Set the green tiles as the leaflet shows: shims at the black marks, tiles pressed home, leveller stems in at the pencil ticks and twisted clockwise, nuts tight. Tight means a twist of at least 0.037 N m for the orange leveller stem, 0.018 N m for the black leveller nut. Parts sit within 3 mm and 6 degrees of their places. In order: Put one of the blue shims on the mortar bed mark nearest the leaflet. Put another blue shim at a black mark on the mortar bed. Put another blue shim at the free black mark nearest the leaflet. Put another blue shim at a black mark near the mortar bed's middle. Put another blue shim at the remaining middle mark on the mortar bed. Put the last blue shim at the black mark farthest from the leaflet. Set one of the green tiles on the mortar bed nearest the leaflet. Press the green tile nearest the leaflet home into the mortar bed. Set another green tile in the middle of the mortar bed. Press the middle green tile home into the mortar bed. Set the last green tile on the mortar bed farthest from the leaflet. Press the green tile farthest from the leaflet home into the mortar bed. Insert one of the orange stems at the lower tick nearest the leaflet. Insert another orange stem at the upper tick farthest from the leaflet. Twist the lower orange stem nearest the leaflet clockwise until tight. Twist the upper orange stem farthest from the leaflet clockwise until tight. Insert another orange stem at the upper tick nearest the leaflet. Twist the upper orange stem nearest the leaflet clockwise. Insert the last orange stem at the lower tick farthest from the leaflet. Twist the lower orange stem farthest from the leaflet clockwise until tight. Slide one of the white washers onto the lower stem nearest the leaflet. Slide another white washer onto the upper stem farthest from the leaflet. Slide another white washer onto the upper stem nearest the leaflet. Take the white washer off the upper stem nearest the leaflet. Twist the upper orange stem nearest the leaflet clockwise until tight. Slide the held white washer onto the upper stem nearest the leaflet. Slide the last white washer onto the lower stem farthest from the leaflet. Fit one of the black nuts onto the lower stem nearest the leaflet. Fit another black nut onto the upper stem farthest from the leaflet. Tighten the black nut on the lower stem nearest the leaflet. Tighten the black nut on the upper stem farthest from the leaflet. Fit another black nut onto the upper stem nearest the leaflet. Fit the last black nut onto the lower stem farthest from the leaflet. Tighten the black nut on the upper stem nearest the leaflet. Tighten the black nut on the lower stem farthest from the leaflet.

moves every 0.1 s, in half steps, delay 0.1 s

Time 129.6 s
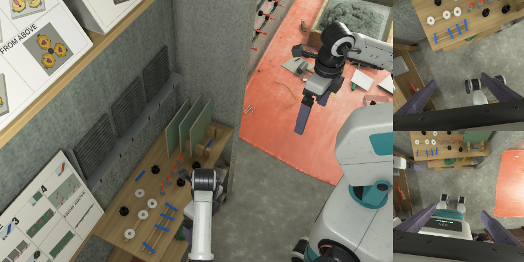C550 R578699427500600500562500578128e643668441 L502778382500600500562500578128e504742314

hold
R500496500 L500496500
R500486500e500484500 L500484500e500486500
R500472500e502468500 L500470500e500468500
R500458500e500460500 L500458500e500458500
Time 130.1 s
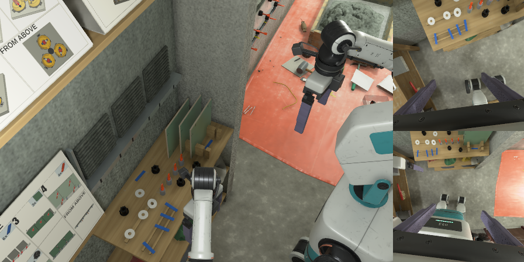C550 R578697428500600500562500578128e643667440 L502776382500600500562500578128e504741314

R500448500e497458488 L500450500e500456502
R500448500e499456480 L500450500e500456502
R500456500e502458494 L500456500e500458500
R500462500e500460504 L500460500e500460500
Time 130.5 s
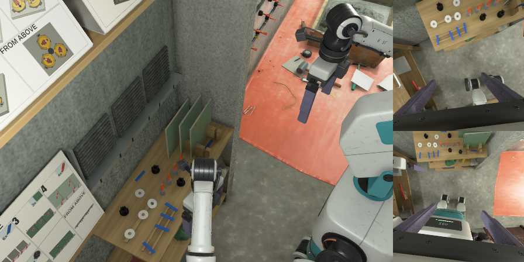C550 R578686428500600500562500578128e642658438 L502765382500600500562500578128e504731314

R500462500e500460506 L500462500e500460500
R500460500e500458502 L500460500e500458500
R500458500e500458500 L500460500e500458500
R500458500e500458500 L500458500e500458500
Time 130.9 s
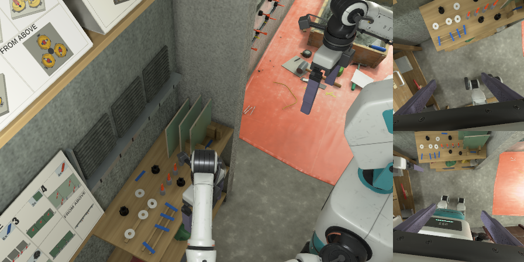C550 R578678428500600500562500578128e642649439 L502756382500600500562500578128e504722314

R500460500e500458502 L500458500e500458500
R500466500e501460512 L500464500e500460498
R500476500e503466514 L500478500e502470496
L500492500
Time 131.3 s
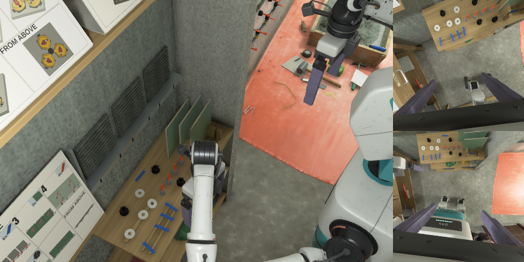C550 R578669427500600500562500578128e642640440 L502748382500600500562500578128e504713314

hold
hold
hold
hold
hold
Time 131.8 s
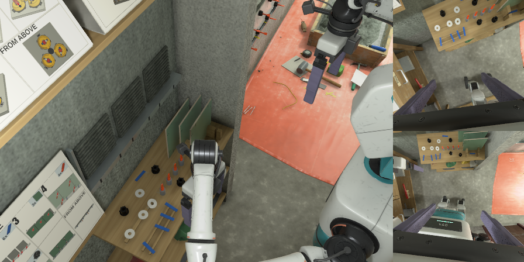C550 R578669427500600500562500578128e643638441 L502748382500600500562500578128e504712314

L502500502
L506502506502498498500
L513506513506494494500
L521508518507490491500e502500494
L528510522509488487500e502500494
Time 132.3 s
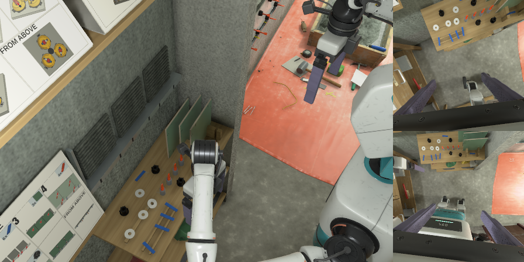C550 R578669427500600500562500578128e643638441 L503748384502600502560497580128e504712314

L536510527513486485500e499504492
L545510535515482481500e499506490
L553508538514476475500e501502492
L559506542514472471500e501502492
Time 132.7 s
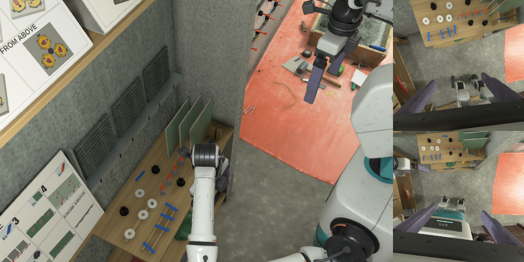C550 R578669427500600500562500578128e643638441 L511751390512599511550484585128e504713313

L565502545515470465500e503504488
L572496549515466459500e503504488
L578486550513460453500e503504490
L580478552508456447500e503504490
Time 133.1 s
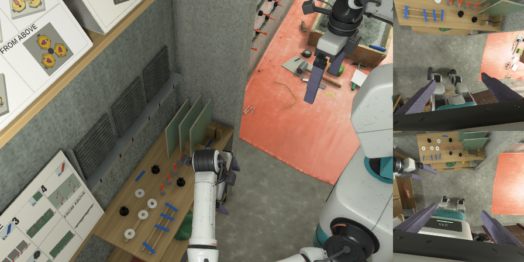C550 R578669427500600500562500578128e643638441 L526751400532591527522465591128e505713310

L578468554506454441500e505508486
L574458557503450434500e505508484
L566448557499446426500e507510479
L552440556492444420500e507510479
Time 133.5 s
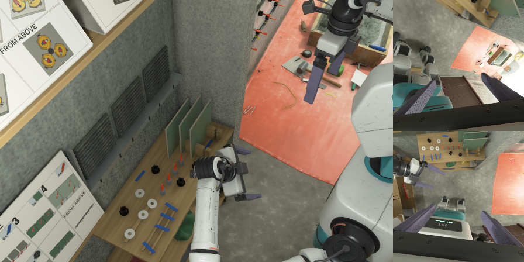C550 R578669427500600500562500578128e643637441 L543744411555570545474463589128e506714308

L536434558486442413500e507508479
L518434557481440407500e507506481
L496436556479440401500e508510477
L472440556474438396500e508512477
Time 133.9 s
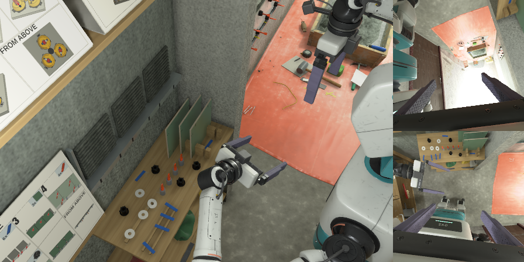C550 R578669428500600500562500578128e643637441 L551731424564537567426506567128e507716304

L450450554472440390500e507506483
L432460551470442386500
L415470546469444384500
L409482541473446384500
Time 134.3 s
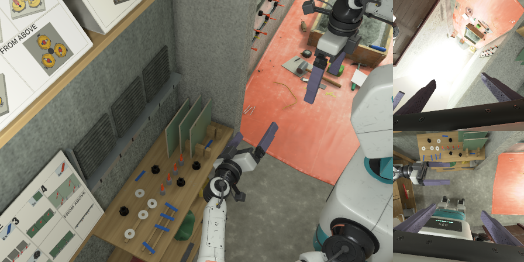C550 R578669427500600500562500578128e643638441 L542720436546507589441577524128e508717301

L406496535475448383500
L406512527478452385500
L409528519480452387500e495494512
L414544508480452389500e495492512
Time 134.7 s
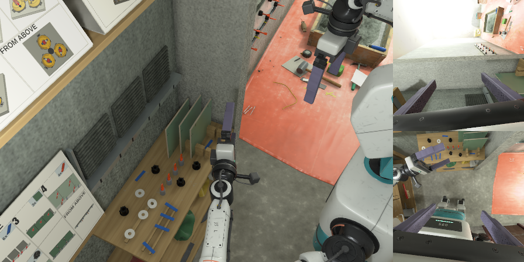C550 R578669427500600500562500578128e643638441 L521719443511501599521598496128e508717301

L422556498482450393500e495494512
L431576487482448395500e495496512
L444586476483444399500e495494514
L455592465481442405500e493490515
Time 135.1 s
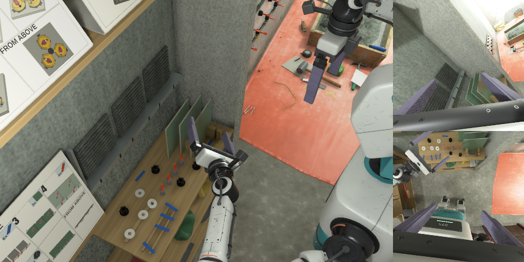C550 R578669427500600500562500578128e643638441 L504731443481520596586550507128e507716304

L467598454479440411500e493490517
L478600443478436415500e491488521
L492590440474436424500e490484529
L504578442471442438500e489488535
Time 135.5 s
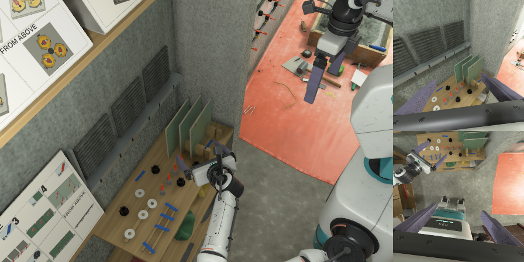C550 R578669427500600500562500578128e643638441 L496752434466553578588489546128e506714308

L514558449468452450500e491484543
L523542452469462458500e491480541
L531526458469470466500e493480539
L535516461470476470500e495476542
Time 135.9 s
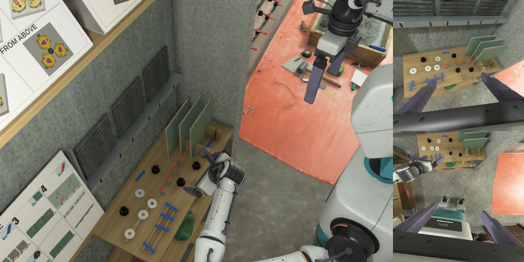C550 R578669428500600500562500578128e643637441 L499766422469581550556473579128e504711315

L539508461470478474500
L539500463472482478500
L538498465474486480500
L536494467477488482500
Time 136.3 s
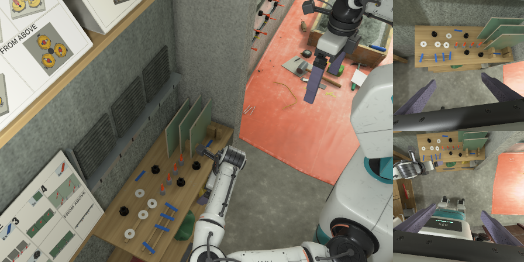C550 R578669428500600500562500578128e643638441 L507768413480594526537483591128e503706323

L534490471479490485500
L530490476483492487500e501482520
L524492478485494491500
L519492483487496493500
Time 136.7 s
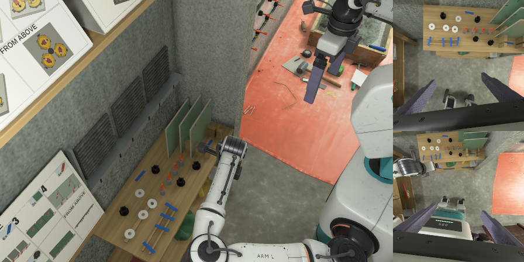C550 R578669428500600500562500578128e643638441 L515766407489599509528494596128e503703328

L513494489492496495500
L508494493494498496500
hold
L502500498
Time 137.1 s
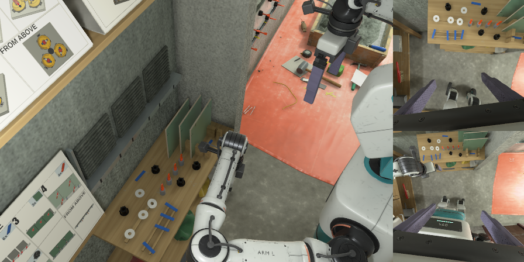C550 R578669427500600500562500578128e643638441 L518765404493600502525500597128e503702330

hold
L500500500
hold
hold
R496502498498502500500
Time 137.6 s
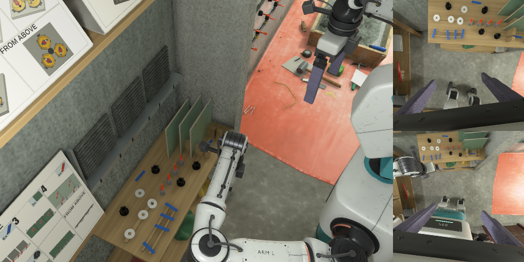C550 R578669427500600500562500578128e643638441 L518765404493600502525500597128e503702330

R490506495494502502500
R481512491490504505500
R475516488488506507500
R469518482485510509500
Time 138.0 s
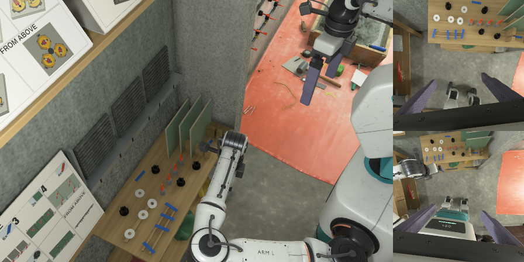C550 R575671426497600495564506577128e642638442 L518765404493600502525500597128e503702330

R462518475479512510500
R458520471473514510500e493512537
R454520467469518510500e493516543
R451518461465522511500e495516542
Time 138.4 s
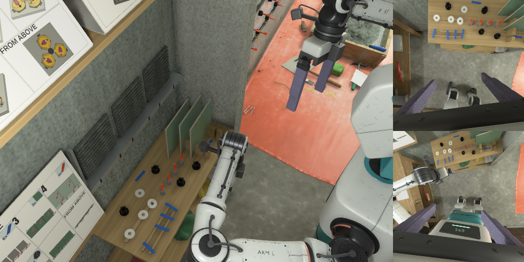C550 R567675420489597479570523567128e642640447 L518765404493600502525500597128e503702330

R451512455461524509500e495518544
R448506452456528507500e496520548
R446500452450532504500e496524550
R446492452444534500500e498528552
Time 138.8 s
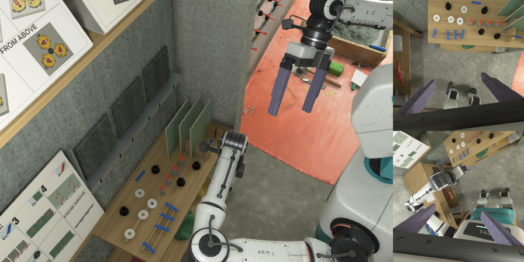C550 R556677411477586454579544542128e640644457 L518765404493600502525500597128e503702330

R447484456440536498500e498534554
R447474462435540495500e500538556
R448466472431544489500e502540558
R447460484429544483500e502544558
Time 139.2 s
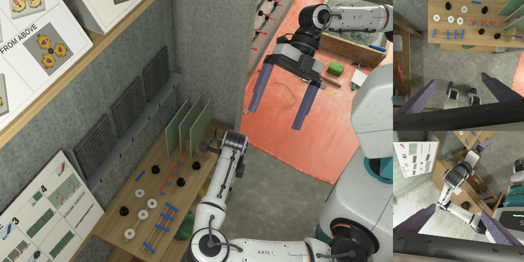C550 R544673402462559429587550495128e640651468 L518765404493600502525500597128e503702330

R448456500424544479500e504548556
R447456518420546474500e508552554
R448460536418546470500e510554551
R452468554417546468500e512556549
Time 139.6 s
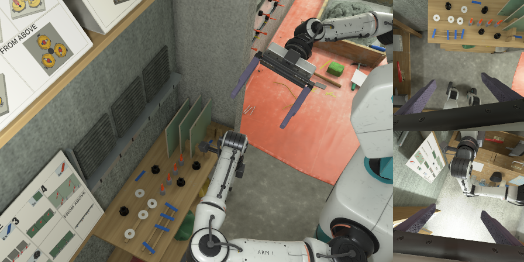C550 R532664403442523422582516444128e641660480 L518765404493600502525500597128e503702330

R453478570415544466500
R458492585415544466500
R463510599415544464500
R470526608415544464500
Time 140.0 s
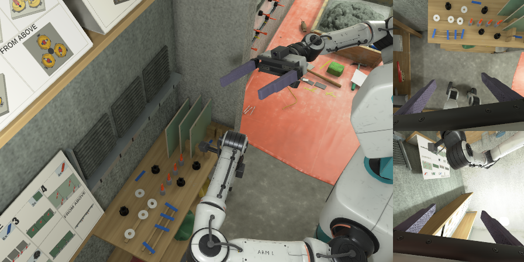C550 R523661419420495440555455430128e644672489 L518765404493600502525500597128e503702330

R474550610413542460500e516558531
R473582598406540451500
R472612586398540443500
R478636584393542442500
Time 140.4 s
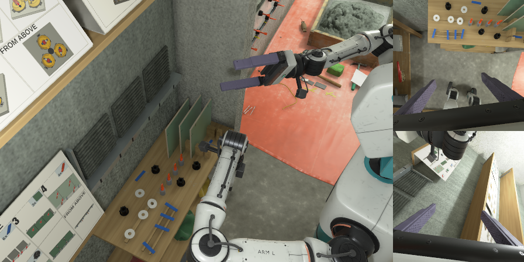C550 R517675442404495473513405471128e647684496 L518765404493600502525500597128e503702330

R490644587396546447500
R506650582402550451500
R521652569410550452500
R536652554418550454500
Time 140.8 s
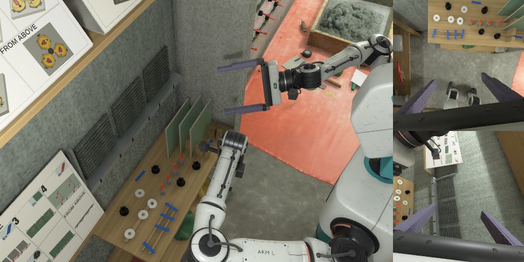C550 R516707459403524501479415549128e645696499 L518765404493600502525500597128e503702330

R549648541427550455500e496542506
R560638530437550456500e494542504
R568628519445548460500e498542504
R571614509451546461500e500538504
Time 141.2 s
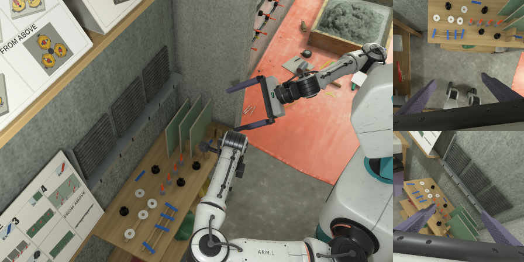C550 R528738468419558513486460591128e644705501 L518765404493600502525500597128e503702330

R573598505459542465500e498530500
R570584501468538468500e498530498
R566572497474534470500e498526500
R560558496478528474500e498522498
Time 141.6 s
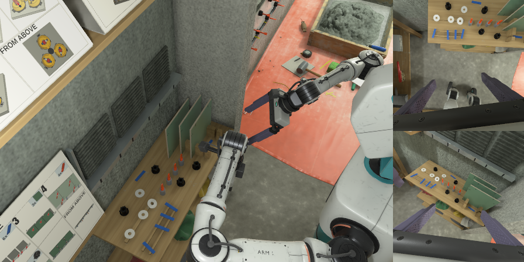C550 R544759468441579514510490599128e645713501 L518765404493600502525500597128e503702330

R550544494482524479500e502520500
R540534495489518483500
R530526496493512486500
R518514499495508492500
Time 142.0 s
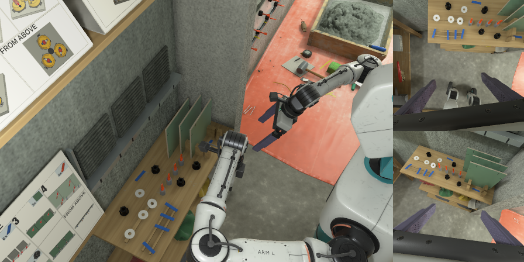C550 R554768467455589513525499597128e645717501 L518765404493600502525500597128e503702330

R508506499
hold
hold
hold
B500500504
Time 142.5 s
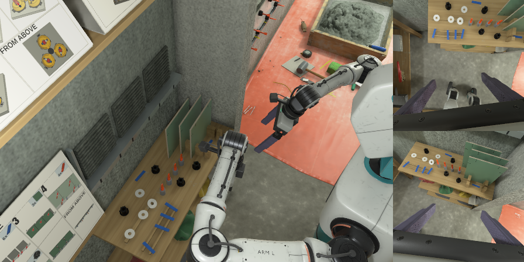C550 R556769467458590512528500596128e645718501 L518765404493600502525500597128e503702330

B500500514
B500500528
R498500498 L498500498 B500500541
L498500496500498500500 B500500551
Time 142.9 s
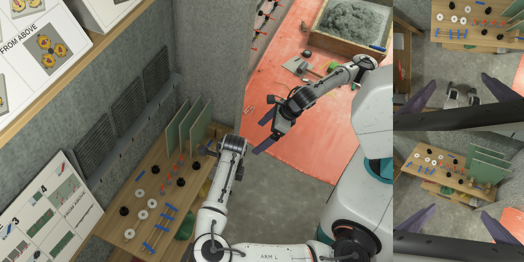C550 R552769464457590510524500597128e640718502 L517765399493600501521500598128e505702325

B500500560
B500500567
R498500498 B500500572
B500500575
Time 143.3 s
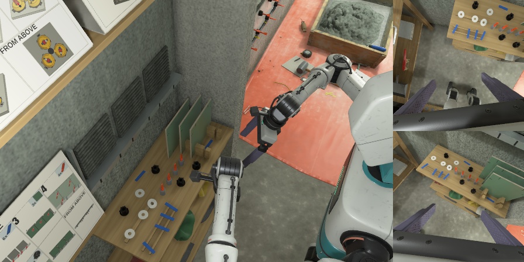C550 R536769449456590503506500600128e616718502 L513765379493600500502500600128e515702304

B500500575
B500500573
B500500568
B500500560
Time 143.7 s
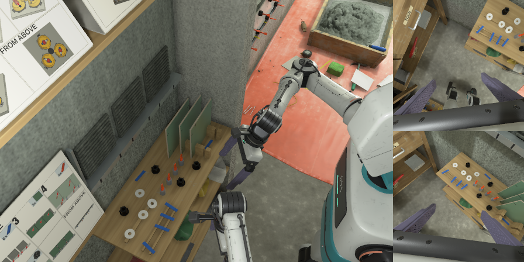C550 R520769425457590493483500599128e586718495 L514765353493600499480500598128e532702280

B500500551
B500500541
R500500502 L500500502 B500500529
R500500504 B500500516
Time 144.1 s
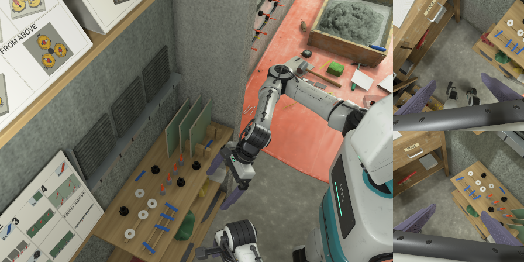C550 R512769407458590486468500595128e566718487 L518765335494600498464500593128e548702266

R502500504 L500500504 B502500503
B508500489
B517500476
R496502502 L496502500 B527499464
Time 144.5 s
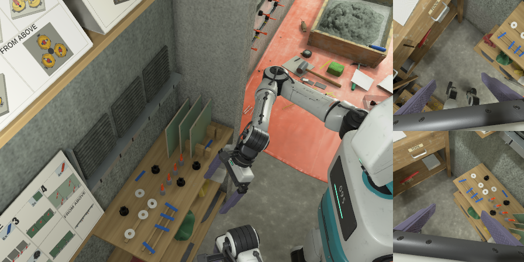C550 R511769406458590485466500594128e563718487 L517765333493600497463500593128e548702265

B536498452
R498502504 L496502502500502500500 B543498442
B548497435
L500500502 B552497429
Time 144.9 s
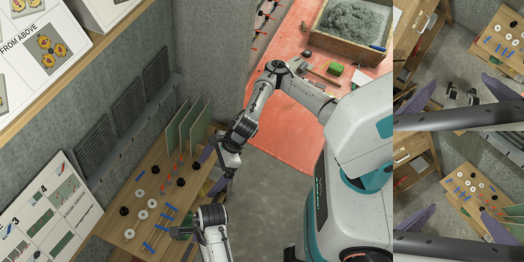C550 R503769424456590491480500598128e566718496 L499765351493600498477500597128e520702279

B554496426
B555496425
B554496426
B551497430
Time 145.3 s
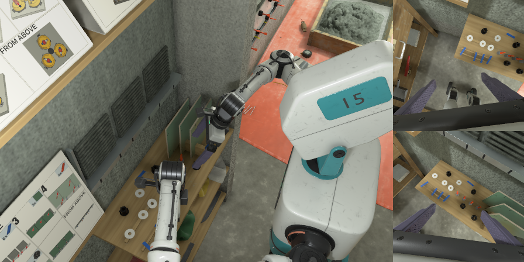C550 R494769454456590501502500600128e573718510 L474765383493600500499500600128e479702308

B546497436
B540498445
B533498455
B525499466
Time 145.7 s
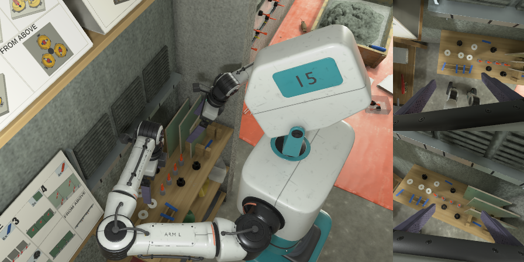C550 R493770481457590509521500598128e581718521 L459765416493600501519500598128e450702341

R500498498 B516500479
L500498496 B506500491
R500498496
hold
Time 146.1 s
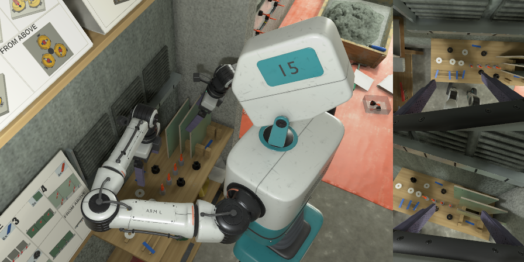C550 R493770491458590512528500596128e584718524 L455765428493600501526500597128e440702355

hold
hold
hold
hold
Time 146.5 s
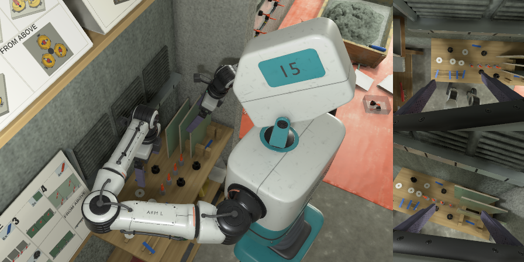C550 R494769490458590513528500596128e584718524 L456765428493600502526500597128e441702354

R481520491500498500460 L506522496502502504460
R459542485500496500460 L512548493503504508460
R440560478500492498460 L517572489503506512460
R430568475500492498500 L519584487505506514460
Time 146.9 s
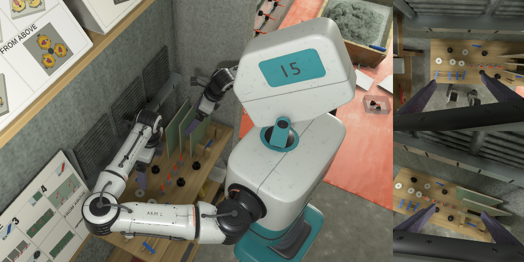C550 R489774489458590512527500596128e580720523 L457770427490599503527500596115e440704353

R426572471500492500460 L523588484505506514460
R426574469500490500460 L523590484505506514460e498536504
R426574471500490500460e437534466 L523590486507508516470
R426574473500490500460e439530462 L523590486505508516500
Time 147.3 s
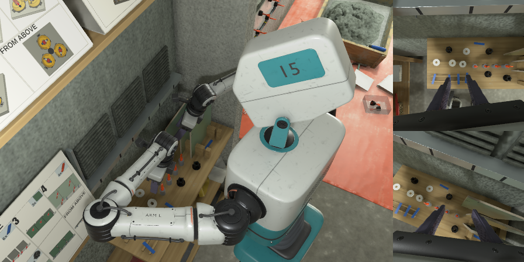C550 R474789483459591509520500598065e565728518 L461789424480598507531500595035e440712354

R426572471500490502460e439532456 L523588484505508514500
R426574471500492502474 L523588484505508514500
R426574471500492500500 L523588486507506514500
R424572471500490500500 L521584486505506514500
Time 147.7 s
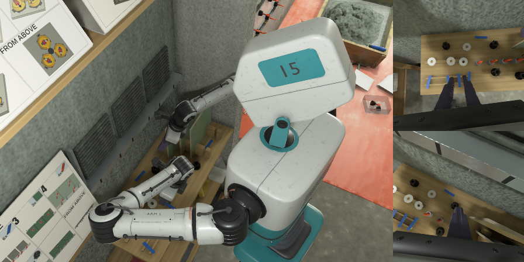C550 R457806477459591506513500599000e551735508 L466809421470594512537500593024e441723357

R424572471500490500500 L517568489505506512500
R428572473500492500500 L512548493505504510500
R440560478500494502500 L508524495
R457542485500496502500
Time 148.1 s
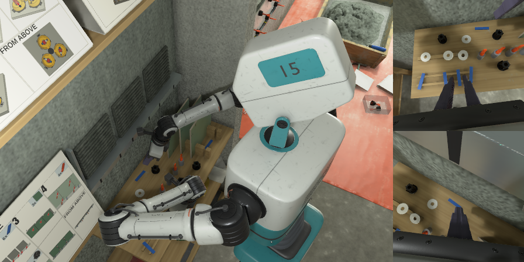C550 R441822471460592503507500600000e537743492 L470824418462591517541500591024e444735360

R477522492500498502500 L500500500
hold
hold
hold
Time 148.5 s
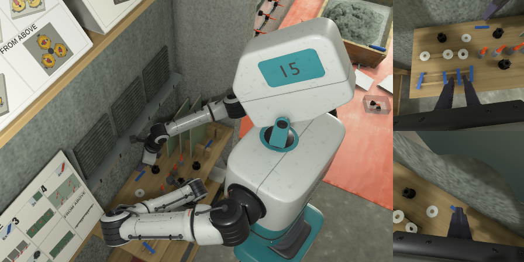C550 R435828468460591502504500600000e533745484 L471825418461591517541500591024e444736360

R492520503 L494518502e500500506
R488540503 L488538505
R488544501 L488544505
R488534501 L490542503
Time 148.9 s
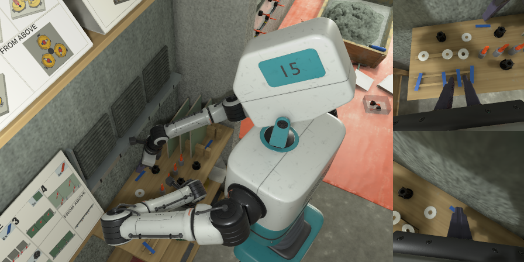C550 R434832469460591502504500600000e532747480 L469829419461591517541500591024e444737361

R492526499 L492534503
R494520500 L494524502
L496512502
R500506500 L500504502500502500500
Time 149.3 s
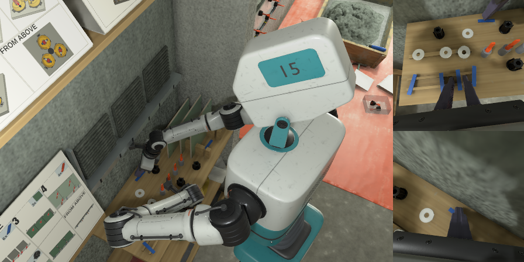C550 R432838469459591502504500600000e529749473 L467836419461591517541500591024e446741361

hold
L500502500500500500476
hold
hold
hold
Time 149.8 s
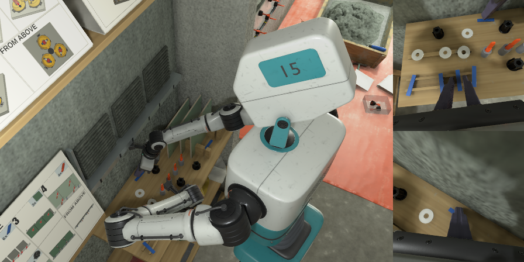C550 R432838469459591502505500600000e529749473 L467836419461590517541500591024e446741361

hold
hold
R510506497
R527506488
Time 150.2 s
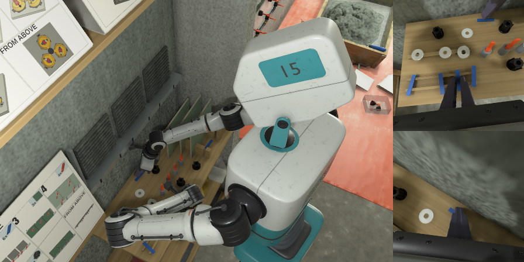C550 R432838469459591502505500600000e529749473 L468836419461590517541500591011e446741361

R545506481e530504556
R551506478
R551506478
R552506476
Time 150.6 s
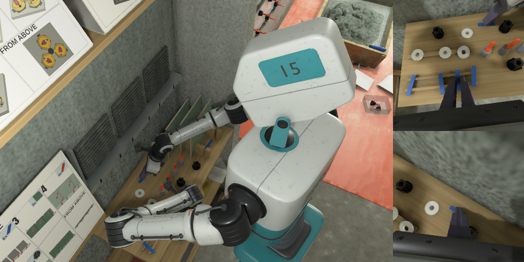C550 R439838465458591502505500600000e535750483 L468836419461590517541500591011e446741361

R549504478
R543500479
R531500484 L502490498
R516502493 L508468495e492480501
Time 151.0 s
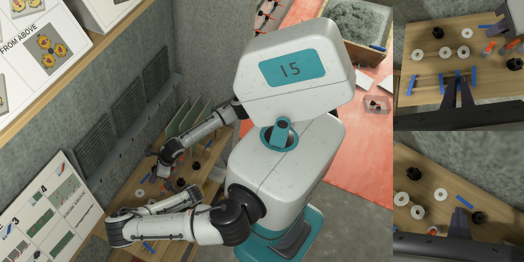C550 R449838461459591502505500600000e541752490 L468836419461590517541500591011e446741361

L512448495
L512444495
L510458495
L506480498
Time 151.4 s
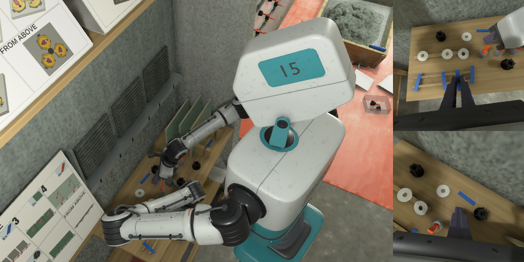C550 R451839460459591502505500600000e542752490 L470827418461591518541500591011e444736360

hold
hold
hold
L484480503
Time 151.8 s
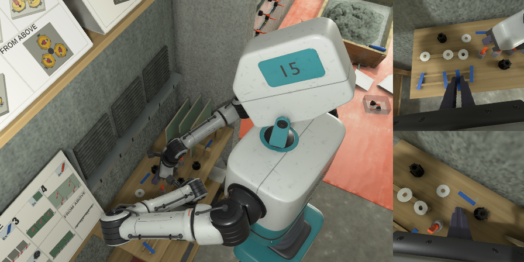C550 R451839460459591502505500600000e542752490 L470824418461591517541500591011e444736360

L468456506e487458483
L456434507
R502496500 L450422508498502500500
R506478500 L446416502
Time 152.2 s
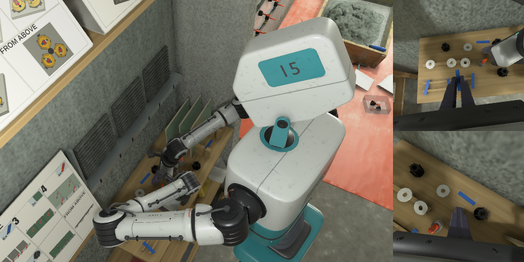C550 R451839460459591502505500600000e542752490 L463814419461591518541500591011e442728357

R506454498500502500500e500476522 L446414500500502500500e494436450
R497434490502506500500e489468515 L446414498e498438450
R489428485502510500500e482472501 L450420498e503448454
R489452487e493502490 L468452496
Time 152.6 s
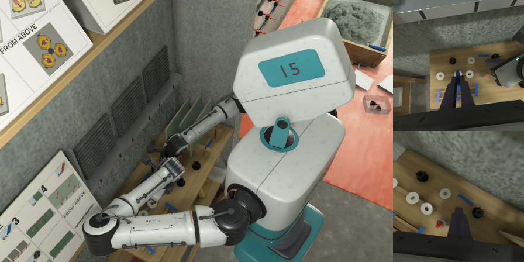C550 R451828458459591504508499600000e542748494 L451795419462591518543500590011e440714346

Re509532485 L488484499
Re519548481
R500502500e518548479
Re518546475
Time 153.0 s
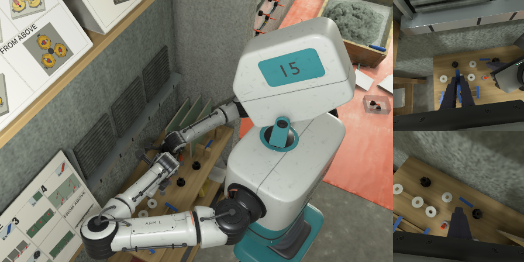C550 R450824457459591504510499600000e543752491 L449791419462591518543500590011e441711343

R499492492502504500524e512538471 L492490499
R500468468504512502500 L468460498500502500500
R502452442504516502500 L444434496
R514464421504516504500 L432426497
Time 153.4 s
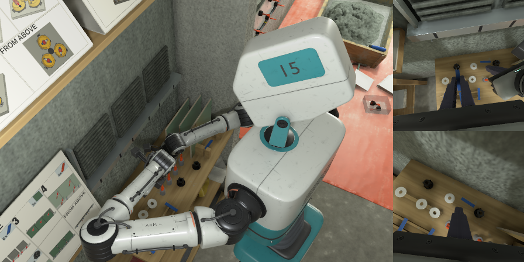C550 R450819452459591508515498599000e544759485 L444785419462591518543500590011e441709340

R526488412504514504500 L424432500
R533506409502512504500 L418442504500500502500
R538516411502512504500 L418456508
R540524411500510504500 L428474507e502488498
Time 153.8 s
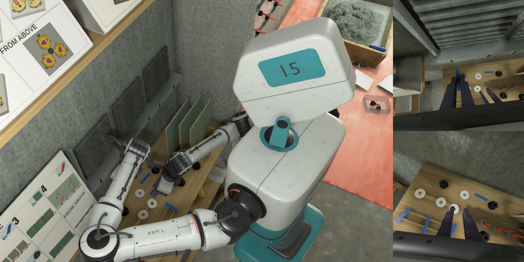C550 R456817434458590514525496597024e540762475 L427771419462591518544500590011e443704333

R540526411500508506500 L448488506500502502500
R538526413500508506500e502522446 L474496504
R534522419499508508500e506522445
R523516436499510510500e516524449
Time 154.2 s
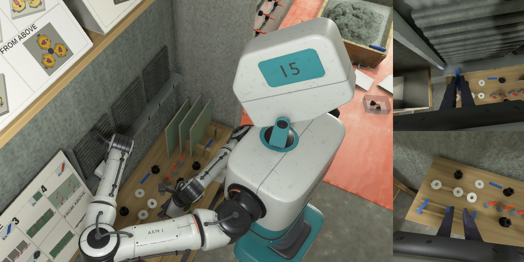C550 R464822414455587518532497595024e541768463 L418769420462590518544501590011e443702333

R515512455499508510500
R508506477498504506500
R502502494 L500500500
hold
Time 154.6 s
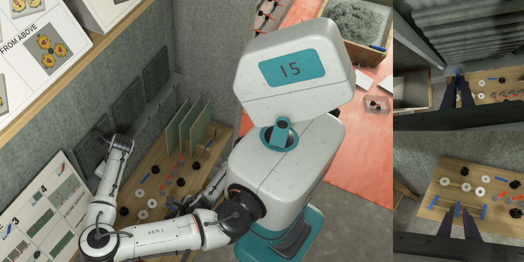C550 R467824406451585519537500593024e543772454 L418768420461590519544501590011e443702333

R500500500500500500500
hold
R500506500 L498502500
R494524502 L488510505502498500500
R488540505 L481518509
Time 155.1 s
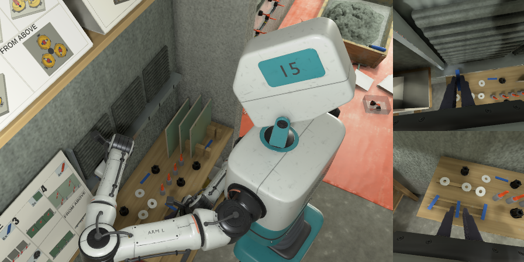C550 R467825406450585519537500593024e544772454 L418769420461590519544500590011e443702333

R486544505 L477514512502500502500
R488540505 L477508512
R490532503 L481504509
R494522500500500500500 L488504507
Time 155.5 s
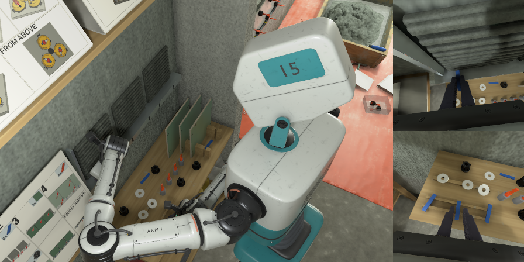C550 R464835407451585520537500593024e544773453 L413771423461590520544500590011e443704334

R498510500 L494502504
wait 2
R500502500500500500476 L500502498500500500514
L500502498500500500511
hold
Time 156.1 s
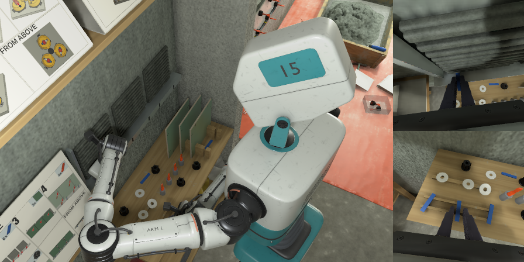C550 R464836407451585520537500593024e545773452 L412772423460590520544500590011e442704335

hold
hold
hold
R502496500
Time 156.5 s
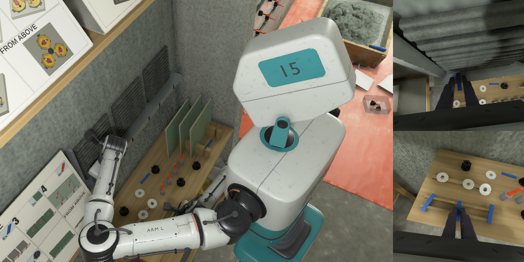C550 R464836407451585520537500593011e545773452 L412772423460590520544500590022e442704335

R508476497
R514454495e495494512
R518444493e491492513
R516452495
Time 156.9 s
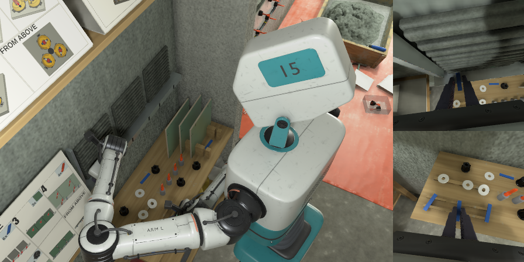C550 R465831407450585520537500593011e544773453 L412772423460590520544500590022e442704335

R508474497
hold
R500500500
hold
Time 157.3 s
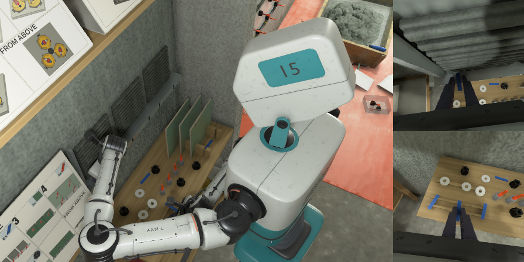C550 R468825406451585520537500593011e543772454 L412772423460590520544500590022e442704335

hold
R498482524 L516482493
R496464548 L531468486
R497450570498502500500 L544478477498502498500
R498442584 L552504470494504498506e507492481
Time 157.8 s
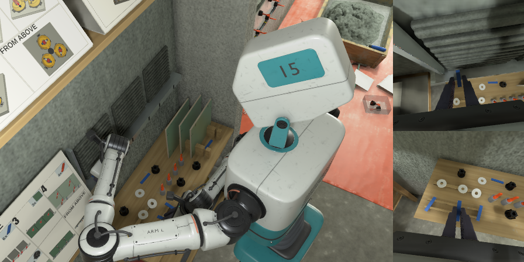C550 R467821411451585520537500593011e544772459 L415768422460590520544499590022e443703333

R500438588 L560534464492506499500
R502438588500502500500 L565558461490506497500
R503438590e511478567 L565572461490506495497
R505438590502502502500e511474567 L562576463492508495500
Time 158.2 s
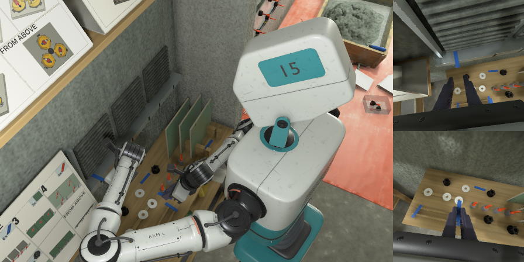C550 R468807430450585519538501593011e546769474 L428774414462591516547504588028e444704329

R505436590e514472561 L557580462491508493500
R505436590500504500500e516472557 L555582460493508492500
R503438590 L551584458493510490500
R501440590 L545586455493510488500
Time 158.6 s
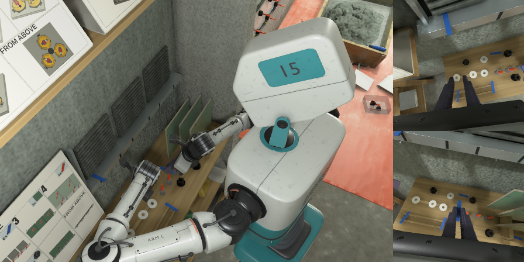C550 R469793449450584520539502592011e550763488 L440792406467594513553507585025e445710326

R499438590502502500500 L543584451493510484500
R497440590502504500500 L540584447493510482500e512520473
R495444593 L534582445493512482500e512516477
R491450597500502500500 L532578446495512480500e514514475
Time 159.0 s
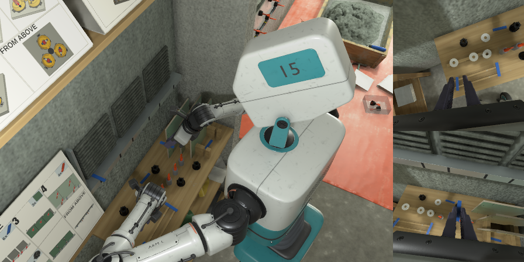C550 R469780469450584521541501591011e554756498 L450811395478597510560505580025e447716321

R489456599500504500500 L527564454497510482500
R485462601502504502500 L519546464497508486500
R483474603 L509524481
R483486603502502500500
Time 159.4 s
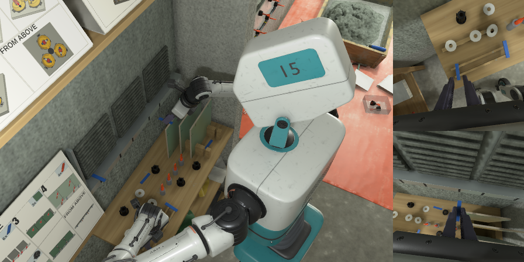C550 R467770491451584522542501591011e558749507 L456825385491599508566500575025e449719316

R486496587502504500500 L500500500
R491500565
R494500534
R499500510
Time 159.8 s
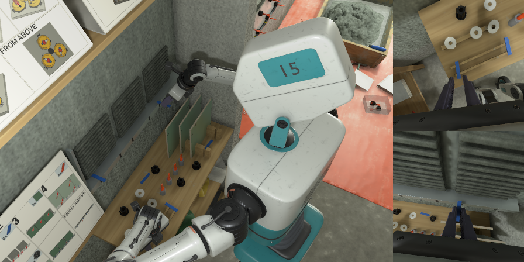C550 R464768510451584524544500590011e562745510 L456826384492599507567500574025e450719316

hold
hold
hold
hold
R488508505 L496508504504500504500
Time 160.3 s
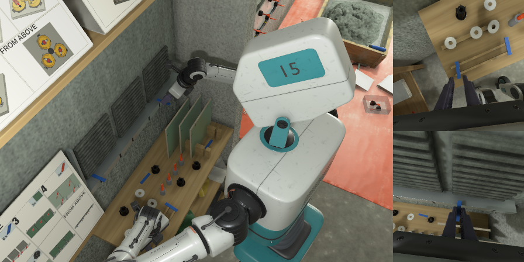C550 R464768511451584524544500590011e562745511 L456826384492599507567500575025e450719316

R479516510500500498500 L491518509509500509500
R475514510 L487526509513500515500
R477508510 L487530511515500517500
R481506509 L491530511513500515500
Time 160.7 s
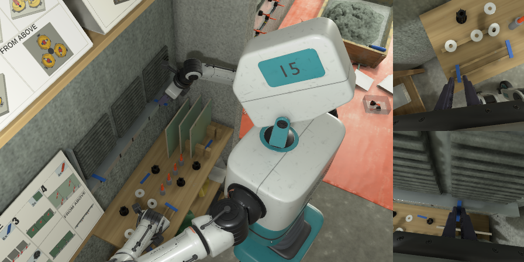C550 R460771513452584524544500590011e560745509 L454829386485598513567500575025e450721316

R484504507500498500514 L493528511511502511500
R492504505500500500511 L494526506
L494522502
R500502500 L496512502
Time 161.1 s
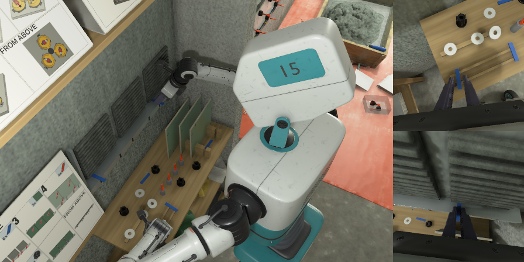C550 R457771514452584524544500590011e557744508 L452835388478595521567500574025e450726316

hold
L500500500500500500476
hold
hold
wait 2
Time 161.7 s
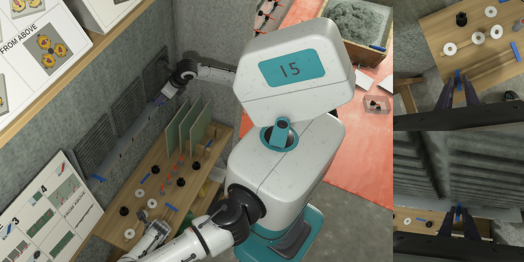C550 R457772514452584524544500590022e557744508 L452837388478595521567499574025e450726317

hold
L500498500
L504478498
L508456493
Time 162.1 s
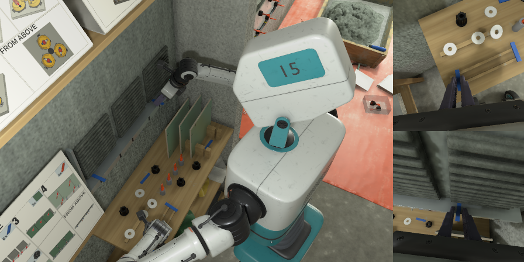C550 R457772514452584524544500590022e558744508 L452836388478595521567500574011e450726317

L508446493
L508450493
L506470496
L502490498
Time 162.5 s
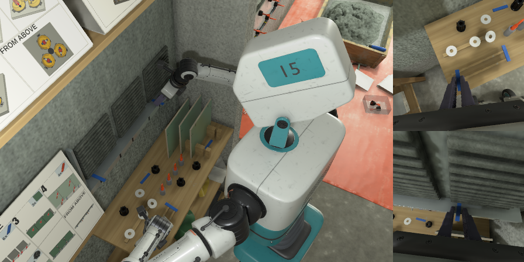C550 R457772514452584524544500590022e558744508 L454825386478595521567499574011e453722311

hold
hold
R515480491 L495482518500498500500e489492515
R529464480500498500500 L491462537498496500500
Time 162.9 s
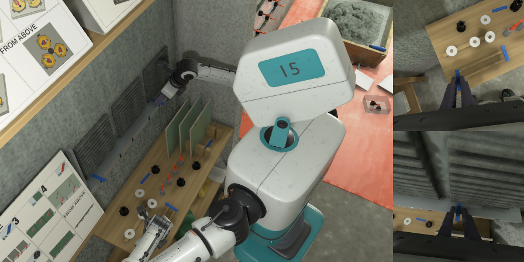C550 R457771514452584524544500590022e558744508 L454825386478595521567500574011e453721310

R527470464502492498500 L488446553496496500500
R516492445502486496478 L484436561496494500500
R499522426502482494500e489508491 L483430565496494500500
R486552415504478494500e483516481 L483428565498494500500
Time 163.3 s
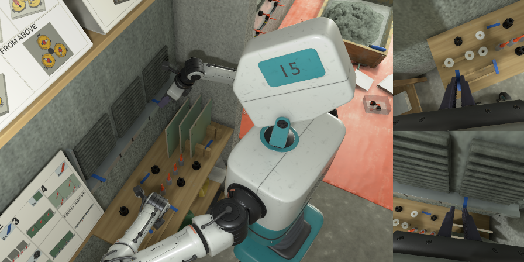C550 R462767504451585522537498593022e559744509 L451812399477596518564501577011e448719318

R478568417502476494500 L481426566498494500500
R474576424500476494500 L481426564498494500500
R473582432500476494500 L481426564498494502500e482464561
R471584436498476494500 L481424564498494502500e484460561
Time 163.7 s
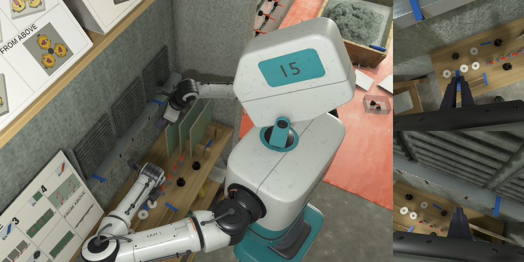C550 R457782487453587514520495598000e555749504 L447796413476596515561503580011e443713331

R470586442498476496500 L481424564500494500500e490462557
R470590446498476496500 L479428564500494500500e494464555
R468594452498476494500 L473430566502490502500
R467594458498476494500 L469434568504488504500
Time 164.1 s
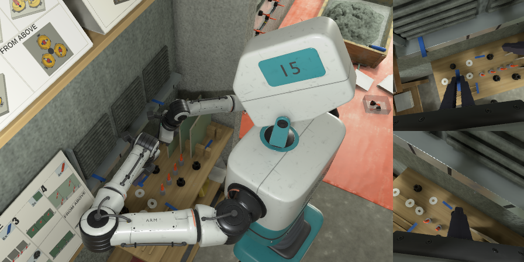C550 R450802474455589504502496600000e551754497 L442779427475596513556504582011e441704344

R467594464496474496500 L463448573506486504500
R468592468496476496500 L459464575506486504500
R472578478498480496500 L461480565506488502500
R479556485498486498500 L467492548506490502500e505494538
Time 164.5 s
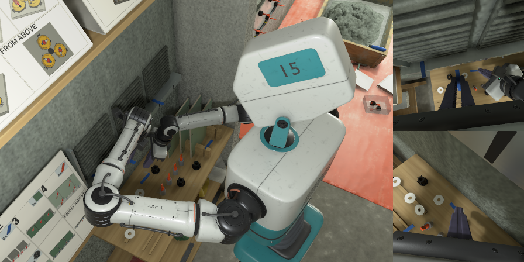C550 R443822467459591494484499599000e545758488 L435769443472595514548501588011e441700358

R489530493498492500500 L482500525
L495500508502498502500
hold
hold
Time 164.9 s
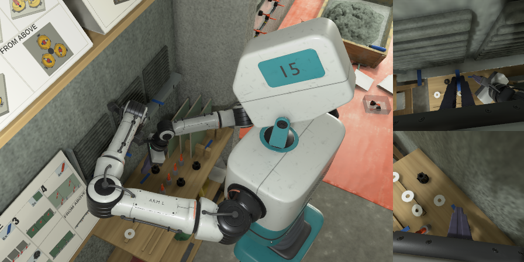C550 R441828465460591491478500598000e542758483 L431769448471594515544500590011e442699363

hold
hold
R494520500 L490508503
R490540501 L480516507
R488544499 L475516510
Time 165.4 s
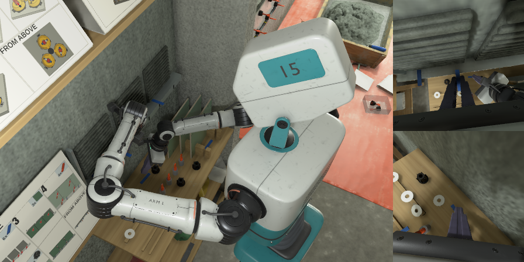C550 R440829466460591491479500598000e541759483 L431769448471594515544500590011e442700363

R490536499 L477512510
R492526499 L480506507500500500500
R494518498 L484504507498500500515
R496510500 L492502505500500500511
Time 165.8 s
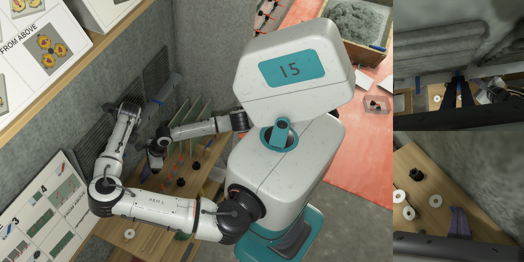C550 R438837465460591491479500598000e538759477 L426772450471595514544500590011e442702365

hold
hold
hold
hold
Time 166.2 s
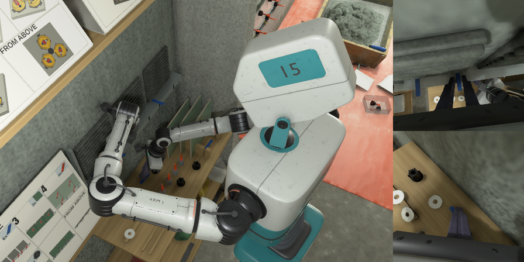C550 R438838465460591491479500598000e538759476 L425772450471595514544500590022e442702366

R504506500
R517506489
R534506475
R546506469e536522523
R548506468e536520521
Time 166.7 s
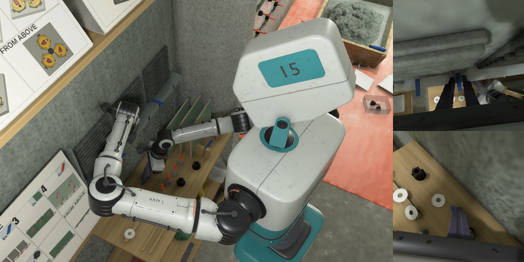C550 R441838463459591491479500598000e541761478 L425772450471595514544500590022e442702366

R546506469500500498500e531520516
R538504471
R525506482
R508500495
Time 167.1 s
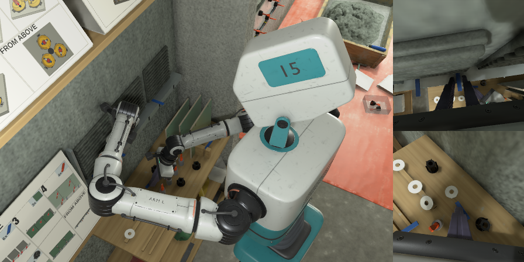C550 R450839456460591492479499598000e548766482 L425772450471595514544500590022e442702366

hold
hold
R502486500 L516482493
R504474500 L533466484
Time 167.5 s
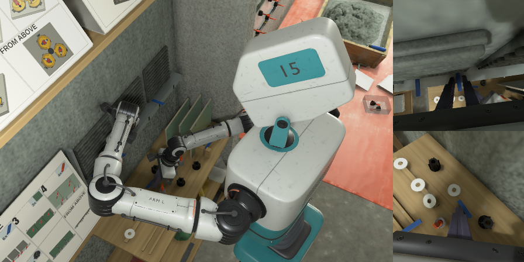C550 R451839455460591492479500598000e549766482 L425772450471595514544500590022e442702366

R508470501 L546472471498504500500
R508474503 L557494458494508498505
R504484502 L561526451494512498500e498500468
L560552449494512500500
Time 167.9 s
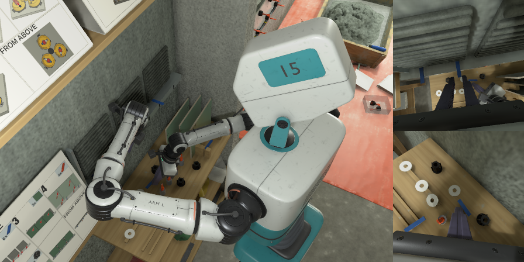C550 R452833456460591492479500598000e550765485 L434768444471595514547501588022e441699361

L559568452496510500500
L557576458498508500500
L553580462500508502500
L554580466502506502500
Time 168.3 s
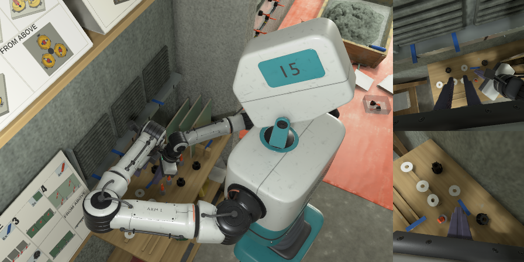C550 R453832456460591492479500598000e550765485 L447781434472595514554504584027e440704355

L556582472502506502500e496538502
Re500498498 L557582478504504504500e499542516
L557582486506502504503e502552524
L558584494506502504500e504560534
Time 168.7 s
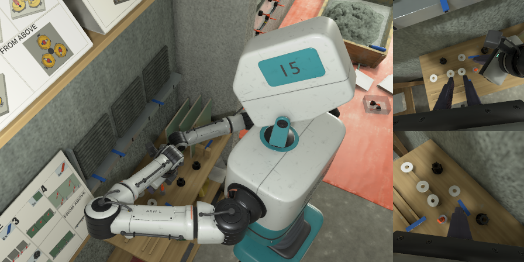C550 R452832456460591492479500598000e550765485 L459799427470594517557504582027e440713356

L552584502506502506500
L549584506508500505500
R500500500 L537570507506498504494
L525552506504498502500
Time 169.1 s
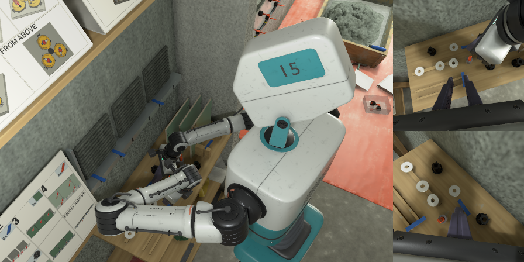C550 R453832456460591492479500598000e550765485 L471818427466592522558501582030e442728364

L512528505
hold
hold
hold
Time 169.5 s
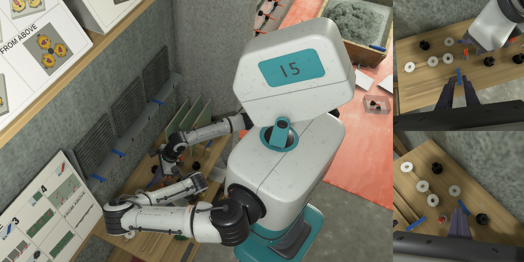C550 R453832456460591492479500598000e550765485 L474825428465591523557500582024e444735367

hold
hold
L494518502e502504504
L490538507502502502500e504512504
L488544507e506518504
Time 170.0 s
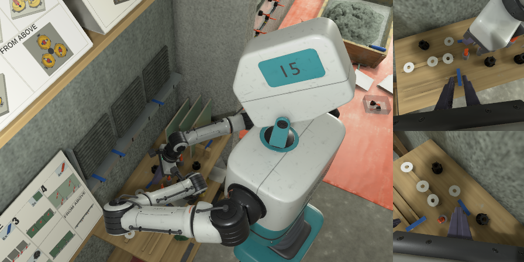C550 R453832456460591492479500598000e550765485 L473827428465591524557500582024e445735367

L490542507
L492534507
L494524504
L498512500
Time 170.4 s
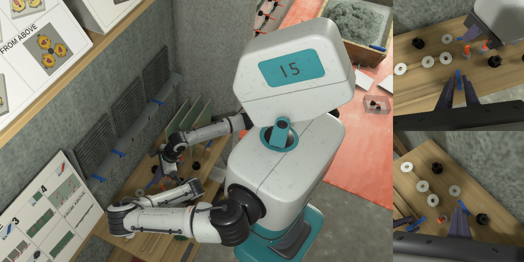C550 R453832456460591492479500598000e550765485 L471836430465590525558500582024e446739368

hold
L500500500
L500500500500500500476
hold
hold
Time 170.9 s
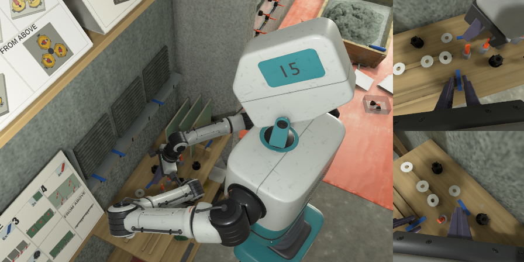C550 R453832456460591492479500598000e550765485 L471837430465590525558500582023e446740368

hold
hold
hold
L502488498
L508466495
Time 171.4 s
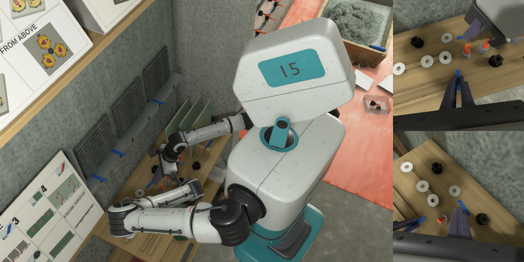C550 R453832456460591492479500598000e550765485 L471836430465590525558500582011e446740368

L510450493e490472497
L511446491e490470499
L510458493e492478499
L504480498
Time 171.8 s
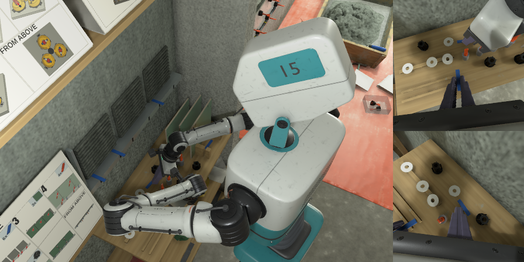C550 R453832456460591492479500598000e550765485 L473826428465590525558500582011e445735367

L500496500
hold
hold
L497478490498500498500
L493450480496500498500
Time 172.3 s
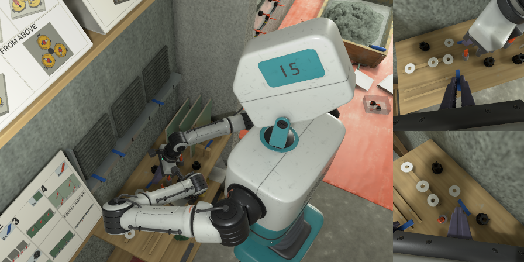C550 R453832456460591492479500598000e550765485 L473825428465590525558500582011e444734367

L484426477494500498500e484444473
L478414480494500500500e484432473
L471408494494498500500
L468408506494498498500
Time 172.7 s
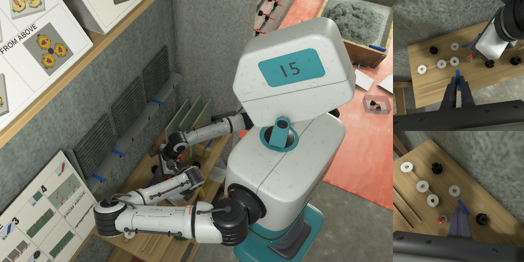C550 R452832456460591492479500598000e550765485 L470810424466591522558502581011e441723361

L463410519494498498500
L460414529496496500500
L457418541498494502500e503448512
L456424551e505450520
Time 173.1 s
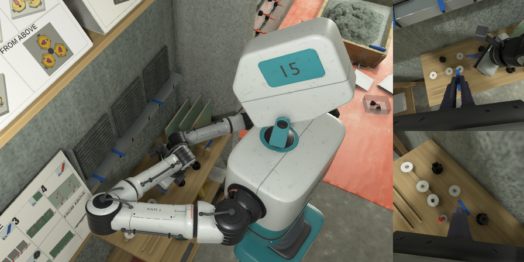C550 R453832456460591492479500598000e550765485 L463790427466592518556505583011e440710358

L454432559500496502500
L452440564502494502500
L451448572504492502500
L454458580506492502500
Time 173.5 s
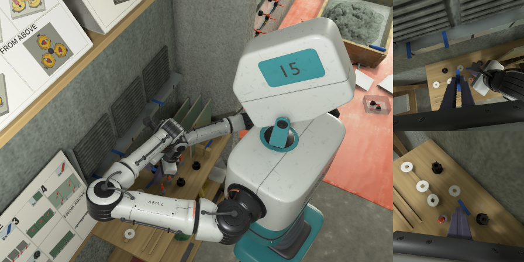C550 R453832456460591492479500598000e550765485 L453775440465592516553506585011e441702363

L456472587508490503500
L460484587508490503500e516494561
L469494574508492503500
L480500556508494503500
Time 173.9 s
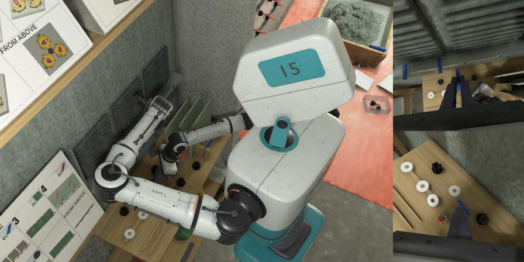C550 R453832456460591492479500598000e550765485 L444768458463591517546503589011e444700376

L490504529
L497502510
hold
hold
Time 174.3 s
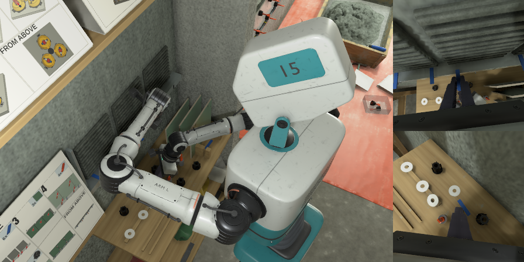C550 R452832456460591492479500598000e550765485 L441768466461590519544500590011e446701381

hold
hold
L500502498
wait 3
L490508505
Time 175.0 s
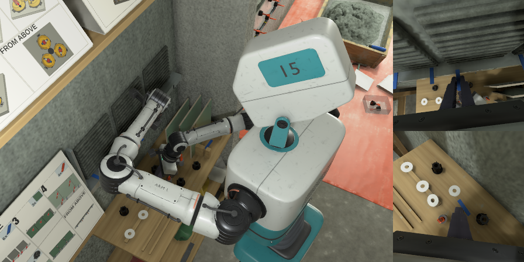C550 R453832456460591492479500598000e550765485 L441768465461590519544500590011e446701381

L481516509
L477516512
L477510512
L481506509
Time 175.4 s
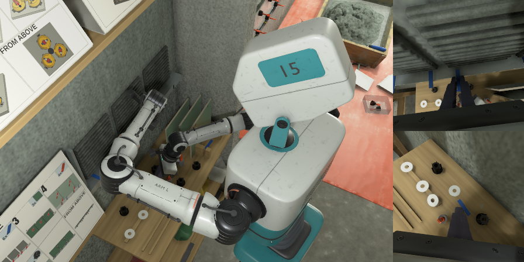C550 R453832456460591492479500598000e550765485 L437771467461590519544500590011e446703382

L484504507500500500514
L492502505500500500511
hold
hold
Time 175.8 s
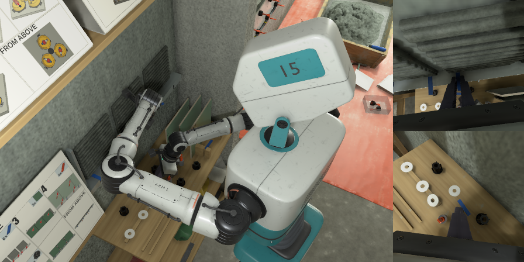C550 R453832456460591492479500598000e550765485 L434772469461590519544500590011e446704382

hold
hold
hold
hold
R504472504 L516480493
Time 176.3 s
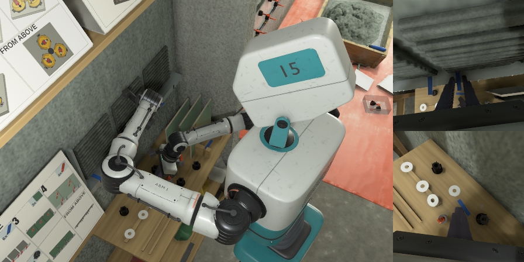C550 R453832456460591492479500598000e550765485 L434772469461590519544500590022e446704382

R513442507500498500500 L531462484500496500500
R535428509 L537462481500488500500
R563432507498498498500 L533474484500478498500e509478511
R586448504498498498500e558496552 L529490486500470496500e512484521
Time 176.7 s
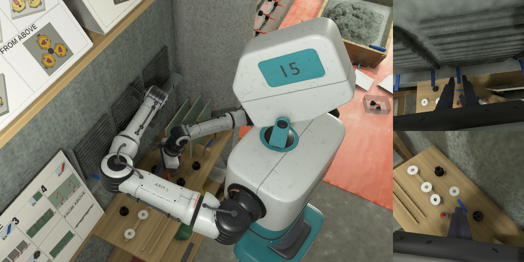C550 R456822457460591491478499598000e553763490 L439766466460590518540500592022e446701382

R600468499e572500547 L527500486500466496505
R608486492 L523510486500462496500
R610494492 L521518488500462496500
R610498494500502498500 L519526491500464496500
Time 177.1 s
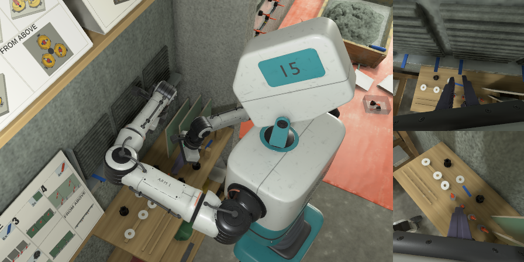C550 R477813457460591491477500597000e568764500 L445765463460591508516499599022e449699386

R606498494 L517534489500464496497
R590500493500502498500 L515546489500462498500
R566502495 L513556491500462498500
R536502497 L512564493502464496500
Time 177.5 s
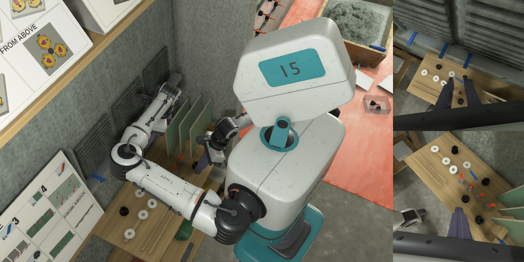C550 R499812455460591491479500598000e586764505 L449773460461592497488499599027e451703392

R512502499 L510572493502464496500e509538519
L506580494502464498500e512540521
L506584494502464498500e514544521
L506588494502464496500e513554515
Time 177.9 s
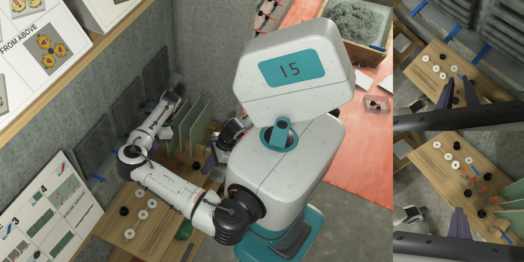C550 R503813455460591491479500598000e589764505 L451789459466593487460499592024e453712397

L506588496502464496500e517558517
L504590496502464498500e519556513
L504588496502464498500e523554516
L504582494502464498500e523552512
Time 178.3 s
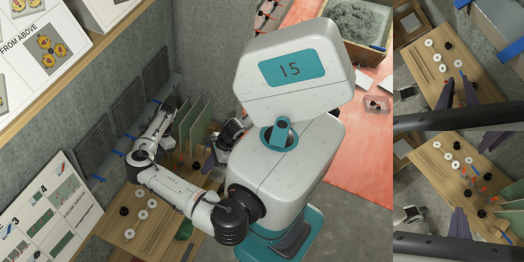C550 R503813455460591491479500598000e589764505 L452808458473594479436499577024e457724401

L504574494504464498500e521546509
L502560496504472498500
L500542496502480498500
L500520500502488500500
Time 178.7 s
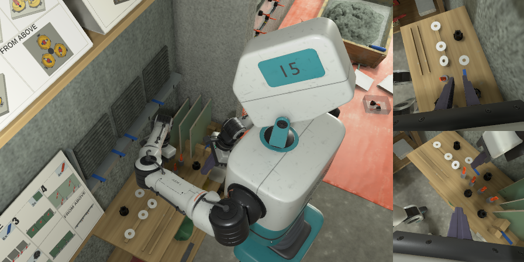C550 R503813455460591491479500598000e589764505 L453824456482595474419500558024e463734403

L500506500
hold
hold
hold
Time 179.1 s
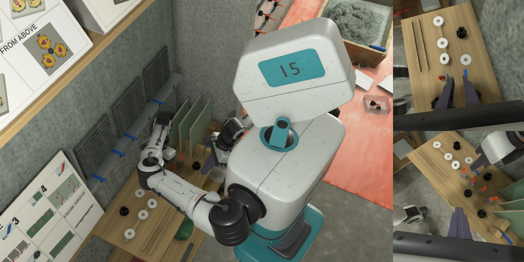C550 R503813455460591491479500598000e589764505 L453827456483595474416500554024e464736404

hold
L500498502
hold
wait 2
L495496492500510500500
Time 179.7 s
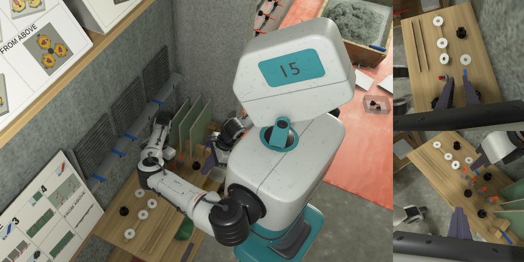C550 R503813455460591491479500598000e589764505 L453827456483595474416500554024e464736404

L489492487500522500500
L483490481500530500500
L480488477500534500500
L480488475500536500500
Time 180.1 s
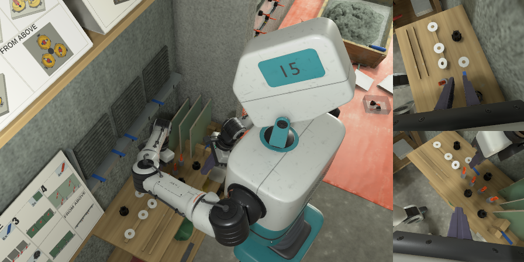C550 R503813455460591491479500598000e589764505 L451825454479595477424500565024e459734400

L480488475498538500500e469474464
L482488475498538500500
L482488477500538500500
L480488475500536500500
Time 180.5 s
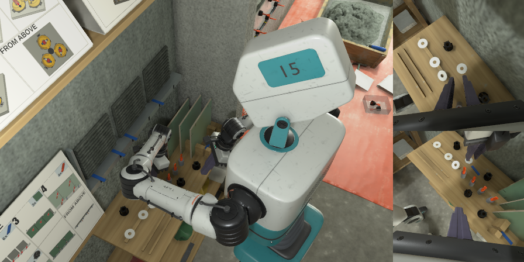C550 R503813455460591491479500598000e589764505 L447823449473595483446499584024e452730392

R496500500 L480486477498536502500
R472496506500498500500 L482488477498538502500
R445492510500492500500 L482488477500538500500
R417492510498488500500 L480488475500536500500
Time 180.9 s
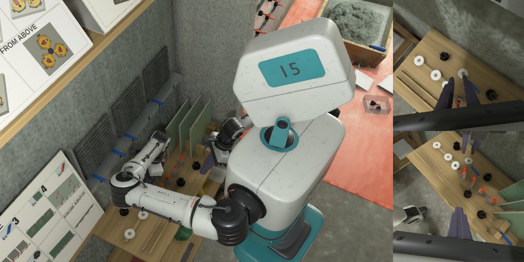C550 R501812456460591491478500598000e587764505 L443820444468594491472499596024e447726383

R400494507498486502500 L482488477498536500500e483476457
R394500504500486502500 L482488479498536500500e485474459
R394510498500486502500 L482488477500536500500e487480457
R395524496500488500500 L482488475500538500500e488480451
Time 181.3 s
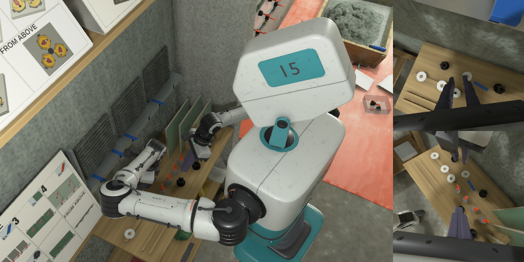C550 R480812457461591486469501595000e571762503 L438817439467594500500500600024e443721373

R400534497502490500500 L482488475498538500500
R406546503502492502500 L484486477500536502500
R415556510502494502500 L486488479500534502500
R433552513502496502500 L489490483500530500500
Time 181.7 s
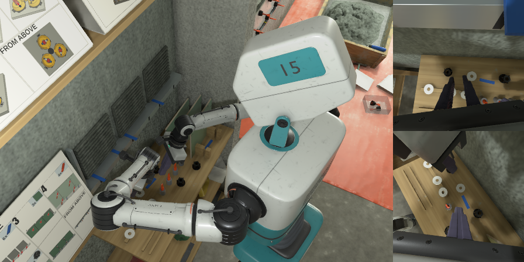C550 R458819457463591483461501592000e554760494 L435814433467594510528500596024e441717362

R455542511502498502500 L489492487500522500500
R478526508 L495496492498512500500
hold
R500502502
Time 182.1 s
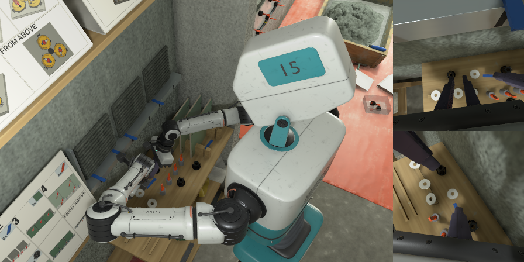C550 R448827459464592483459500591000e546759487 L433813431469594515544500590024e440715355

hold
R500504500
R496520496
R490538495500498500500
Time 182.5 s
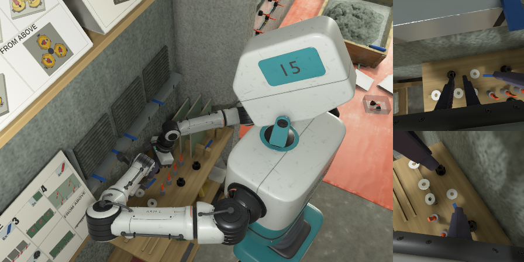C550 R448828460463591484459500591000e546759487 L433813431469594515544501590024e440715355

R490542495
R492536495
R494528496500500502500
R496520498
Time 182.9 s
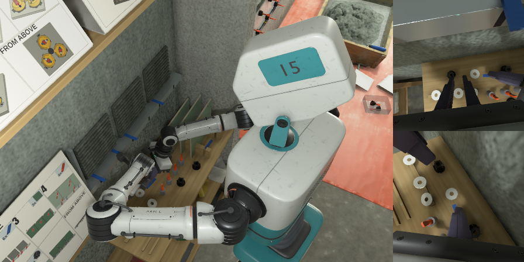C550 R446836458463591483458500591000e543760482 L433813431469594515544501590024e440715355

R498510500
R502506498
R509506489 L498502500
R518506479
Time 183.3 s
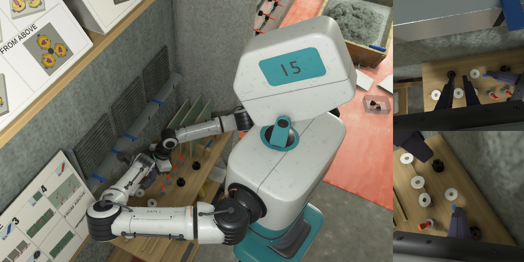C550 R445838458462591483458499591000e543761481 L433812431469594515544501590024e440715355

R524506476
R524506478e515512511
R515506487e509508509
hold
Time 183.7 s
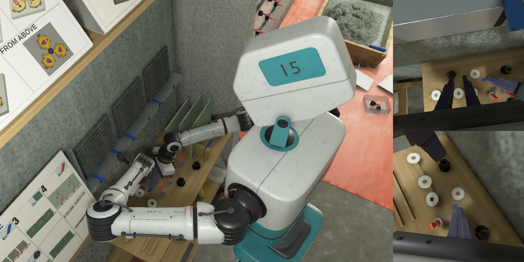C550 R449838454462591483458499591000e546763482 L433813431469594515544501590024e440715355

hold
R504506500
R504502500 L502500502502498498505
R510482503 L511494509502492496500e501492510
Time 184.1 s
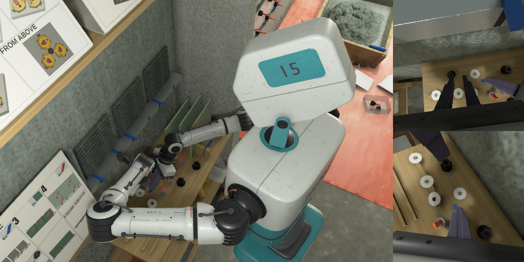C550 R449838453462591483458499591000e546764483 L433813431469594515544500590024e440715355

R515454507 L521486518501484492500e499488520
R523426514 L532478532503474486500
R536416519500498500500 L541476539505470484497
R552416522 L543472545505468484500
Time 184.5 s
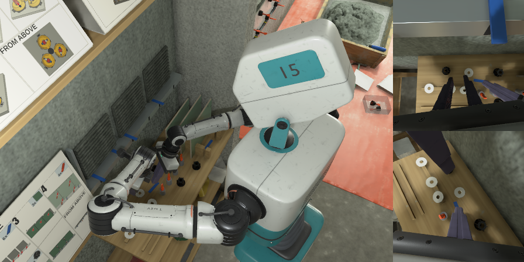C550 R454827455462591483458499591000e550763488 L438809436475596513530495595029e440714359

R570426519502498500500 L544474547505468482500
R587446514 L544474553505468482500
R599468509e574492547 L546474555505468484500e509496547
R604486500 L548472557505468484500e512496551
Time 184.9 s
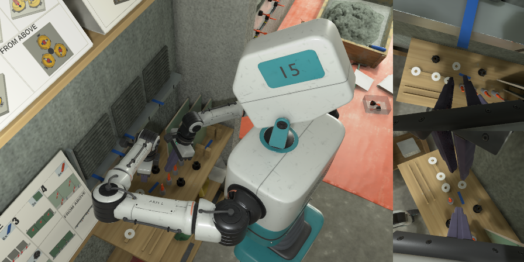C550 R470812459461591484457498590000e561760500 L448803446485598511505490599026e441715368

R608498492 L547470561507468483500e513496547
R605506484498500498500 L549472563507468483500
R601508481 L549470567507468483500
R585508484498502496500 L551470568507468483500
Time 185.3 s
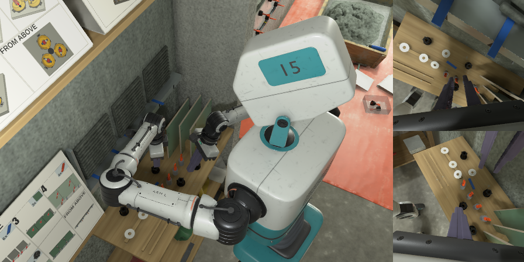C550 R492812457461591484457498590000e579760507 L459797460494599512479487597026e444714379

R563506487 L551470570507466483500
R533504492 L553470570507466483500e524496550
L553472572507468483500e528494552
L554472574507468483500e530500548
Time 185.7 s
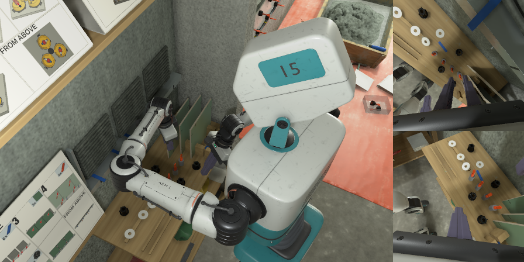C550 R504813454462591483458499591000e590761508 L470791475503599516453487588026e449714390

L556474574507468483500e534502552
L558478574509468483500e534500548
L558478576509468483500
L556480576509468485500
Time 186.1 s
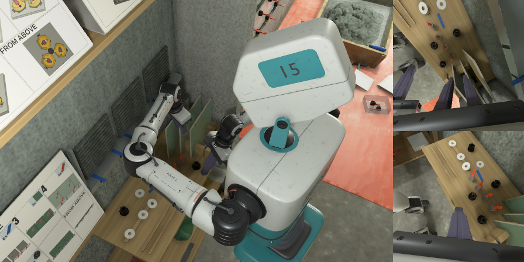C550 R503813454463591483458500591000e590761508 L483785491511597523432491573026e457714401

L558484574509468485500
L558488574509468483500
L553490572509470483500
L545494561507474487500
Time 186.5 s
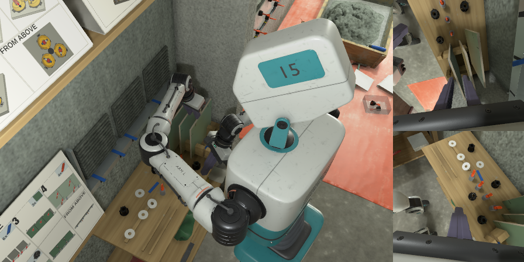C550 R503813454463591483458500591000e589761508 L495782507517594531416497554026e467716412

L531496544507480491500
L516498525
hold
hold
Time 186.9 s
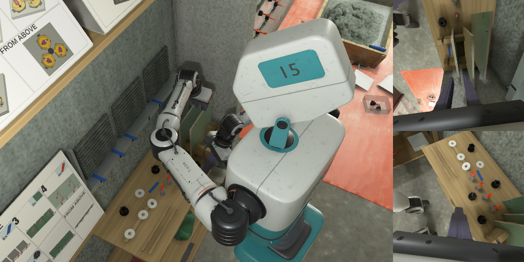C550 R503813454463591483458500591000e589761508 L501781515518591536410500544026e474717417

hold
hold
hold
R496506494496508498524 L500520500e502506502
R487512487492518497500 L500540500e504512504
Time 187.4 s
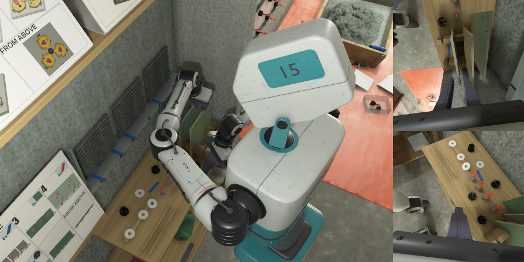C550 R503813454463591483458500591000e589761508 L501781515518591537410500544026e474717417

R480516479490526495500 L502548500
R478518476489532493500 L502544500
R476516474489534493500 L500536500
R474516474487534493500 L500528500500500500500
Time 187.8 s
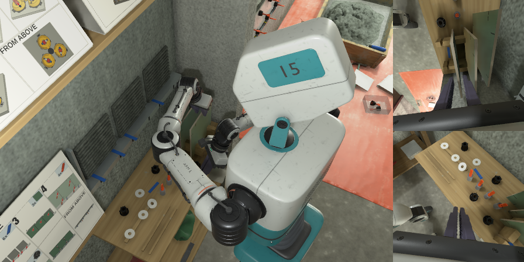C550 R500816450463592483475508597017e585766503 L501790515518591537410500544026e475721417

R472516474487534493500 L500524500
R472514474487534493500 L500520500500500500474
R472514472488534495500 L500512500
R470514472486534495500 L500504500
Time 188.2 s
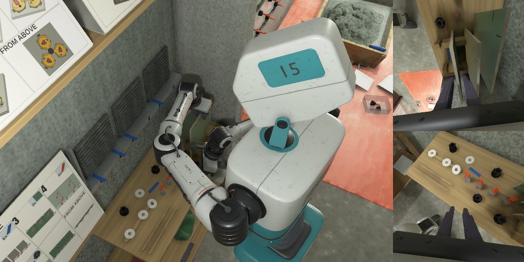C550 R494819444465592484502518598024e579772496 L501796515518591536410500544026e476725417

R470512472485532493500
R468510474487532493500
R468512472487534493500
R466510474485534493500
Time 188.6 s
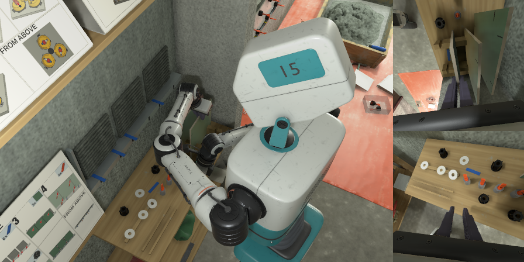C550 R487822438465592483527527592024e574777487 L501796515518591536410500544007e476725417

R464508475485532493500
R462506477485532493500
R460506479485532493500
R458506479485532493500 L500496500
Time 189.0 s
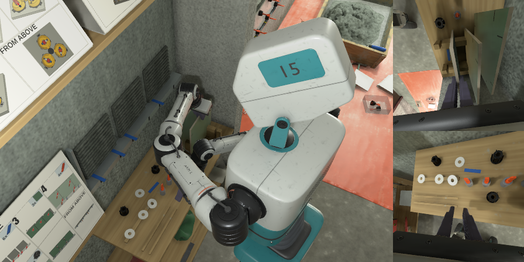C550 R479824433466592482551534579024e567779477 L501796515518591536410500544007e476725417

R457504481485532493500 L500480500
R457502485485532493500 L500456500
R455500489485532493500 L502432500
R453500493485532493500 L502420500
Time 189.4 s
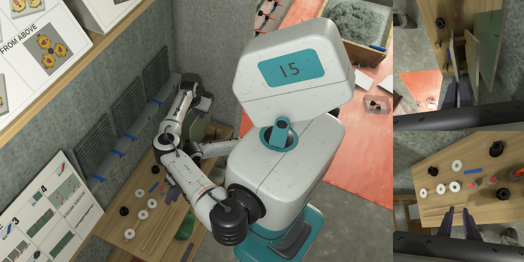C550 R470825429467592479570538560024e560780469 L501792515518592536410500544007e475723417

R454500497483532493500e468488478 L500426500
R456502501483532493500 L500444500
R458502507485532491500 L498470500
R459500509485532491500
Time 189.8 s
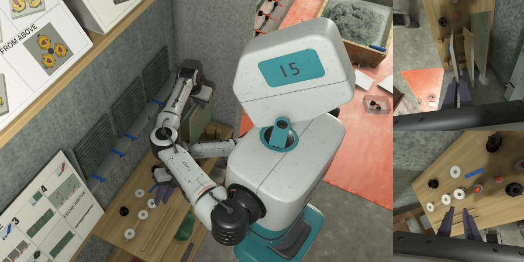C550 R460826428468591476585539536024e553777463 L501778515518592536410500544007e474716417

R461500515483532491500 L500496500
R465500519483532491500 L500496500
R470500524485530489500
R474500528485530489500
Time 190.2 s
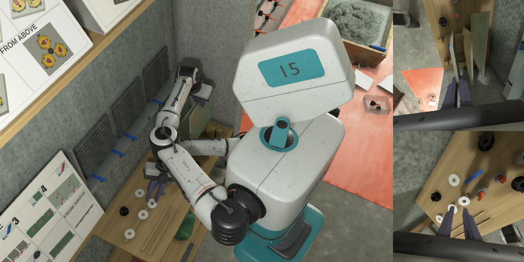C550 R451826432468591472593535509024e547774460 L501777515518591536410500544007e474715417

R480500530485530489500
R486502533485530489500
R491502535485532487500
R497502536485532487500
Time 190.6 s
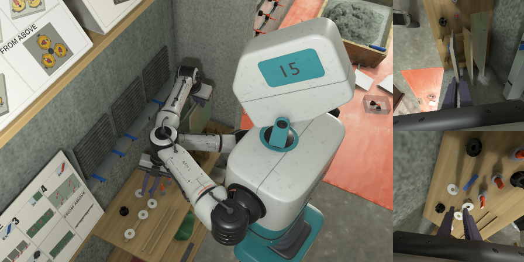C550 R447826438470590468595526484024e542770460 L501777515518591536410500544007e474715417

R503500536485530487500
R509502537485530487500
R513502537487530485500
R517502537487528485500
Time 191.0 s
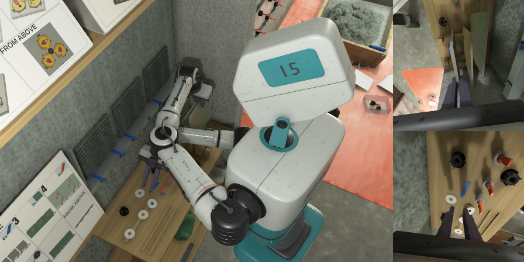C550 R447826446471589465590513459024e541769462 L501777515518591536410500544007e474715417

R516500531489524489500
R516500521491518493500
R509500509496510496500
R502500504500502498500
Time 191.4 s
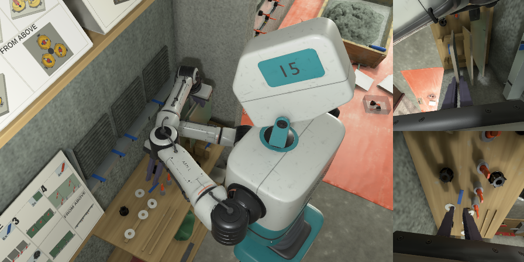C550 R450827453472588462582501443024e543770464 L501777515518591536410500544007e474715417

hold
hold
hold
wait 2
R502500498
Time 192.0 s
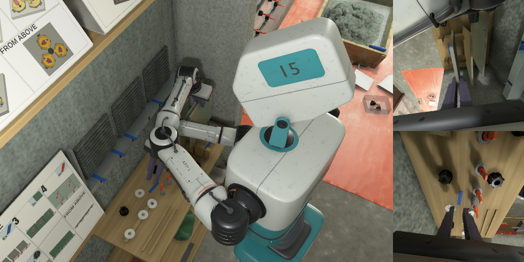C550 R451827453473588462581500442024e543769464 L501777515518591536410500544007e474715417

hold
hold
hold
R496518494
R491536487
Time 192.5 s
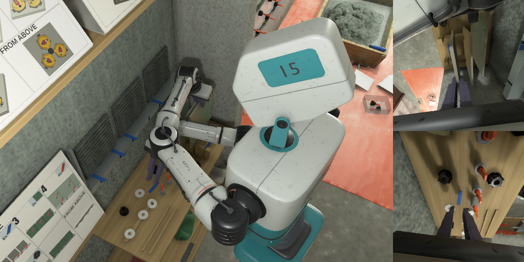C550 R451827453473588462582500442024e543770464 L501777515518591536410500544007e474715417

R489542483
R491540485
R493534490500500500500
R496524494
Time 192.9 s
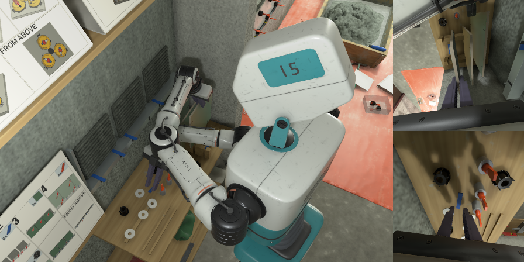C550 R449835450473588462582500442024e541768462 L501777515518591536410500544007e474715417

R496512496
hold
hold
R500502500500500500476
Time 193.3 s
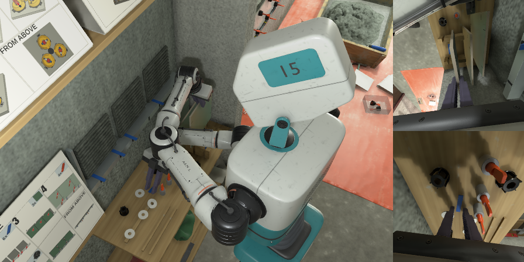C550 R448838449473588462582500442024e539767462 L501777515518591536410500544007e474715417

hold
hold
hold
hold
hold
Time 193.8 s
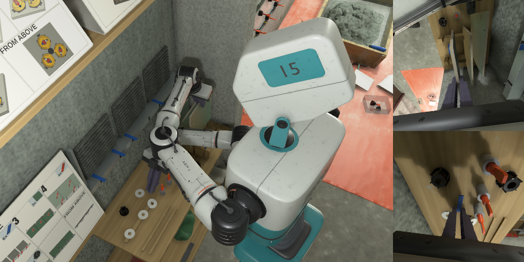C550 R448838449473588462582500442011e539767462 L501777515518591536410500544007e474715417

R504490502
R509468507
R509448513e515508517
R509442513
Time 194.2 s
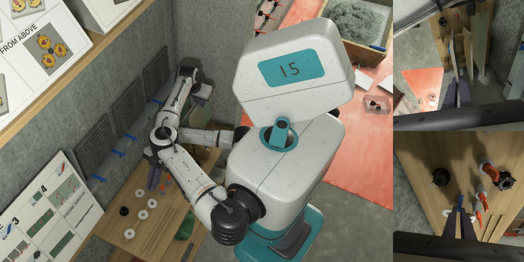C550 R449834450473588462581500442011e541768462 L501777515518591536410500544007e474715417

R507456510
hold
hold
R500500500
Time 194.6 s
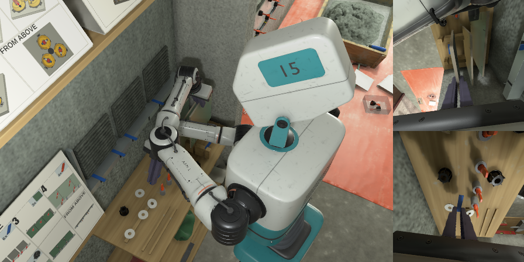C550 R450827452473588462582500442011e542769464 L501777515518591536410500544007e474715417

R500498500
hold
R504488496500496502500 L498482504
R507466487502490502500 L497456510504500500500e504472506
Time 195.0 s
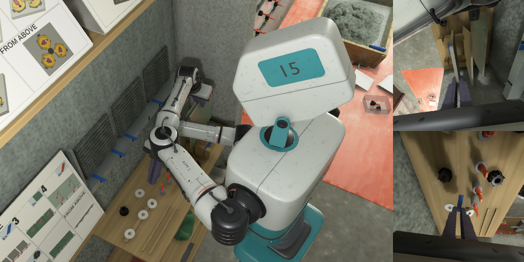C550 R450826452473588462582500442011e542769465 L501777515518591536410500544007e474715417

R520446478502482504500 L495430516506500500500
R536438469504472504500 L491416519506498500500
R556450466504466504500 L489410521506498502500
R568468467502466502500 L489408521508498501500
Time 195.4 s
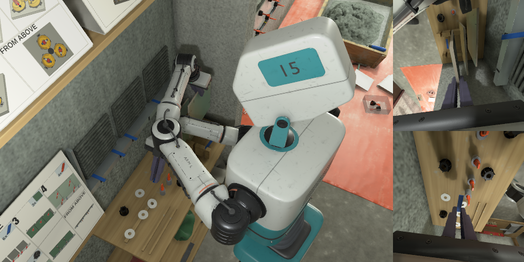C550 R456815447476589460590505456011e544770465 L500762519518590539410499543007e476708418

R580492468502466500500 L485408517508498499500
R584510470502464500500 L481408511508498499500
R582526476502464498500 L472410506510498501500
R577536480502464496500 L468412498510500501500e493458484
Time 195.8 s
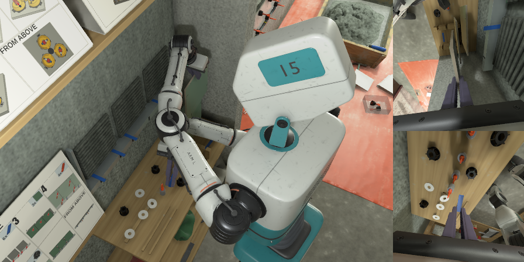C550 R473814441485589458598507481011e553776465 L496742522517588544409497542007e479700419

R565544489502464494500 L457420487510500501500e478462478
R552550502499466492500 L450428476510498499500e461470467
R537548511499472492500 L443440462508498499500e449478456
R523540512500478494500 L438456448506498500500e438488446
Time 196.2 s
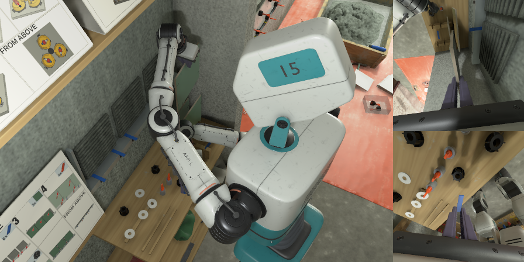C550 R486824439501590456600502507011e559780467 L487726519517585550409494541007e475692415

R511526511500486496500 L439470440506498500500e434496441
R504510506500494498500 L441480436504500500500e437502434
L443488432e445502436
R500500500 L445490430
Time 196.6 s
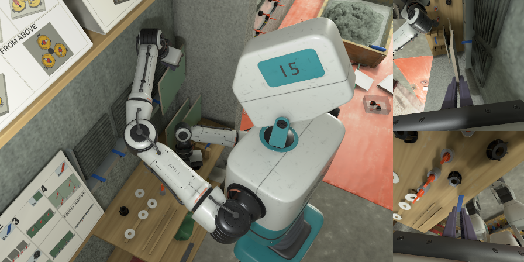C550 R488829441507590456599500515011e558779469 L473720506516583553409492540007e461691402

L445492428
L448492426
L452492421
L458490419498500500500
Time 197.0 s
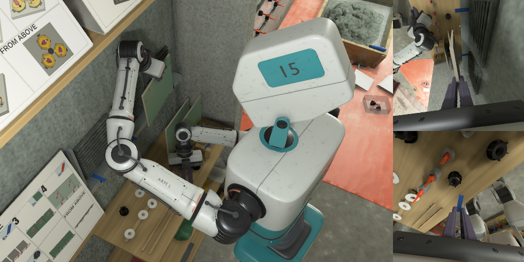C550 R488829441507590456599500515011e558779469 L461720490516583553409492540007e451693387

L462492417496500500500e475500434
L466492416496502500500e479498435
L472492414494502498500e483502435
L478494411494502498500e485506437
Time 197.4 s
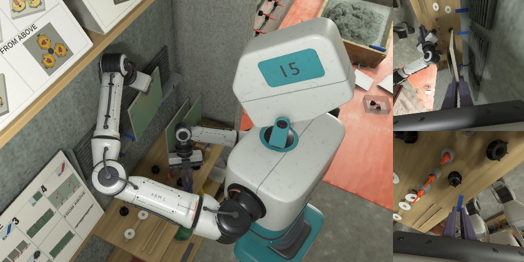C550 R488829441507590456599500515011e558779469 L453718472516585550409493541007e445694372

L485498411494502500500e489504431
L491504408492502501500
L497508408492502499500
L503514408492502499500
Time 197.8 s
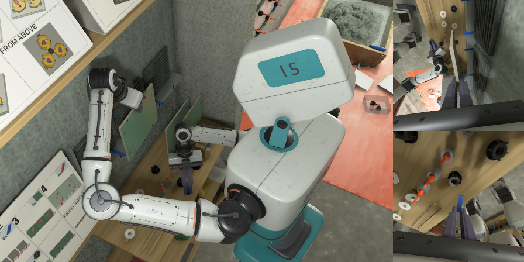C550 R488829441507590456599500515011e558779469 L450719452517588545409496542007e442695357

L507520409492502499500
L510524411492502499500
L512526421492502499500
L511524435492500499500
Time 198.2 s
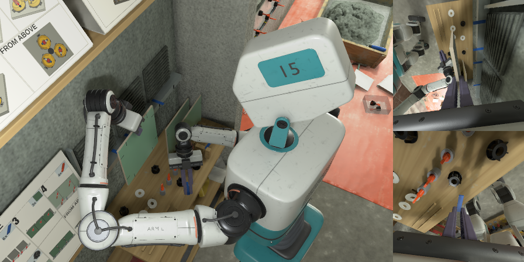C550 R488829441507590456599500515011e558779469 L451724432518590540410499543007e442699342

L509514455
L505504480
L502500496498502500500
hold
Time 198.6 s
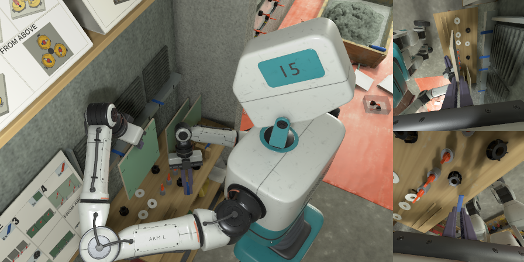C550 R488829441507590456599500515011e558779469 L452727424518591537410500543007e443702333

L500496502
R500510498
R500528500
R502540500
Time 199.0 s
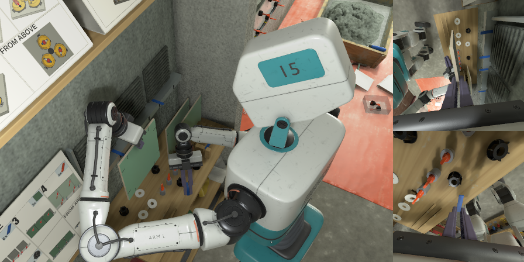C550 R488830441507590456599500515011e558779469 L452728425518591536410500544007e443701334

R500540500502500502500
R500530500
R500518500
R500510500500500500514
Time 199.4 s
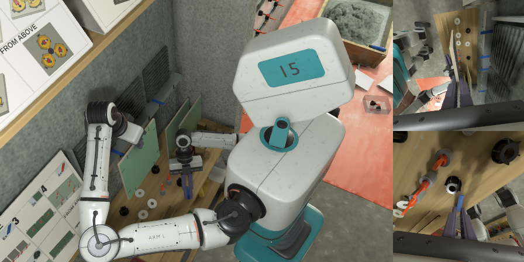C550 R488838441507590457599500515011e559779468 L452727425518591536410500544007e443701334

hold
hold
hold
hold
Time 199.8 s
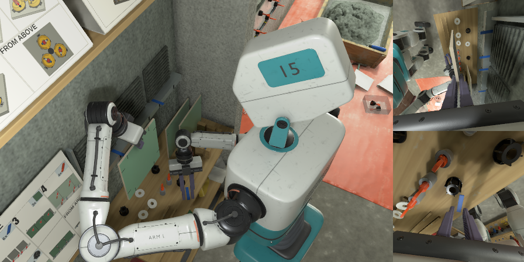C550 R488839441507590457599500516024e559779468 L452728425518591536410500544007e443701334

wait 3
R502480500502500500500
R502462502506500500500e501496510
R498466502514500503500
R500482504522500504500
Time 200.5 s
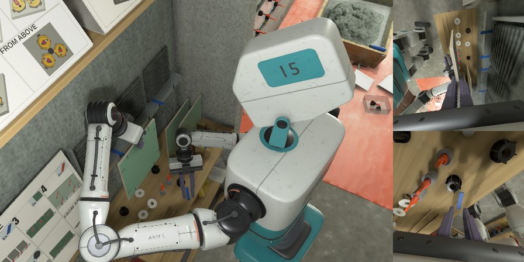C550 R488834441506591459599500515025e559779469 L452728425518591536410500544007e443701334

R500490504530500504500
R498492504534500506500
R498490504537500507500
R500490506536500505500
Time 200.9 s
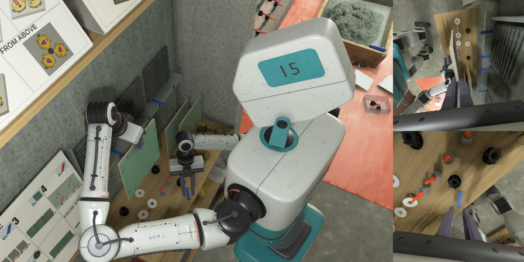C550 R488832442503598479599500515025e559779468 L452728425518591536410500544007e443701334

R500490506536500505500
R498490506536500505500
R498490504536500505500
R500488506534500506500
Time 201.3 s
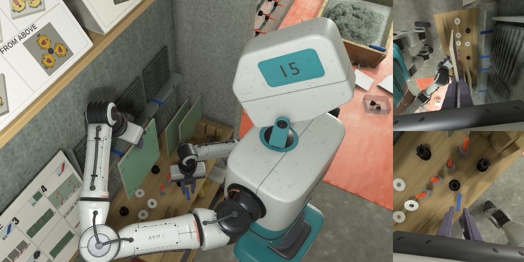C550 R488829444499600507599500515025e557779465 L452728425518591536410500544007e443701334

R500490504528500504500
R500492504522500502500
hold
R500498500
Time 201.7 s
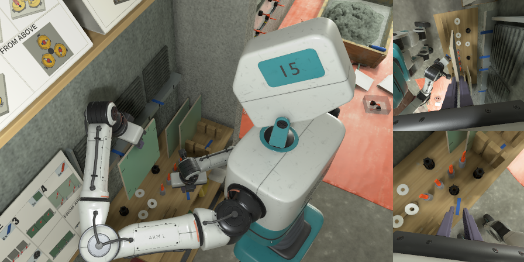C550 R488827445496596529599500515025e554778462 L452728425518591536410500544007e443701334

hold
hold
R498518502500498502500
R498536506
R501544510
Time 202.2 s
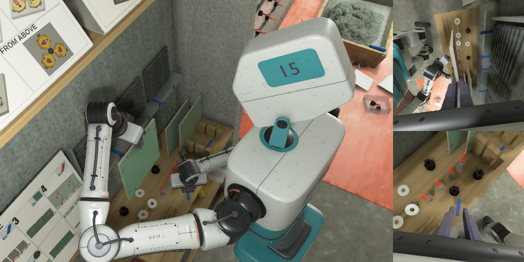C550 R487829445495595530599500516025e554778462 L452728425518591536410500544007e443701334

R499542508e506502506
R498536506
R498524506
R502512502
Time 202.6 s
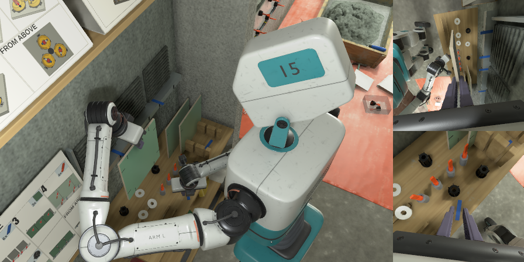C550 R487837447495595530599500516025e556779463 L452728425518591536410500544007e443701334

hold
hold
R500502500502500500476
hold
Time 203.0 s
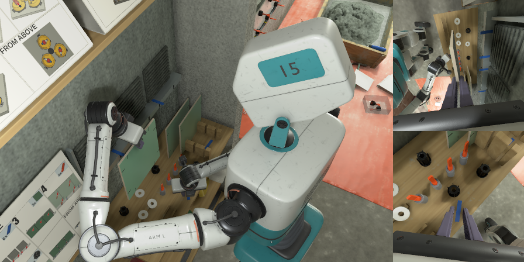C550 R487839447495595530599500516025e556779463 L452728425518591536410500544007e443701334

R500502500500500500500
hold
hold
hold
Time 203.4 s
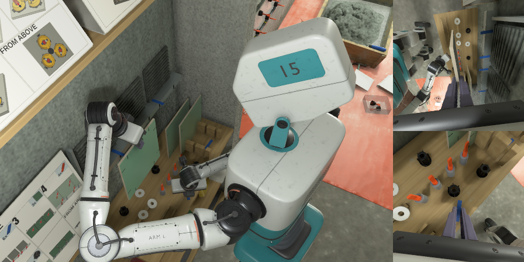C550 R487839447495595531599500516011e556779463 L452728425518591536410500544007e443701334

R500498500
R502478496
R501456492
R501446490
R501448490
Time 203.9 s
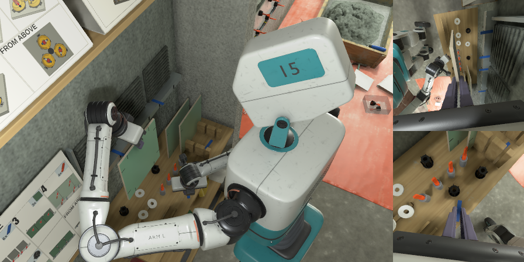C550 R487833446494595530599501516011e556779463 L452728425518591536410500544007e443701334

R502468494
R500488498
hold
hold
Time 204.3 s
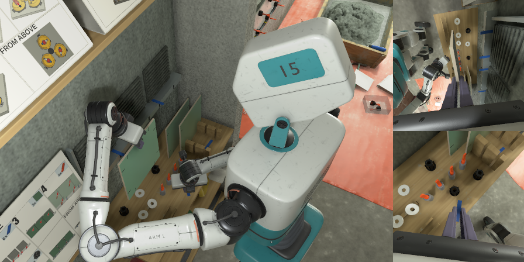C550 R488827445495595531599500516011e554778462 L452728425518591536410500544007e443701334

R509480515498494502500
R518456533496488504500e522498549
R522438549496484506500e523490571
R520426559496480506500e515470595
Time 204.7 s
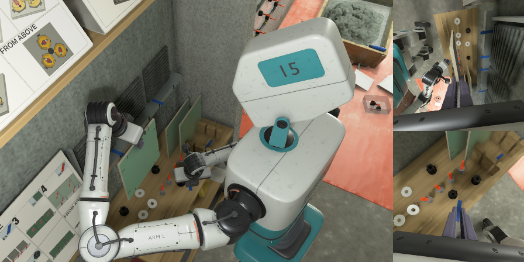C550 R490821449490595529597503522011e556778467 L452727425518591536410500544007e443701334

R509418564496476506500e509458598
R497416564496474506500e505448592
R481418564496472506500e497428594
R468418562498470506500e491408597
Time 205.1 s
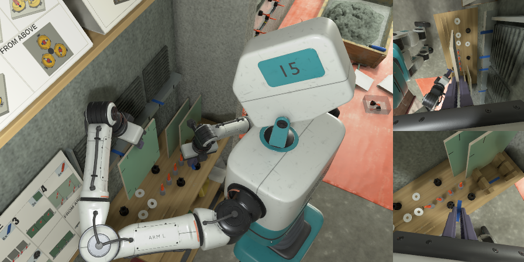C550 R491803463479595523591510540011e559770487 L452728425518591536410500544007e443701334

R456420557500468506500e490398587
R448424552500466504500e491406567
R442428550500464504500e489426541
R437430547502464504500e486444523
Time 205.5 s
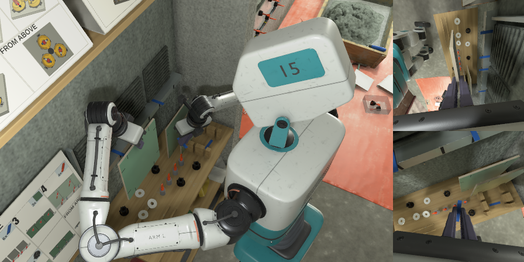C550 R481786475471594517578513561011e557749506 L452728425518591536410500544007e443701334

R435436545506464502500e479450512
R435442543508464499500e472450504
R433454541510464495500
R431466541512468493500
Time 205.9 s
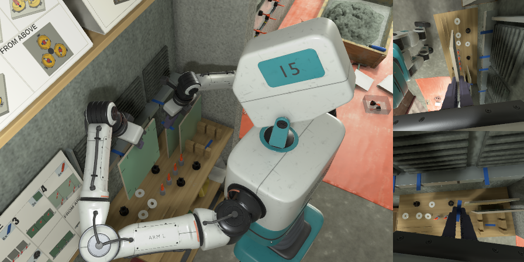C550 R467773485467594512558510581011e553737509 L452727425518591536410500544007e443701334

R436480535511476491500
R448490528510482493500
R473498516
R492500507504498500500
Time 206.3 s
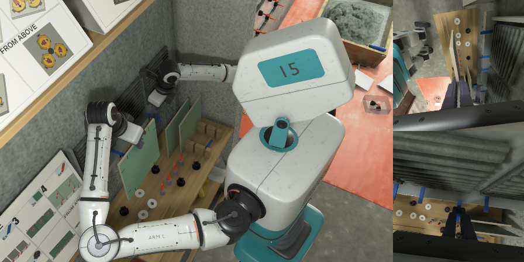C550 R454769492472595513544501590011e543728504 L452728425518591536410500544007e443701334

R500500500
R502500498500500500500
R500502500
R490510507
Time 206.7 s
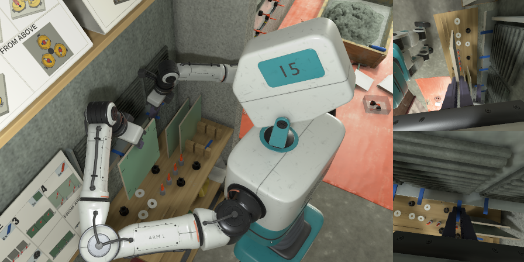C550 R454769492471595514544500590011e542728504 L452728425518591536410500544007e443701334

R481516509500500502500
R477516512
R477510512
R481504509
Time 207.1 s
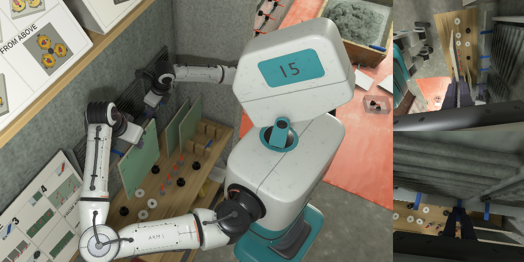C550 R450772495471595513544501590011e540728502 L452728425518591536410500544007e443701334

R486504507502500502514
R492502505502500502511
hold
hold
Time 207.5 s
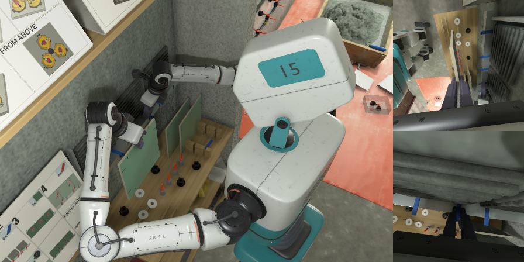C550 R447772496470594514543500590013e539728501 L452727425518591536410500544007e443701334

hold
hold
hold
hold
R516480493
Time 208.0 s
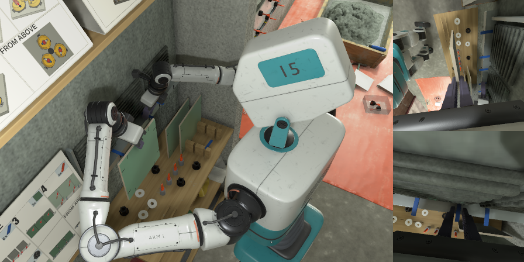C550 R447772496470594514543500590022e539728501 L452728425518591536410500544007e443701334

R533462486498502500500
R549458482496510502500
R559470484494520502506
R566488491492528505500e538512529
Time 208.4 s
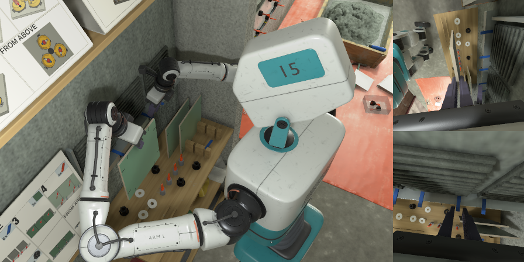C550 R455765493470594514548502588022e542727504 L452727425518591536410500544007e443701334

R568504499490532505500e546518531
R569520505490534503496
R565528509490536501500
R561536512490536499500e543526519
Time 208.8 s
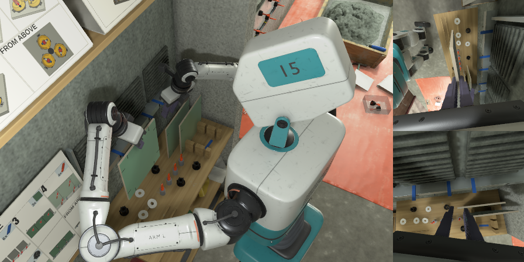C550 R470767493470594516567509573028e552732510 L452727425518591536410500544007e443701334

R557540514490536499507e548512523
R555546516490536499500e548512521
R551546518492536499500
R547550519492534499500
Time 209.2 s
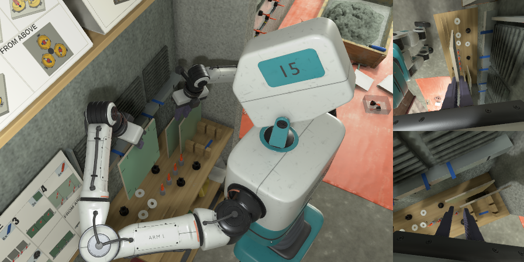C550 R482776496474595517585514551028e562736515 L452728425518591536410500544007e443701334

R545550519490534499500
R543552517490536497500
R539554517492536497500
R535554517492534497500
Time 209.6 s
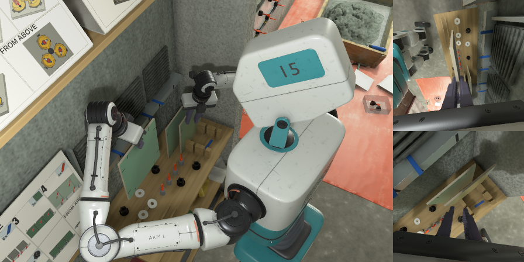C550 R492787500480597516595515526025e571742516 L452727425518591536410500544007e443701334

R535554515492534497500
R533554516492536497500
R529556516494536496500
R527556514494534494500
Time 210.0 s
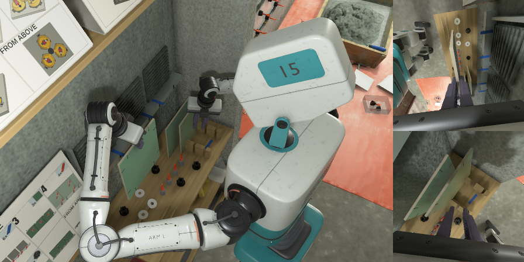C550 R499799503487598514599514498025e578748515 L452727425518591536410500544007e443701334

R525558512492534495500
R523558510494534494500e511516491
R521560509493534492500
R518564505495534492500
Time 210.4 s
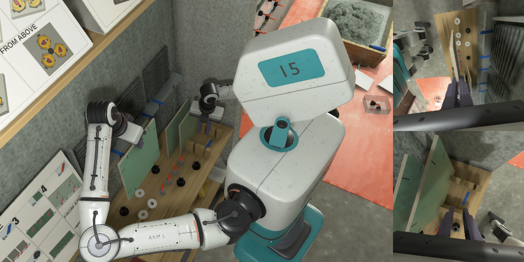C550 R504812506495599512596509472025e581753513 L452727425518591536410500544007e443701334

R516568503497534490500
R510560503499526492500
R506546502500518494500
R504526500500510496500
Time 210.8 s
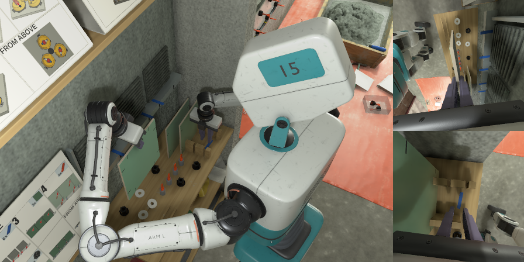C550 R507826507504599509587501451025e580758509 L452728425518591536410500544007e443701334

hold
hold
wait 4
R500498502
hold
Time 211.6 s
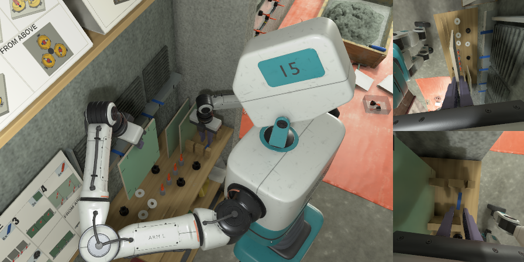C550 R507828507505599509586500449025e579759508 L452728425518591536410500544007e443701334

hold
hold
R502510504506500496500
R507518510512500493500
R507524512517500491500
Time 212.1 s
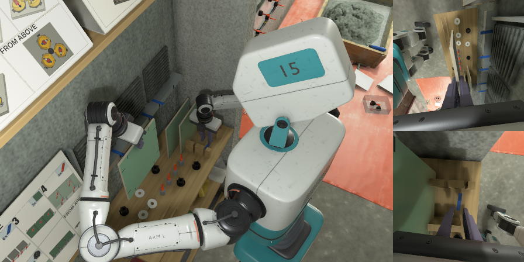C550 R508829507506599511586500449025e578759507 L452727425518591536410500544007e443701334

R509528515521500488500
R507528514517500489500
R507528512514500493500
R505526508
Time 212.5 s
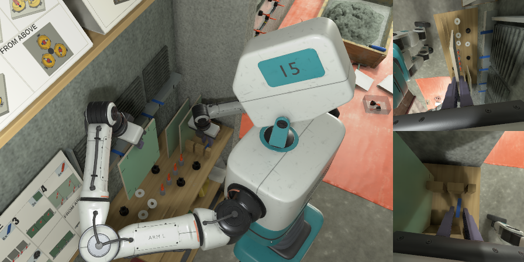C550 R509834510514596523586500449025e574761505 L452728425518591536410500544007e443701334

R504522506
R502514502500498500500
hold
hold
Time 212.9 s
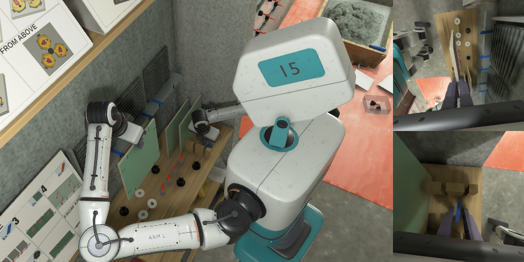C550 R510839511515595527586500449025e573762503 L452727425518591536410500544007e443701334

R500502500500500500475
hold
hold
hold
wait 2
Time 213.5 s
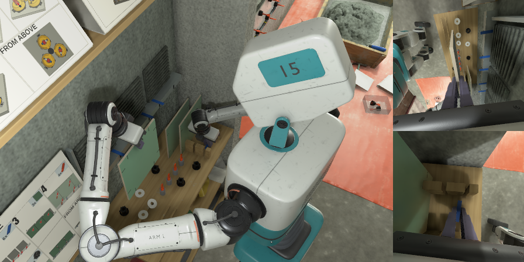C550 R510839511516595527586500450011e573762503 L452728425518591536410500544007e443701334

R502498498e498494506
R500480496
R496456494
R495444490
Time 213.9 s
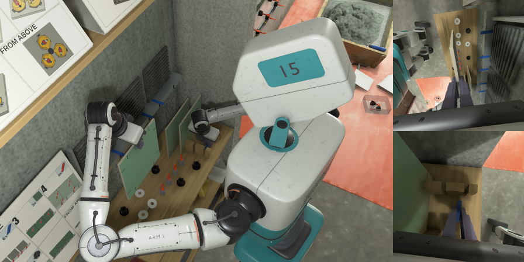C550 R510837511515595527586500450011e573761504 L452728425518591536410501544007e443701334

R495448490
R498468494
hold
hold
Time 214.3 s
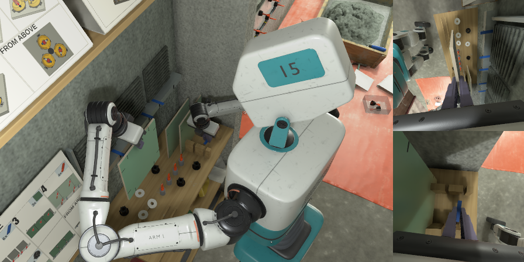C550 R509827509515595527586500450011e572759506 L452727425518591536410500544007e443701334

R500500500
hold
R504500500500492500500
R508500497500482500500
R514502497500474500500
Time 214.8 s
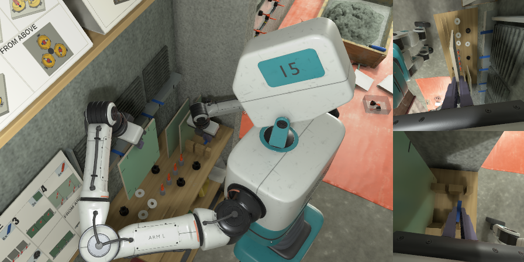C550 R509827509515595527587500452011e573759506 L452728425518591536410500544007e443701334

R518502495500468500500
R518502495500464498500
R518502495500464498500e529486516
R520502495500466500500
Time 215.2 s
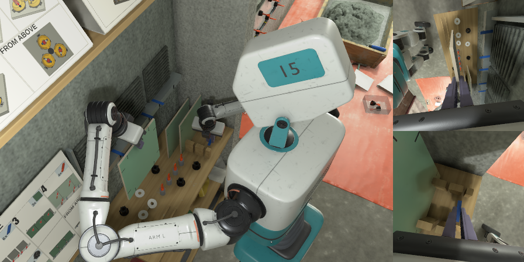C550 R512827508508595530596500473011e579758508 L452728425518591536410500544007e443701334

R522502494500466500500
R522506494500466500500
R522506494500466500500
R518504495500472500500
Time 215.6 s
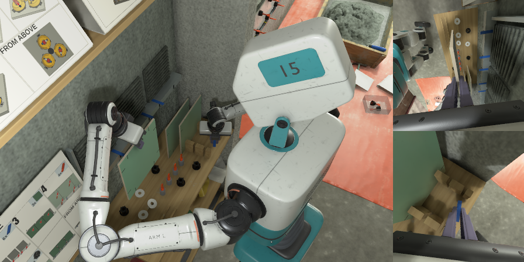C550 R517828507500595532600500499011e587755511 L452728425518591536410500544007e443701334

R514504497500480500500
R506502498500490500500
R502500500
hold
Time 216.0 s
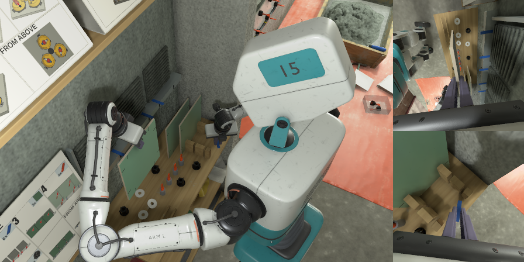C550 R520829506495595531599500515011e592754513 L452728425518591536410500544007e443701334

hold
R500520500502500500500
R500538500
R500542500502500502500
R500534500
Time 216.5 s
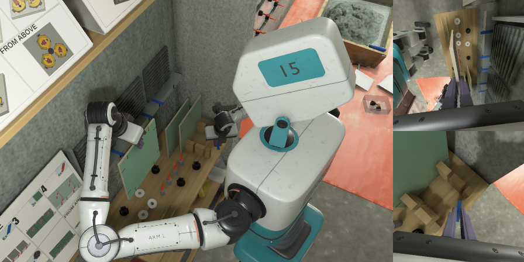C550 R520833506496595532599499515011e591756512 L452728425518591536410500544007e443701334

R500524500e498504498
R500514500500500500515
R500506500500500500513
hold
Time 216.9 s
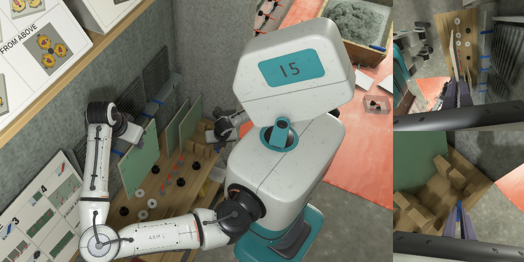C550 R520839506495594533599500515011e591757511 L452728425518591536410500544007e443701334

hold
hold
hold
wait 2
R502486500
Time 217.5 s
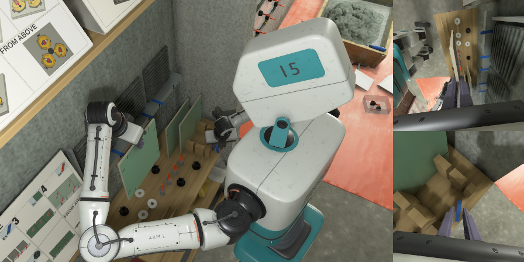C550 R519839506495594533599500515024e591757511 L452728425518591536410500544007e443701334

R502470500502500500500
R500456502508500501500
R500452500512500503500
R500460498512500503500
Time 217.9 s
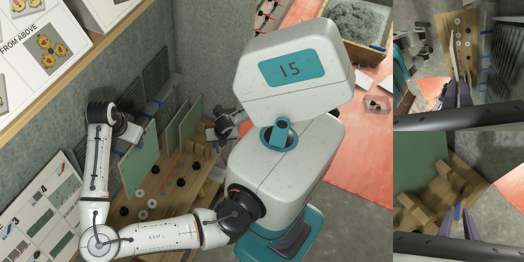C550 R520833506495593535599500515024e591756512 L452728425518591536410500544007e443701334

R500472498510500501500
R500486500
R500496500502500500500
R500500500502500500500
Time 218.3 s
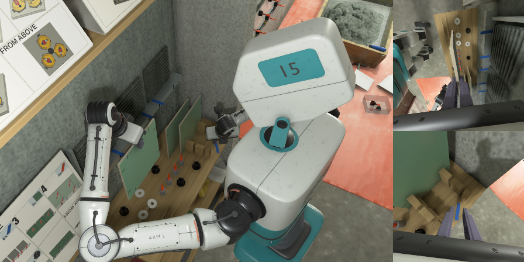C550 R520827506493591542599500515024e591755512 L452728425518591536410500544007e443701334

hold
hold
R502500500
hold
R500510500
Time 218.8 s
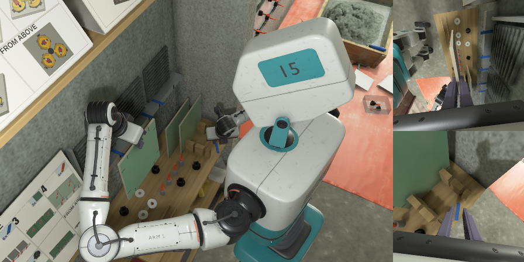C550 R520827506493590542599500515024e590756512 L452728425518591536410500544007e443701334

R500528500
R502540500e496508494
R502544500498500500500
R498538502
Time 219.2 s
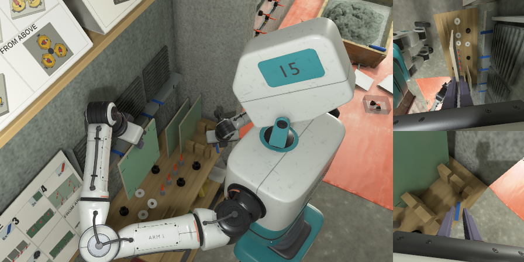C550 R520833506493590542599500515024e590757511 L452728425518591536410500544007e443701334

R500530500
R500518498500500500500
hold
R500502500500500500476
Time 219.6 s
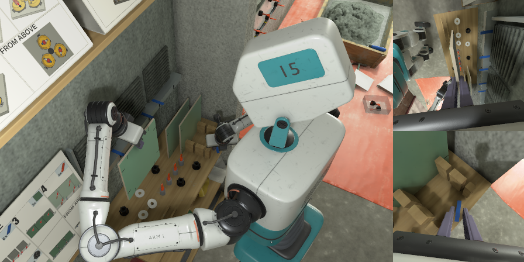C550 R520839506494591542599500515023e590759509 L452727425518591536410500544007e443701334

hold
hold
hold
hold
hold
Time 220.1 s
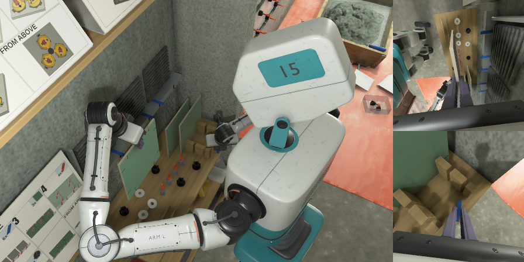C550 R520839506494591542599500515011e590759509 L452728425518591536410500544007e443701334

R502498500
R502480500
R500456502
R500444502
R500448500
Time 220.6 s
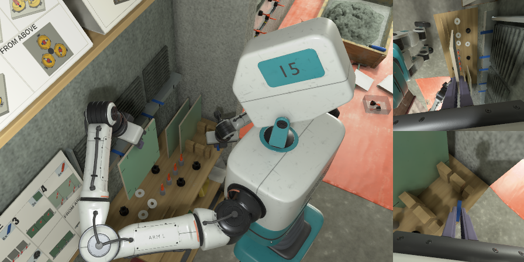C550 R520832506493591542599500515011e590758510 L452728425518591536410500544007e443701334

R500468500
hold
hold
R500500500
hold
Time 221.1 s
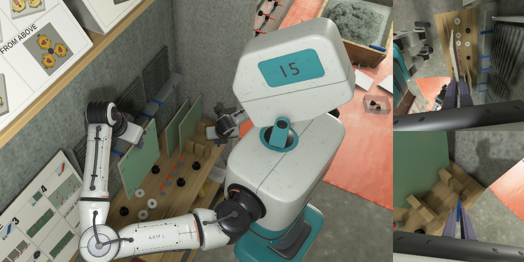C550 R520827506494591542599500515011e590756512 L452728425518591536410500544007e443701334

Re505512492
Re513530479
R500500500e516540471
Re516542467
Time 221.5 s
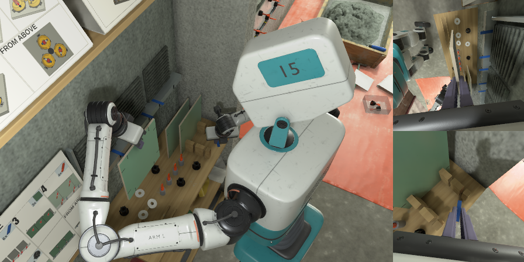C550 R520827506494591541599500515011e592759510 L452728425518591536410500544007e443701334

Re515542463
Re513540461
Re510532467
hold
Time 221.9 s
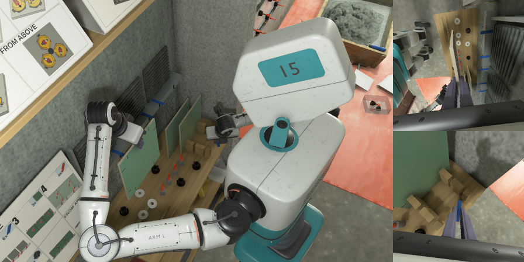C550 R520827506494591541599500515011e595767502 L452727425518591536410500544007e443701334

hold
hold
R500508500502500500500
R500514498502500502500
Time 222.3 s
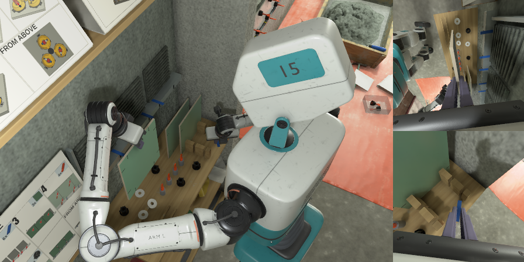C550 R520827506494591542599500515011e596769500 L452728425518591536410500544007e443701334

R500510498502500502500
hold
hold
R502520500
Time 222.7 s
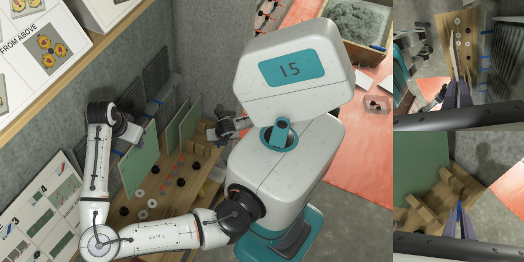C550 R520829506493590543599500515011e596770499 L452728425518591536410500544007e443701334

R502538500
R502542498500498500500
R500534498
R500524500
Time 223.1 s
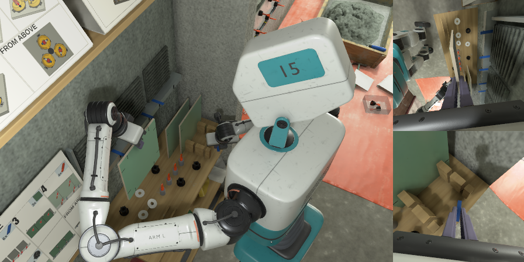C550 R520836506493590543599500516011e597771498 L452728425518591536410500544007e443701334

R500514500500500500515
R502506500500500500513
hold
hold
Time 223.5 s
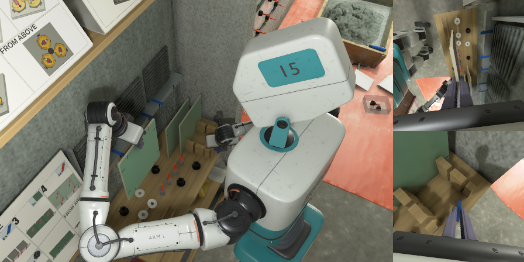C550 R520838506493590543599500516011e597772497 L452727425518591536410500544007e443701334

hold
hold
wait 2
R500486500
R502468500
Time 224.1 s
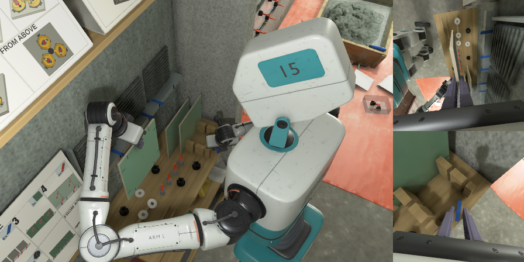C550 R520838506493590543599500516024e597772497 L452728425518591536410500544007e443701334

R501454492506500502500
R503454482512500501500
R503462480514500501500
R503472484512500501500
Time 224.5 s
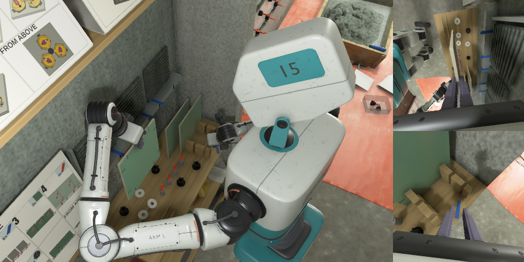C550 R520829503492587548599500516024e596772497 L452728425518591536410500544007e443701334

R501486490508500501500
hold
hold
hold
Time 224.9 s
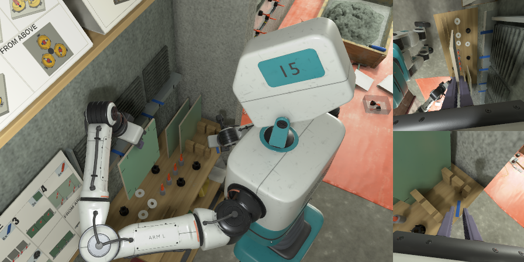C550 R520826502492585552599500516024e595773496 L452728425518591536410500544007e443701334

hold
R500518506e502496504
R499538514e504498502
R499544516e506502498
R499542514e504504496
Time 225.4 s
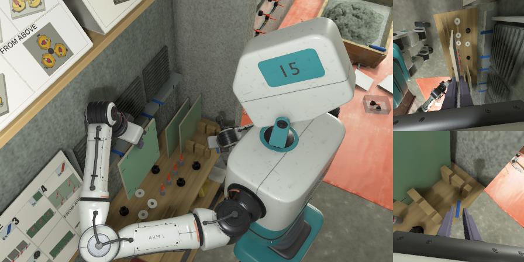C550 R520830503492585552599500516024e595773496 L452727425518591536410500544007e443701334

R499534512e502502498
R499524508
R498512504
hold
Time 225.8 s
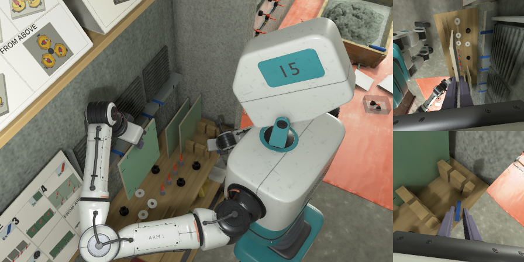C550 R520838506492585552599500516024e596773496 L452728425518591536410500544007e443701334

hold
R500502500500502500477
hold
hold
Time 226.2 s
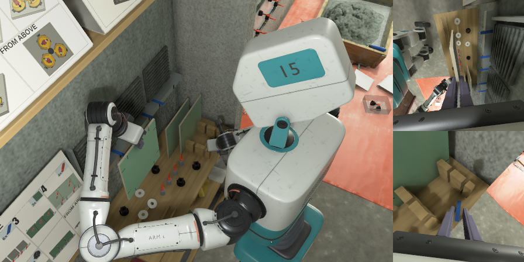C550 R520838506492585553599500515023e596773496 L452728425518591536410500544007e443701334

hold
hold
hold
R502498500
R504478494
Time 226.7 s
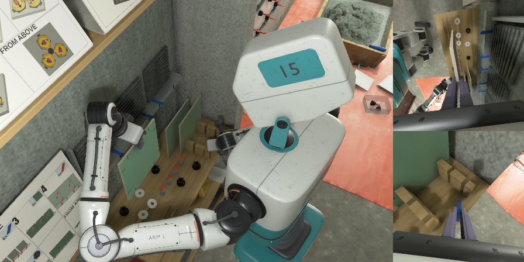C550 R520838506492585553599500515011e596773495 L452728425518591536410500544007e443701334

R503456486
R503446482
R503448484500500500500
R501468490
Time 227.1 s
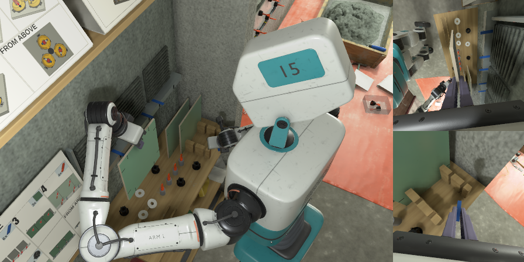C550 R521829503492585552599500515011e596773496 L452728425518591536410500544007e443701334

hold
hold
R500500500
R500494500
R496472504500496500500
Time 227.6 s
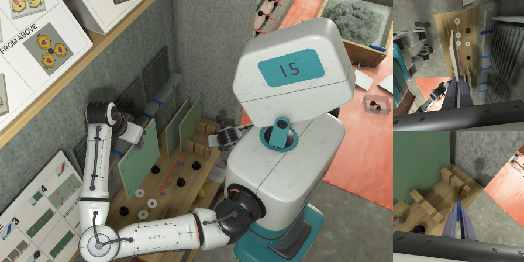C550 R521827502492585552599500515011e595773496 L452728425518591536410500544007e443701334

R491444509498492498500e490480523
R483420513498486498500e482470531
R479404518498482496500e478466534
R475398520498478496500e477464536
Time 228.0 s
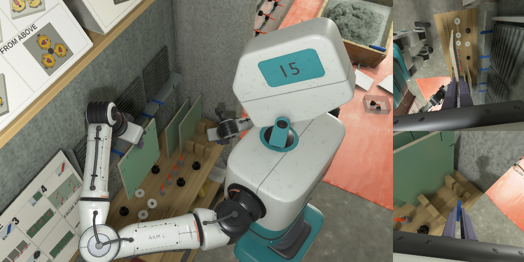C550 R518815504489585551598500522011e593769500 L452727425518591536410500544007e443701334

R472398524498474498500
R468402528500470500500
R464406531500466500500
R463414537500464500500
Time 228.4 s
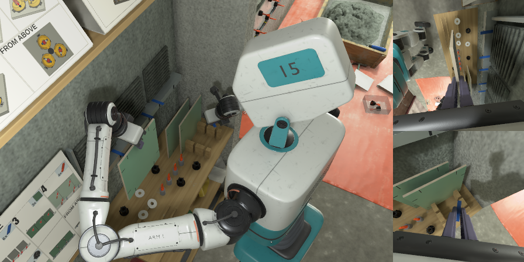C550 R512793509481586547591499540011e589760508 L452728425518591536410500544007e443701334

R459426541500464502500
R455438545500462502500
R449448550500462502500
R440456555500462504500
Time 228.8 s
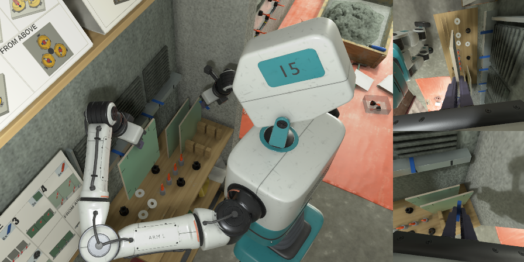C550 R503777517468586539577499564011e588751515 L452728425518591536410500544007e443701334

R430466559500464504500
R422476560502466504500
R418486558502468506500
R429494547502476506500
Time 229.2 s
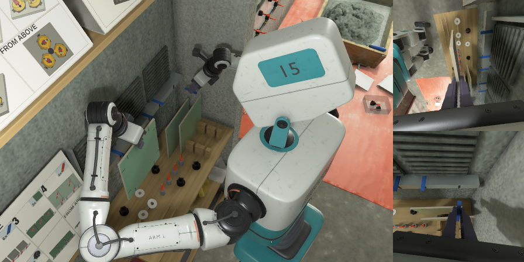C550 R489769530458586529556500583011e584745517 L452728425518591536410500544007e443701334

R446496534504484504500
R471500516504492502500
R490502505
hold
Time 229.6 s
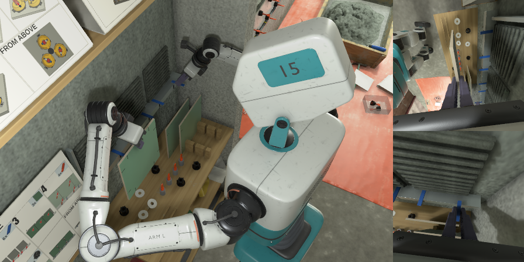C550 R477768538452585524544500590011e577742517 L452728425518591536410500544007e443701334

hold
hold
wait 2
R502502500
hold
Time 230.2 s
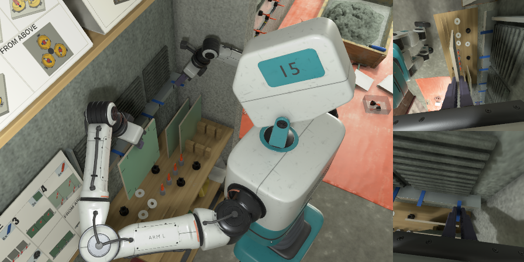C550 R477768538452584524545500590011e577743517 L452728425518591536410500544007e443701334

hold
hold
R490508505500498500500
R481514509
R475512512
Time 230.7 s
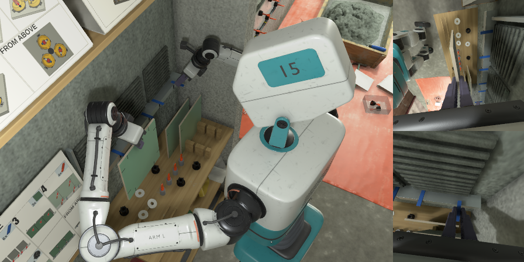C550 R476769538452584524544500590011e577743517 L452727425518591536410500544007e443701334

R477508512500500502500e484492499
R481504509
R488504507500500500514
R492502503500500500511
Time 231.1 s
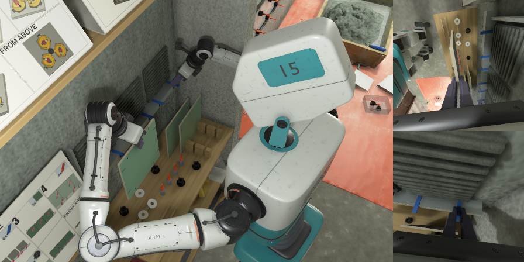C550 R471771541451584523544500590011e573742516 L452727425518591536410500544007e443701334

hold
hold
hold
hold
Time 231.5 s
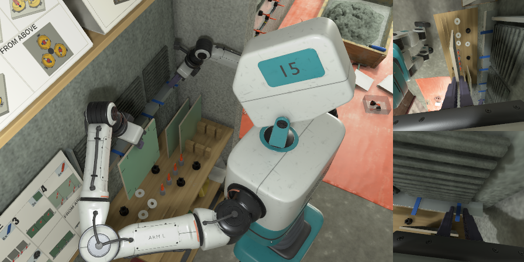C550 R470772541452584523544500590025e572742516 L452728425518591536410500544007e443701334

hold
hold
R518480493 L482494505502500502500
R529460484500498502500 L463490515502500506500
R523456464503496508500 L447488522505502510500
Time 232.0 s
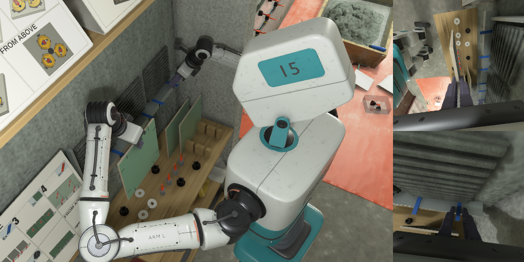C550 R471770540452584523544500590022e573742516 L451727425518591537410500544007e443701334

R510466443503492512478 L440488526507502514500
R496472422503488520500 L434490527507500516500
R485474405504486526500 L434492527509498517500e499492512
R478478397504486528500 L445496520509498515500e500496502
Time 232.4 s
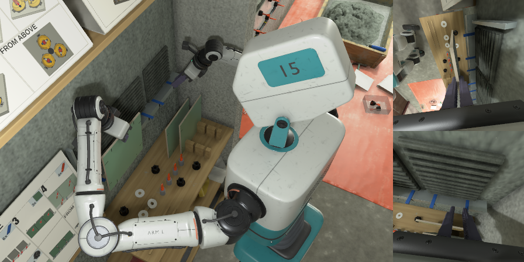C550 R474762529442578522538502592022e579743517 L438726431510591540411490545007e442701339

R474480396504484528500 L459498509507498512500e500498500
R472484394504484526500 L476498504
R472486396504486526500
R470488396504486526500
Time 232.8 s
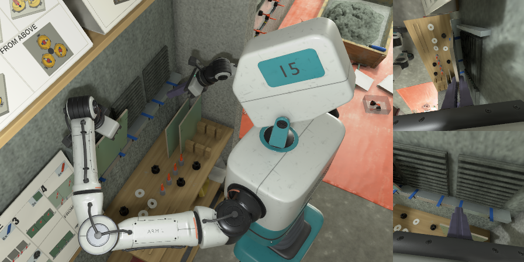C550 R468757506425564518527505596000e581751514 L429726434502590544412481543007e442700339

R470488396504486526500 L502496498502500502500
R468488396504488526500
R468488396504488526500
R468488396504488526500
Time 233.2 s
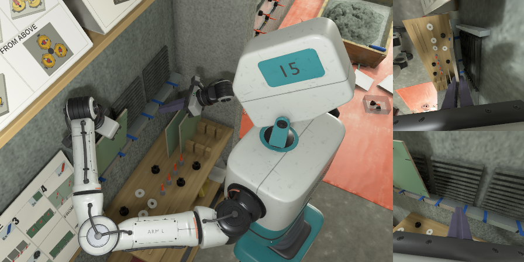C550 R461755483413548512517506598000e577760507 L429726434502589545412480543007e442701339

R468488396504488526500e475538454
R468490396504488524500
R469490398504488524500
R469488398504488526500
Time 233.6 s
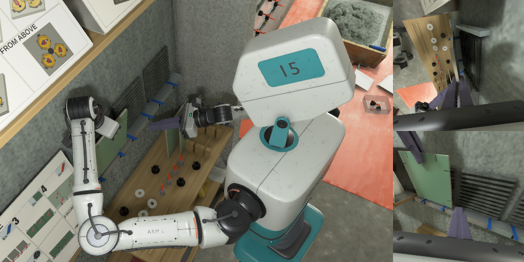C550 R454753461405531505507505600000e571768496 L429726434502589545412480543007e442700339

R471488398504488526500
R471488398504488526500
R471488400504488526500e481526437
R478490417504490522500e486520447
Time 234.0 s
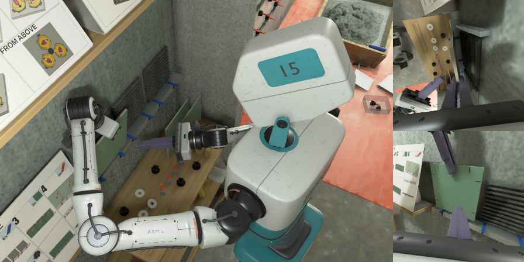C550 R447750438401512498498502600000e566777482 L429726434502589545412480543007e442700339

R486494441501494516500e491514459
R492496469501496508500e496508478
R497498490e500502494
Re502500502
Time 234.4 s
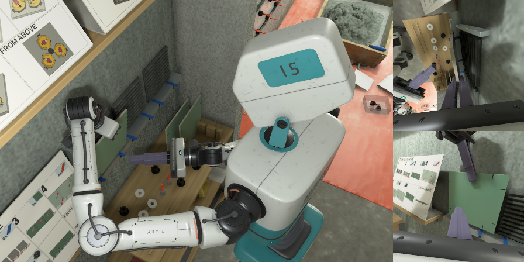C550 R443748425400500493493500600000e563780472 L429726434502589545412480543007e442701339

hold
hold
hold
R479500512 L488500505500500502500
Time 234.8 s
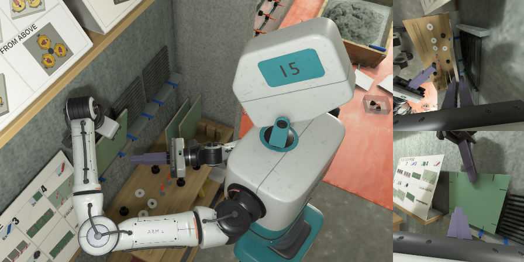C550 R443749425400500492492500600000e563780472 L429726434502589545412480543007e442701339

R456500523 L477506510
R440500530e465478513 L475508510
R436500531e463474513 L480508507
R438500531e463474511 L490506505
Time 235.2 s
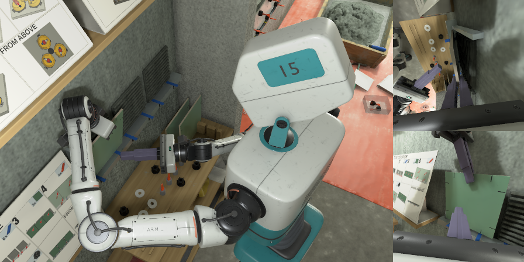C550 R433749430400500492492500600000e559777474 L424728436501590544412480543007e442701341

R444500528e466476506 L496504502
R459500521e476482504 L498504500
R475498514e486488503 L500502500
Re492494501 L502500498
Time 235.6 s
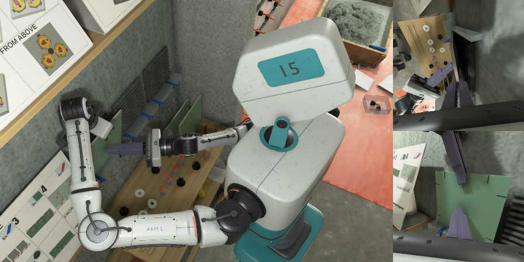C550 R422749435400500492492500600000e552772475 L423729436501590544412480543007e442702341

hold
L502498500
hold
L500502500500500500519
hold
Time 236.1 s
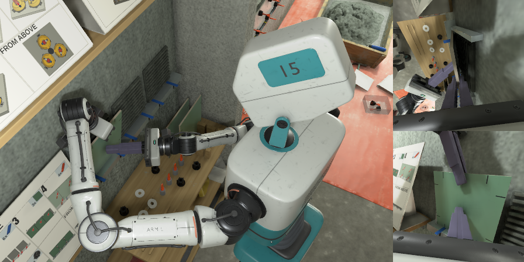C550 R421749435400500492492500600000e551771476 L423730436501589545412480543007e442702341

hold
hold
hold
R498500500 L500500500
R498500500
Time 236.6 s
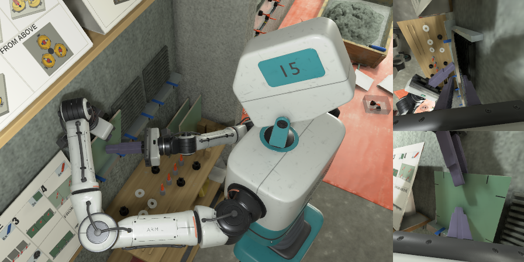C550 R421749436400500492492500600000e551771476 L423730436501589545412480543026e442702341

hold
R500500500
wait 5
L500498500
L504480498
R498500500 L508460497
R492500503 L510452497
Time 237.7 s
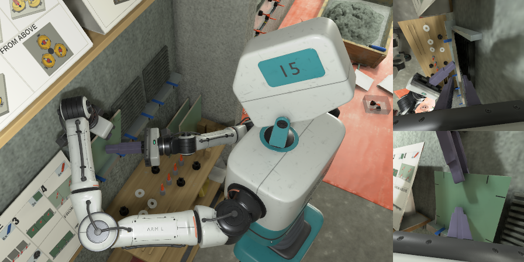C550 R421749436400500492492500600000e551771476 L424727436501589545412480543026e442701341

R484500507 L508458495
R481500509 L504474496
R481500509
R482500507
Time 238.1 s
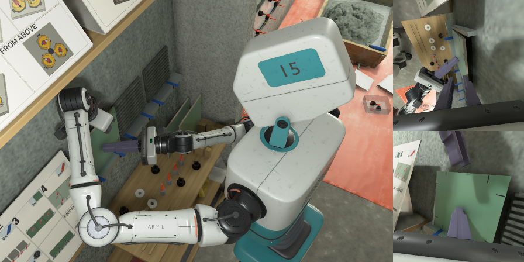C550 R418749437400500492492500600000e549770476 L425719435501589545412480543026e442698343

R484500507
R486500507
R485500509
hold
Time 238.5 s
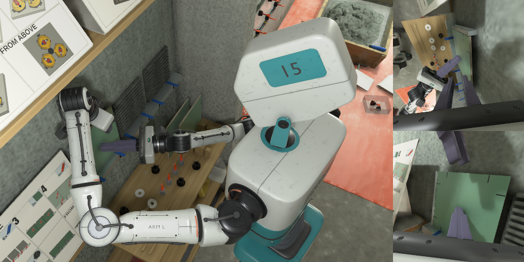C550 R416748438400500492492500600000e548769475 L426719435501589545412479543026e442698343

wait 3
R485500509500502502500 L494504502
hold
L494504502
L494504500
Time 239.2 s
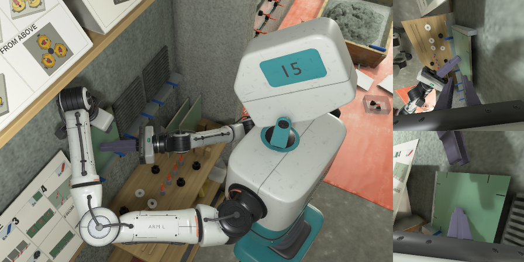C550 R416748438400500492492500600000e548769475 L425719435501589545412479543026e442698343

hold
hold
R510500497e506504504
R535502487
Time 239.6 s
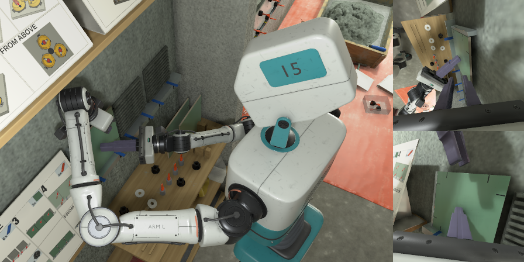C550 R417748438400500492492500600000e548769475 L425720435501589545412479543026e442698343

R557504484504496496500
R566506493507492489526
R563512513511488481500
R558520528514484477500
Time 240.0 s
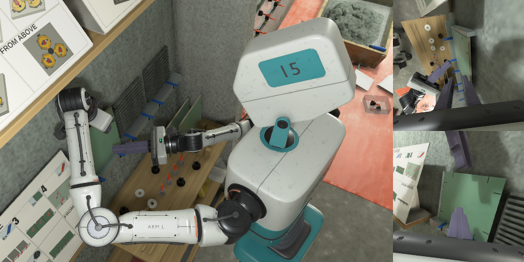C550 R428750436401506489489497599000e554770481 L425720435501589545412480543026e442698343

R555524538516482475500
R553524542518480473500
R550524547518480473500e527394596
R546524549518480473500e528388584
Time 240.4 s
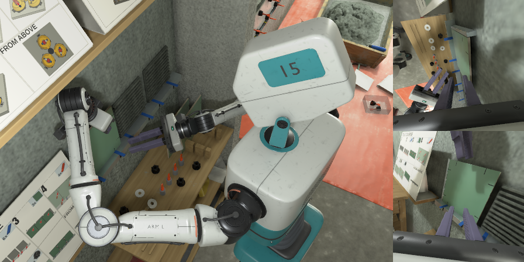C550 R440754444406526478474488596026e560757502 L425720435501589545412480543026e442698343

R544526551518480471500e529390568
R542524553516480471500
R538524557516480473500
R537524562518480473500
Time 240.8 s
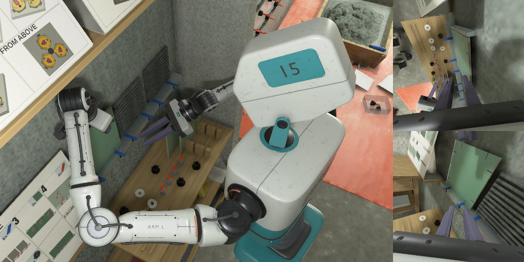C550 R450760455417547470458483589026e567734517 L425720435501589545412480543026e442698343

R535522562518480473500
R535522562516480473500
R535524562516480473500
R535524562518480473500
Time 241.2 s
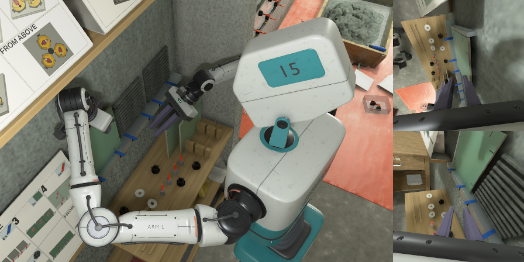C550 R457765469433566466442482580026e571718521 L425720435501589545412480543026e442698343

R533524564518480473500
R533526566518480473500
R533526570518480475500
R531526572518480475500
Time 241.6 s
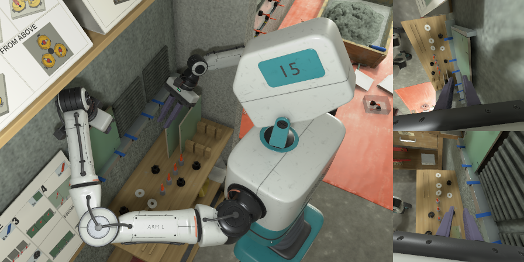C550 R465770484453582467428486568026e570715521 L425720435501589545412480543026e442698343

R530526576518480475500e471482492
R530528578518480475500e467480486
R528528580518480475500
R526528580518482475500
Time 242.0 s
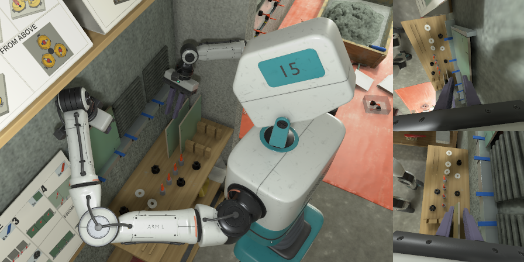C550 R471776500475593473416493554026e565712519 L425720435501589545412480543026e442698343

R521524569517486481500
R514518551513490487500
R508510527507494491500
hold
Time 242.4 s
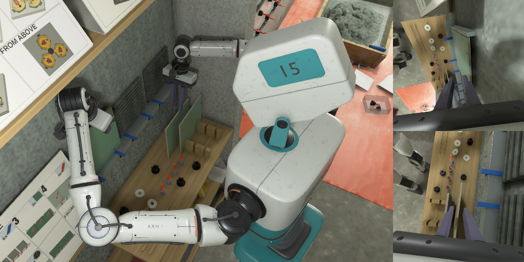C550 R476781513490597480411499545026e557712516 L425720435501589545412480543026e442698343

R498500502
hold
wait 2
R500500500
R500512500
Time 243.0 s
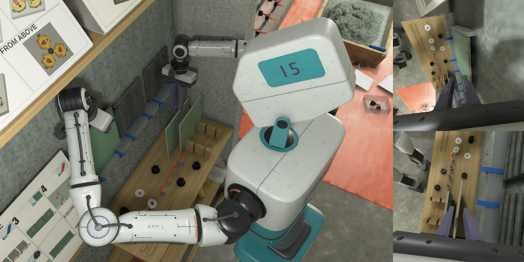C550 R476781514491598481410500544026e556712515 L425720435501589545412480543026e442698343

R500532500
R500546498
R500548498
R500540500
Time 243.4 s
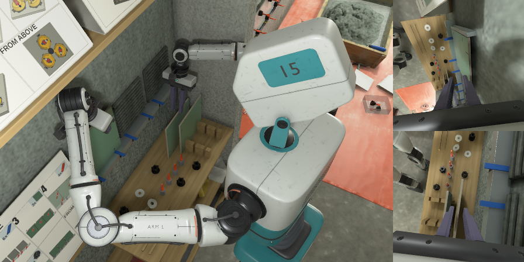C550 R476787514491598481410500544026e556715515 L425720435501589545412480543026e442698343

R500532500e498508498
R500526500
R500522500
R500518500
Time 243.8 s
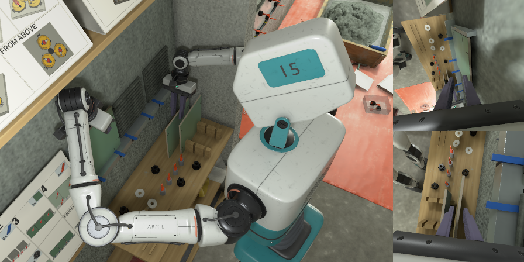C550 R475794514491598481410500544026e555718515 L425720435501589545412480543026e442698343

R500508500
hold
R500500500502500500474
hold
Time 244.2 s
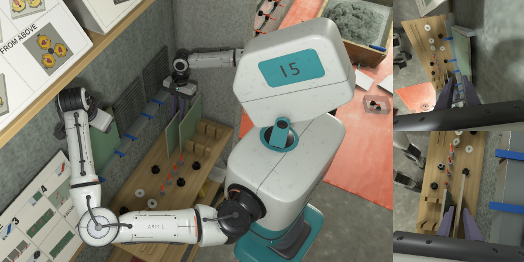C550 R475797514491598481410500544026e555719515 L425720435501589545412480543026e442698343

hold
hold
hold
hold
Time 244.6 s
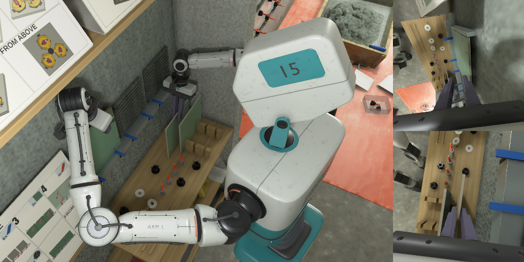C550 R475797514491598482410500544007e555719515 L425720435501589545412480543026e442698343

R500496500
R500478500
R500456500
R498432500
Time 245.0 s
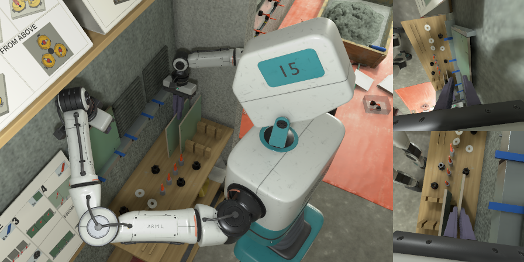C550 R476794514491598482410500544007e555718515 L425720435501590545412480543026e442698343

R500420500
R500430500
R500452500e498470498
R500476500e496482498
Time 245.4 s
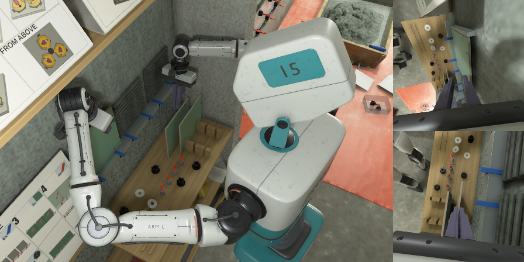C550 R475779514490598482410499545000e556712516 L425720435501589545412480543026e442698343

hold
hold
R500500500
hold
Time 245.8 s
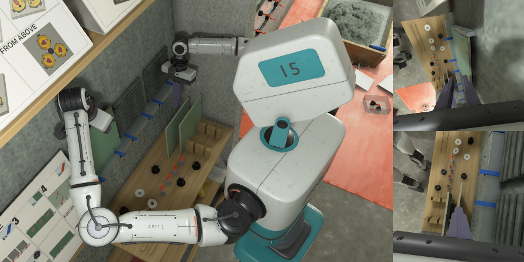C550 R475777514491598482410500544000e556709515 L425720435501589545412480543026e442698343

hold
R500516502500500500526
R500528504
R500524504
hold
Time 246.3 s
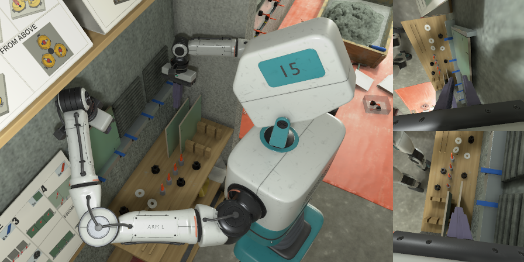C550 R475780514491598482410500544008e556711515 L425720435501589545412480543026e442698343

R500500500
hold
hold
hold
R500520500
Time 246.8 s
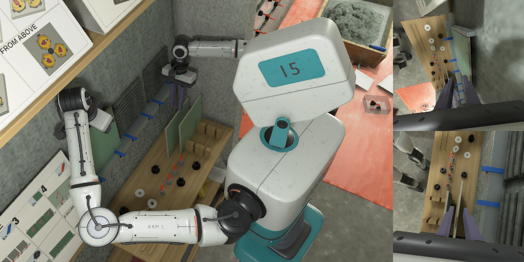C550 R475781514491598482410500544026e556712515 L425720435501589545412480543026e442698343

R500540500498500500500
R500548500
R498544500
R500536500
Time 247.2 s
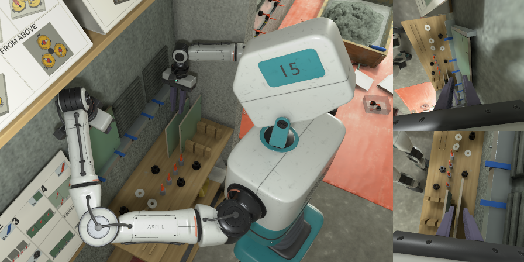C550 R475788514491598481410500544026e556715515 L425720435501589545412480543026e442698343

R500528500
R500524500
R500522500
R500514500
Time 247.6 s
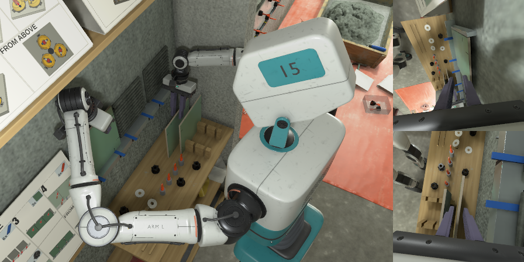C550 R475795514491598481410500544026e555719515 L425720435501589545412480543026e442698343

R500504500
hold
R500498500500500500474
R500500500
hold
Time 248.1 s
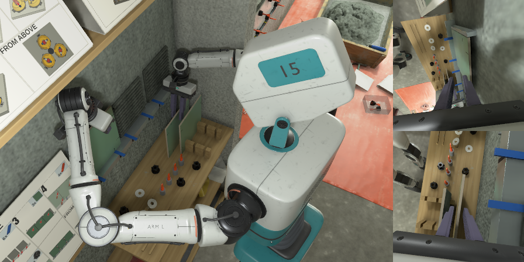C550 R475796514491598481410500544026e555720514 L425720435501589545412480543026e442698343

hold
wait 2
R500496500
R500480500e500482502
R500458500
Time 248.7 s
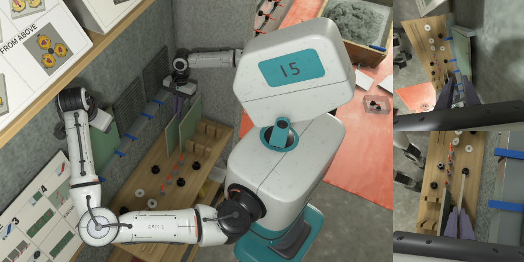C550 R475796514491598481410500544007e555720515 L425720435501589545412480543026e442698343

R498430500
R500418500
R500424500
R500444500
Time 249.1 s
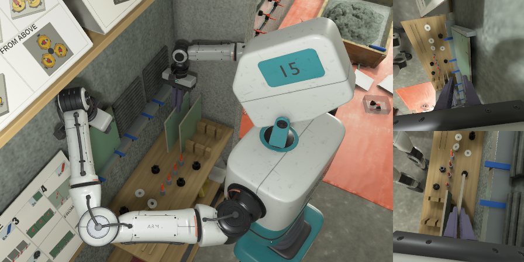C550 R475784514491598481410500544007e556713515 L425720435501589545412480543026e442698343

R500468500
hold
hold
hold
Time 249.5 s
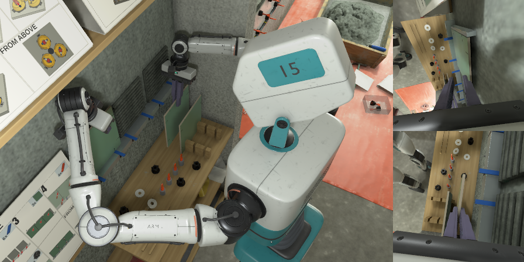C550 R475777514491598481410500544007e556710515 L425720435501589545412480543026e442698343

L506506504497504508474
L511512509493508519500
L517516515492512527500
L519518515492516531500
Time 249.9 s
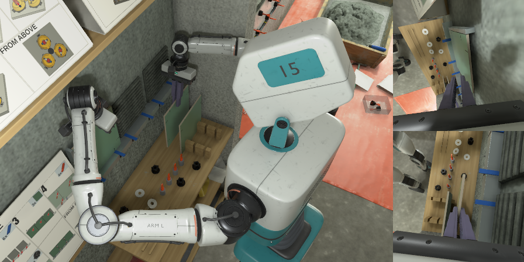C550 R475777514491598481410500544007e556710515 L426722437495591542416473547002e442698344

L519518515492516533500
L519518517490516533500e501490510
L519520519490516533500e501488514
L519520519490516533500
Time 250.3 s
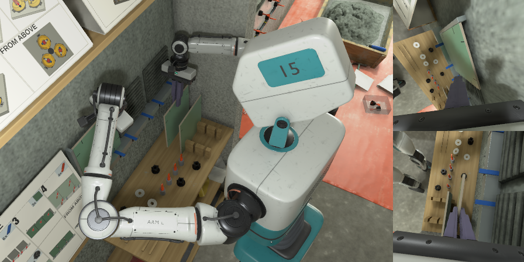C550 R475777514491598481410500544007e556710515 L430726440477590538431458559000e442696346

L519518517492516533500
L521516516492516533500
L519518517490514533500
L519518519490514533500
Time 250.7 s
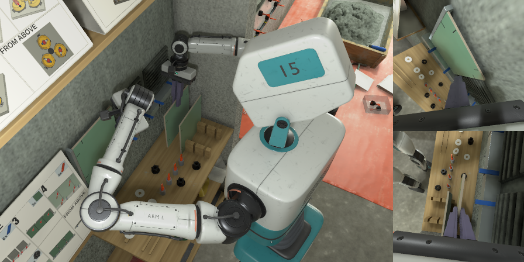C550 R475777514491598481410500544007e556710515 L434730444459584536451446569000e442695350

L521516518490516533500
L521516518490516533500
L521516518490516533500
L521516518490516533500
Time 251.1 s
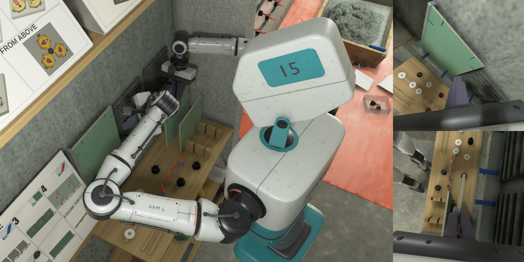C550 R475777514491598481410500544007e556710515 L439734449443574536474442577000e442694358

L521514518490516533500e507490540
R500492500 L522514520492516533500e509488541
R504470496 L522514520492514533500
R507442491502498502500 L521514518490514531500
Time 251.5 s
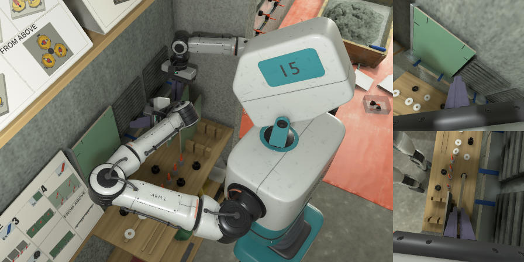C550 R475776514491598481410500544007e556710515 L444737453430560539498444583000e444692366

R509422489504498502500e512458503 L523514518490516533500
R511414485e508450499 L524514520490516533500
R509410483502498500500 L524514520490516533500
R505410484504498502500 L524514520490516533500
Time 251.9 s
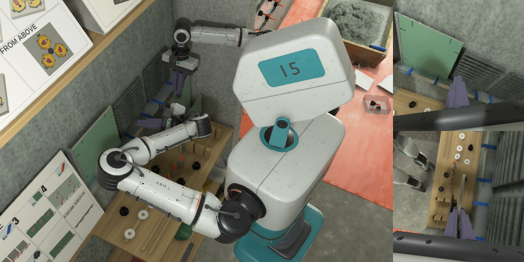C550 R477760512491598483410499543007e558702516 L448740458422545544521453586000e447691377

R499410480504498504500 L526514520492516533500
R492412476504498502500 L526514520492516533500e528498554
R478416478504498502500 L526514522490516533500
R466420478504498504500 L526512522490514533500
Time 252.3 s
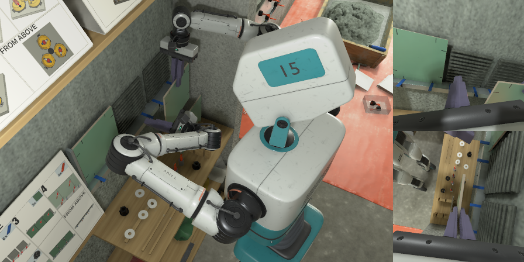C550 R477741507490599486409497542007e557693513 L454743462419527552542466584000e452692389

R456422479502500506500 L526514522490514533500
R450426480503500508500 L528514522490516533500
R444434472503500510500e456464445 L528514520490516531500
R441446460503502510500e458470443 L528514520492514531500
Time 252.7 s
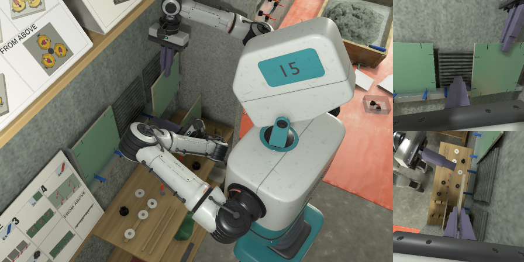C550 R467725503486598487409493541007e547686504 L460746467420511560558485580000e459693400

R444464446503502512500e469480456 L523512516494512527500
R451486433503502512500e482492475 L517508513493510519500
R461506427501502512500e494502494 L511504507497506510500
R468522424499500510500e498508502
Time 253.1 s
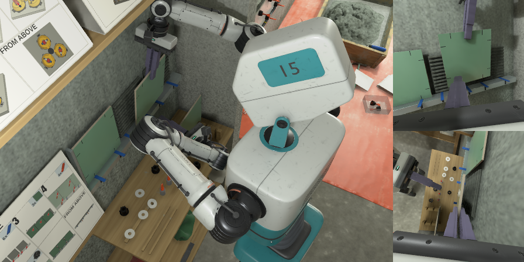C550 R455720490478597490411484542007e540681494 L464749471425500566566500575000e465695408

R477528437498500506500e498510502
R484526451498502504500e496510502
R494514472e500506502
R499502490500500502500
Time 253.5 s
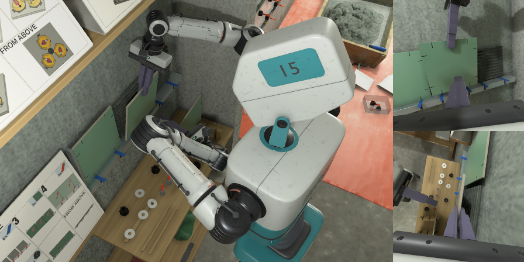C550 R450726477474596489412481543007e539683495 L464749471425499566566500575000e466695408

hold
hold
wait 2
L502498500
L504496498
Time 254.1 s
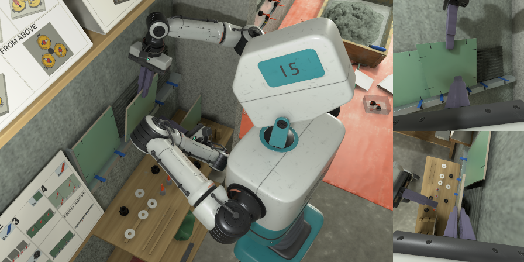C550 R450726477473596489412480543007e539684495 L464749471425499566566500575000e466696408

hold
L502498500
hold
hold
R488500507 L479500510e498488494
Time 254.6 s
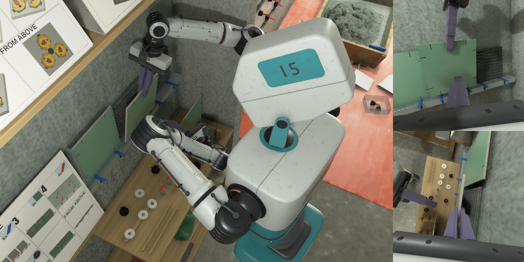C550 R450726477473596489412480543007e539684495 L465748471425499566566500575000e466695408

R477504514 L455500521e489482485
R475508512 L440500528e482484477
R482508507502498502500 L436500531e470500468
R490506505 L438500531e461518463
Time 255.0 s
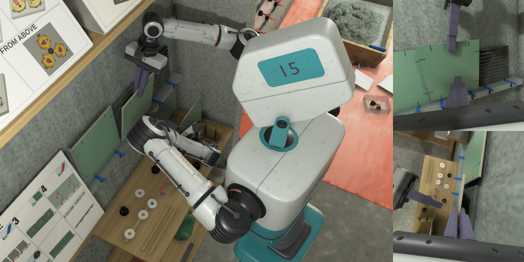C550 R446728479474596489412481543007e536685492 L455748476425499566566500575000e464693406

R496502504 L444500526e459524459
R500504502 L459500519e470522468
R500504500 L475500512e480518479
L488498505
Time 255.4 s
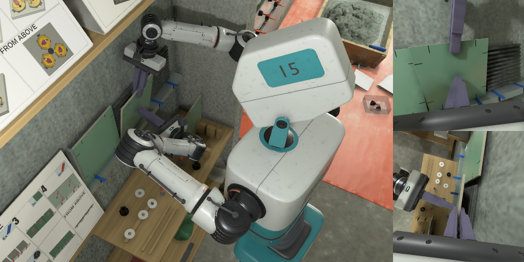C550 R445730480473596490412480542007e535686491 L444748481425499566566500575000e456697398

hold
hold
R500502500500500500519
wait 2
L498500500
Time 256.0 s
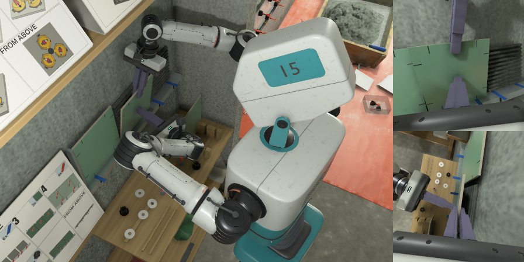C550 R445730480473596490412480543007e535686491 L443748481425499566566500575000e455698397

hold
hold
hold
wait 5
R502486498
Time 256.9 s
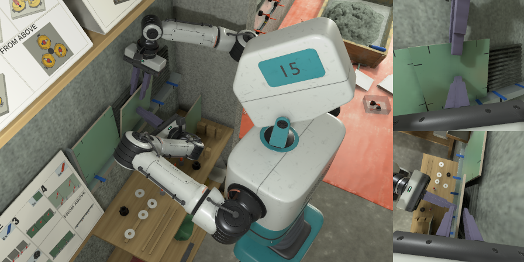C550 R445730480473596490412480543026e535686492 L443748481425499566566500575000e455698397

R508460495
R520444499502500498500
R534444506504502496500
R549468516508504493500 L496500502
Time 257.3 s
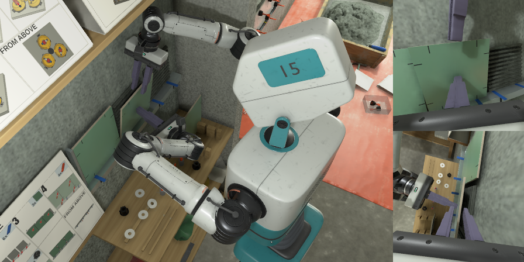C550 R448721480474596490412480543026e536683490 L443748481425499566566500575000e455698397

R564500529511506489500 L486500507e491510491
R569534539511504487500e546498547 L481500509e487512485
R565560543509502487500e546510551 L481502509e489512487
R560574548509502487500 L483500509e489512487
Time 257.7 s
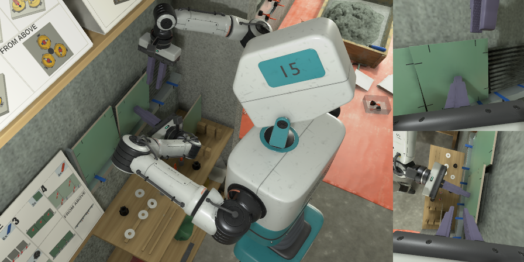C550 R461723486481598499412483544026e544680497 L440748483425499566566500575000e454700395

R554580550509502487500 L485500509e489514487
R548584549507502487500 L486500507e491512489
R544586549507502487500 L484500507e491512489
R540586551507502489500 L484500507e491510489
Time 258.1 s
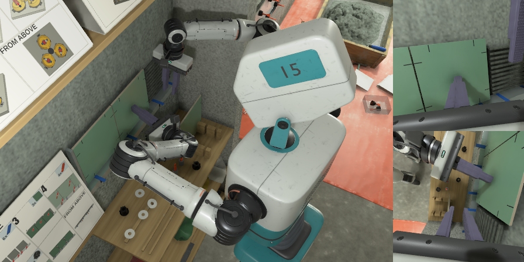C550 R473741497489599505411488545026e552685507 L438748484425499566566500575000e452703393

R536588552507500489500
R536590554507500489500
R534588554507500489500
R532586554507500487500
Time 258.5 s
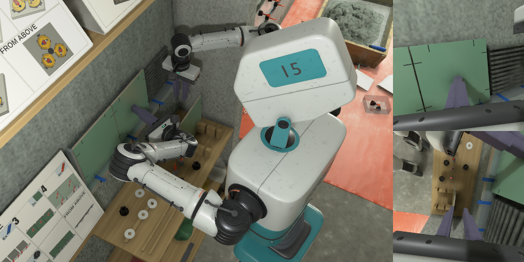C550 R482760508497599511411492544026e557693513 L438748484425499566566500575000e451704392

R532586554509500485500
R528578548509500487500
R523562536507500489500e494516500
R514540523505498492500e496508498
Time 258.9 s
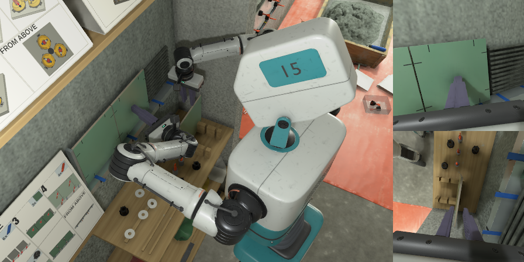C550 R489777518506598517410498544026e558701516 L438748484425499566566500575000e451704392

R503516512
hold
hold
R498502500
R498514500 L496500502
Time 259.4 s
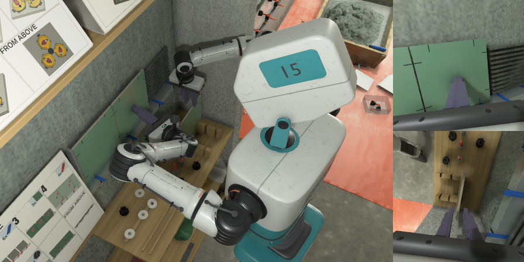C550 R490781520509598519410500543026e558702516 L438748484425499566566500575000e451705392

R496534502 L518500493
R496548502500502498500 L535500483e507498512
R498546500 L547500479
R500540498 L537500483
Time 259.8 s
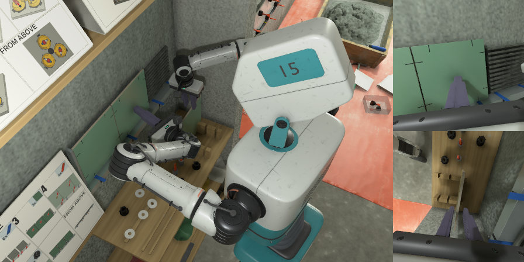C550 R490787521510598519410500544026e557705515 L442749482425499566566500575000e451705393

R500532500 L516502493
R500526500 L502500498
R500524500
R500518500
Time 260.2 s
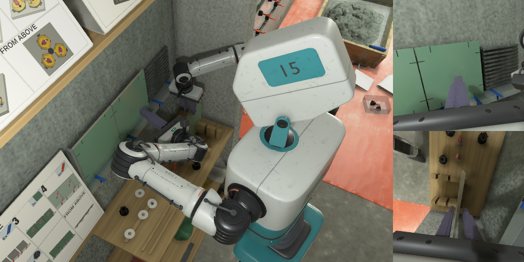C550 R490794520510598519410500544026e555709515 L446748480425499566566500575000e452705394

R500508500
hold
hold
R500500502500500500474
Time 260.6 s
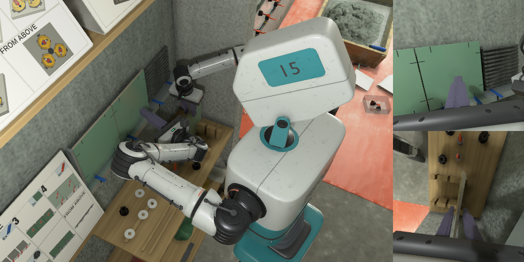C550 R490797520510598519410500544026e555711515 L446748480425499566566500575000e452705394

hold
R500500500
hold
hold
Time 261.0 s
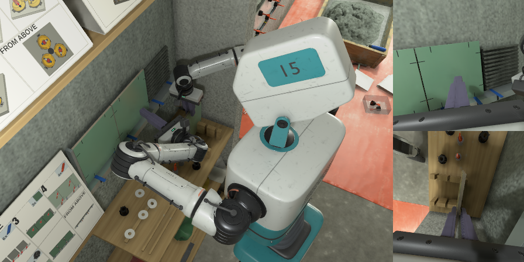C550 R490797521510598519410500544007e555711515 L446748480425499566566500575000e452705394

hold
R500490500
R500470500
R498442500
R498424500e506458500
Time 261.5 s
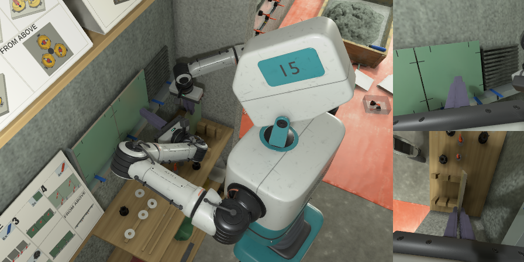C550 R490793521510598519410501544007e556710515 L446749480425499566566500575000e452705394

R498420498
R500432500
R500454500
hold
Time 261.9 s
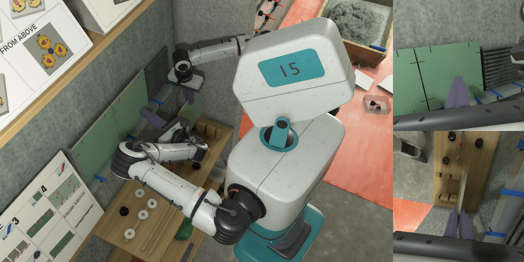C550 R490778521510598519410500544007e557702515 L446748480425499566566500575000e452705394

hold
hold
R496470496
R491442493500502502500
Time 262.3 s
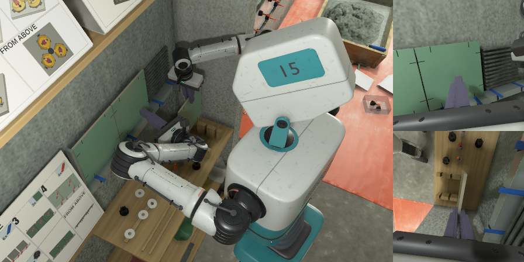C550 R490777521510598519410501544007e557701515 L446748480425499566566500575000e452705394

R487422491
R489416491500502502500e497460488
R485412491500502504500e495460486
R483412493502502506500e495460484
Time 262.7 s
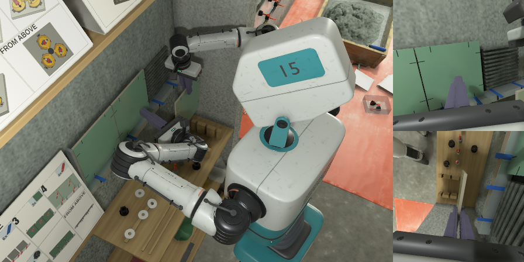C550 R487760519509598518411499545007e556695513 L446748480425499566566500575000e452705394

R483414493502502506500e493462482
R484412495502502506500e493462480
R482414497504500506500e492462478
R480414501505500510500e495464480
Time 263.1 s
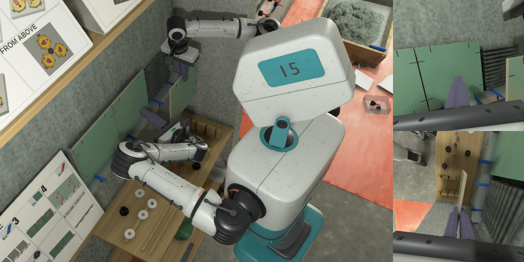C550 R483742518505598519412495547007e555687510 L446748480425499566566500575000e452705394

R471420512507498512500e496468478
R464434523509496513500
R460460527509496513500
R462484525509498511500
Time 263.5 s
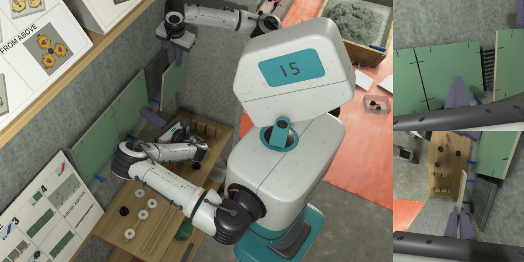C550 R477727521496597524412486544007e552680505 L446748480425499566566500575000e452705394

R475496516505498508500
hold
hold
hold
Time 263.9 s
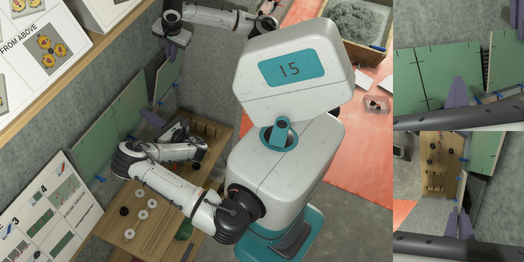C550 R472726524492596527412481543007e551680504 L446748480425499566566500575000e452705394

L523498510498502500500
L546498525498504500500e518502529
L569496537498508500500e529504542
L580494548498510500500e534504548
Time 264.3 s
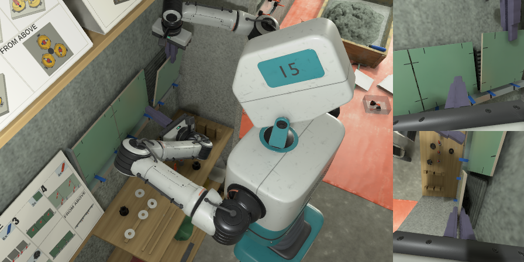C550 R473726524492596527412481543007e551680504 L453748483427500568568501573000e454706397

R500494498 L582494556498514500500e538506547
L579496562500516500500e539504545
L575502567500518500500e539508541
L571500571500518500500e539508537
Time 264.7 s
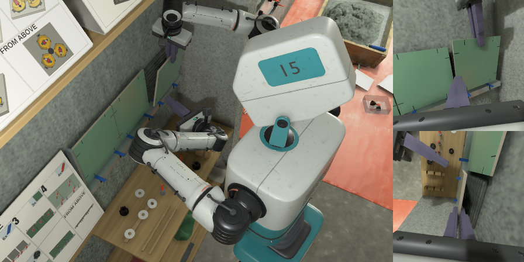C550 R472726524492596527412481543007e551680504 L470747496434500575575501566000e462707407

L566504573500516500500e539510535
L560504574500514498500e532524528
L549502561502510498500e526534522
L533502542502506500500e521528515
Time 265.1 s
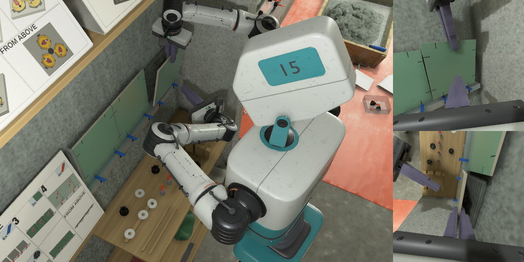C550 R473726524492596527412481543007e551680504 L484748512442501581581501558000e471710415

L516500523
L504498506500502500500
hold
hold
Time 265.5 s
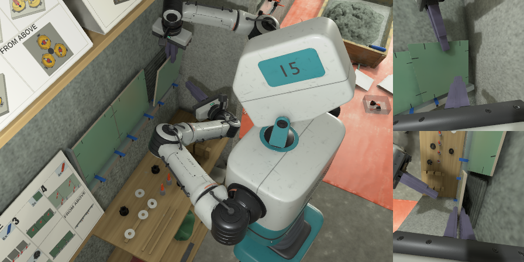C550 R473726524492596527412481543007e551680504 L487748516443500582582500557000e474714417

L500500500
hold
R494498502 L488500505
R483502509 L467500516
R475506512502500502500 L448500524
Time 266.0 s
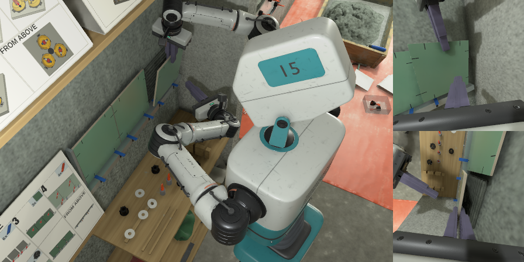C550 R472726524492596527412481543007e550680503 L487748516444500583583500556000e474714417

R477508510 L436500529e481494485
R486506507 L436500531e487492491
R494504502 L440498528e487494489
R498504500 L452500524e491498493
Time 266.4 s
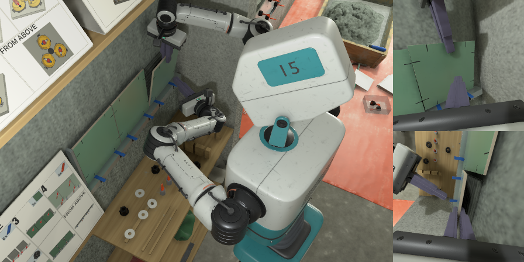C550 R468729527492596527412480543007e546682501 L474748523443500582582500557000e470714415

R500502498 L465498515
R500502498 L480500507
hold
hold
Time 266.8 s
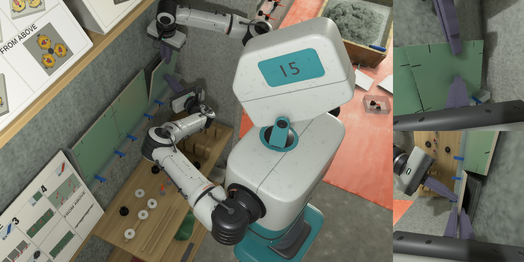C550 R467730527492596528412480543007e546683501 L466748527444500583583500556000e469714414

R500500500500500500519
hold
hold
hold
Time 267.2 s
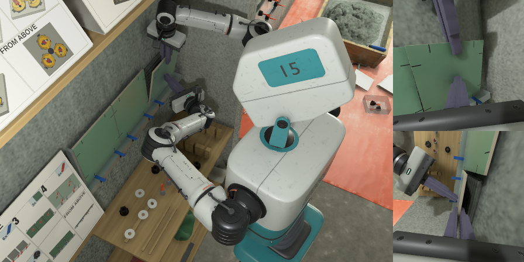C550 R467730527492596528412480543007e546683501 L466749527444500583583500556000e469714414

hold
R500502500
hold
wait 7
R500496500
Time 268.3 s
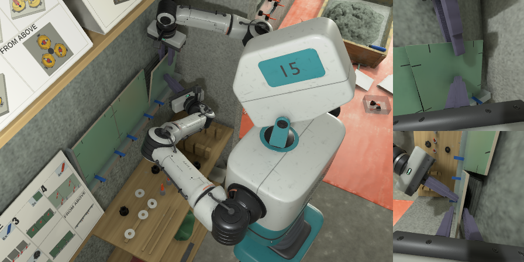C550 R467730527491596528412480543026e546683501 L466748527444500583583500556000e469714414

R504478498
R508458495 L498500500
R508452495 L492500505
R508458495 L484500507
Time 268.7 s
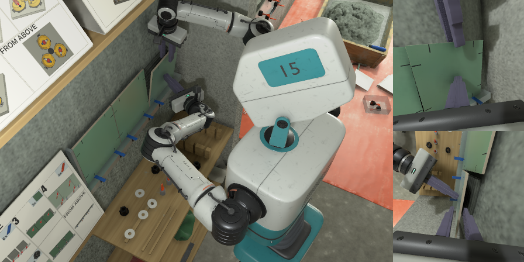C550 R469724526491596528412480543026e546681501 L465748527444500583583500556000e469714414

R504476498 L481500509
L481500509
L483500509
L486500507
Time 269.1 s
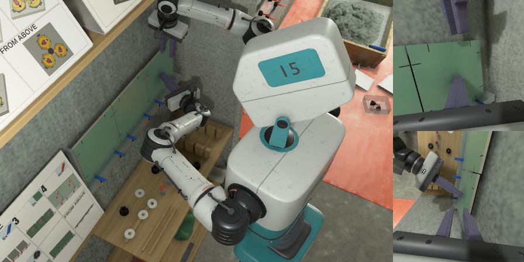C550 R469720526491596528412480543026e546679499 L461748529444500583583500556000e469714413

L484500507
L482502507
hold
hold
hold
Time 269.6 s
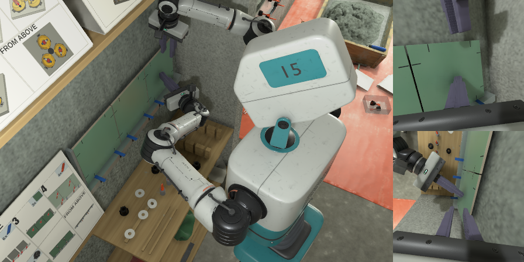C550 R470719525491596528412480543026e546679499 L461748529444500583583500556000e468715413

hold
R494504504
R494504506
hold
R496504504
hold
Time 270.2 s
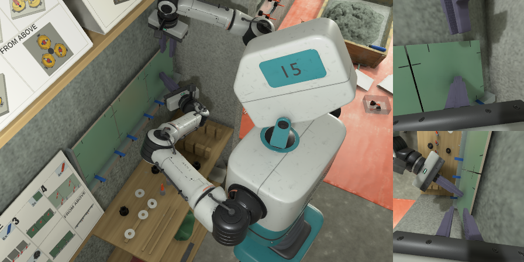C550 R469720526491596528412480543026e545679499 L461748529444500583583500556000e468715413

hold
L508502495e502494502
Re500492496 L531502484498500500500e502490504
L548504476492504499500e494484498
L548502472486508499500e489476491
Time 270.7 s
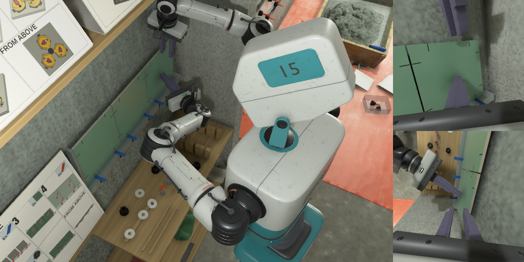C550 R469721527492596527412480543026e545679498 L464749528444501583583501556000e468714413

L536508473478512498500e481462481
L522516476472516498522e478454478
L516518475468518498500
R500502498500500498496 L514518471468518496500
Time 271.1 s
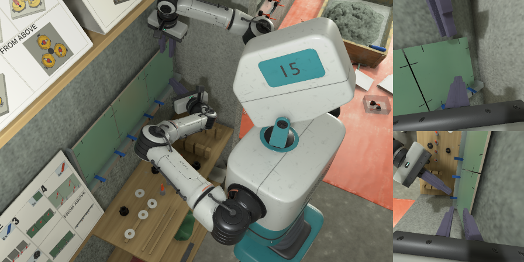C550 R469720526491596528412480543026e546678498 L472751522451515586587508548000e465706410

R503524488498500498500 L514522469468516496500
R504550478496500498500 L510526469468516498500
R508574471494500498506 L508528465466518498500
R511588463492500499514 L505530462466518496500
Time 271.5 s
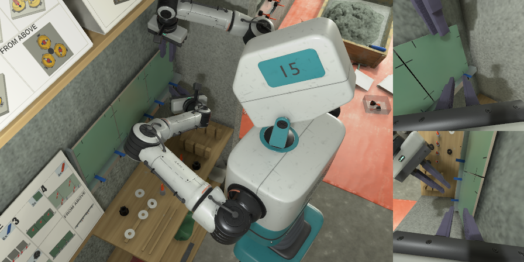C550 R469725524493596527412481543022e547680500 L474755515463536585593517533022e460697403

R511594457490500499500 L503532458468516496500e498450474
R511594457490500497500 L501536456468516496500e504450478
R511594459492498497500e505534518 L497540452466516496500
R511594459492498497486e505534516 L492544448466516498500
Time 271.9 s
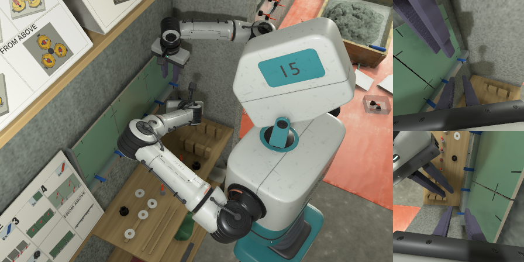C550 R472745515494598521412485544036e550688507 L475763506475557578596521516022e459686397

R511594459490500497500e503538516 L490548443468516498500e509464485
R511596457490500499500e501542512 L488552439468516496500e493486480
R511596457492500499500 L483556437466516496500e476514476
R511594459492498497500 L483562433466518498500e466536474
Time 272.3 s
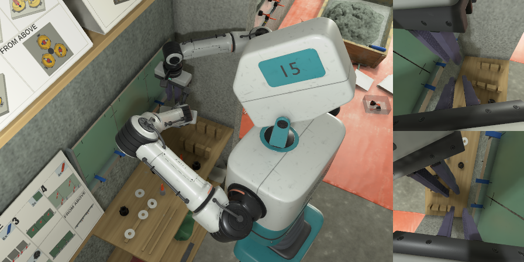C550 R474766506496599514411490544022e551697510 L473773494484575564598521499022e460680393

R509594459492498497500 L483566429466518498500e470536478
R511594459492500499500 L481570425466516498500e477532484
R511594459492500499500 L480572421466516498500e473546482
R511594459492500499500 L480574421466516498500e472550480
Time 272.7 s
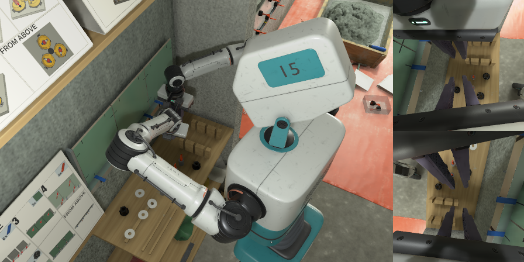C550 R476787497498600509411494544022e549706511 L469787478492589545597518482022e453687388

R509594457492500497500 L482574419466516496500e483544491
R509588461492498499500 L482570421466516498500e490538499
R510572469492498499500 L484568423466516498500e488546495
R508552475 L487562427468516498500e490550499
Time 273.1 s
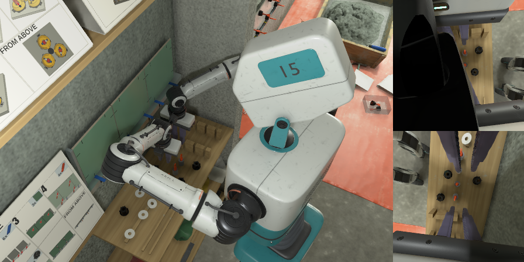C550 R478808488500600503410498544022e547717509 L465803461498598521594509466022e449697385

R503528486498500500500 L490550439474512498500e494538498
L493534454480508499500
R500500502 L496518476
L498506494496502500500
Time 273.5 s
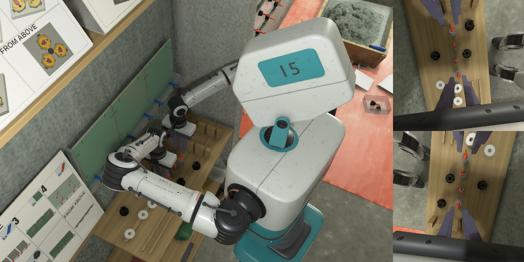C550 R479815485500600500410500544022e546721508 L462814448501600502590500457022e447705385

hold
hold
hold
hold
R502498498
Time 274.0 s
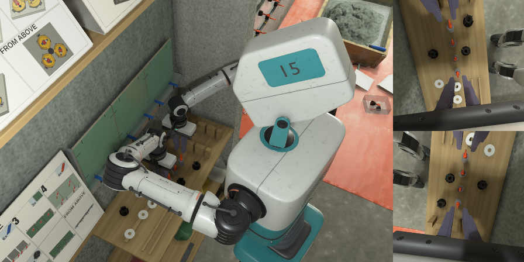C550 R479815485500600500410500544022e546721508 L462815447501600500590499456022e447706386

hold
R502498498
hold
hold
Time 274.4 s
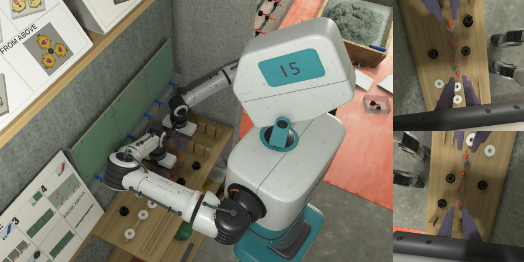C550 R480814484500600500410500544022e546721508 L462814447500600500590500456022e447706386

hold
R500522498 L498522500
R502542498 L496542500500500502500
R502544498 L496544500e498542500
R500536498e498512494 L498532500e498538496
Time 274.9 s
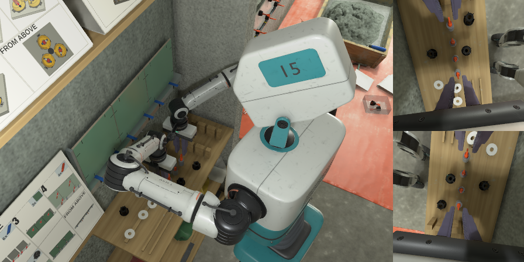C550 R480819484500600500410500544022e546724508 L461819447500600500590500456022e448709387

R500530498e495516492 L500528498
R498524500 L500524500
R500516502 L500516500
L500506500
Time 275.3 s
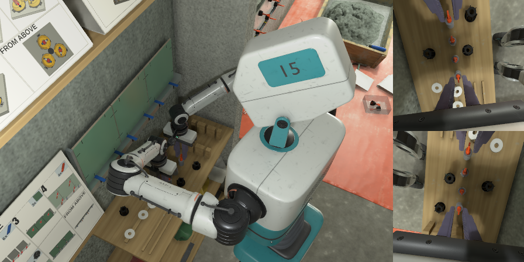C550 R480826484500600500410500544022e545728506 L461825447500600500590500456022e448715387

hold
R500500500500500500478 L500500500500500500478
R500500500
hold
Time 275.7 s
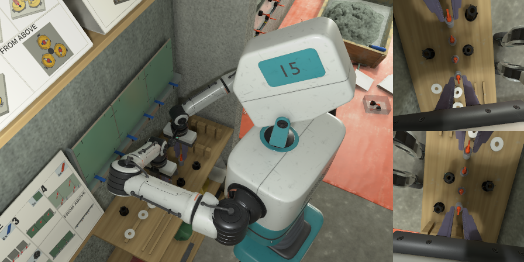C550 R480827484500600500410500544020e545728506 L461826447500600500590500456022e448716387

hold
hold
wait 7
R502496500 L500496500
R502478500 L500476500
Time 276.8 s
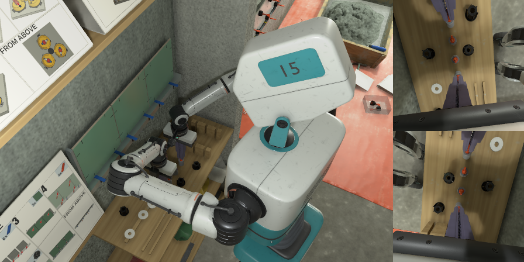C550 R480827484500600500410500544003e545728506 L461826447500600500590500456003e448716387

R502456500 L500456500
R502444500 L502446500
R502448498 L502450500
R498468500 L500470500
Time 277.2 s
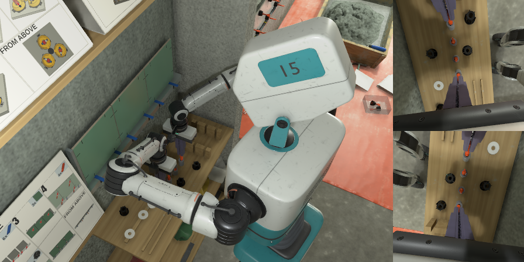C550 R480819484500600500410500544003e546724508 L461818447499600500590501456003e447711385

L498490500
hold
R500500500 L500500500
R500498500 L500498500502498500500
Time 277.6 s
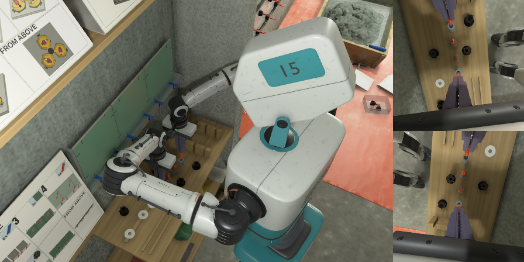C550 R480815484500600500410500544003e546722508 L461814447500600500590500456003e446709384

R498484502496504506500 L498492500508494503500
R498470506493510515500e534480528 L494484502515490507500e495474482
R499456508492516523500 L494474502521486511500
R497448508490520527500 L494470502525484510500
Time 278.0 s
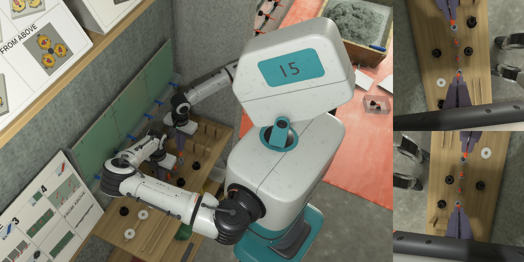C550 R479811485495600498412496547003e550720511 L461813447497600506592505460003e446706381

R495444508490522527500 L492470501529482510500e486488451
R495446508490522527500 L492472503529480510500e484506445
R493448509490520527500 L490472503529480510500e489512453
R493448509490520527500 L490472503529480512500e491510459
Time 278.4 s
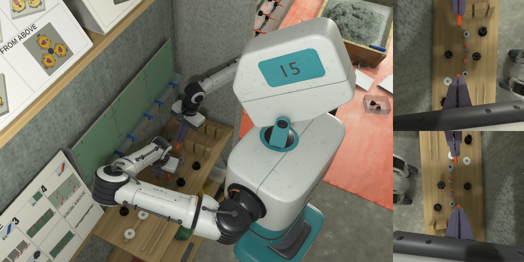C550 R479800486474596494423483561003e564716519 L459806448487596525595519475003e443703371

R493450509490520527500 L492472503529480512500
R493450509490522529500 L492474503529482510500
R490452507488522529500 L492476503529482510500
R491454509490520527500 L492476503529480510500
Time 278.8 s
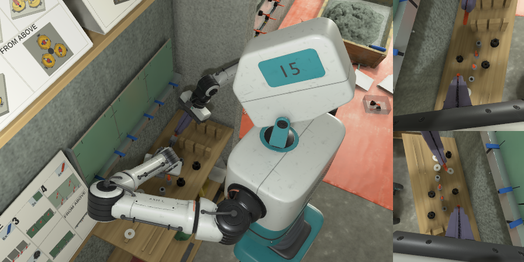C550 R477788488453588493439473574003e576715523 L457800448475587542595530495003e441706362

R491454509490520527500 L492476503529480510500
R489454509490520529500 L490474503529480510500
R489452509490520529500 L492474503529480510500
R489452511490522527500e532508502 L492474503531480512500
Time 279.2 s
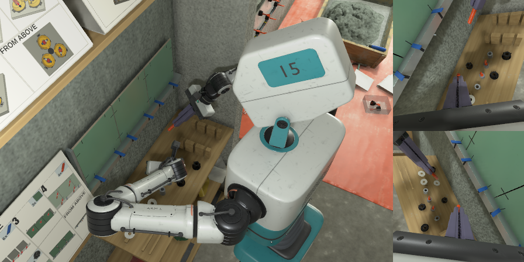C550 R475778490434575496457468585003e587717524 L456795449461574555592536516003e440714357

R489452511490522527500 L492474503531480512500
R487452509490520529500 L492474501529480510500e504538506
R487454509490520529500 L492472503529482510500e505530512
R487454511490522529500 L494472502529482510500
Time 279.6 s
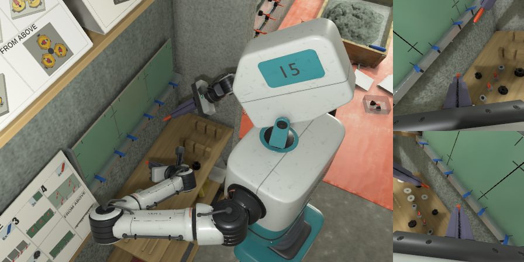C550 R472767492420560502478468592003e593720524 L454789449447557563585536538003e441722356

R487452511490522529500 L492472501529480508500
R487452509492522529500 L492470503529478508500
R489452509492520529500 L490470503529478510500
R487452509490520529500 L490468503531480510500
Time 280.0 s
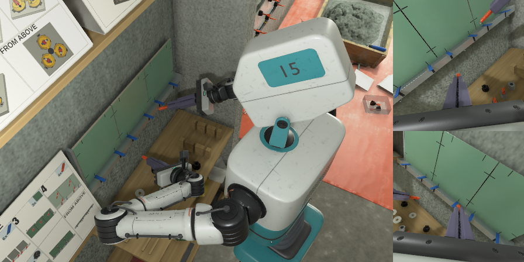C550 R470757495410542513500472596003e595726523 L452782449435540565576531558003e442730360

R487452511490522529500 L490466503529480510500
R489452509490522529500 L488466505529478508500e515528535
R489452509490520529500 L484464507529478508500
R489452511492520529500 L482462507529480508500e516530523
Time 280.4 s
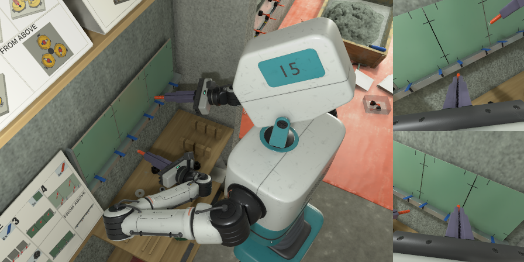C550 R467746497406524525521482596003e593734522 L450775450423521560563520575003e445738366

R489454511492522529500e463534487 L477458510529478506500e519538515
R489456509492522527500 L471458512527478506500e519538513
R492464507492518523500 L471464512520482505500e517532509
R494474504493512517500 L475472510514488505500e514526503
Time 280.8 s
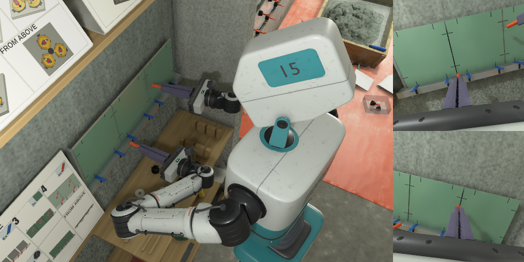C550 R464736499408506539538494592003e585742519 L445766452413506549549506587003e449745370

R498484502497506510500 L486484507508494503500e510516499
hold
hold
hold
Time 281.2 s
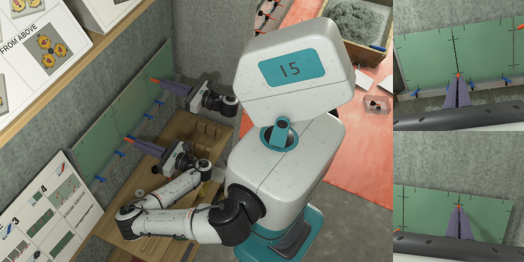C550 R464732499410500544544501590003e582744517 L442762454410500544544500590003e451749370

R490502505502500498500 L490500503
R480502507 L482502507e501506492
R480502507 L481502509502500500500e503512490
R484500507 L486502507e503512490
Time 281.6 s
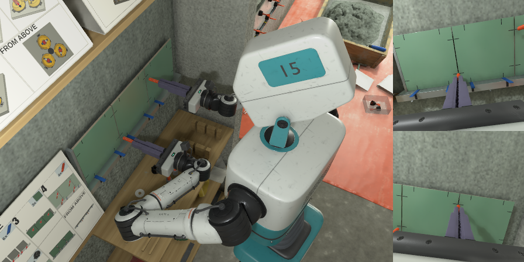C550 R462733500410500544544499590003e581744517 L440762454410500544544500590003e451749370

R488500507 L488500507
R490500505 L488498505
R492500503 L492498503
hold
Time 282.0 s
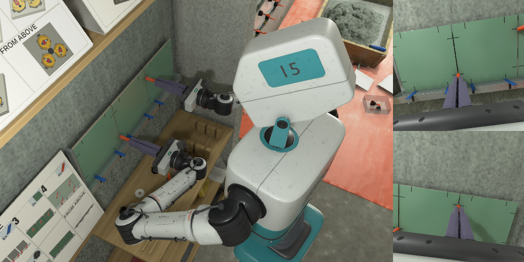C550 R459733502410500544544499590003e579744517 L437763456410500544544499590003e451750368

hold
R498500500469500516507 L498500502469500516507
R498500500436500531500e505538482 L498500502436500533500e487470519
R498504500417500540500 L498500502417502542500
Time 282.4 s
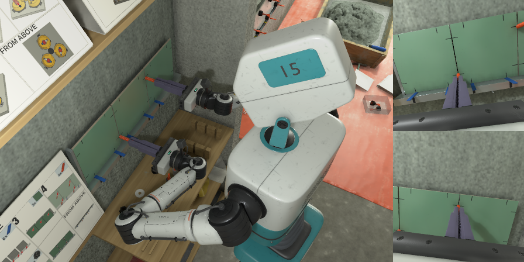C550 R459732502410500544544510589003e579746516 L437763456410501544544510589003e451749369

R496504500407500543500e506556468 L498500502409502545500e486452527
R496502500405500545500 L498500502405500547500
R498504500405500545500e503560456 L498502502403500547500e491446535
R498504502405500545500 L498502502405502545500
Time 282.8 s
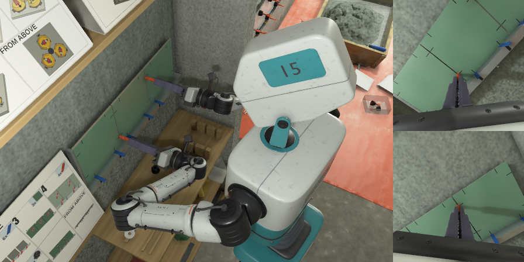C550 R459732502410500544530574560003e580758509 L437762456410500543529574561003e448740374

R498504500409500543500e498558446 L498502502409502543500e496448534
R496504500421500538500 L498502502421500538500
R498504502438500531500 L498502502438500529500e501482514
R498504502465500517500 L498502502463502517500
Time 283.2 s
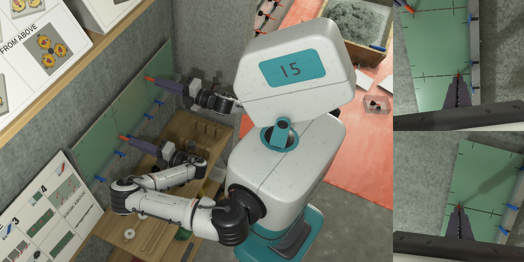C550 R459732502410500544500600501003e579770497 L437762456410500543500600501003e447729382

R498502500486500505507 L498504502486502507507
L500504502
R500504500
R502504500 L502502500
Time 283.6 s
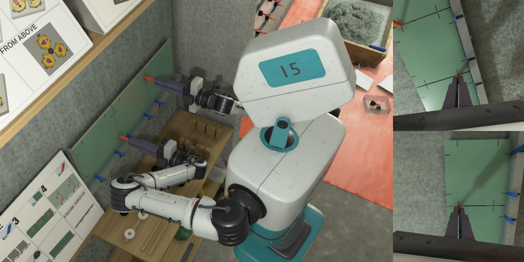C550 R459732502410500544492599485004e579773494 L437762456410499544492599486004e447729382

L504502500
R502502498
hold
hold
hold
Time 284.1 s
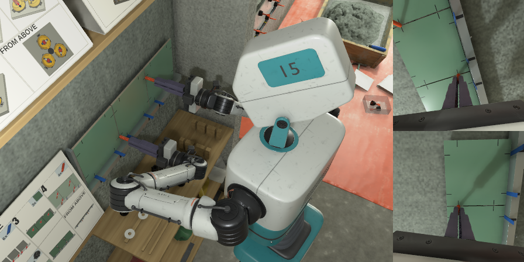C550 R459732502410499544492599485004e579773493 L437762456410499544492599486004e447729382

hold
L504502500498500498518
hold
hold
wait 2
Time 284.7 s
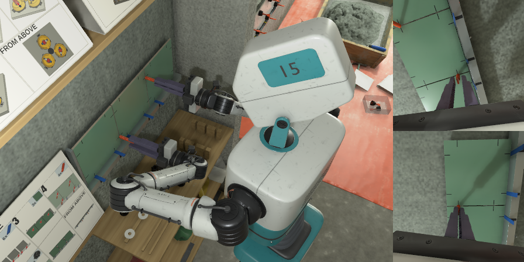C550 R459732502410499544492599485004e579773493 L437762456410500544493599485022e447729382

L500500500
L512502495e501522490
L535504485500500498500e509578463
L540508477499500492500e515592453
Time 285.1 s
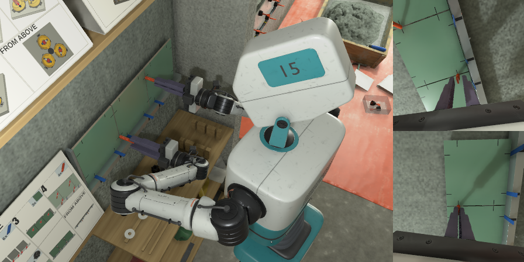C550 R459732502410500544492599485004e579773493 L439763455410501544493599485022e447731381

L528516476499498484500e511560463
L519526481496498476500e506530475
L515536483494498468500
L513540483493498464500
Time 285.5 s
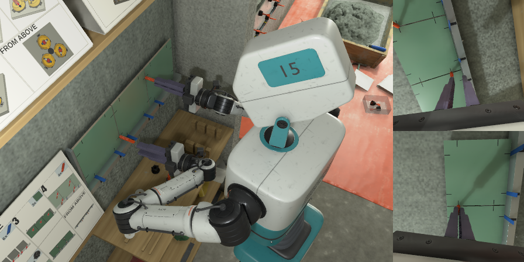C550 R459732502410500544492599485004e579773493 L445767450411515542508598482022e450745373

L509540483493498464500
L509542485493498464500
L509542487493498464500
L509542489491500465500
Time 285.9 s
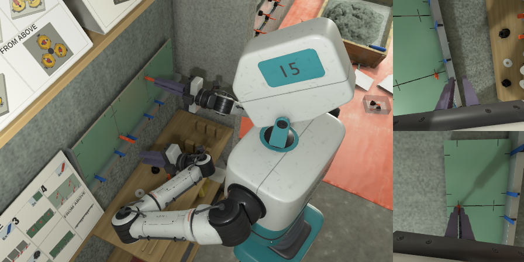C550 R459732502410500544492599485004e579773493 L447776447418541539535591477022e450747368

L507542489489500465500
L509544489489500463500
L509542491489500465500
L512540495489500465500
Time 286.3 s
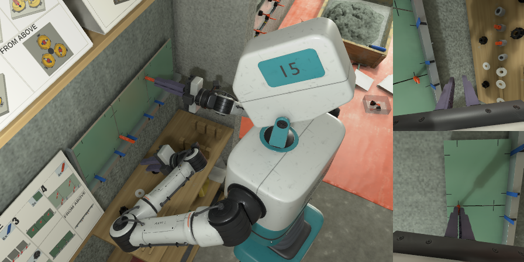C550 R459732502410500544492599485004e579773493 L449786445432565535558576471022e449748362

L512542499489500465500e495494488
L514540501487502465500
L516538505487502465500
L521538509485500465500
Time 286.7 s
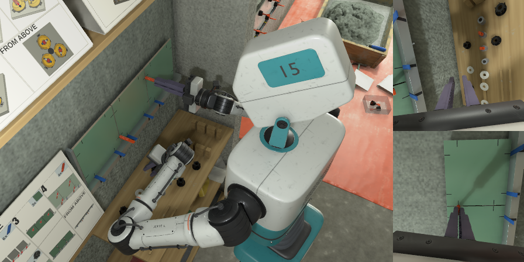C550 R459732502410499544492599485004e579773494 L452795444452583529575555464022e448748360

L523538512486500467500
L528538520486502467500
L532540526484502467500
L535540536482500469500
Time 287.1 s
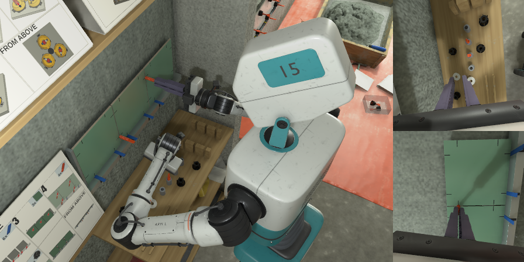C550 R459732502410500544492599485004e579773494 L457804448476595518586530459022e450749364

L539542545480500469500
L540540547480500473500
L533534542485500481500
L522522528491500491500
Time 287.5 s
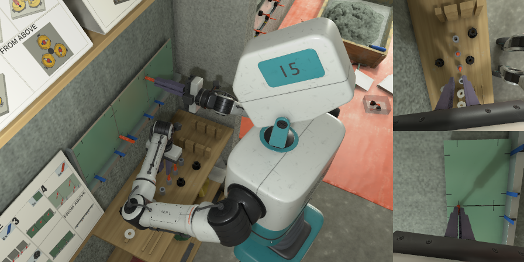C550 R459732502410500544492599485004e579773494 L466812457497600503590504456022e455751379

L511510513496500496500
hold
hold
hold
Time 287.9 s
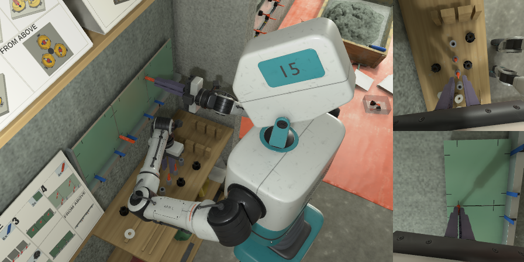C550 R459732502410500544492599485004e579773494 L468815460500600499590499456022e459751386

L496520496502500502500
L496540494
L498542496502500500500
L498534500
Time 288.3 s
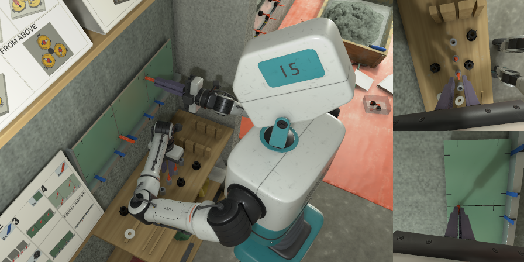C550 R459732502410500544492599485004e579773494 L467820459500600500590500456022e459753385

L500528500
L502526500
L500516500
hold
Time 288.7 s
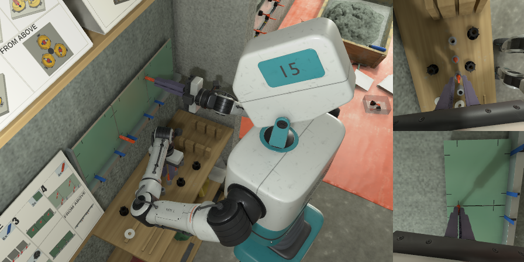C550 R459732502410500544492599485004e579773494 L467826459500600501590500456022e460755384

hold
L500498500500500500478
hold
hold
hold
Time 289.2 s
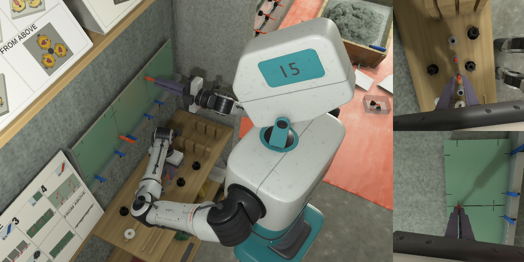C550 R459732502410500544492599485004e579773494 L467826459500600501590500456022e460755384

hold
hold
L500496500
L500478500
L500458500
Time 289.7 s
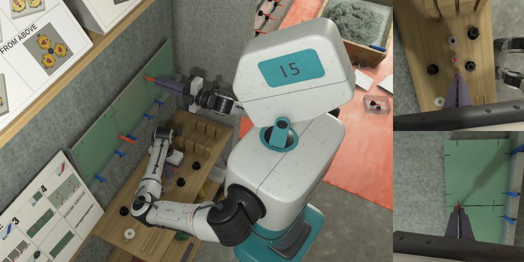C550 R459732502410500544492599485004e579773494 L467826459500600501590500456003e460755384

L500448500
L502450500
L502468500
hold
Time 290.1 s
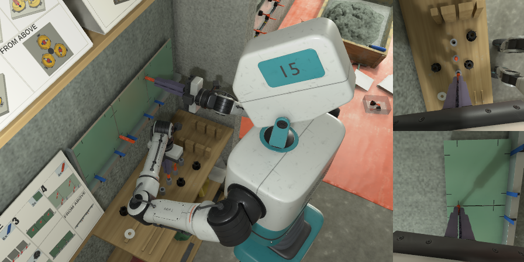C550 R459732502410500544492599485004e579773494 L467816459500600501590501456003e458752384

hold
L500500500
R504502498500500500518 L500498500502498500500
L498488500508494501500
L496478500516490501500
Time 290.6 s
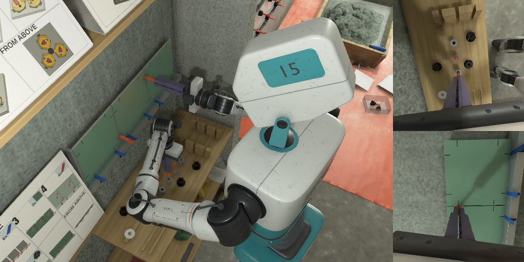C550 R459732502410499544492599486004e579774493 L467814459500600501590501457003e458752384

L494466498522484502500
R500500500 L492458499526480502500
L490454499528478502500e482500443
L490452497528478502500
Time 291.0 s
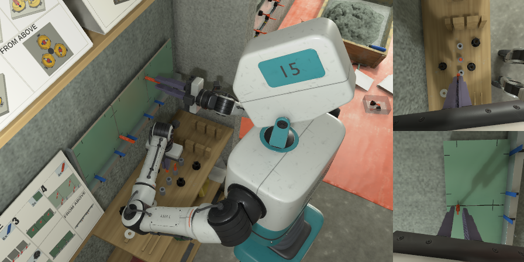C550 R459733501410500544492599485022e580774493 L466807459497598517594508468003e455753375

L490448497528478504500
R504498498 L490446497528478504500
R522498492 L490446497528478504500
R539498487e529500506 L488446497527478506500
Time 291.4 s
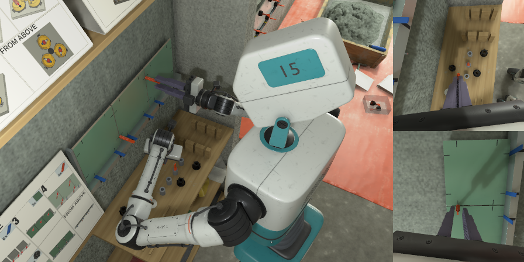C550 R460733501410500544492599485022e580774493 L464796458490592537598516487003e452753363

R548490501500500498500 L488446499527476508500
R546482523498502498500 L486446499527476506500
R528476548 L484446499527476506500
R505476562 L482444499527476508500
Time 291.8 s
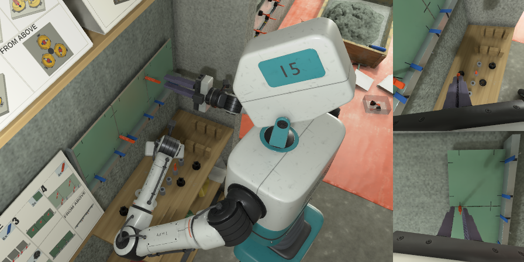C550 R469730502410500544493599485022e587772496 L461784458478582553597521508003e452754356

R488476557e504468534 L482446499525476508500
R481480539502498502500 L482446499525476508500
R485488519 L480446499527476510500
R494498506500500500500 L480448499527476510500
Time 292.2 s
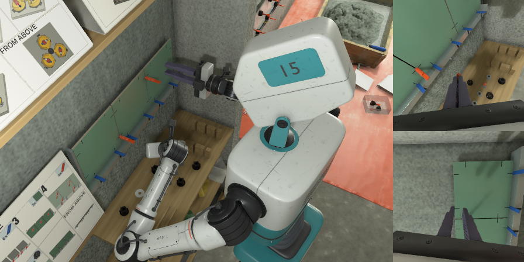C550 R468725513410500544493599485022e588766503 L457771458463569562593522530003e453755353

L480448499525476510500
R500500500 L478448500523476512500
L478450500525476512500
L480450499525476512500e506508522
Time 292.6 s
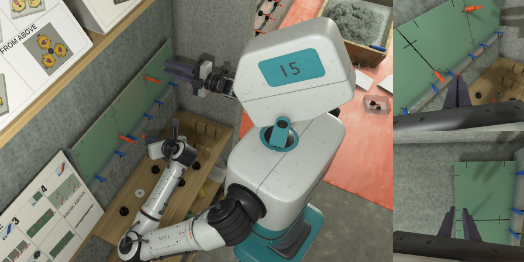C550 R467725514410500544493599485022e588766503 L452760457446553566584522551003e455758355

L480450497525476512500e506506524
L480452497525476512500e508508525
L480454495525476512500
L480454495525476514500
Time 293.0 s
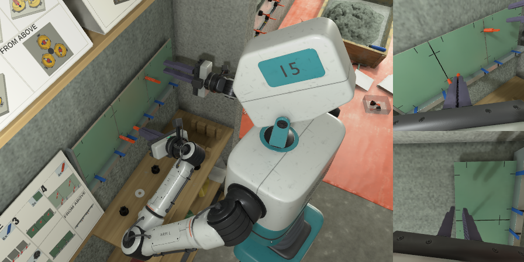C550 R467725514410500544493599485022e588766503 L448749457431535563571517568003e456760360

L481456493525476514500
L483458493525476514500
L485460491525478514500
L485462491523478514500
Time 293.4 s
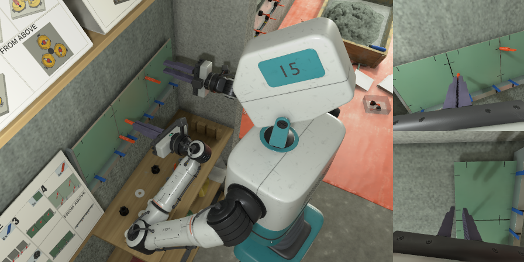C550 R467725514410500544493599485022e588766503 L444739456418516554556508583003e459762365

L489470491519482513500
L493478492515488511500e521518511
L496488496e518518503
L500496498502498502500
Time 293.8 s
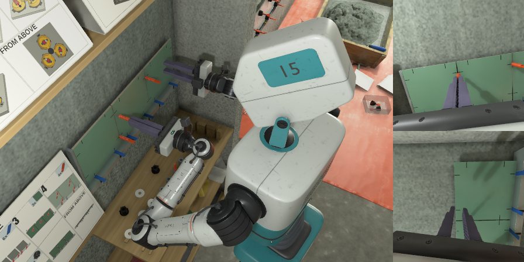C550 R467725514410500544493599485022e588766503 L441732454410501544544500590003e462764369

L500500500
hold
L498502500
L490502503
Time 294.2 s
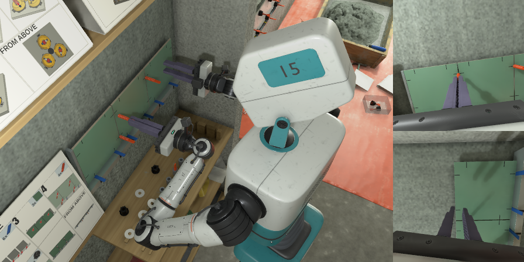C550 R467725514410500544493599485022e588766503 L441732454410500543543500590003e463765370

L484504507
L482504507498502500500
L486502507
L488500507500500500500
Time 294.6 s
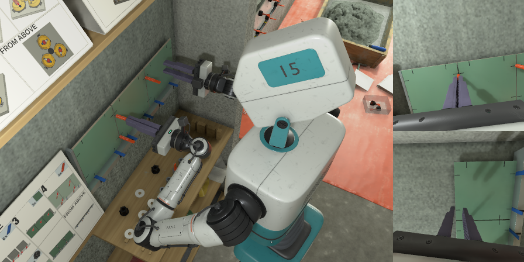C550 R467725514410500544493599485022e588766503 L439733455410500544544500590003e462765368

L488500507
hold
L496500500
hold
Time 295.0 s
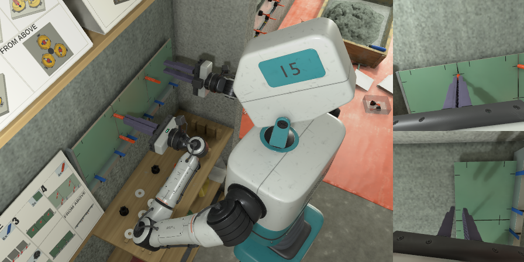C550 R467725514410500544493599485022e588766503 L437733456410500544544500590003e462765368

hold
R502522496495498490500 L496500500469500516507e482478499
R505544492493498480500 L496500500436500531500
R509562487490498475500 L496500500417500540500
R513574483488498469500e505486512 L496500502407500545500e460446503
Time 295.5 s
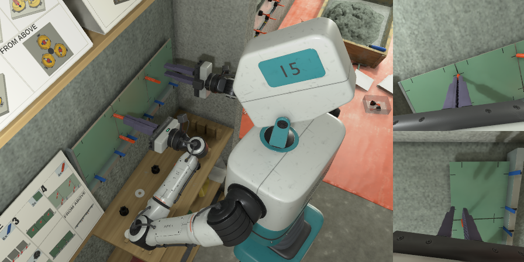C550 R468730513410507543500598482022e588765504 L437733456410500544542525587003e459761368

R517580481485496465500e503482516 L496500500403500547500
R521578480485496465500e499486512 L496500500403500547500
R522580476485496465500e494492506 L496500500405500545500
R522578476485496465500e490492505 L496500500409498543500
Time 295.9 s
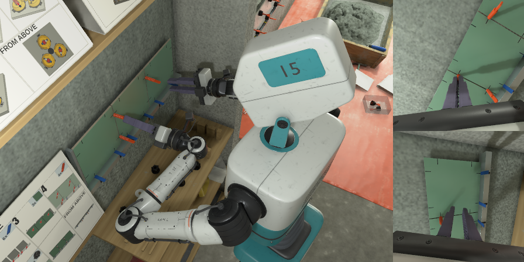C550 R471746509414533539523593473022e589763506 L437733456410500544522586546003e451749369

R522578474485496465500e486494503 L496500498421498538500
R522580472485496465500e482496501 L496500498438500531500
R520582472485496463500e476500498 L496504500463500517500
R516578471487496465500e471502494
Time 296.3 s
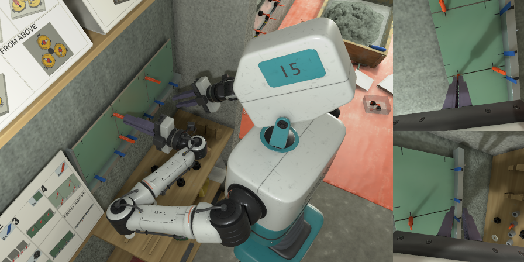C550 R476763503425558531547581464022e587762507 L437732456410500544495599490003e447739371

R514578467487496465500e465502491 L498504500
R509580465485496465500e461504489
R505578464485496465500e455506483 L500504500
R503576462487496465500e450506480 L502504500
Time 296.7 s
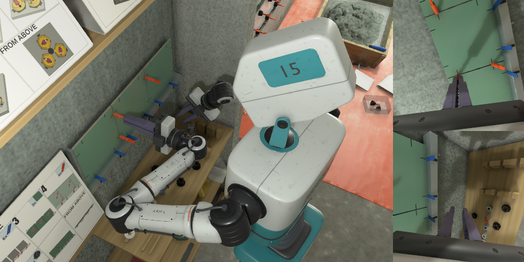C550 R479781496442579522567561458022e580763505 L437732456410499544492599485003e446738371

R499574458487496465500e444504476
R495572456487498465500e440502474
R491568455487498465500
R487564453487496465500 L502504498
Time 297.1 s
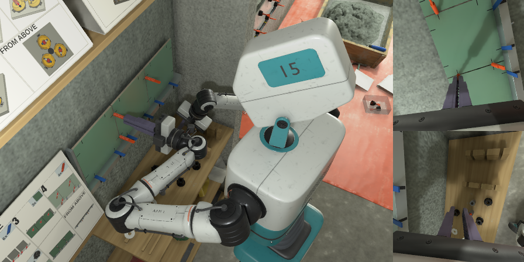C550 R479797487465593513582537455022e569764500 L437732456410499544492599485003e446738371

R482562451490496467500
R480556451490496469500
R483542457490498473500
R488528469495498480500
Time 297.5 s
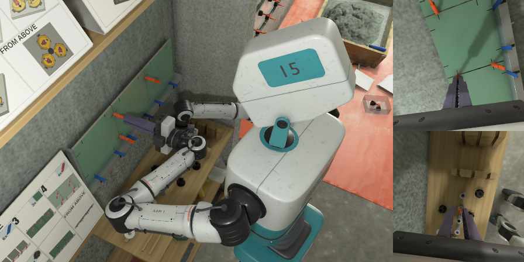C550 R476811477490599503589510456022e553763491 L437732456410499544492599485003e446738371

R495514482497498490500
hold
hold
R498520498 L502504500498498500519
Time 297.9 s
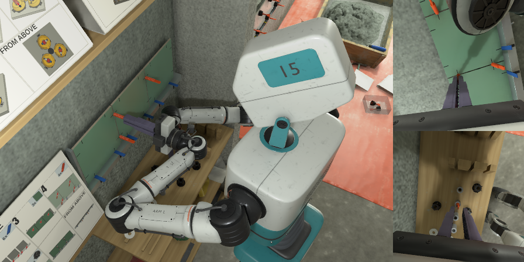C550 R474815472500600500590500457022e546761486 L437732456410499544492599485003e446738371

R496540494500502502500
R498542494
R500532498 L502504498
R500528500
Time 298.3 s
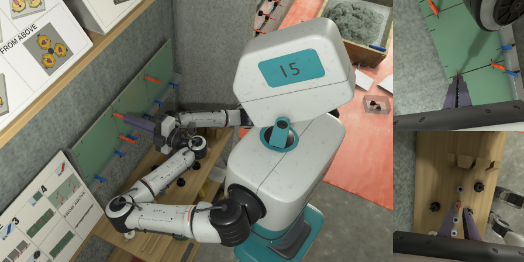C550 R474821471500600500590500456022e547763485 L437732456410499544492598484009e446738371

R500526500
R500516500
hold
R500500500
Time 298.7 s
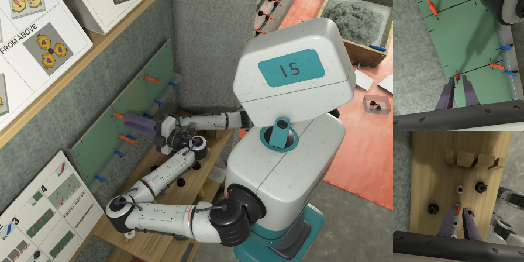C550 R474826471499600500590500456022e548764484 L437733456410500544492598484022e446738371

R500500500500500500478
hold
hold
hold
hold
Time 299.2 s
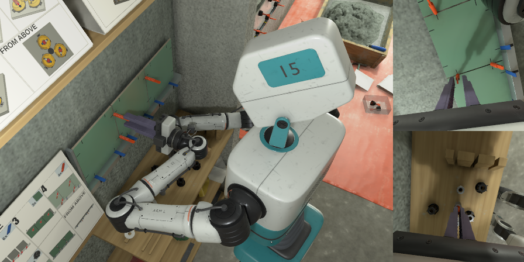C550 R473826471499600500590501456003e548764484 L437733455410500544492598484022e446738372

hold
L504500498
L523500488
L545504479502500498500e519542509
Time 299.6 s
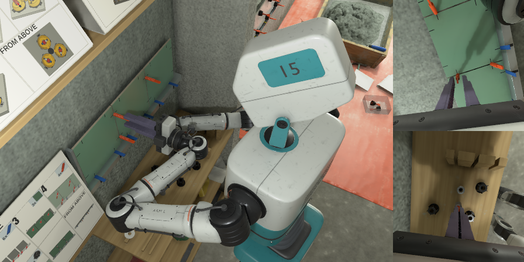C550 R473826471499600500590501456003e548764484 L438733455410500543492598484022e446738372

L548514472505496490500e551602506
L538526465507492479530e576634498
L525540460508488473500e588624494
L517552459510484471500e587602490
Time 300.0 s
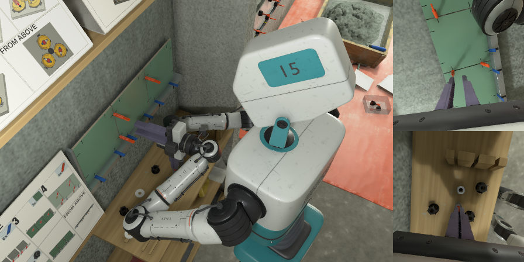C550 R473826471499600500590501456003e548764484 L447737448409509541504599487022e456756372

L509562459512484471500e577578482
R502496500 L503568462512484471500e564562475
R502478500 L497574464510486469500e566556469
R502456500 L493578464510486469500e573554463
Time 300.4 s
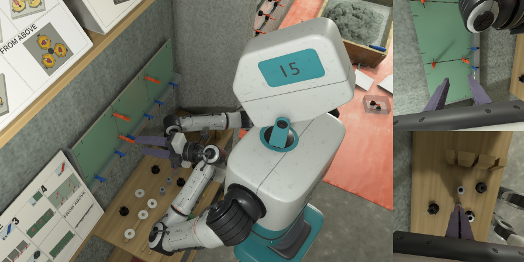C550 R473826471499600500590501456003e548764484 L448751440409527532528596497052e473774369

R502446500 L491580465510486469500e581548458
R500450498 L487582465510484469500e569536459
R498468500 L485582465510484469500
L485582465510486469500
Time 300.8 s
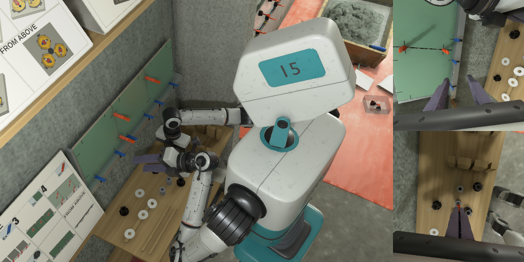C550 R474815471499600500590501456003e547762486 L446769432415546525550587508052e489784360

R500498500 L486580467510486469500
L486578467510486467500
L485576465510486467500
L485572465510486469500
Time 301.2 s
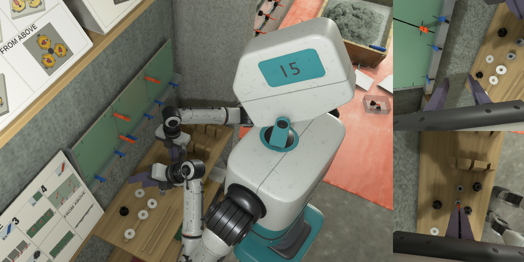C550 R474814471499600500590501456003e546761486 L443786425426564520567571520052e495787351

L486568467508486469500
L488566467508488469500
L490562467510486469500
L489558465510486467500
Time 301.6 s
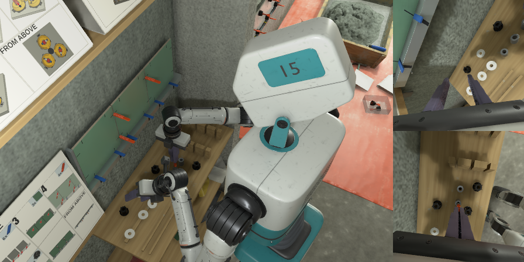C550 R474815471499600500590501456003e546761486 L439801417441579518579552531052e500788345

L487554465510486467500
L487552465508486469500
L489550465508486469500
L487548465510486469500
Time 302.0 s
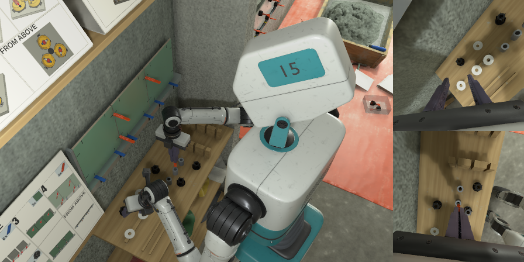C550 R474815471499600500590501456003e546761486 L437813410460590519585529543052e502788343

L487546465510486469500
L488542467508486471500
L488532473506488475500
L491522481505492482500
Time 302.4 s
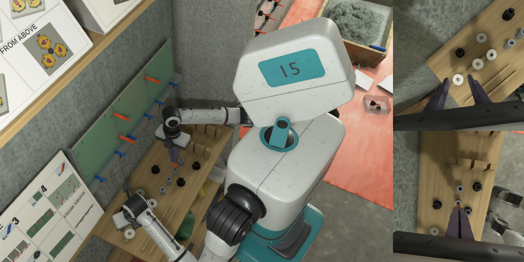C550 R474815471499600500590501456003e546761486 L434823402479595522584506554052e501788342

L495512488501496492500
hold
L500500500
L500498502500500500500
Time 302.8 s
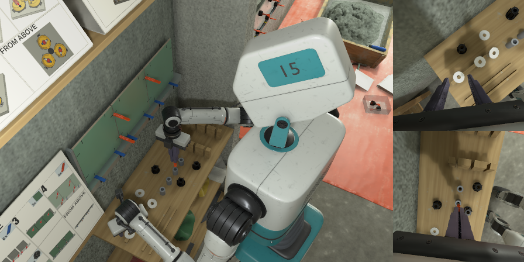C550 R474815471499600500590500456003e546761486 L433825400484596523583500556052e500787343

R500500500502498500500 L498502502
R498490506508496503500 L496518504
R499480514515492507500 L494536506
R500472522521486511500e510492521 L494544506
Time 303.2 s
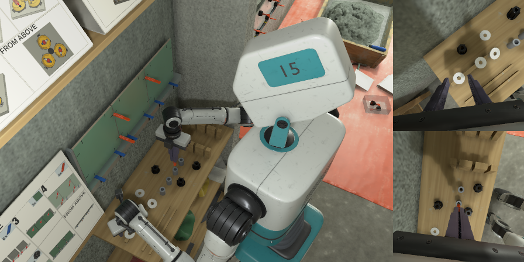C550 R473813472497600504591504458003e546761486 L433828401485596523583500556052e500787343

R500468524527482510500e510488525 L493540509
R500466524529482510500 L495532508
R500466524529482510500 L496524506500500500460
R498468522529480510500 L498512504500500500460
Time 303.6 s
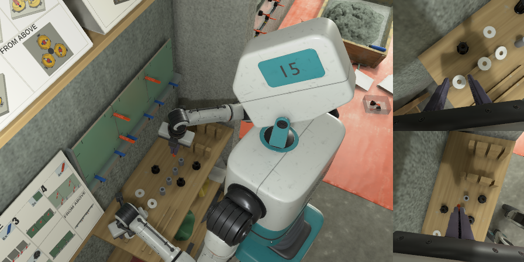C550 R473806477488597523594519472003e548759491 L431836403485596523583500556052e501788344

R500468522529480510500 L500502502500498500460
R499470520529482510500
R499470520529482510500 L500500498500500500460
R499470518529482510500 L500500498500502500490
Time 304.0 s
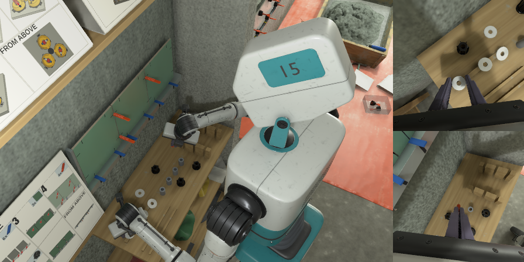C550 R473799482476588541595530492003e550757494 L431837403485596523583500556039e501788344

R499472518529480510500 L500500500500500500490
R499472516529480508500 L500500500500500500490
R499470516529482508500e510482521
R499470514529482510500e510480523
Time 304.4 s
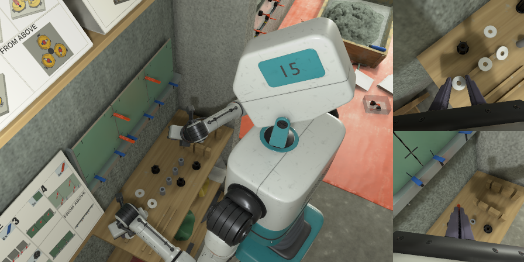C550 R473793486463575554592536513003e553755499 L431837403485596523583500556039e501788344

R499472514529480510500 L502496500
R499472514529480508500 L504478496
R499472514529480508500 L507456489
R499472514529480508500 L509446487
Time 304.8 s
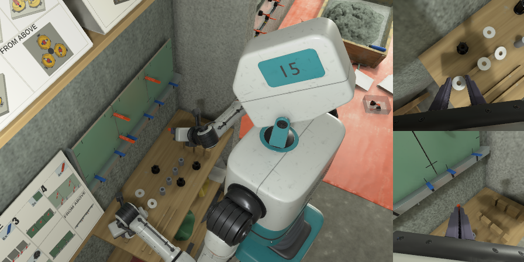C550 R473786489449559562586537535003e555751503 L432833402484596523583500556039e501788344

R499472512529480508500 L509450487
R497472512529480510500 L503468492
R497472512529480510500
R497472512529480508500e518476523
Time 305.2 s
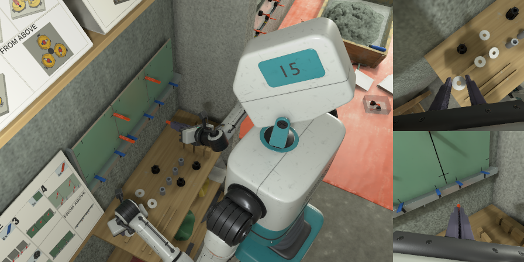C550 R473780491436541565577532556003e559748508 L433825400485596523583500556039e500787342

R497472512529480508500e518472523
R495472510529480508500
R491470511529480508500
R489470511529478508500
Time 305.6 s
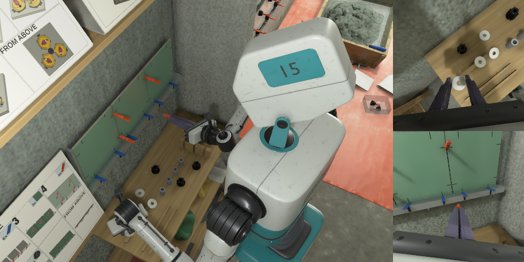C550 R472774494424523561565522573003e564742513 L433825400485596523583500556039e499787342

R485470513529478506500
R479468516527478506500
R475466516525478506500e522462520
R473470516520480505500
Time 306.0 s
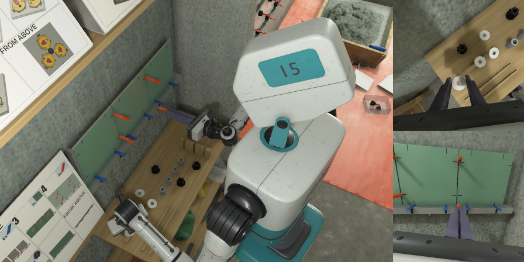C550 R468767497414507551551508585003e569737517 L433825400485596523583500556039e499787342

R475476514516486503500
R484486507
R496496504502498500500
hold
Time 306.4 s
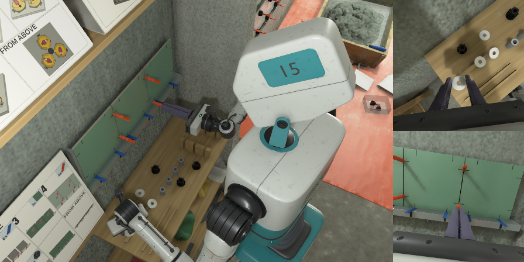C550 R464763499410501544544501590003e572732519 L433825400485596523583500556039e499787342

R500500500
hold
hold
hold
R500500498
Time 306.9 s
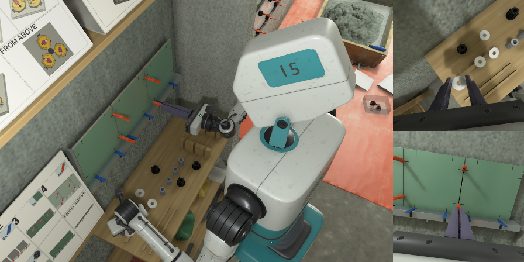C550 R464763499410501543543500590003e572731520 L433825400485596523583500556039e499787342

hold
hold
hold
R490502505502500502500
R483502509
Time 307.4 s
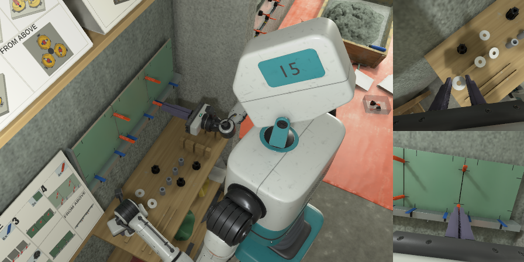C550 R464763499410501543543501590003e572731519 L433825400485596523583500556039e499787342

R482502507
R486500507
R488500507
R488500505
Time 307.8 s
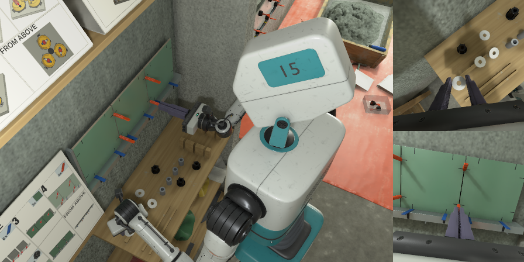C550 R460763501410500544544500590003e570732519 L433825400485596523583500556039e499787342

hold
R496500500
hold
hold
R496500500469500516507e502510498
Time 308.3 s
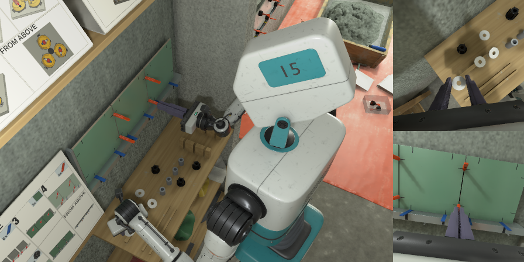C550 R459763502410500544544500590003e570732519 L433825400485596523583500556039e499787342

R496500500436500531500
R496500500417500540500e522536494
R498500502409500545500
R498502502405500547500 L500502500
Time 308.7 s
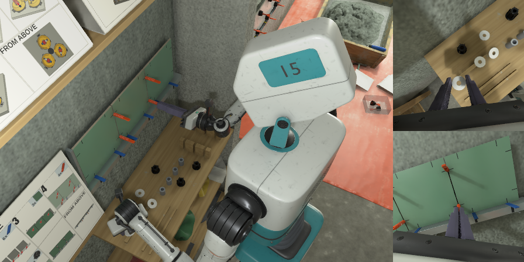C550 R459763501410500544538551577003e573737518 L433825400485596523583500556039e499787342

R498502502407500545500e542578475
R498502502421500538500e546586467
R498502502436500531500e539578461
R498502502444500526500e536580449
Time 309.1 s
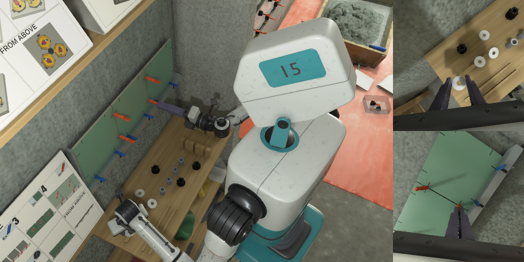C550 R459763501410500543513595529003e581751513 L433825400485596523583500556039e499787342

R496504500444500526500e539598423
R496504500442502526500e537608397
R498504504457502517500e524576416
R500506504482502507507
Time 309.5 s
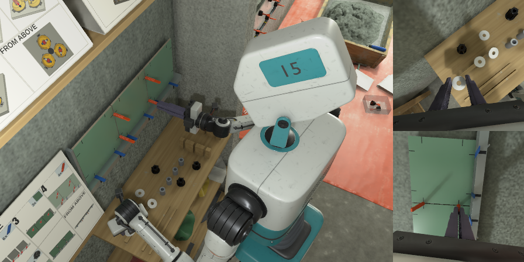C550 R459762501410500544494599489004e589771498 L433825400485596523583500556039e499787342

hold
R500506502e501510490
R502506502e503512486
R504506500e505512484
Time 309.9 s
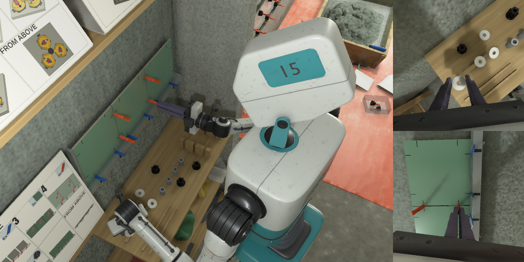C550 R459762501410499544492599485004e591776492 L433825400485596523583500556039e499787342

Re505508488
hold
hold
L509476509503500510500
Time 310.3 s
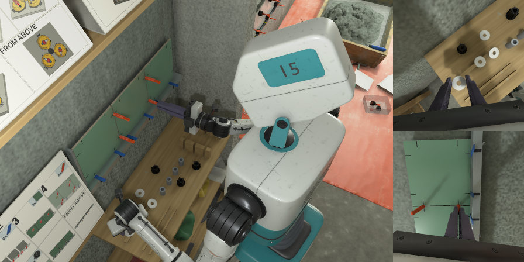C550 R459762501410499544492599485004e591777490 L433825400485596523583500556039e499787342

L518450523505500520500
L521430537508500527500
L517424547510502533500e531506508
L514422555511504535500
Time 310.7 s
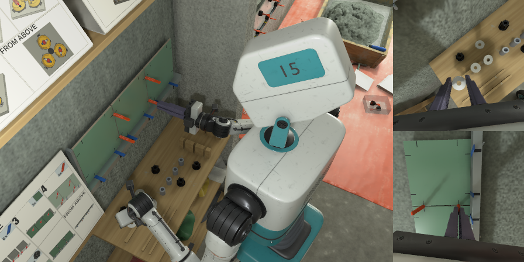C550 R459762501410499544492599485004e591777490 L436813406469591527582511556039e504788342

L512426559511504535500
L510428559511504535500
L508432558511504535500
L506436556513506535500
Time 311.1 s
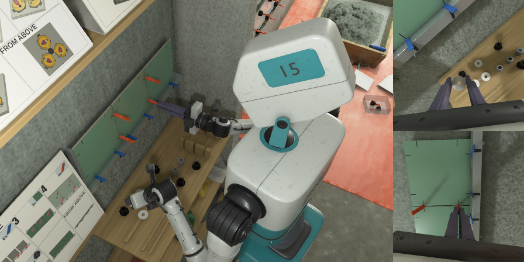C550 R459762501410499544492599485004e591777490 L439797418447577535578528555039e508789344

L506438556513506537500
L506442554511506537500
L508446550511506535500
L507450546511506535500
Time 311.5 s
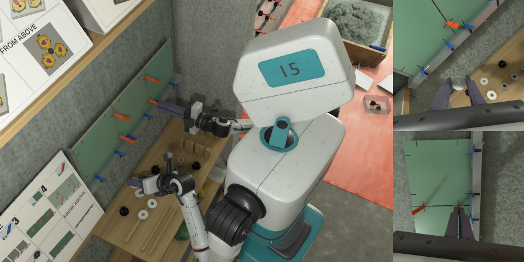C550 R459762501410499544492599485004e591777490 L440784430430557543570544555039e511790345

L507452544513506535500
L507454542513506535500
L509458539511508535500
L509460537511508537500
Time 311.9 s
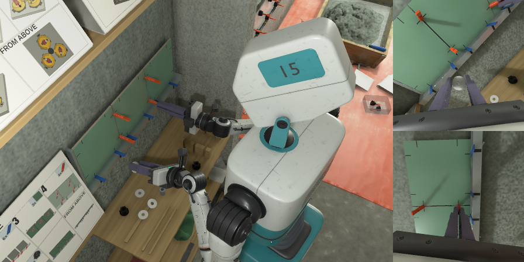C550 R459762501410499544492599485004e591777490 L442773439420533550559557557039e514790344

L507462536513506537500
L508466533513506535500
L508470533511508535500
L506472532511508535500
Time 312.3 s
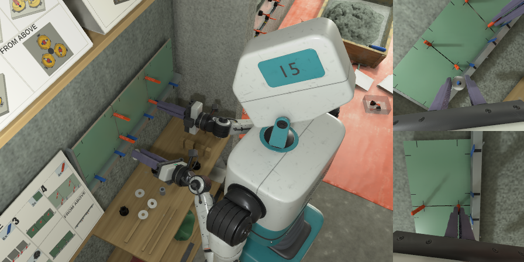C550 R459762501410499544492599485004e591777490 L444766447417506556545566560039e516789342

L506476530512508533500e490498497
L506480526510506527500e484500499
L505486520506504522500
L503494510503504512500
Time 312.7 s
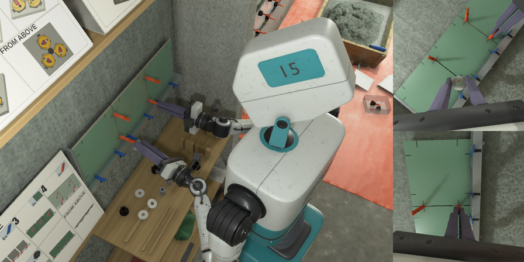C550 R459762501410499544492599485004e591777490 L445761453421483559533570563039e515789341

hold
L500498500
hold
R504506500498500498500 L498498500
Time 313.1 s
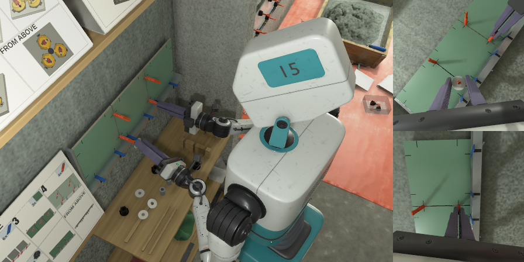C550 R459762501410499544492599485004e591777490 L445760454423480560532571563039e513789341

L488498505500498500500
L477500510
L469502514
L467500514
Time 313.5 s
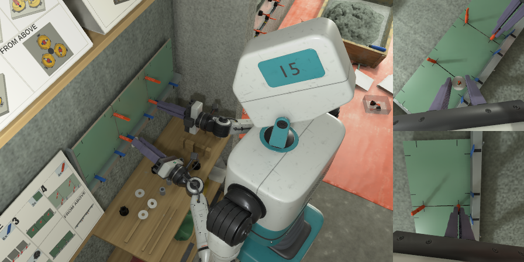C550 R459762501410499543492599485004e591777490 L442760455422480560531571564039e512789343

L467500516
L465500517
L463500519
L461498519
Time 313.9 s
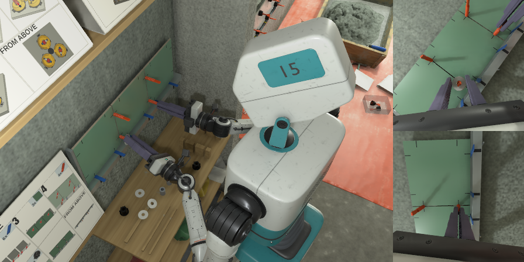C550 R459762501410499543492599485004e591777490 L434760459422480560531571564039e507789347

L467498516
L477498512500500500515
L486498507500500500513
hold
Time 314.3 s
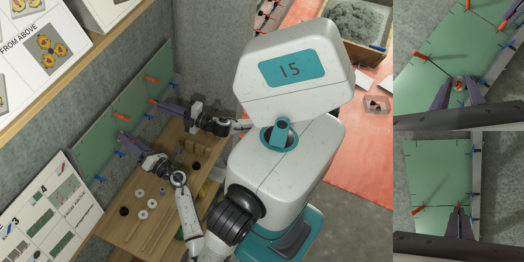C550 R459762501410499543492599485004e591777490 L428760462422481560531571564039e503789351

hold
hold
hold
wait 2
R504506500500502498518 L521498488
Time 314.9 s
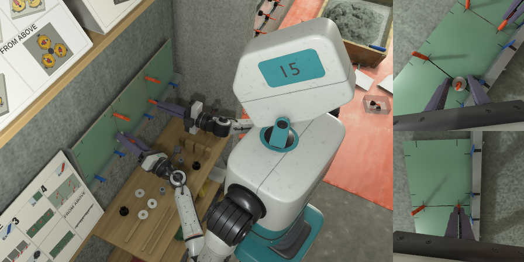C550 R459762501410499543492599485004e591777490 L428760462422480560531571564051e503789352

L542500477
L544508471500498494500
L532512468499494486500
R504502500 L515522461498490476500
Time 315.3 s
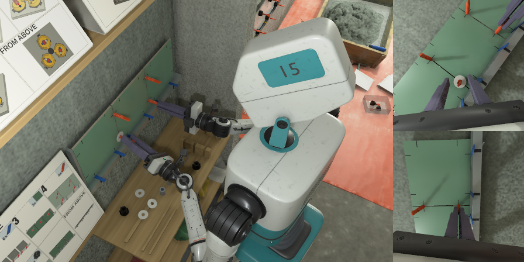C550 R459763501410500544492599485013e591777490 L435761458421482559532570564052e508790347

L503530456498488470500
L495534452498488468500
R502500498 L495536452498486466500
R521500488e523512480 L494538450498486466500e518500497
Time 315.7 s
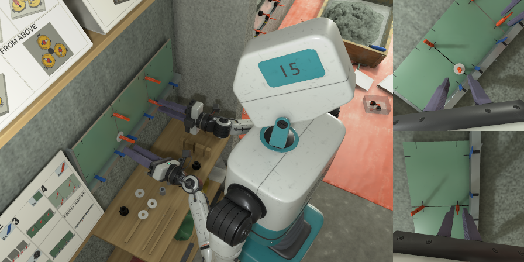C550 R460763501410500544493599485022e591777490 L436767448415500553541564565052e516790345

R541502479502498498500e544520465 L494542450498486466500e514498495
R538506475507494489500e542512477 L492542448500486466500e514500499
R524510476515490483500e530500498 L492542448500486466500e514500503
R512514477518486479500e519488517 L492544448498486466500e510500505
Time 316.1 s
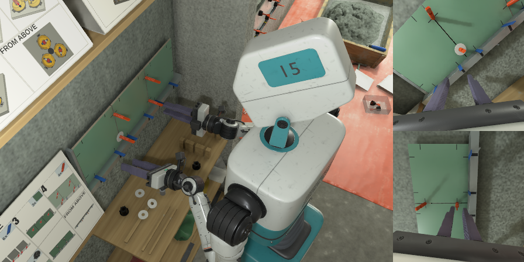C550 R466764497409502542497599487022e598780486 L435775437413523544549553569052e519790344

R506516475520484476524e509476535 L492544448498486466500e507500508
R504518472522484474500e501468548 L494544446498486466500e505502510
R502522470522484474500e493468547 L494546446498484466500e501502510
R502526468522484474500e489468541 L494544446498484466500
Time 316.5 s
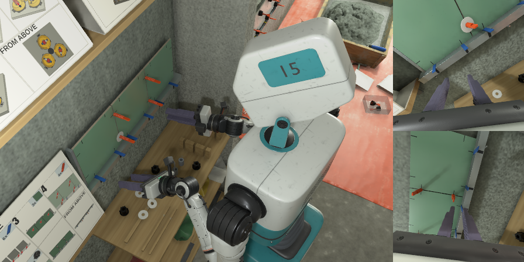C550 R468767492406513533515599503022e601775492 L433785426418545535554541574052e521790344

R500528466522482474500e483472535 L496544446500486466500
R497530464522482472500e476476530 L498544446500486466500
R495534462522484472500e470480524 L498542446498486466500
R493536460522484474500e463482519 L500540448498486466500
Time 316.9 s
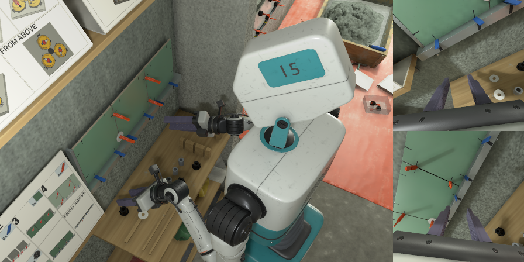C550 R468773484407527525532592522046e597770500 L432795414429565526554527579052e520790346

R491540459522484474500 L500542448500486466500
R489542457522484472500 L500540448500486466500
R487544455520484472500 L502538450500486466500
R487546453520482474500 L502538452498486466500
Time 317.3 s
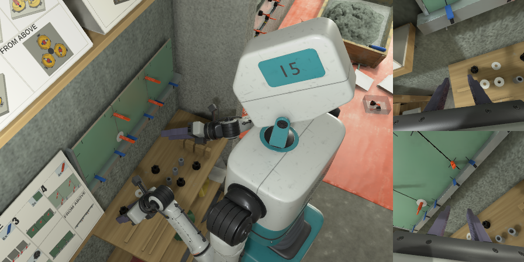C550 R466781475411541520545579542046e588767502 L432804402446582520551514585052e517790349

R486550451522482474500 L503536456498488466500
R484552447522484474500e435496485 L504528466500490472500
R482554445522484472500 L502520474501492480500
R484556445522484472500 L501510486499496490500
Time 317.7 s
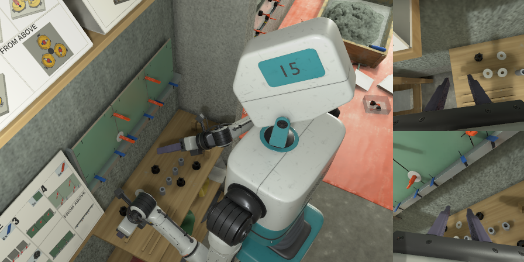C550 R463792464418555517553560560046e576767500 L433811393466593515546502589052e511790352

R484556445520484474500
R484558445520484474500
R484560445522484472500e433494459
R486560443522482472500e432492453
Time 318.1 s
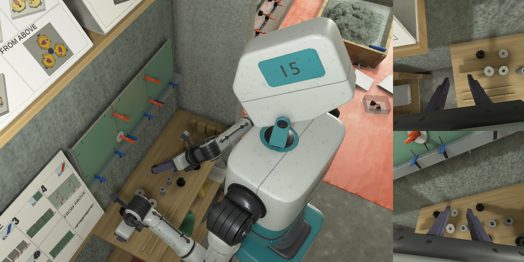C550 R459805453428568517555538574046e561767492 L433812392469594515544501590052e510790353

R486558443522482474500e438492446
R488556443520484474500e441494438
R488552445520484474500e445492434
R491544455516486479500e456492443
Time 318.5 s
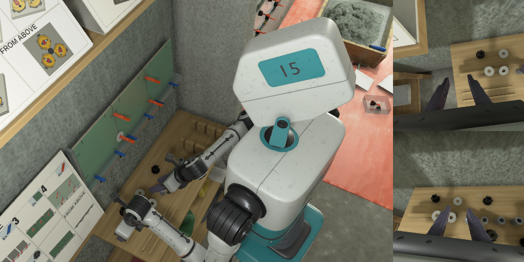C550 R455818440441578522550514586046e547765480 L433812392469594514544501590052e510790353

R494530468513490485500
R499516484 L500500500
R500504494
hold
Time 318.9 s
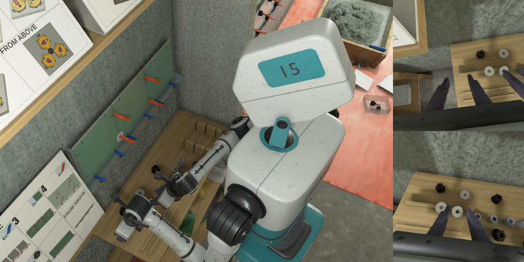C550 R454825433449582526544500590046e540764471 L433812391469594514544501590052e510790353

hold
R494520502
R486538507500500502500
R484544507
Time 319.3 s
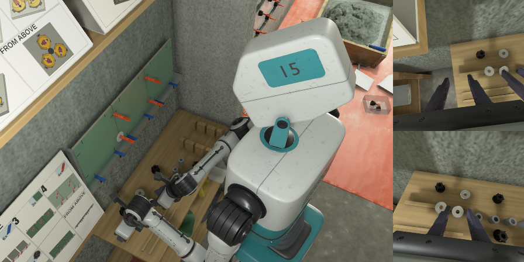C550 R453828433448582525544500590046e540765470 L433812391469594514544501590052e510790353

R486540505500498502500
R488532505
R490524503
hold
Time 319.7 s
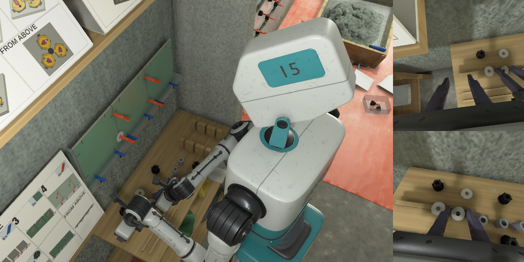C550 R450836435447581525543500590046e540766467 L433812391469594514544501590052e510790353

R500504500
R500502502500500500460
R500502502500500500460
R500502502500500500460
hold
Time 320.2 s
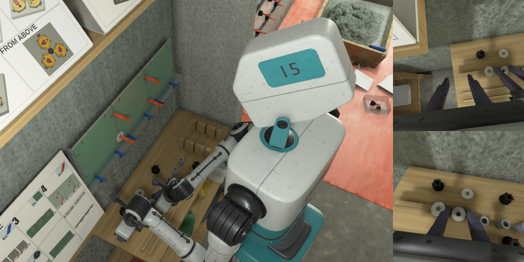C550 R450837435447581525543500590046e540766466 L433812391469594514544501590052e510790353

R500502502500500500460
R498502500500500500490
R502496500500500500490
R506484498500500500490
R510468495e497492514
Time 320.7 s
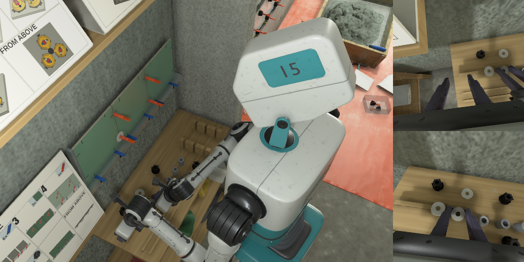C550 R450836434447581525543500590039e540767466 L433812391469594514544501590052e510790353

R514456493e497488518
R516456493e499490516
R514464495e499494510
R510476495e498496506
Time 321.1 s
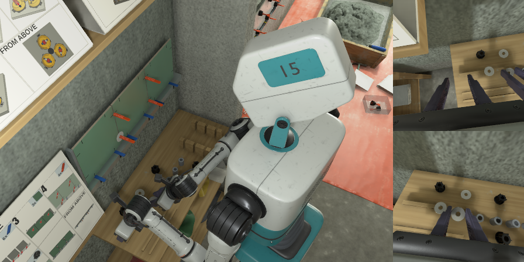C550 R453828433447581525543500590039e540765470 L433812391469594514544501590052e510790353

hold
hold
hold
R501474516503502510500 L501508514498508500500
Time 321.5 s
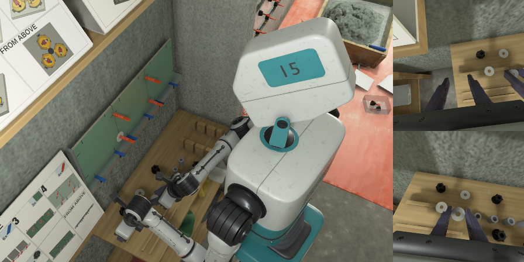C550 R454825433447581526543500590039e540764471 L433812391469594514544501590052e510790353

R504448534507502520500 L504516528494518500500
R508426552512502525500 L509520539492526501500
R506412562516502529500e520484561 L509522545492532499500
R507406566516502533500e523478563 L511522545492534497500
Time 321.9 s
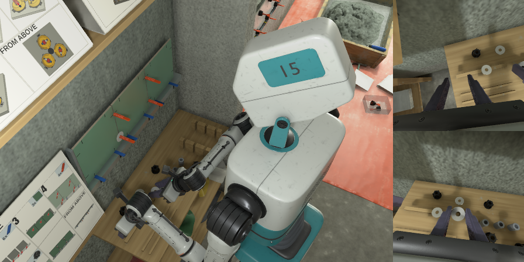C550 R455815439438573530544501590039e543764478 L434815397471595514554504584052e509790352

R509406568516502533500e526478560 L511520541490534497500
R509406568516502531500e528478556 L511518539490534495500
R509406568516502531500e528476554 L511516537490534495500
R511406565516502531500e530472554 L508516533490532495500
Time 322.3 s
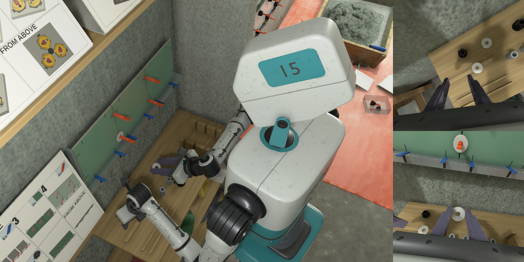C550 R457794453423552538545501590039e549759491 L436820406477596513574508567052e503789354

R513404565516502531500e532470552 L508514531489532493500
R513404567516500531500e538470551 L510512531489532491500
R513406567516500531500e542468549 L510512529489532491500
R513406565516500531500e544466547 L510510527489532491500
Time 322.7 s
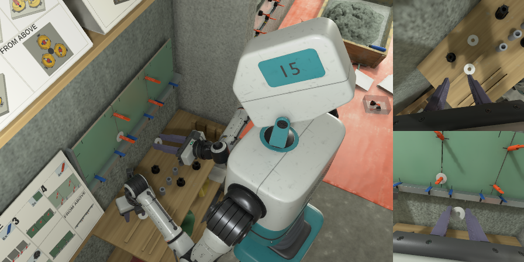C550 R460773468414529543545500589039e557752503 L439823413486598510589509545052e496787357

R515406565514500531500e545466541 L512508523489532491500
R515408565514500529500e549466541 L514506521491532491500
R515406565514500529500e551462538 L514506521491530491500
R515406565514500529500e553462534 L511506517491526491500
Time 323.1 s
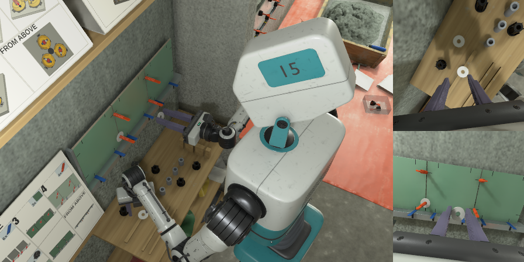C550 R463753482411504544544500590039e567745513 L441825419494600504597505522052e490785362

R514412561514500527500e550466528 L509502513493518492500
R512426551512498521500e544470521 L507500508498510496500
R509444537509498515500e533478514
R503470520505500510500e517490507
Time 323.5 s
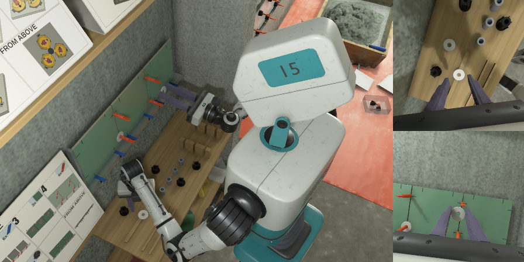C550 R466734495411482543544500590039e578737519 L443826421500600499600500507052e486783365

R501492508
hold
hold
R488500505 L500518498
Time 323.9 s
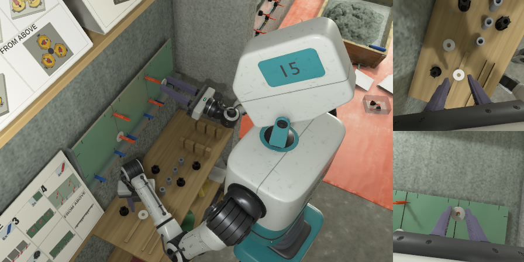C550 R467730498412478543544500590039e580736520 L443826421500600500600500507052e486783365

R477500512 L500538498
R469500516 L500546500
R467500516 L500542500
R467500516 L500534500
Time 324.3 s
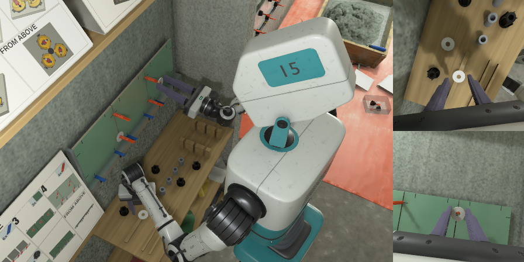C550 R463730500412478543544500590039e578736520 L443832421500600499600500507052e488783364

R465500517e480492497 L500524500502500500460
R463500517e478490498 L500512500502500500460
R461500519e478494496 L500504500500500500460
R467500516e482498495 L500500500500500500460
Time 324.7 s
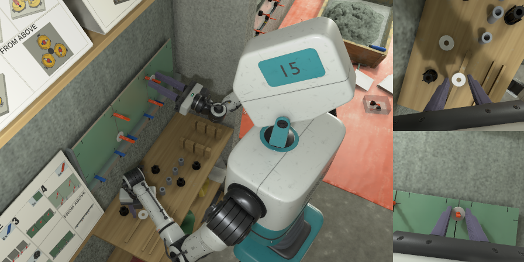C550 R455730504412478543544500590039e574734519 L443838421500600500600500507048e489784363

R477500512500500500514e486498497 L500500502500500500490
R488500505 L500500500500500500490
L500500500500500500490
R496500500
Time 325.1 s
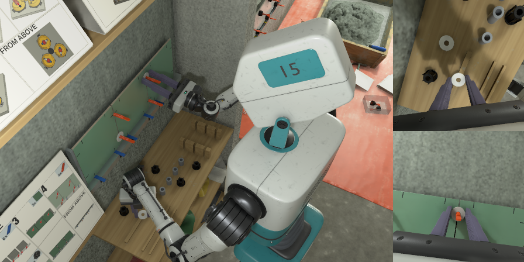C550 R450730506412478543544500590044e571734518 L443838421500600500600500507037e489784363

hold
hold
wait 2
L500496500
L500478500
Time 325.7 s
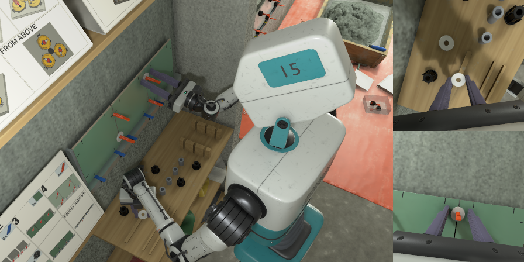C550 R450730506412478543544500590053e571734518 L443838421500600500600500507037e489784363

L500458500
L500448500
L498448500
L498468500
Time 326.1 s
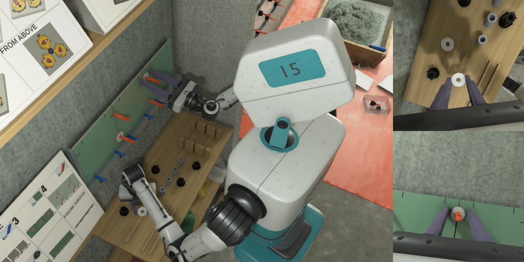C550 R450730506412478543544500590053e571734518 L444830421500600500600500507038e487784363

hold
hold
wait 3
L498502502
hold
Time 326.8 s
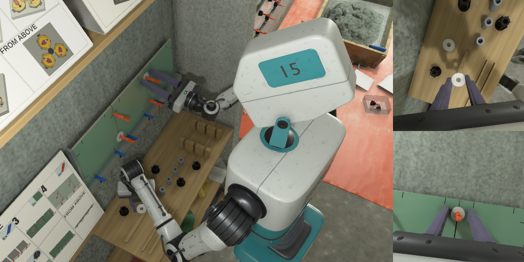C550 R450730506412478543544500590053e571734518 L443826421500600500600500507037e486783364

hold
hold
L498496502505498508500
L496490506511496517500
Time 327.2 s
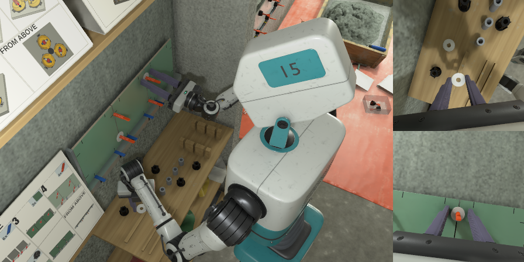C550 R450730506412478543544500590053e571734518 L443826422499600500600501507037e486783365

L495484510516494525500
L495476512518494529500
L495470514518494529500
L495464516520492529500
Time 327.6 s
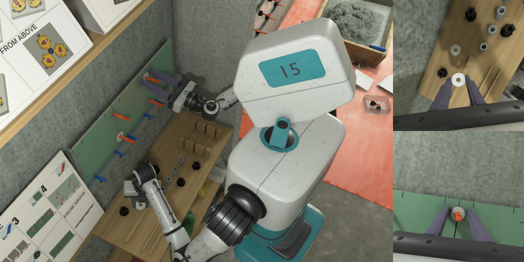C550 R450730506412478543544500590053e571734518 L442821424480597512597519513037e492786358

L495456518520492531500e538510477
L497450520518494531500
L497442520518494531500
L500436522518494531500
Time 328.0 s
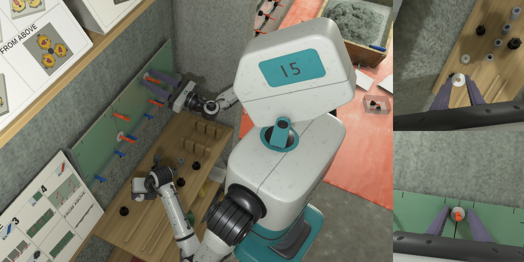C550 R450730506412478543544500590052e571734518 L442811428458587524590538522037e499788353

L500428524520494533500
L502422526520492533500
L504416526518494531500
L506410526518494531500
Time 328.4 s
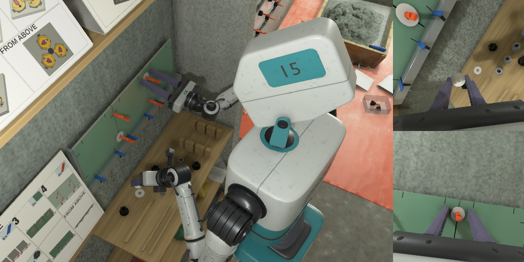C550 R450730506412478543544500590052e571734518 L442794433437570533577554534037e504789351

L508404527518494531500
L510400527518494533500
L510396529518496533500
L508394529520496533500
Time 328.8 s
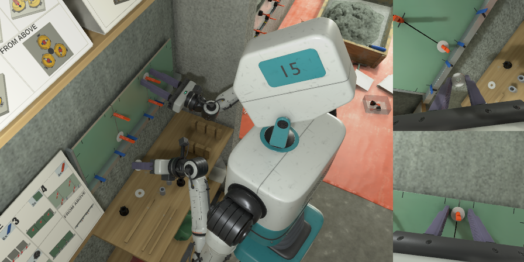C550 R450730506412478543544500590052e571734518 L445773439421548538561565545037e505789355

L506394532518496533500
L504394534518498533500
L497396536518498531500e473490540
L491400537518498531500
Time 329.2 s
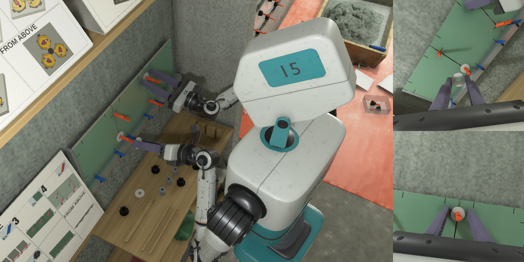C550 R450730506412478543544500590052e571734518 L446749446412522541543570556037e504788364

L487418535516500525500
L488440527511502517500
L491468515507502510500
L496490504502500504500
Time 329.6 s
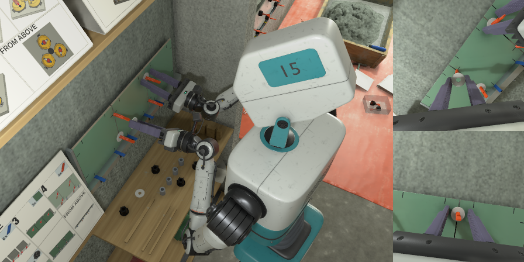C550 R450730506412478543544500590052e571734518 L444733452409503542532570564037e498785372

hold
hold
L486502503
L475502508
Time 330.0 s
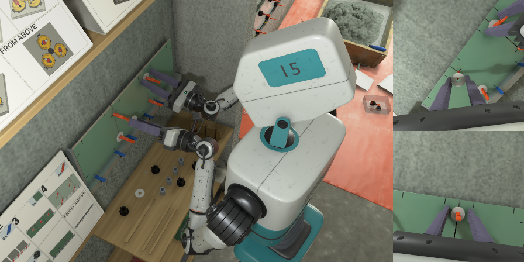C550 R450730506412478543544500590052e571734518 L444732453409502542531570564037e498785372

L467502512
L465500517
L465500517
L465502517
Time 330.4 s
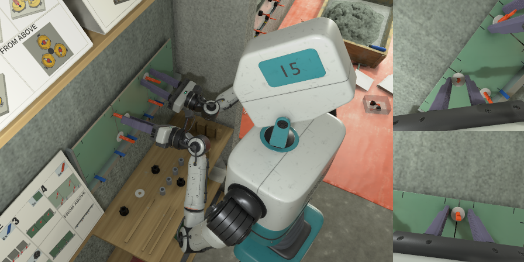C550 R450730506412478543544500590052e571734518 L436732456409502542531570564037e495784373

L461500519
L461500519e474488506
L467502514
L475502510500500500515
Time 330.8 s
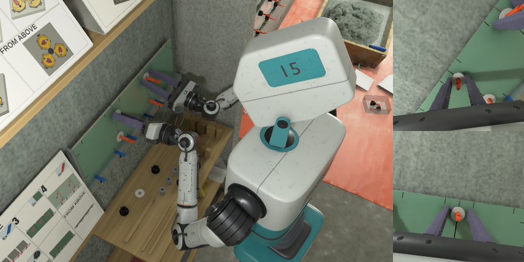C550 R450730506412478543544500590052e571734518 L428732459409502542531570564037e490782375

L486500507
hold
hold
hold
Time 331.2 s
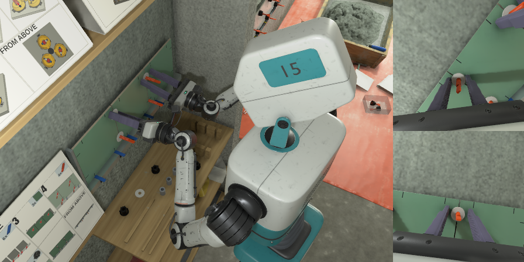C550 R450730506412478543544500590052e571734518 L427732460409501542531570564051e489781375

hold
hold
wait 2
L498504502500500500460
L498504502500500500460
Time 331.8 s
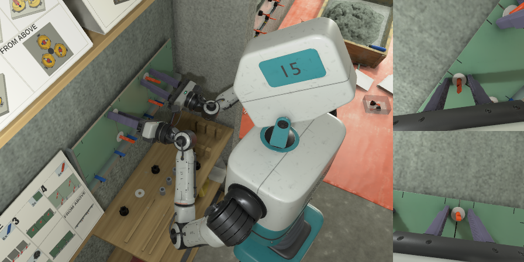C550 R450730506412478543544500590052e571734518 L427732460409502542531570564052e489781376

L498502502500500500460
L498500500500500500461
hold
L502502498
L506502498
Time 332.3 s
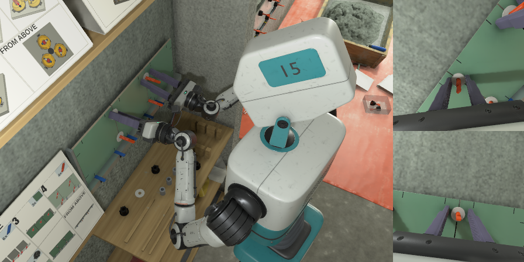C550 R450730506412478543544500590052e571734518 L427732460409502542531570564039e489781375

hold
hold
hold
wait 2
L514500493
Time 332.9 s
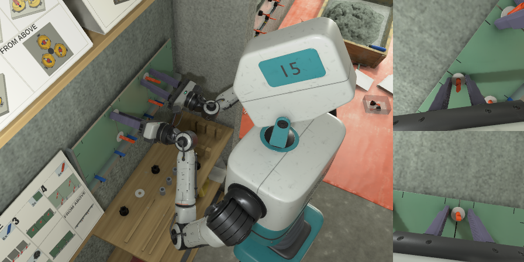C550 R450730506412478543544500590052e571734518 L427733460409501542531570564039e489781375

L527500486
L533502484
L535502483
L539500481
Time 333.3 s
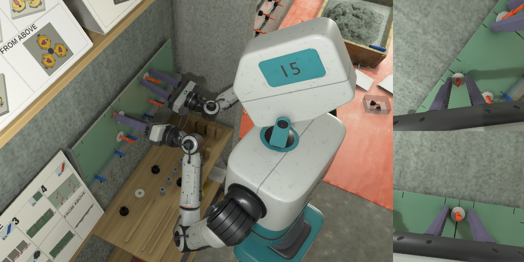C550 R450730506412478543544500590052e571734518 L433732457409501542531570564039e492783374

L541500479
L539500481
L533502484
L519502491
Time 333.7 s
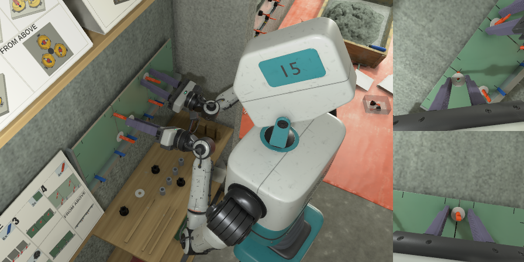C550 R450730506412478543544500590052e571734518 L442732453409501542531570564039e497785372

hold
L498500500
hold
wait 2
R521500490 L497516480e492506473
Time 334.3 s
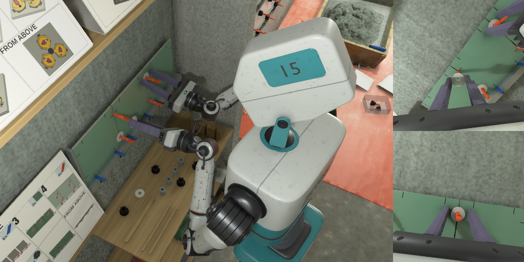C550 R450730506412478543544500590052e571734518 L444733452409502542531570564039e498785371

R546498477502500498500 L493532460e494510440
R562492465510502493500 L490544441
R565484461517502491470 L487552429
R557482458525504486500 L486560425
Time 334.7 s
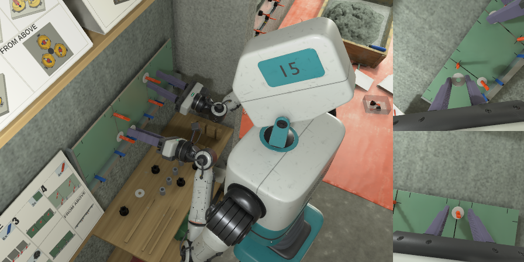C550 R458729502412478542544496590053e575734520 L442739444409502542531570564039e497787359

R547480456531504482500e504476506 L486560423500498500500
R535484455531504480500e490474503 L484558421
R525488454531506480500e478482500 L484558423
R512492451533506482500e461488493 L485556425
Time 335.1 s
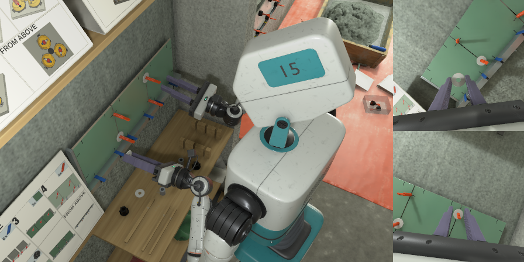C550 R468726492410482540544472585023e578730521 L439751427409501542531570564039e499785332

R502496450533504482500e453488489 L485554429
R490502451531504482500e443488484 L488546441
R482506451529506482500 L491534457
R474510452529506480500 L494518476
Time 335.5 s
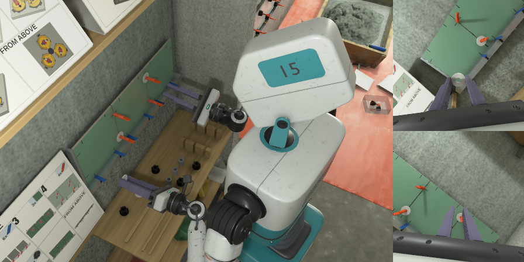C550 R469725481409485539541447574023e568727519 L436763412409501542531570564039e500774310

R468512452531504480500
R464514452531504480500e431482465
R460516453531504480500
R457514455529504480500
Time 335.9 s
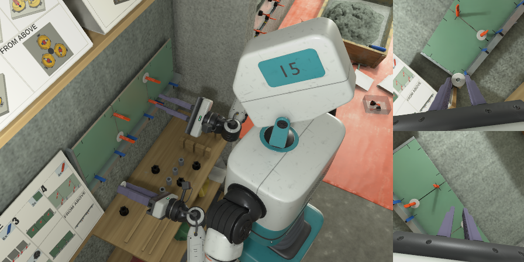C550 R463727471409490540534426558023e553725512 L435765409409501542531570564039e500772306

R455514457529504480500 L500500500500502500500
R457514457529504480500e445482454
R459514459530504478500e448474454
R463510461530504478500
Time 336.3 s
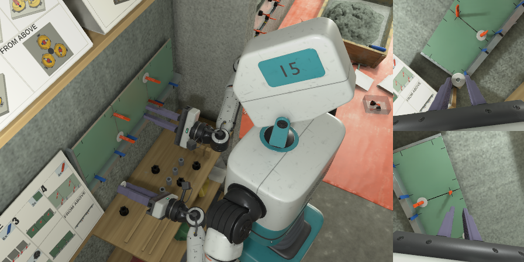C550 R453731461409494542523410538023e540721503 L435765409409502542531570564039e500772306

R467506464527504480500
R474504470523502484500
R482502477517502489500
R491502489508500493500
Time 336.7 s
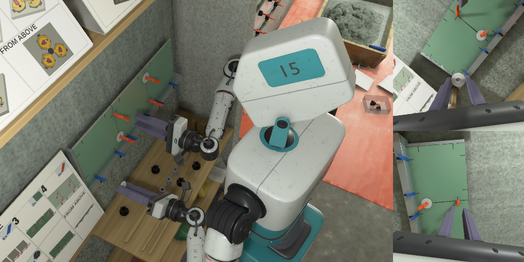C550 R446732454410499544510402518023e531717493 L435765409409502542531570564039e500772306

R498500498502500498500
hold
hold
hold
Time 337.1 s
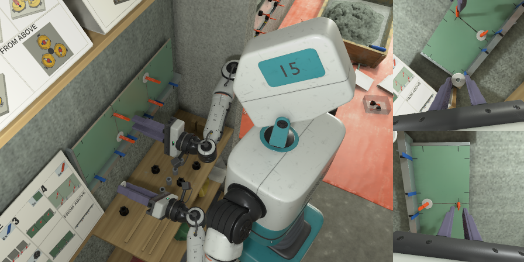C550 R444732452410500544507401514023e529717492 L435765409410502543531570564039e500772306

hold
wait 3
R490500507
R481498511
R475498512
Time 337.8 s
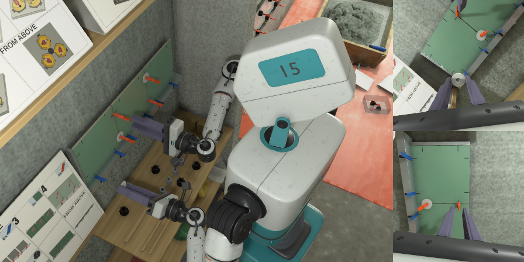C550 R443732453410500544507401514023e530717492 L435765409409502543531570564039e500772306

R477500512
R479500510e500490502
R481500509 Le494500500
R486500505
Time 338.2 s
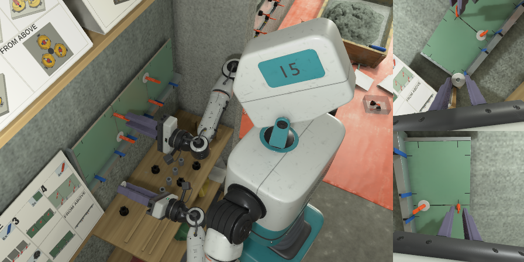C550 R438732456410500544507401514023e530716492 L435765409409502542531570564039e500772306

hold
hold
R500500500500500500477
hold
hold
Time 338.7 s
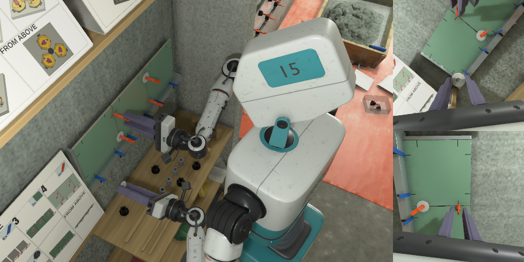C550 R437732456410500544507401514023e530715492 L435765409409502543531570564039e499772306

hold
hold
hold
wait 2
R500500500535500483500
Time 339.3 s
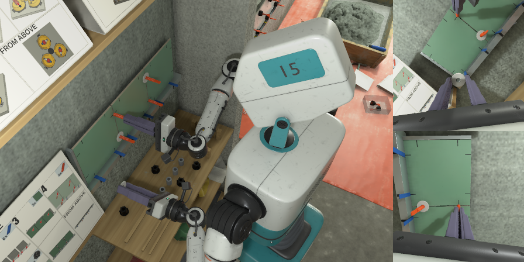C550 R437732456410500544507401514003e530715492 L435765409409502543531570564039e499772306

R500500500570500465500
R500500500581500460500
R500500500581500460500e492432476
R500500500581500460500
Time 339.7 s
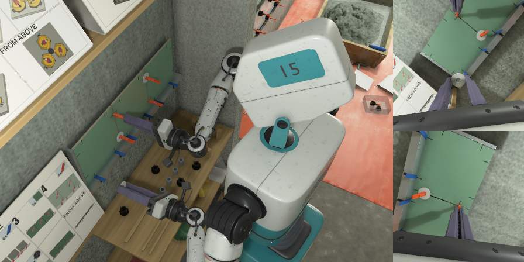C550 R437732456410500544487405473003e528706490 L435765409409501542531570564039e499772306

R500500500581500460500e493432462
R502502500581500460500
R502500500581502460500
R500500502581502460500
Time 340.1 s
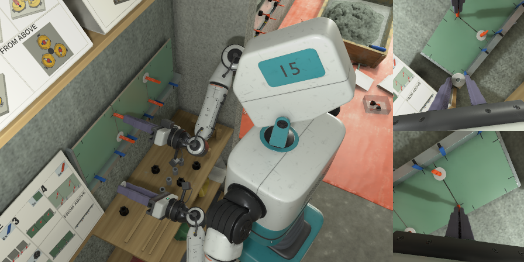C550 R437732456410500544463446425003e527691482 L435765409409501542531570564039e499771306

R500502502575500462500e501476480
R502502502546500477500e501508508
hold
hold
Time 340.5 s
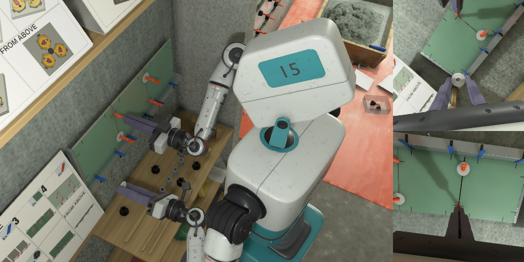C550 R437732456410500544456499410003e527686478 L435765409410502543531570564039e499771306

R504502500
hold
R504502500
R504498500
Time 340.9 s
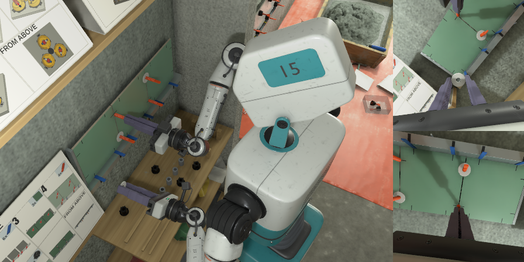C550 R438732456410500544456500410003e527686478 L435765409410501543531570564039e499771306

hold
hold
hold
R508500497
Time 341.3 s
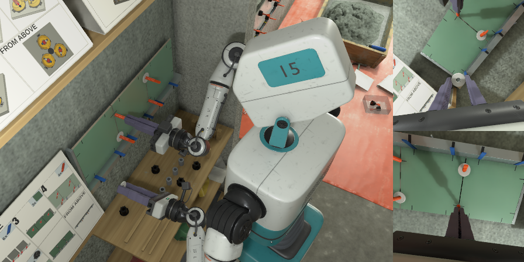C550 R438732456410500544456500410003e527686478 L435765409409502543531570564039e499771306

R516500495
R518500493
R515500491
R510500493
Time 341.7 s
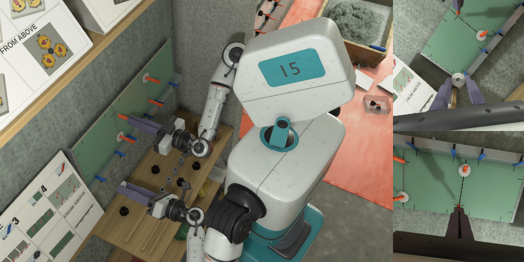C550 R441732455410500544456500410003e527686478 L435765409410501543531570564039e499771306

hold
hold
hold
R490498503500500500507
R482498507
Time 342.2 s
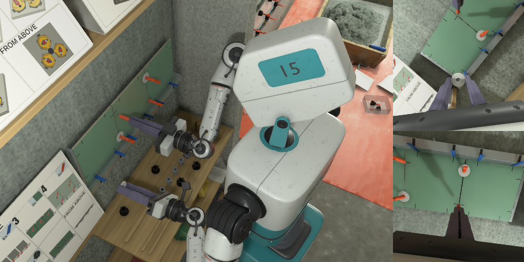C550 R442732454410500544456500410003e527686478 L435765409409502543531570564039e499771306

R482500507
R484500507
R486500507
R488500507
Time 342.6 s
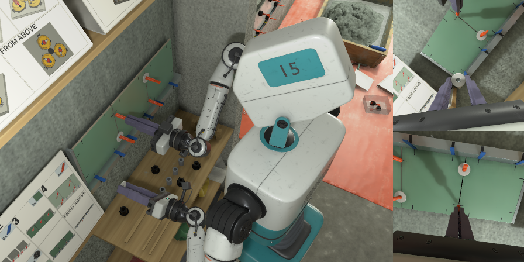C550 R438732455410500544456500410003e527687478 L435765409409502543531570564039e499771306

hold
R498500502
hold
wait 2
R498500502494500502500
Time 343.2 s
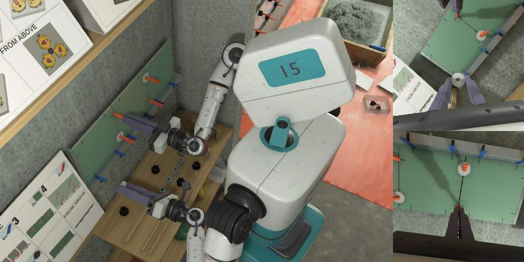C550 R437732456410500544456500410003e527687478 L435765409409501543531570564039e499771306

R498500502469500514500
R498500502440500528500
R498500502419500538500
R498500500407500543500
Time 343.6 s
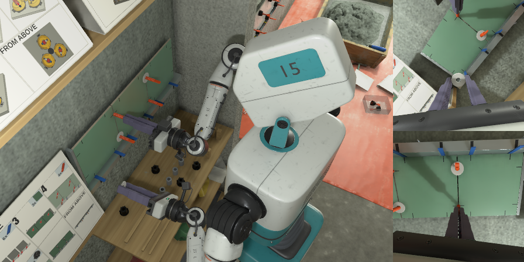C550 R437732456410500544458475413003e527692482 L435765409410502543531570564039e499771306

R498500500403500545500e509574537
R498500500403500545500
R498500500405500545500
R498500500409500545500e511578515
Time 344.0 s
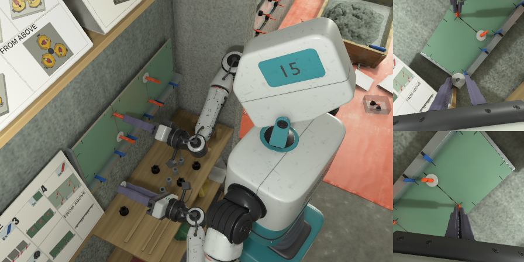C550 R437732456410500544477414454003e529708491 L435765409410502543531570564039e499771306

R498498500423500538500
R498498500438500529500
R498498500465500517500
R498498500488500507507
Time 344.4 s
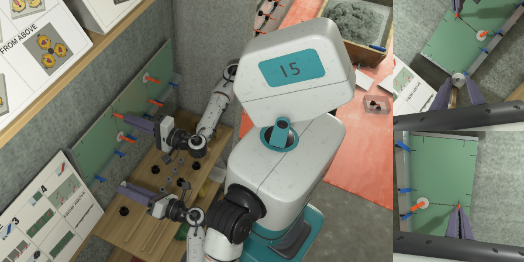C550 R437732456410501544504401511004e531723493 L435765409410502543531570564039e499771306

R500498498
R502498498
hold
R504498498
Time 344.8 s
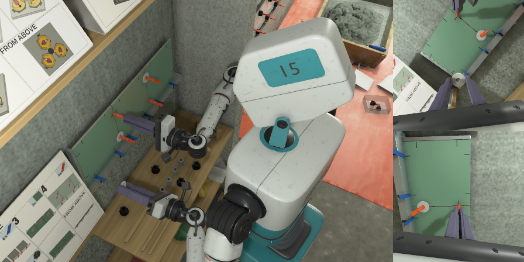C550 R437732456410500544507401516004e531724493 L435765409409502543531570564039e499771306

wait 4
R504498496500500500518
hold
hold
hold
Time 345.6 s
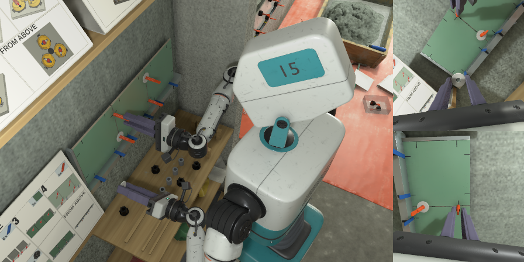C550 R437732456410500544507401516022e531724493 L435765409409502543531570564039e499771306

hold
hold
hold
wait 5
R514500497 L501494512
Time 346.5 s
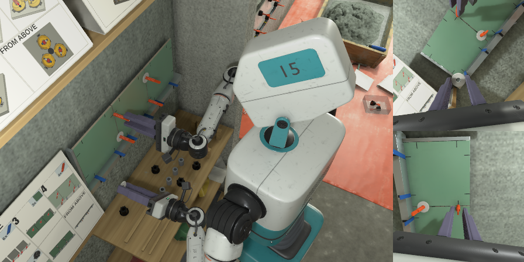C550 R437732456410500544507401516022e531724493 L435765409409502543531570564039e499771306

R537500487e502498504 L504480532
R558506496e511500515 L510466551498500500500
R568512521498500500500e529504534 L515454569498502502500
R570520549e548508553 L516446579
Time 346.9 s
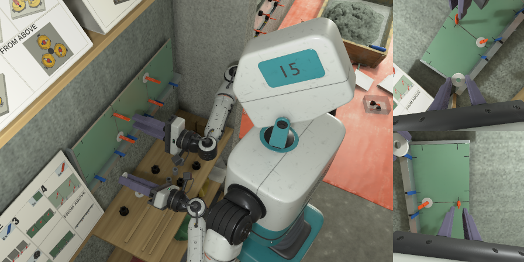C550 R447733455410501543507401516022e532724494 L437760417409502542531571563039e499777314

R567524571498502500500e563506562 L516444581
R564526584e577502569 L516442579
R561526588e589498570 L516440577500502502500
R557528588e595492563 L515438575
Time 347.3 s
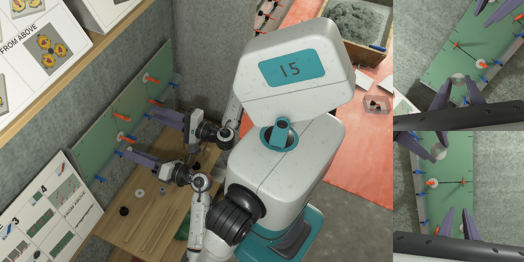C550 R461738470410501544507402517022e546725508 L440747435410501543530571563039e498786339

R556528586 L515438573
R552526574502500500500 L513446563
R542522559 L510458549502500500500
R527514538 L504472530
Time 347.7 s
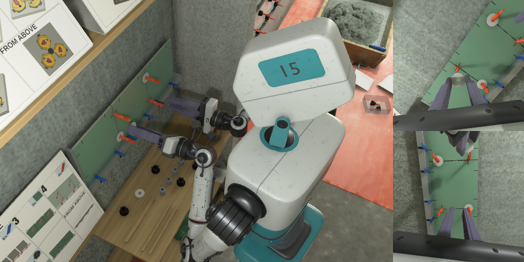C550 R473744487410501544507402516022e568724520 L443735450410500543530571563039e497787364

R511506515 L501488512
L500498502
hold
hold
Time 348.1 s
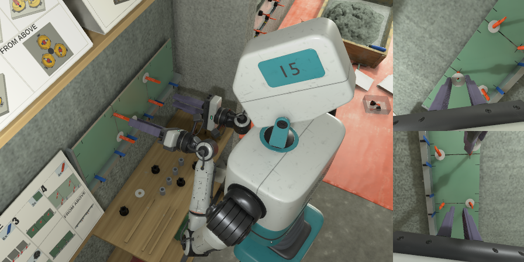C550 R475745490410501544507402516022e575724522 L444732452410500543531571564039e497786371

L488500505
L475502508
L467502512
L467500516e476490506
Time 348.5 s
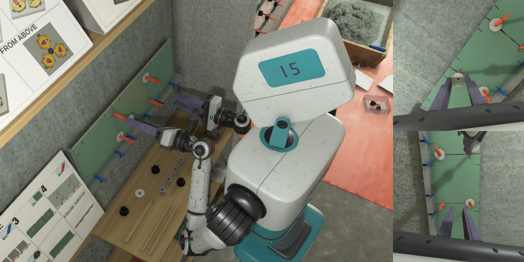C550 R475745490410501544507402516022e575724522 L440733454410500543530571564039e496785371

L467500516
L465500517
L461500517
L461500519
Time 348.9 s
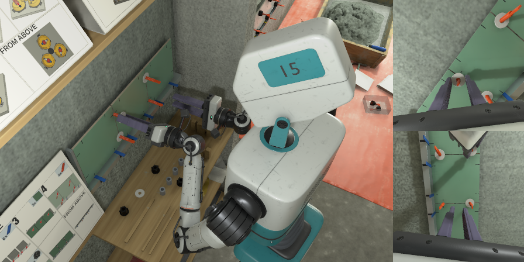C550 R475745490410501544507402516022e575724522 L433732458410500543530571564039e492783373

L467500516
L477500512500502500514
L488500505
hold
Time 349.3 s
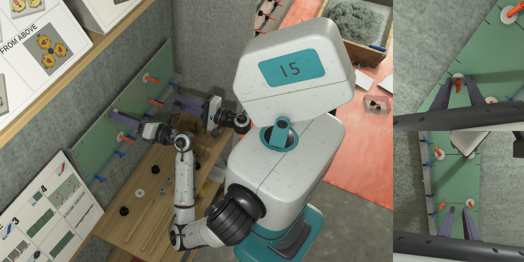C550 R475745490410501544507402516022e575724522 L427733461410500544531571563039e488781374

hold
hold
hold
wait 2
R491518493494500496530e484500495 L515498491
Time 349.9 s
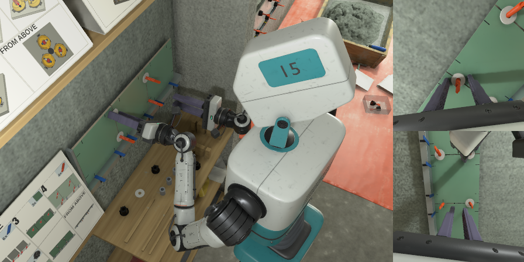C550 R475745490410501544507402516022e575724522 L427733461410500544531571563052e488781374

R483538483485502489500 L535500479
R474554474477502484500 L540508467
R470564470473504482500 L531514456
R468570468470504480500 L508526443
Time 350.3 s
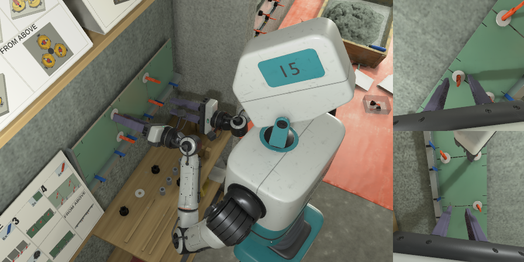C550 R472752487411511544501403526048e569726520 L432733457410500544531571563053e491784371

R467570466470504480500e458518479 L487536431e498510414
R469570466470504480500e460518477 L477538426
R469568464470504480500e464520477 L475536428
R469570464470502480500e468520476 L478530443
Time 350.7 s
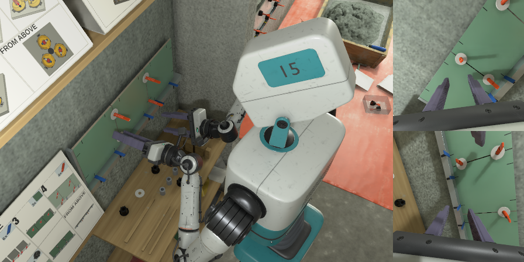C550 R465767480416533542489412547052e560731515 L431740442410500544531571563053e492786353

R469568464470502480500e472518478 L483520459
R471568466470502480500e474518478 L490510479
R471568464470504480500 L497504492
R471568464470504480500
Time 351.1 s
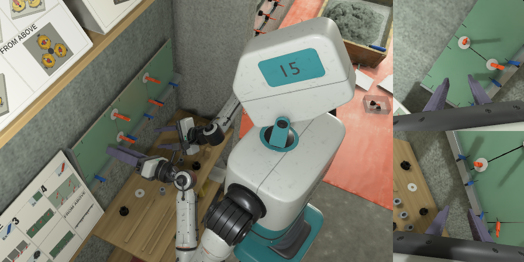C550 R458782472423554534478428565052e553735510 L428744433410500544531571563053e492785340

R471566464470502480500 L500500500
R471566464470502480500
R471566462470502480500
R471564462470504480500
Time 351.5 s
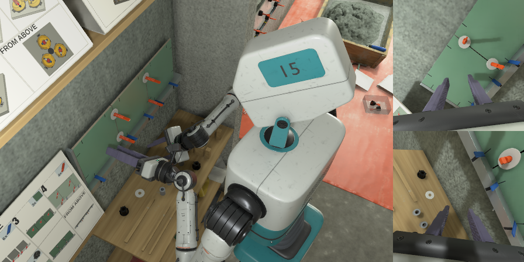C550 R451797465434572522471448580052e548741504 L428745433410500544531571563053e492785340

R471564462470504480500e473514466
R471564462471502482500e471514464
R471564462471502482500
R473562462471504482500
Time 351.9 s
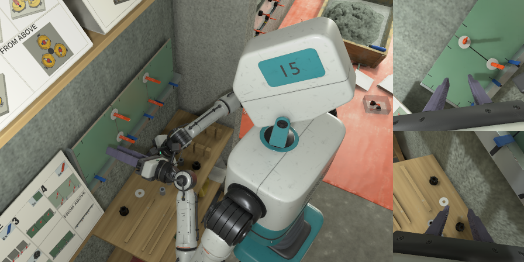C550 R445812456446584506467472590052e541744496 L428745433410500544531571563053e492785340

R473558462473504482500
R478548470479502485500
R484534477483502489500
R493518490
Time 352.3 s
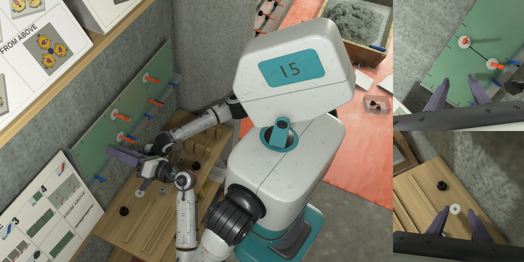C550 R439824448458590490467495594052e535749485 L427745433410500544531571563053e492785340

hold
R500500500500500500500
R500500500
hold
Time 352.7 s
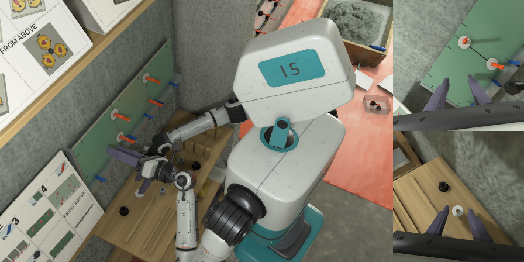C550 R438827447460591486468500595052e534750482 L428745433410500544531571563053e492785340

R500504500
R496520498
R492536497
R490542497
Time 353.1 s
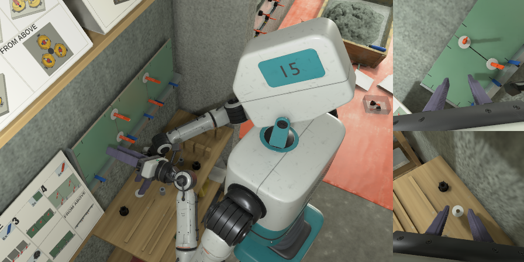C550 R438829447460591486468500595052e534750481 L428745433410500544531571563053e492785340

R490542497
R492534499
R494524498
R496512498
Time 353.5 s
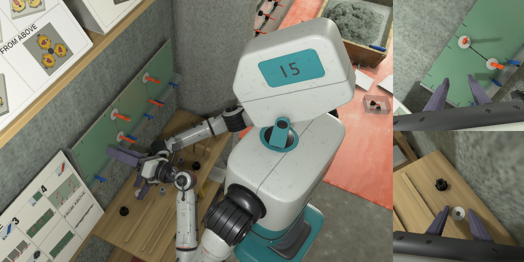C550 R436837446460591486468500595052e532753473 L428745433410500544531571563053e492785340

hold
hold
R500502500500500500460
R500502500500500500460
R500502500500500500460
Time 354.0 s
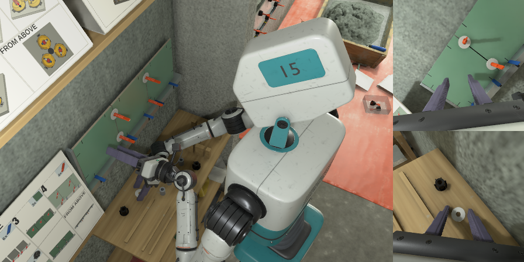C550 R435839446460591486468500595052e532753472 L428745433410500544531571563053e492785340

R500502500500500500460
R498502502502500500490
R500502502500500500490
R500498502500500500490
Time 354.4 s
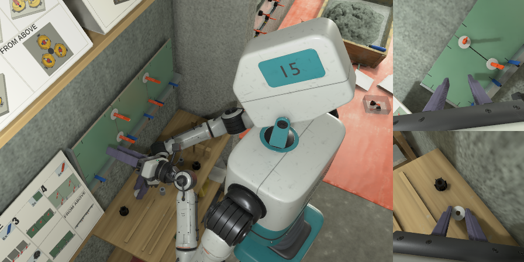C550 R435839446460591487467500595037e531753472 L428745433410500544531571563053e492785340

R504480504
R510456503
R514446505e509478547
R514448505
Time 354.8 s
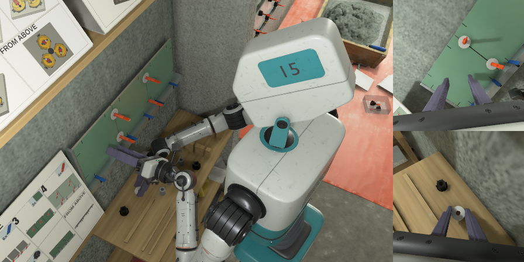C550 R437832447460590487468499595037e533752476 L428745433410500544531571563053e492785340

R508468503
hold
hold
hold
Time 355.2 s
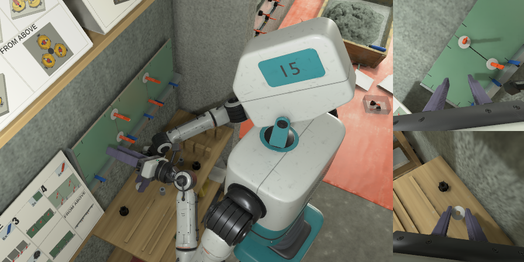C550 R438827447460591487467500595037e534749482 L428745433410500544531571563053e492785340

R511482509505500510500 L500528504497504492490
R522462520509500519500 L503558508495510484500
R530448532512498525500 L509582507490512479500
R533440536514498529500 L512598503486512473500
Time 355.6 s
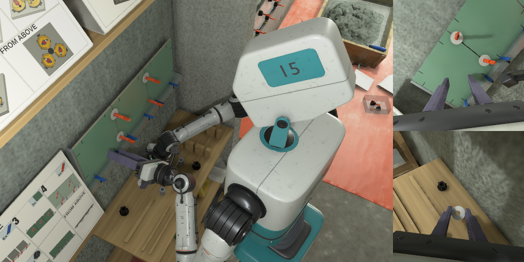C550 R441821450451587491468492594037e538749488 L428753434413508548539570560052e493784337

R533438538514500533500 L514602499484510471500
R533438538515500535500 L518598497484508469500e497494482
R531440538517498535500 L524590496484504469500e496498496
R529442540517500535500 L526584498482502469500
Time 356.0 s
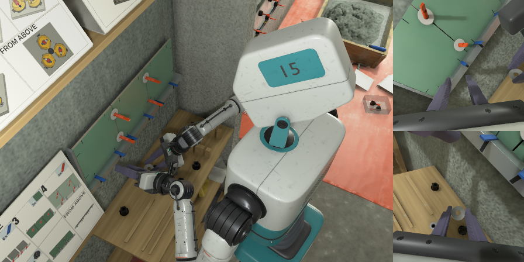C550 R449808458431573500472473592037e553749502 L431775434420532551558566548043e494783331

R527442540517500535500 L528580500482500467500
R527442542517500535500e570508527 L530576500482500467500
R527444542517500535500 L532568504482498469500
R525446542517500535500 L534564506482498469500
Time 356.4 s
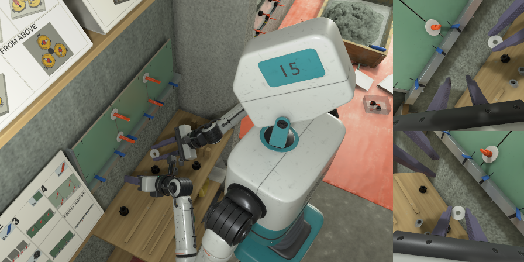C550 R455794467415552508481456587037e568751510 L438792434431557545572556540043e494784334

R523448542515498535500 L537562509482498469500
R521448543517498535500 L539558511482496469500
R521450543517500535500 L541552515482494469500
R521450545517500535500 L543548519482494469500
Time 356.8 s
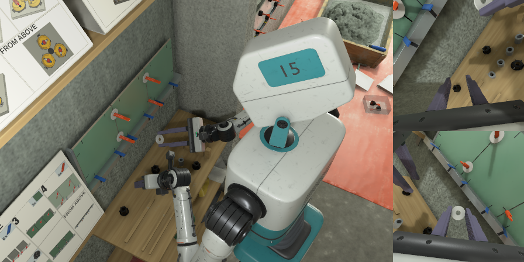C550 R460783476405527511493442581037e584754512 L446805436445576534583543535043e495786344

R519452543517500535500e558514494 L546546523482494469500
R517454543515500537500e547514491 L550544524482494469500
R513456545515500537500e541516487 L550542530484494469500
R511458543517500535500 L553538534484492469500
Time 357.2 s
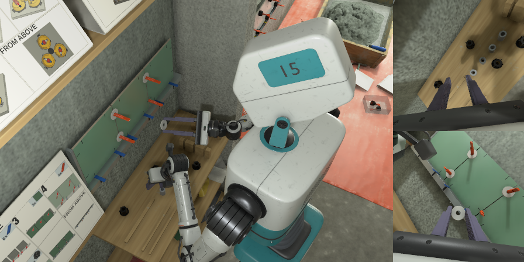C550 R465772485401500513509433574037e596757511 L456815441464591521590528534043e497787359

R509460543516500533500 L557534540484490471500
R507462542516500533500 L561530546486490471500
R504468534512500529500 L562526550486490471500
R504476522510498521500 L562524552488490471500
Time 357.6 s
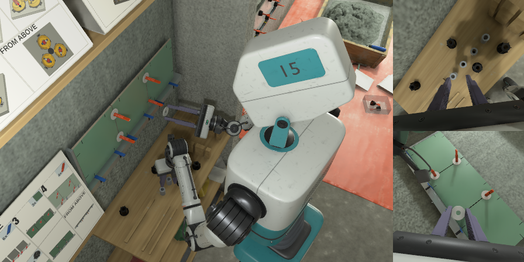C550 R467764495404475511526429565037e600759509 L469822450484598507592512538043e500785376

R501486512505500512500 L554518546490490477500
R500496504 L541512535493492482500e501480542
L521506518e493488519
L506502506e496498502
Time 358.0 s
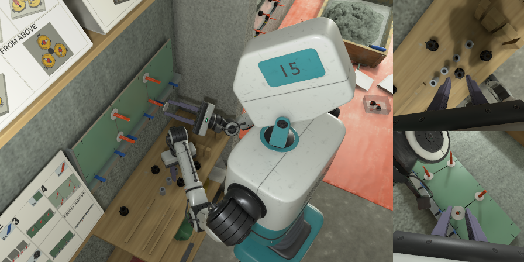C550 R467762497406467510531429563037e599759509 L480826459500600499590501544043e503779390

hold
hold
R488500505 L496522502
R477500512 L496542504502498498500
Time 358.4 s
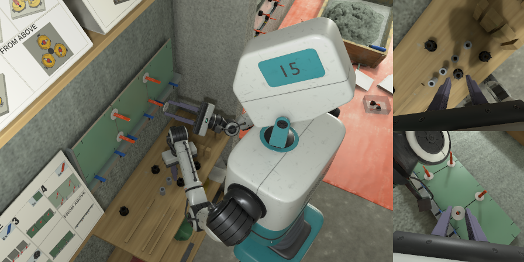C550 R467762497406468510531429563037e599759509 L480827459500600500590500544043e502779390

R469500514 L498544502
R467500516 L498536502
R467502516 L500530500
R465500517 L500526500500500500460
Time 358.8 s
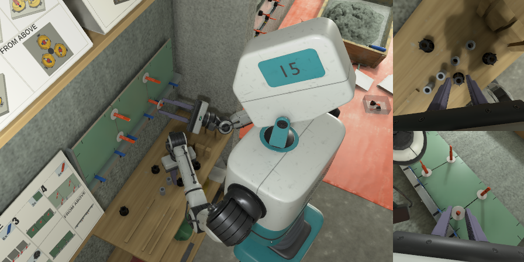C550 R460762500406467510531429563037e594760509 L479836460501600500590499545043e502780389

R463500519 L500516500500500500460
R461502521 L500504500500500500460
R467502516 L500500500
R475502512500500498515
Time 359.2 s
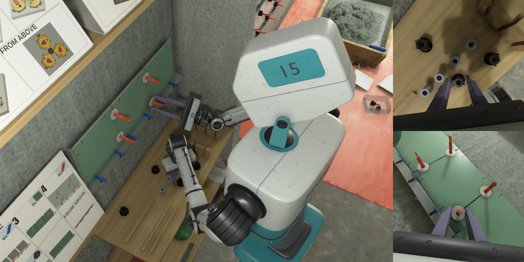C550 R452761504406467510532429563037e587760508 L480838460501600500590499545039e503780389

R486502507 L500500500500500500468
R496502502500500500500
hold
hold
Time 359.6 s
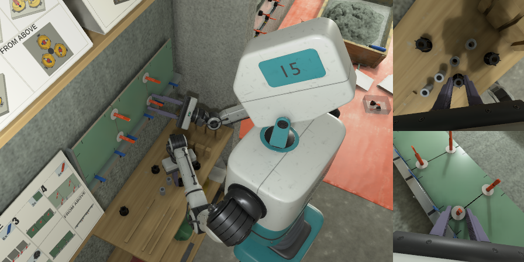C550 R450761505406467510532429563050e584760508 L480838460501600500590499545031e503780389

hold
hold
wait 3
L500496500
L500478500
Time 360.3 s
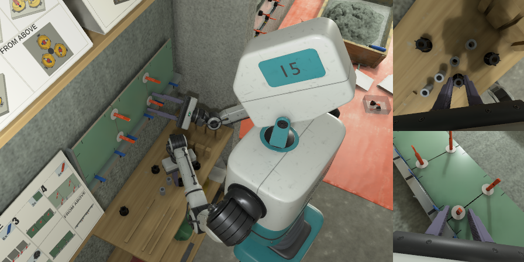C550 R450762505406467510531429563052e584760508 L480838460501600500590499545031e503780389

L500456500
L498446500
L498450500e486494507
L500470500e486496503
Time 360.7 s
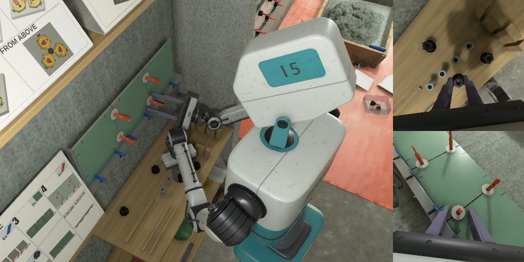C550 R450762505406467510531429563052e584760508 L480829460501600500590499545031e502779390

L500490500
hold
hold
R521498488 L490488499505500510500
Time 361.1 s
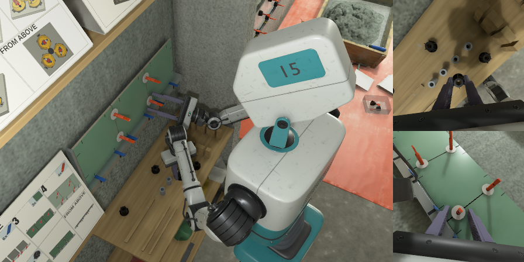C550 R450762505406467510531429563052e584760508 L480826460501600500590499545031e500779390

R547500479500500498500 L482476497509500519500
R566510473501502490500 L476464496512500527500
R570518471503502482496e573484511 L470456496512500531500
R562528473504500474500 L468454494512502533500
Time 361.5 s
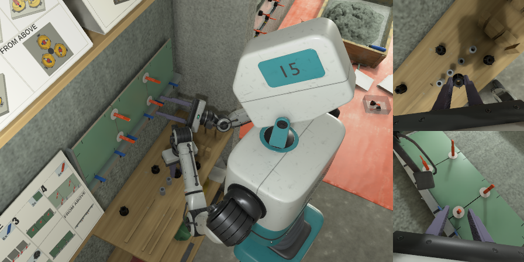C550 R461763501404473510528427563052e593760509 L475820459485599508589510545031e501781386

R551534478506500468500 L468452496514502533500
R541536481504498466506 L468452496514500533500
R533538482504498466500 L468452494514500533500
R527538484504496466500 L468450494514500533500
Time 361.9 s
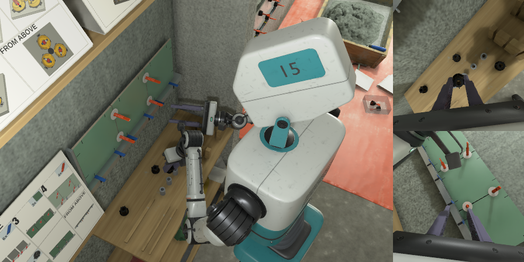C550 R471771496401496510509421561048e606754511 L468809458461590518584527546031e499783380

R525538486503496464500 L468448496514500533500
R521538488503496464500 L470448496514502533500
R519540489501496464500 L469450494515502535500
R519540489501496464500 L469448494517500535500
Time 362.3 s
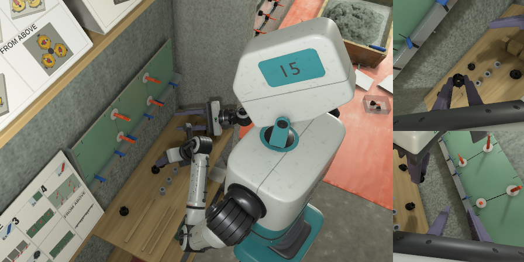C550 R476779493403522507486420559048e608744516 L461798457440575528576542550031e495784374

R517540489501496462500 L469446494516500533500
R517540489501496462500 L469446494514500533500
R517538489501496464500 L471446494514500533500
R515538489501496464500 L471446494515502535500
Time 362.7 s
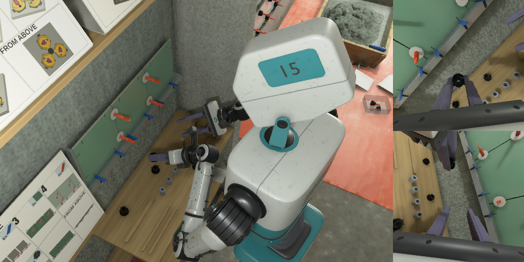C550 R480787490412548505463427557048e603734521 L455786456424554536564554555031e491784367

R515538489501494462500 L471446494515502535500
R515538491501494462500 L473446494514500533500e470490472
R517538491501496464500 L473444492516500533500e470490474
R517538489501496464500e440458502 L473442492516500533500e474490474
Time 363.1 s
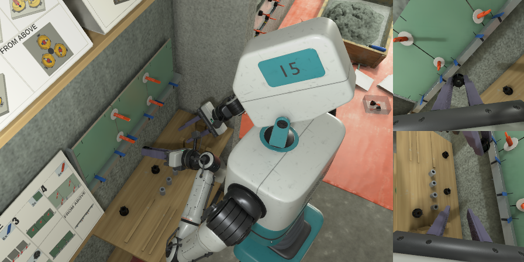C550 R484795488428570502443439555048e594725524 L449774454413528541549561561031e486783361

R517538489501494462500 L475446492514500533500e476490476
R517538491501494464500 L481456493512502527500
R519542489501494464500 L488468495507502520500
R519542489501494464500 L494482498505500512500
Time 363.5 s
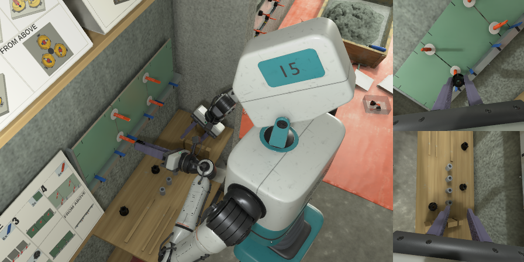C550 R487804486449586500426456551048e581717524 L444763453410505544536564568031e480781356

R519542489501492464500
R519546489501492464500
R519548489501492464500 L500500500
R521552486502492466500
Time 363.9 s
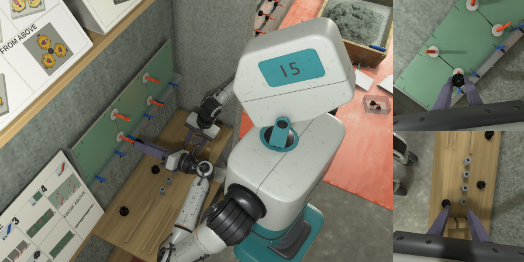C550 R491814483475597499414478546048e567715520 L444762453410501544534564569031e480780355

R521554486502492468500
R519550489502492472500
R514538493503494480500
R508520497501496490500e477506486
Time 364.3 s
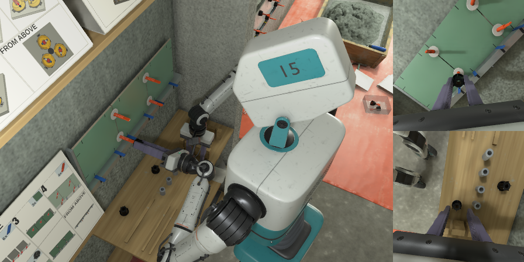C550 R496825481497600499409498540048e555720514 L444762453410501544534564569031e480780355

R502506500
hold
R500500500
R500504500 L496500502
R500522500500498500500 L486500507
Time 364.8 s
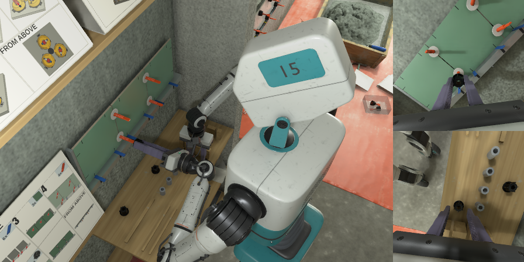C550 R496826480500600499408500539048e552720513 L444762453410501544534564569031e480780355

R498540500502496500500 L475500512
R498544500 L467500514
R498536500 L467500514
R500530500 L467502514
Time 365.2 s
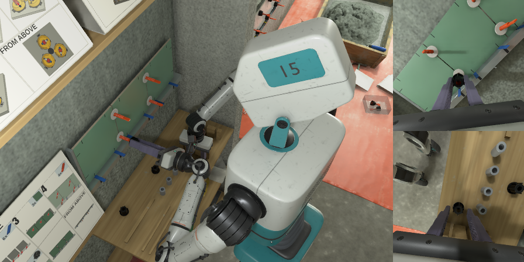C550 R496833480500600500407500538048e551725511 L439762455410501543534564569031e478779356

R500524500500498502460 L467500514
R500514500500500502460 L473500514e484490507
R500504500500500500460 L479500512
L488500505
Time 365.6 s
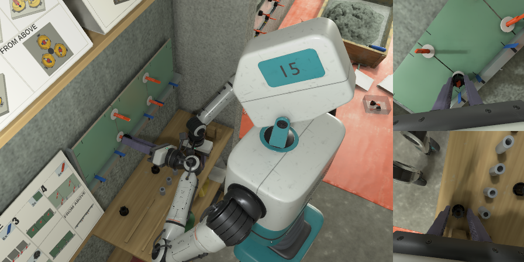C550 R496838481500600500407500537048e550728510 L432762458410501543534564569031e475778357

R500500500500500500460 L496500500
R500500498500500500490
R500500500500500500490
R500500500500500500490
hold
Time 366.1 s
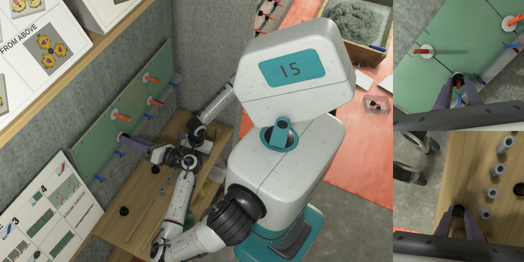C550 R496839480500600500407500537031e550728510 L431762459410501544534564569031e474777358

hold
R500496500
R500478500
R498456500
R498446502e507462512
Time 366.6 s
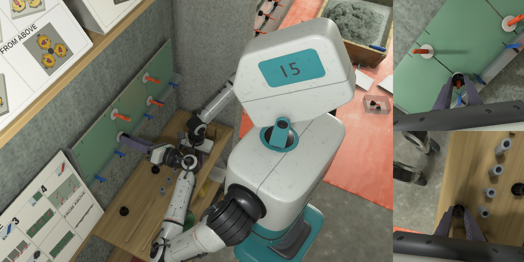C550 R496835480499600500407499537031e551727511 L431762459410501544534564569031e474777358

R500448500e503464508
R500468500
hold
hold
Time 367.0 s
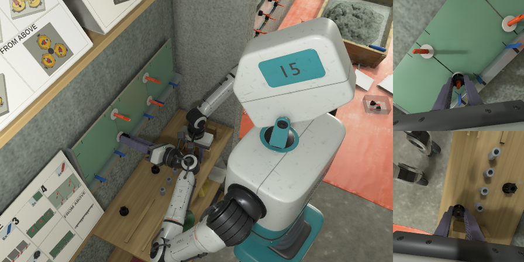C550 R496826480500600500407500537031e552721513 L431762459410501544534564569031e474777358

hold
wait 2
R494484504505498508500 L496500500459500519500
R487466509511496515500 L496500500419500538500
R481450513516494521500 L496500500403500547500e458466507
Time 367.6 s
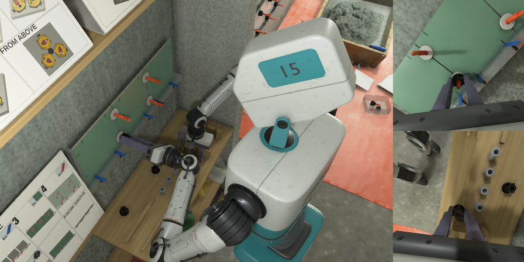C550 R495825481498600502407497537031e552720513 L431762459410501544530574560031e473776358

R477440514520494523500 L496500500401502547500
R475434516522494524500 L496500500401502547500
R475432516522492526500 L496500500403502547500e463464511
R475432516520492527500 L496500500401500547500
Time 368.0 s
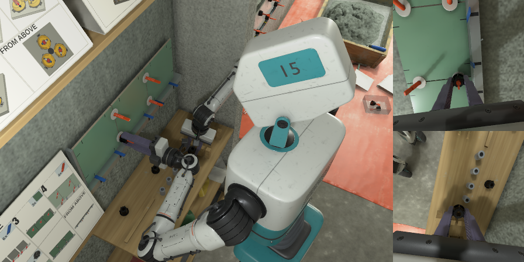C550 R491813484480597515408476531031e555711515 L431762459410501544498600494031e465769359

R475434516520492527500 L496500500401500547500
R475432516522492526500e510470501 L496500500401502547500e465458513
R475430516522492526500e510470501 L496500500401502547500
R475432516522494526500e510476503 L496500500401502547500
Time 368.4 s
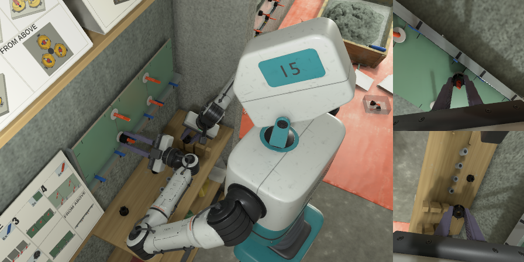C550 R485797487460587528413454519031e559704516 L431762459410501543467564430031e458761362

R475432516522494526500 L496498500409502543514
R477430514522492526500 L496498500442500526500
R477428514522492526500 L496500500479500512500
R477428514522492526500 L498500502
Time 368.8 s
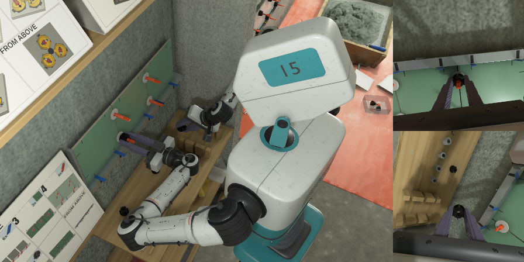C550 R480782491442572539424435505031e561700517 L430762459410501543457502410037e453754365

R477430512520492527500e510486501
R477428512520492529500e508486499
R477426512522494528500 L502500500
R479426512522494526500
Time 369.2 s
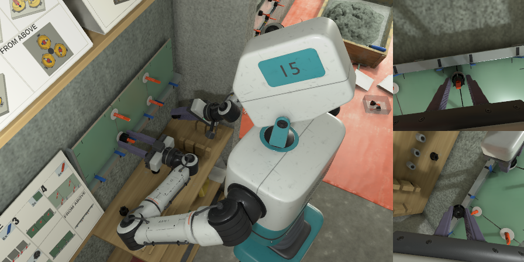C550 R475766493427551545439422490031e564697517 L430762459410500544456500410045e453754365

R479428512522492526500
R481428511522492526500
R481426511522492526500e510492501
R481426509522492528500e508490501
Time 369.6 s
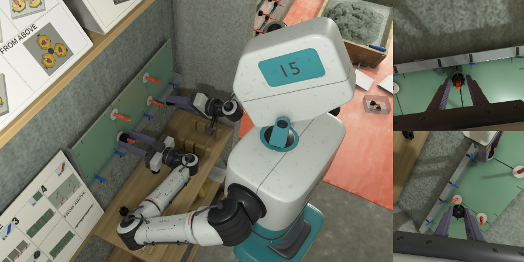C550 R471750496416528547456414473031e566695518 L430762459410500544456500410045e453754365

R481430509520492527500e512506505
R484444507516494521500e515520509
R490458505513496515500e513518507
R496476502507498510500e504508502
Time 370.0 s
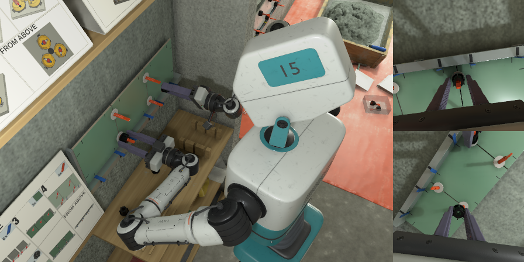C550 R467735498411505545474413458031e569696519 L430762459410500544456500410045e453754365

hold
hold
hold
hold
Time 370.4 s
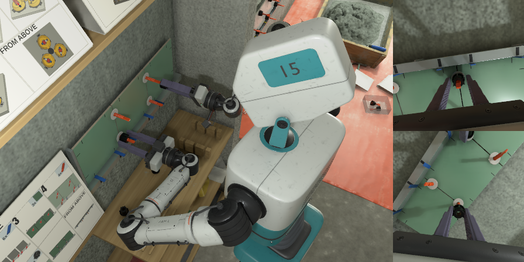C550 R466732498410500544478413456031e569697519 L430762459410500544456500410045e453754365

hold
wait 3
R488500505 L502498500539500481500
R477498510 L502498500575500462500
R473500512 L500500500589500457500e523536484
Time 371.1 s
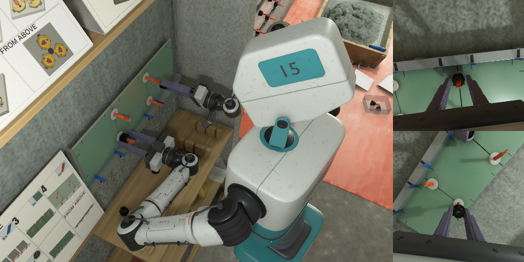C550 R465732499410500544478413456031e569697519 L430762459410501544457512411045e454755365

R475500514 L500500498591498457500
R473500514 L500500498591498457500
R473500512 L500500500591498457500e527534488
R473500512 L500500500591498457500
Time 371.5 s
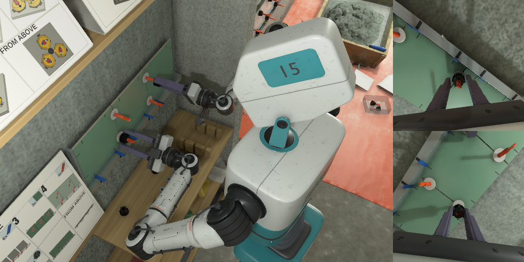C550 R459732502410500544478413456031e567697519 L430762459410501544473577442045e460764361

R475500512 L500500500591498457500
R479498512 L502502500591500457500e531530490
R482500507 L500500500589500457500
R490500505 L500500500589500457500
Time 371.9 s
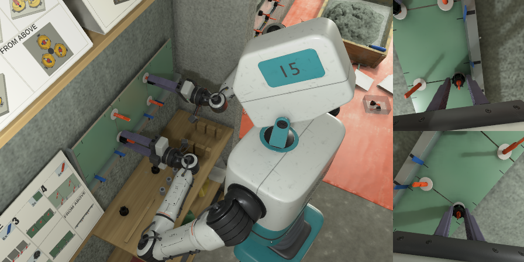C550 R454732504410500544478413456031e565697518 L430762459410501543504600506045e466771359

L502500500591498457500e538528495
L500500500591498457500
L500500500591498457500
L500502500591500457500e538524495
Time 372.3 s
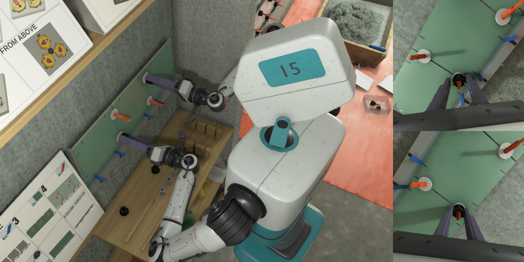C550 R453732505410500544478413456031e565697518 L431762459410501543533567567045e474777358

L500502500591500457500
L500500500589500457500
L502500500589500457500e540520501
L500500500591498457500
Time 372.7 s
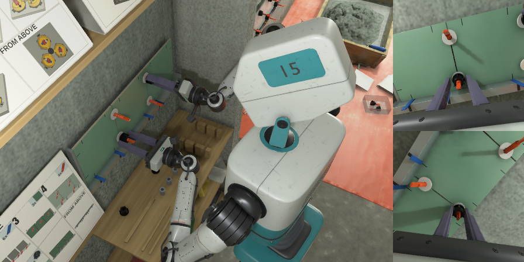C550 R453732505410500544478413456031e565698518 L431762459410501544544498590045e484782357

L500500500591498457500e540516505
L500502500591500455500
L500500500583500460500
L500500500552500476500
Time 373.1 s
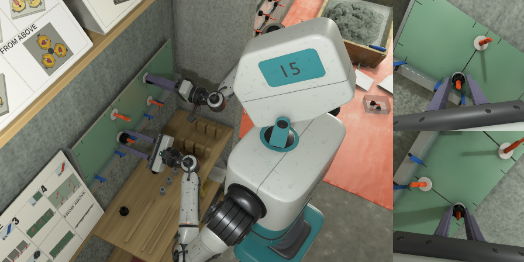C550 R453732505410500544478413456031e565698518 L431762459410501544530429564045e493786358

hold
L500500500502500498500
L500500500500500500480
hold
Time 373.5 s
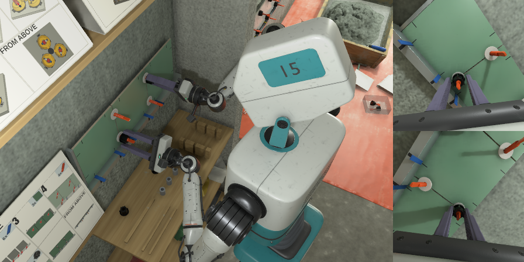C550 R453732505410500544478413456031e565698518 L431762459410501544521413545045e497787359

hold
hold
hold
hold
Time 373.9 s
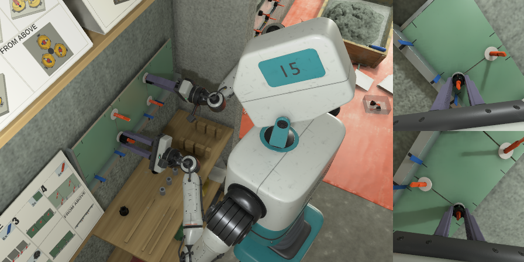C550 R453732505410500544478413456031e565698518 L431762459410501544521413545031e497787358

hold
L500500500500500500493
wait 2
R498500502461500519500e507522508 L500500502461500517500e474492500
R498500502423500538500 L500500502422500536500
R498500502409500545500e519560515 L498500502411502543500
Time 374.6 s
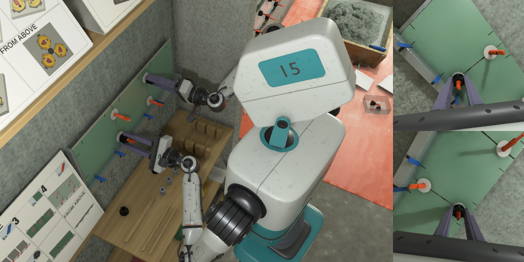C550 R453732505410500544483408466031e565699518 L431762459410501544526420555031e495786358

R498500502409500545500 L498502500411502543500
R498500500409500545500 L498502500409502543500e454480497
R498500502407500545500 L498502500409500545500
R498500502407500545500e514556501 L498502500409500545500e456476499
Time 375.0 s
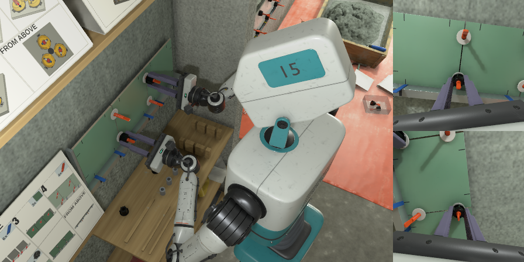C550 R453732505410500544517407533031e569713521 L431762459410501544543483589031e485783357

R498500502409500545500 L498502500409500543500
R498500502409500545500e510552495 L498502500409500543500
R498500502409500545500 L498502498409500543500
R498500502409500545500 L498502498409500543500e458470503
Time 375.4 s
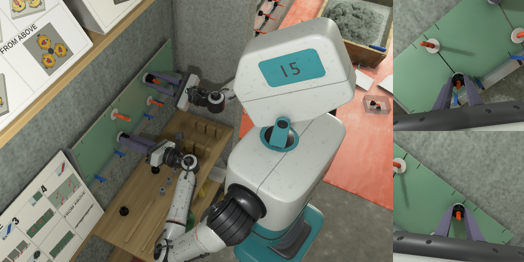C550 R453732505410500544540460582031e572725521 L431762459410501544536556574031e476778358

R498500502407500545500 L498502498409500543500
R498500502407500545500e507554485 L498500498409500543500
R498500502409502545500 L498500498411500543500
R498500502409502545500e502554478 L498500498411500543500e464466507
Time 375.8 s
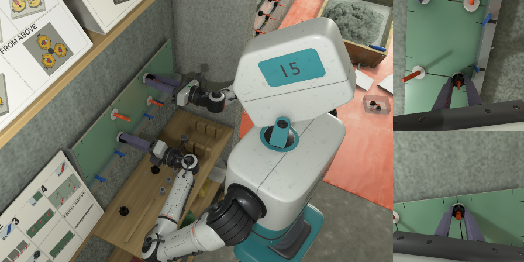C550 R453732505410500544541536584031e574738518 L431762459410501544510598518031e468772359

R498500502409500545500 L498500498409500543500
R498500502409500545500e504556472 L498500498409500543500
R498500502415502540514 L498500498409500543500
R498500502446502526500 L498498498409500543500
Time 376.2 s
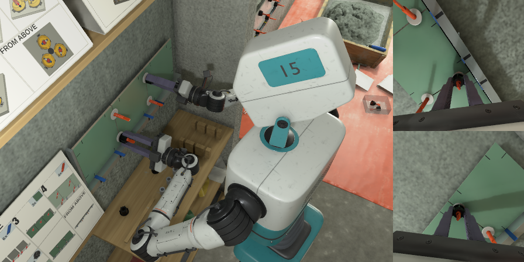C550 R453732505410500544518591538031e576750513 L431762459410501544478585453031e461765361

L498498498411502543500e471460512
L498498498411502543500
L498498498417500540515
L498498498448500526513
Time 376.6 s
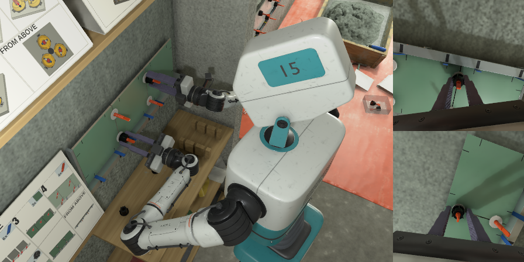C550 R452732505410500545507599515045e576755510 L430762459410501544457526413031e455757364

hold
L498498500498500500500
hold
hold
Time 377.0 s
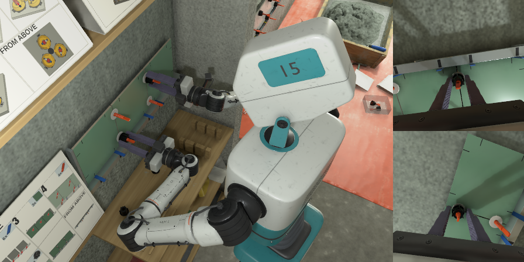C550 R452732505411500545508599515045e575755510 L430762459410501544456499410044e453754364

hold
hold
hold
hold
R500500500539500481500e499470520 L502500500539498481500
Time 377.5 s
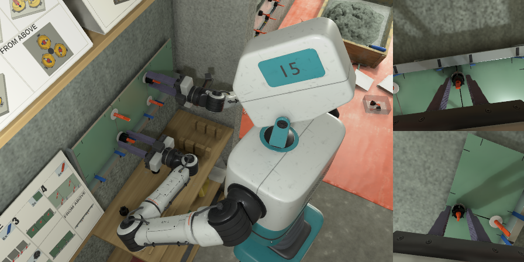C550 R452732505410500545508599515045e575755510 L430762459410501544456500410044e453754365

R500500500579500460500 L500500500576498464500
R500498502595500453500e496436532 L500500500589498457500e523534486
R500500500595500453500 L500500500591500457500
R500500500595500453500e494438525 L500500500591500457500
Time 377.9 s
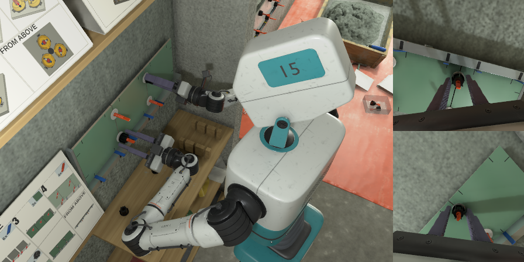C550 R452732505410500545529576558045e575746515 L430762459410501543462548421044e456760363

R500502500595500453500 L500500500591498457500
R500500500595500453500e493440517 L500498500591498457500e527532492
R502502500595500453500 L500500500591498457500
R500500500595500453500e489438511 L502500500591500457500
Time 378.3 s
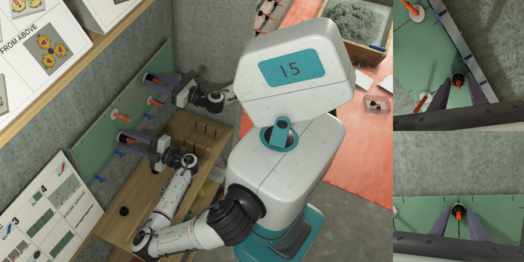C550 R452732505410500544544506589045e573733519 L430762459410501543488595472044e463767360

R500500500595500453500 L502500500589500457500
R500498500595500455500e486440505 L500500500589498457500e534528494
R500500500595500453500 L500500500591498457500
R500500500595500453500e484440499 L500500500591498457500
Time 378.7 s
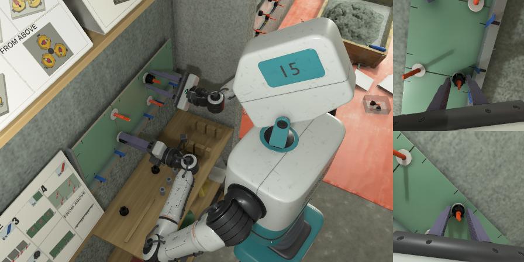C550 R452732505410499544533432566045e571720521 L430762459410501543520590539044e470774358

R500500498595500453500 L500500500591500457500
R500500498595500455500e479436489 L500500500591500457500e536522495
R500502500595502455500 L502500500589500457500
R500500500595502453500e477432482 L500498498589498457500
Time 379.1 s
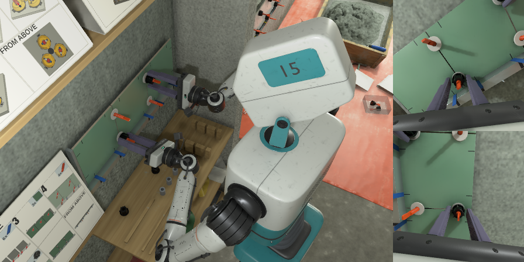C550 R453732505410499543502400502045e568707520 L430762459410501544541535584044e479780358

R500500500595500453500 L500500500591498457500e540520501
R500498500595500453500e487460485 L500500500591500457500
R500500500595502453500e494488494 L500500500591500457500
R500502500595502453500e498504500 L502500500591500455500
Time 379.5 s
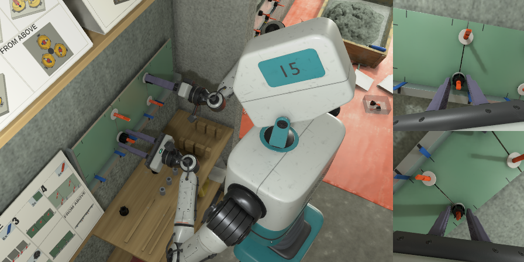C550 R453732505410499544470429436045e563694517 L430762459410501544540461583044e488784358

R500500500595500455500e500498500 L500500500583498460481
R500500502595500455500e500500500 L500500500552498476500
R500500500595500453500e500500500
R500502500595500453500e500498500
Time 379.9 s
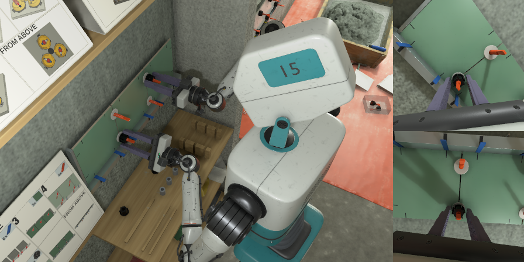C550 R453732505410500544456502410045e563694516 L430762459410501543521414546044e496787359

R500500500589500457500e498494498
R500500500556500474500
R500500500519500491500 L500500500500500498493
hold
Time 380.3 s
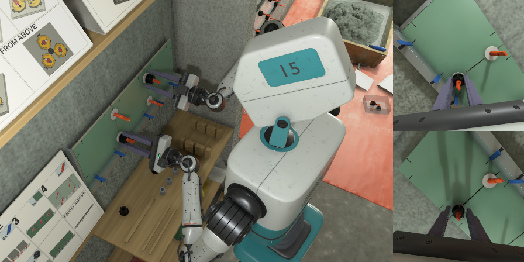C550 R453732505410500544465563430045e562693516 L430762459410501543521414546031e496787359

R500500500500500500480
hold
hold
hold
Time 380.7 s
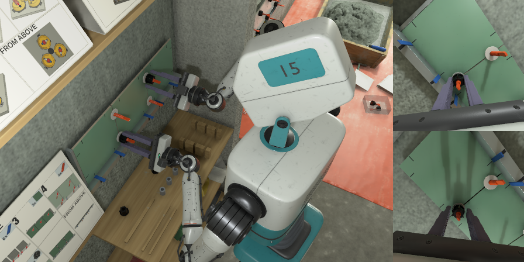C550 R453732505410500544466564431043e562693516 L430762459410501544521413546031e496787359

hold
hold
R500500500500500500493
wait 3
R500500498459500519500 L500500500461502519500
R500500498419498538500 L500500500425502538500
R500500498405498547500 L500500500411500543500e452486496
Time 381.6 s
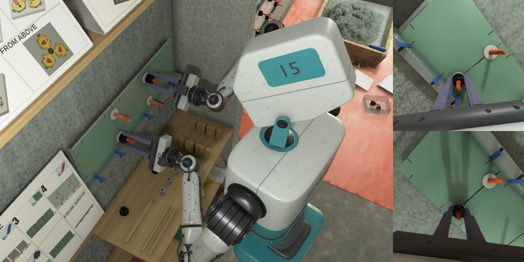C550 R453732505411500545462553424031e563695517 L430762459410501544526421555031e495786359

R500500498405500547500 L500500500409500543500
R500498500405500545500e519558511 L500500500409502543500
R500498500405500547500 L500500500411502543500
R500498500405500547500 L500500500409502543500e456478499
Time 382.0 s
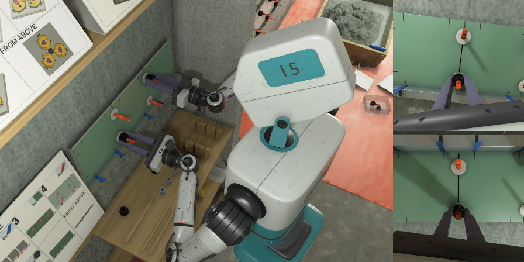C550 R452732505410501544457476413031e568710521 L430762459410501544543484589031e485783358

R500498500405500547500 L500502500409502543500
R500498500405500547500e514554499 L500502500409502543500
R500498500405500547500 L500502500409500543500
R500500500405500547500 L500502498409500543500e458472505
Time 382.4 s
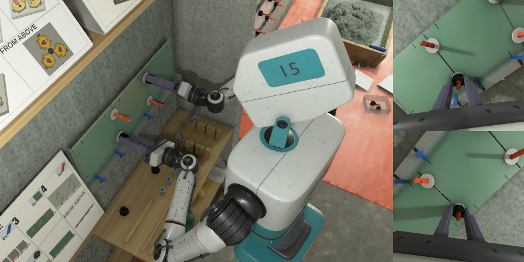C550 R452732505410500544478413455031e572723521 L430762459410501544537556574031e476778358

R500500500405500547500 L498500498409502543500
R500500500405502545500e507558485 L498500498409502543500
R500500500405502545500 L498500498411500543500
R500500500405500547500e507556479 L498500498411500543500
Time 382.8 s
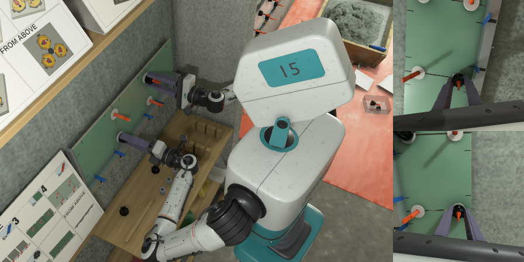C550 R452732505410500544512404525031e574736519 L430762459410501544510598518031e467772359

R500500500405500547500 L498500498409500543500
R500500500405500545500 L498500498409500543500e467464512
R500500500405500545500 L498500498411500543500
R500502500405502545500e499560462 L498500498411500543500
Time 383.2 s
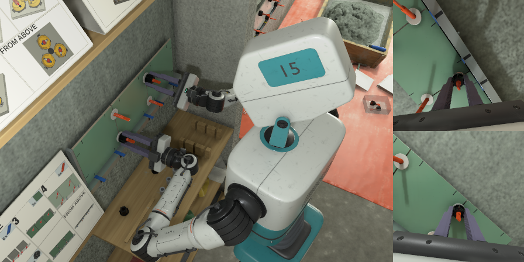C550 R452732505410500544539454580031e575749513 L430762459410500544477585453031e461765361

R500502500405502545500 L498500498409500543500
R500502500405500545500e499560452 L498500498409500543500
R500502500405500545500 L498498498417500540514
R500502500405500545500e491560436 L498498498448498524500e485474513
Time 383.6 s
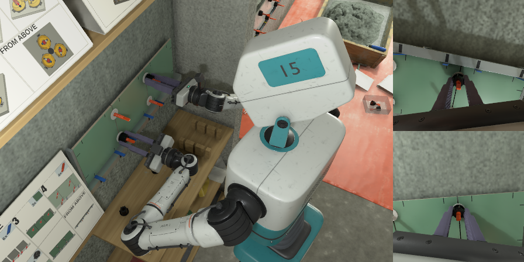C550 R452732505410500544542532585031e575762504 L430762459410500544457525413031e455757363

R500502498405500545500
R500502498405500545500e484554423 L500498500498500500500
R500502498411500543515 L502500502
R500502498444500526513
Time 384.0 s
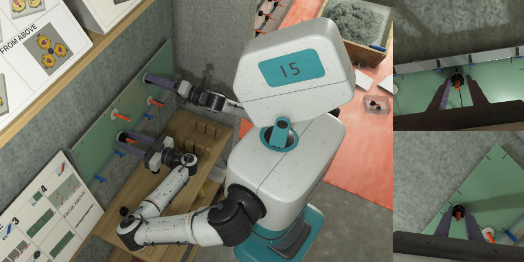C550 R452732505410500544519590539031e573775488 L430762459410501544456499410045e453754365

R500500498480500507500
hold
hold
hold
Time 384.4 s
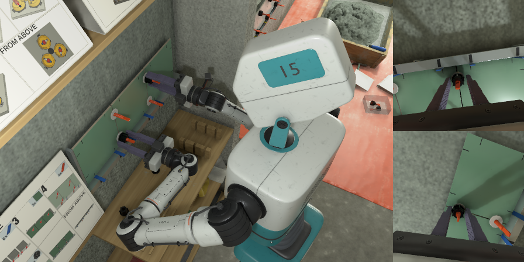C550 R452732505410500544508599515044e571779481 L430762459410501544456500410045e453754365

hold
hold
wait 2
R500500500541500481500e511478541 L500500500539498481500
R500500500579500462500 L500500500576498464500
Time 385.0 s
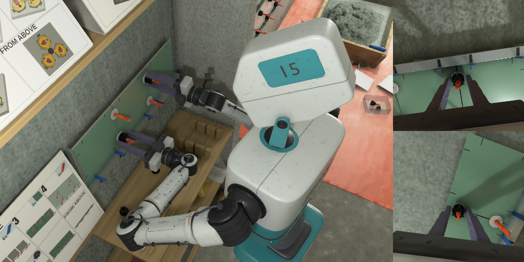C550 R452732505410500544510598519044e571779482 L430762459410501544456504410045e453754365

R500500502595500455500e516446585 L502500500589498457500
R498500500595500453500 L502500500591500457500
R500500500595500453500e507436572 L500500500591500457500e525534488
R500500500595500453500 L500500500591498457500
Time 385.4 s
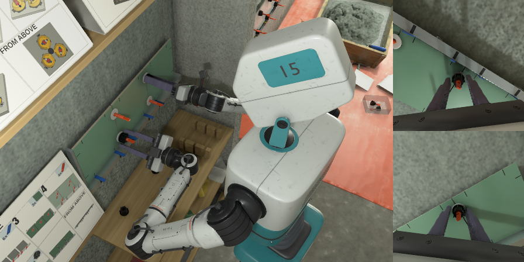C550 R452732505411500545538554576044e574768498 L430762459410501544470571436045e458762362

R500500500595500453500 L500498500591498457500
R500502500593500453500e501434548 L500500500591498457500e531530490
R500500500593500453500 L500500500591500457500
R500500500595500453500 L500500500589500457500
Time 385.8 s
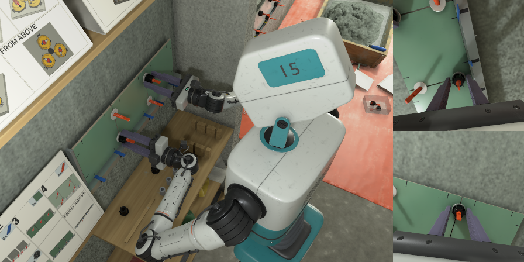C550 R452732505411499545544476587044e575755510 L430762459410501544500600498045e465769360

R500502500595500453500e496436532 L500500500589498457500e534530496
R500500500595500453500 L500500500591498457500
R500498500595500453500 L500500500591498457500
R500500500595500453500e493440519 L502500500591500457500e536524497
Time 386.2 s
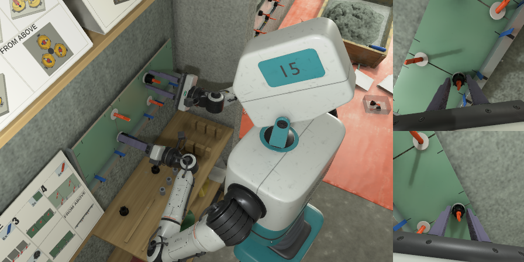C550 R452732505411499545523413545044e574741517 L430762459410501543530574560045e472776358

R498500498595498453500 L502500500591500457500
R498500500595500453500 L500500500591500457500
R500500500595500453500e489440509 L500500500589498457500e540522501
R500500500595500453500 L500500500589498457500
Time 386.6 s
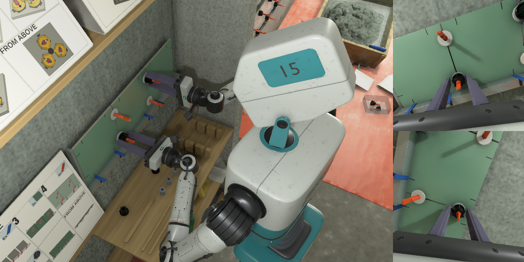C550 R452732505410499544488404475044e573729520 L430762459410501544544507590045e481781358

R500500500595500455500e486438503 L500500500591500457500
R500502500593500455500 L500500500591500457500e542516501
R500500498595500453500 L500500500591500455500
R500500498595500453500 L502500500583498460480e540512505
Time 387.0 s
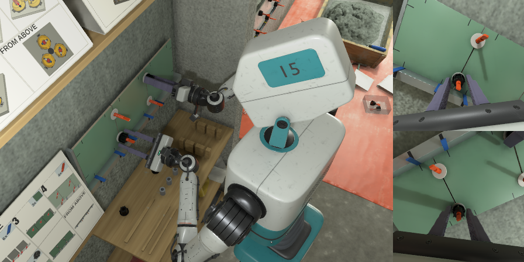C550 R452732505410499544462453420044e570715521 L430762459410501544533436569045e490785358

R500500500595500453500 L502500498552498476500
R498500500595500453500e475434482 L500500500
R500500500595502453500
R500500500587502458500
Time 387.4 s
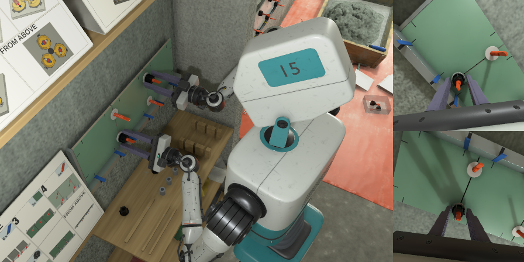C550 R452732505410500544459532415044e566701519 L430762459410501543521414546036e496787359

R500500500554500474500e489474489
R500500502519500491500
L500500500500500498493
R500500500498500500481
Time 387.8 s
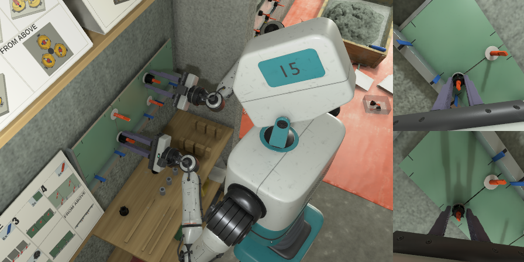C550 R452732505410500544466564431044e563694516 L430762459410501543521414546031e496787359

hold
hold
hold
hold
hold
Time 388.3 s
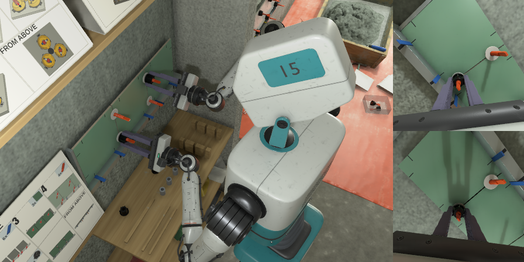C550 R452732505410500544466564431031e563694516 L430762459410501543521413546031e496787359

hold
R500500500500500500493
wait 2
R500500500459500519500 L500500500461502519500
R500500500421500538500 L500500500425502538500
R500500500405500545500 L500500500411500543500e454484495
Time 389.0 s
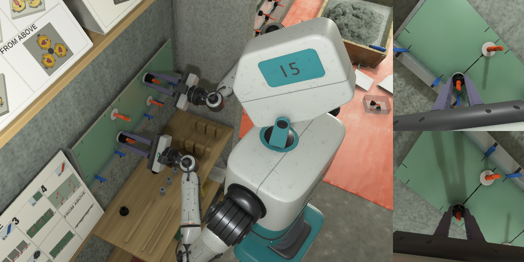C550 R452732505410500544461544420031e564697517 L430762459410501544529427561031e495787359

R500500500405500547500 L500500500409500543500
R500500500405500547500e517558509 L500500500409502543500
R500500500405500547500 L500500500411502543500
R500500500405500545500 L500500500409502543500e454480499
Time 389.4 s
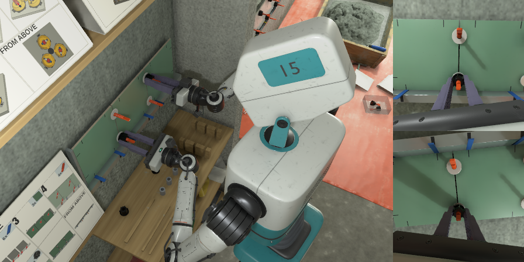C550 R452732505410500544459466415031e569711521 L430762459410501544544493590031e485783358

R500500500405500545500 L500500500409500543500
R500500500405500547500e512556497 L500500500409500543500
R500500500405500547500 L498500500409502543500
R500500500405500545500 L498500498409502543500e458470501
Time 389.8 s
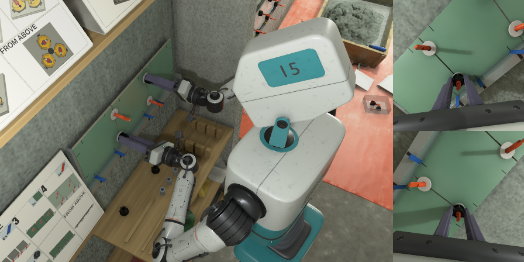C550 R452732505410499544483409463031e572724521 L430762459410501543534564569031e476778358

R500500500405500545500 L498500498411502543500
R500500500405500547500 L498500498411500543500
R500500500405502547500e505556482 L498500498409500543500e465468509
R500500500405502545500 L498500498409500543500
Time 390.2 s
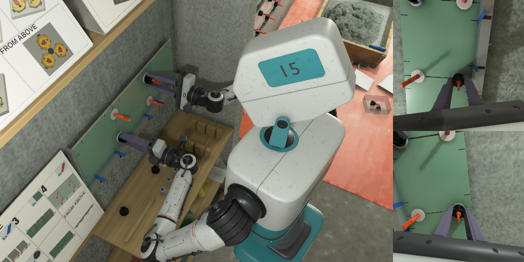C550 R452732505410499544517407533031e574738518 L430762460410501544506599510031e468772359

R500500500405500545500 L498500498409500543500
R500500500405500547500 L498500498409500543500e469466510
R500500500405500545500 L498500498409500543500
R500500500405500545500e499558462 L498500498411500543500
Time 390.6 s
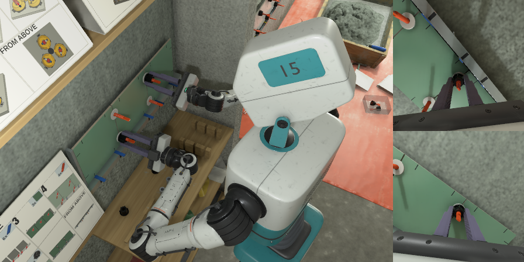C550 R452732505410499544541463583031e575751512 L429762460410501544474580445031e461765361

R500500500405500545500 L498500498411500543500
R500500500405500545500e496560448 L498500498409500543500e471458514
R500500500403502545500 L498500498415500540514
R500500500405502547500e489560433 L498500498448500524500
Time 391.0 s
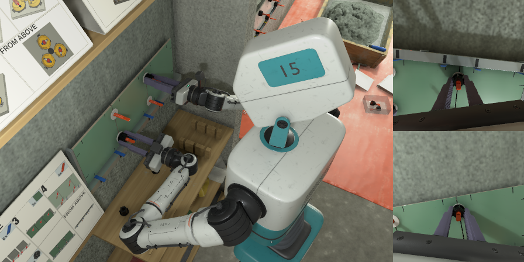C550 R452732505410500544540541582031e575764503 L429762460410501544457517411031e454757364

R500500500405500547500 L498500498482500507500
R500500500405500545500
R500500500411500541514e482542419 L502498502
R500500500446500526513
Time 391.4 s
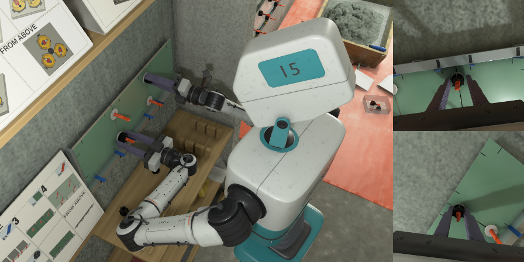C550 R452732505410500544515594530031e572776486 L429762459410501544456500410045e453754365

R500500500483500509500
hold
hold
R500500498
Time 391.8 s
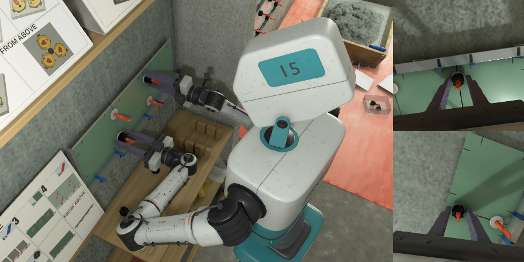C550 R452732506410500544508599515044e571779480 L429762459410501544456500410045e453754365

hold
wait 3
R500500500539500481500e507482542 L500500500537500481500
R500500500579500462500 L500500500576498464500
R500500502595500455500e516448587 L500500500589498457500
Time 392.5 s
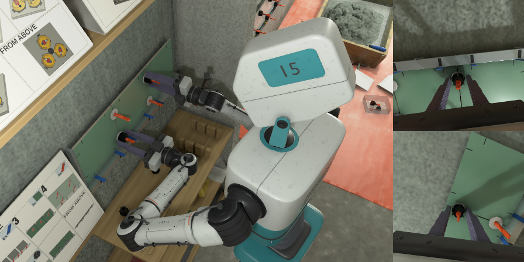C550 R451732505410500544513596526044e571778483 L429762459410501544456512411045e453755364

R500500500597500453500 L500500500591498457500
R500500500595500453500e509438574 L500500500591498457500e527532488
R500500500595500453500 L500500500591498457500
R500500502595500453500e504434558 L500500500591500457500
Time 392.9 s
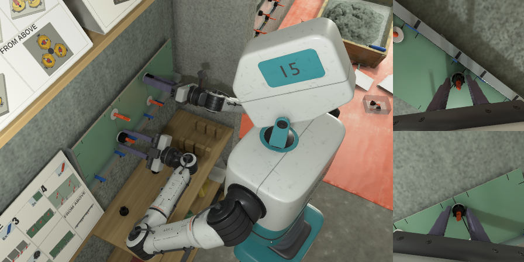C550 R451732505410500544540545580044e574766500 L429762459410501543473577442045e459763361

R500500500595500453500 L500500500591500457500
R500500500595500455500e499436544 L500500500591498457500e532530494
R500500500593500455500 L502500500589498457500
R500500500593500453500 L500500500589498457500
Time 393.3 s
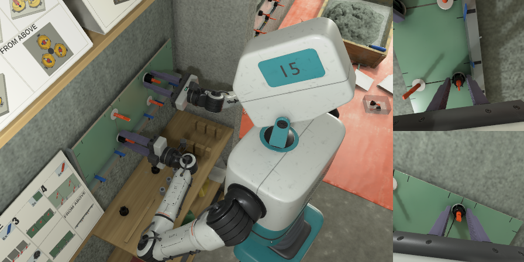C550 R452732505411499545542466584044e575752511 L429762459410501544504600506045e466771359

R498500498595500453500e494436529 L500500500591500457500e536528495
R500500500595500453500 L500500500591500457500
R500500500595500453500 L502498500591498457500e536524497
R500500500595500453500 L502500500591498457500
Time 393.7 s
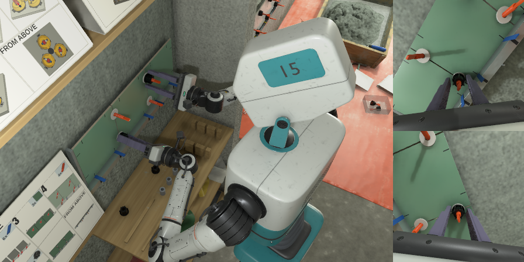C550 R451732505410499544519409537044e574739518 L429762459410501544533567566045e474777358

R498500500595500453500e489440513 L500500500591500457500
R500502500595500453500 L500500500589500457500
R500500500595500453500e488438507 L500500500589498457500e540520503
R500500500595500453500 L500500500591498457500
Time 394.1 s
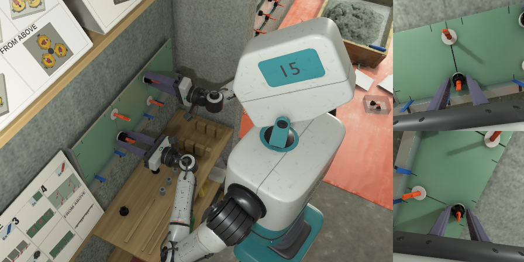C550 R451732505410499544484407466044e572726521 L429762459410501544544498590045e483782358

R500500500595500453500 L500500500591500457500
R500500498595500453500e484438497 L500500500591500457500e542516503
R500500498595500455500 L502500500583498460480
R498500500595500455500e479434489 L500502500552500474500
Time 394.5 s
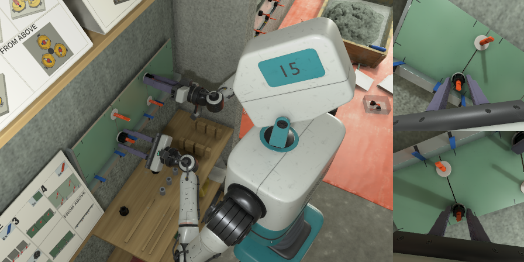C550 R452732505410500544459463417044e569713521 L429762459410501544530429564045e493786359

R500500500593500453500 L500500500
R500500500595500453500 L500500498502500500500
R500502500589500455500e478434478
R500500502554502474500
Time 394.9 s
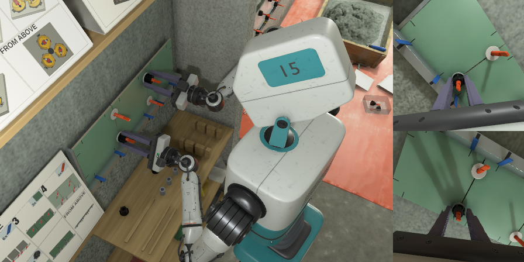C550 R451732505410500543460541418044e565699518 L429762460410501544521413545031e497787359

R500498500517502491500 L500500500500500500493
hold
R500500498500500500481
hold
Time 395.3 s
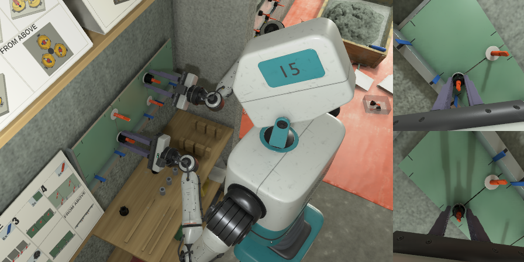C550 R452732505410500544466564431044e562694516 L429762460410501544521413545031e497787359

hold
hold
hold
R500500500498500500493
hold
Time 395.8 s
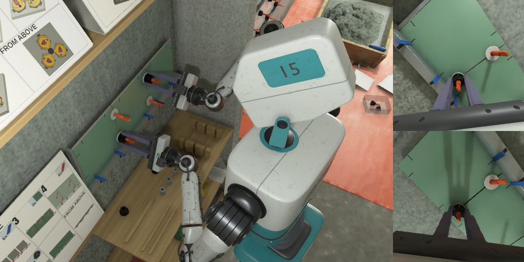C550 R452732505410500544466564431031e562694516 L429762460410501544521413545031e497787360

hold
R500500500459500519500
R500500500419500540500
R500500500403498547500e524568520
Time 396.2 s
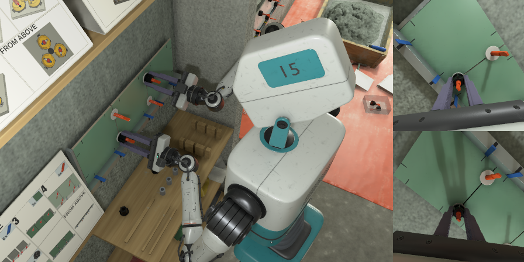C550 R451732505410501544460544419031e563696517 L429762460410501544521413545031e497787360

R498500500403500547500 L500500500494500502500
R498500500403500547500 L500500500461500519500
R500500500403500547500e519562507 L500500500426500535500e457488493
R500500500403500547500 L500500500411502543500
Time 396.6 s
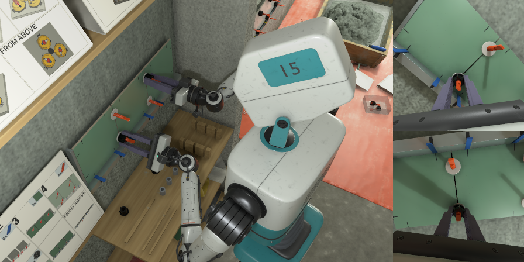C550 R451732505410500544459464416031e568712521 L429762460410501544529427562031e495786359

R498500500403500547500 L500500500407502545500
R498500500403500547500e512558497 L500500500407500545500e454482497
R500500500403500547500 L500500500407500545500
R500500500403500547500 L500500500407502545500
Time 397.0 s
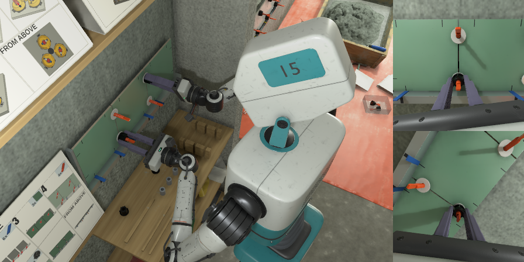C550 R451732505410500544484407466031e572725521 L429762460410501543543496590031e485783358

R500500500403500547500e507558487 L500500500407502543500e456474497
R500500500403500547500 L500500500407502543500
R500500500403500547500 L500500500407502545500
R500500500403500547500e504558478 L500500500407502545500e460472503
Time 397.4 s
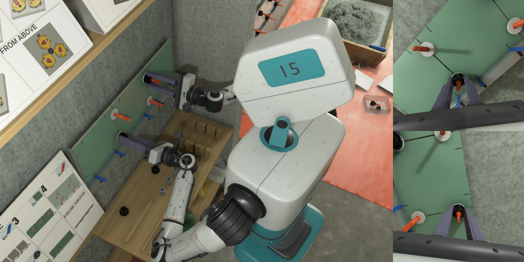C550 R451732505410499544519409538031e574738518 L429762460410501544533567566031e475777358

R500500500403500545500 L500500500407502545500
R500500500403500545500 L500500500407502545500
R500500500403502547500e499562462 L500500498407500543500e462466507
R500500500403502547500 L500500498407500543500
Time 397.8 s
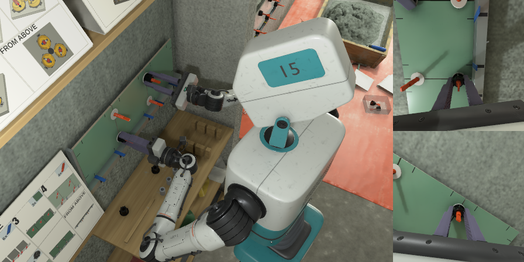C550 R451732505410500544542469585031e575751512 L429762460410501544503600504031e467772359

R500500500403500547500 L500500498407502543500
R500500500403500547500e496562444 L500500498407502543500
R500500500403500547500 L500500498409500545500
R500500500403500545500 L500500498407500545500e469460514
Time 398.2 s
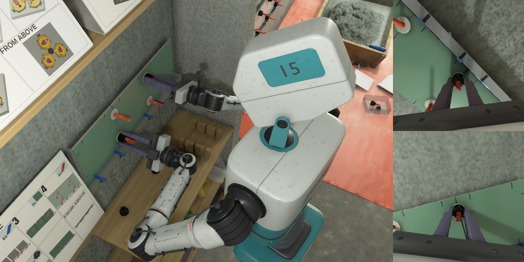C550 R451732505410500544539549578031e574765501 L429762460410501544471575440031e460764361

R498500500403500545500 L500500498407500543500
R498500500403500547500e482550415 L500500498407500543500
R500500500409500543500 L500500498413500540500
R500500500444500526500 L500500498446500524500
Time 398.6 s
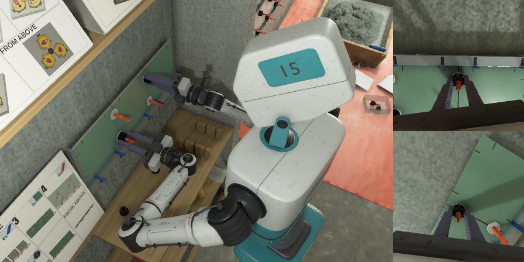C550 R451732506410500544511597522031e571777484 L429762460410500544456507410031e454756364

R500500500481502509500 L500500498480500507500
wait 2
R500500500500502500514 L500500498494500502514
L500500498494500502513
hold
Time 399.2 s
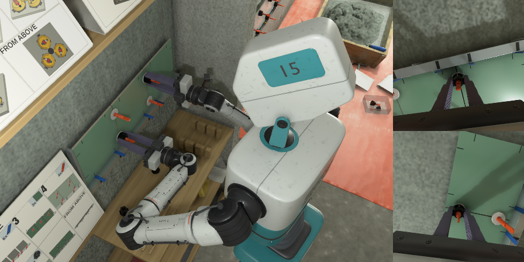C550 R451732506410500544503600506031e569780477 L429762460410501544456491411031e452753365

hold
hold
L500498502500500500500
hold
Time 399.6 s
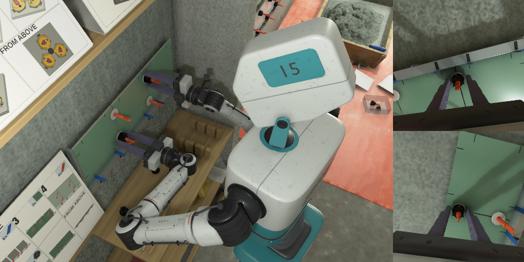C550 R451732506410500544503600506045e569780477 L429762459410501544456489411044e452753365

hold
hold
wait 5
R500500500506500498500 L500500500506500498500
R500500500535498483500e511484543 L500500500541500481500
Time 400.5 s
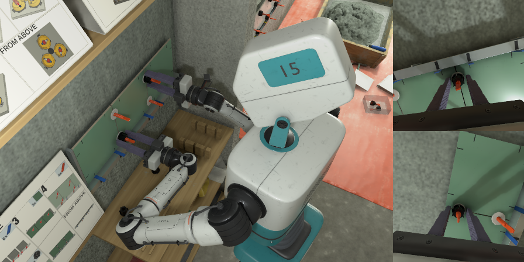C550 R451732506411500545503600506045e569780477 L429762460410501544456490411044e452753365

R500500500568498467500 L500500500577498462500
R500500502583500460500e516456581 L500502500595498455500e525538486
R504500498579500462500 L502500500599500455500
R523500490548500476500 L500500500599500455500
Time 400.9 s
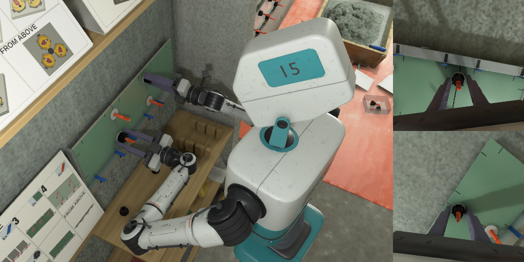C550 R451732505410500544523586546045e572775489 L429762460410501543461542418044e456759363

R542502477515500491500e531498516 L500500500597498453500
R546512467502498494500 L500500500597498453500
R537526457501494490503 L502500500597498455500e531532492
R524546444505490482500 L500500500597498455500
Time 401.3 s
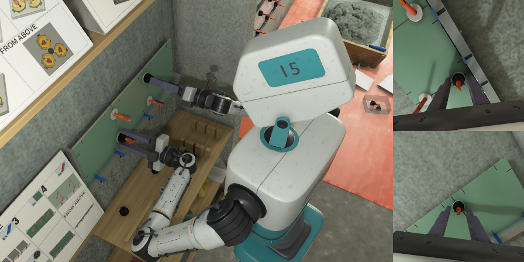C550 R458733501410501544532570564045e578773494 L429762460410501544488595472044e463767360

R513566435506486475500 L500500500599500453500
R507578433508484471500 L500500500599500453500e535532491
R507582435508482469500 L504500498591498457500
R508584443508482469500e505494510 L525500488556498474500
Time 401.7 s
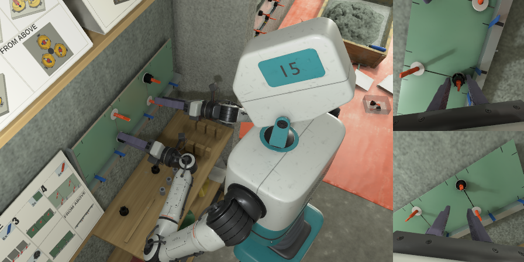C550 R462746488408515536537561570048e582774494 L429762460410501544522587543044e471774358

R506586449508484469500e503492510 L546504475519500491500
R505590456508484469500e499492508 L547518456503498490500
R503590462508484469500 L538540443499494482504
R502590472508484467500 L525560434498492474500
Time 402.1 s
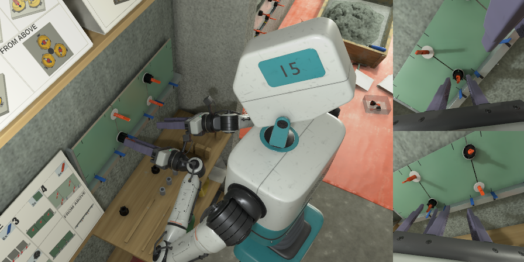C550 R463765476410534526540548578048e583773495 L436764454410504543534569564044e477779355

R500588478506484468500 L513572429500490468500e520508446
R499586482506484468500 L505578431500490466500e514502449
R495584488506484469500 L504580440500490466500e517502453
R494580494506484469500 L504580450499490464500e517502461
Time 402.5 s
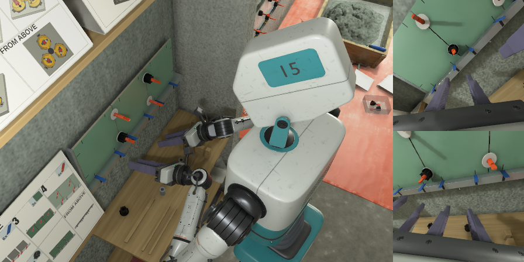C550 R463785471418554518540533585048e580771497 L440778439411524538544561566048e482781344

R494574498506484468500 L501576458499490464500e514500469
R492566501506484468500 L500574466499490464500e508500477
R488562501506486468500 L498570474499492464500
R486558505506486468500 L497562482499492464500
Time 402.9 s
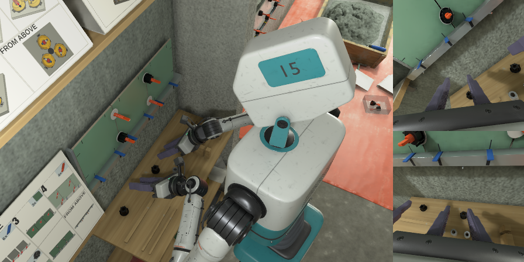C550 R462801470431571511536520591048e573768498 L440795430418548532554548569048e485781336

R484554505506486468500 L497556488499492464500
R483552509504486468500 L495548492497492464500
R481550509504486468500 L494540494497494464500
R481548511504486468500 L490536495497494464500
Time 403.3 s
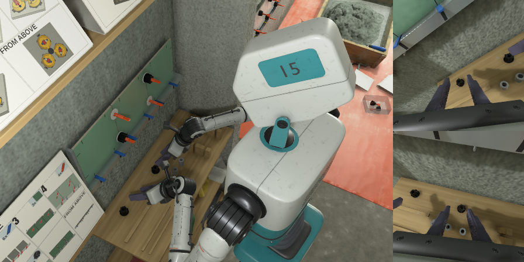C550 R458814472449586508529509595048e561763496 L440808427432568527561532572048e485781336

R481546511504486470500 L486534495497494464500
R483538511502488476500 L480532495497494464500
R489528511501492482500 L473532494497494462500
R494514506501496490500 L465534492497494464500
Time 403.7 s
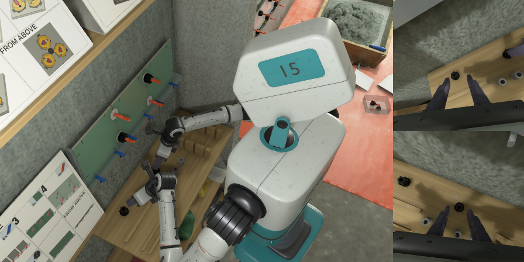C550 R454824474469595506520501598048e548758491 L436816426452585522564517575048e482780340

L457536493496494466500
R500500500 L458532495496496472500
L464526497499496480500
L480516499499498488500
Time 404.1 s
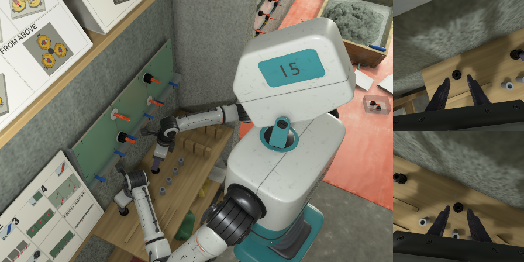C550 R453825475473596506519500598048e545757489 L428823424474595518564503577048e476778346

hold
hold
hold
R494522502 L496522500500504502500
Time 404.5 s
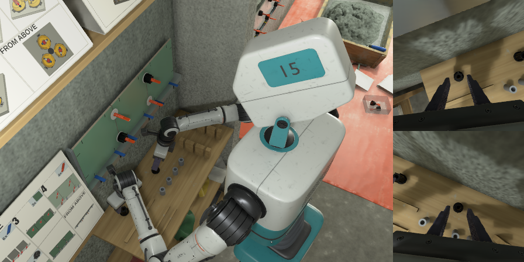C550 R453825475473596506519500598048e545757489 L425825424479596517563500578048e474777348

R490544503498502500500 L494544502500508502500
R492546501 L494546502500506502500
R494536500 L494536504
R496530502 L496530504
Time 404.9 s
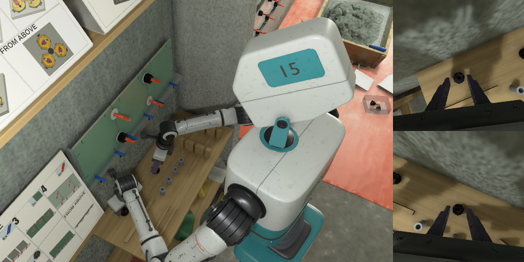C550 R452832475473596505520501598048e544758486 L424832425479596518566500575048e475777348

R496524502 L496526502
R496514500 L498514500
L500504500
hold
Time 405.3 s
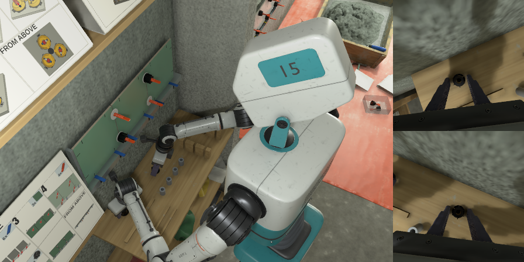C550 R451838476473596505519500598048e543759483 L423837425479596518566500575048e476778348

R502500500500500500460 L500500500500500500460
R502500500500500500460 L500500500500500500460
R500500500500500500460 L500500500500500500460
L500500500500500500461
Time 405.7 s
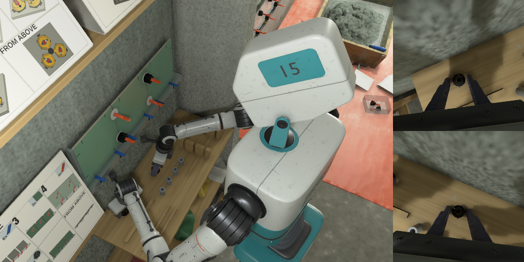C550 R451838475473596505519500598048e543760483 L424838425479596518566500575039e476778348

R500498500500500500467
hold
hold
hold
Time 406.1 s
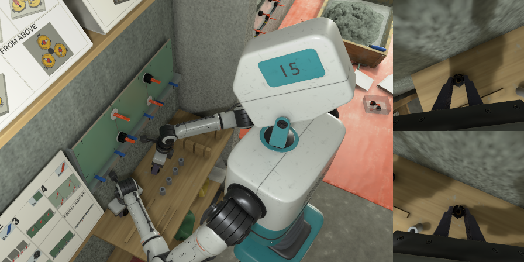C550 R451838476473596505519500598031e543760483 L424838425479596518566500575031e476778348

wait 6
R500496500 L500496500
R502478500e501490514 L502476498
R506456500 L506454496
R510446497 L508446493
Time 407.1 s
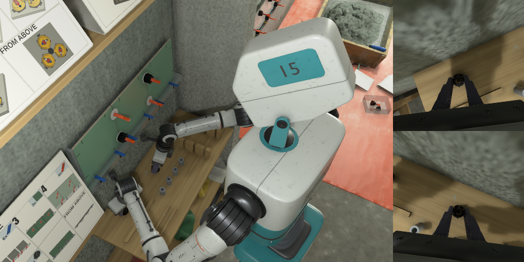C550 R451834476473596505520500598031e543759485 L424834425478596518566500575031e476778348

R510450497 L506450494
R504468500 L504468498
hold
hold
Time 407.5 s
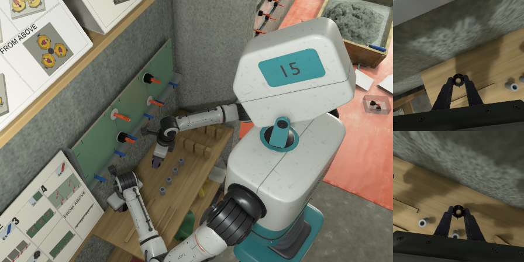C550 R453826475473596505519500598031e545757489 L425825424479596518566500575031e474777347

hold
hold
hold
R506490504508496503500 L506476504505500510500
R513478509515490509500 L513450507507500520500
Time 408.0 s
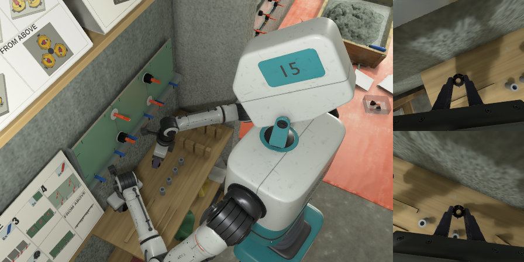C550 R453825475473596506519500598031e544757489 L425825424478596519566501575031e474777347

R519468515521486515500 L517428511512500525500
R519464519525482516500 L519418513514498529500
R517460517527480516500 L521416515514498533500
R517460517525482516500 L521416518515500535500e507502487
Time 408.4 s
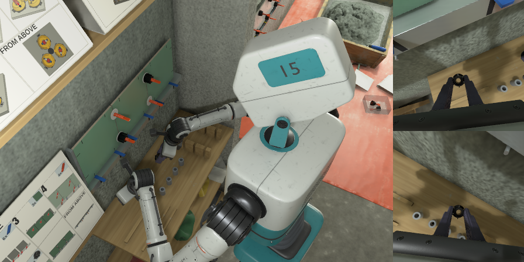C550 R457818479461590518508484598031e551757495 L429809427459587527565507576031e477778342

R517460517525482516500 L522418520514500533500e504502494
R515462515527482518500 L520420521514500533500
R513462515527482518500e530488528 L520422523513500535500
R513462515527482518500 L520424523513500535500
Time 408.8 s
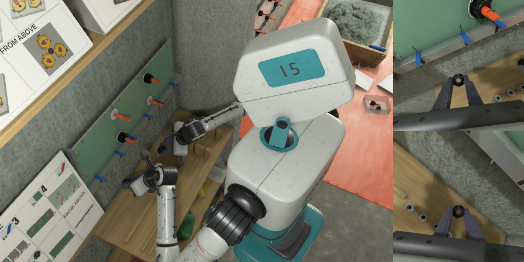C550 R461810482446579529498465594031e559756502 L434791431438570536562515577031e478779340

R511462515527482518500 L520424523514500533500
R513464513527482516500 L520424525514500533500
R511462513527482518500 L520424527515502535500
R511462513527482518500 L518424527513502535500
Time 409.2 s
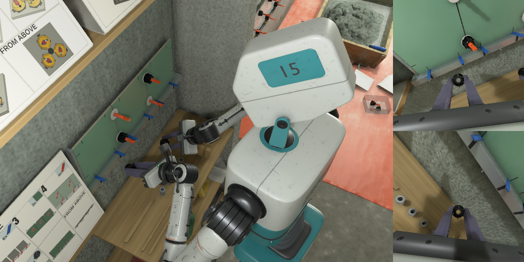C550 R463801485432565535492445583031e567754507 L438774436423548542557522579031e480780343

R513464511527484518500 L518424527513502535500e497500518
R511462513527484518500 L518424527515502535500e493498517
R509462513527482518500 L514426527515502535500e493498517
R509462513527482518500 L512428527515502535500e493498517
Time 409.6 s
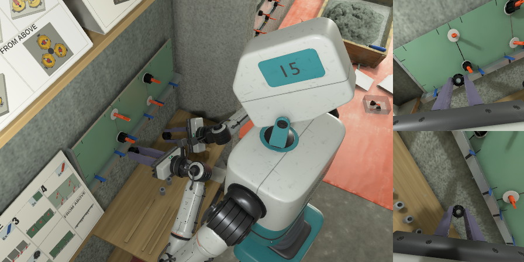C550 R466793488420547537490428569031e575753511 L442757442414521547551528581031e480780348

R509460513527484518500 L510430527515504535500e489494513
R509458513527484518500 L508432527513504535500e485492511
R507458514527482518500 L504434526513504535500e483488509
R505454514528482520500 L502440526512504533500e480488507
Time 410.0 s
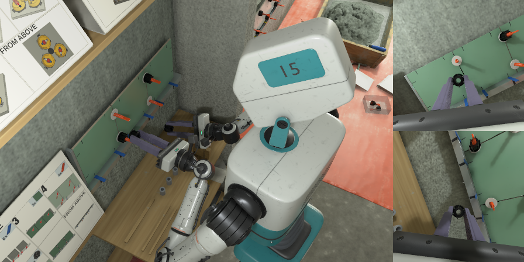C550 R468784490410528534493414551031e583750515 L444742448413494549545532583031e478779351

R503452516528484520500 L502452522510504527500e482488505
R501450518527484518500 L501464516507504520500
R495444520529484518500 L501480508505502512500
R491440521527484518500
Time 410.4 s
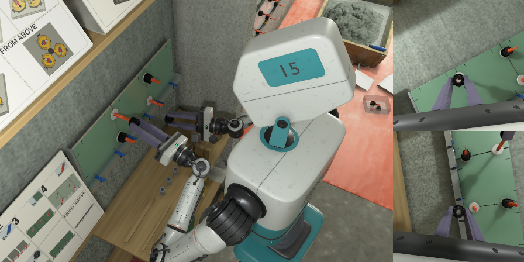C550 R468773494404508526500405531031e592746517 L445732452417474550541534585031e474777353

R491448519523486514500e515476511
R493460517517490509500
R495476508508496505500 L498500500
hold
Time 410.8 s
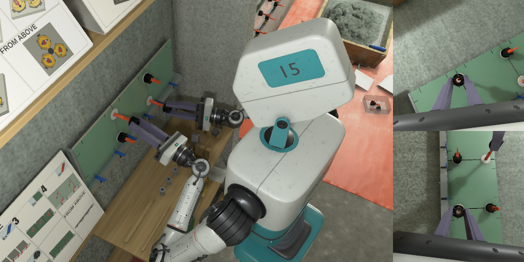C550 R467763498402496518507402516031e596741519 L445732452418473550541534585031e474777353

hold
hold
R488498505 L490500505
R479498510 L479502512
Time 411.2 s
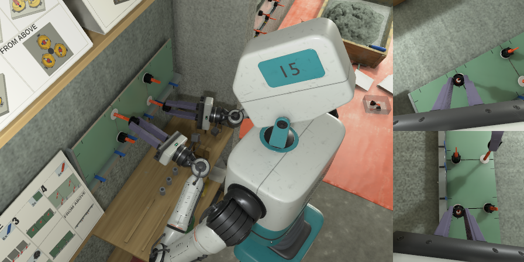C550 R466762498402496518507402516031e596741519 L444732452418474550541534585031e474777353

R473498514 L473502514
R475500514 L473500512
R475500512 L475498512
R473500512 L473500512
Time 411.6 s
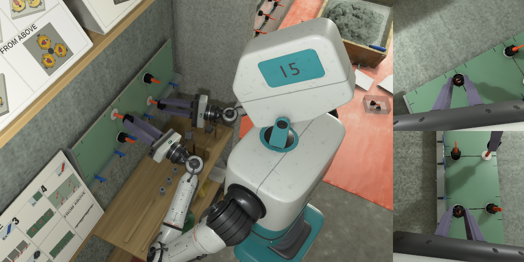C550 R461762501402495518507402516031e592741519 L439732455418473550540534585031e472776354

R473500514 L473502514e486488503
R475500512 L475500514
R479500510 L479500510
R483500509 L482500507
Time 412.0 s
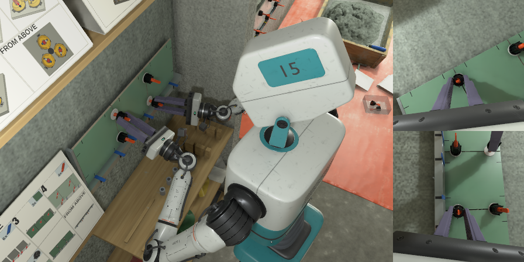C550 R455762503402495518508402516031e588742519 L433732458418473550540534585031e470774355

L490500505
hold
hold
R500500502500500500514 L498502500500500498514
hold
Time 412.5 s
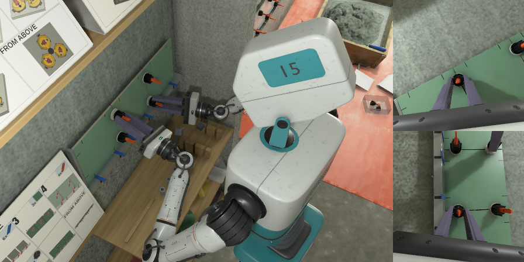C550 R453762504402495518507402516031e586742518 L431732459418473550541534585031e469773355

hold
hold
hold
L500498500
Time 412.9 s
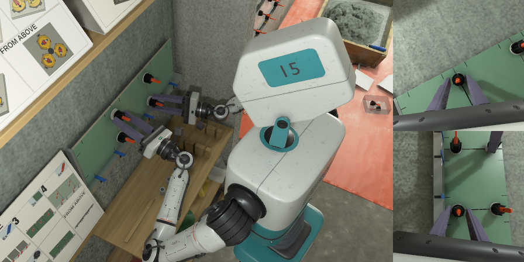C550 R453762505402495518508402516045e586742519 L431732459418474550541534585045e469773355

hold
R500500498
hold
hold
hold
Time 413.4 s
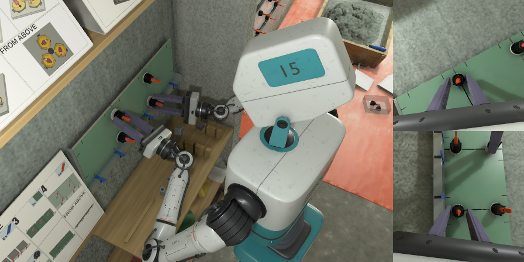C550 R453762504402495518507402516045e586742519 L431732459418474550541534585045e469773355

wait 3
R500500500500504500500 L500500500498498496500
R500500500500514498500e480500497 L498500500495496490500
R498500500498522496500 L498498500491492483500
R498500502498528496500 L498500500488490475500
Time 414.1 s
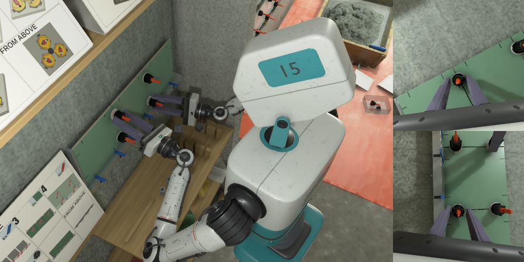C550 R453762504403496524508402516045e584742518 L431732458415480549541534585045e470774357

R498500502500530496500 L500502502488492473500
R500500502500526496500 L500500502488494479500
R500502500498516496500 L500500500493494486500
hold
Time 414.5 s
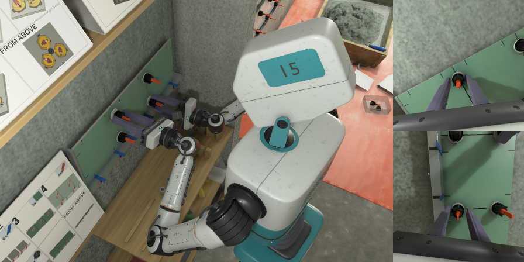C550 R453762504410499543508401515045e576746515 L431732459411499545542534584045e472774367

R500500500
L500500500500500500500
R500498500500500500480 L500500500500500500480
hold
R500500500
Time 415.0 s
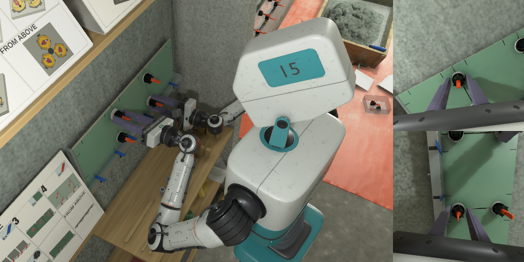C550 R453762504410500544507402516045e575746515 L431732459410500544541534584045e472773369

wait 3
R500498500500500500493 L500500500500500500493
hold
hold
R500498500459500521500e506514494 L498500500461500519500e472478496
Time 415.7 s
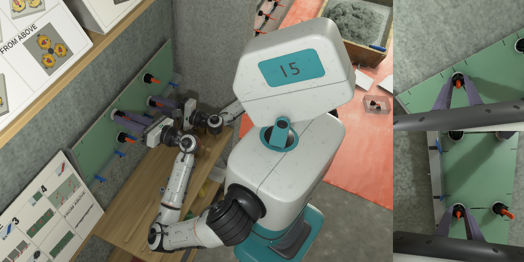C550 R453762505410500544507402516031e575746515 L431732459410500544541534584031e472773369

R498498500419500540500 L498500500423500538500
R498498500405500547500 L498500500409500543500
R498498500405500547500e518542479 L498500500407500545500e450452496
R500498500405500547500 L498500500407500545500
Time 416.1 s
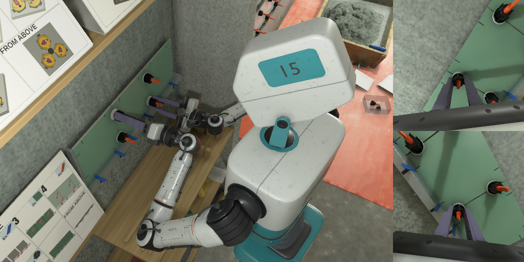C550 R453762505410500544532431565031e578752512 L431732459410500544526581552031e465767368

R498498500403500547500e516540475 L498500500407500545500
R498498500403500547500 L498500500409500545500
R498498500403500547500e516542467 L498500500409500543500e462444499
R498498500403500547500 L498500500409500543500
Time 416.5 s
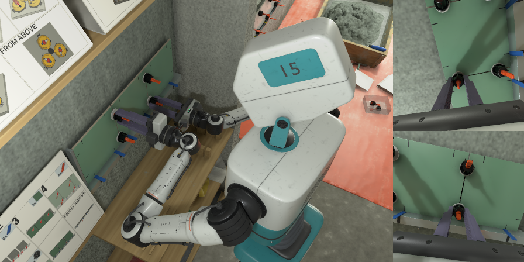C550 R453762505410500544544506590031e582762506 L431732459410500544493599486031e455756368

R498498500405500547500e513544459 L498500500407500545500
R498498500405500547500 L498500500407500545500
R498498500411500543514e509542455 L498500500409500543500
R500498500444500528500 L498500500409500543500
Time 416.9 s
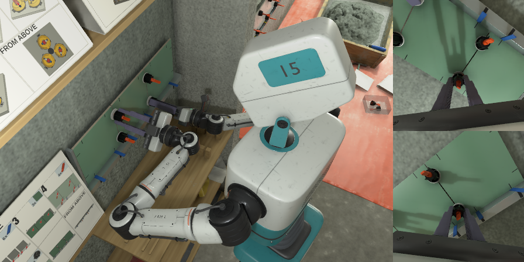C550 R453762505410500544529576558031e585771497 L431732459410500543465559427031e448744369

L498502500407500545500e480438507
L498502500407500545500
L498502500409500543500
L498502500409500543500
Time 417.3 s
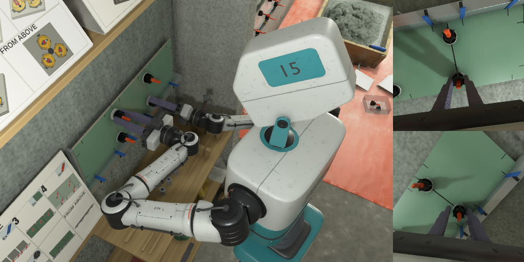C550 R453762505410500544522587545045e585774493 L431732459410499544457486411031e444731371

L498502500415500540514
L498500500446500524500
L498500500480500507500
hold
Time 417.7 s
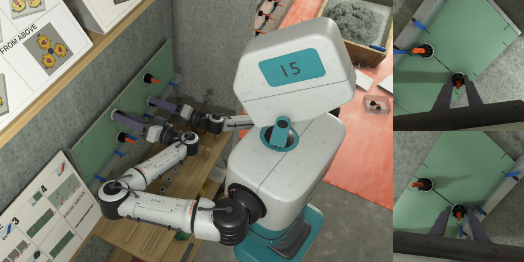C550 R453762505410500544522586545045e585775493 L430732459410500544467435431039e443721373

L500500500
R500500500
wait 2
R500500500537500481500e494480527 L502500502541500481500
R500500500575500462500 L502500502581500460500
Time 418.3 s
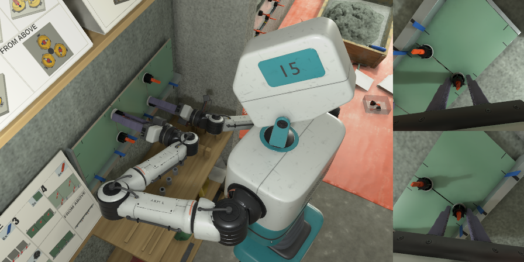C550 R453762505410500544522586545045e585775493 L430732459410500544467436431045e443721373

R500500502589500457500e487456547 L498502500595500453500e507558487
R500500500589500457500 L498500498595500455500
R500500500591500457500e485456539 L500498500595500455500
R500500500591500455500 L502500500597498455500
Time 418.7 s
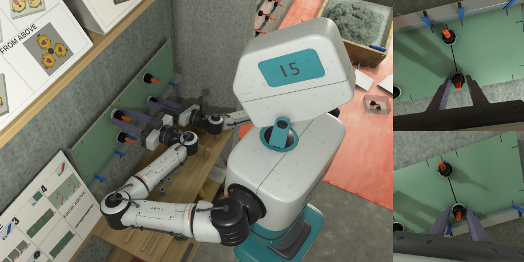C550 R453762505410500544541535584045e583766502 L430732459410500544456504410045e444733370

R500500502589500455500 L502500500597498455500
R500500500589500457500e484458527 L500500500595500455500
R500500498591500457500 L500498500595500457500
R498500500591500455500e482458523 L500500500595500455500e528552496
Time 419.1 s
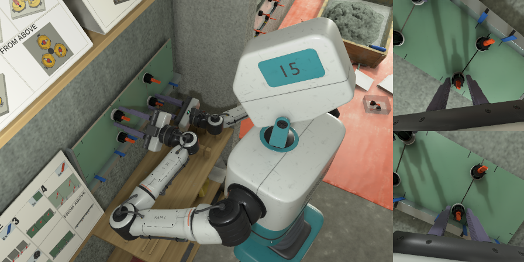C550 R453762505410500544540460582045e580757509 L430732459410501544471575440045e449746368

R498502500589500455500 L500502500595500455500
R500500500589500457500e479458520 L500500500597500455500
R500500500589500457500 L500500500597498455500
R500500500589500457500 L502500500595498455500e540546503
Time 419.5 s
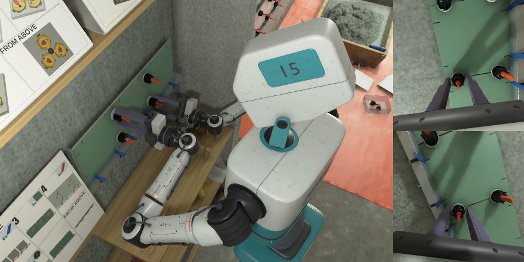C550 R453762504410500544517408535045e576748514 L430732459410500544504600507045e456759368

R500500500591500455500 L502500500595500455500
R500500500591500455500e475456510 L500498500595500455500
R500500498589500457500 L500500500595500455500
R500500500589500457500e472456506 L500500502597500455500e553542508
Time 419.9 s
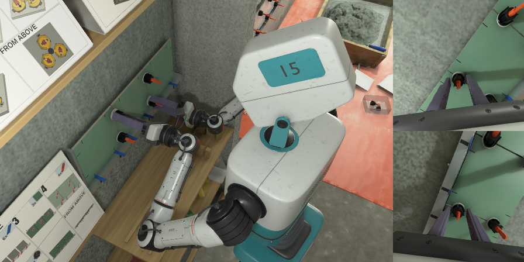C550 R453762505410500544485407468045e572739517 L430732459410501544534564569045e466769369

R500500500591500457500 L502500500597500455500
R498500500591500457500 L500500500595500455500
R498500500589502455500e470454498 L500500500595500455500e561532512
R500500500583502458480 L500500500595500455500
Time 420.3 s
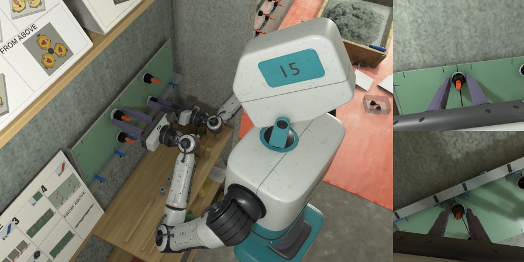C550 R453762504410499543461457419045e566730518 L430732459410500544544488589045e479778371

R500500500552500474500 L500500500595500455500e565524515
L502500500597500455500
R500500500502500500500 L502498500597500455500e568516519
L500498500589500457500
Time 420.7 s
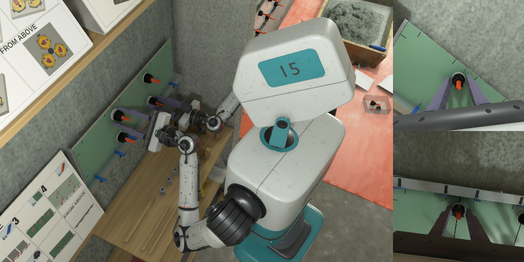C550 R453762505410500544456500410032e562724518 L430732459410500544527420554045e494783374

L500500500554500474500
L502502500519500491500
R500498500500500500493
L500500500500500500480
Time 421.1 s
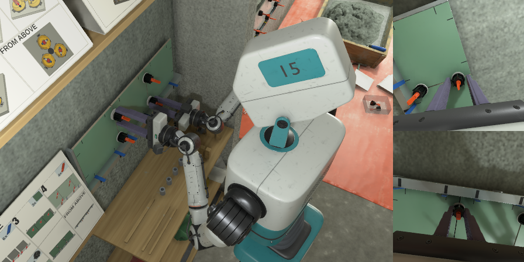C550 R453762505410500544456500410031e562724517 L430732459410500544507401515045e503785377

hold
hold
hold
hold
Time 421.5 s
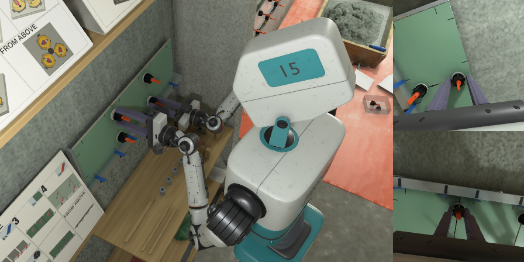C550 R453762505410500544456500410031e562724517 L430732459410500544507401515034e503785377

hold
hold
L500500500500500500493
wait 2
R500498498461500519500e512516501 L500500500459500521500e463496489
R500498498425500538500 L500500500419500540500
R500498498411500545500e528546502 L500500500405500545500e426484477
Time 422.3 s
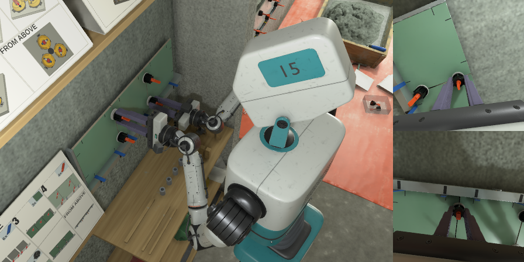C550 R453762505410501544456488411031e563725518 L430732459410500544513405527031e500785376

R500498500411498545500 L500500500405500545500
R500498500411500545500e524542496 L500500500403500547500
R500498498411500545500 L500500500403500547500
R500498498411500545500 L500500500405500545500e435468485
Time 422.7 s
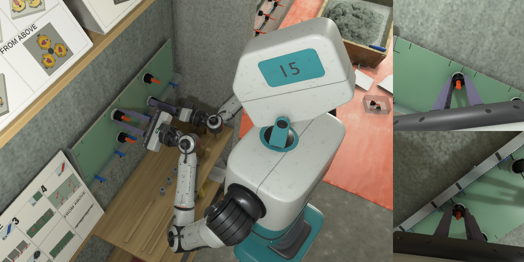C550 R453762505410500544472423443031e569735518 L430732459410500544539455581031e485781372

R500498498409500545500 L500500500405500545500
R500498500409500545500e519540489 L500500500405502545500
R500498500411500545500 L500500500405502545500e441458488
R500498500411500545500 L500500500405500547500
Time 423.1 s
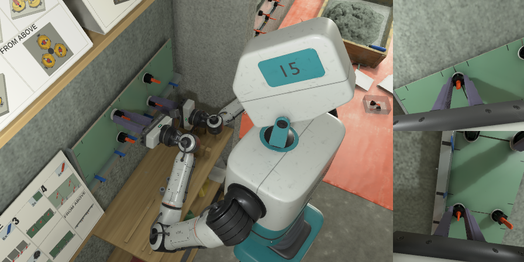C550 R453762505410500544503400507031e574745515 L430732459410500544542533585031e472773369

R500498500411500545500 L500500500405500547500
R500498500411500543500e517538481 L500500500403500545500e452450496
R500498500409500543500 L500500500403500545500
R500498500409500545500e514540477 L500500500405500545500
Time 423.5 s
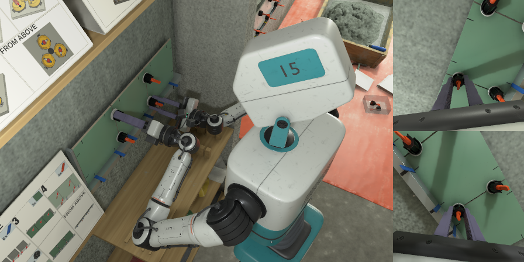C550 R452762505410500544532433567031e578753512 L430732459410500544518591537031e460763368

R500498500411502545500 L500500500405500545500
R500498500411502543500e512540471 L500500500405502545500e462442499
R500498500409500543500 L500500500405502545500
R500498500409500545500e511540465 L500500500405500545500
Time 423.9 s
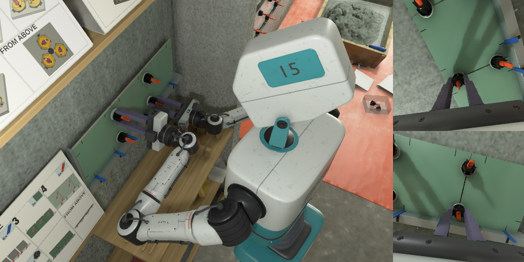C550 R452762505410500544544502590031e582762506 L430732459410500544484593467031e452751368

R500498500411502545500 L500500500405500545500
R500498500411502543500e509542455 L500500500403500545500
R500498500417500540515 L500500500403500545500
R500500500448500526513 L500502500405500545500
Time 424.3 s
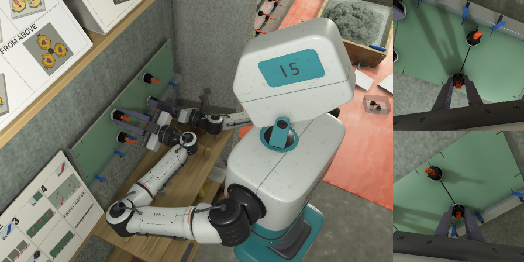C550 R452762505410501544531571563031e584771497 L430732459410500544459537417031e446739369

L500502500405500545500e485434509
L500500500403500545500
R500504498500500500500 L500500498411500541514
L500500498446500526500
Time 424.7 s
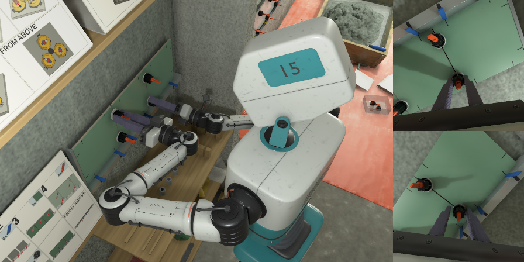C550 R452762505410500544522587545044e585775493 L430732459410500544460459418031e443725372

L500500498481500509500
hold
hold
L500500502
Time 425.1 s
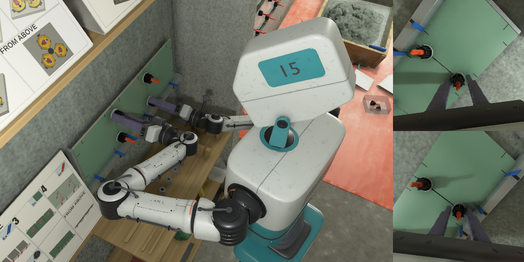C550 R452762505410500544522587545044e585775493 L430732459410500544467435431045e443720372

hold
hold
R500500500539500481500e494478531 L500500500541500481500
R500500500577500462500 L500500500581500460500
R500500502589500457500e490456549 L500500500595500453500
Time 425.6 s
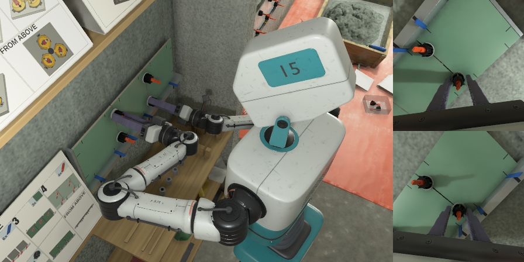C550 R452762505410500544526580554044e585773495 L430732459410500544463446424045e443723372

R500500500589500457500 L500498500595500455500
R500500500591500455500e487456539 L500500500597498457500
R500500500591500455500 L500500500597498455500
R500500500589500457500e484456531 L500500500595500455500e520554493
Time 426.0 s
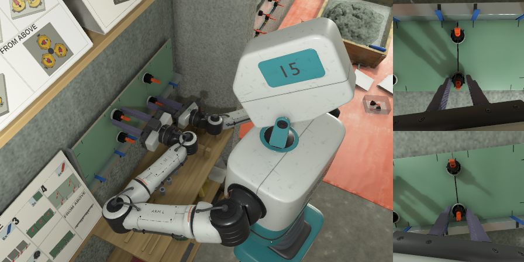C550 R452762505410500544543516589044e582764505 L430732459410500543458524412045e446737370

R500500500589500457500 L500500500595500455500
R498500500589500455500 L502500500597500455500
R498500500589500455500e480458524 L500500500597500455500e530554496
R500500502591500457500 L500498500595500457500
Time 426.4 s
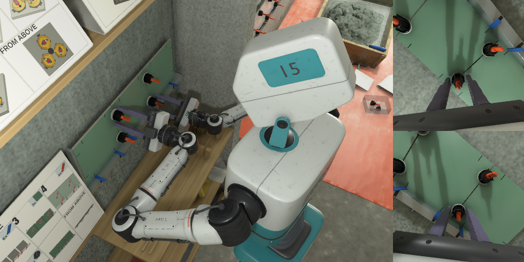C550 R452762505410500544536444574044e579755511 L430732459410501544479587455045e451750368

R500500500591500457500e481458519 L500500500595500455500
R500500500589500457500 L502500500595500455500
R500498500589500457500e477456514 L500500500595498455500e542550505
R500500500591502455500 L500500500595498455500
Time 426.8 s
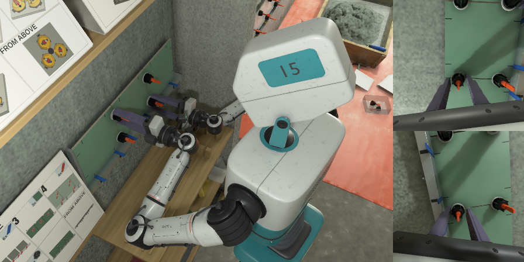C550 R452762505410499544510402519044e575746515 L430732459410500544513596524045e459761368

R498500498591500455500 L500500500597500455500
R500502498589500455500e476456508 L500500500597500455500e550544504
R500500500589500457500 L502498500595500455500
R500500500589500457500 L502498500595500455500e555538510
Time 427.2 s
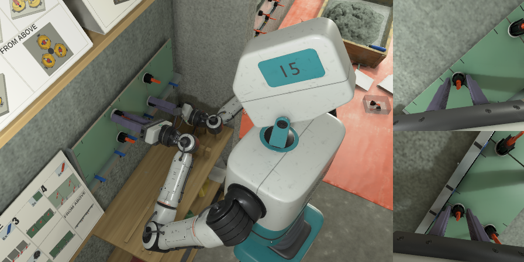C550 R452762505410500544477415453044e570737517 L430732459410500544539547579045e470772369

R500500500589500457500e472454502 L500500500595500455500
R500498500591500457500 L500500500595500455500
R500500500585500458481 L500500500597500455500e565530515
R500500500552500474500 L502500500597500455500
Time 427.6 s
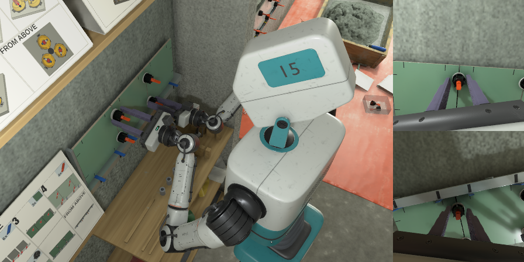C550 R452762505410499543458474413044e564727518 L430732459410500544542469585045e483780372

L500500500595500455500e567520517
L500500502595500455500
R500502500500500500500 L500500500589500457500e564512519
L502500500556500474500
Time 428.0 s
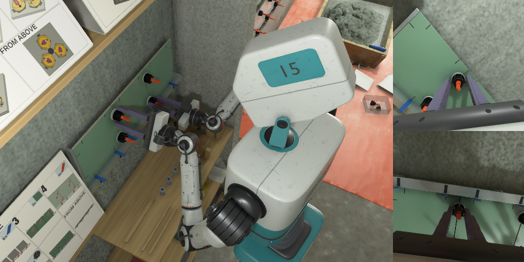C550 R452762505410500543457500410031e562723518 L430732459410500544519410539045e498784376

hold
R500502500500500500493
L500502500500500500480
hold
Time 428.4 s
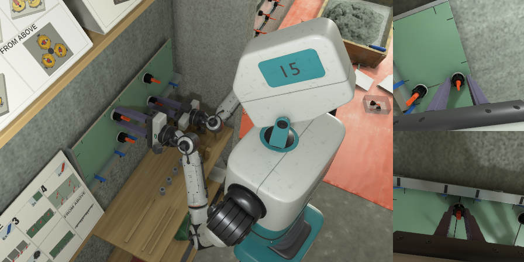C550 R452762505410499543457500410031e562724517 L430732459410500544508401515045e503785377

hold
hold
hold
hold
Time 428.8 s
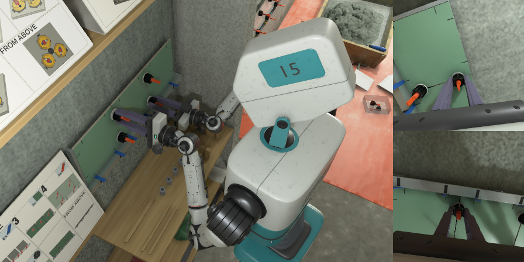C550 R452762505410499543457500410031e562724517 L430732459410500544508401515031e503785377

L500500500500500500493
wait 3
R498502500461500517500e510516501 L500500502459500519500
R498502500422500536500 L498500502419500538500
R498502500409500543500 L498500502405502545500e426484477
R498502498409500543500e526542500 L498500502405502547500
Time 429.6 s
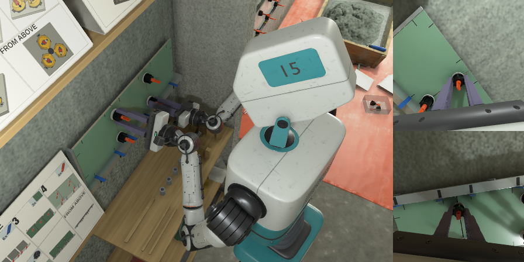C550 R452762505410499544460461417031e564728518 L430732459410500544524418551031e497784376

R498502498407500543500 L500500502405500547500
R498500498407498543500 L498500502403500547500e433472485
R498500498409498545500 L498500502403500545500
R498500498409500545500e519540491 L498500500405502545500e435464485
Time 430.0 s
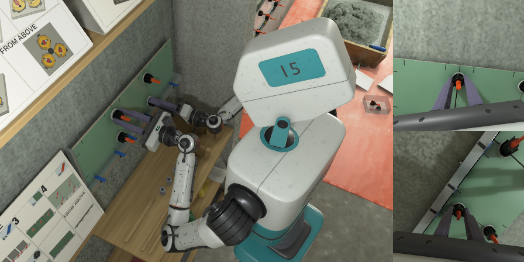C550 R452762505410500544483408464031e570737517 L430732459410500544543484589031e482779371

R498500498407500543500 L498502500405502545500
R498498496407498543500 L498502500405500547500
R498498498409498545500e519540485 L498502500405500547500e445454492
R498498498411500545500 L498502500403500545500
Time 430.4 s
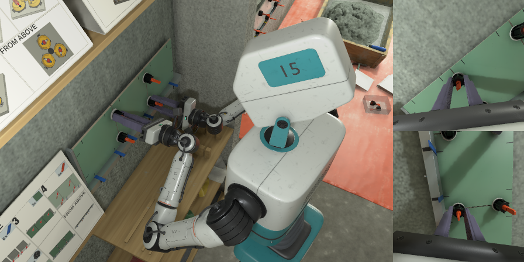C550 R452762505410500544515406532031e575747515 L430732459410500544535560572031e469771369

R498498498409500543500e515538481 L498502500403500545500
R498496498409500545500 L498502500405500545500
R498496498411500545500e516538477 L498500500405500545500e458446499
R498496498411498545500 L498500500405500545500
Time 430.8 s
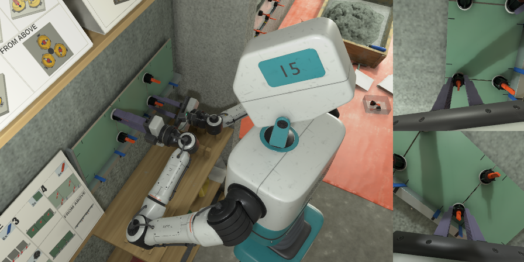C550 R452763505410500545540457581031e579756510 L430732459410500544505599511031e458760368

R498496498411498545500e514538473 L498500500405500545500
R498496498411500545500 L498500500405500545500
R498496500411500545500 L498500500405500545500e468440502
R498496500409500545500 L498500500403500547500
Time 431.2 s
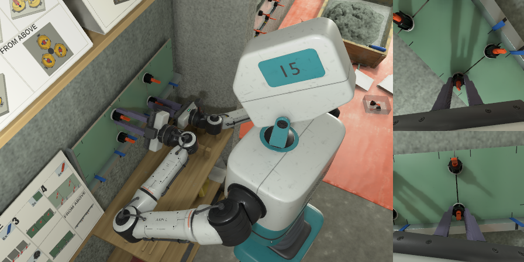C550 R452763505410500544542531585031e582765504 L430732459410500544473578443031e450749368

R498496500411500545500e509538459 L498500500403500547500
R500496500417500540515 L498500500405500545500
R500496502450500526513 L498500500405500545500
R500498502483500509500 L498500500405500545500
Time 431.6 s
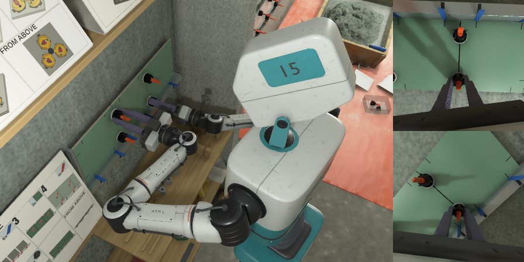C550 R452762505410501544524585547031e584773495 L429732460410500544456508410031e445735370

L498500500405500545500e489432513
L498500500411500543514
L498500500444500526500
hold
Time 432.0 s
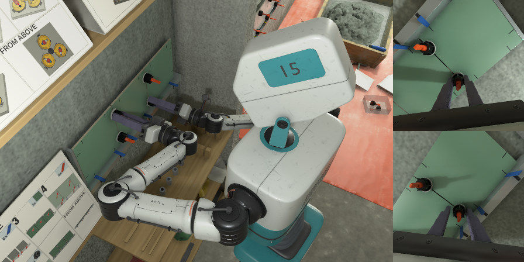C550 R452762505410500544522587545046e584774494 L429732459410499544466438429033e443722372

hold
hold
R500500500
hold
L500500500500500500500
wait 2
R500500500539500483500 L502500500541500481500
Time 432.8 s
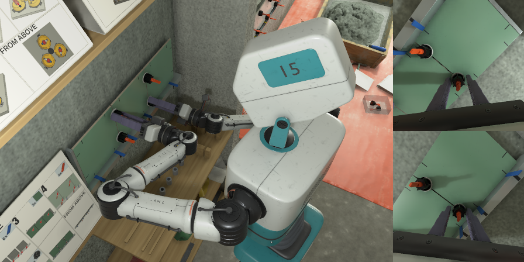C550 R452762505410501544522586545044e584774494 L429732459410500544467436431045e443720373

R500500500576500464500e491464541 L502500500581500462500
R500500500589500457500 L500500500595500455500
R500500500591500457500e487454545 L498500500595500455500
R500500500591500457500 L500500500595500455500
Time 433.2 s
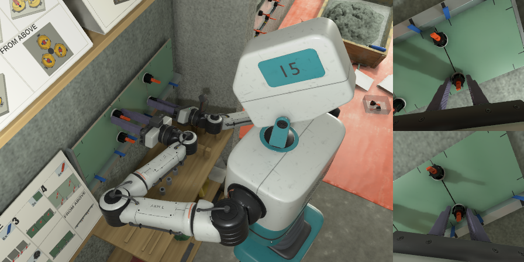C550 R452762505410500544537552577044e583769500 L429732460410500544457484411045e444729371

R500500502591500455500 L500500500597500455500
R500500500589500455500e482456531 L500500500597500455500
R500500500589500457500 L500500500595500455500e524554494
R500500500589500457500 L500500500595500455500
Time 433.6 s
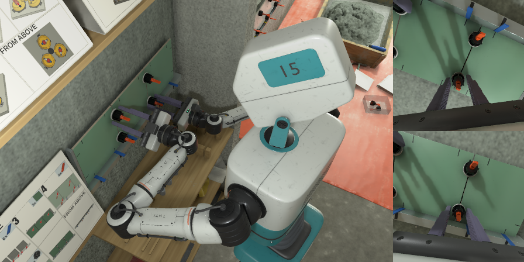C550 R452762505410500544543478588044e580759508 L429732459410500544465560428045e448743368

R500500500591500455500e482460521 L502500500595500455500
R500500500591500455500 L502500500595498455500
R498500500589500457500e479458520 L500498500597498455500e534550502
R498502500589500457500 L500500500597500455500
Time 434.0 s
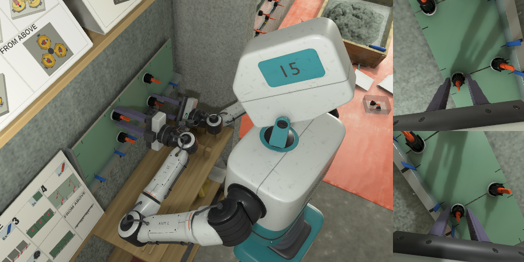C550 R452762505410500544524417550044e577750513 L429732459410501544495599488045e455756368

R500500500591500457500e477456514 L500500500595500455500
R500500498591500457500 L500500500595500455500
R500498500589500457500 L500500500595500455500e549546506
R500500500589502455500 L502500500595500455500
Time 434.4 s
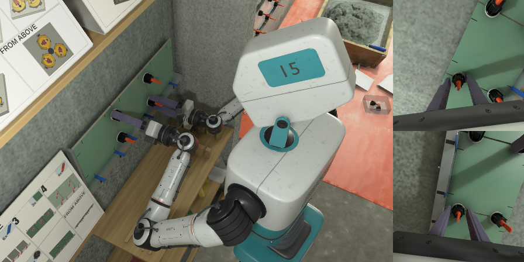C550 R452762505410499543493402484044e572741516 L429732459410501544528578556045e464766368

R500500500589502455500e472454506 L502498500597500455500e553540510
R500500500591500455500 L500500500597500455500
R498500500591500457500e472452502 L500500500595500455500
R500502500589500457500 L500500500595500455500
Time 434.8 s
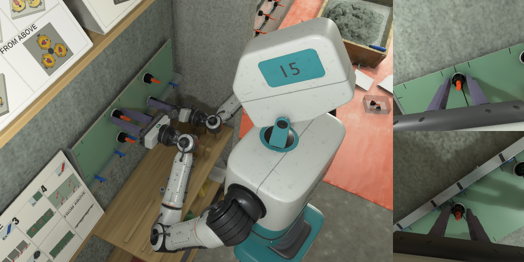C550 R452762505410500544465441428044e567732518 L429732459410500544544508589045e476776370

R500500500583500460481 L500498500595500455500e563528517
R500500500552500474500 L502500500595500455500
L502500500595500453500e566520519
L500500500597500453500
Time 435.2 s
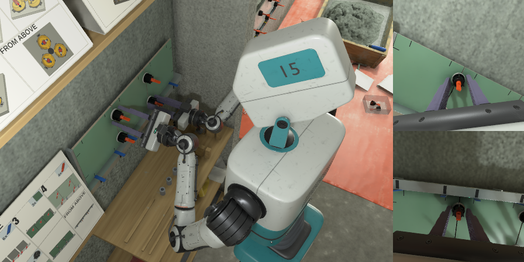C550 R452762505410500544456499410032e562723517 L429732459410500544533434567045e490782374

L500500500589498457500e564510519
R500500500500500500493 L500502500554498474500
L500500500520500493500
hold
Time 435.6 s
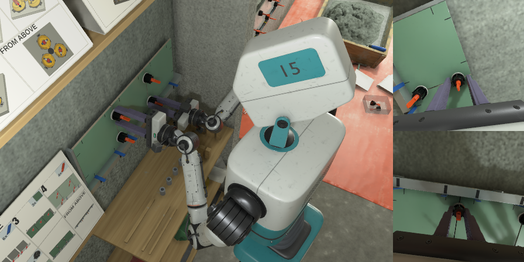C550 R452762505410500544456500410031e561723517 L429732459410500544508402517045e503785378

L500500500500500500480
hold
hold
hold
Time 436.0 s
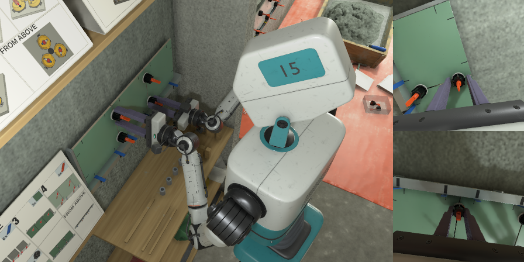C550 R452762505410500544456500410031e561723517 L429732459410500544507401515038e503785377

L500500500
hold
L500500500500500500493
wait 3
R500500500461500517504 L500500500500500500504
R500500500422500536500e522538502
R500500500411500543500
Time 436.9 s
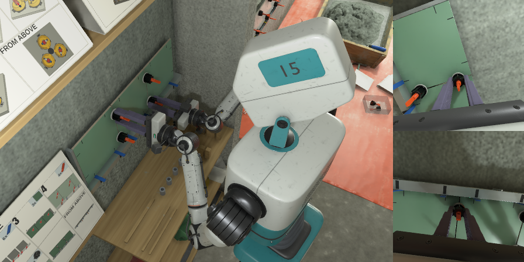C550 R452762505410500544457488411031e563725518 L429732459410500544507401515031e503785378

R500500500411500543500
R500500498409500543500e524544496
R500500498409500543500
R498500498409500543500e520540493
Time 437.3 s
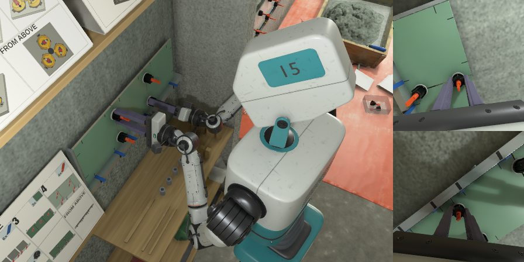C550 R452762505410500544472423443031e569735517 L429732459410500544507401515031e503785378

R498500498411500543500
R498500498411500543500
R498498498409500545500e519538487 L500500500492500505500
R498498498409500545500 L500500500459500521500
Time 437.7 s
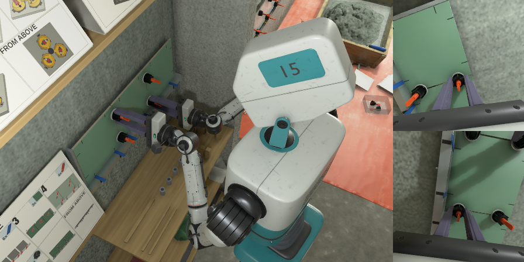C550 R452762505410500544503400506031e574745515 L429732459410500544507401515031e503785378

R498498498411500543500 L500500500423502538500e440490480
R498498498411498543500 L500500500405502545500
R498498498409498545500e517538481 L500500500403500547500e426480479
R498498498409500545500 L500500500403500547500
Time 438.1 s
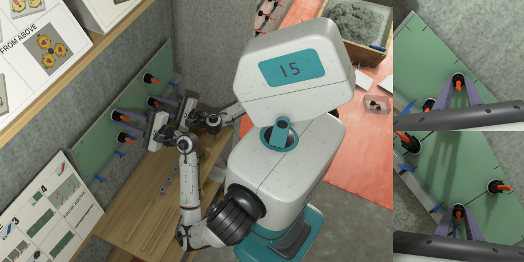C550 R452762505410500544532433566031e578754511 L429732459410500544529424559031e492783374

R498498498411500543500e514538475 L500500500403500547500
R500498498411500543500 L500500500403500547500
R500498498409500545500e514538469 L500500500401500547500e435462485
R500498500409500545500 L500500500401500545500
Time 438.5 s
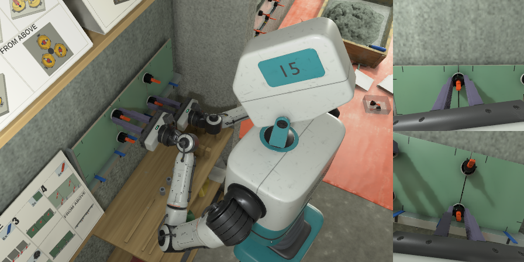C550 R452762505410501544544502590031e581762506 L429732460410500544544496590031e478777371

R500498500411500545500 L500502500403500545500e441456488
R500498500411500545500 L500502500403502547500
R500498500417500540514e507538459 L500502500403502547500
R500498500448500526513 L500502500403500545500
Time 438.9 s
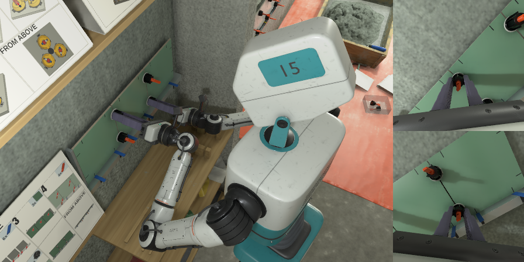C550 R451762505410500544531571563031e584771497 L429732460410500544531571563031e465767368

L500500500401498545500e454448499
L500500500401500547500
L500500498403500547500
L500500498403500545500e464442501
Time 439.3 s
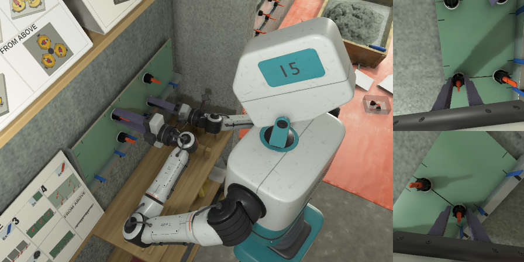C550 R451762505410500544522587545045e584774493 L429732460410500544498600496031e455756368

L500500498403500545500
L500500500403500547500
L500500500403500547500
L500500500403500545500e476438508
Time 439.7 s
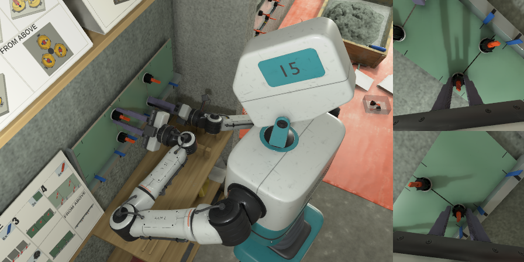C550 R451762505410500544522586545044e584774493 L429732460410500544467565432031e448744368

L500500498403500545500
L500500498401500547500
L500500500401500547500
L500500500403500547500
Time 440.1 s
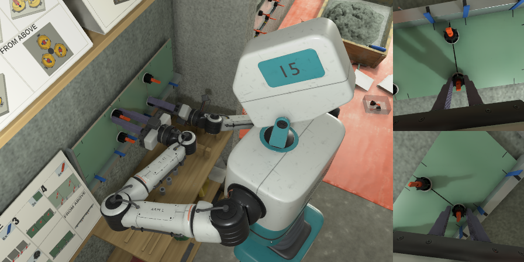C550 R451762505410500544522586545044e584774493 L429732460410500544456489411031e444730370

L500500500411500543500
L500500500444500526500
L500500500479500510500
hold
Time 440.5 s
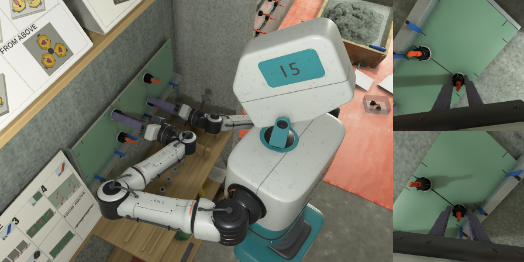C550 R451762505410500544522586545044e584774493 L429732460410500544469430436031e443720372

hold
R500500500537500481500 L500500500500500500515
R500500500575500462500e491462543 L500500500500500500513
R500500500589500457500
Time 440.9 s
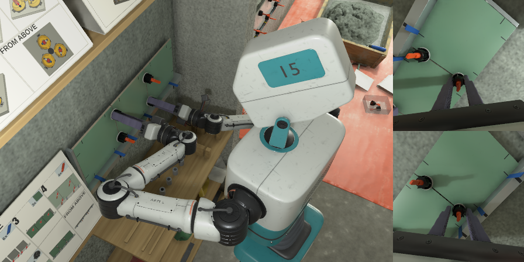C550 R451762505410500544527580554044e584773495 L429732460410500544470428437031e443719373

R500500500591500457500e487454543
R500500500591500455500
R500500502589500455500 L500500500
R500500500589500457500e484456531
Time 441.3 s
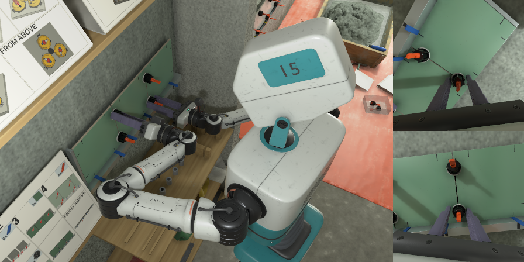C550 R451762505410500544543516589044e581763505 L429732460410500544470428437044e443719373

R498500500591500457500
R498500500591500455500
R500502500589500455500e482458523 L504500498
R500500500589500457500 L521500490
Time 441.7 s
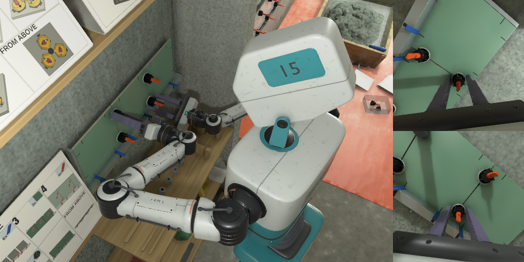C550 R451762505410500544536443574044e578755510 L429732460410500544470428437044e443719373

R500500500587500458500e481458519 L539500481
R500500500579500462500 L548502476
R500498500570500467500 L550506474e512580499
R500500500568500467500 L548510468500500500500e528648478
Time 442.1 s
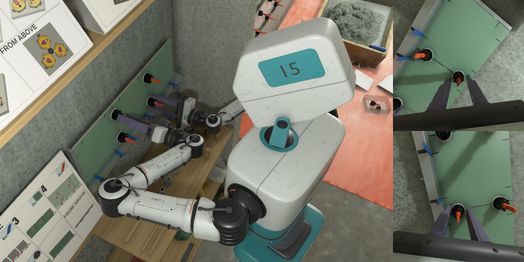C550 R451762505410499544511403522044e574746515 L436732456410500544469428437044e443720374

R498500498577500462500 L543520453e544658465
R500500498585500458500e475458508 L542524447e547626462
R500500500589502457500 L537522453e542588467
R500500500591500457500 L526516466e532556476
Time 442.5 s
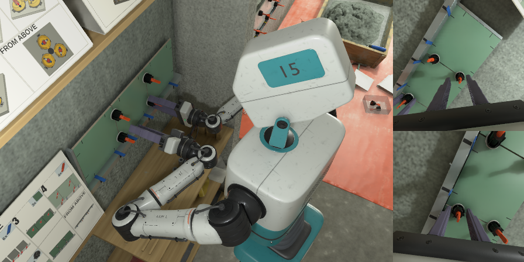C550 R451762505410500543483408465044e570738517 L446736447410501544468428438044e451750368

R500502500589500455500 L513508483e517528489
R500500500589500455500
R500500500589500457500e472454498
R498500500579500462500
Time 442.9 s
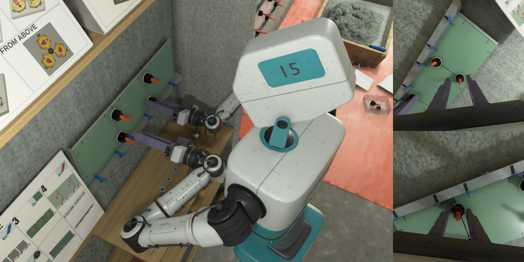C550 R451762505410500544460460418044e565728518 L450738443410500544469428438044e455757365

R498500502545500479500
R500500500514500493500
hold
R500500500498500500481
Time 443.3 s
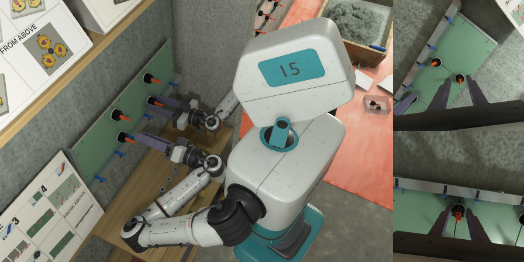C550 R451762505410500543457501410044e561723517 L450738443410500544469428437044e455757365

hold
hold
hold
hold
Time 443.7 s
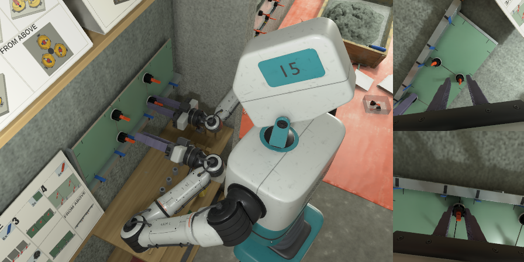C550 R451762505410500543457500410031e561723517 L450738443410500544469428437044e455757365

hold
R500500500500500500493
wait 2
R500500500461500519504e510518501
R500500500423500538500
R500500500409500545500
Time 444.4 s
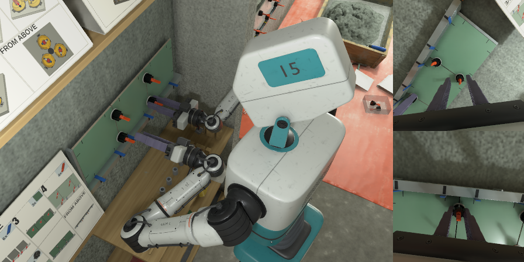C550 R451762505410500544457487411031e562724517 L450738443410500544469428437044e455757365

R500500500407500545500e528546500
R500500498407500543500
R500500498407500543500
R500500498407500545500e522542492
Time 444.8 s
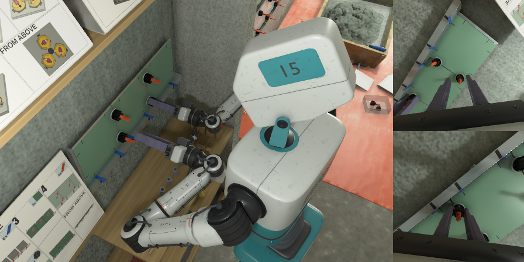C550 R451762505410500544473421444031e569735517 L450738443410500544469428438044e455757365

R500500498409500545500
R500498498409500543500
R500498498407500543500e519540487
R500498498407500545500
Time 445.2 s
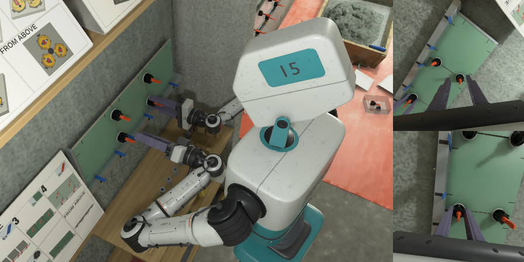C550 R451762506410500544505401510031e574745515 L450738443410500544469428438044e455757365

R500498498407500545500e517540483
R500498498407500545500
R500498498407500545500e516540479
R500498498409500545500
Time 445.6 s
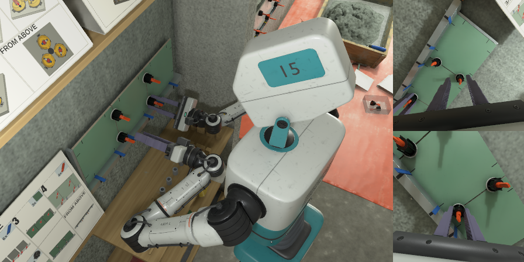C550 R451762506410500544534438570031e577754511 L450738443410500544469428438044e455757365

R500498498409500545500e516540473
R500498498407500545500
R500498498407500545500e514540467
R500498500407500545500
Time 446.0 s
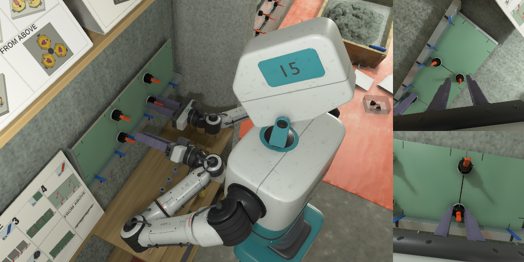C550 R451762506410500544544510589031e581763505 L450738443410500544469428437044e455757365

R500498500409500545500
R500498500409500545500e511542455
R500498500415500542500
R500500498442500528504
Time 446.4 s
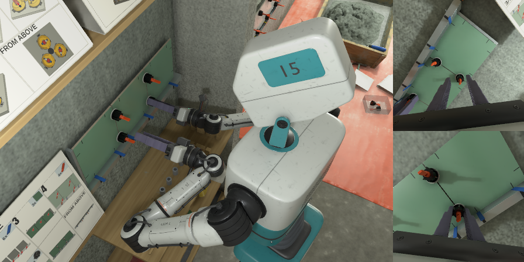C550 R451762506410500544529576558032e583772496 L450738443410500544469428437044e455757365

R500500496475500512504
R500500498
L500500500
hold
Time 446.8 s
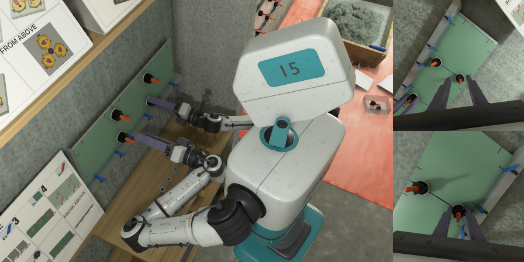C550 R451762506410500544519591537034e584776491 L449738443410500544469428438044e455757365

hold
R500500498498500500515
R500500498498500500510
hold
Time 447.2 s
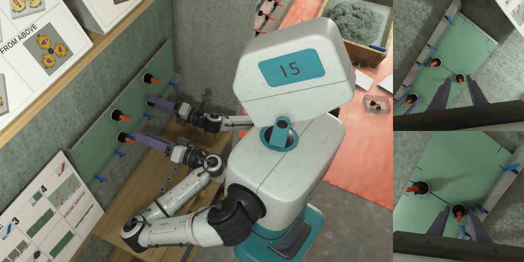C550 R451762505410500544518591537049e584776491 L449738443410500544469428437044e455757365

hold
hold
hold
R510500495
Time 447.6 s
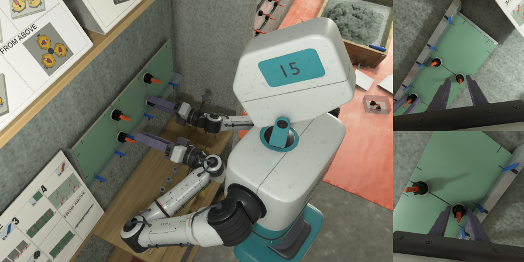C550 R451762505410501544518591536044e584776491 L449738443410500544469428437044e455757365

R527500486e524502504
R547500479e540502503
R560500472e552506496
R564500469e558506494
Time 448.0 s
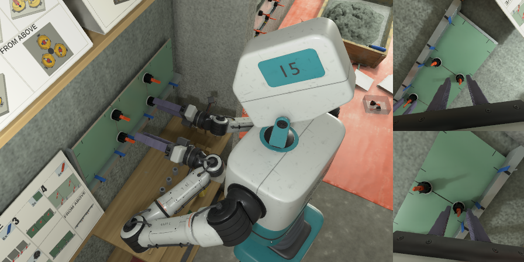C550 R458762502410501544519591536044e589776492 L449738443410500544469428437044e455757365

R566500469e558504492
R558500472e554502492
R547500479e544500493
R531498486e528500494
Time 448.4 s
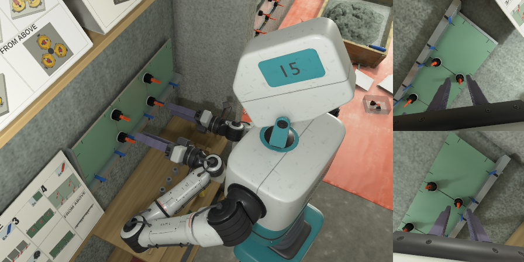C550 R472762495410501544519591536044e601777490 L450738443410500544469428437044e455757365

R514500493
hold
hold
hold
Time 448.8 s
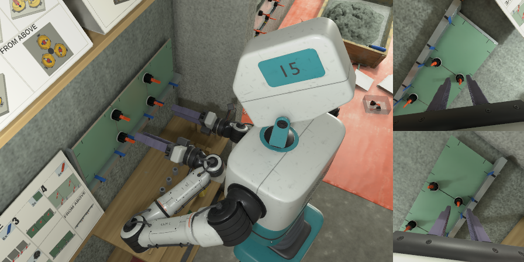C550 R475762494410501544519591536044e604777489 L449738443410500544469428438044e455757365

hold
hold
hold
hold
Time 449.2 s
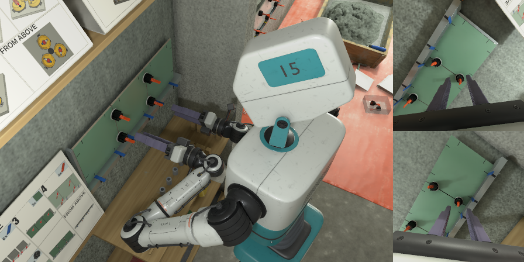C550 R474762494410501544518591536044e604777489 L449738443410500544469428437044e455757365

hold
hold
hold
hold
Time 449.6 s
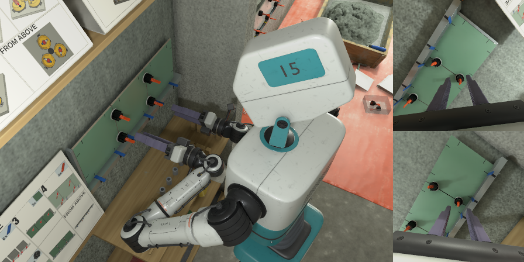C550 R474762494410501544518591536044e604777489 L449738443410500544469428437044e455757365

done
